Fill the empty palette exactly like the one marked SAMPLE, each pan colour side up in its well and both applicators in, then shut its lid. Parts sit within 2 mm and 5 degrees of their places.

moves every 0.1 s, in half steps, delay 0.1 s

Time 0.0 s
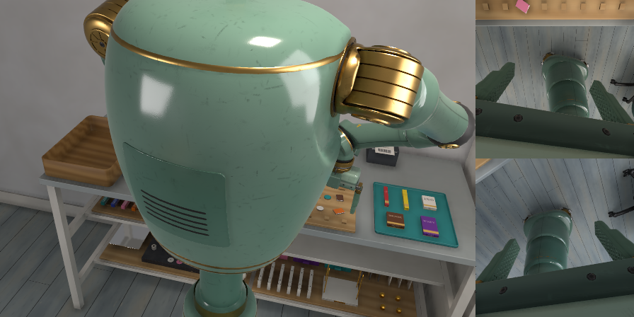C533 R574698494500600500590500455110e609606444 L502687540500600501590500456110e467641477

hold
B501500501
B502501503
L500500500 B505502507
B507503511
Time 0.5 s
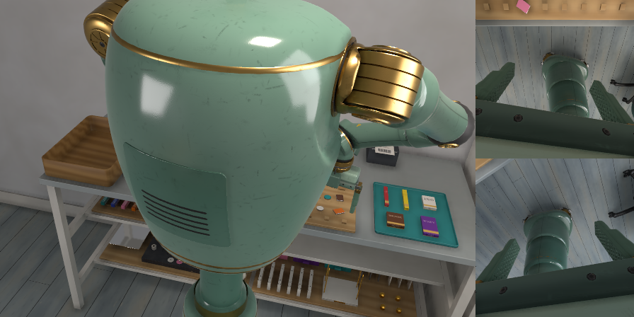C533 R574698496500600500590500456110e609606446 L502687541500600501590500457110e466641478

B510504514
B512505518
B514506521
B516507524
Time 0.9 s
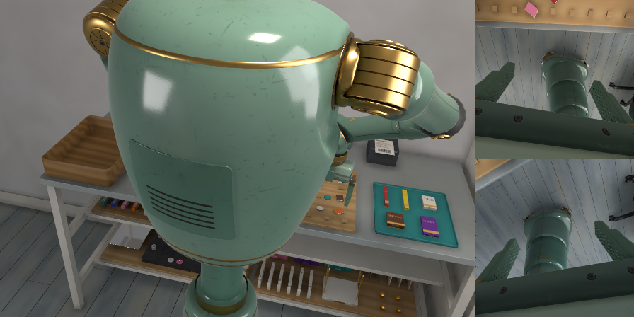C533 R570699505500600500592500461110e608606457 L496687546500600501592500462110e464641481

B519508527
B521509531
B522509533
B524510536
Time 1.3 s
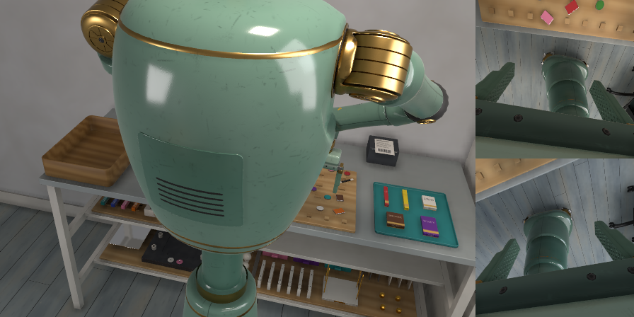C533 R562699522500600500595500470110e605606475 L484687556500600501596500471110e460641487

B526511538
B527512540
B528512542
B529513543
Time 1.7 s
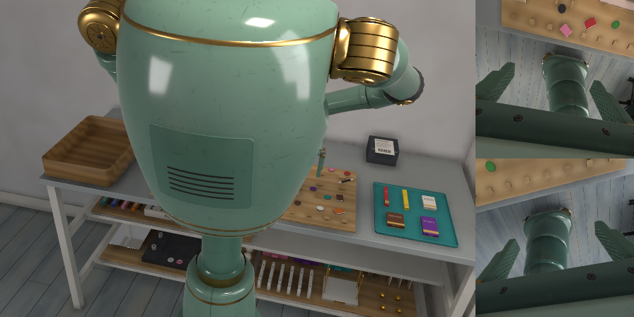C533 R551699541500600500598500481110e599606499 L469687566500600501598500482110e453641494

B530513544
B530514545
B531514546
B531514547
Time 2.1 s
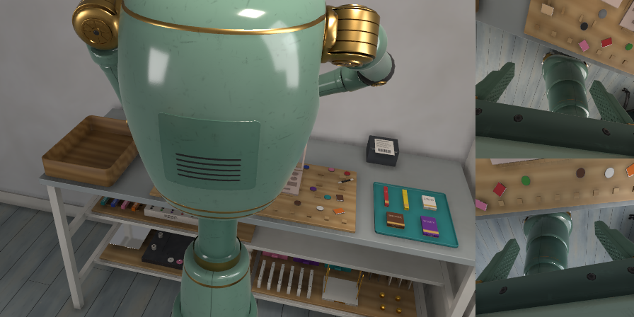C533 R537699559500600500600500493110e588606526 L453687574500600501600500494110e444641501

B531514547
B531514546
B531513545
B531513545
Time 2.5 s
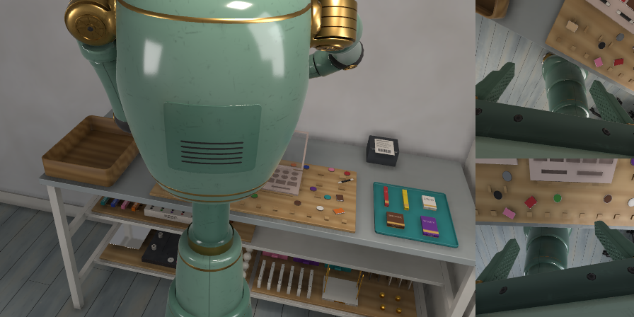C533 R516699579500600500600500508110e574606551 L431687581500600501600500509110e435641508

R500498498 B530513544
B528513543
B527512541
B526511539
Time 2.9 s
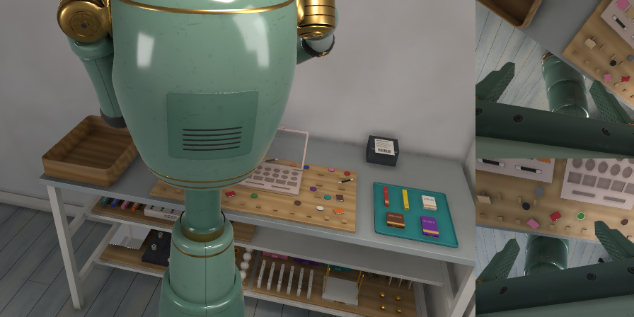C533 R500698591500600500598500519110e558605572 L415687584500600501598500519110e425641512

B525511537
B524510534
B522509532
B520508529
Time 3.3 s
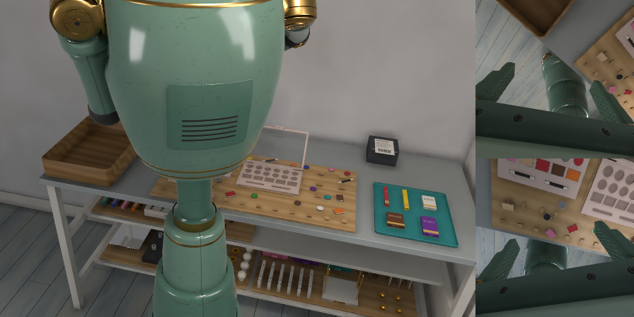C533 R481699602500600500596500530110e543605588 L398687586500600501595500530110e417641515

B517508526
B515507523
B513505520
B511504516
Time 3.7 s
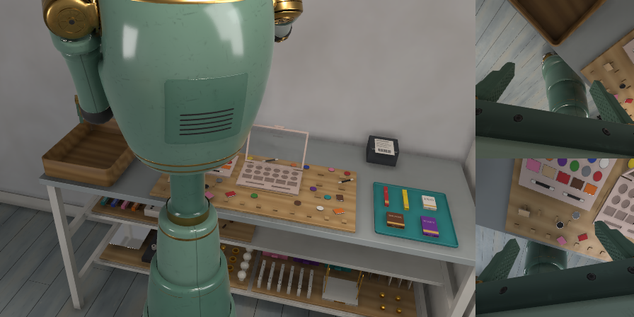C533 R471698607500600500594500535110e532605598 L389687585500600501593500536110e411641516

B509504513
B507503509
B504501505
hold
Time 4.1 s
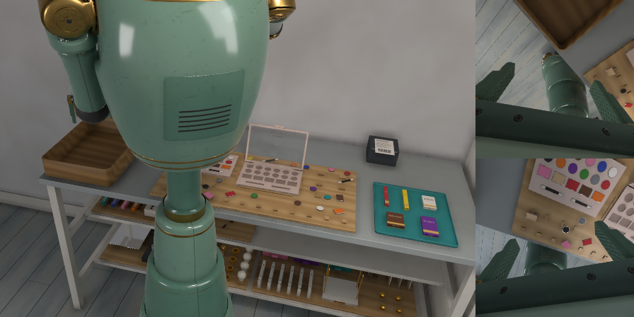C533 R466698609500600500593500538110e527605602 L384687586500600501592500538110e408641517

hold
hold
hold
hold
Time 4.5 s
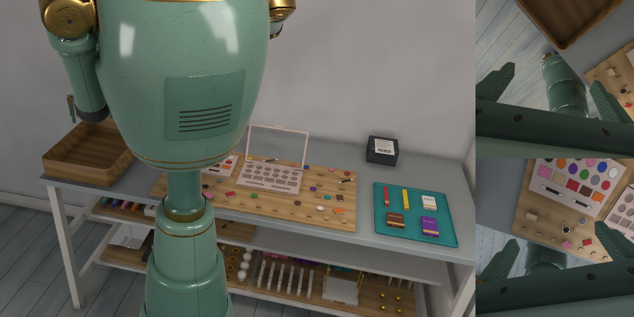C533 R466698609500600500593500538110e527605602 L384687585500600501592500538110e408641517

Le492500498
L500498500e467502491
Le442500484
L498498500e428496483
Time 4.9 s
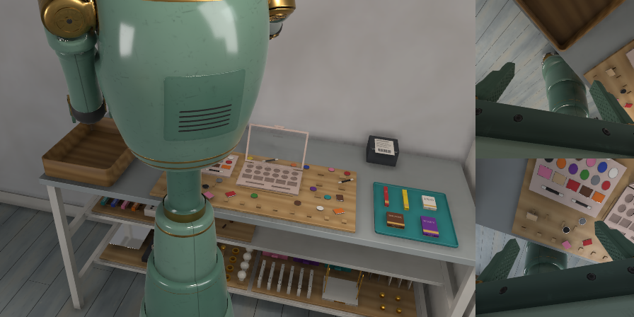C533 R466698609500600500593500538110e527606602 L385687586499600501592500538110e402641515

Le424490484
Le421486488
L500498502e420478492
Le421472496
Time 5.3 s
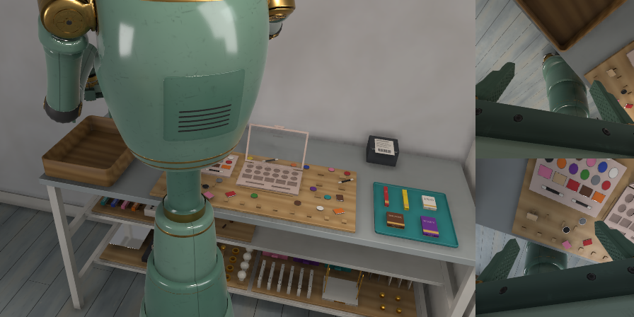C533 R466698609500600500593500538110e527606602 L384687586499600500592501538110e387638513

L500498500502500498500e425466499
L500498500e428462503
L499494496e434460505
L496482481e449472491
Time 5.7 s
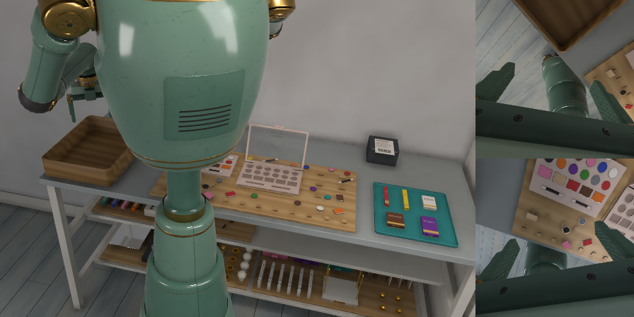C533 R466698609500600500593500538110e527605602 L384687585499600501592500538110e372631513

L491464463
L487442442
L482426429
L480420420
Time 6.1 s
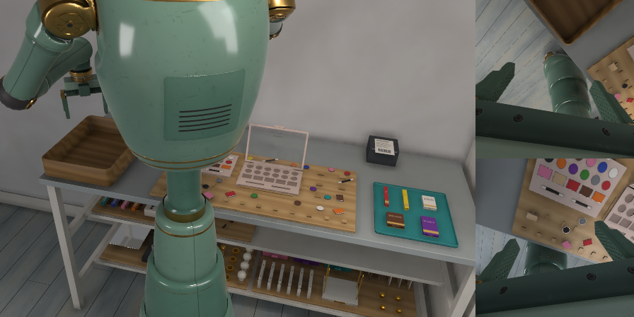C533 R466698609500600500593500538110e527605602 L382676575500600502592500538110e362627504

L480420420
L480420420
L480420420
L480420420
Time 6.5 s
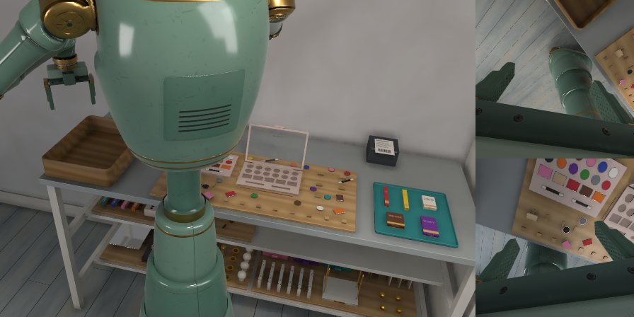C533 R466698609500600500593500538110e527605602 L377658556499600502592500538110e349616491

L481424423
L487436436498500500500e465438452
L491454455
L495476476
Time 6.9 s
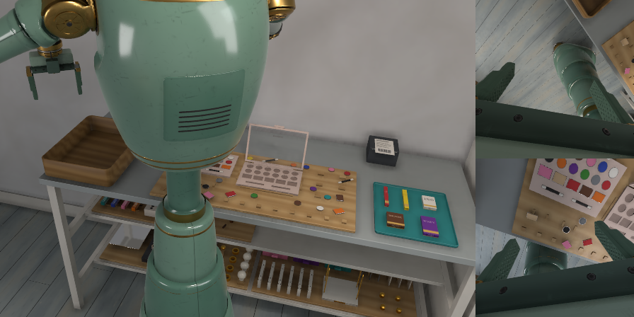C533 R466698609500600500593500538110e527606602 L375647545500600501592500539110e342603481

hold
hold
hold
hold
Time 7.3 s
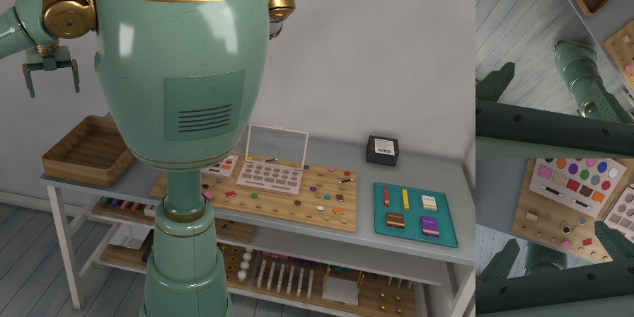C533 R466698609500600500593500538110e527606602 L374646544500600501592500538110e341601480

R498500498
R495500495497502504500
R488502489494504507500
R481502484494506511500e502502498
R474502476491510514500e500500500
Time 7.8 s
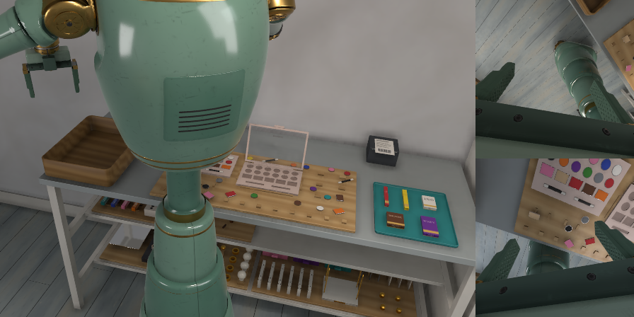C533 R464699607496600497593505535110e528606602 L374646544500600501592500538110e341602480

R467500473488512520500e502502498
R459500469483514523500e505506495
R454496468482518527500e505508495
R448492465480522528500e505510495
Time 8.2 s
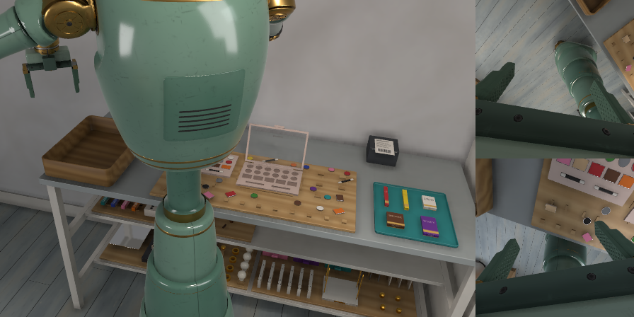C533 R457699602482598489594520526110e528607601 L374646544500600501592500538110e341601480

R442486465477528532500e507510493
R435480468474532536500e506512493
R430472473472538537500e508512491
R427464479467546540500e508514491
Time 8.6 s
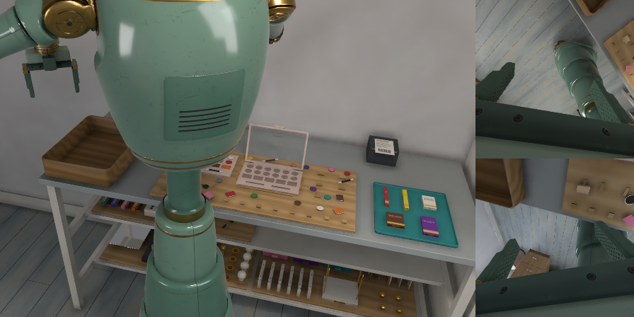C533 R444696595457588480590544501110e529609600 L374646544500600501592500538110e341601480

R423452488463554541500e510514490
R424442501457562542500e510516490
R427432516448572542500e511516488
R432424533438582542500e511518486
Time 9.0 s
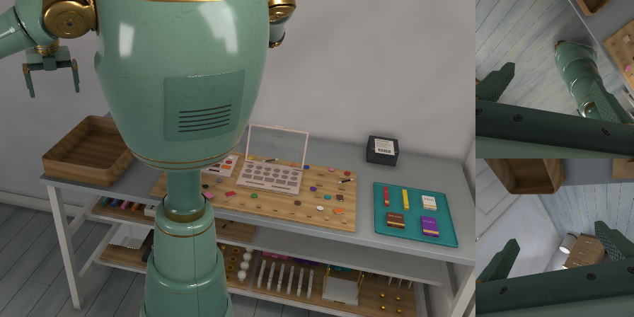C533 R427684595423562484559560446110e530612598 L374646544500600501592500538110e341602480

R443420547424590543500
R457420561411596545500e511522484
R477426571401596545500e511520484
R496440577395594544500e512520482
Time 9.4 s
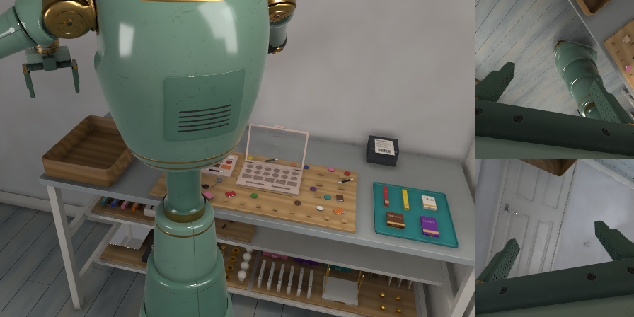C533 R417668607407534514492518402110e532616595 L374646544500600501592500539110e341602480

R512454578392592547500e512522480
R527472575392592547500e510522482
R543488570394590549500e510520482
R555504560396590550500e510518482
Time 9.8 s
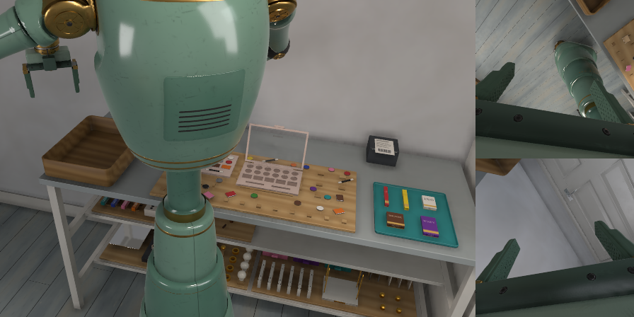C533 R422662622418529549444440443110e535619592 L374646544500600501592500538110e341602480

R566520548400590551500e508516481
R571532531404590548500e508516483
R574538515409590546500e508516483
R574542499413590543500e508516483
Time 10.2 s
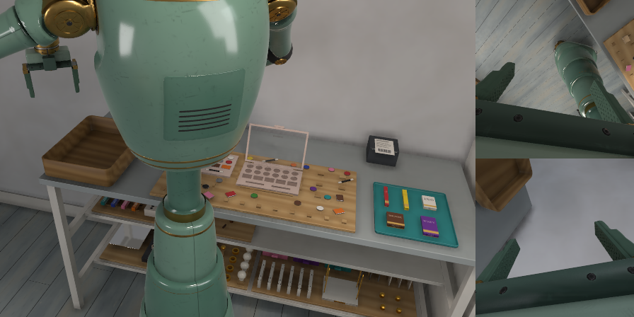C533 R437668629444547569464412531110e537622589 L374646544500600501592500538110e341602480

R571542484418590542500e508514483
R565538471425586538500e507514485
R561534460432584535500e507512485
R555526452437582530500e507512487
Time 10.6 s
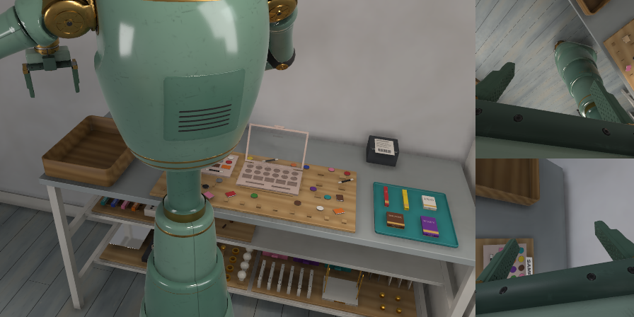C533 R449675625466569564515436576110e539625585 L374646544500600501592500539110e341602480

R550520447441580527500e505510487
R544514444447576522500e505510487
R538508443453572519500e504508489
R535504442458568516500e504508489
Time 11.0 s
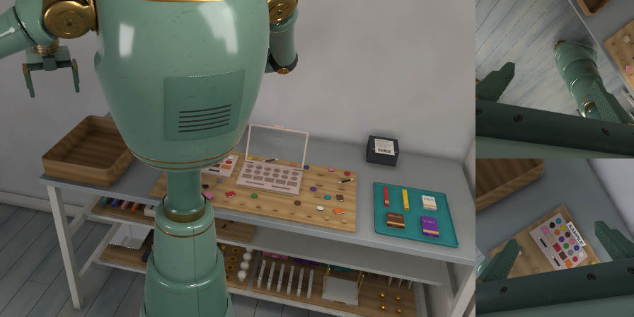C533 R459679614483587547567475570110e540627583 L374646544500600501592500538110e341601480

R532498445461564512500e504508489
R529494449463560509500e504506491
R527492450468556506500e504506493
R524490454471550502500
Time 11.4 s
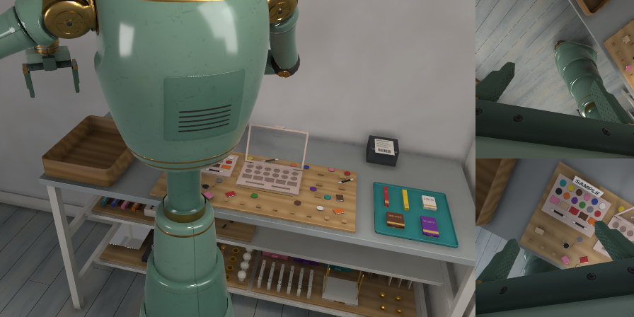C533 R466678602492596526594499533110e542628580 L374646544500600501592500538110e341602480

R521490457475546501500
R518486463477542501500
R517488465480536500500
R516488471484532499500
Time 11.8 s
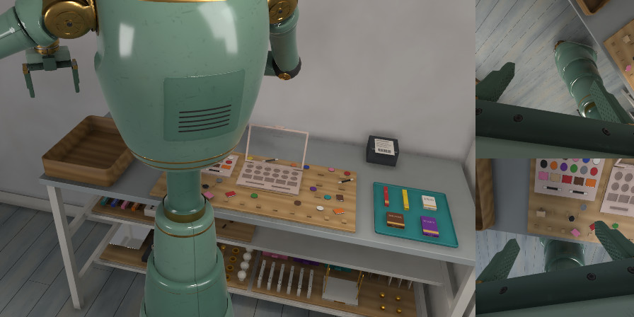C533 R470676594497599511600503504110e543629579 L374646544500600501592500538110e341602480

R513488476486528497500e502504492
R510488480488522498500e500504492
R510492482490518498500e501504494
R509494486492516498500e503502496
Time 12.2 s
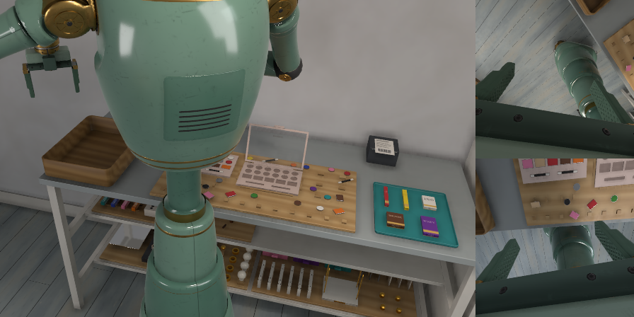C533 R472674590499600504599502488110e543630577 L374646544500600501592500538110e341601480

R506494489494512499500e500502498
R504494493
R503498496498504500500
hold
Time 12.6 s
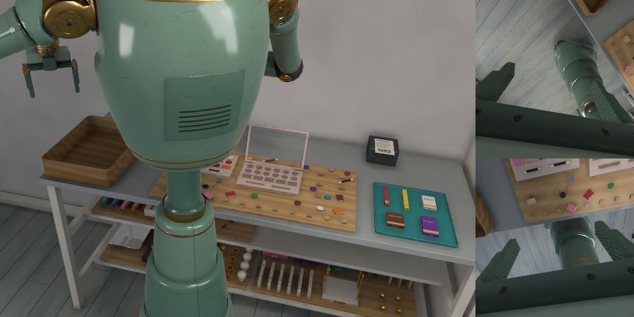C533 R473673587500600500598500480110e544630577 L374646544500600501592500538110e341602480

hold
hold
R500500500
R500506500e500498510 L500506500e494494501
R500516500e504500521 L500516500e489492502
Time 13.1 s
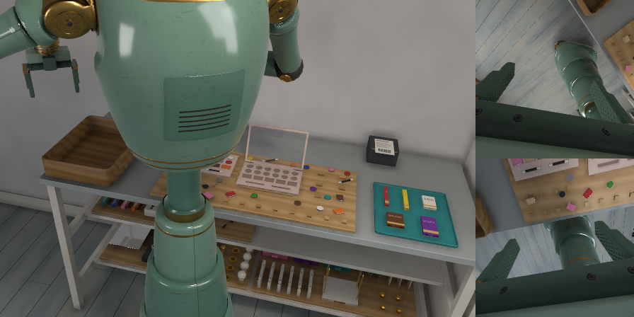C533 R473673588500600500598500479110e544630578 L374646544500600501592500538110e341601480

R500526500e503508523 L500526500e487500503
R500536500e503518523 L500534500e489514502
R500544498e504526519 L500544500e491524502
R500552498e503532515 L500552498e494530501
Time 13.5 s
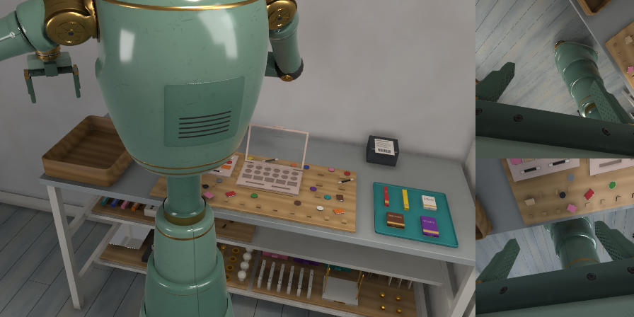C533 R473680588500600500598500480110e545633582 L374653544500600501592500539110e339603481

R500552498e501534513 L500552498e496534501
R500550500e501536513 L500550498e496536501
R500548500e500536512 L500548500e497538504
R500546500e500536510 L502546500e497538504
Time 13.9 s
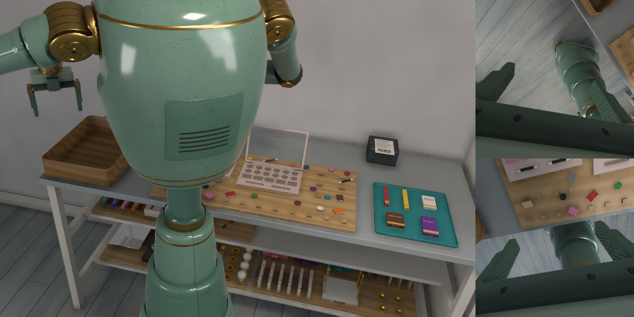C533 R473691587500600500598500479110e545641585 L374664544500600501592500539110e338611481

R502542500e500536510 L502542500e497536504
R500542500e500536510 L500542500e497536504
R500540498e500536510 L500540500e498538502
R500542498e500536508 L500542500e498538502
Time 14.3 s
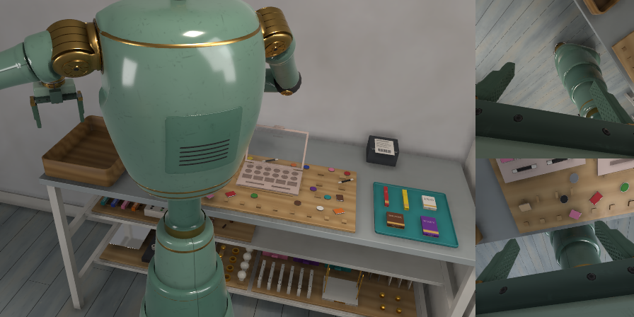C533 R473700588500600500598500480110e545648587 L374673544500600501592500539110e337619482

R500542500e500536508 L500542500e498536502
R500540500e498536510 L500540500e498536502
R502540500e498536510 L500540500e498536502
R502540498e500536510 L500540498e497536504
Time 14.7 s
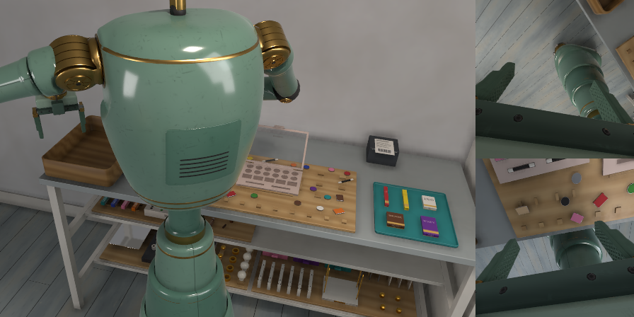C533 R473709587500600500598500479110e545656589 L374682544500600501592500539110e336627482

R500542500e498538510 L500542498e497538504
R500546500e498540510 L500544500e497540504
R500544500e498540510 L500544500e497540504
R500542500e498538510 L500544500e497540504
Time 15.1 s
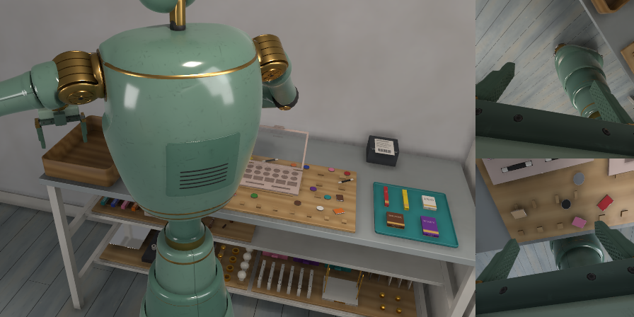C533 R473718587500600500598500479110e545664591 L374691544500600501592500539110e336635483

R500542500e498538512 L500542500e497538504
R500546498e498538512 L500544498e495538503
R500544498e498538512 L500544498e495538503
R500540500e497536514 L502540500e495538503
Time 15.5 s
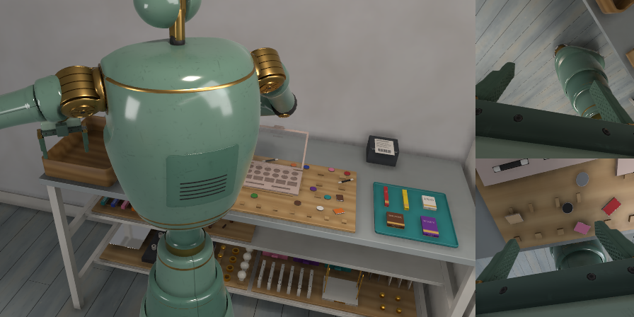C533 R473727587500600500598500479110e545672593 L374700544500600501592500539110e335643483

R502534500e499534516 L502534500e495536505
R502524500e496526518 L500524500e495528503
R500514500e497512514 L500514498
Re496498507
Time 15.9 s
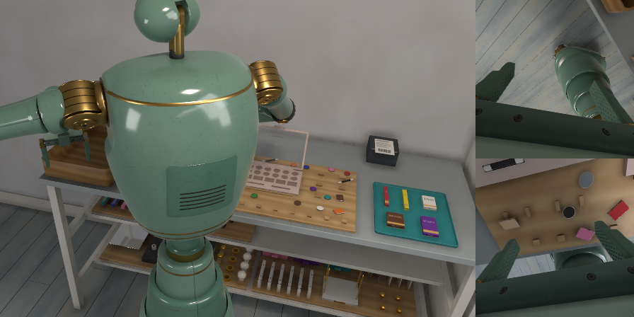C533 R473733588500600500598500479110e545677596 L374706544500600501592500539110e334648484

hold
hold
hold
R500500500
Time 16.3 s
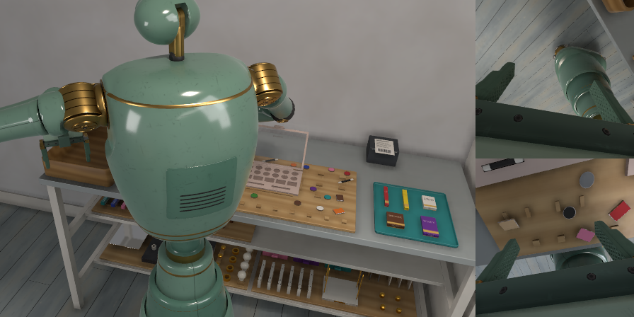C533 R473734588500600500598500479110e545676597 L374707544500600501592500539110e334648484

R494504501504498499460
R475516503515498497460 L500500500
R454530507524500495460
R434540511528500494469
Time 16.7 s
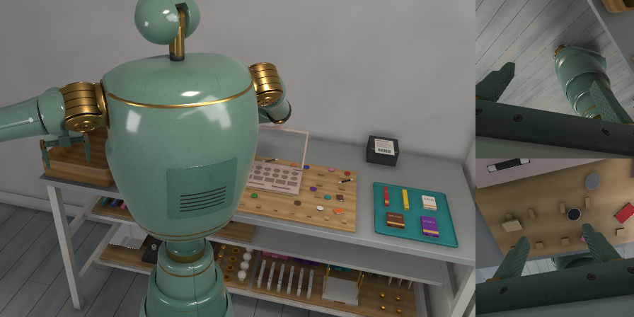C533 R468737588502600509598500480069e538680596 L374707544500600501592500539110e334648484

R424546513528500492500
R424546513530500494500
R432540512530500494500
R449530508526500495500
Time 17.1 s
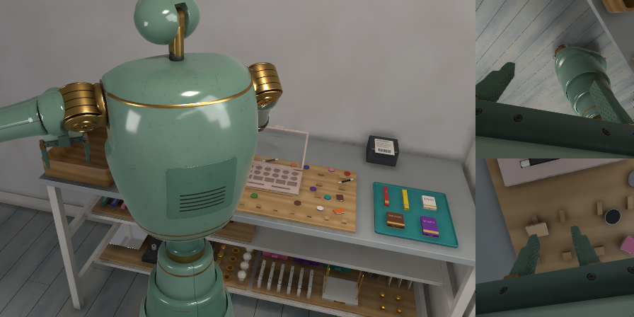C533 R452747592508595531598498480046e519686593 L374707544500600501592500539110e334648484

R466520505519500498500
R483510503510500500500
hold
hold
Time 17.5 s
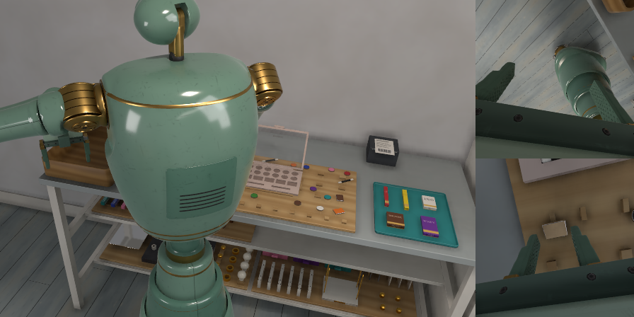C533 R448749592509593537598499479046e512688590 L374707544500600501592500539110e334648484

R503514505504500501497
R507526507506500499500
R505526507
R503516505
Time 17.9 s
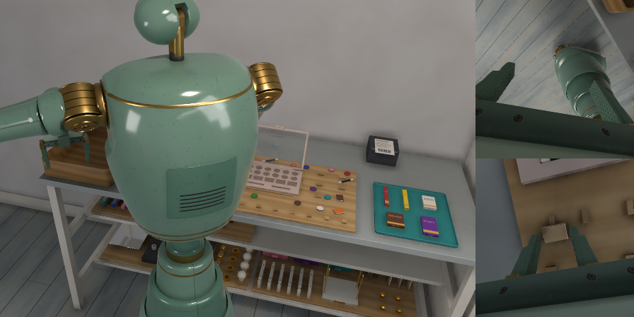C533 R449753594510591539598499479043e513689589 L374707544500600501592500539110e334648484

hold
hold
hold
R500500500500500500488
hold
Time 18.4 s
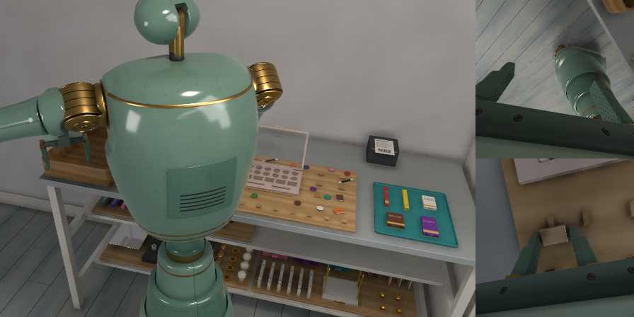C533 R449754594509591539598499479035e513689589 L374707544500600501592500539110e334648484

hold
hold
R500492498500500500494
R499480496
R513472497498500502500
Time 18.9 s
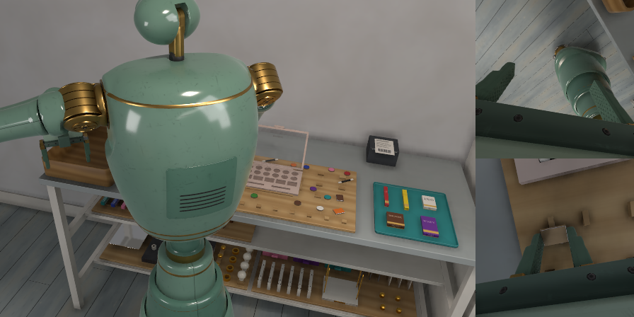C533 R449753594509591539598499479035e513689589 L374707544500600501592500539110e334648484

R536472501493500503500
R564478507489500502500e568482526
R585484512487502501500e588474526
R598492512487502501500
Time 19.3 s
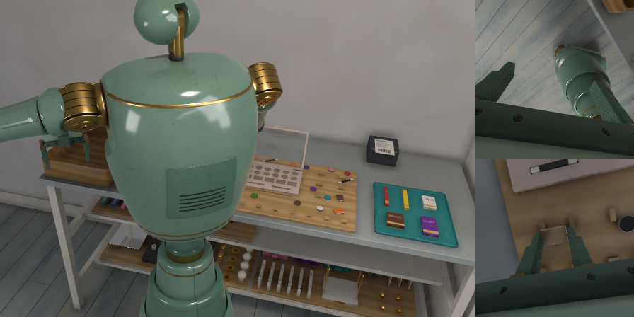C533 R461747594507594533598500479035e526686593 L374707544500600501592500539110e334649484

R600496510485502503500
R602500511485500503500
R602500511487500501500
R602500511487502501500
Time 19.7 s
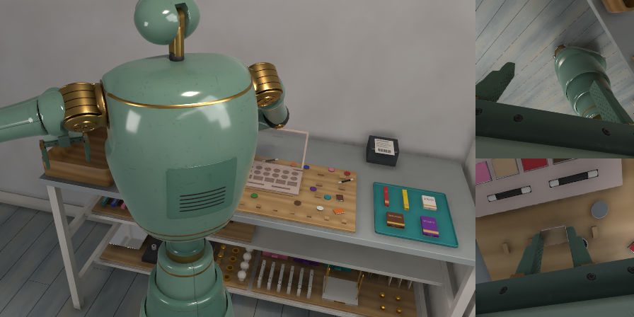C533 R479747596505597525598500479035e549678594 L374707544500600501592500539110e334648484

R600500510487502503500
R600500512487500503500
R602500513487500501500e584434481
R602500511485500501500
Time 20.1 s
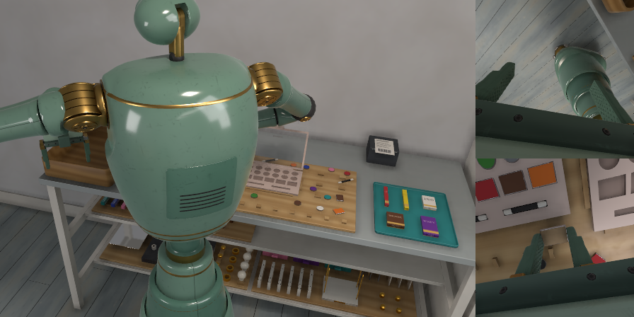C533 R500747599503599516598500479035e568666590 L374707544500600501592500539110e334648484

R600502510485502503500
R596508510487502503500
R590514510487502503500
R574518509489500502500
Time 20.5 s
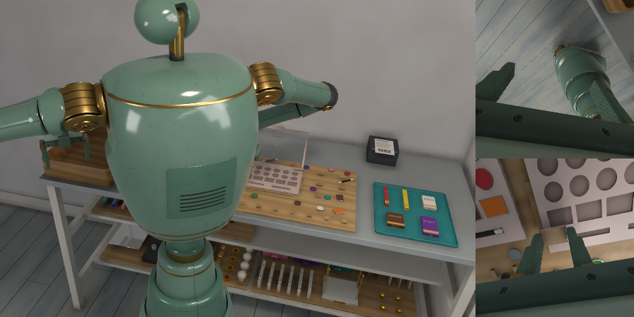C533 R520748601501600507598500478035e580654584 L374707544500600501592500539110e334648484

R554520505489500502500
R532514503
R514506503
hold
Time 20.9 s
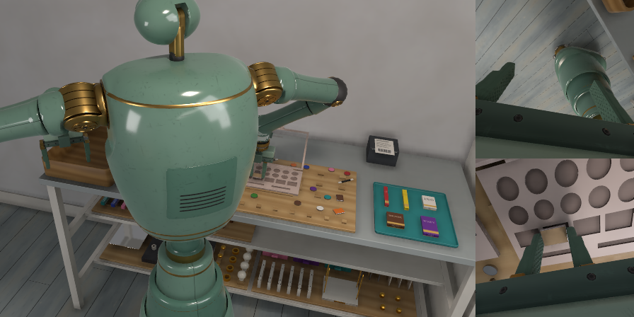C533 R530751602500600501597500478035e583651582 L374707544500600501592500539110e334648484

R500500498498500500500
hold
hold
hold
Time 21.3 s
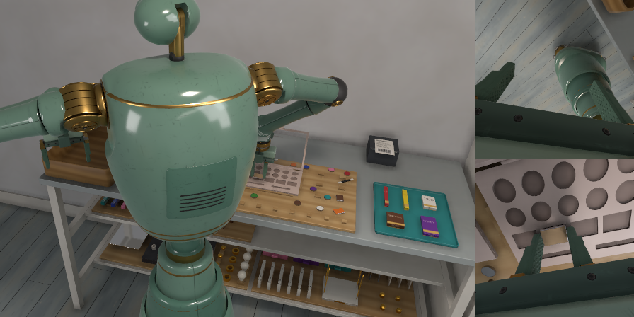C533 R530752602500600500597500478035e583651582 L374707544500600501592500539110e334648484

R498502500
R498504498
R500506498
R502506498500500500510
R500504498500500500505
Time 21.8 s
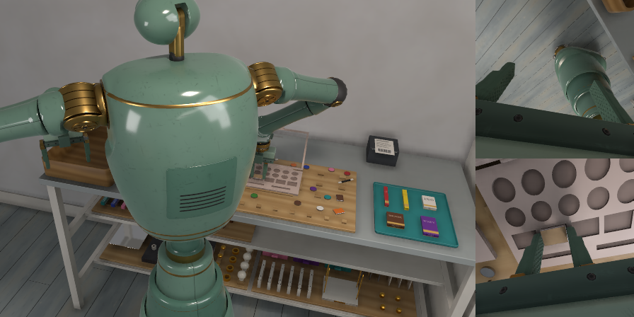C533 R530753602500600500597500478043e582652582 L374707544500600501592500539110e334648484

R500502498
hold
R500498500
R500486500
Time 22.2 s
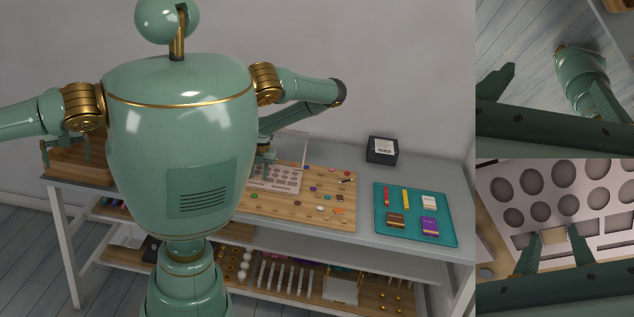C533 R530753602500600500597500478040e582652582 L374707544500600501592500539110e334648484

R504476499500500500506
R521474486500494500500
R543478472500486500500
R566482458500482500500
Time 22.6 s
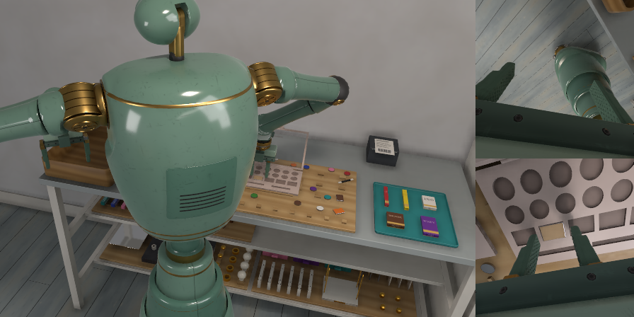C533 R535748599500600500598500482046e586647579 L374707544500600501592500539110e334648484

R580488451500484502500
R586494448500484502500
R587498446500484500500
R585498446500482500500
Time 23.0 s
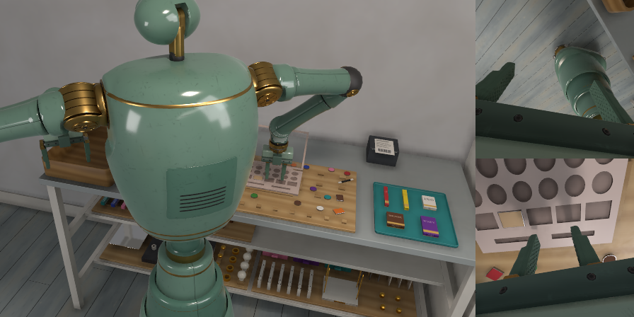C533 R549747590500600500600500493046e592634571 L374707544500600501592500539110e334648484

R585498444500482500500
R587498446500484500500
R587500446500484500500
R587500446500484500500
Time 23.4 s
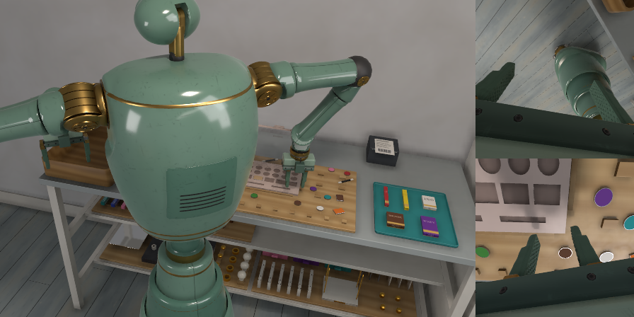C533 R567747579500600500600500505046e594625566 L374707544500600501592500539110e334648484

R587500446500482500500e504476478
R587498446500482500500
R587500446500484500500
R582506450500484498500
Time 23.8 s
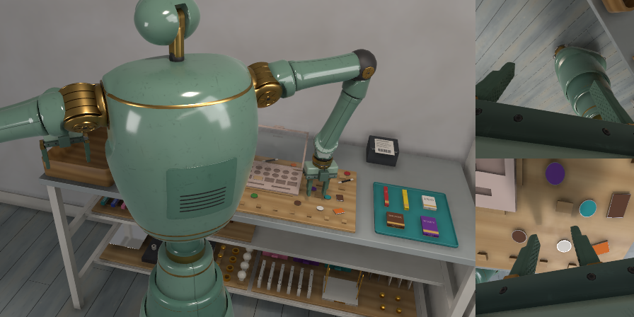C533 R587747566499600500598501519046e595620562 L374707544500600501592500539110e334649484

R572512456500484498500
R554512464500486500500
R538510473498488500500
R519506486
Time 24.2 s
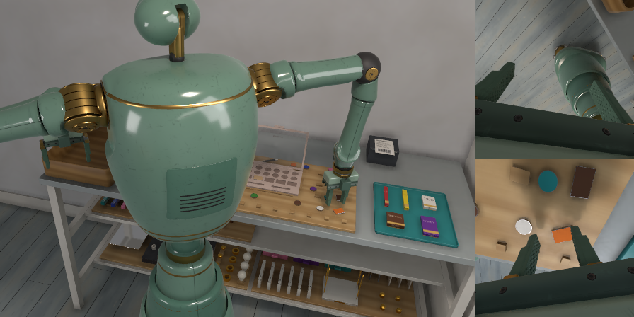C533 R599749558500600500596500530046e597622557 L374707544500600501592500539110e334649484

hold
R502500500
hold
R500504500500500500497
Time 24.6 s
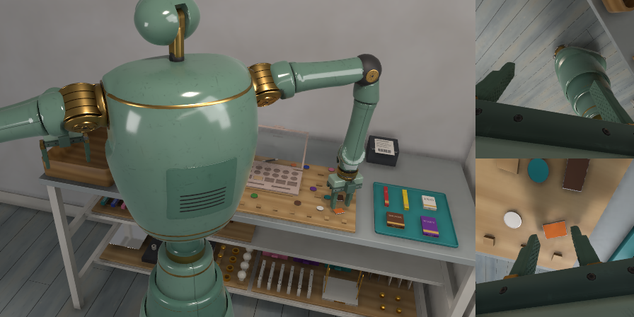C533 R600750558500600500595500530046e597622557 L374707544500600501592500539110e334649484

R500516500500502500500
R502528500502504500500
R502526500
R500516500500502500500
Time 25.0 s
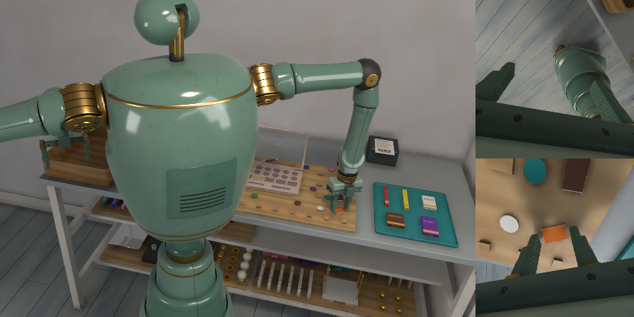C533 R601754558500600500596500529043e598627556 L374707544500600501592500539110e334649484

R500506498
R500502500
hold
R500500498500500500488
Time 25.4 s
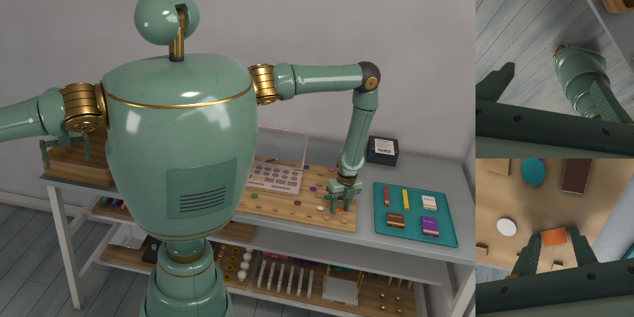C533 R601755558500600500596500528043e597628556 L374707544500600501592500539110e334649484

hold
hold
hold
R500496500500500500494
R500486500
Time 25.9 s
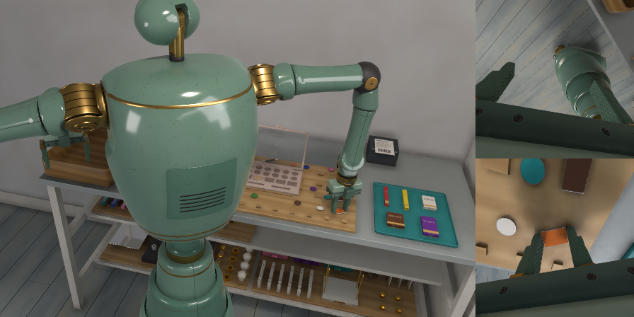C533 R601755557500600500596500528035e597628556 L374707544500600501592500539110e334649484

R498474502500502500500
R482468517500510500500
R462470537500518500500
R442476555500524500500
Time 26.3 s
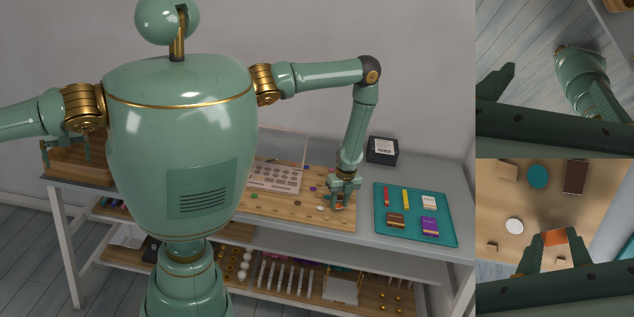C533 R596748562500600500598500520035e596622559 L374707544500600501592500539110e334649484

R429484567500526500500
R421492574500526500500
R421498576500524500500
R421500576500524500500
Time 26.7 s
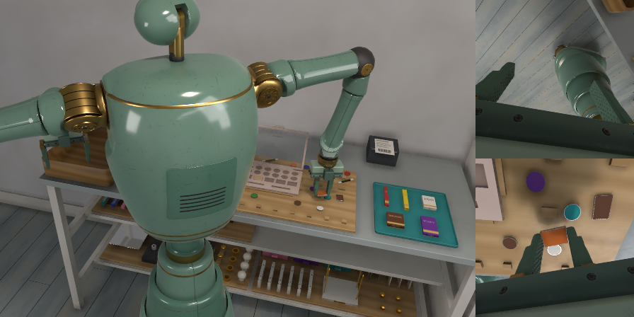C533 R582747576501600500600499503035e594621567 L374707544500600501592500539110e334649484

R421502574502524502500
R427510569502526502500
R436518562502524500500
R451520547500522500500
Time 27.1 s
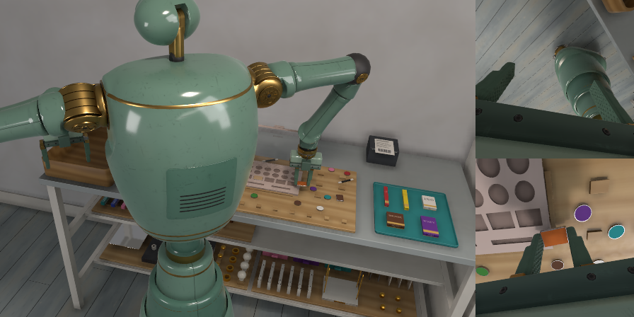C533 R566749591500600500599500484035e593629570 L374707544500600501592500539110e334649484

R467518532500518500500
R482512517
hold
hold
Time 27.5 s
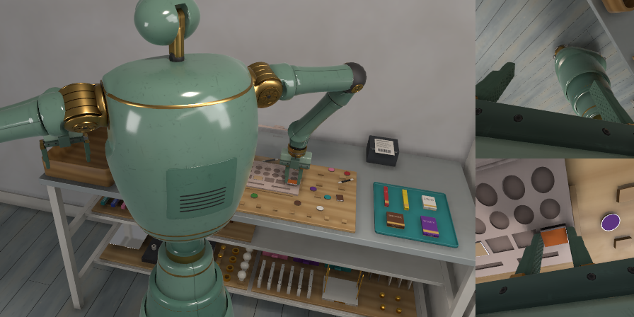C533 R562752594500600500597500478035e592635571 L374707544500600501592500539110e334649484

hold
R500504500
R500510500500502500510
R500510500500502500505
R502502500
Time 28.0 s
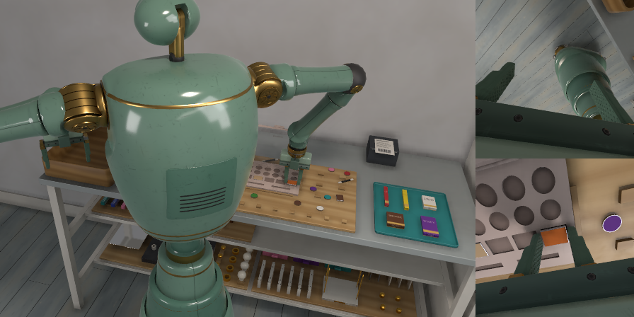C533 R562753594500600500597500477045e592636572 L374707544500600501592500539110e334649484

R500486500
R505474497500498500496
R527472489500496500500
R553476478500494500500
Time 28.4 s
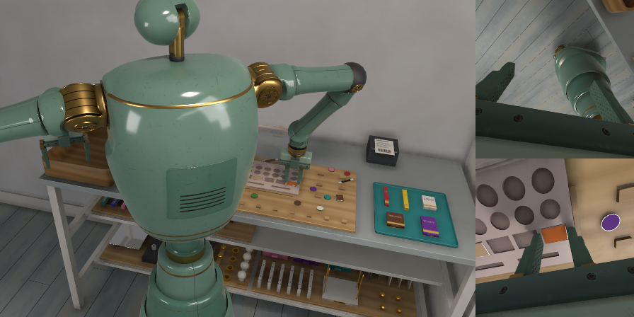C533 R563750594500600500598500478036e593631571 L374707544500600501592500539110e334649484

R580484468500492500500
R598490459500492500500e506458481
R607496457500492500500e502466488
R605498458500492500500e498474498
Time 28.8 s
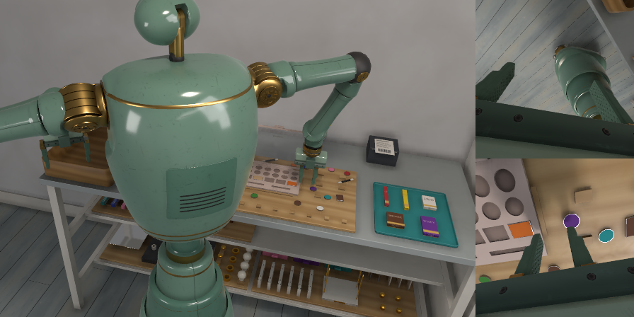C533 R580747587500600500599500483036e593623568 L374707544500600501592500539110e334649484

R594504462498492500500e497488504
R579506472500492500500e504502489
R566510475500492498500
R553512480500492498500
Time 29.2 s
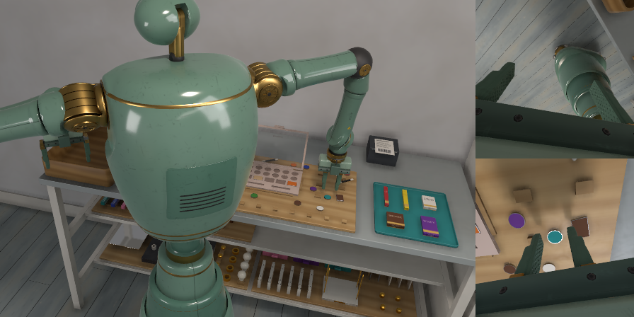C533 R599748580500600500599500488036e594622566 L374707544500600501592500539110e334648484

R536512485500494500500
hold
hold
hold
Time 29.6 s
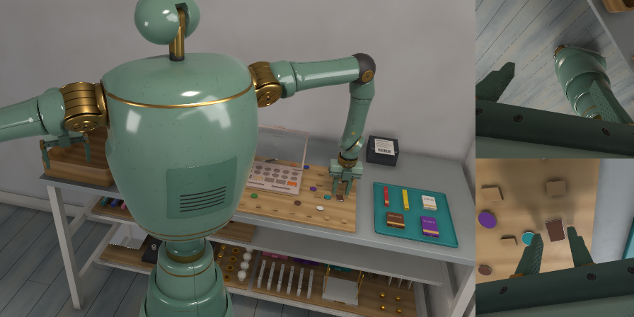C533 R605750578500600500600500491036e595624564 L374707544500600501592500539110e334648484

hold
hold
R502514498500500500497
R502528498500502500500
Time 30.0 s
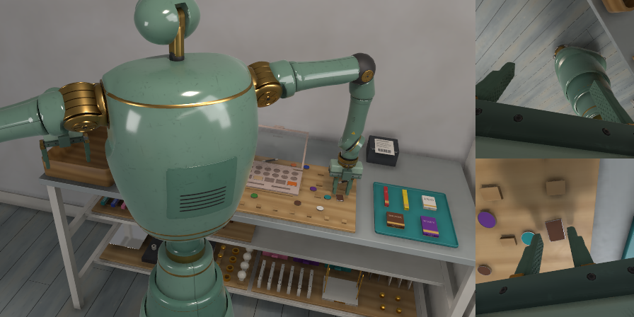C533 R605750577500600500600500491036e595625564 L374707544500600501592500539110e334648484

R500528498
R500516500
R500506500
hold
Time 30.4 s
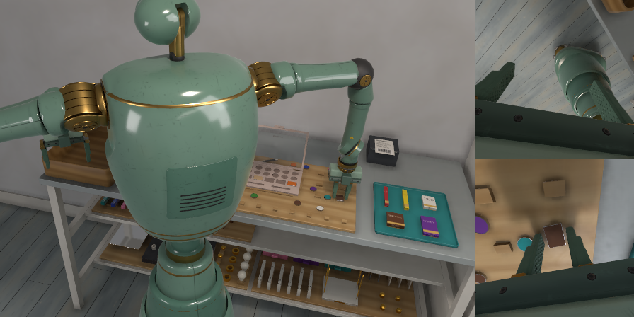C533 R605755577500600500600500490033e595629566 L374707544500600501592500539110e334648484

hold
R500500498500500500488
hold
R500500500
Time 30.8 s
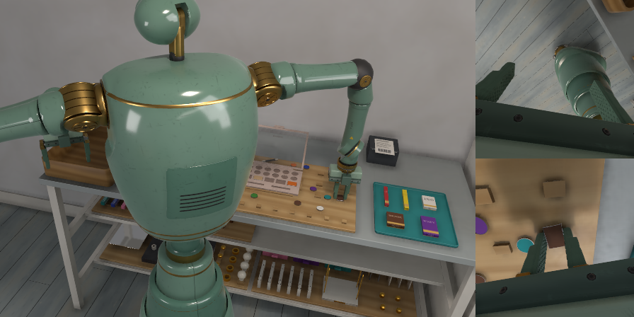C533 R605755577500600500600500490025e595629565 L374707544500600501592500539110e334648484

hold
R500498500500500500494
R500486500
R498474500500498500500
R487472503500486500500
R474478509500472500500
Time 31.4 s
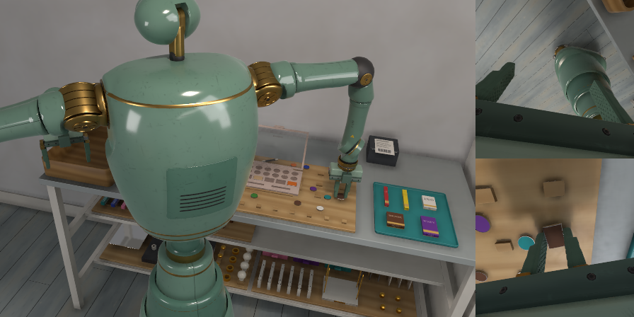C533 R605751577500600500600500492025e595625565 L374707544500600501592500539110e334648484

R462482515500464500500
R454482517500462500500
R447486518500462502500
R445490517500462502500
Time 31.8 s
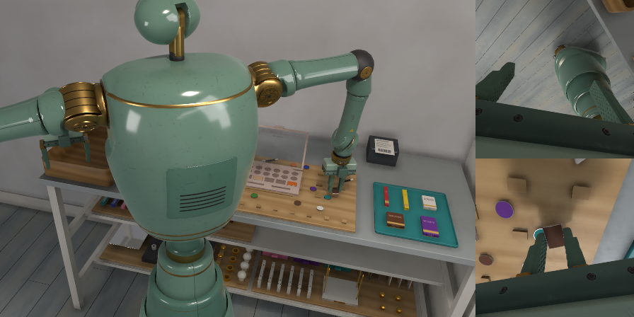C533 R595747581500600500598500521025e594621567 L374707544500600501592500539110e334648484

R447496520500462500500
R447498520500464500500
R447500520500464500500
R447500518500462500500
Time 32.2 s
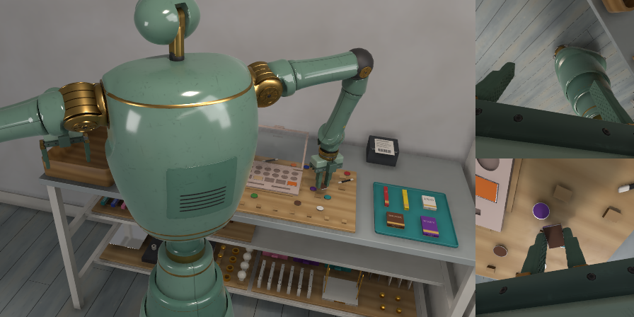C533 R584747585500600500589500546025e594622567 L374707544500600501592500539110e334648484

R447500520502462500500
R447498520502464500500
R447498520500464500500
R445500517500462502500
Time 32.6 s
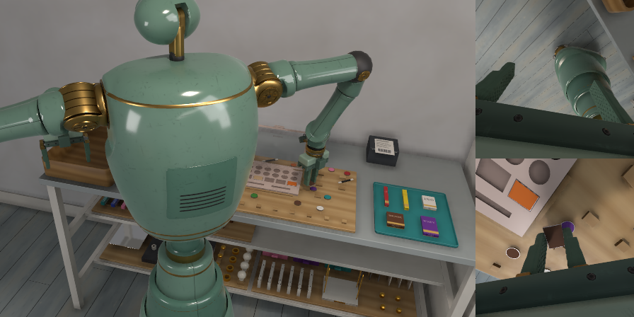C533 R573747589500600500573500568025e593625568 L374707544500600501592500539110e334648484

R447502518500462500500
R447502520500464500500
R447504520500464500500
R447510518500464500500
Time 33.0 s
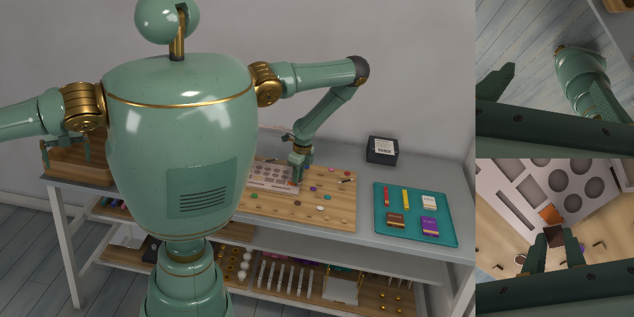C533 R564747593500600500555500583025e593631570 L374707544500600501592500539110e334648484

R454514517500462500500
R460518516500464500500
R469516512500468500500
R478512508500474500500
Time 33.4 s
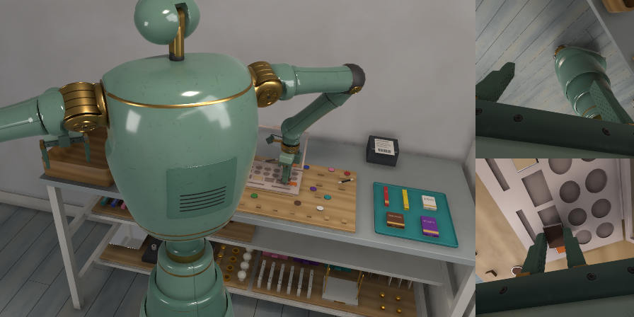C533 R554751596500600500529500596025e591639573 L374707544500600501592500539110e334648484

R489506504
R496502501502496500500
hold
hold
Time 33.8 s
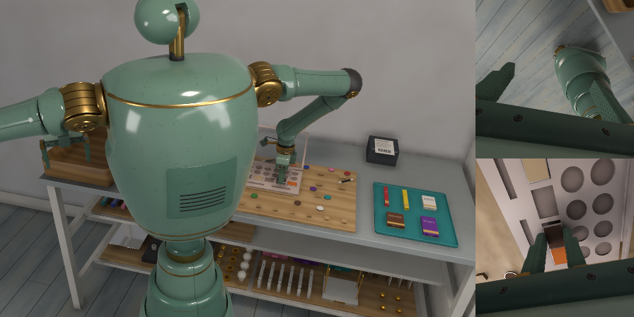C533 R552752597500600500523499597025e591640573 L374707544500600501592500539110e334648484

R500504498
R498510498498500500510
R498510500498500500505
hold
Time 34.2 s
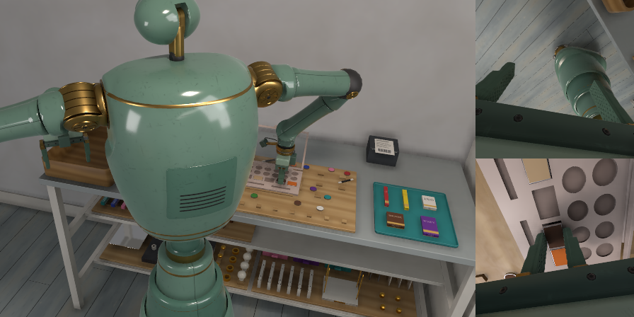C533 R552753597500600500523500597030e590642574 L374707544500600501592500539110e334648484

hold
R500496498
R500486498
R496476497500498500506
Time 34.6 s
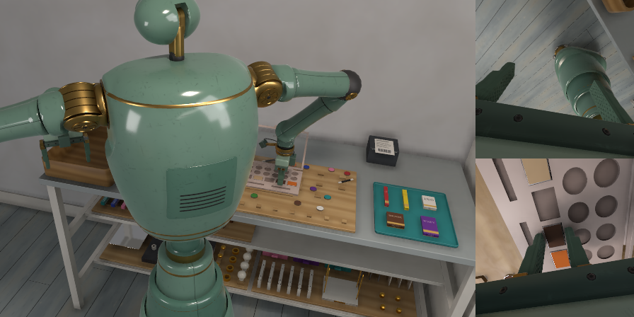C533 R552753597500600500523500597030e590641573 L374707544500600501592500539110e334648484

R477472491500486500500
R453476480500474500500
R429484469500468500500
R414490462500466500500
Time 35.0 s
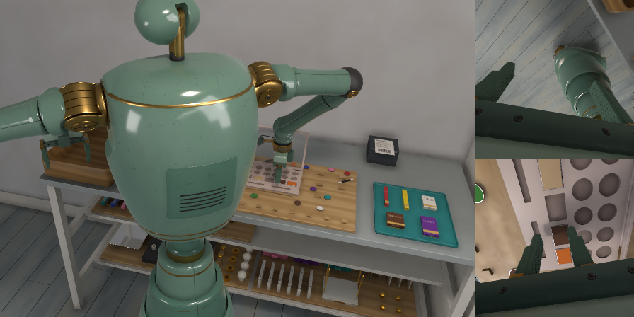C533 R543747593500600500508500600036e590641574 L374707544500600501592500539110e334648484

R407494458500466502500
R407498458500466502500
R407500458500464500500
R406502460500464500500
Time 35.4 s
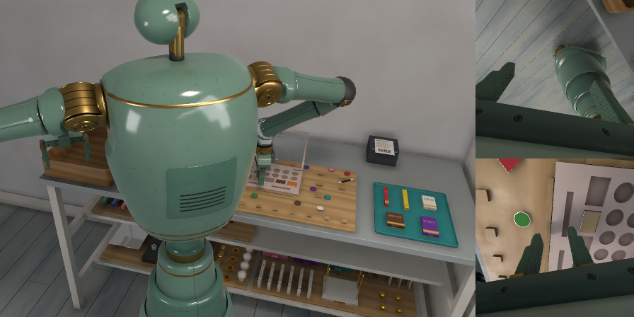C533 R526747585500600500486500599036e585654577 L374707544500600501592500539110e334648484

R412506463500466500500
R421510465500468500500
R439514471500472500500
R457512481500476500500
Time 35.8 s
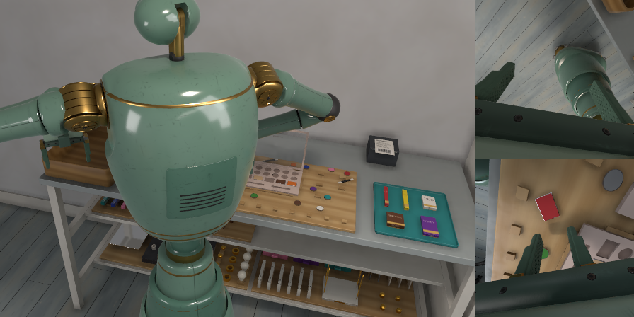C533 R507749577500600500460500592036e575669579 L374707544500600501592500539110e334648484

R478508489500486500500
hold
R500500498
hold
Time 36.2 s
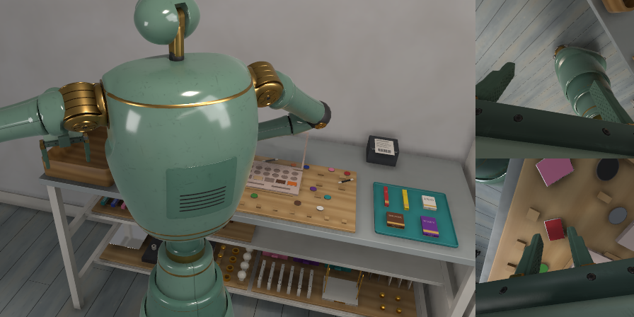C533 R504750576500600500454500589036e573672580 L374707544500600501592500539110e334648484

R500502500500500500497
R500514500
R502526500500502500500
R502526500
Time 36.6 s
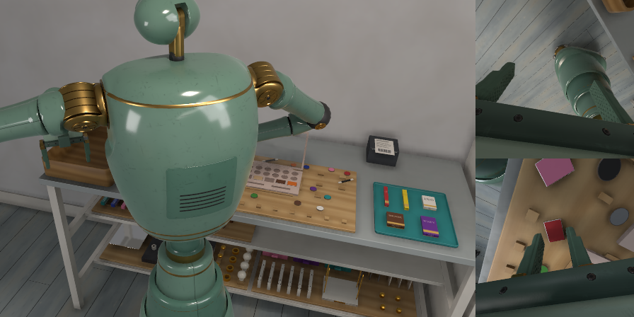C533 R505754576501600500455501589033e572673579 L374707544500600501592500539110e334648484

R502516500
hold
hold
hold
R500500500500500500488
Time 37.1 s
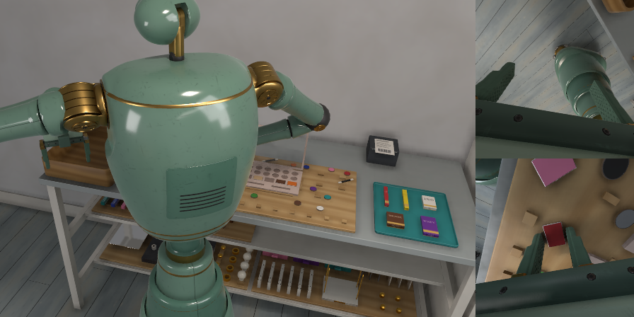C533 R505755576500600500455500589033e572674579 L374707544500600501592500539110e334648484

hold
hold
hold
R500492500500500500494
R500480500
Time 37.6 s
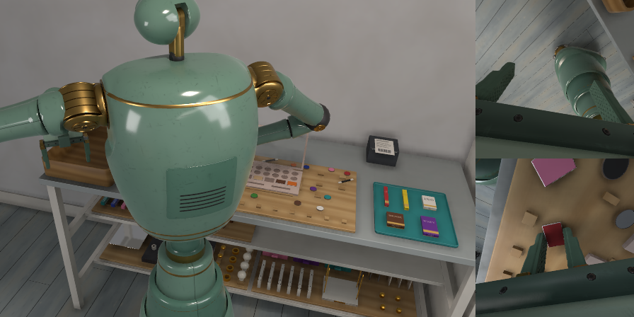C533 R505754576501600500455500589025e572673579 L374707544500600501592500539110e334648484

R509470506502508500500
R525470515502520500500
R545474528500530500500
R562480537498534500500
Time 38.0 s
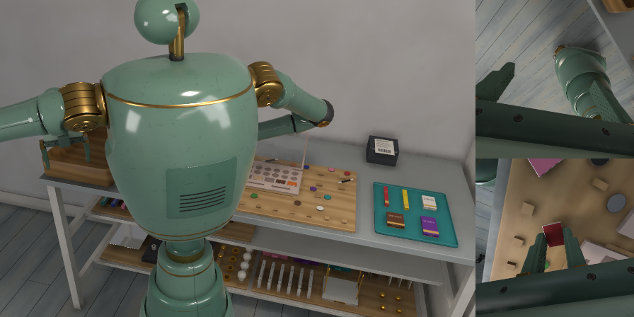C533 R511748580500600500470500595025e577667579 L374707544500600501592500539110e334648484

R571486543500534500500
R574492546500534500500
R576498546500532500500
R576502548500532500500
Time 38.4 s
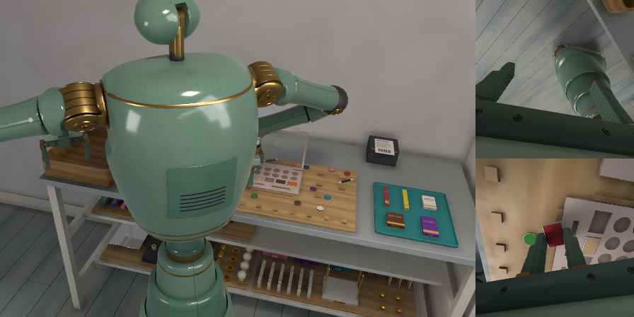C533 R525747589500600500490500600025e585654577 L374707544500600501592500539110e334648484

R572508546500534500500
R565516542500534500500
R554520534500532500500
R540518523500526500500
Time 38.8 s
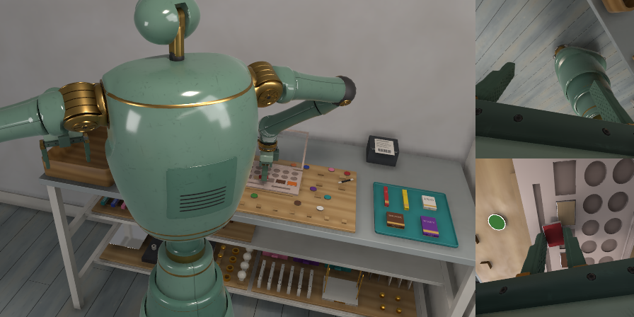C533 R539750598500600500517500599025e588647575 L374707544500600501592500539110e334648484

R524512513502518500500
R509506506
hold
hold
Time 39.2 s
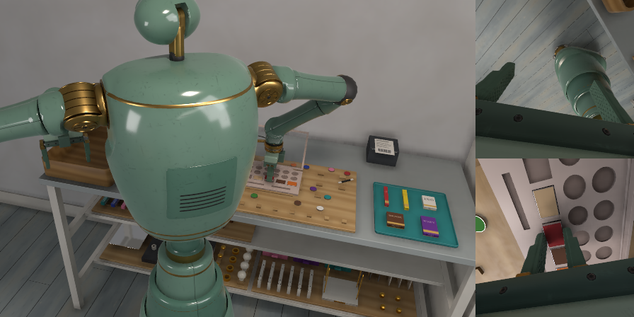C533 R541752599500600500522500598025e588647575 L374707544500600501592500539110e334648484

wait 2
R502502498
R502504498498502500500
R502508498
R500508500500500500510
R502504500500500500505
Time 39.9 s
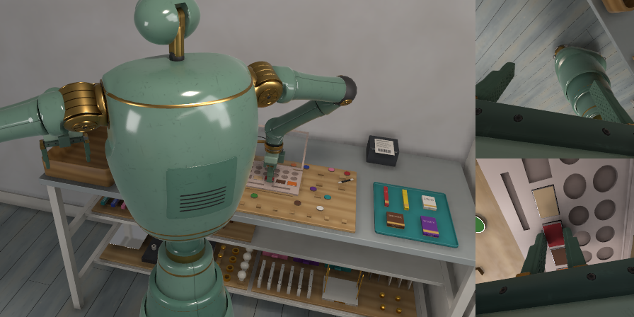C533 R542753599500600500523500597028e588648575 L374707544500600501592500539110e334648484

R502498500
R500486500
R496476497502502500506
R478472487502510500500
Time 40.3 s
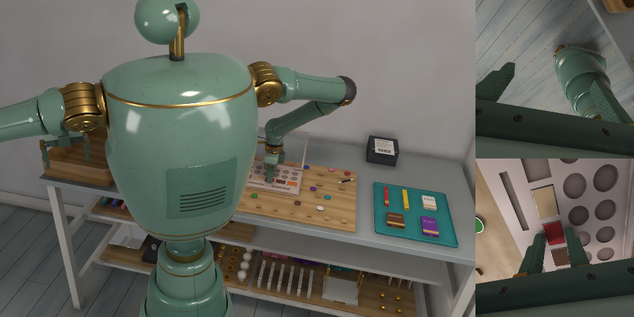C533 R542751599500600500523500597031e589646575 L374707544500600501592500539110e334648484

R454476476500518500500
R428484465498522500500
R413490457498524500500
R407494454500526500500
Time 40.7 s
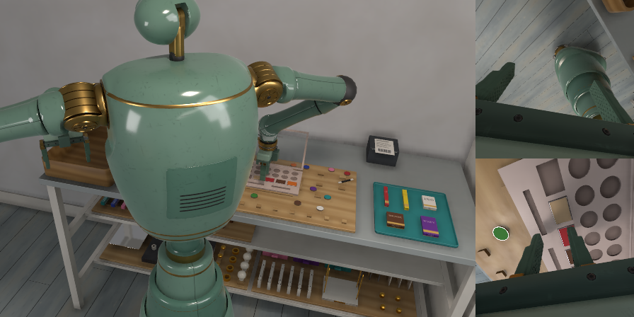C533 R528747592500600500538500593036e586652576 L374707544500600501592500539110e334648484

R407498454500526500500
R406500452500524500500
R406500452500524500500e443578517
R405500454500524500500e436578515
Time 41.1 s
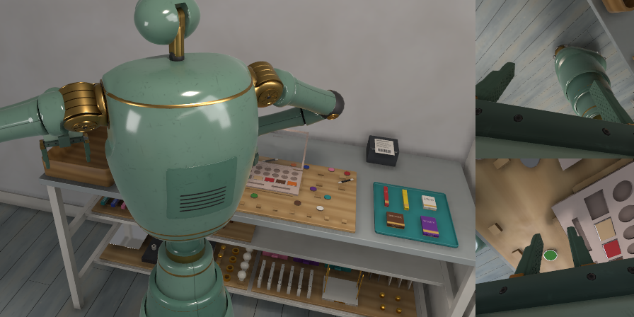C533 R509747583500600500554500584036e577667579 L374707544500600501592500539110e334649484

R407500454500524500500
R413502455500526500500
R421504459500526500500
R437504469500522500500
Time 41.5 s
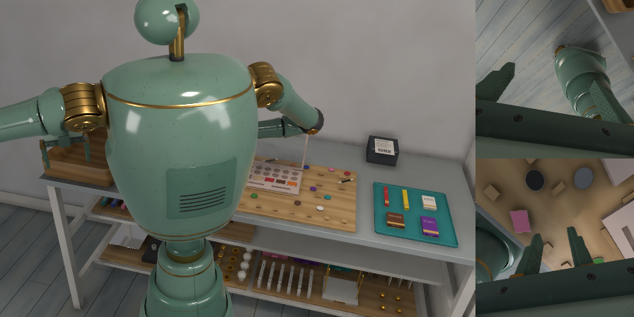C533 R492747575500600500566500575036e562683580 L374707544500600501592500539110e334649484

R455504479500516500500
R478504489
hold
hold
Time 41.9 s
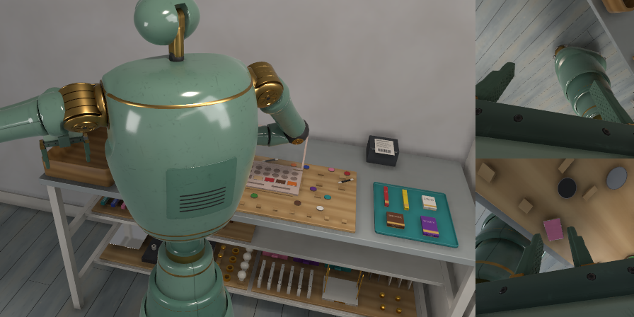C533 R484748571500600500573500568036e556687579 L374707544500600501592500539110e334649484

R500498500500502500500
R500498500
hold
R502502498500500500497
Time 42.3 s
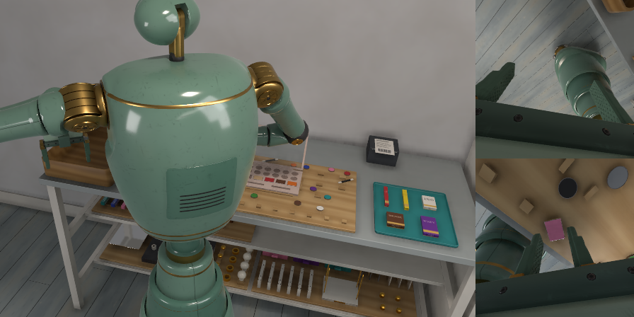C533 R484748571500600500574500568036e556687579 L374707544500600501592500539110e334649484

R500516498
R498528500500502500500
R498524500
R500514500
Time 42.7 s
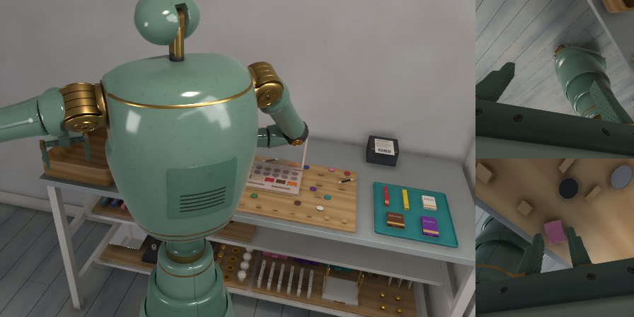C533 R484752571500600500574500567033e555688578 L374707544500600501592500539110e334649484

R500506498
hold
R500500500
R500500500500500500488
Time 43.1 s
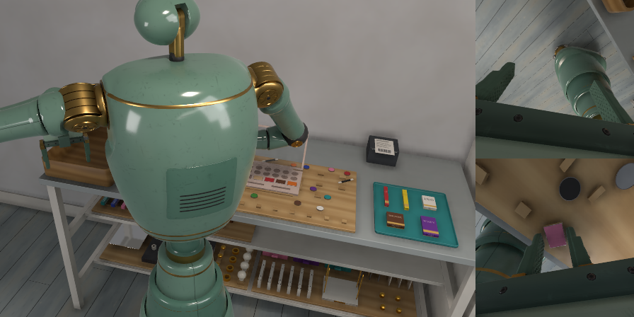C533 R484753571500600500574500567033e555689577 L374707544500600501592500539110e334649484

hold
hold
hold
R500496500500500500494
R500486500
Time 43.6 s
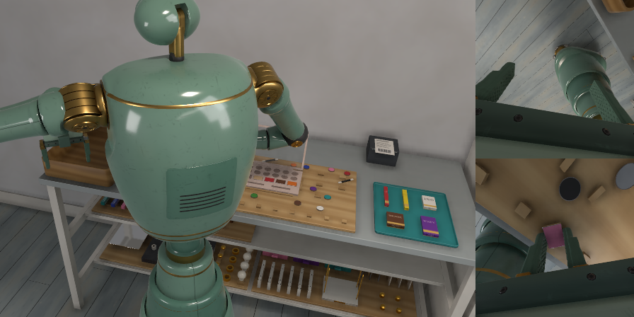C533 R484753571500600500574500567025e555689577 L374707544500600501592500539110e334649484

R504474503500498500500
R519472516500488500500
R536478534500478500500
R553486550500472500500
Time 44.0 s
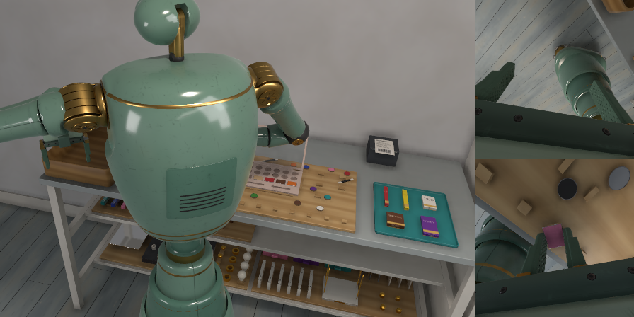C533 R487749573500600500570500571025e559684580 L374707544500600501592500539110e334649484

R565490562500470500500
R572494566500470500500
R572498566500470500500
R572500566500470500500
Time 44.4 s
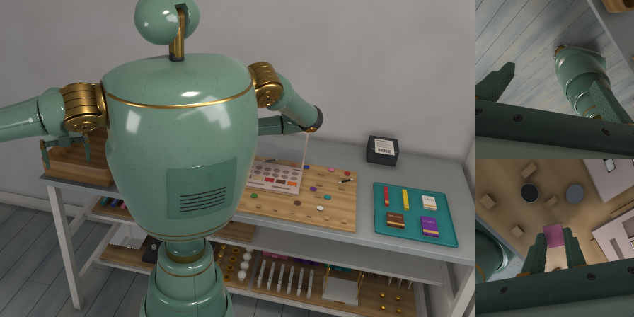C533 R500747586500600500554500584025e571672582 L374707544500600501592500539110e334649484

R570502566500470500500
R567510563500472500500
R560518555500472500500
R546522542502474500500
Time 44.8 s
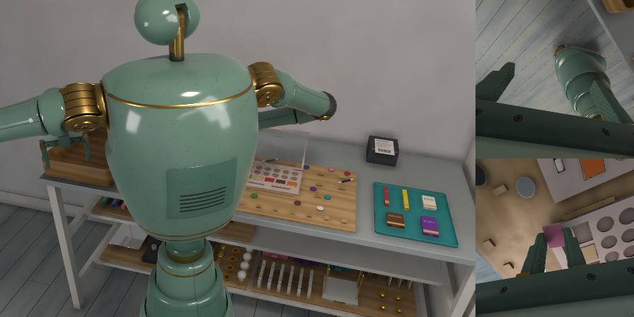C533 R516749600500600499532500595025e578662582 L374707544500600501592500539110e334649484

R531518529502478500500
R516510513
hold
hold
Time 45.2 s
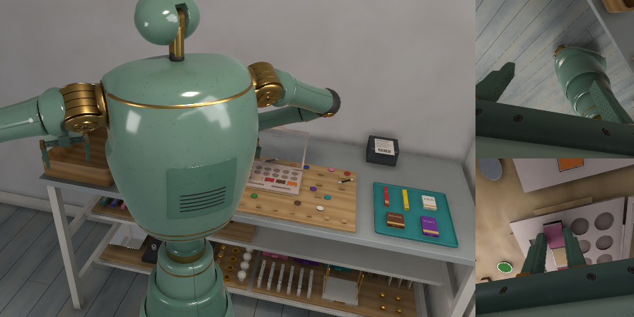C533 R520751604500600500523500597025e579661581 L374707544500600501592500539110e334649484

hold
R500506500
R500510500500500500510
R500508498500500500505
hold
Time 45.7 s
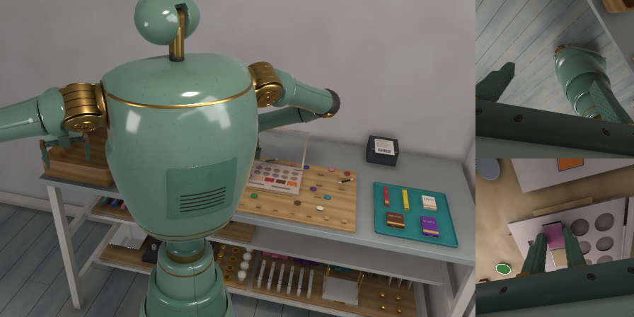C533 R520753604500600500523500597032e578662581 L374707544500600501592500539110e334649484

hold
R498498500
R500488500
R496476497500500500506
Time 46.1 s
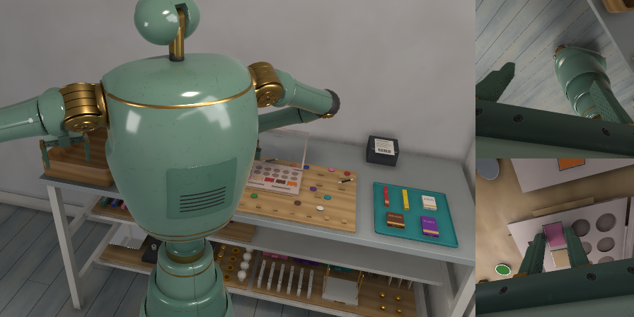C533 R520752604500600500523500597030e579662581 L374707544500600501592500539110e334649484

R476472489500506500500
R450476477500512500500
R425484466498514500500
R410490459498516500500
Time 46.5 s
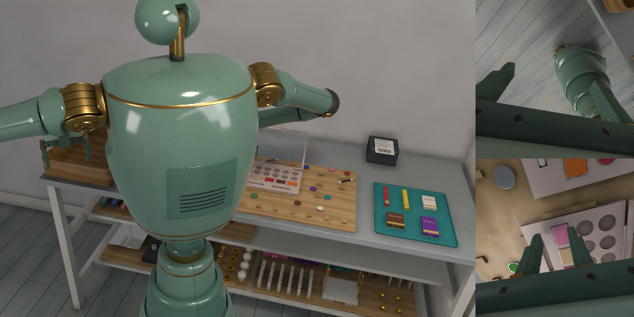C533 R511747600500600500530500596036e575665583 L374707544500600501592500539110e334649484

R403494455500516500500
R403498455500516500500
R409506457500514500500
R418512461500514500500
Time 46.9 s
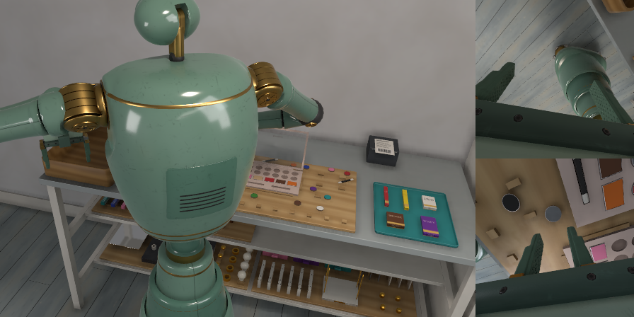C533 R493747592500600500539500592036e561678586 L374707544500600501592500539110e334649484

R437512471500514500500
R455512479500510500500
R478508487500506500500
R493502494
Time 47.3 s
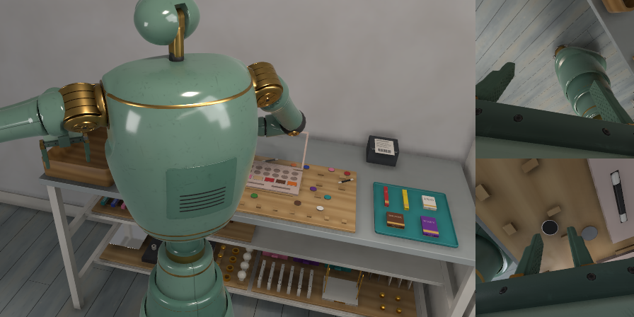C533 R481750586500600500547500589036e552684586 L374707544500600501592500539110e334649484

hold
hold
R500516500500500502497
R500528500
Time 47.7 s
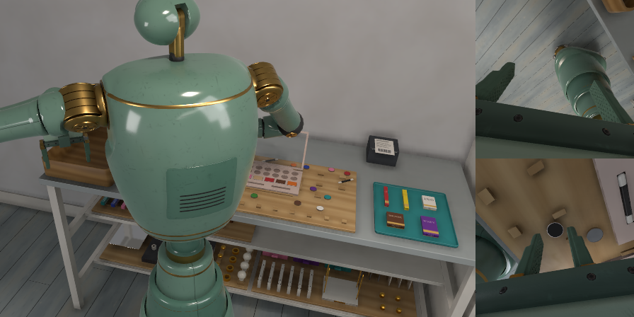C533 R481751586500600500547500588033e552684585 L374707544500600501592500539110e334649484

R500526500
R502516500
hold
hold
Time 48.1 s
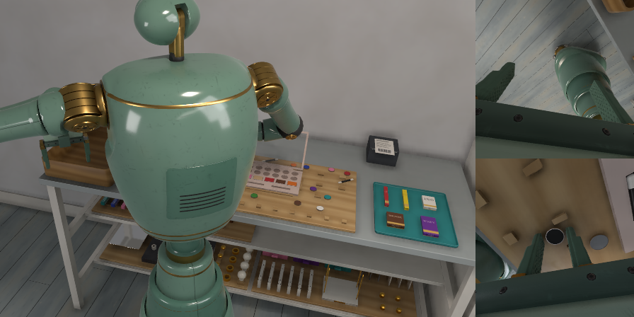C533 R481755586500600500547501588033e552686584 L374707544500600501592500539110e334649484

R500500500
R500500500500500500488
hold
hold
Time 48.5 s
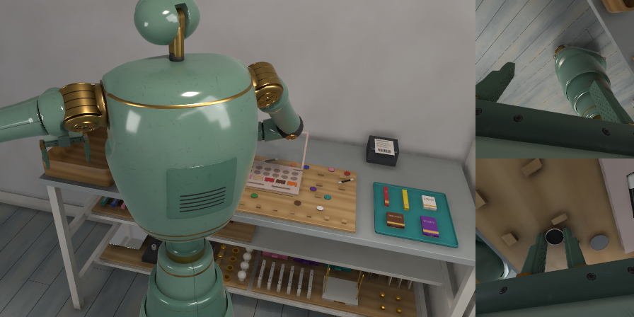C533 R481755586500600499547501588025e552686584 L374707544500600501592500539110e334649484

hold
R500492500500500500494
R500480500
R511470506500508498500
R529468518500522498500
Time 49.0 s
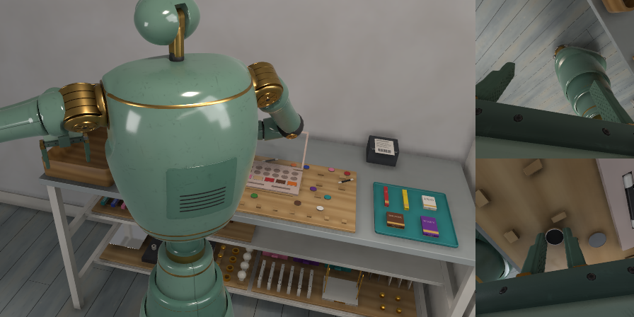C533 R481752587500600500549500587025e553684585 L374707544500600501592500539110e334649484

R550474533500534500500
R566480544500538500500
R577486553500538500500
R582494556500538500500
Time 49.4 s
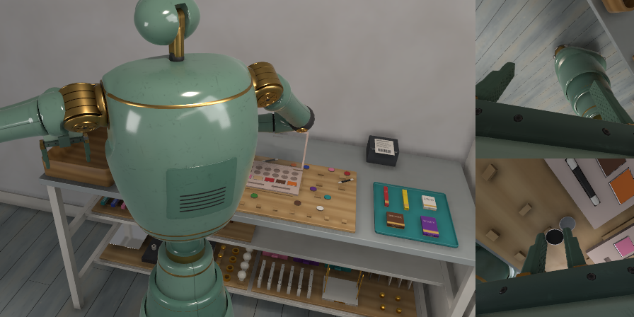C533 R494747595500600500569500572025e564676585 L374707544500600501592500539110e334649484

R582498556500538500500
R582500556500538500500
R579506553500538498500
R572516548500538500500
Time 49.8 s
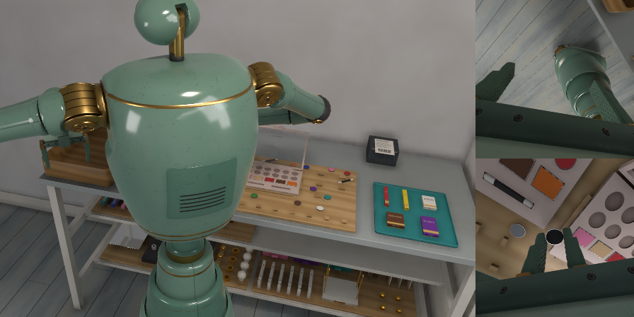C533 R511747607500600500587500550025e574667583 L374707544500600501592500539110e334649484

R559520539502536500500
R545520528502530500500
R527514518500520498500
R511506508500510500500
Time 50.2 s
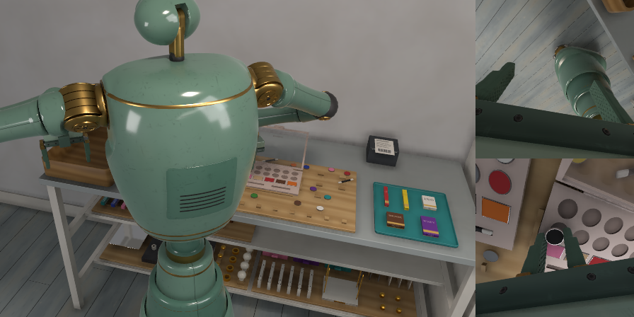C533 R521751613500600500595500530025e577664581 L374707544500600501592500539110e334649484

hold
hold
hold
R500506498
R501512496500500500510
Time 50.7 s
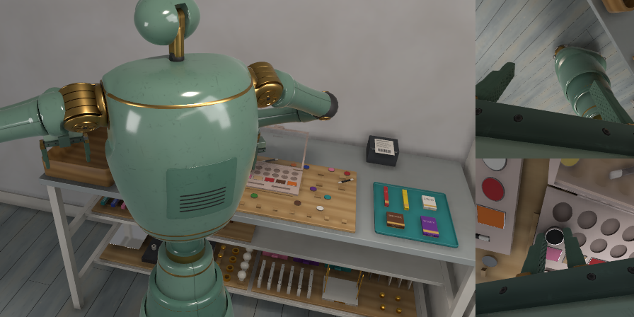C533 R521751613500600500596500529025e577664581 L374707544500600501592500539110e334649484

R500510498500500500505
hold
hold
R500496500
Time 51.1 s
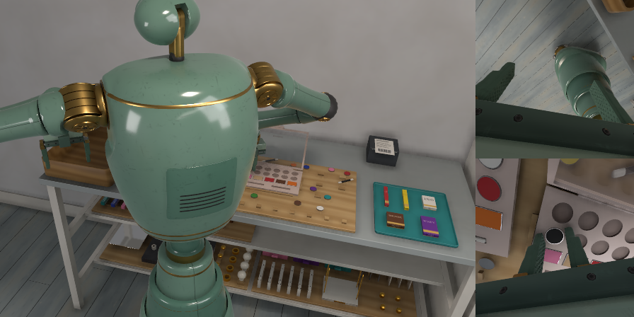C533 R521753613500600500596500529030e577665581 L374707544500600501592500539110e334649484

R500486498
R496476497500502500506
R476472487500516500500
R453476472500530500500
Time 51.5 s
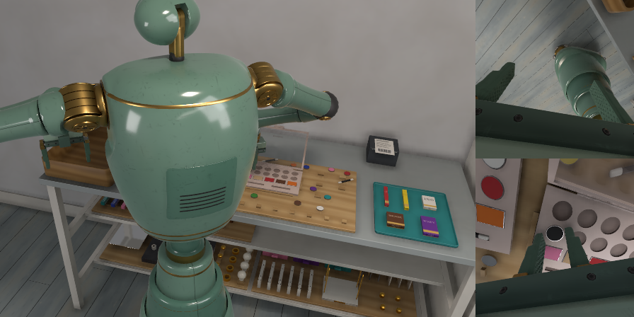C533 R520750613500600500596500527036e577664581 L374707544500600501592500539110e334649484

R427484456500538500500
R412492449498540500500
R411500449498540500500
R418508452500538500500
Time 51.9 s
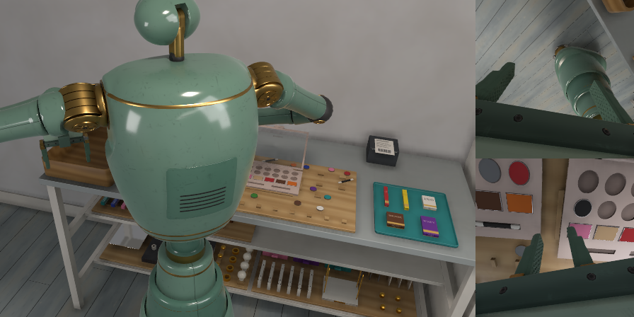C533 R503747603500600500600500497036e570672583 L374707544500600501592500539110e334649484

R438514463500534500500
R456512475500528500500
R479508485500516500500
hold
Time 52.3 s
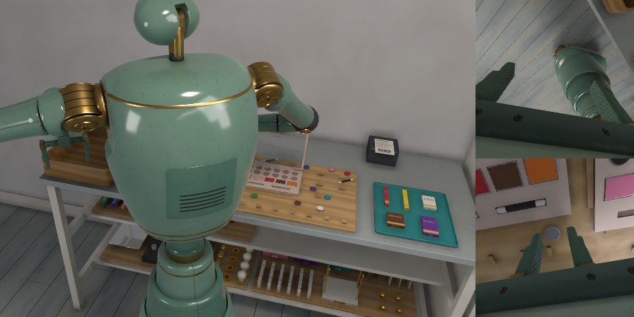C533 R493750597500600500597500478036e562680583 L374707544500600501592500539110e334649484

R500500500
hold
R500502500500500500497
R500514498500500500497
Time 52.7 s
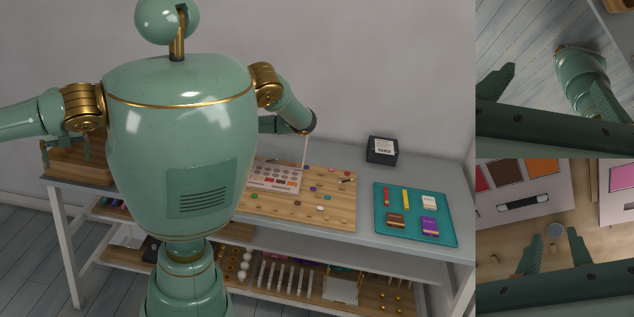C533 R493750597500600500597500477033e562680583 L374707544500600501592500539110e334649484

R500526498
R500526500
R500516500
R500506500
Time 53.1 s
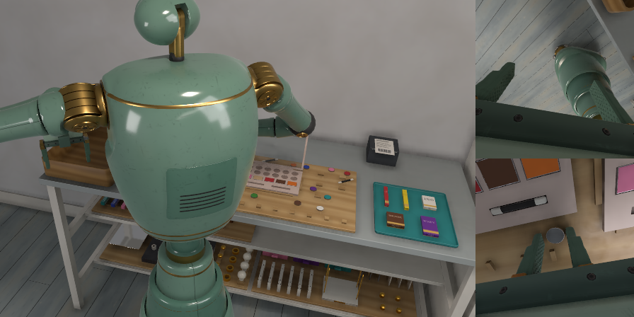C533 R493755597500600500597500478033e561682582 L374707544500600501592500539110e334649484

hold
hold
R500500500500500500488
hold
hold
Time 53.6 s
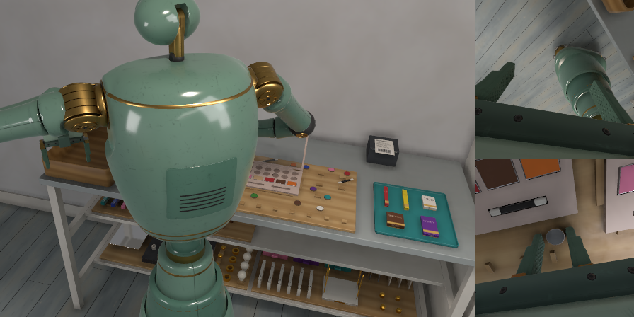C533 R493755597500600500597500478025e561682582 L374707544500600501592500539110e334649484

hold
R500496498
R500486498500500500494
R506474501
R526468503
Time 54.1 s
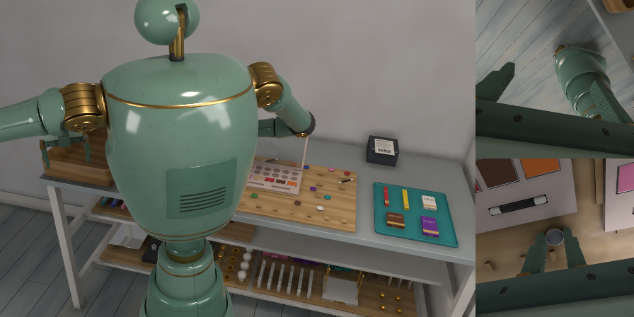C533 R493752597500600500597500478025e562681582 L374707544500600501592500539110e334649484

R552468507
R578476510
R595484514
R603492513
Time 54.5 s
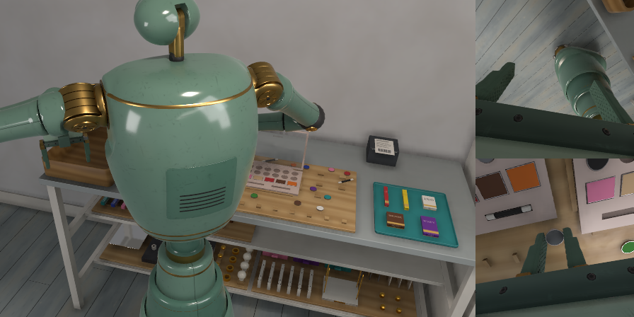C533 R508747599500600500597500478025e574670580 L374707544500600501592500539110e334649484

R607496514
R607498514
R607498514
R605500514
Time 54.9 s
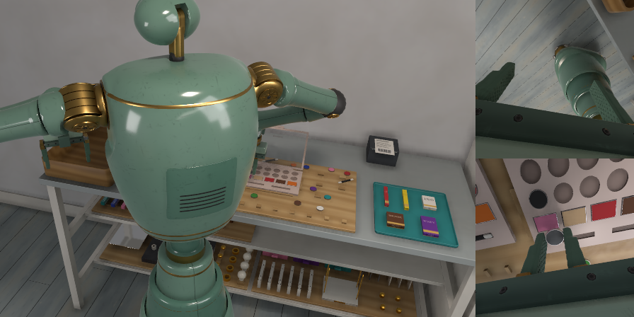C533 R527747601500600500597500478025e586654576 L374707544500600501592500539110e334649484

R603502513
R597510514
R589518512
R568522508
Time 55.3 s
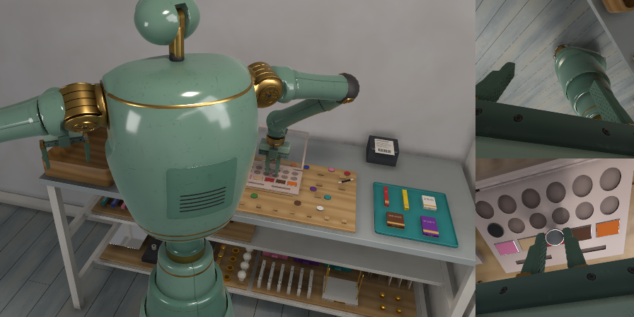C533 R548748604500600500597500478025e590642573 L374707544500600501592500539110e334649484

R546518505
R524510503
hold
hold
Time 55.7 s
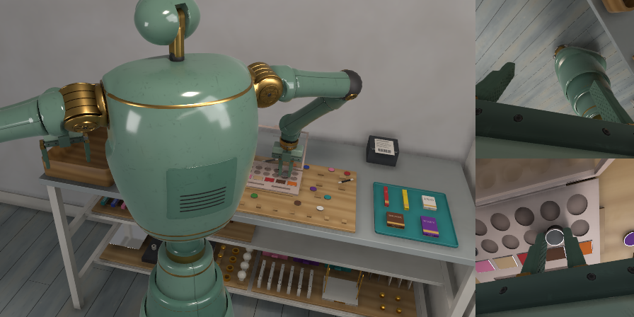C533 R556751605500600500597500478025e591641573 L374707544500600501592500539110e334649484

hold
R498506500
R498512500500500500510
R500510500500500500505
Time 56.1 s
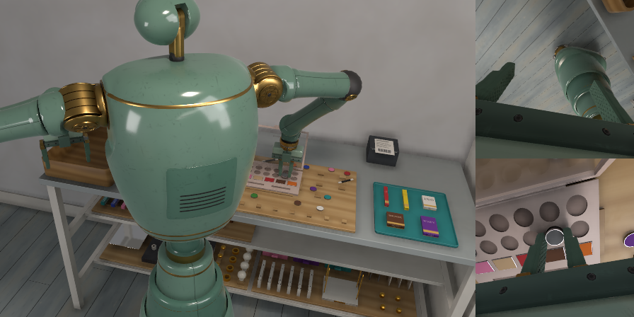C533 R556753605500600500597500478033e590643573 L374707544500600501592500539110e334649484

hold
hold
R498496498
R500486498
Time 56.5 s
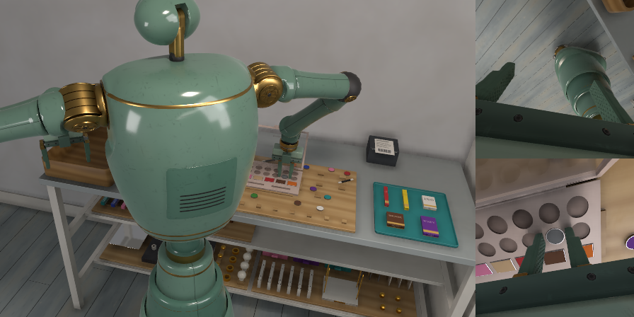C533 R556753605500600500597500478030e590643573 L374707544500600501592500539110e334649484

R503476496500500500506
R515474479
R528476455
R542482433
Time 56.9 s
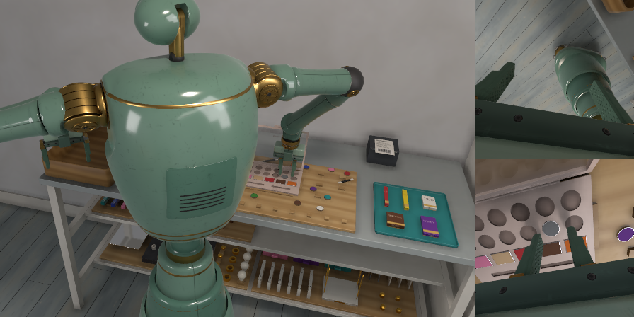C533 R559748601500600500597500478036e592635572 L374707544500600501592500539110e334649484

R552488419
R555494411
R556498409
R557500410
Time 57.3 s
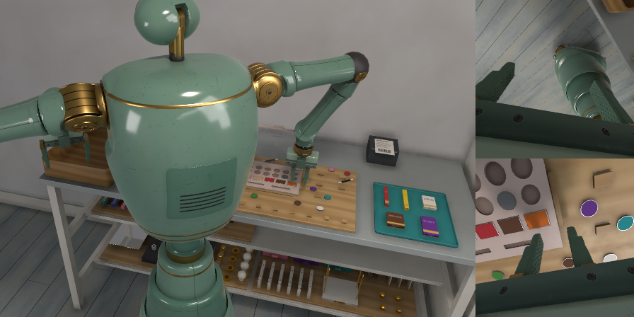C533 R570747583500600500597500478036e592624571 L374707544500600501592500539110e334649484

R555502411
R554506417
R548510424
R536512442
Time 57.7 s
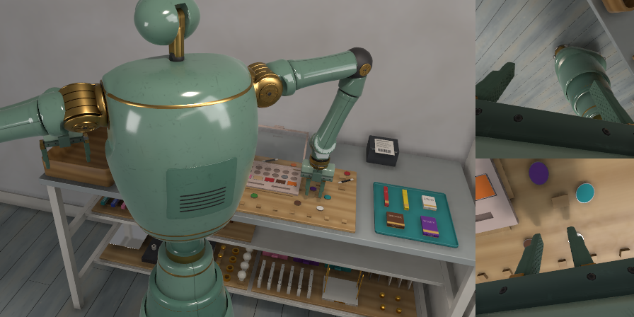C533 R581748566500600500597500477036e594622567 L374707544500600501592500539110e334649484

R523512458
R513508478
hold
R500500498
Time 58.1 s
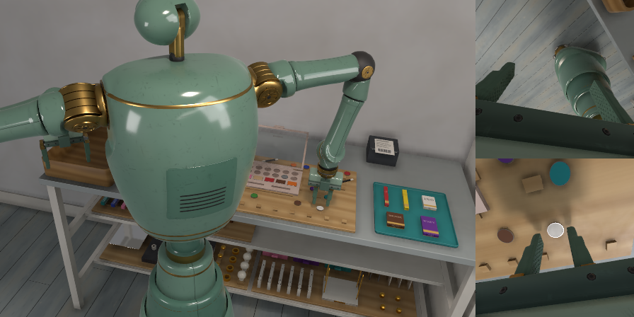C533 R584750561500600500597500478036e595623565 L374707544500600501592500539110e334649484

hold
hold
R502514500500500500497
R502528500
R500528500
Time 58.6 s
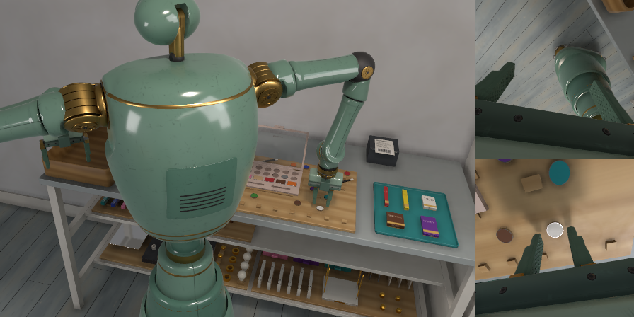C533 R584753560500600500597500478033e595626566 L374707544500600501592500539110e334649484

R500516500
R500506500
hold
R500500500
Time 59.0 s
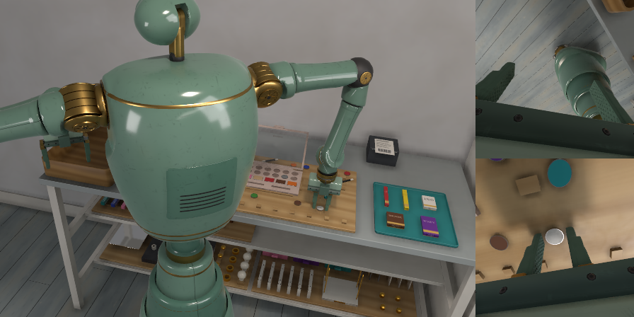C533 R584755560500600500597500478033e595628566 L374707544500600501592500539110e334649484

R500500500500500500488
hold
hold
hold
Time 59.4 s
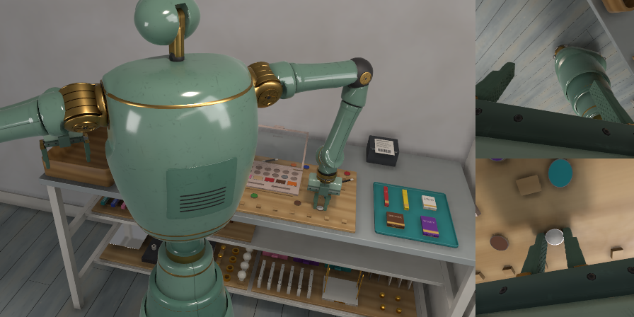C533 R584755561500600500597500478025e595629566 L374707544500600501592500539110e334649484

R500496498
R500486498500500500495
R499474504500500500504
R491468525
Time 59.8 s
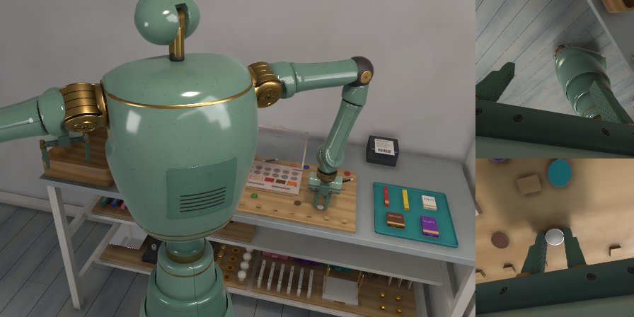C533 R584752561500600500597500478025e595626566 L374707544500600501592500539110e334649484

R484468550
R474476574500500500500
R468484594
R464492603
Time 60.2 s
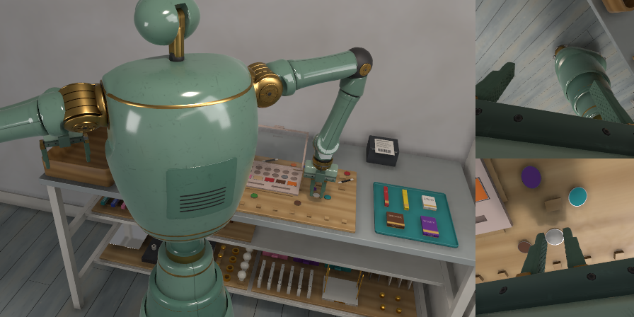C533 R579747577500600500597500478025e592621570 L374707544500600501592500539110e334649484

R464498605e495518515
R462500604e501530504
R462500604e501542504
R466508595
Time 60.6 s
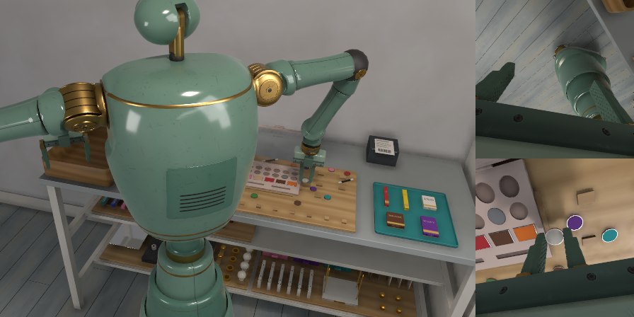C533 R571747599500600499597500478025e592627572 L374707544500600501592500539110e334649484

R470518586
R476522567
R484520546
R493510523
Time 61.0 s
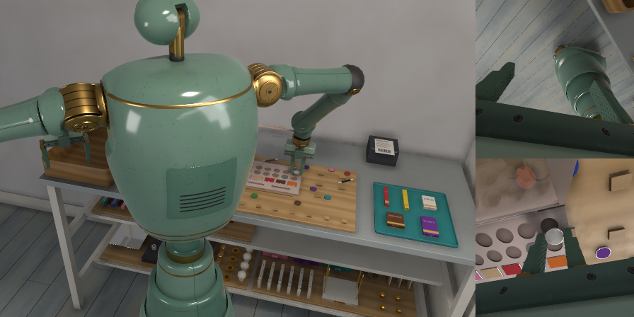C533 R567751611500600499597500478025e591639572 L374707544500600501592500539110e334649484

hold
hold
R500500498
R500502498
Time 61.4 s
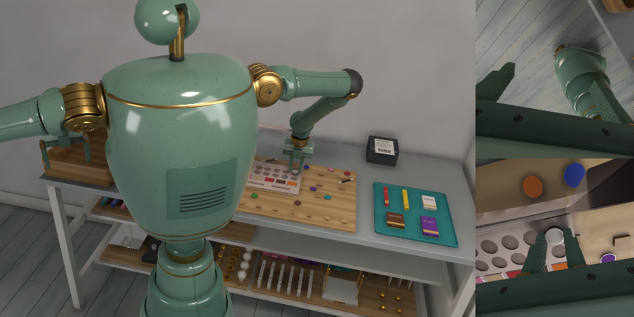C533 R567751612500600500597500478025e591640572 L374707544500600501592500539110e334649484

R500506498
R500510498500500500510
R500508500500500500505
hold
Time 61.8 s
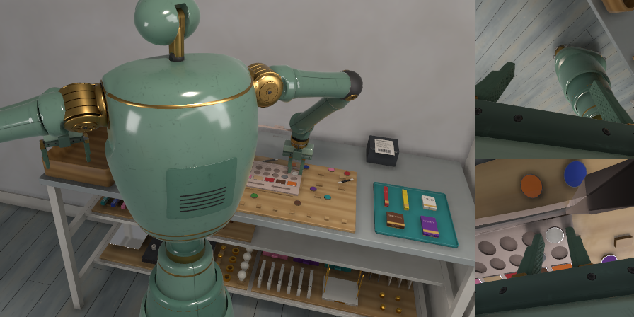C533 R567753611500600500597500478030e591642572 L374707544500600501592500539110e334649484

R500500500
R500498500
R500486500
R504474499500500500506
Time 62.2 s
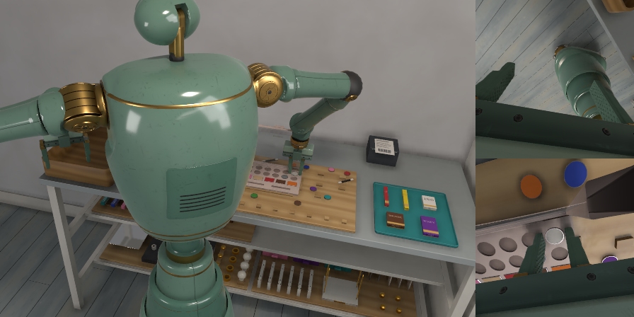C533 R567752611500600500597500478030e591641572 L374707544500600501592500539110e334649484

R526472493
R552476486
R581482482
R600490482
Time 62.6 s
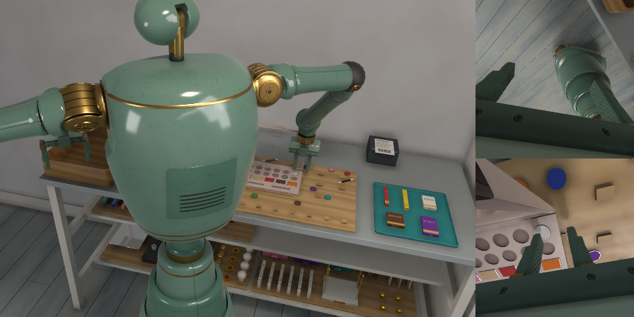C533 R579747609500600500597500478036e592632573 L374707544500600501592500539110e334649484

R608496494
R609498506
R606500522
R602502531
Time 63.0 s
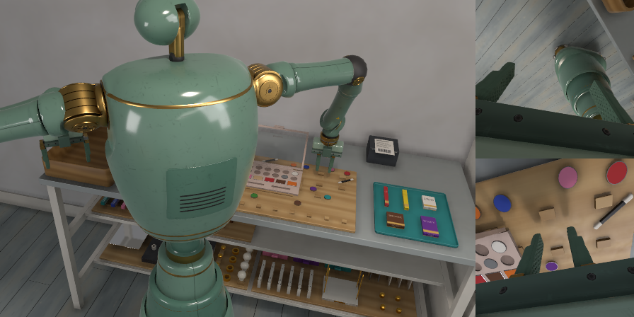C533 R599747610500600500597500477036e592630572 L374707544500600501592500539110e334649484

R595506532
R588510530
R569512522
R546514516
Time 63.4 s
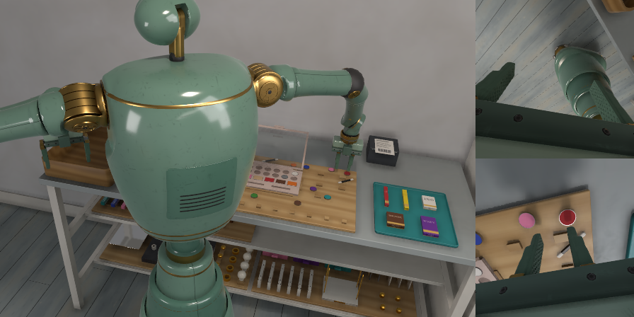C533 R617748616499600500597501477036e591643572 L374707544500600501592500539110e334649484

R523510507
hold
hold
R500498500
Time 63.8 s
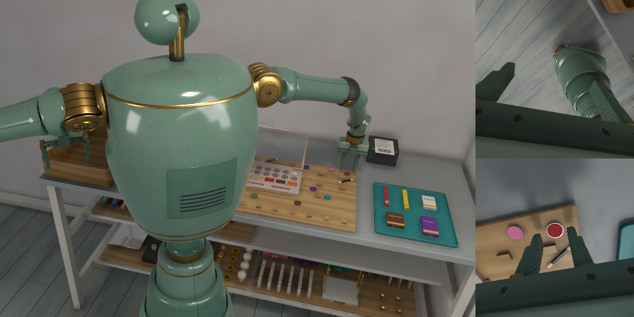C533 R620750617500600500597500478036e590647572 L374707544500600501592500539110e334649484

R500502500500500500497
R500514500500500500497
R500528500
R500526500
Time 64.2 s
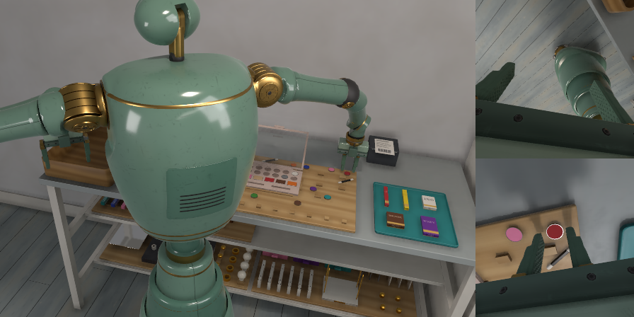C533 R620752617500600500597500478033e589650572 L374707544500600501592500539110e334649484

R500516500
R500506500
hold
hold
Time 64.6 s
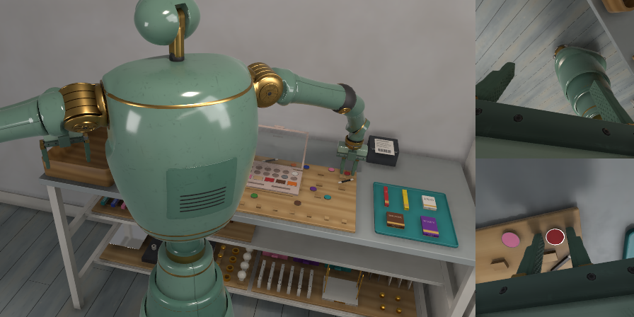C533 R620755617500600500597500478033e588653572 L374707544500600501592500539110e334649484

R500500500500500500488
hold
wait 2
R500496498500500500495
R500486498500500500504
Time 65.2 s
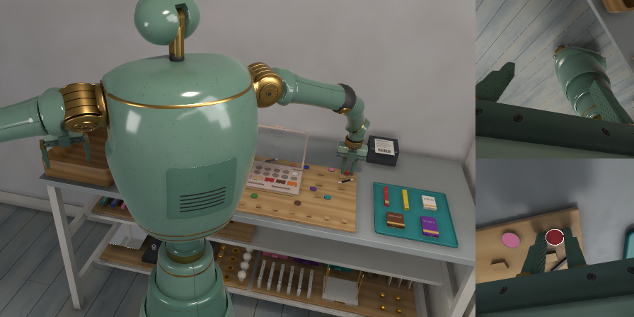C533 R620755617500600500597500478025e588653572 L374707544500600501592500539110e334649484

R498474500
R479468494
R456470485500500500500
R434476474
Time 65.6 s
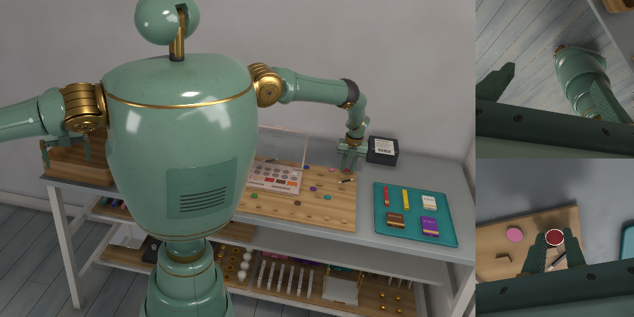C533 R616749616500600500597500478025e591642572 L374707544500600501592500539110e334649484

R419480469
R409488467
R407496466
R406500468
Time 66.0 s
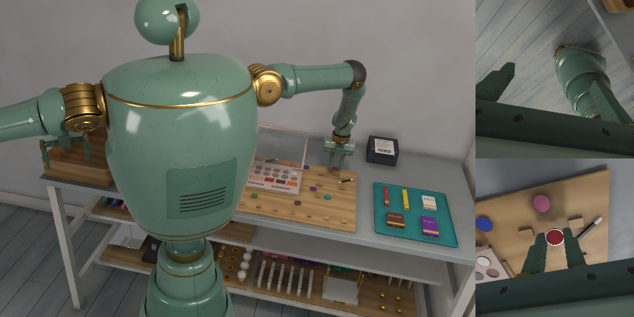C533 R601747610501600500597499478025e592630572 L374707544500600501592500539110e334649484

R408500471
R407502475
R406504481
R411510488
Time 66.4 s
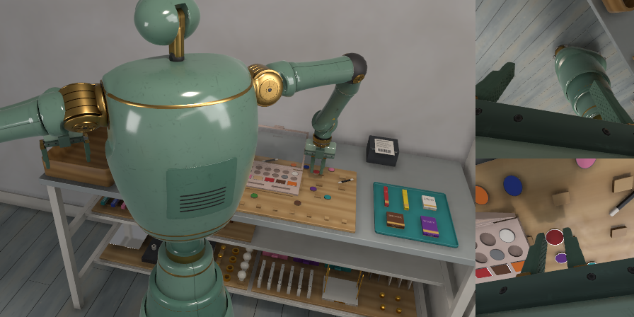C533 R581747605500600500598500478025e592628573 L374707544500600501592500539110e334649484

R422516492
R440520496
R460518498
R480512498
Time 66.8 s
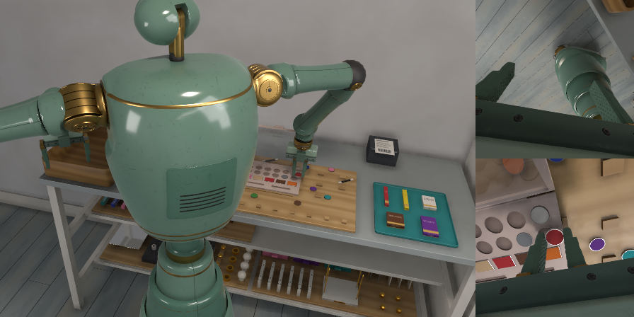C533 R567750603500600500597500478025e592636572 L374707544500600501592500539110e334649484

R492504498
hold
hold
R502504500
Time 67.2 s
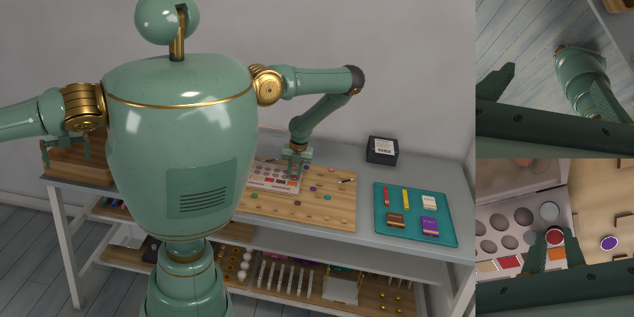C533 R565751603500600500597500478025e592637572 L374707544500600501592500539110e334649484

R502508500500500500510
R500506500500500500505
R500500498
R500486498
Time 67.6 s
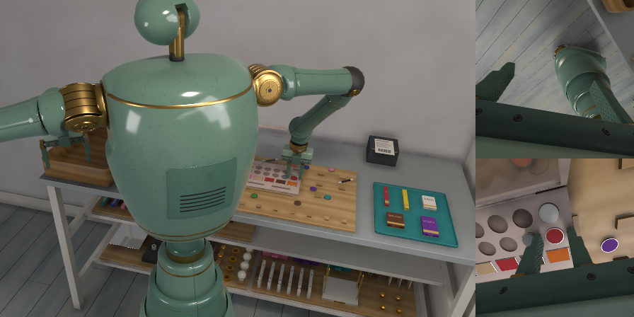C533 R565753603500600500597500478030e592638572 L374707544500600501592500539110e334649484

R503476496500500500506
R520472484
R542478466
R563488450
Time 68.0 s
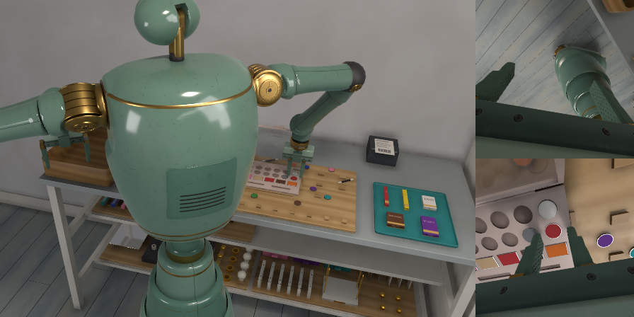C533 R569748600500600500597500478036e592629573 L374707544500600501592500539110e334649484

R573500442
R562510449
R542514466
R520510484
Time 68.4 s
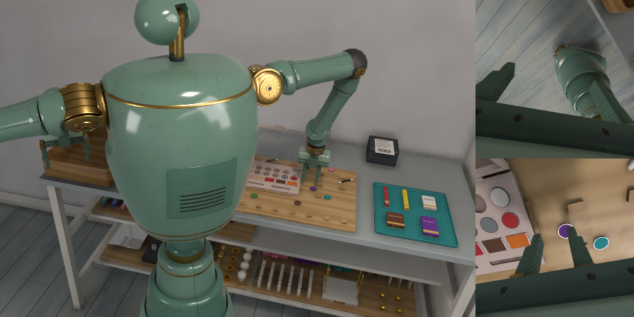C533 R581749591500600500597500478036e591624573 L374707544500600501592500539110e334649484

hold
hold
R500500500
R500502500500500500497
R500514498500500500497
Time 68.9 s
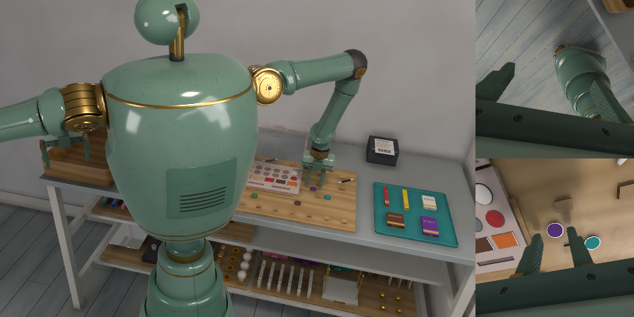C533 R582750589500600500597500478036e591625573 L374707544500600501592500539110e334649484

R500526498
R500526498
R500516500
R500506500
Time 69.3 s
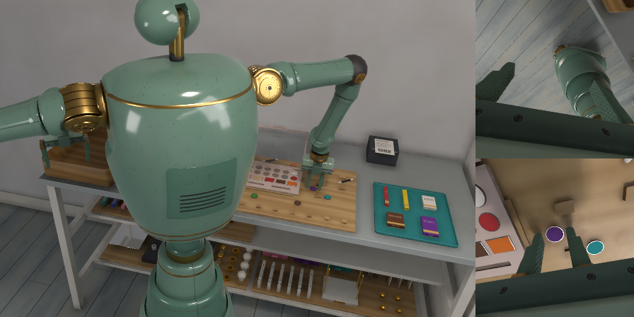C533 R582754589500600500597500478033e592630572 L374707544500600501592500539110e334649484

R500502500
hold
R500500500500500500488
hold
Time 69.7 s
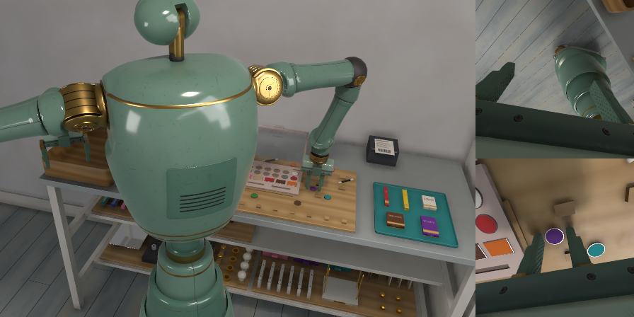C533 R582755589500600500597500478028e592630572 L374707544500600501592500539110e334649484

hold
hold
R500496500500500500494
R500486500
R498474502
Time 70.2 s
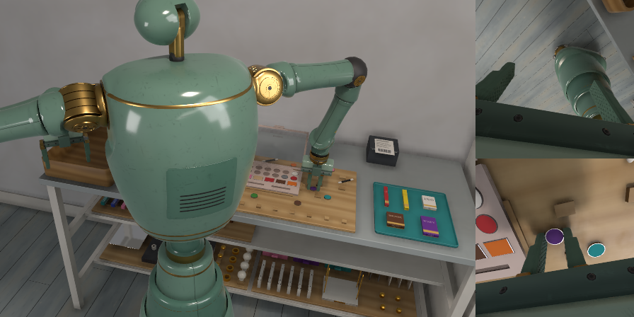C533 R582754589500600500598500478025e592629572 L374707544500600501592500539110e334649484

R480468508
R457470520
R435476529
R421482535
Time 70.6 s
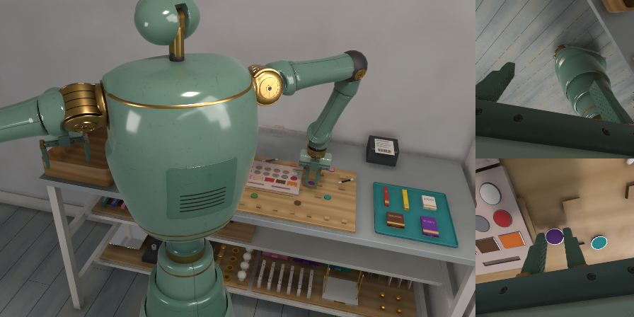C533 R576748592500600500597500478025e591625573 L374707544500600501592500539110e334649484

R412490539
R410498541
R410500541
R414502541
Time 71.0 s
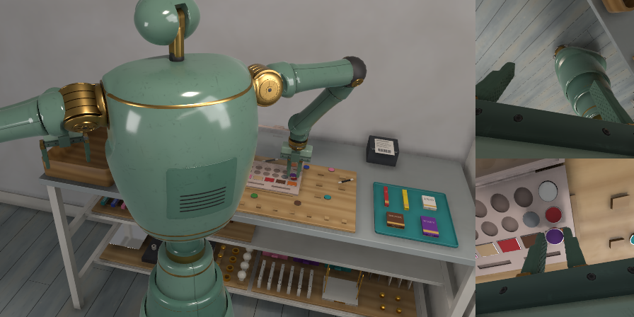C533 R558747600500600499597500478025e592636572 L374707544500600501592500539110e334649484

R419510536
R428520532
R444522525
R461518519502500500500
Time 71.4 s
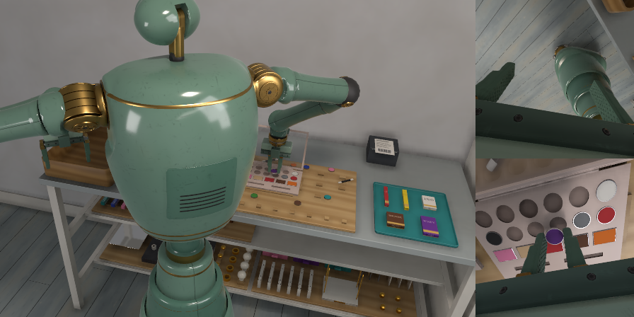C533 R542749608500600499597500478025e588653573 L374707544500600501592500539110e334649484

R480510508
R494504501
hold
hold
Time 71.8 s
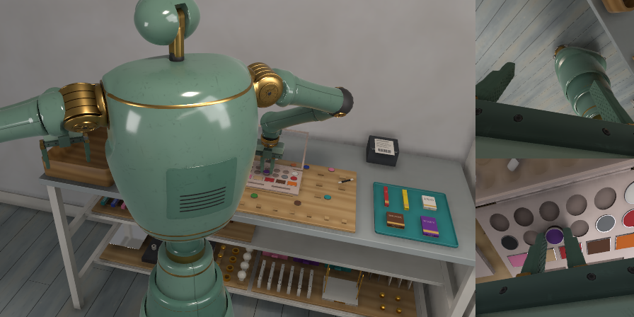C533 R539751609500600500597500478025e587656573 L374707544500600501592500539110e334649484

R500506500
R500512498500500500510
R500510498500500500505
R500500498
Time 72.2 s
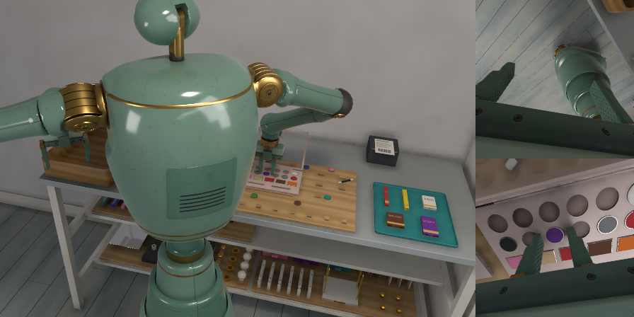C533 R539753609500600500597500478030e586658572 L374707544500600501592500539110e334649484

R500486500
R498476498500500500506
R492474480
R485478456
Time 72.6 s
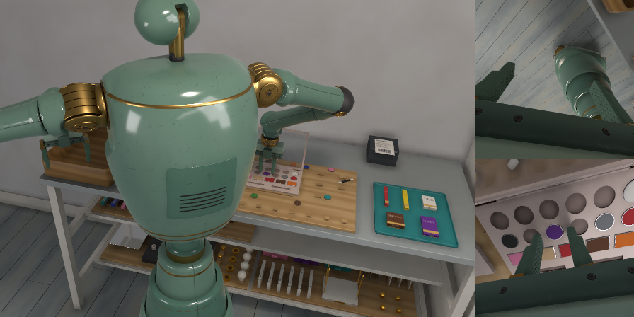C533 R537749606500600500597500478036e587654573 L374707544500600501592500539110e334649484

R477482434
R471488423
R469494414
R469500414
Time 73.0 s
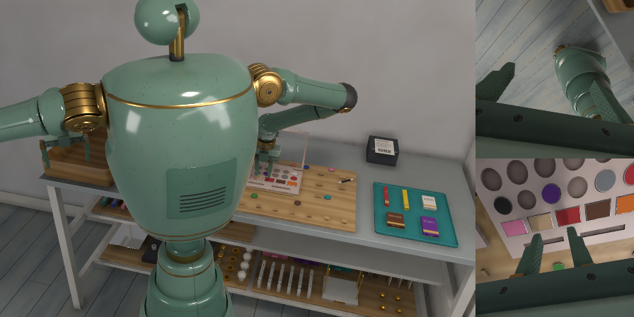C533 R532747592500600500597500478036e589652571 L374707544500600501592500539110e334649484

R470506420
R472512429
R479512445e494526491
R486512460
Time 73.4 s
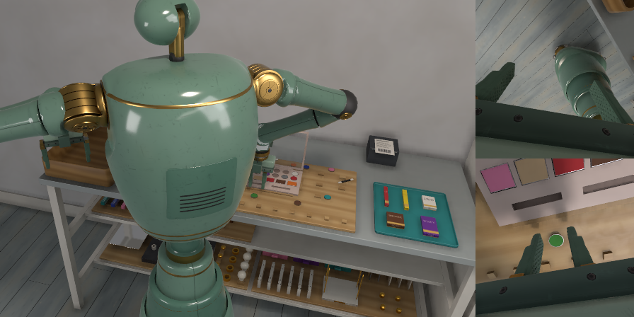C533 R526749577500600500597500478036e588657568 L374707544500600501592500539110e334649484

R492506480
R498502491
hold
hold
R500514500500500500497
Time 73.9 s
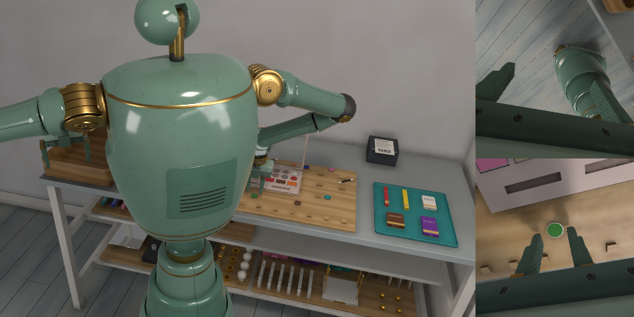C533 R526750575500600500597500478036e588659567 L374707544500600501592500539110e334649484

R500528500500500500497
R500528498
R500516498
R502506500
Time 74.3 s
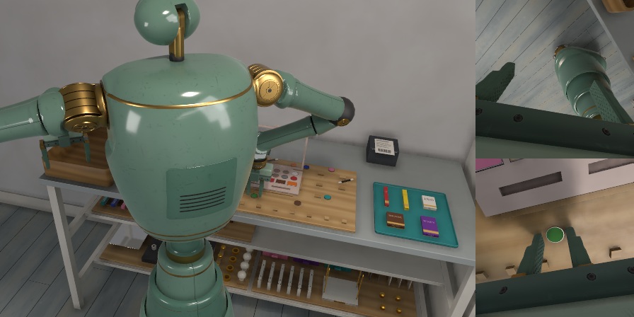C533 R526754575500600500597500478033e587662566 L374707544500600501592500539110e334649484

R500502500
hold
R500500500500500500488
hold
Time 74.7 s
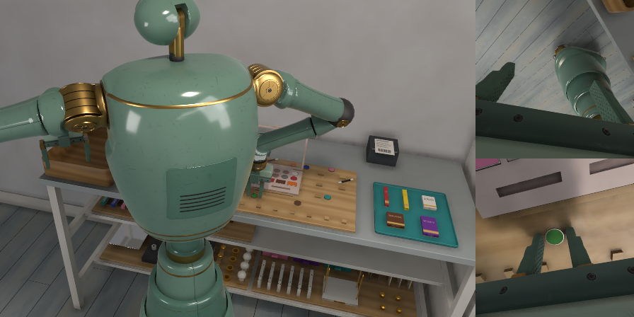C533 R526755575500600500597500478028e587662566 L374707544500600501592500539110e334649484

R500496500
R500484500
R502474502500500500495
R512470519
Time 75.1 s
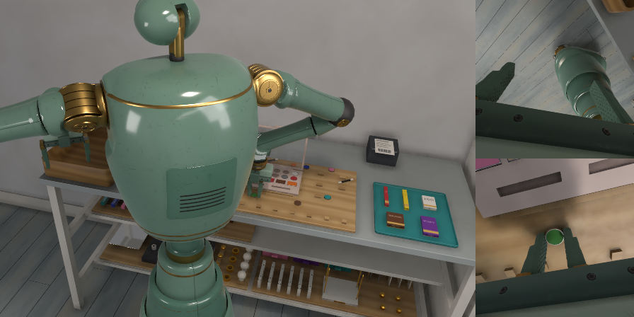C533 R526753575500600500597500478025e588660567 L374707544500600501592500539110e334649484

R526470540
R542476562
R550484574
R555492581
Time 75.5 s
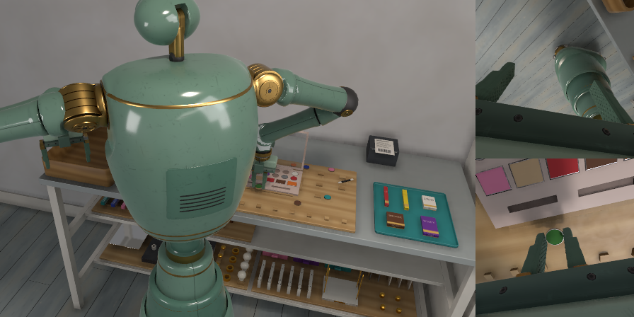C533 R534747587500600500597500478025e590650571 L374707544500600501592500539110e334649484

R554498583
R551508578
R545518569
R535522550
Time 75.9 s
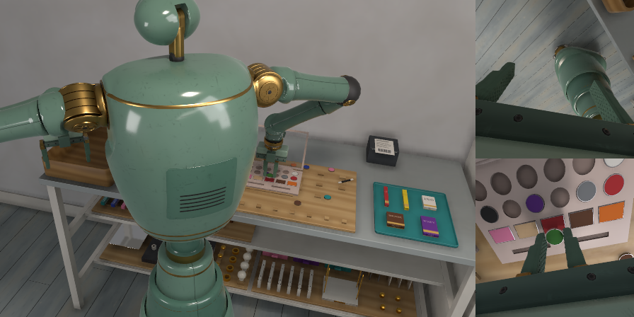C533 R544749602500600499597500478025e590647572 L374707544500600501592500539110e334649484

R523518535
R513510517
hold
hold
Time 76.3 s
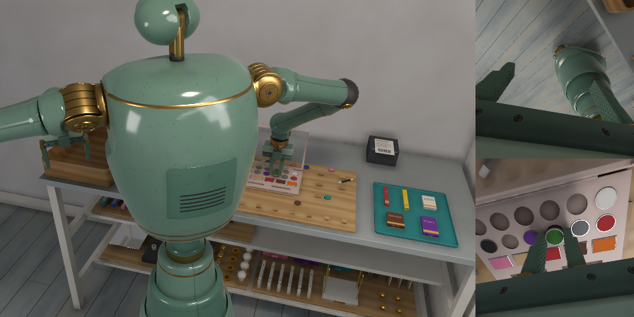C533 R547751607500600500597500478025e589649572 L374707544500600501592500539110e334649484

hold
R500504498
R500508500500500500510
R500508500500500500505
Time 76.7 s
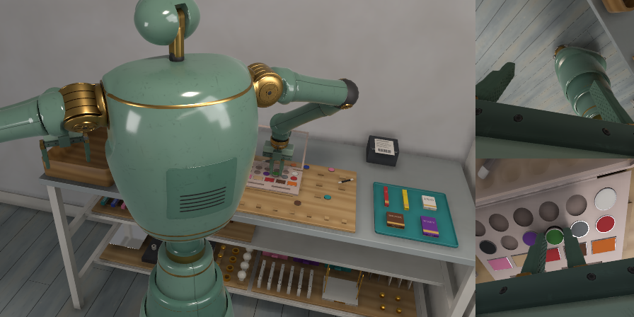C533 R548752607500600500597500478033e589649572 L374707544500600501592500539110e334649484

R500502500
hold
R500496498
R500488500
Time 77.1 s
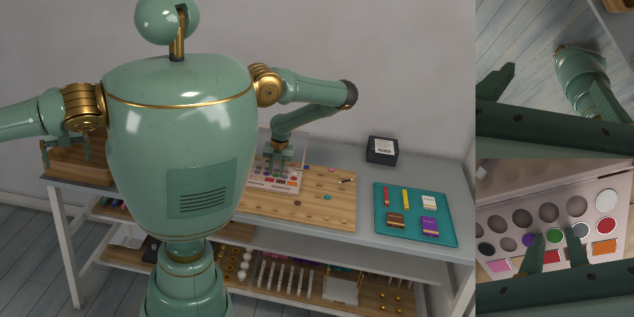C533 R548752607500600500597500478030e589649572 L374707544500600501592500539110e334649484

R501476496500500500506
R511474476
R523478448
R535486421
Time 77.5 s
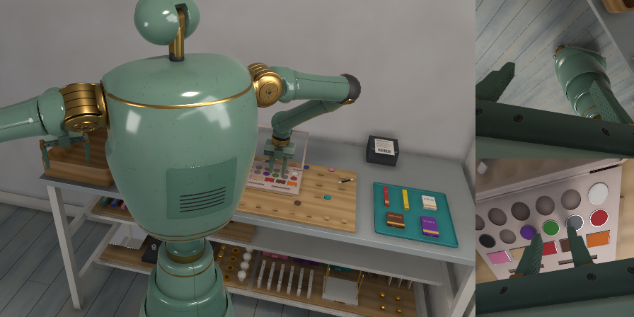C533 R551747600500600500597500478036e591641572 L374707544500600501592500539110e334649484

R540490406
R543496401
R543498401
R540504404
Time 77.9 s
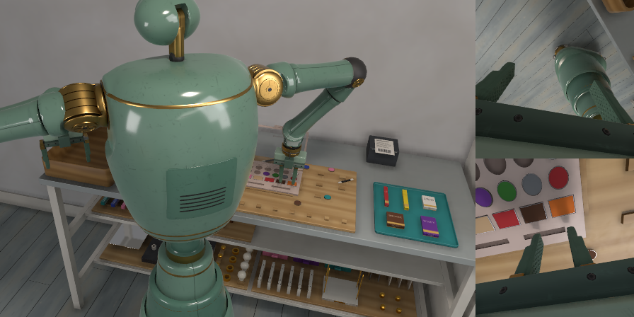C533 R558747582500600500597500478036e592629573 L374707544500600501592500539110e334649484

R536510414
R528514432
R520514453
R511508476
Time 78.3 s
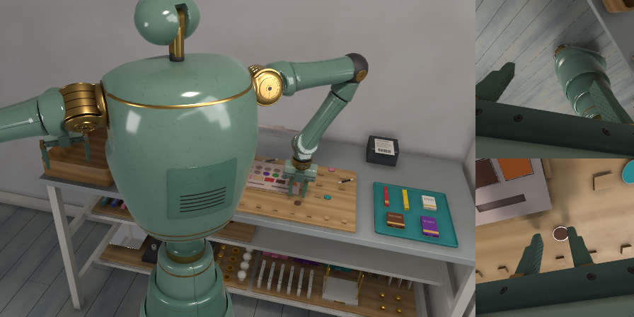C533 R564749568500600500597500478036e592628572 L374707544500600501592500539110e334649484

hold
hold
hold
R500514500500500500497
R500528500500500500497
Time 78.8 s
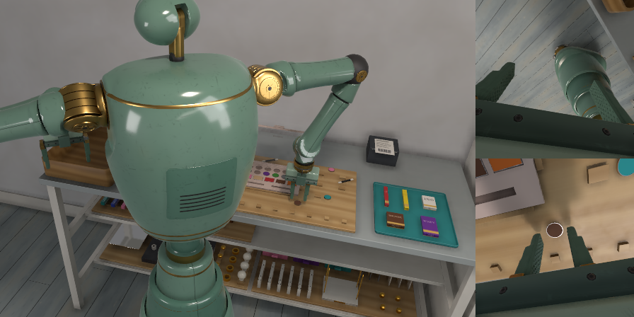C533 R565751567500600500597500478035e592629571 L374707544500600501592500539110e334649484

R500528500
R500516500
R500506500
hold
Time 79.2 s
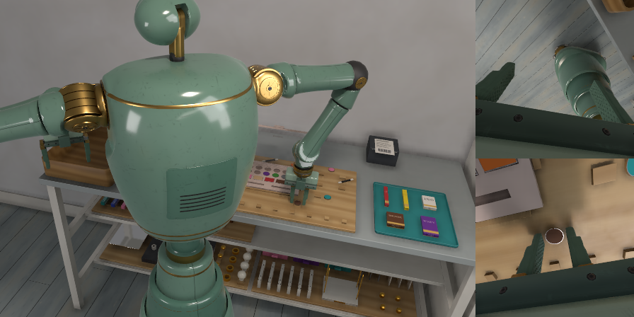C533 R565755567500600500597500478033e593633570 L374707544500600501592500539110e334649484

hold
R500500500500500500488
hold
hold
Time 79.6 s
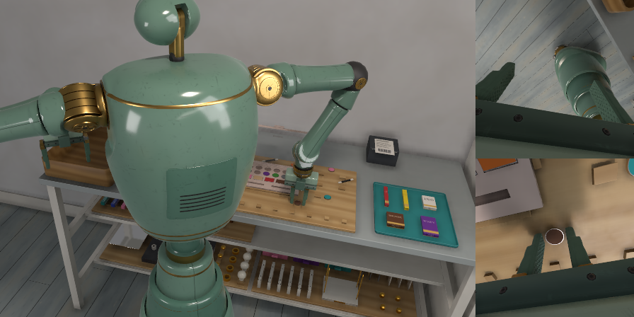C533 R565755567500600500597500478025e593633570 L374707544500600501592500539110e334649484

hold
R500492500500500500495
R500478500
R493470513
R483468535
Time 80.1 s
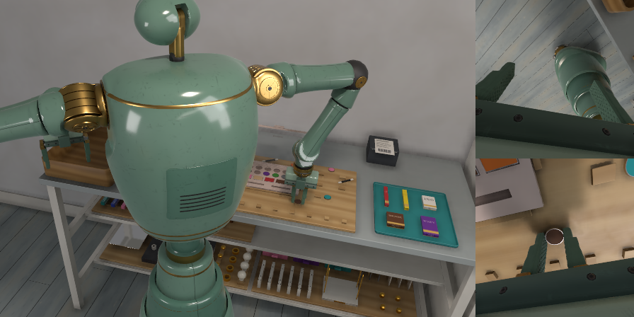C533 R564751568500600500597500478025e592630571 L374707544500600501592500539110e334649484

R469472563
R460480586
R453488597
R450494602
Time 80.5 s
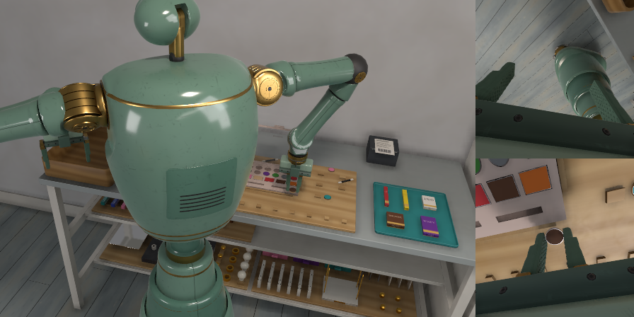C533 R557747584500600500598500478025e592630572 L374707544500600501592500539110e334649484

R450498602
R450500602
R451506596
R455514589
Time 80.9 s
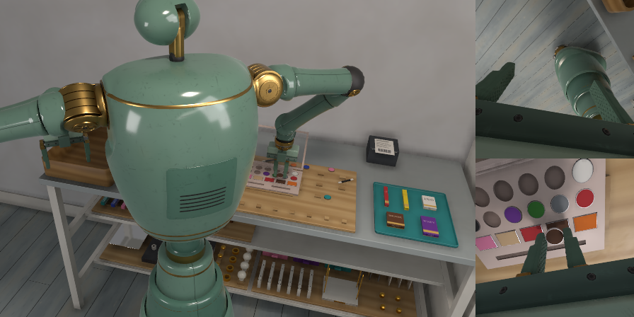C533 R547747605500600499598500478025e590645572 L374707544500600501592500539110e334649484

R464520574
R474522556
R485518534
R493508513
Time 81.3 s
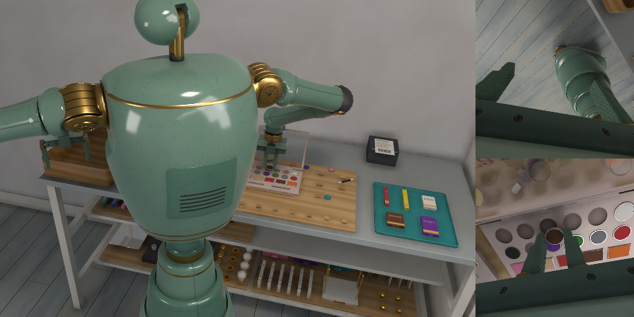C533 R541751617500600499597500478025e585658574 L374707544500600501592500539110e334649484

hold
hold
hold
R500506498
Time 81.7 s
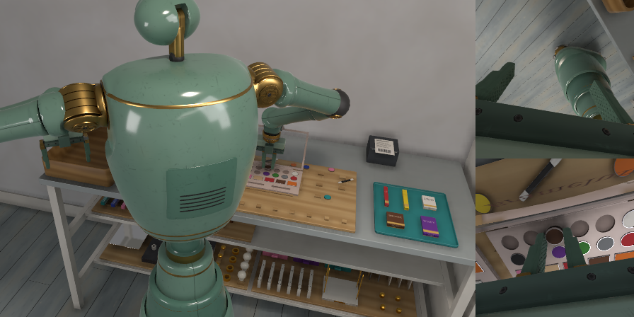C533 R540751618500600500597500478025e585659574 L374707544500600501592500539110e334649484

R500512498500502500510
R500510498500502500505
R502500500
R502486500
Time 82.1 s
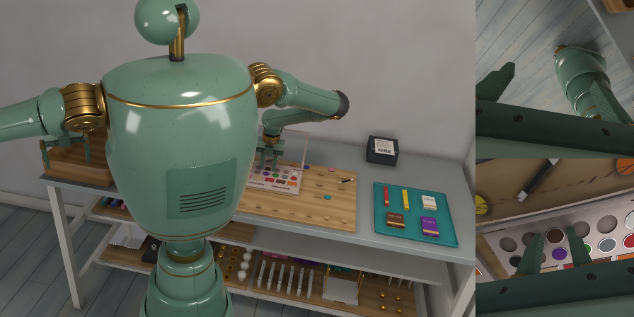C533 R541753617500600500597500477030e584660574 L374707544500600501592500539110e334649484

R504476499500500500506
R526472495
R550476488
R575478483
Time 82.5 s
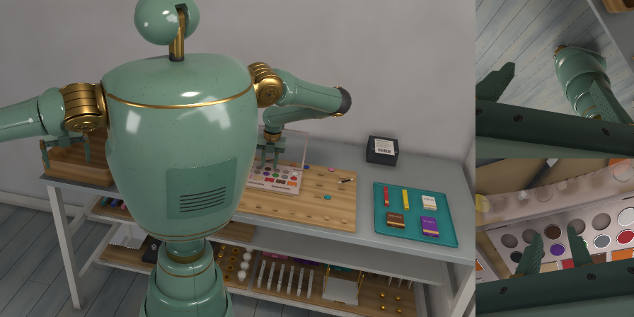C533 R544749617500600500597500477036e588652574 L374707544500600501592500539110e334649484

R590480478
R599482478
R599484478
R599484478
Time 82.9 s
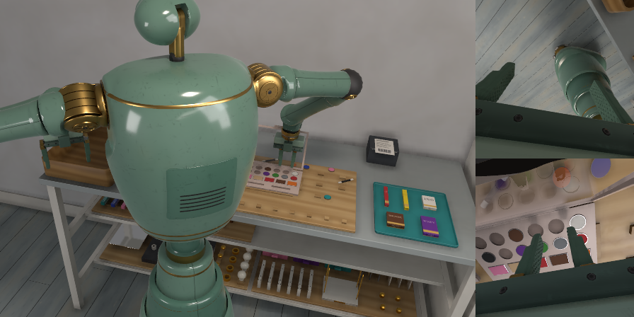C533 R565744612500600500597500477036e591634573 L374707544500600501592500539110e334649484

R601484478
R599488484
R599494494
R592506519500498498500
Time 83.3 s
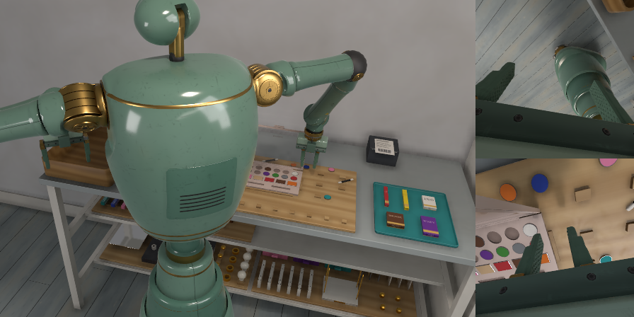C533 R586742609500600500597500477036e591624573 L374707544500600501592500539110e334649484

R583520544
R570530555
R558532555500500500500
R544526544
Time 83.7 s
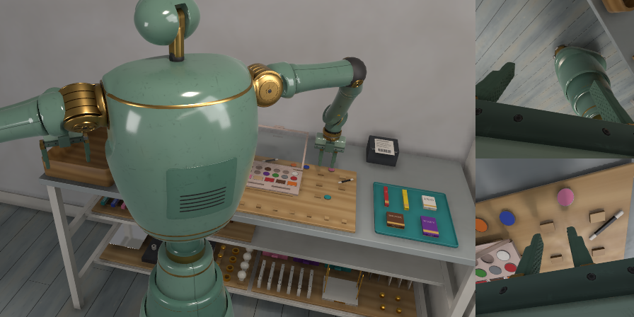C533 R600746617500600500597500477036e591637572 L374707544500600501592500539110e334649484

R530518531
R515510517
hold
hold
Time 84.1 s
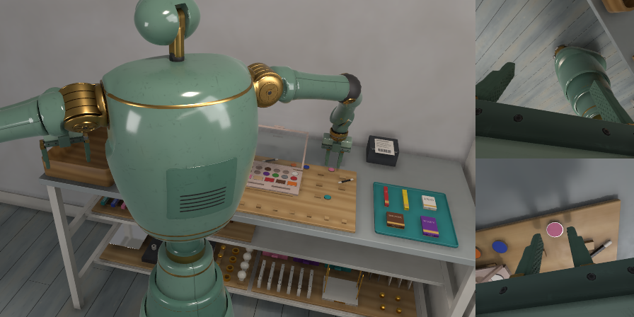C533 R605750623500600500597500477036e590645573 L374707544500600501592500539110e334649484

hold
R498514498500500500497
R500528498500500500497
R500528500
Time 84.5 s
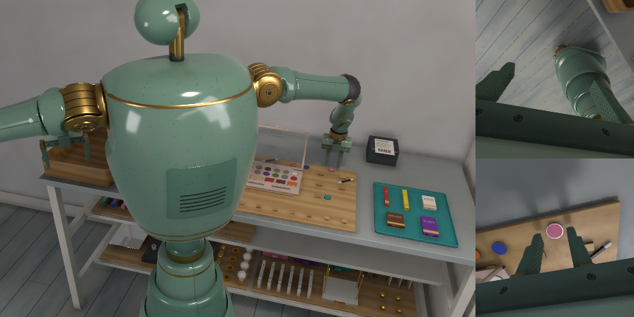C533 R605752623500600500597500477033e589648573 L374707544500600501592500539110e334649484

R500516500
hold
hold
hold
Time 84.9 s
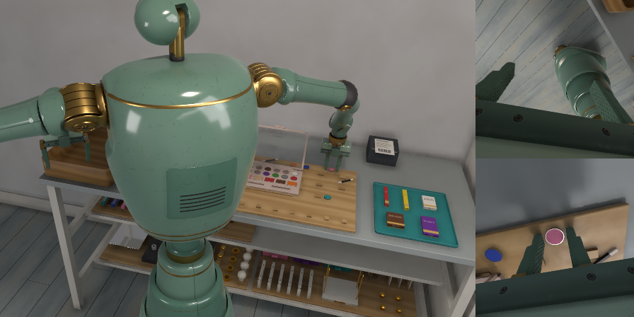C533 R605755623500600500597500477033e589650573 L374707544500600501592500539110e334649484

R500500500500500500488
hold
hold
hold
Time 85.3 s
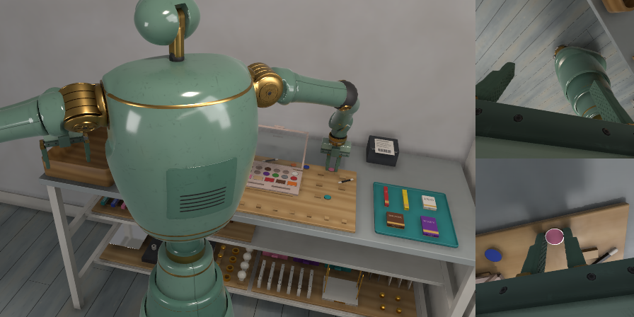C533 R605755623500600500597500477025e589650573 L374707544500600501592500539110e334649484

R500498500
R500486500500500500494
R498472498
R484466480
R465468460
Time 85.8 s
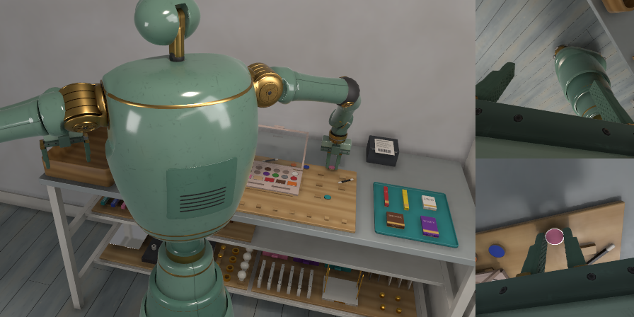C533 R604750622500600500597500477025e590644572 L374707544500600501592500539110e334649484

R447476438
R433484427
R420492432
R408496450
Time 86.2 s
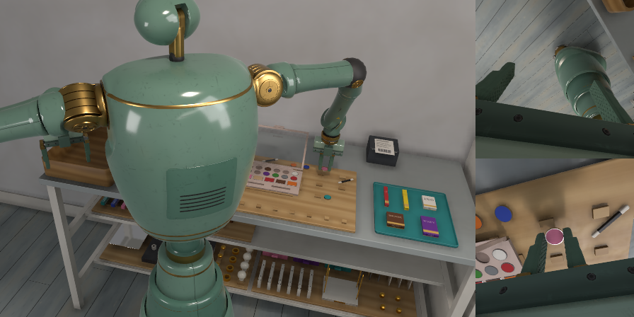C533 R591747609501600500597499477025e592629573 L374707544500600501592500539110e334649484

R399498483
R395500513
R394500527
R397502532
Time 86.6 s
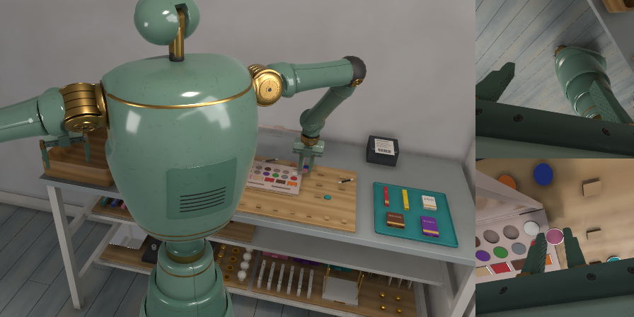C533 R567747610500600500597500477025e592633573 L374707544500600501592500539110e334649484

R406510532
R415518527
R434522521e483568503
R454520513e482548507
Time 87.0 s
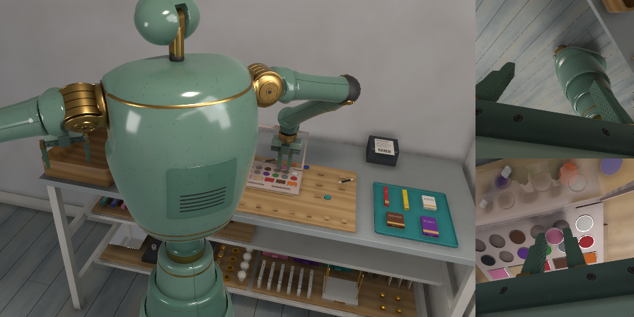C533 R552750615500600500597500477025e589649573 L374707544500600501592500539110e334649484

R476512507
hold
hold
hold
hold
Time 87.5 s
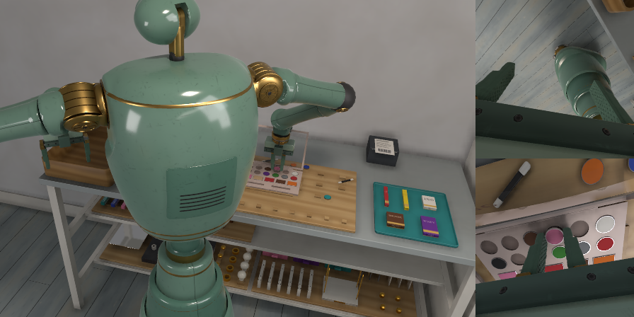C533 R549751616500600500597500477025e588652573 L374707544500600501592500539110e334648484

R500504498
R500508498500500500510
R498506498500500500505
R498500500
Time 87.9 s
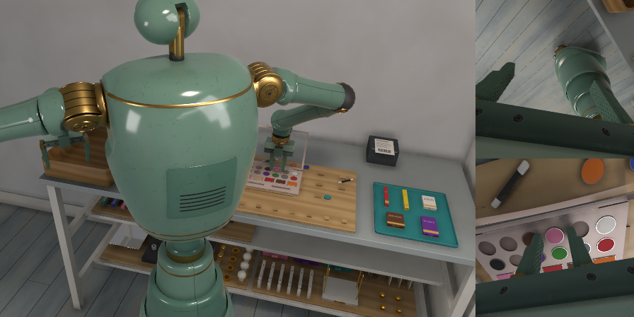C533 R549753615500600500597500477030e587653573 L374707544500600501592500539110e334648484

R500486500
R505476497500502500494
R524474484500516500500
R547480471500530500500
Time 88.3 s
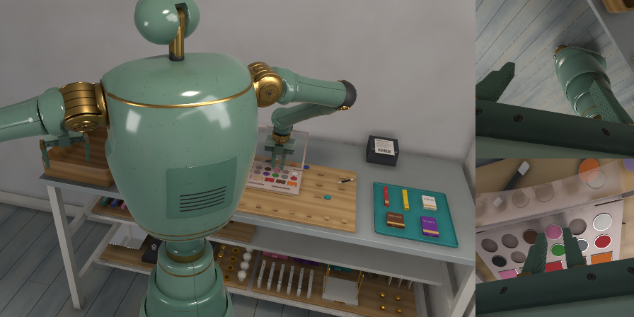C533 R551749614500600500596500473024e589648573 L374707544500600501592500539110e334648484

R572484458500538500500
R586490448500538500500
R593494446500538500500
R594498448500538500500
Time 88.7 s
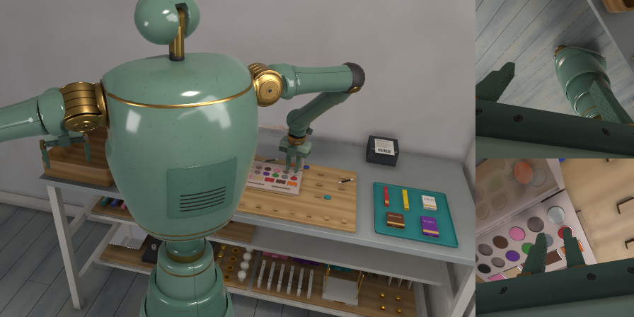C533 R568747604500600500586500448024e592631573 L374707544500600501592500539110e334648484

R599500463500538500500
R604500481500538500500
R607500498498538500500
R609500508498538500500
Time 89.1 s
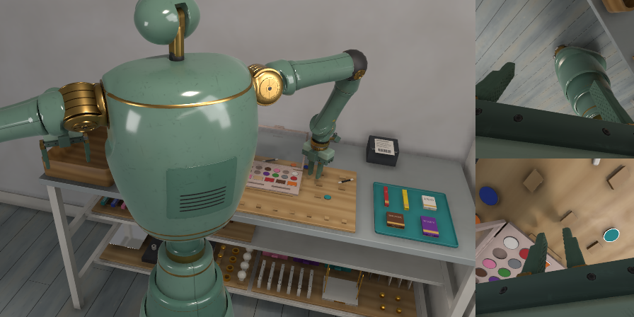C533 R589747599500600500568500427024e591625573 L374707544500600501592500539110e334648484

R602504513500538500500
R591510513500538500500
R570512508500534500500
R548510506500526500500
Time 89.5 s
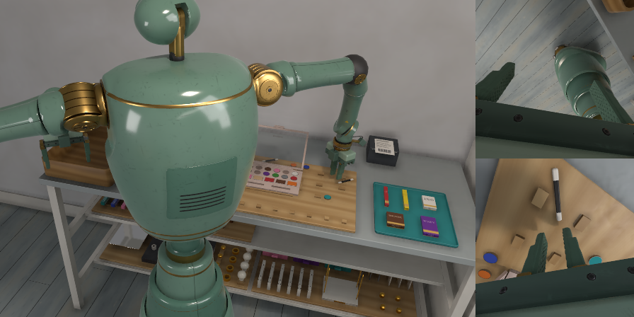C533 R608749602500600500546500411024e592630571 L374707544500600501592500539110e334648484

R524506503500516498500
R508502502
hold
hold
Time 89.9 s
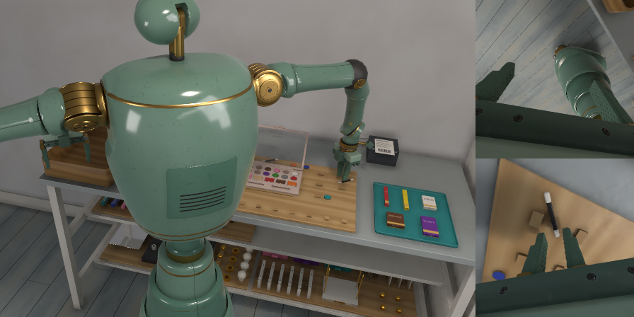C533 R611749602500600500540500408024e592632571 L374707544500600501592500539110e334648484

R500510498500500500492
R502518498
R502520498
R500516500
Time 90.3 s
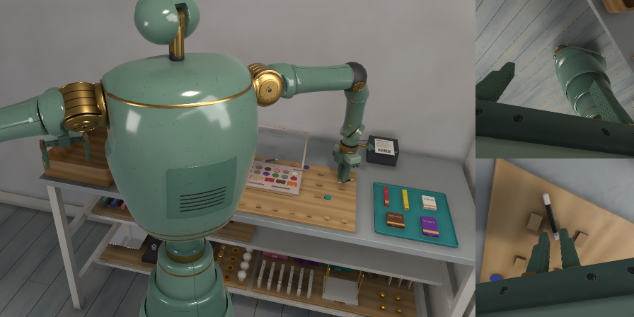C533 R611752602500600500540500408016e592635571 L374707544500600501592500539110e334648484

R500514500
R500512500
hold
R500502500
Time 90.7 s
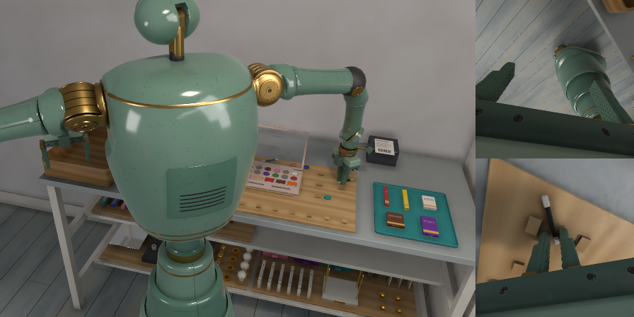C533 R611755602500600500540500408016e592638571 L374707544500600501592500539110e334648484

hold
R500500498500500500484
hold
hold
hold
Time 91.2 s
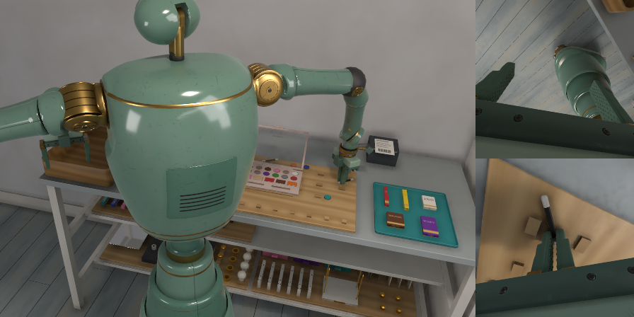C533 R611755602500600500540500408007e592638571 L374707544500600501592500539110e334648484

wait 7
R500498500e502500500
Re502498498
Re502498498
Re502500498
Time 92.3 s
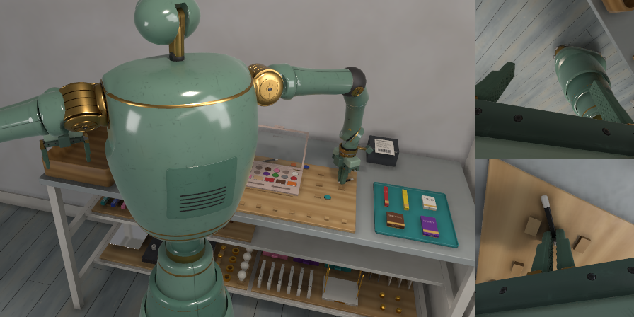C533 R611755602500600500540500408007e592638570 L374707544500600501592500539110e334648484

Re502500498
Re503500496
Re503500496
Re522536433
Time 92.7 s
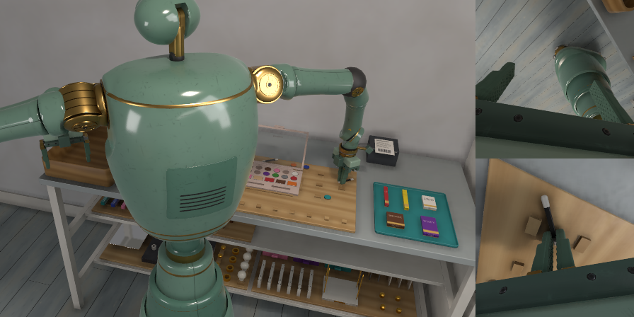C533 R611755602500600500540500408007e592638570 L374707544500600501592500539110e334648484

Re524548415
Re524554405
Re520564394
Re507560416
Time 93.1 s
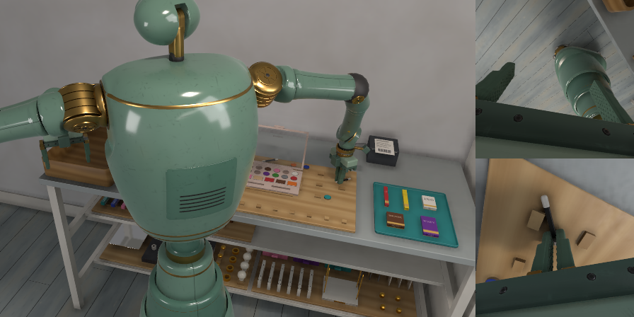C533 R610755603500600499541499409007e596646556 L374707544500600501592500539110e334649484

Re495554444
Re491552455
R500500502e484556458
Re481558465
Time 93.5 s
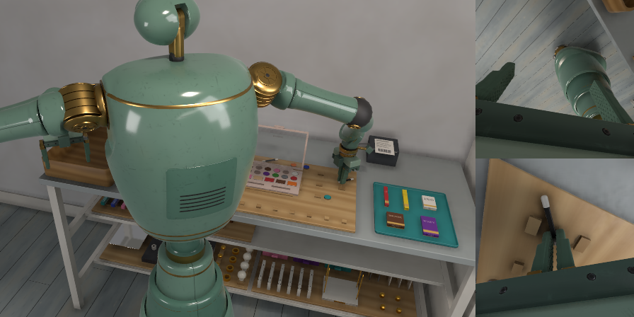C533 R611755602500600500540500408007e594658546 L374707544500600501592500539110e334649484

Re474560466
Re471562474
R500498500e470556479
R500486500e485526485
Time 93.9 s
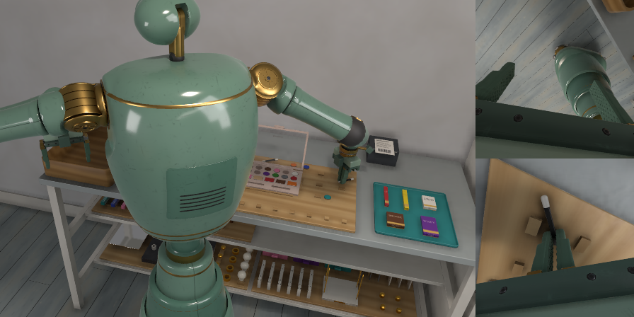C533 R611755602500600500540500408007e588670540 L374707544500600501592500539110e334649484

R494474499500502500500e501498484
R473468492500512500500
R446470487500522500500
R418476483500526500500
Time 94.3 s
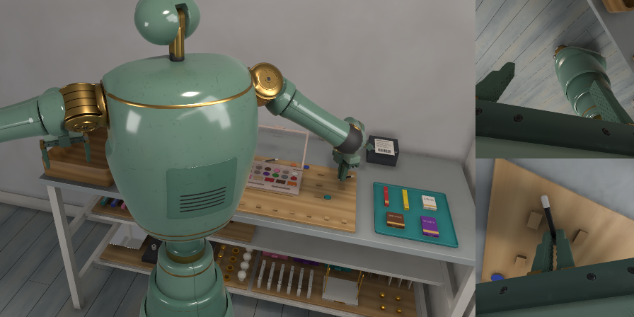C533 R608750601500600500535500406007e589668535 L374707544500600501592500539110e334649484

R398484479500526502500
R390492477500526502500
R388498477500526502500e491510476
R386502476500526502500e488516481
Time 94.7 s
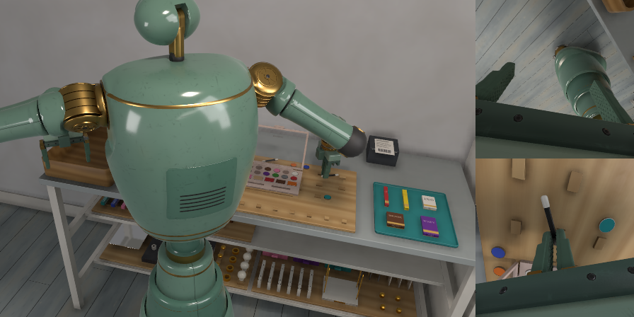C533 R587747597501600500517500401007e589668528 L374707544500600501592500539110e334649484

R386502476500528502500e486518489
R388502477500528502500e487520495
R392502478500526502500e484526499
R398510479500526502500
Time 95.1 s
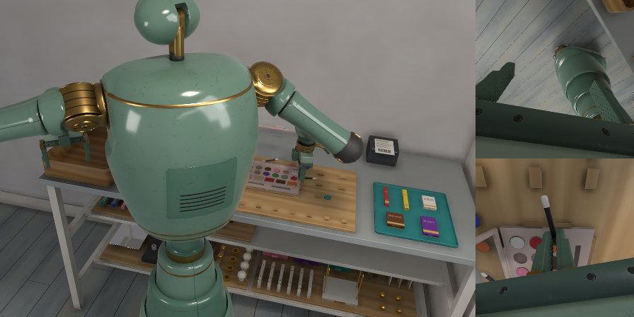C533 R562747592501600500495500400007e585673526 L374707544500600501592500539110e334649484

R410518481500526502500
R431522486500522502500
R455518491500518500500
R476510495
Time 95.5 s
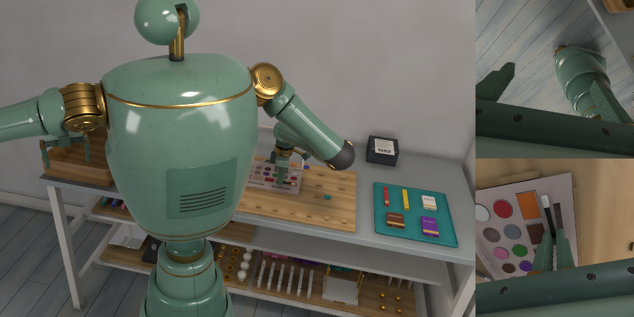C533 R548751589500600500480500402007e580680527 L374707544500600501592500539110e334649484

hold
hold
hold
hold
R500504498
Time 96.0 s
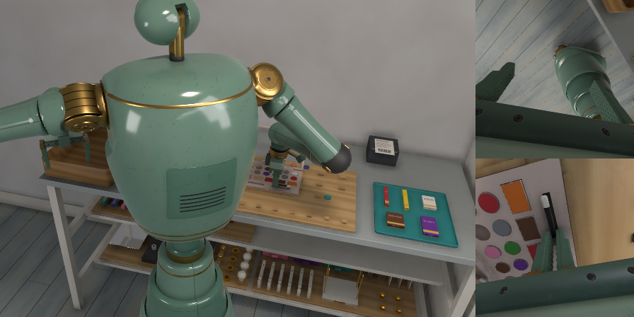C533 R546751589500600500478500403007e580680527 L374707544500600501592500539110e334649484

R498508498
R498508500
R500506500500500500510
R500504500500500500505
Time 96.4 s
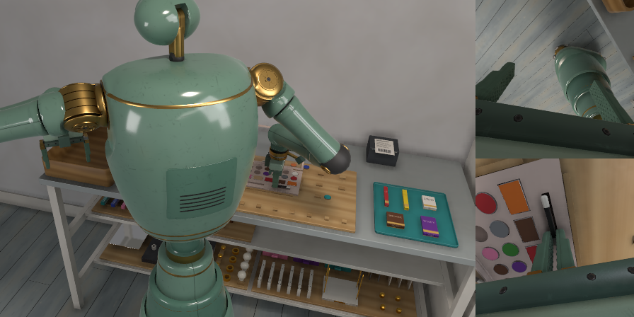C533 R546753589500600500478500402009e579681527 L374707544500600501592500539110e334649484

hold
hold
R500498498
R500488498
R504476499500498500524
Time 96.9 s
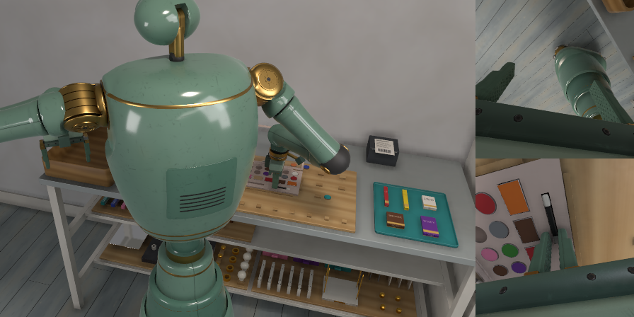C533 R546753589500600500478500402012e579681527 L374707544500600501592500539110e334649484

R524472495500488500500
R547478489500476500500
R573484482500470502500
R588488479500468500500
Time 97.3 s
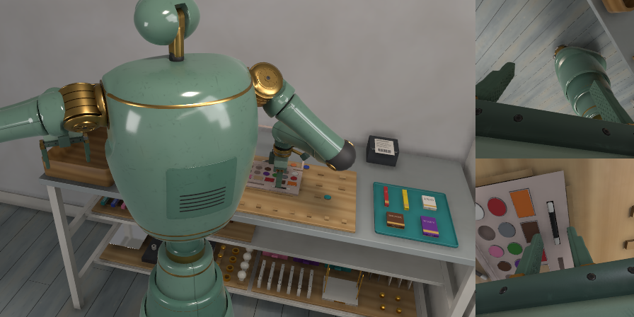C533 R554748587500600500492500400036e585673524 L374707544500600501592500539110e334649484

R595494477500468500500e514458460
R595498477500468500500e498478453
R597500477500468498500e478506448
R597502475500468498500e474514456
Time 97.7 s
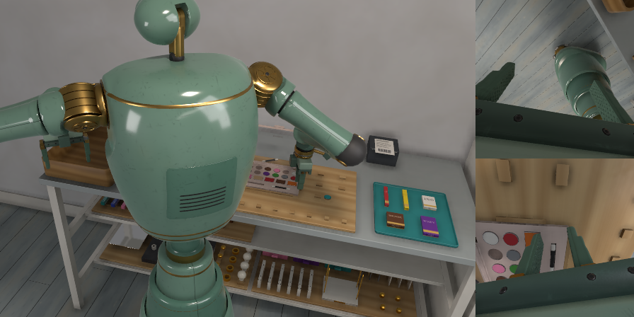C533 R572747583499600500512500401036e585668514 L374707544500600501592500539110e334648484

R590508478500468500500e479514471
R582512480500468500500e481516482
R562514484500472498500e486516491
R541512488498478498500e494508499
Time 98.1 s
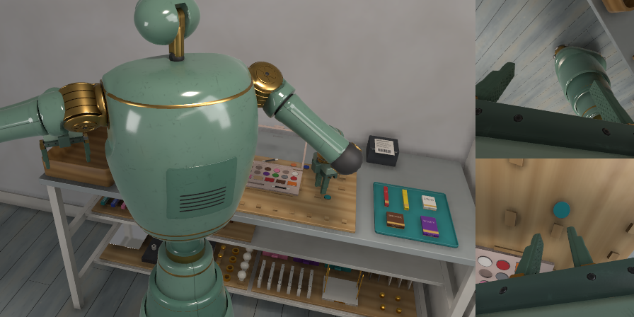C533 R591749578499600500536501407036e581671509 L374707544500600501592500539110e334649484

R522508494498486498500
hold
hold
hold
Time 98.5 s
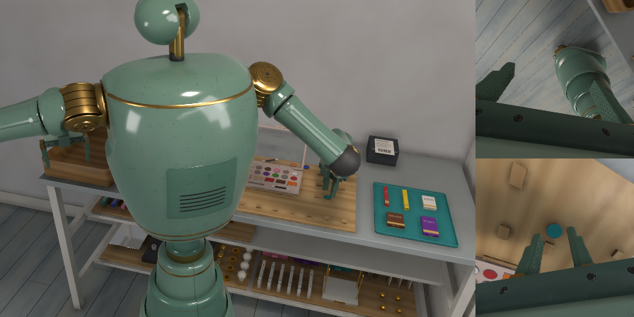C533 R594750577500600500542500409036e581671510 L374707544500600501592500539110e334649484

hold
R498514500500500500497
R498528500500500500497
R498526500
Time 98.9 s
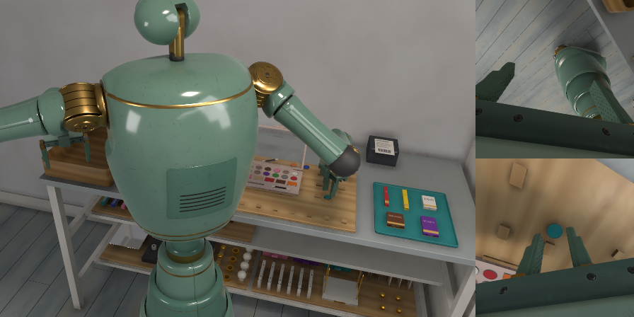C533 R593752577500600500542500409033e580673510 L374707544500600501592500539110e334649484

R500516498
hold
R500502500
hold
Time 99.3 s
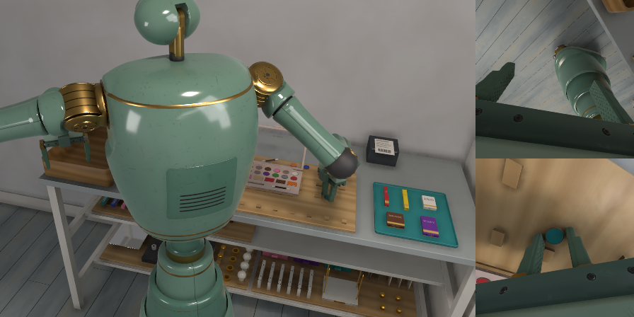C533 R593755577500600500542500409033e579674511 L374707544500600501592500539110e334649484

R502500500500500500488
hold
hold
hold
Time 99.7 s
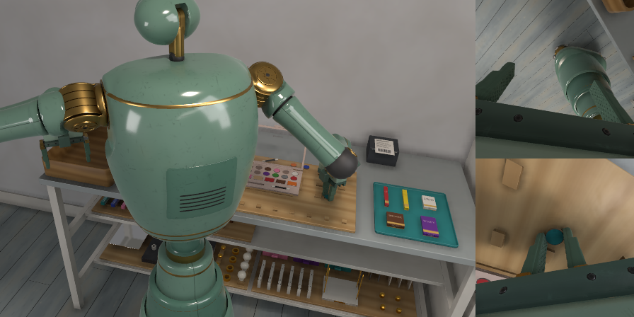C533 R593755577500600500542500409025e580674511 L374707544500600501592500539110e334649484

R500492500
R500478500500500500494
R489470506500494500500
R468468518500484500500
R446474534500474500500
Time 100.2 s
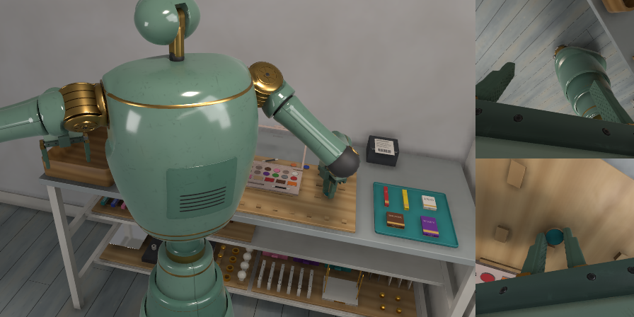C533 R591750579500600500546500411025e581671511 L374707544500600501592500539110e334649484

R427480546500472502500
R416488552500470502500
R413494556500470502500e505520554
R413496556500470500500
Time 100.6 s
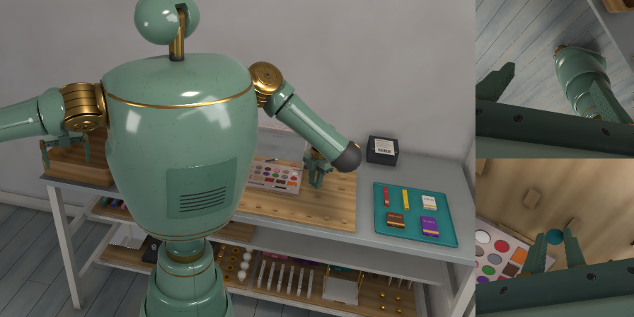C533 R577747587500600500562500422025e584673520 L374707544500600501592500539110e334649484

R411498555500472500500
R411498555502472502500
R413498556502470502500
R413498556500470502500e482526578
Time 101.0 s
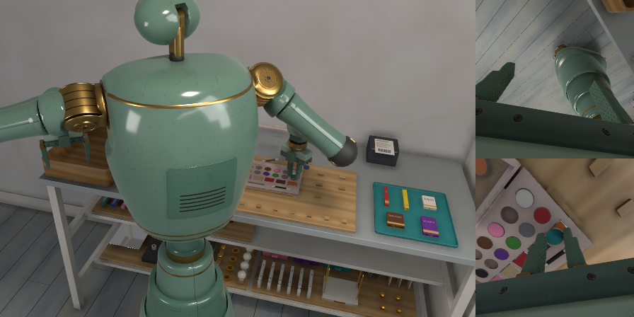C533 R558747599500600500577500436025e583677535 L374707544500600501592500539110e334649484

R413500556500472502500
R411500555500472502500
R411500553502470500500
R416504552502470500500
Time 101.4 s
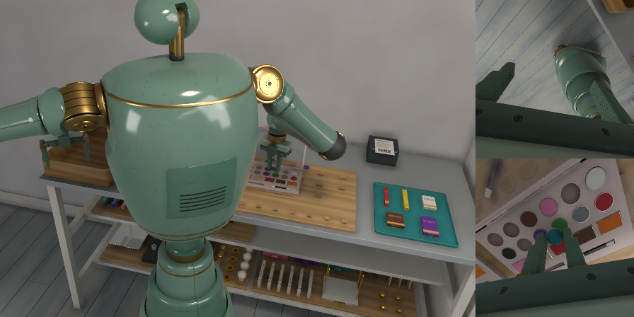C533 R538747612501600500590499456025e577683552 L374707544500600501592500539110e334648484

R423514547500472502500e442540555
R437520540500474502500
R451520529502476502500
R472514517502484500500
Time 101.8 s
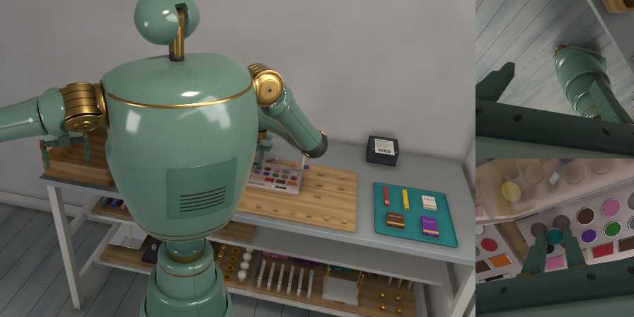C533 R525750620500600499596499472025e566690561 L374707544500600501592500539110e334649484

R489506506
hold
hold
R500506498
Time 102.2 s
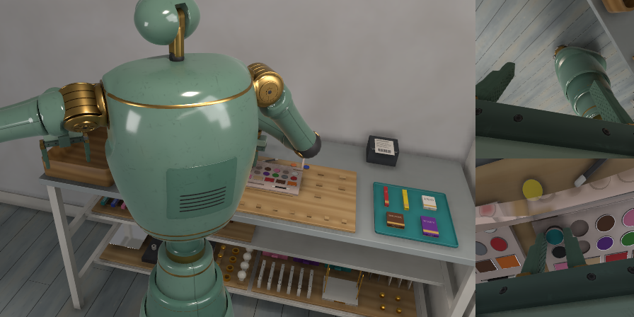C533 R523751621500600500597500477025e564690562 L374707544500600501592500539110e334649484

R500512498500500500510
R500510498500498500505
hold
hold
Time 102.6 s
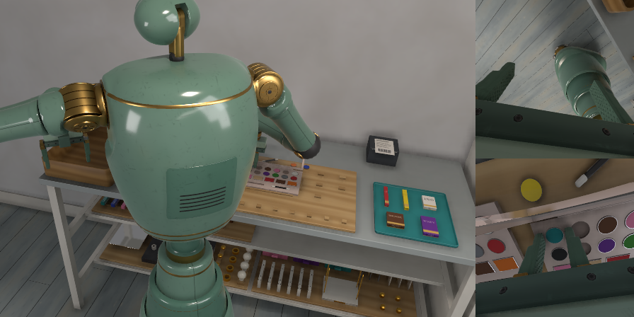C533 R523753621500600500598500478030e564691562 L374707544500600501592500539110e334649484

R500496500
R500486500
R504474501500502500482
R520460502
R540450504500500500500
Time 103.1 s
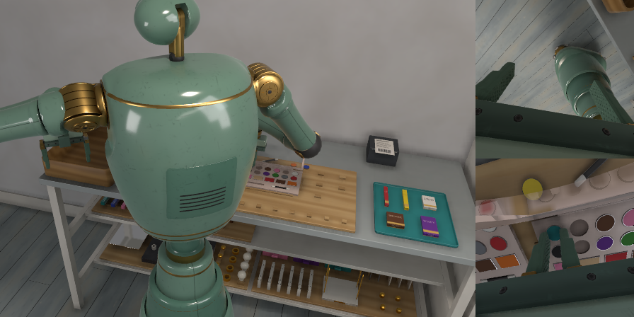C533 R524748622500600500597500477012e567689563 L374707544500600501592500539110e334649484

R558438506
R568426506e558446498
R572420507e558438498
R574420505e556434497
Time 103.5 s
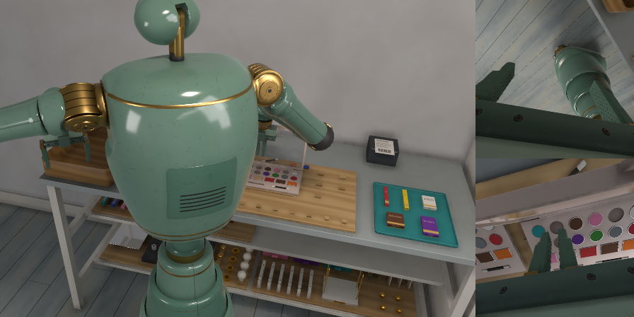C533 R536736623500600501597500477012e578678562 L374707544500600501592500539110e334648484

R576420508e552432494
R574420507e546434493
R576420510e538440492
R572424517e529446498
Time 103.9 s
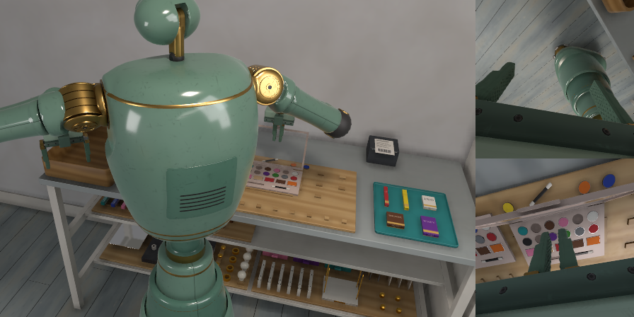C533 R551719624500600501597500477012e588665560 L374707544500600501592500539110e334649484

R562438546e513454525
R549462571e497462553
R534500581e484484560
R522532570e471512551
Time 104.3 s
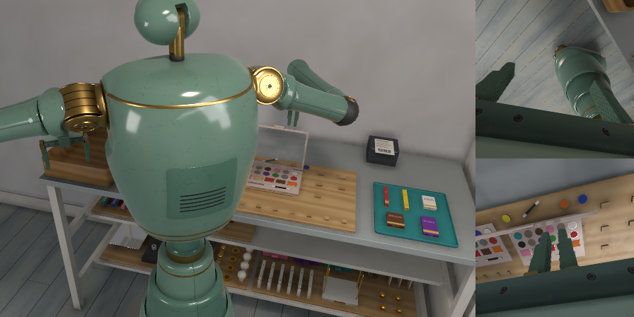C533 R563709634500600500597500477012e588658568 L374707544500600501592500539110e334649484

R510552541
R501554513
R500538498
hold
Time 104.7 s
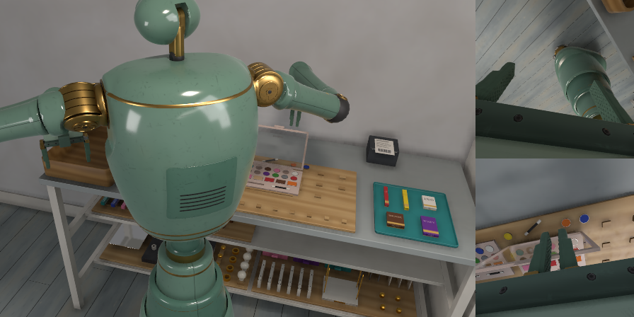C533 R565718641500600499597500477012e584663572 L374707544500600501592500539110e334648484

hold
hold
R496500481
R490502461
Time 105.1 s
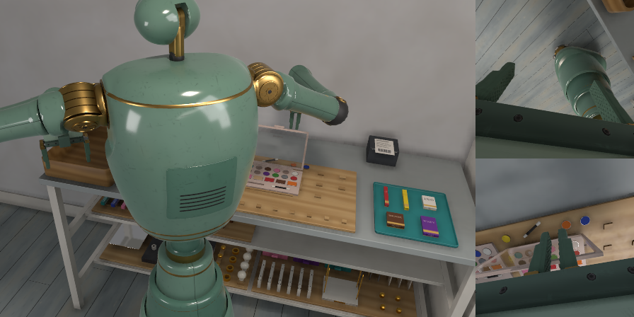C533 R565719640500600500597500477012e584663570 L374707544500600501592500539110e334648484

R485502442e521498457
R486502432
R485502425
R483500425
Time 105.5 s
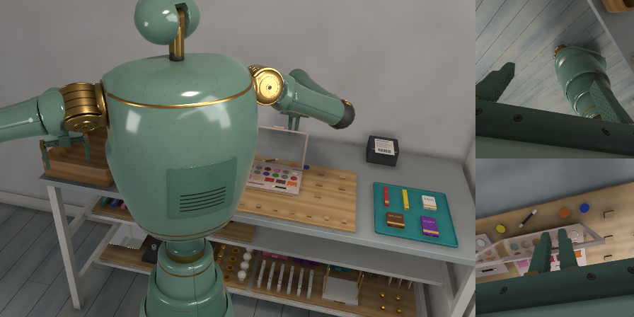C533 R562719629500600501597500477012e589663560 L374707544500600501592500539110e334649484

R483502425
R484508427e504518440
R484518427e496524438
R484524429e495524438
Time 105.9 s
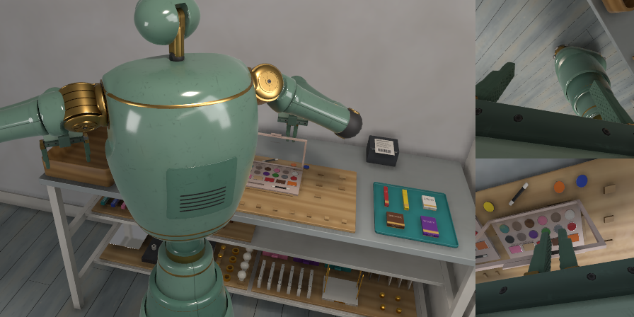C533 R558721612500600501597500477012e590666547 L374707544500600501592500539110e334649484

R486530438e491522443
R487532446e488524449
R490528459e488518461
R494522472
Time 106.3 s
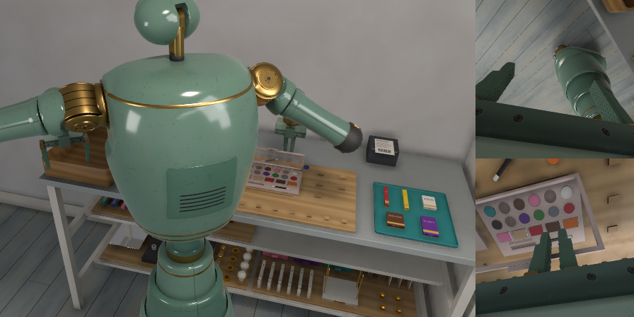C533 R555727602500600500597500477012e588671536 L374707544500600501592500539110e334648484

R497512485
hold
hold
hold
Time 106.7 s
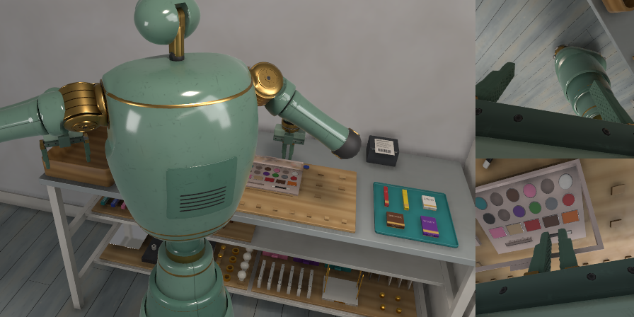C533 R555729599500600500597500477012e587672534 L374707544500600501592500539110e334648484

R503484507
R507474516500500500524
R519492528
R533524537
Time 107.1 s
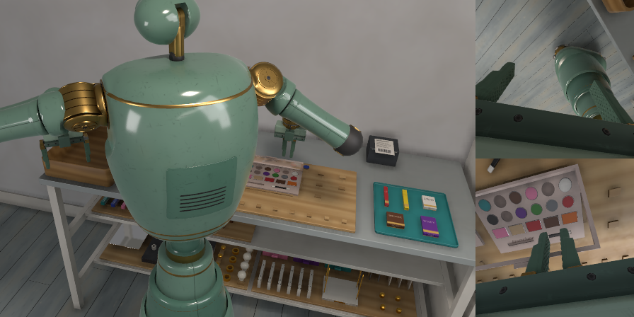C533 R558727603500600500597500477036e588670537 L374707544500600501592500539110e334648484

R546546546
R556556555e478534526
R559560559e475536534
R559560559e475532540
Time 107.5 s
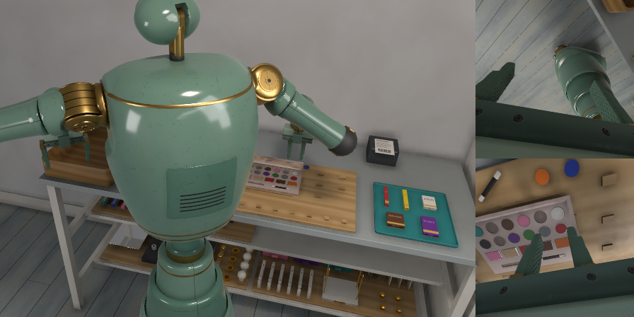C533 R567737613500600499597500477036e584675543 L374707544500600501592500539110e334649484

R558554557e477524544
R553550552e475520544
R541540539e478516536
R529528528
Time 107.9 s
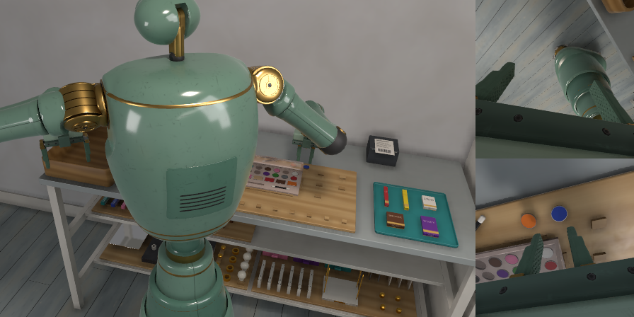C533 R578748624500600499597500477036e580680552 L374707544500600501592500539110e334648484

R515514515
R507504506
hold
hold
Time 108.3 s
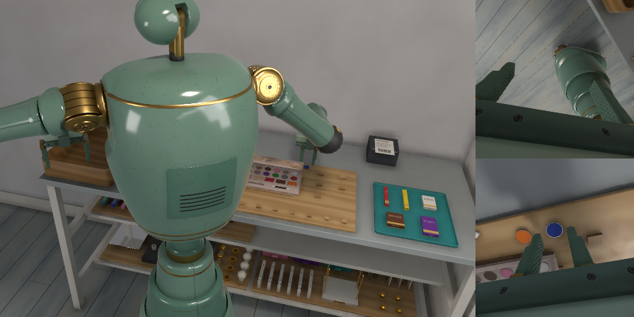C533 R580750625500600500597500477036e579680554 L374707544500600501592500539110e334648484

R500514500500500500497
R500528500
R500528500
R498516500
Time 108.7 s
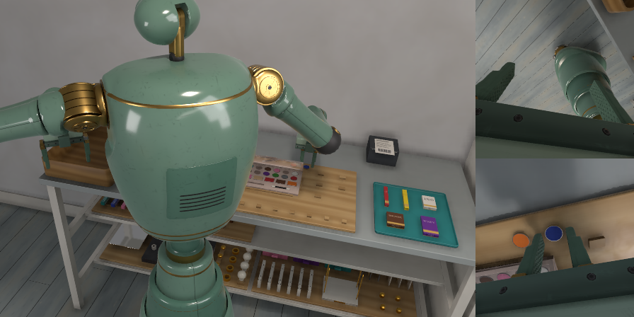C533 R580754626500600500597500477033e577682555 L374707544500600501592500539110e334649484

R500506500
hold
hold
R500500500500500500488
hold
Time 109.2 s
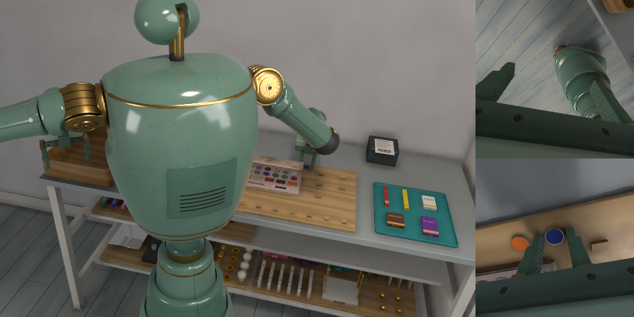C533 R580755626500600500597500477033e577682555 L374707544500600501592500539110e334649484

hold
hold
R500496500
R500484500500500500494
R503472496
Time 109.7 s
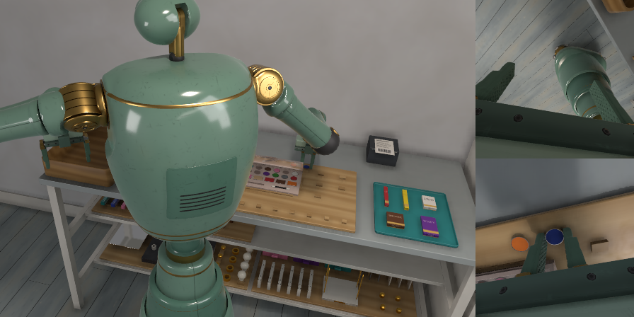C533 R580754626500600500597500477025e577682555 L374707544500600501592500539110e334649484

R511466478
R520470455
R531482431
R535498417e514492421
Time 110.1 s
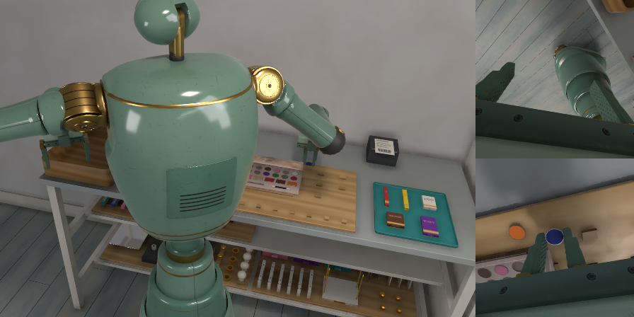C533 R583748620500600500597500477025e582678546 L374707544500600501592500539110e334648484

R532516425
R526528442
R515530468
R504524489
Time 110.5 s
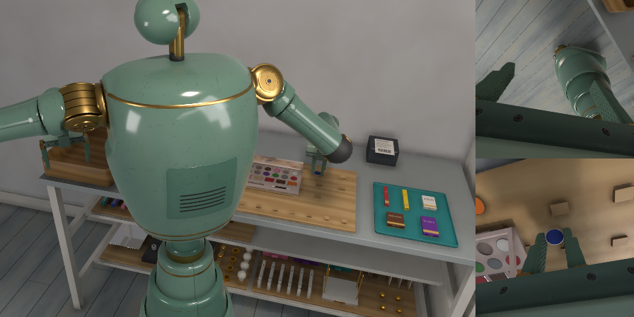C533 R589752606500600500597500477025e582679536 L374707544500600501592500539110e334648484

R500516498
R500508500502500500510
R500504500502500500507
hold
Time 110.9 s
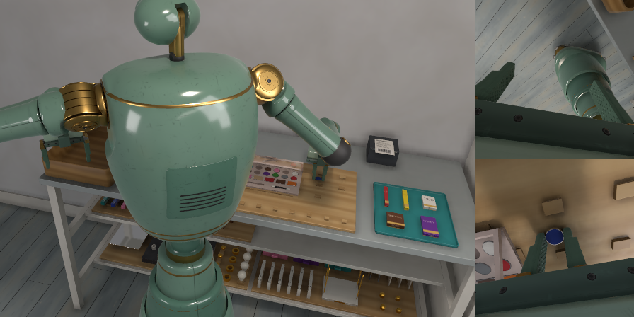C533 R589755605500600500597500477032e581680536 L374707544500600501592500539110e334648484

hold
hold
hold
R500484500
R497468504500500500504
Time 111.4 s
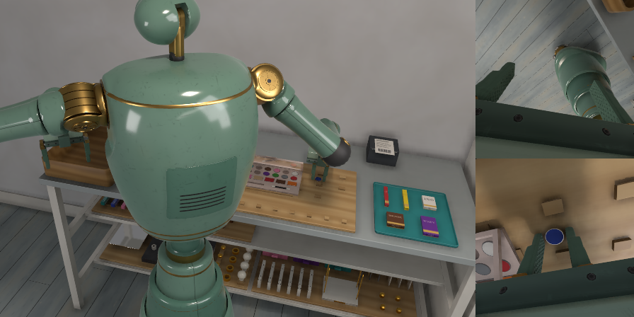C533 R589753605500600500597500478033e581679535 L374707544500600501592500539110e334648484

R492462519
R484466540
R473466560
R467466573
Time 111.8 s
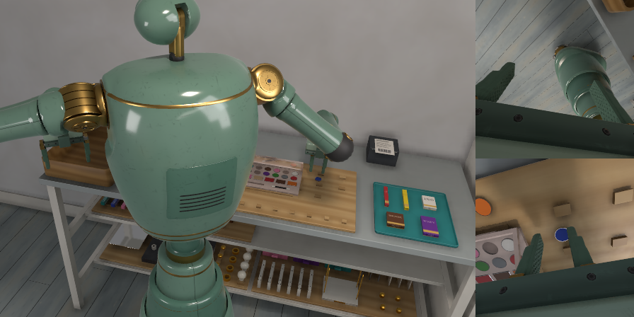C533 R586747613500600500597500477036e584677541 L374707544500600501592500539110e334648484

R456474575e493500572
R449488567e482510568
R441512547
R439528528500500500500
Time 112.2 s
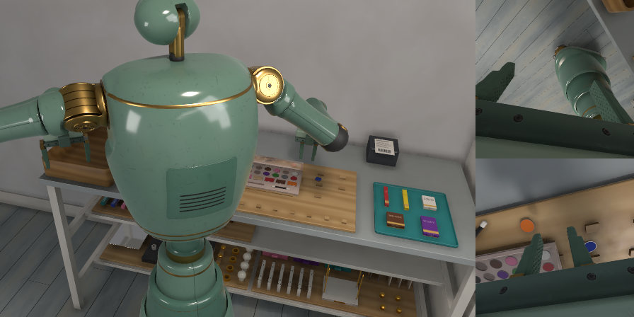C533 R576744626500600500597500477036e581678555 L374707544500600501592500539110e334648484

R448532514
R463524509
R481514502
hold
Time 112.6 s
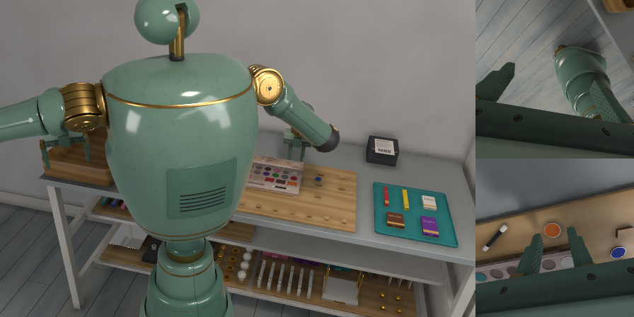C533 R568750628500600500597500477036e577682558 L374707544500600501592500539110e334649484

hold
R500498500
R500502500500500500497
R500514500500500500497
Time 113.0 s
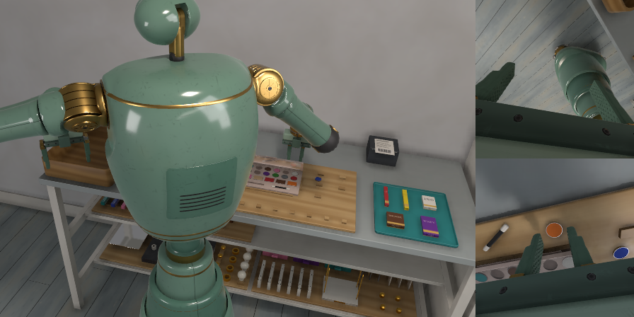C533 R568750628500600500597500477033e576682558 L374707544500600501592500539110e334649484

R500526500
R498526500
R498516500
R500506500
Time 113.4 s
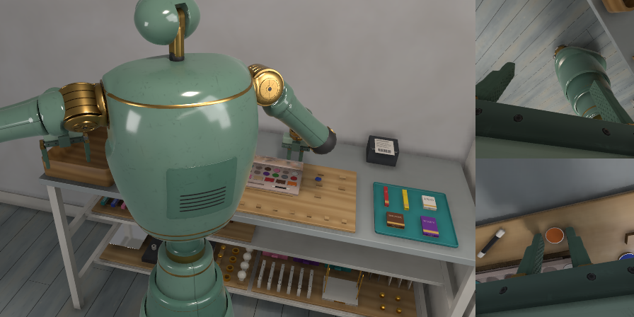C533 R567754628500600500597500477033e574684558 L374707544500600501592500539110e334649484

hold
hold
R500500500500500500488
hold
hold
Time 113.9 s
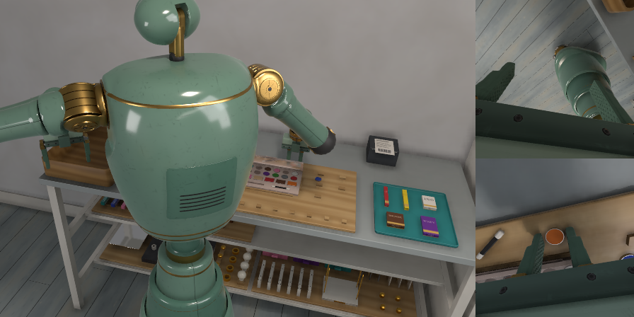C533 R567755628500600500597500477025e574684558 L374707544500600501592500539110e334649484

hold
R500496498
R500484498500500500495
R504474499
R521470496
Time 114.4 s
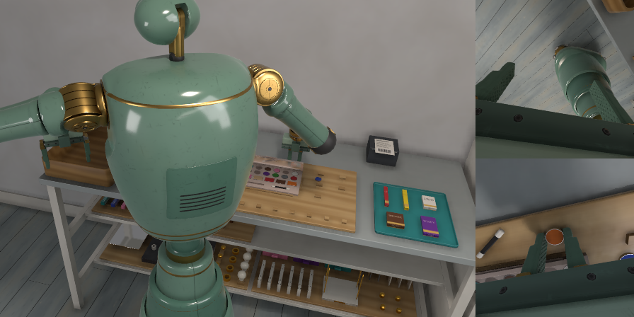C533 R567753628500600500597500477025e576682558 L374707544500600501592500539110e334649484

R541472490
R562478486
R577486483
R585500483e513490484
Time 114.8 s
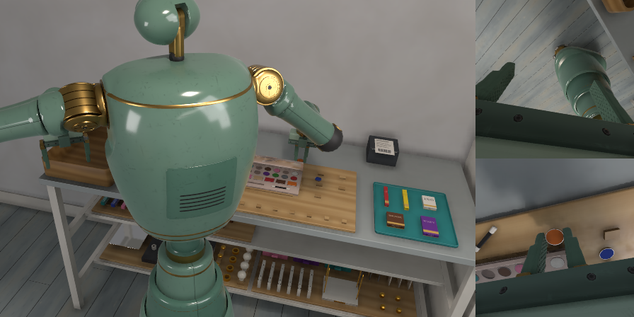C533 R577748626500600500597500477025e581678555 L374707544500600501592500539110e334649484

R583512484
R570520488
R553522493
R527524497
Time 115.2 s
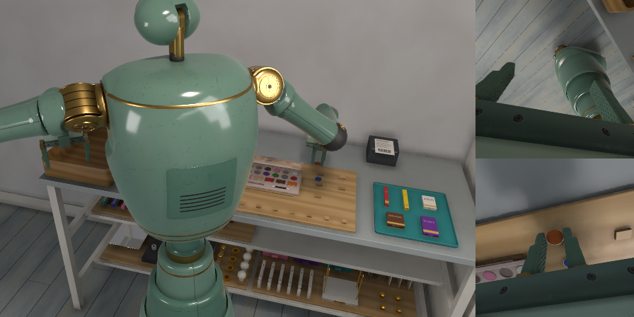C533 R593750623499600499597500477025e581677554 L374707544500600501592500539110e334649484

R509522498
R500516500
R500510500500500500510
R500504500500500500507
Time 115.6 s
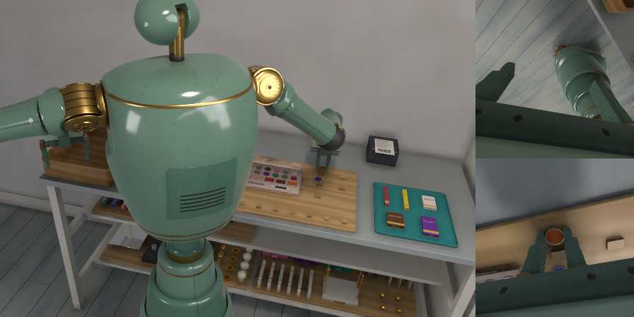C533 R595755623500600500597500477027e580679556 L374707544500600501592500539110e334649484

hold
hold
hold
hold
R500484500
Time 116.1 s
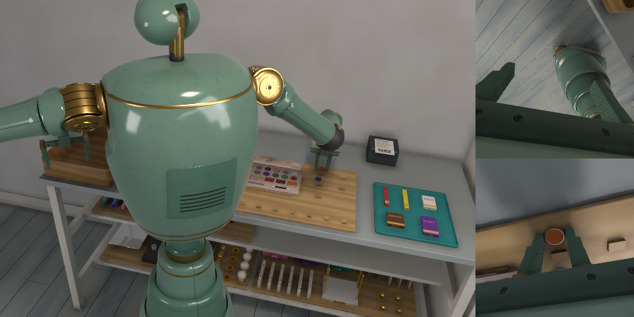C533 R595755623500600499597500477032e580679556 L374707544500600501592500539110e334649484

R498470500502502500492
R483466505502516500500
R466474507500530500500
R446480513498536500500
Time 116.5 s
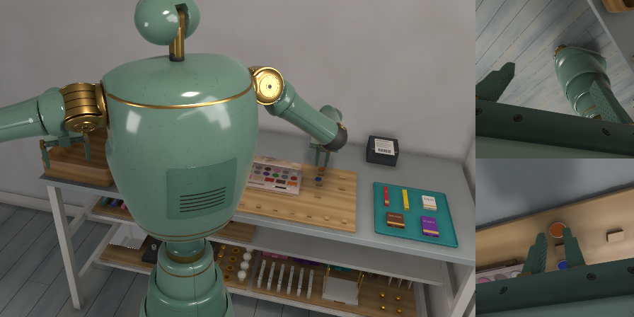C533 R590749624500600500593500464024e582677554 L374707544500600501592500539110e334649484

R434484515500536500500
R429490516500538500500
R427494516500538502500e479518514
R427498518500538502500
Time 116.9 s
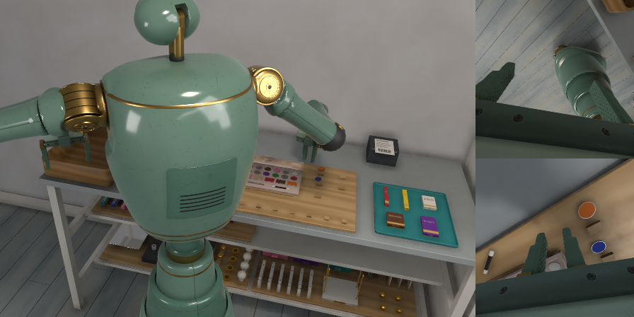C533 R576747628500600500580500440024e579679556 L374707544500600501592500539110e334649484

R427500518500538500500
R427500516500538500500
R427498516500536502500
R427500516500536502500
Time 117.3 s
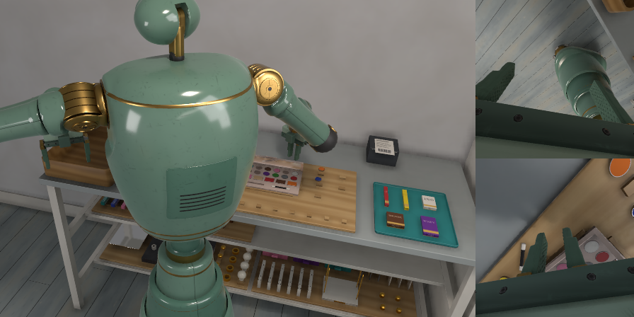C533 R560747631500600500561500421024e574683560 L374707544500600501592500539110e334648484

R429504516500538500500
R433508517500538500500
R438510514500536500500
R453510511502532500500
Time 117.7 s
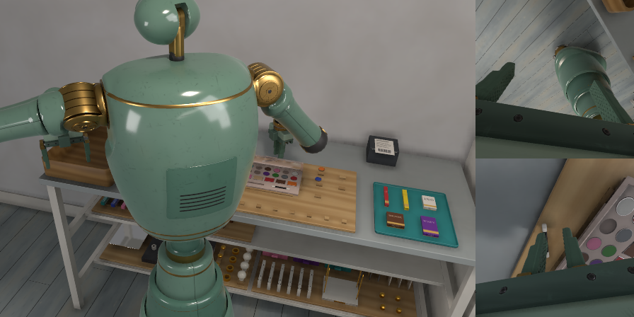C533 R548748634500600500541499409024e567687565 L374707544500600501592500539110e334648484

R468508508502526500500
R483506503500516500500
R494502501
hold
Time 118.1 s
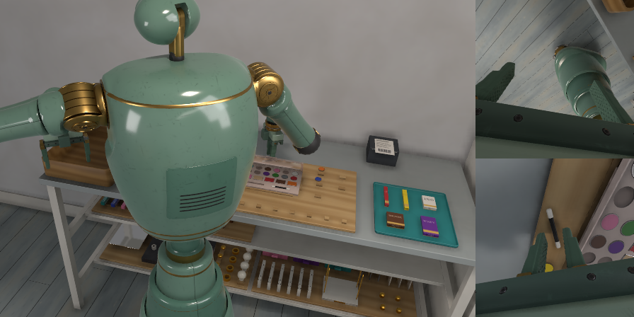C533 R544749635501600500529500404024e564689566 L374707544500600501592500539110e334648484

hold
R500508500500498502492
R500516502
R500518502500500500500
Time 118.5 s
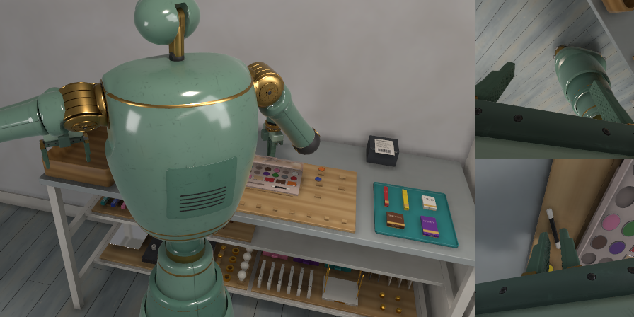C533 R544751636500600500530500405016e563690566 L374707544500600501592500539110e334648484

R502516500
R500514500
R500512500
hold
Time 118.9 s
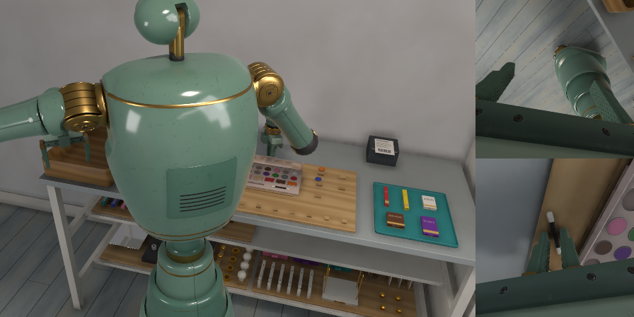C533 R544754636500600500529500404016e562690566 L374707544500600501592500539110e334648484

hold
hold
R500500498500500500484
hold
hold
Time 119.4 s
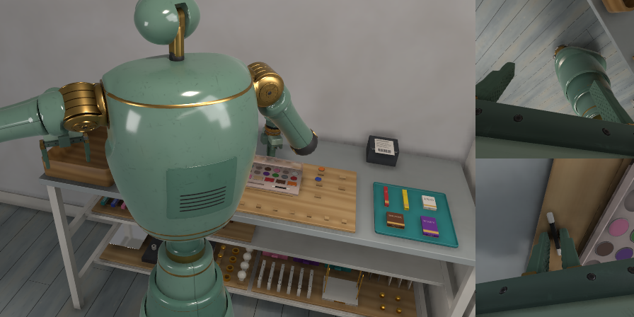C533 R544755636500600500529500404007e562690566 L374707544500600501592500539110e334648484

hold
R500492500
R500478500e503500496
R488468498500504500500
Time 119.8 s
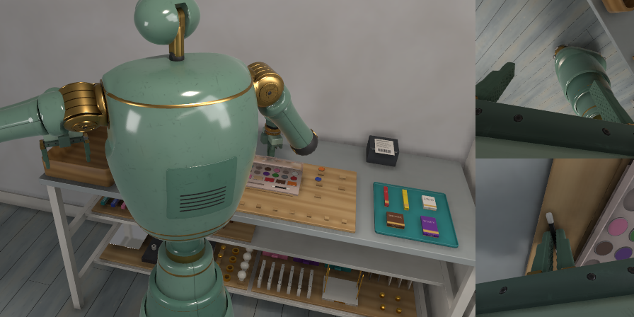C533 R544753636500600500530500404007e562690566 L374707544500600501592500539110e334648484

R466468489500512500500
R439466481500516500500
R419460475500518500500
R410456473500520500500
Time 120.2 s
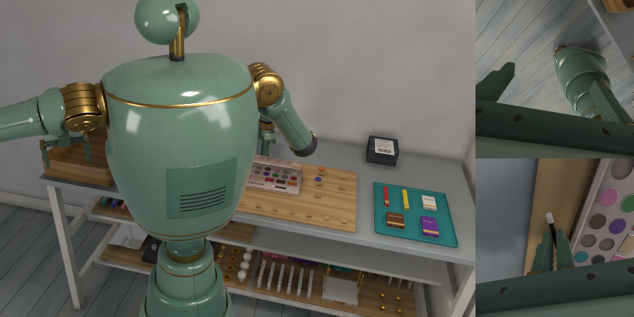C533 R533745633500600501520501402007e561692565 L374707544500600501592500539110e334649484

R406456472498520500500
R417462477498516502500
R440472484500512502500e466516507
R457480489500508502500e437536487
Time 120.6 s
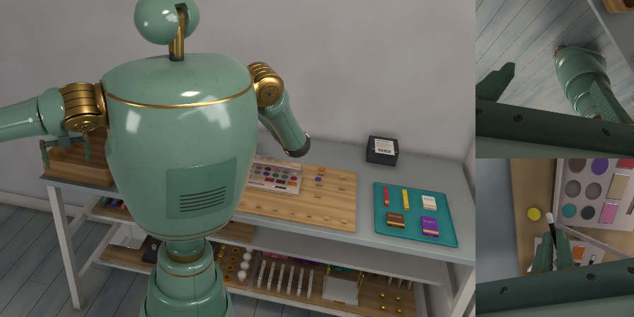C533 R516738628500600500508500400007e555694567 L374707544500600501592500539110e334649484

R462480494502506500500e370562465
R465484491500506498500e330562455
R461488480498510498500e335540458
R448494463498514498500e355520452
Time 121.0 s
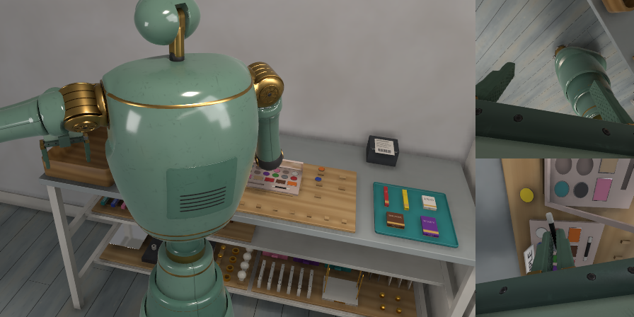C533 R507734625499600500501500400007e526705559 L374707544500600501592500539110e334649484

R438506444498516498500e384510437
R450530426498518498500e439508420
R468552418498518498500e498510412
R481564416500518500500
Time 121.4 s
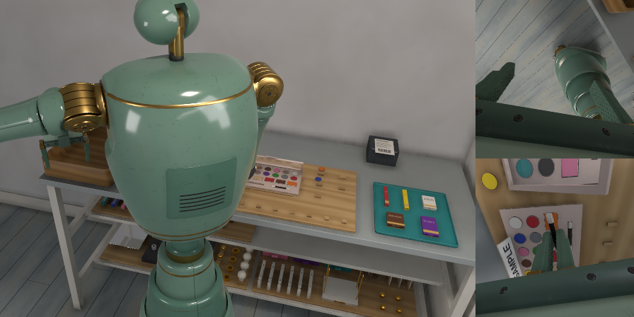C533 R498741610500600500488500401007e512707544 L374707544500600501592500539110e334649484

R484562421500518500500
R486552432500516502500
R486542448500512502500
R494532472
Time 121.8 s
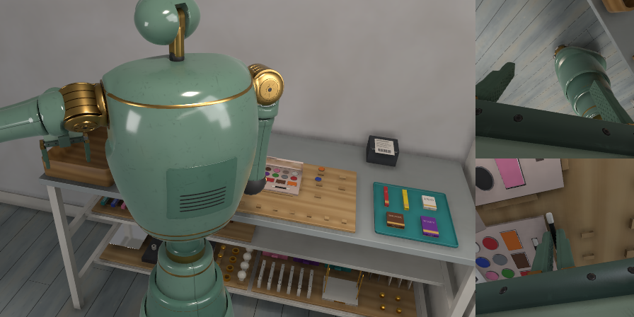C533 R495751598500600500479500402007e520707531 L374707544500600501592500539110e334649484

R498524489500502500500
R500514498
R500508500500500500510
R500502500500500500507
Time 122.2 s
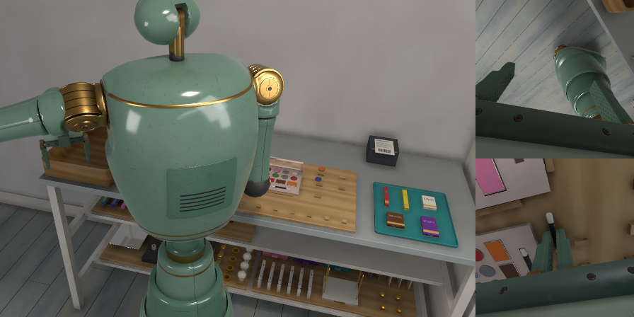C533 R495755597500600500478500403012e522707530 L374707544500600501592500539110e334649484

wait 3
R500500500
hold
hold
R500496500
R500484500
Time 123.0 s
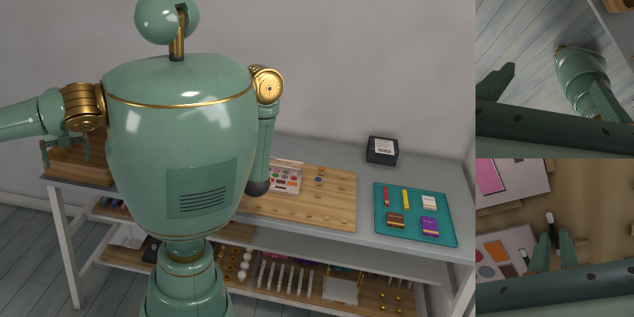C533 R495755597500600500478500403014e522707530 L374707544500600501592500539110e334649484

R502468500500498500522e488500500
R506456499500486500500e492500500
R514452501500472500500
R520452521500464500500
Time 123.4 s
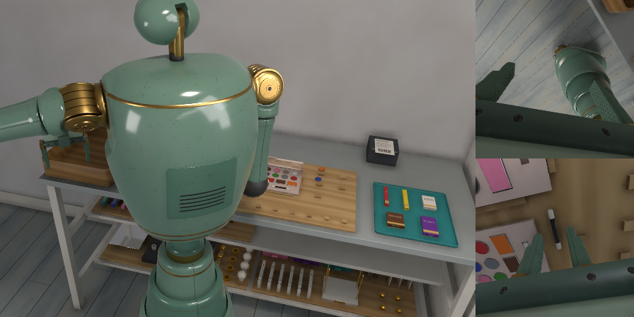C533 R496747597500600500487500401036e520707530 L374707544500600501592500539110e334648484

R523458546500462500500
R523474566498462500500e479502563
R523490578498462500500e479500571
R520498582500462500500e490496576
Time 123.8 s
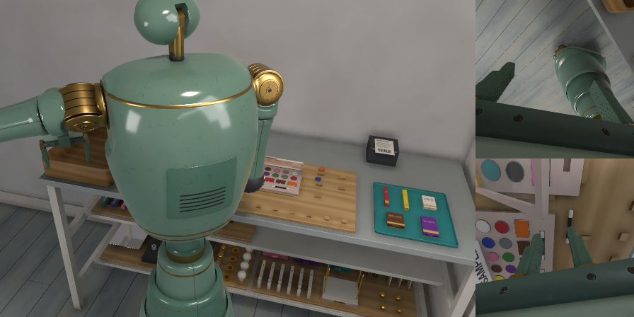C533 R501741609500600500515500401036e516708541 L374707544500600501592500539110e334648484

R518500581502462500500
R520500582502464498500
R520500582502464498500e554484585
R520500582500462500500e556478585
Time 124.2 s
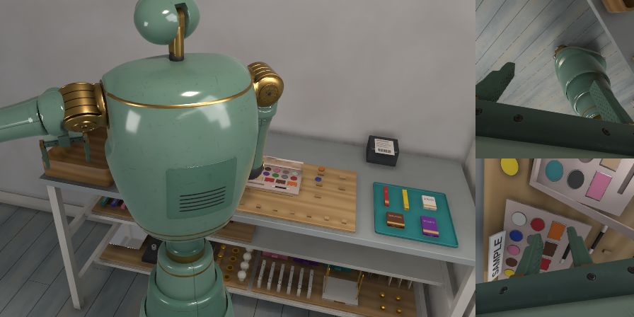C533 R504741626500600500541500409036e522705558 L374707544500600501592500539110e334649484

R525502579500462500500
R540510561502464500500
R555522540502464502500
R563532513502462502500
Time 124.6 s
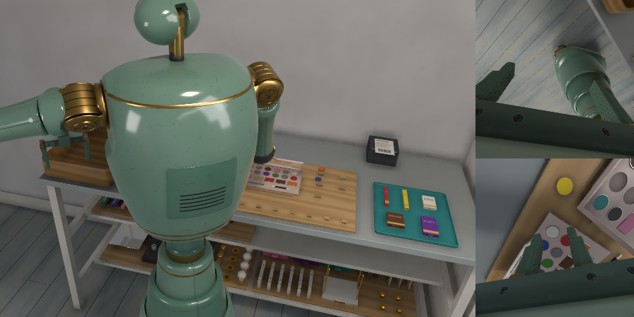C533 R511742638501600499561499421036e532700570 L374707544500600501592500539110e334649484

R562534495502462500500
R550528488502468500500
R535520491502476500500
R517510495500486500500
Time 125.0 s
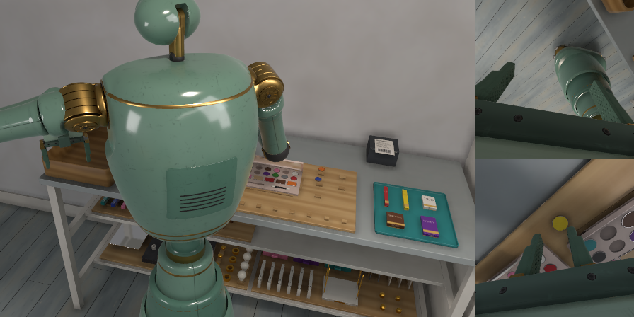C533 R522749638500600500579500438036e542699568 L374707544500600501592500539110e334649484

hold
R500500500
hold
R500502500500500500497
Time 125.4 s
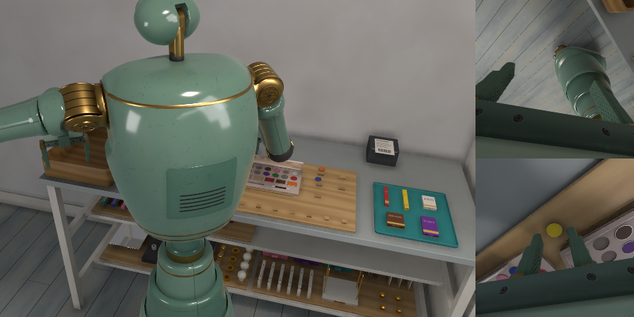C533 R523750638500600500581500442036e543699568 L374707544500600501592500539110e334649484

R500514500500500500497
R498526500
R498526498
R500516500
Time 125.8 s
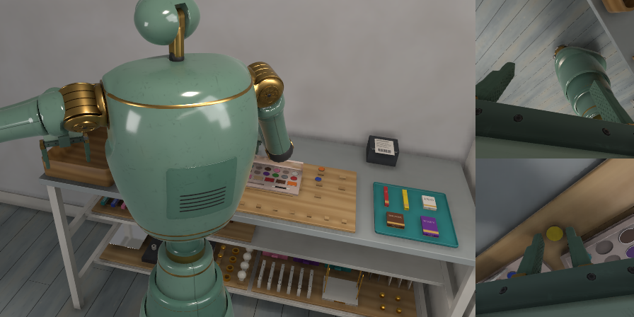C533 R523754638500600500581500442033e543699568 L374707544500600501592500539110e334649484

R500508500
R500502500
hold
R500498498500500500488
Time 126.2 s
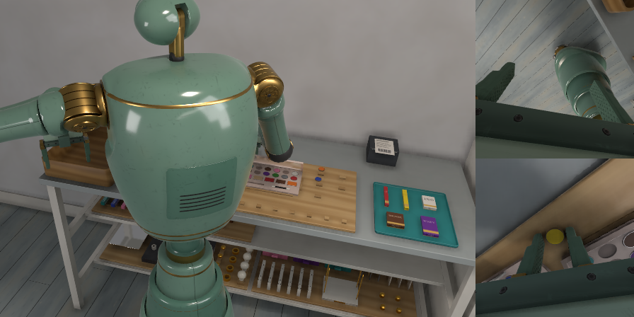C533 R523755638500600500581500442033e543699568 L374707544500600501592500539110e334649484

hold
hold
hold
R500498500
R500486500500500500494
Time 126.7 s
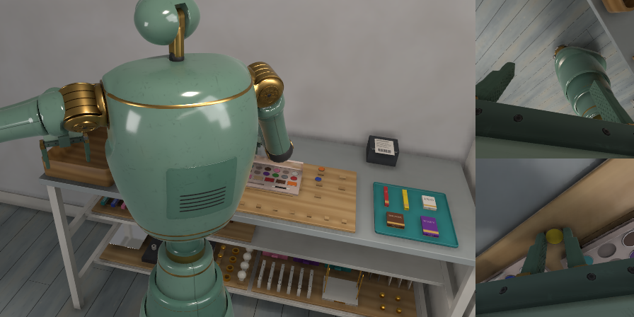C533 R523754637500600500581500442025e543699568 L374707544500600501592500539110e334649484

R502472498
R505458487500498500500
R508448471500496500500
R513434456500496500500
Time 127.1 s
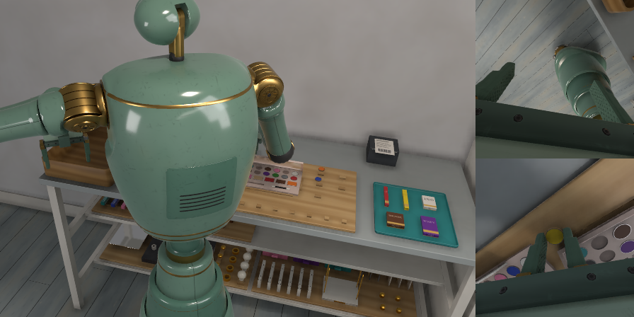C533 R524745634500600501582501443025e544700565 L374707544500600501592500539110e334649484

R517424448498496500500e535496470
R519418447498494500500e573474482
R520418445498494500500e615442499
R515422438e632418505
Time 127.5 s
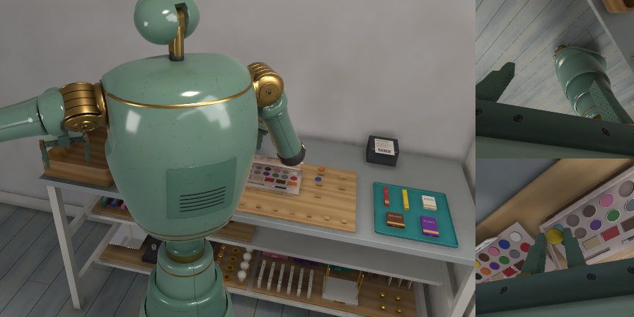C533 R528728622501600502584500446025e559695561 L374707544500600501592500539110e334649484

R510430431496496501500e611418498
R499452418496494501500e574444479
R488474408498494502500e547470461
R482492400498496502500e531486449
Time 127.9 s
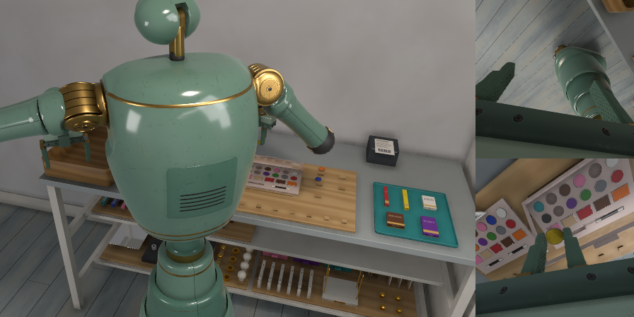C533 R527720608500600501586501449025e576683556 L374707544500600501592500539110e334649484

R479506404498496500500e516500444
R483534423498496500500e488526432
R488558449498496500500e463546421
R493566474498496500500e453546429
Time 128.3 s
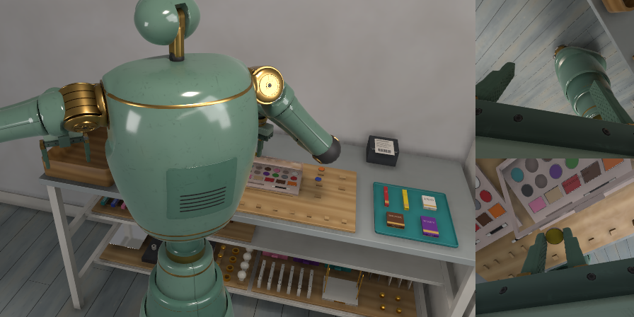C533 R524726592500600500587500451025e574688542 L374707544500600501592500539110e334649484

R498556489500496500500e458534448
R500534498e475520470
Re490508488
hold
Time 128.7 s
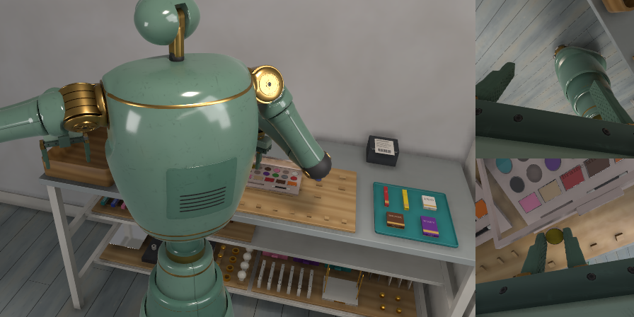C533 R524734591500600500588500453025e568692535 L374707544500600501592500539110e334649484

hold
R505492517
R509482537
R512466551
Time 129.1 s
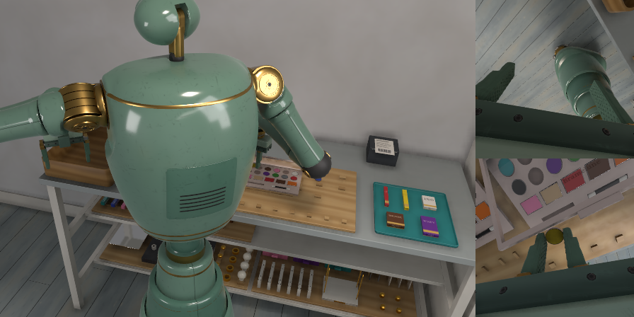C533 R524732594500600500588500453025e569692539 L374707544500600501592500539110e334649484

R513454558
R515454566e521472578
R518458571e511474574
R519466575e505476566
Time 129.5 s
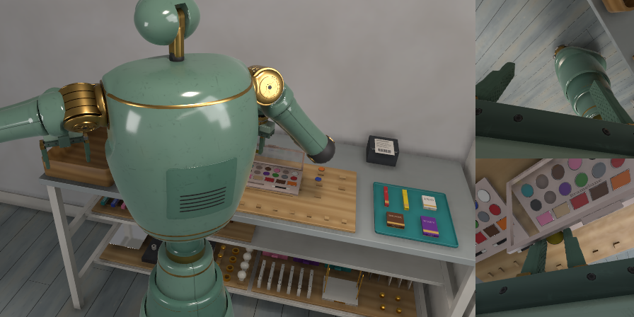C533 R528722609500600500588500453025e574686554 L374707544500600501592500539110e334649484

R519472577e497478563
R516480579e492482558
R516488579e493480556
R517496575
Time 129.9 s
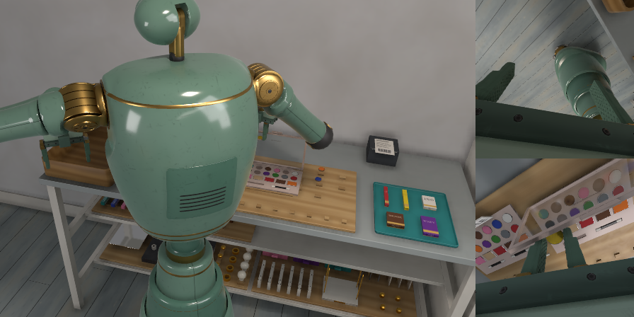C533 R531719623500600499588500453025e573681567 L374707544500600501592500539110e334649484

R517502567
R510504549
R508504532
R503504515
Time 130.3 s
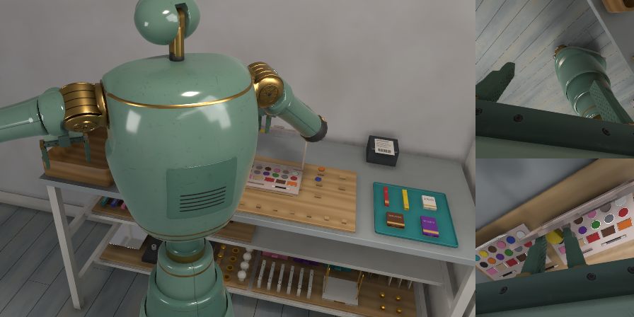C533 R534720635500600500588500453025e569681573 L374707544500600501592500539110e334649484

hold
R500500500
hold
R499500496
R496506481
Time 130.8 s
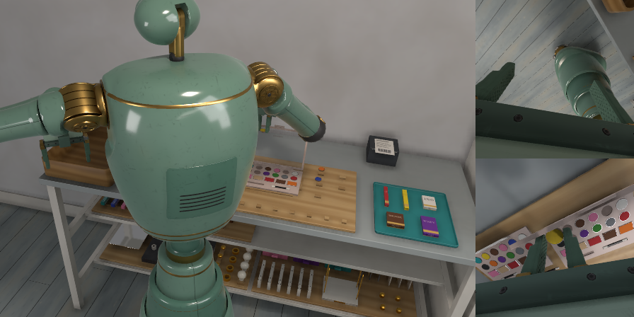C533 R534720635500600500588500453025e568682573 L374707544500600501592500539110e334649484

R493518464500498500500
R494536462500492500500e494528462
R495554466500486500500e479542455
R497574465500482500500e470548447
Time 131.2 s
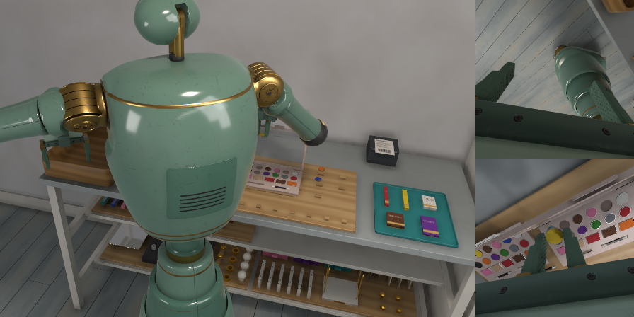C533 R533725629499600500590501456025e567687566 L374707544500600501592500539110e334649484

R498588461500480500500e470546439
R498590461500480498500e473538441
R497582467500480498500e479526453
R498564479500482500500e486516469
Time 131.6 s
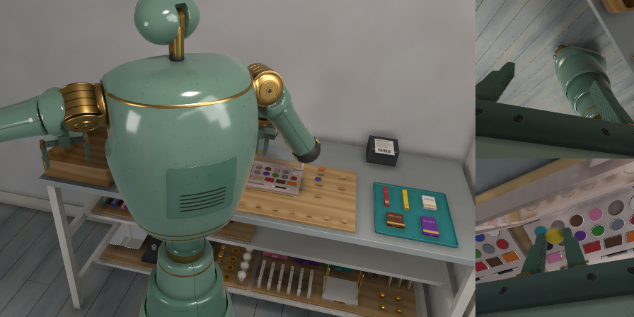C533 R532743621500600499595500469025e562695555 L374707544500600501592500539110e334648484

R500546490502486500500
R501524496
hold
R500500500500500500500
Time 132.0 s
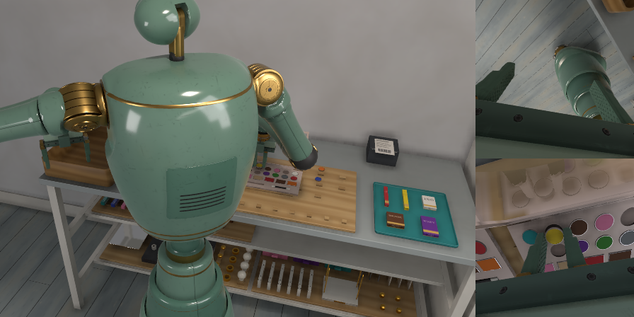C533 R532751619500600500597500477025e561696552 L374707544500600501592500539110e334648484

hold
hold
R500504500
R500506500500500500510
R498506500500500500505
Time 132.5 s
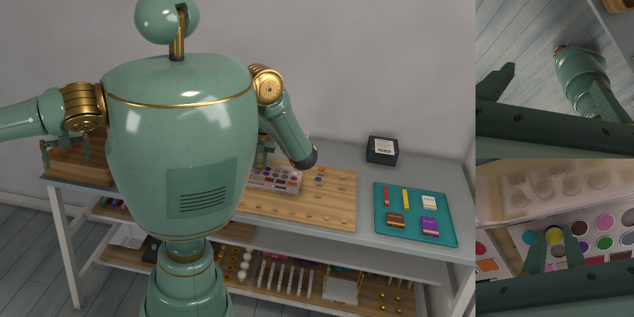C533 R532752619500600500597500477030e560696552 L374707544500600501592500539110e334648484

R500500500
R500488500
R504476499500500500506
R524474495
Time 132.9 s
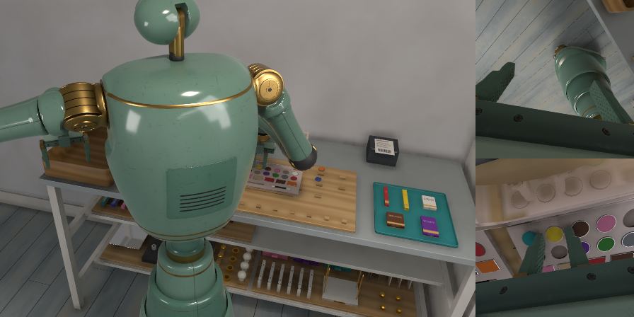C533 R532750619500600500597500477036e561695553 L374707544500600501592500539110e334648484

R550478488
R573486482
R586490479e540476463
R595494477e537478459
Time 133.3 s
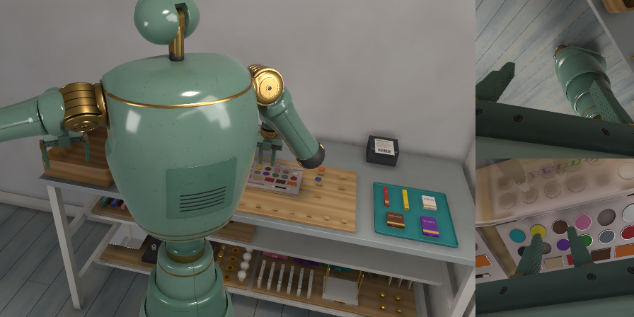C533 R545747616500600500597500477036e569691547 L374707544500600501592500539110e334648484

R595498477
R595500477
R595500477
R595500475
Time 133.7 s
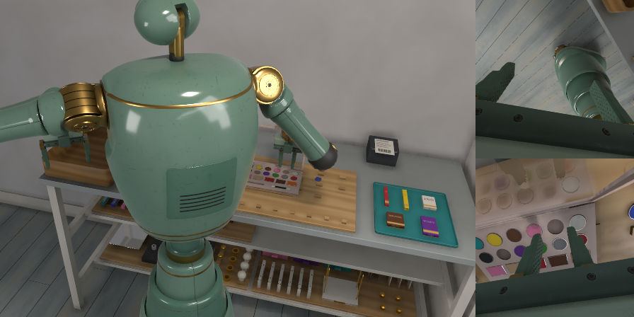C533 R565747611500600500597500477036e576686539 L374707544500600501592500539110e334649484

R595502477e514484472
R588506479e508490479
R580512480e505494485
R561514484
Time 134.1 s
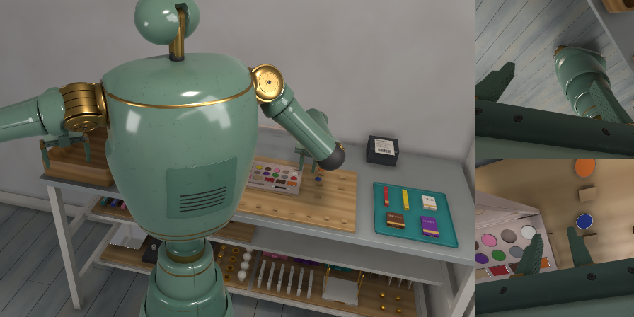C533 R581748607499600500597501477036e578683535 L374707544500600501592500539110e334649484

R543512489
R522506494
R507502497
R500500500
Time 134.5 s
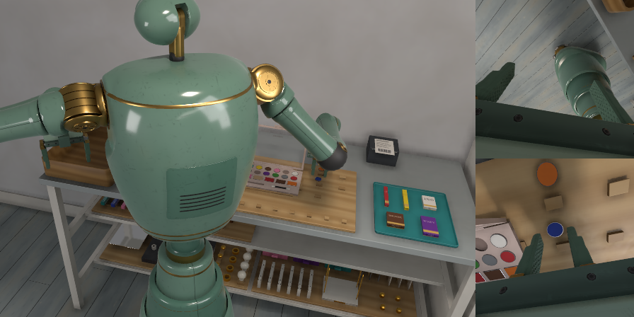C533 R589750605500600500597500477036e578683534 L374707544500600501592500539110e334649484

hold
R500502500500500500497
R500514500500500500497
R500526500
R500526500
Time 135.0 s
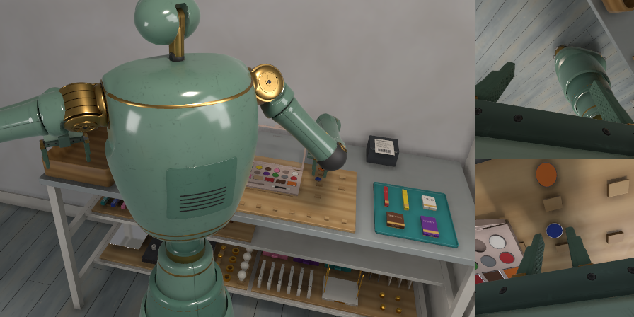C533 R589753605500600500597500477033e577684535 L374707544500600501592500539110e334649484

R500516498
R500506500
hold
R500500500
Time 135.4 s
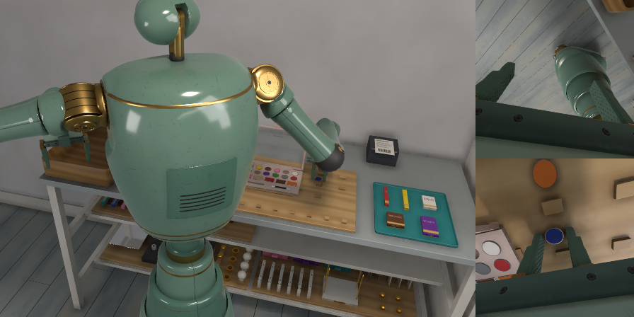C533 R589755605500600500597500477033e577685535 L374707544500600501592500539110e334649484

R500500500500500500488
hold
hold
hold
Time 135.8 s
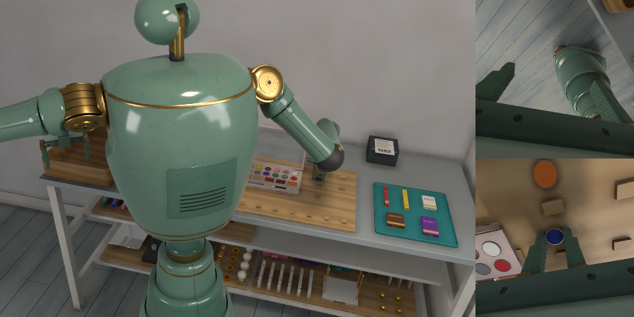C533 R589755605500600500597500477025e577685535 L374707544500600501592500539110e334649484

R500496500500500500495
R500486500
R496474499
R474466505
R449468512
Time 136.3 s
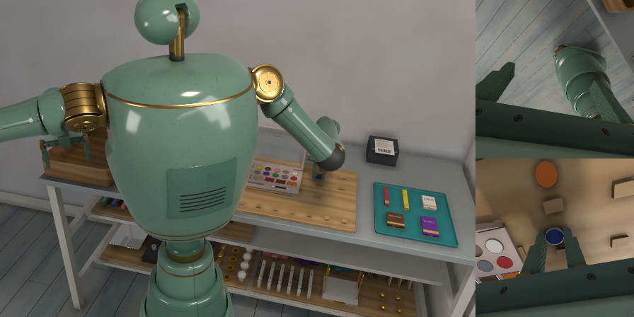C533 R588751605500600500597500477025e578683534 L374707544500600501592500539110e334649484

R420478520
R401488524e483518521
R399502524
R409512524
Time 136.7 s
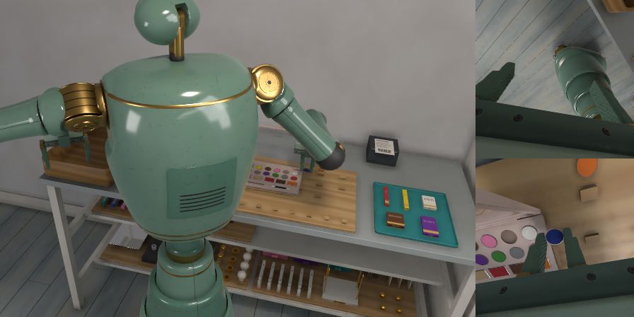C533 R571747610500600500597500477025e575686538 L374707544500600501592500539110e334649484

R430518520
R454520513
R476514505
hold
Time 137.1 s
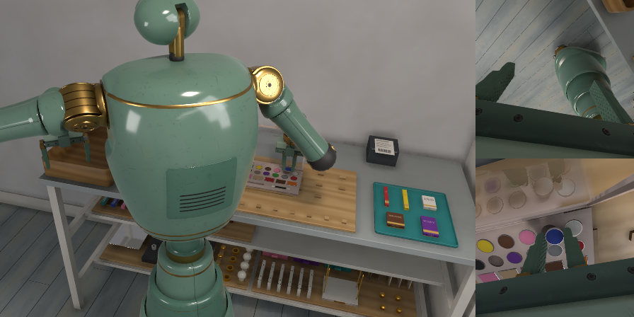C533 R558751613500600500597500477025e572689542 L374707544500600501592500539110e334649484

hold
hold
R500504500
R500508498500502500510
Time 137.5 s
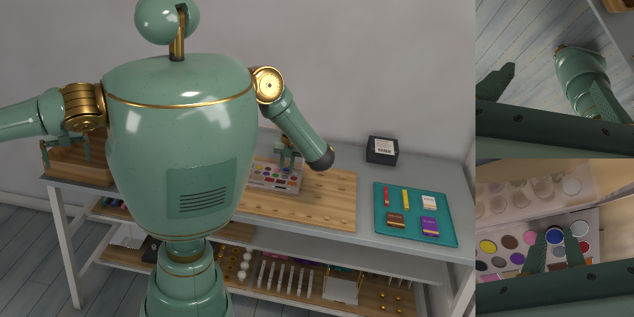C533 R558752613500600500597500477025e571690542 L374707544500600501592500539110e334649484

R500506498500502500505
R502500498
R502488500
R504476499500500500506
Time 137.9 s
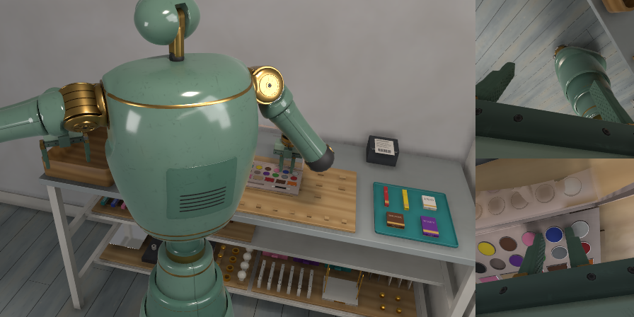C533 R558752613500600500597500476030e572689542 L374707544500600501592500539110e334649484

R524474491
R551480482
R575486475500498500500e521482468
R590490472e517482465
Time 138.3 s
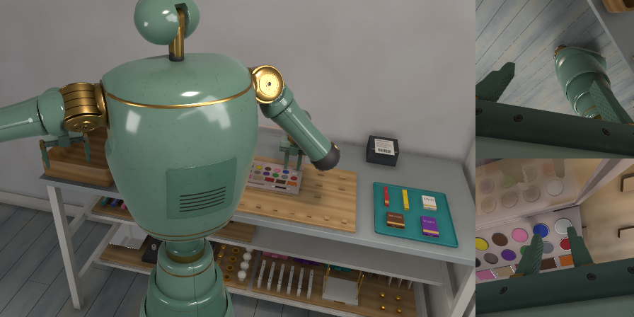C533 R567747610500600500597500477036e576686538 L374707544500600501592500539110e334649484

R598496469
R597498473
R587500504
R573500540
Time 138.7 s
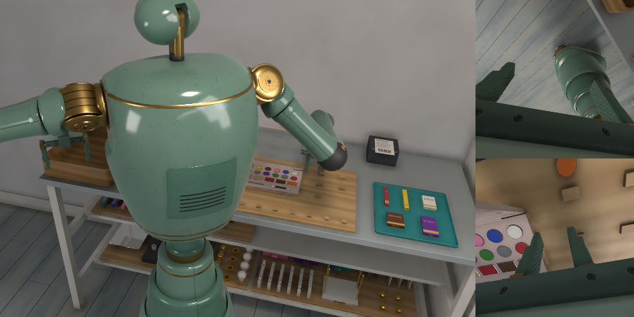C533 R587747606499600500597501477036e579682535 L374707544500600501592500539110e334649484

R549504569
R529508577
R517510567
R511512547
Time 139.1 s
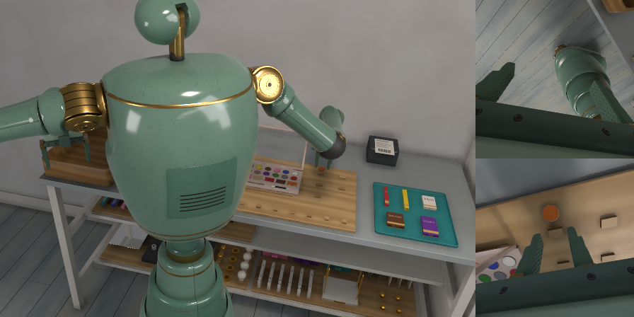C533 R595749621499600499597501477036e579681550 L374707544500600501592500539110e334649484

R505508526
hold
hold
hold
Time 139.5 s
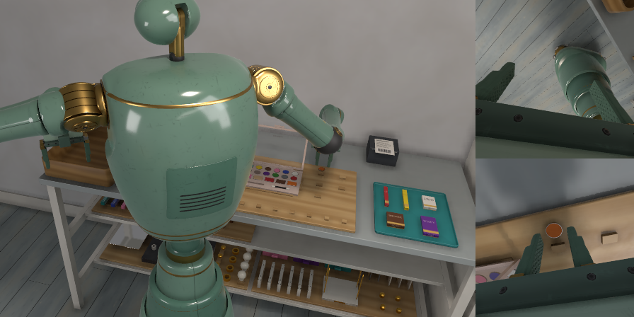C533 R595750623500600500597500477036e578681554 L374707544500600501592500539110e334649484

hold
hold
R498516500500500500497
R498528500500500500497
R500526500
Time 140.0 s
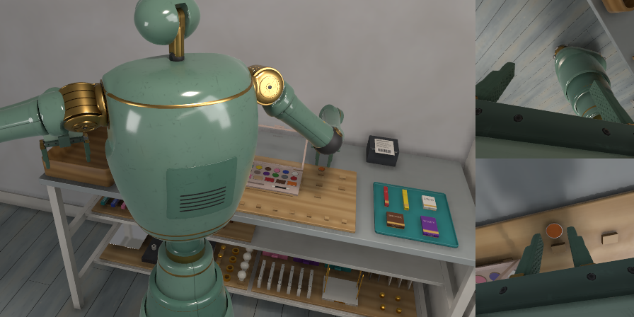C533 R595752623500600500597500477033e577682555 L374707544500600501592500539110e334649484

R500516500
hold
hold
hold
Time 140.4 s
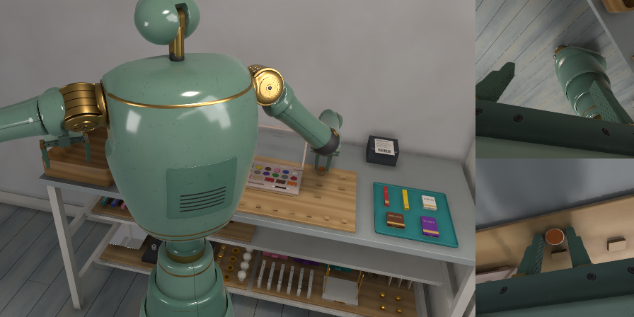C533 R595755623500600500597500477033e577682555 L374707544500600501592500539110e334649484

R500500500500500500488
hold
hold
hold
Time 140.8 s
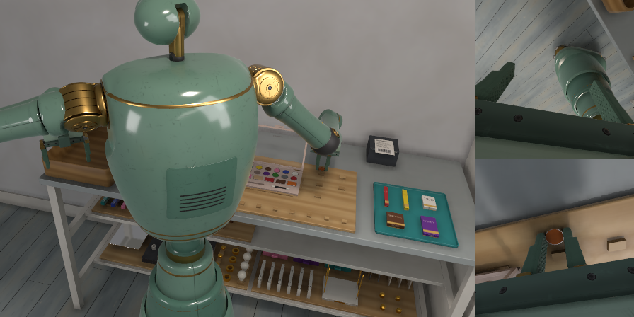C533 R595755623500600500597500477025e576682555 L374707544500600501592500539110e334649484

R500492498500500500495
R500478498
R501468486500494500500e511496478
R503466464500484500500e515494456
R503472435500478500500
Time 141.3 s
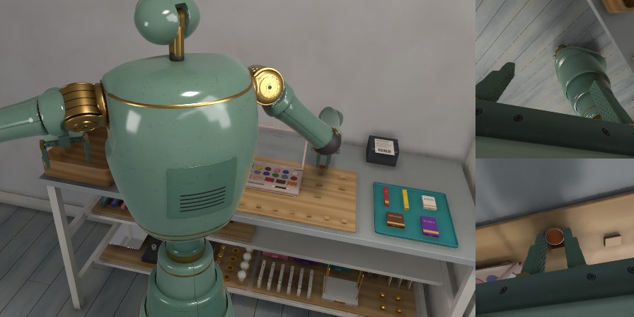C533 R595749620500600500598500482025e579682550 L374707544500600501592500539110e334649484

R504482411500476500500
R483490413500474502500
R448496436498474502500
R417500468498476502500e489508463
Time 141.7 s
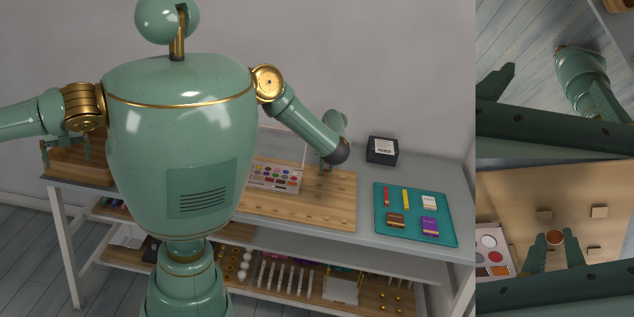C533 R591747604500600501600500500025e581680533 L374707544500600501592500539110e334649484

R401502496498476502500e488514491
R395500513500474502500e488516510
R392500517500474500500e490516520
R390500516500474502500e486516526
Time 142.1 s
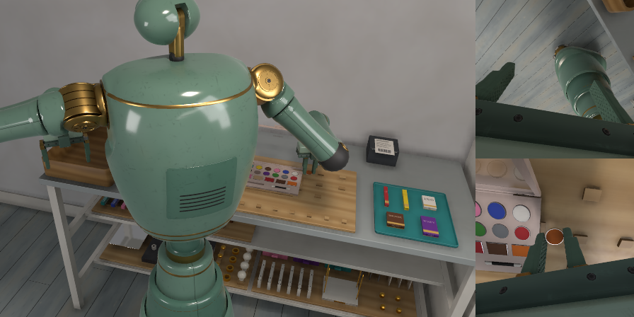C533 R573747605500600500599500515025e578683533 L374707544500600501592500539110e334649484

R392500517500476502500e483518533
R392500517500476502500e480520537
R393500515500474502500e477522540
R399504516500474502500e471526541
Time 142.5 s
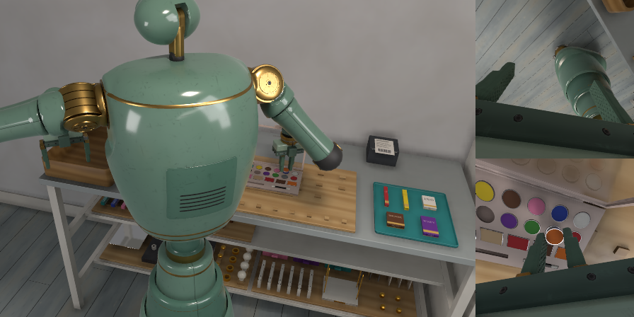C533 R551747608500600500595500533025e574687541 L374707544500600501592500539110e334649484

R407514515500476500500e463528539
R422520512500478500500e463526531
R443520509502480502500
R467514503502486502500
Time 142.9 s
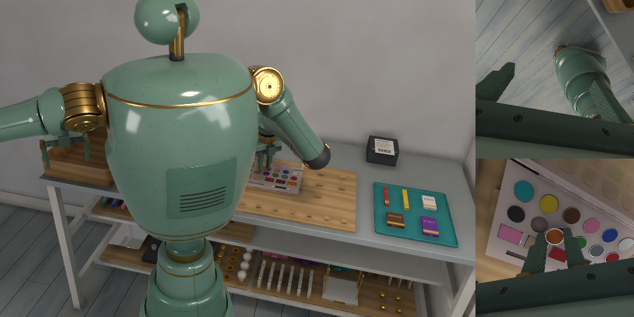C533 R533750611501600499587500548025e567692548 L374707544500600501592500539110e334648484

R485508501
hold
hold
hold
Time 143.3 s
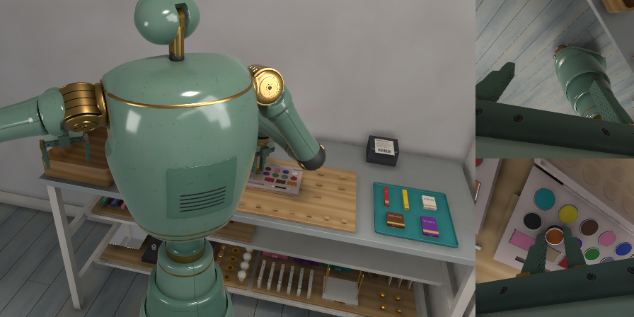C533 R530752611500600500585500552025e566693548 L374707544500600501592500539110e334648484

R500504500
R500508500500500500510
R500506500500500500505
R500498500
R500486500
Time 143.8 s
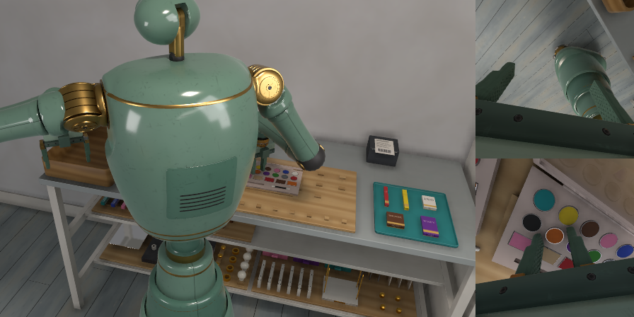C533 R530753611500600500585500552030e566693548 L374707544500600501592500539110e334648484

R498476498500496500494
R483476492500484500500
R466482485500470500500
R448486477500462500500
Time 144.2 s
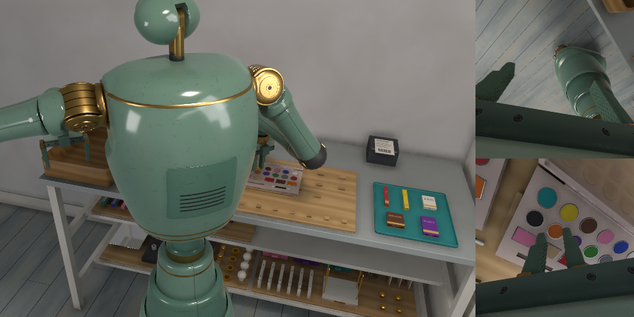C533 R526748610500600500579500561024e567692549 L374707544500600501592500539110e334648484

R436488473500462500500e482512509
R431492469500462500500e474518507
R431498469500462500500e472518508
R430500471500462502500e469516510
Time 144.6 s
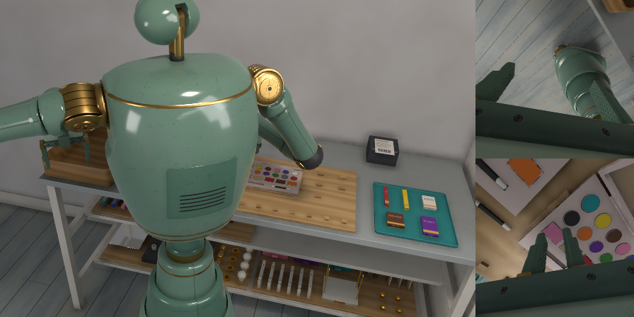C533 R513747604500600501559499581024e563695551 L374707544500600501592500539110e334649484

R431502469498462502500e467516510
R435508470498460500500e465516509
R442510476500462500500e468516508
R455510480500468500500
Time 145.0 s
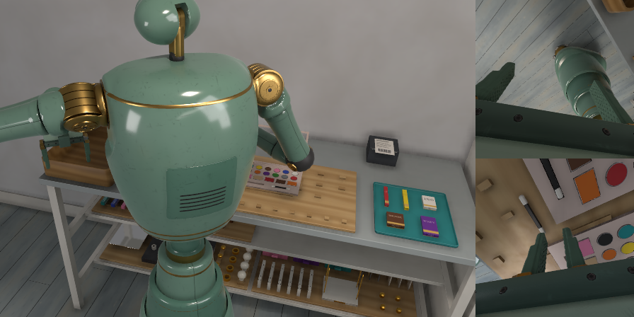C533 R501748599500600500537500593024e555698553 L374707544500600501592500539110e334649484

R470508486500474502500
R485506493500484502500
hold
hold
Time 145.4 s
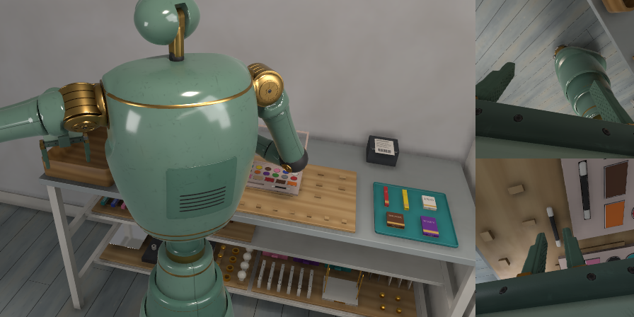C533 R495750596500600500522500597024e554699554 L374707544500600501592500539110e334649484

hold
R500508500500500500492
R500518500
R500520500
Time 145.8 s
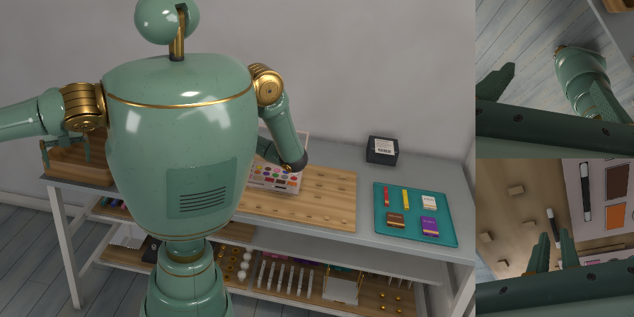C533 R495751597500600500522500597016e553699554 L374707544500600501592500539110e334649484

R500516500
R500514500
R500512498
hold
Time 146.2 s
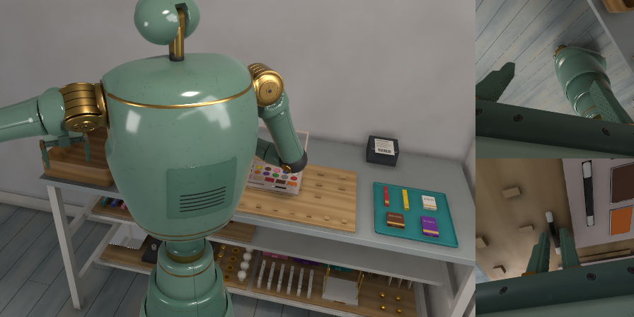C533 R495755597500600500522500597016e553700553 L374707544500600501592500539110e334649484

hold
R500500500
R500500500500500500484
hold
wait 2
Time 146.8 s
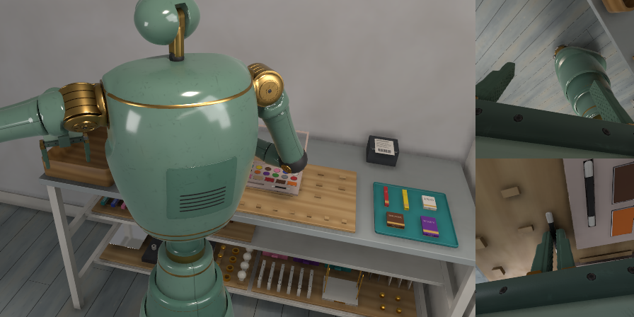C533 R495755597500600500522500597007e553700553 L374707544500600501592500539110e334649484

R500492500
R500480500
R515470499
R540468496
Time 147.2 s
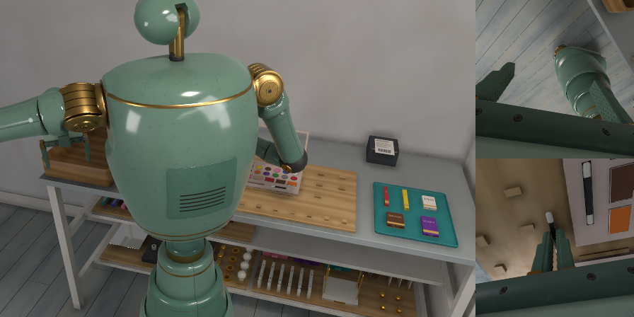C533 R497751596500600500522500597007e554699553 L374707544500600501592500539110e334649484

R571472492
R594480489e579456473
R602494489e581450464
R598508490500502500500e571450462
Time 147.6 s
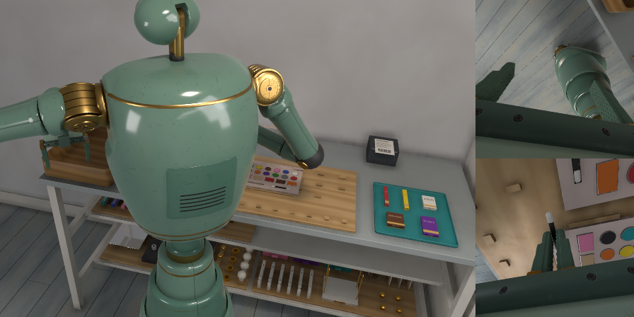C533 R513747594499600500522500597007e569690549 L374707544500600501592500539110e334649484

R581518492
R560520494
R538516496500500498500
R517508497
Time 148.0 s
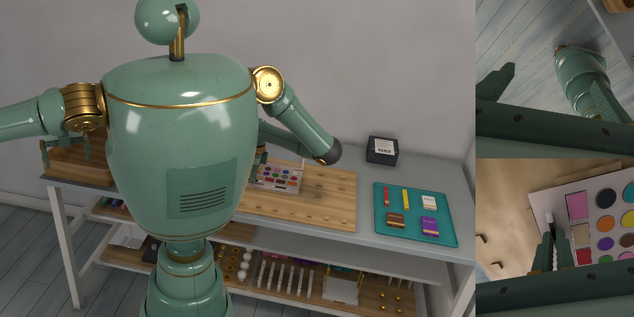C533 R526751593500600500523500597007e578684543 L374707544500600501592500539110e334649484

R504502499
hold
hold
R500508500
R500514498500500500510
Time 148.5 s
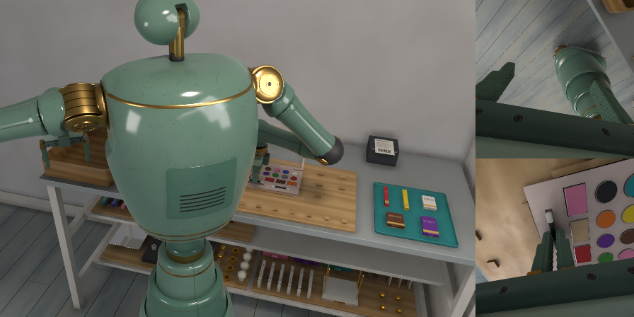C533 R527752593500600500523500597007e578684543 L374707544500600501592500539110e334649484

R500510498500500500505
hold
R500500500
R500498500
R500488500
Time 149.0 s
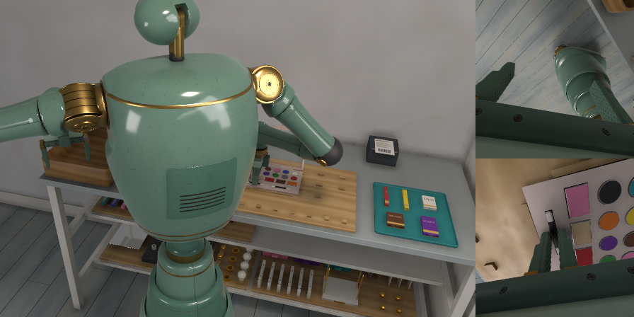C533 R527753593500600500523500597012e577684543 L374707544500600501592500539110e334649484

R500476500500502500540
R502476500500516500540
R505484503500530500540
R509486506500536500540e498502491
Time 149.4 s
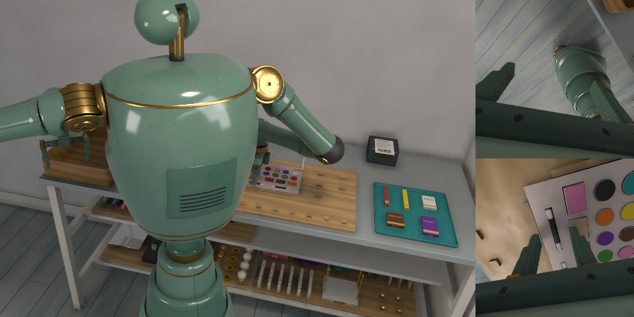C533 R527749593500600500533500594066e579683543 L374707544500600501592500539110e334649484

R511482506500536500540e498502491
R511480506500536500518e499500494
R511482506500538500500
R511482506500538500500
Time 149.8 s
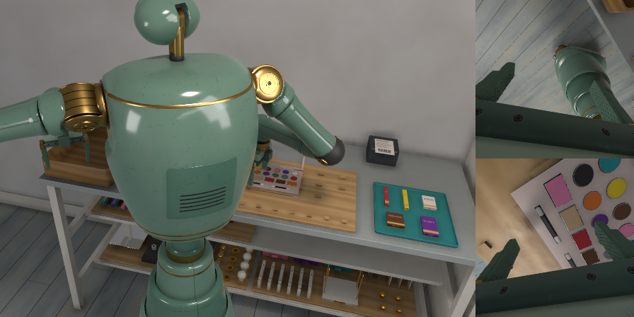C533 R529746594500600500554500584110e578683541 L374707544500600501592500539110e334649484

R511482506500536500500
R511482506500536500500
R511482506500536500500
R511482506498538500500e500500500
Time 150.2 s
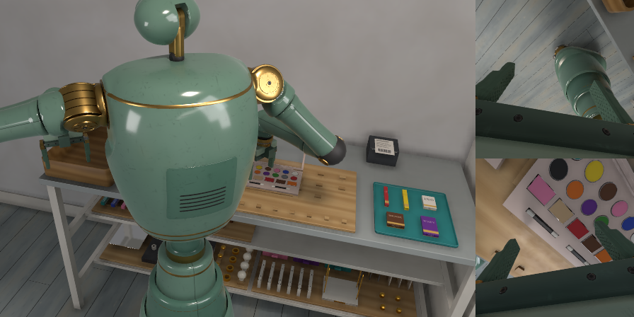C533 R532742596500600500577500564110e579682541 L374707544500600501592500539110e334649484

R511482506498538500500
R511480508500536500500
R511480506500536500500
R513482507500536500500
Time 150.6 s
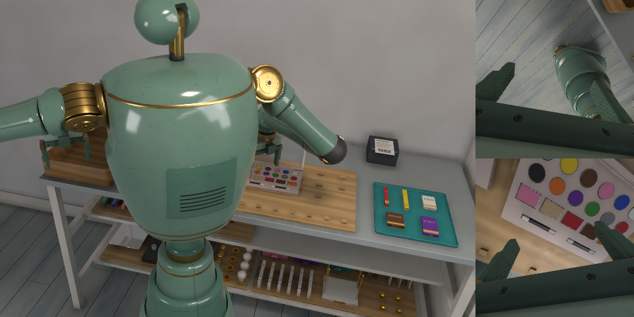C533 R534738597500600500590500544110e580681541 L374707544500600501592500539110e334649484

R511484506500536498500e502498500
R511482508500536500500e502498502
R511482508500538500500e505494505
R511482506500538500500e507490506
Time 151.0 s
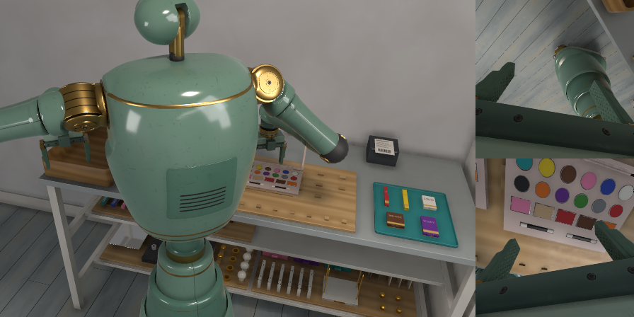C533 R536734599500600500599500515110e581680542 L374707544500600501592500539110e334649484

R511482506500536500500e507490506
R511480506500536500500e507490506
R511482506500536500500e507492506
R509486506500532500500e507492506
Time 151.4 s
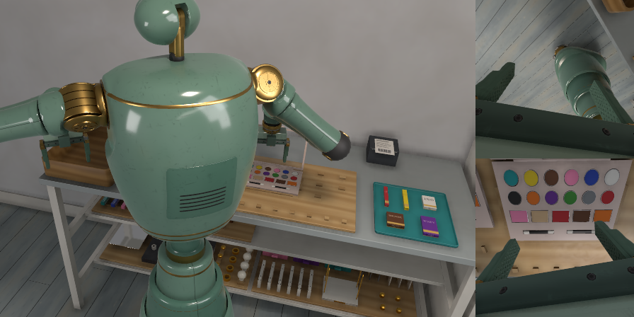C533 R538731600500600500600500492110e583678542 L374707544500600501592500539110e334649484

R507490504498524500500e505492505
R504492501498514500500
R502496500
R500500500
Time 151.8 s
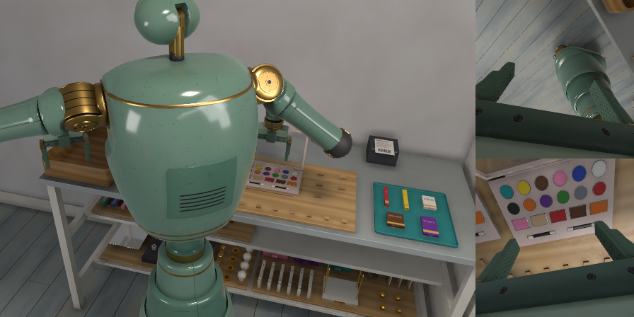C533 R540729601500600500597500476110e583677543 L374707544500600501592500539110e334648484

hold
R502498502502500500460
R512488519502500500460
R525478538500500500460
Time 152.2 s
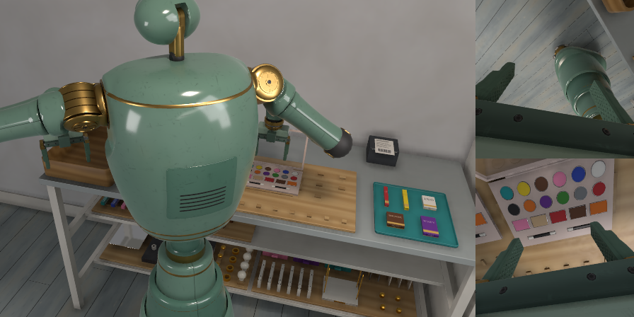C533 R540728602500600500597500476070e584676544 L374707544500600501592500539110e334648484

R535468558500500500460
R543460570500500500460e510474551
R546456575500500500481e507472553
R546456575e507470553
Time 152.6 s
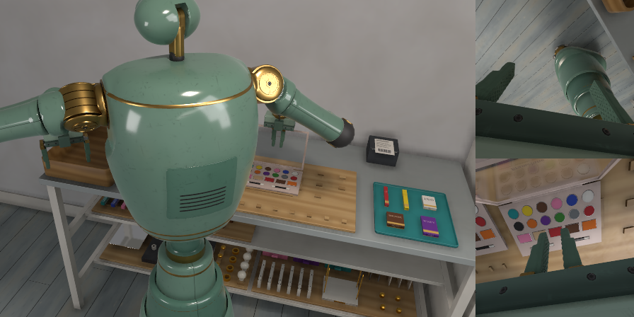C533 R549720616499600500597500476012e586671554 L374707544500600501592500539110e334649484

R546458575e505466554
R548458575e501468553
R548458575e497468553
R545464571e494472550
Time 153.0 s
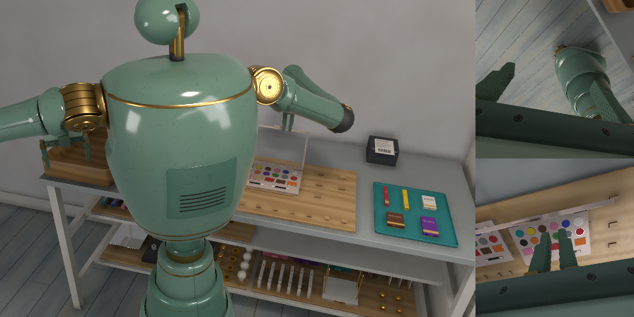C533 R560711634499600500597501476012e587664565 L374707544500600501592500539110e334649484

R538496561e484496540
R529530547e474524527
R515552526e473538511
R505550507e480536500
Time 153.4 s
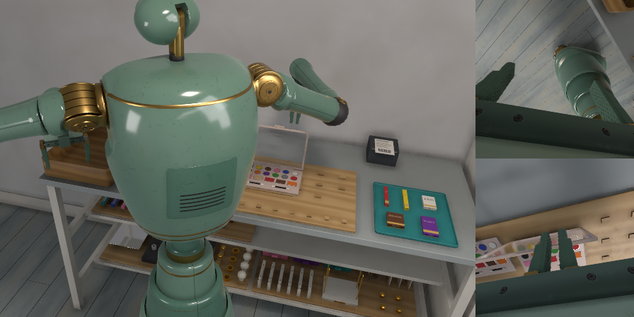C533 R565716642499600499597501476012e582666572 L374707544500600501592500539110e334649484

R498532498
R498514498
hold
hold
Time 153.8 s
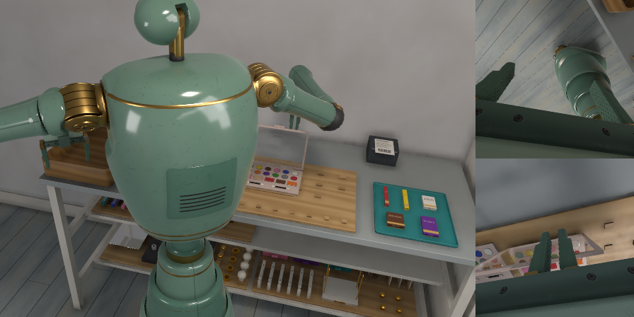C533 R565719642500600500597500476012e581669571 L374707544500600501592500539110e334649484

R496500481
R490502459
R486502440
R484502429e522502443
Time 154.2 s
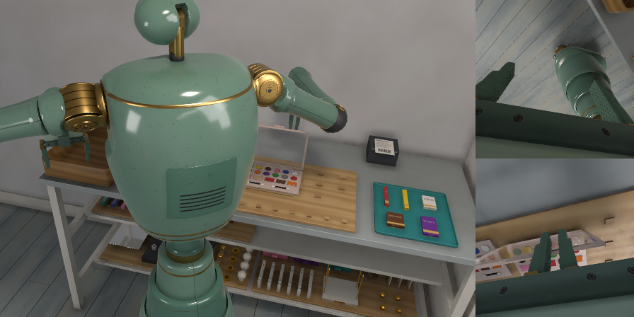C533 R563720635500600501597500476012e584668565 L374707544500600501592500539110e334649484

R483502423e519504439
R483500423e515506438
R483504423e509508438
R481510423e503514437
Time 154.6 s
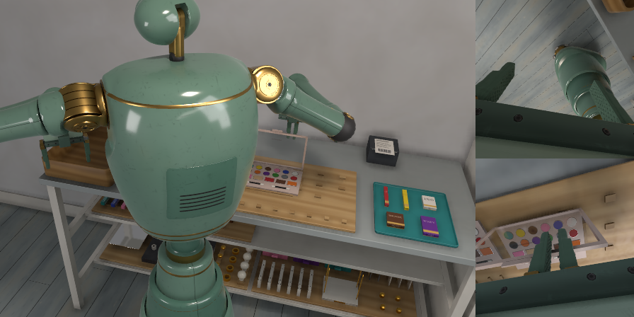C533 R559720617500600501597500476012e587670552 L374707544500600501592500539110e334649484

R483520425
R484528429
R485536434
R485542436
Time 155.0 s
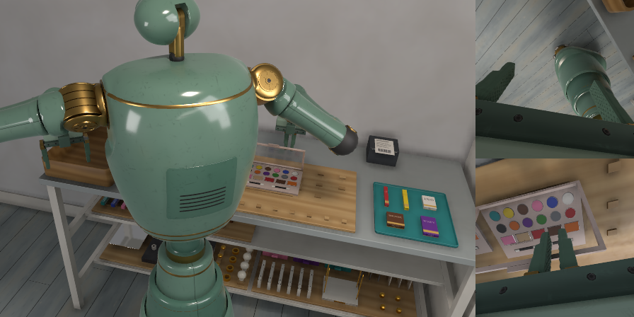C533 R556727603500600501597500476012e586674538 L374707544500600501592500539110e334649484

R486548438e471532435
R485552442e466532436
R489556447e464530439
R489558453e462526445
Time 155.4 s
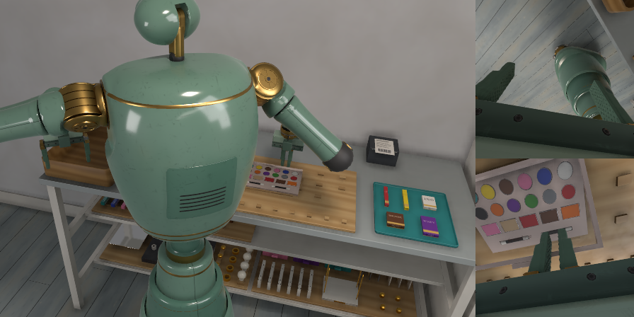C533 R553736592500600500597500477012e579680524 L374707544500600501592500539110e334649484

R492558462e463524453
R492556468
R495546476
R497534485
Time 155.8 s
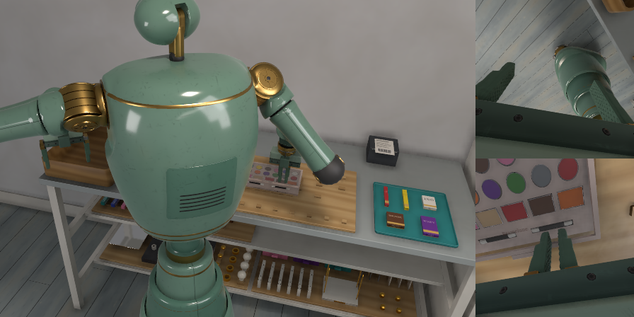C533 R551748586500600500597500477012e572685516 L374707544500600501592500539110e334649484

R499524494
R499520496
hold
hold
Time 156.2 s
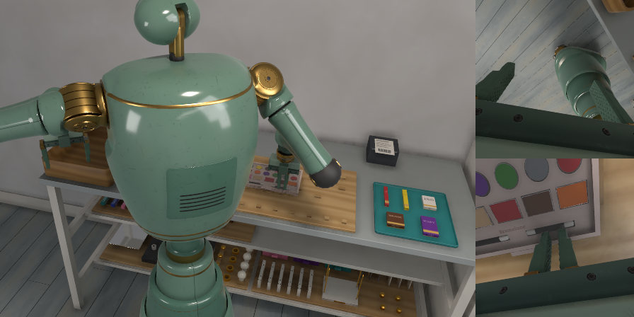C533 R551752584500600500597500477012e571686515 L374707544500600501592500539110e334649484

hold
R500486500
R502470498500500500540
R507456493500500500540
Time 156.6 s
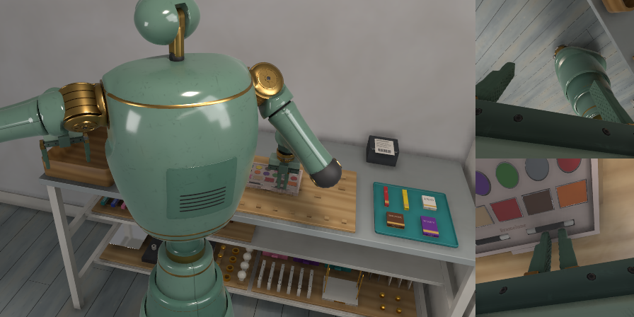C533 R551749584500600500597500477029e572684515 L374707544500600501592500539110e334649484

R513450484500500500540
R521438478500500500540e523464478
R526430475500500500540e526458475
R523440478e523460478
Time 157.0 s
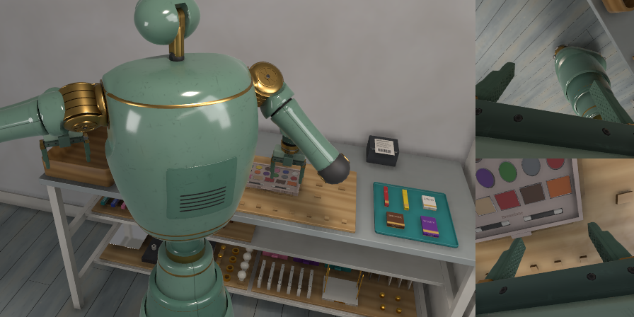C533 R555737580500600501597500477109e577677511 L374707544500600501592500539110e334649484

R516456483e517468485
R508476489e509482494
Re504494499
hold
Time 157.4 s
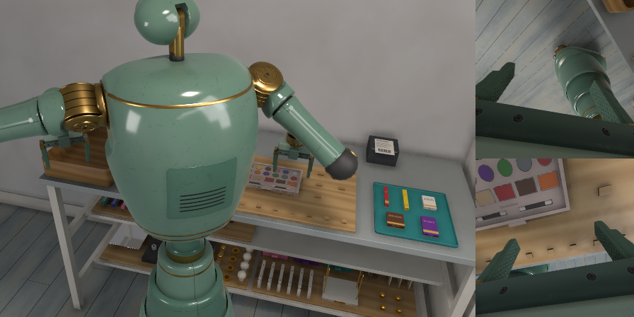C533 R557731578500600500597500477109e579673508 L374707544500600501592500539110e334649484

hold
hold
hold
hold
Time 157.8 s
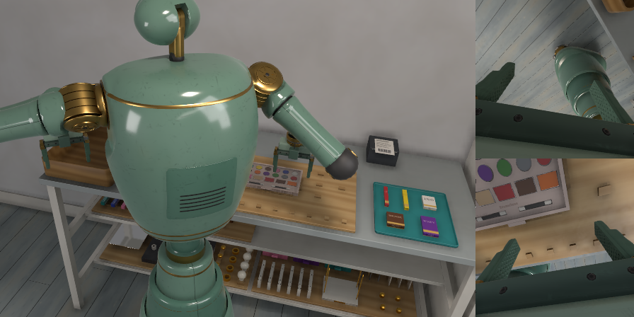C533 R557731578500600500597500477109e579673509 L374707544500600501592500539110e334649484

hold
hold
hold
hold
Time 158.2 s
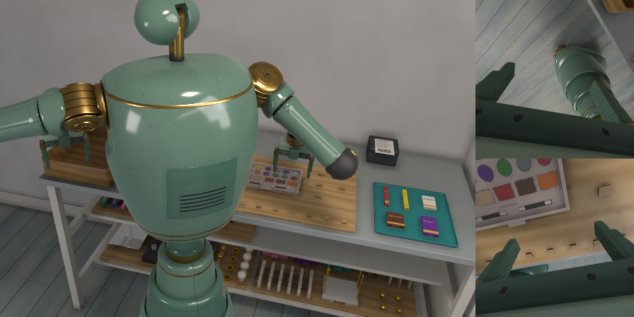C533 R557731578500600500597500477109e579673509 L374707544500600501592500539110e334649484

done
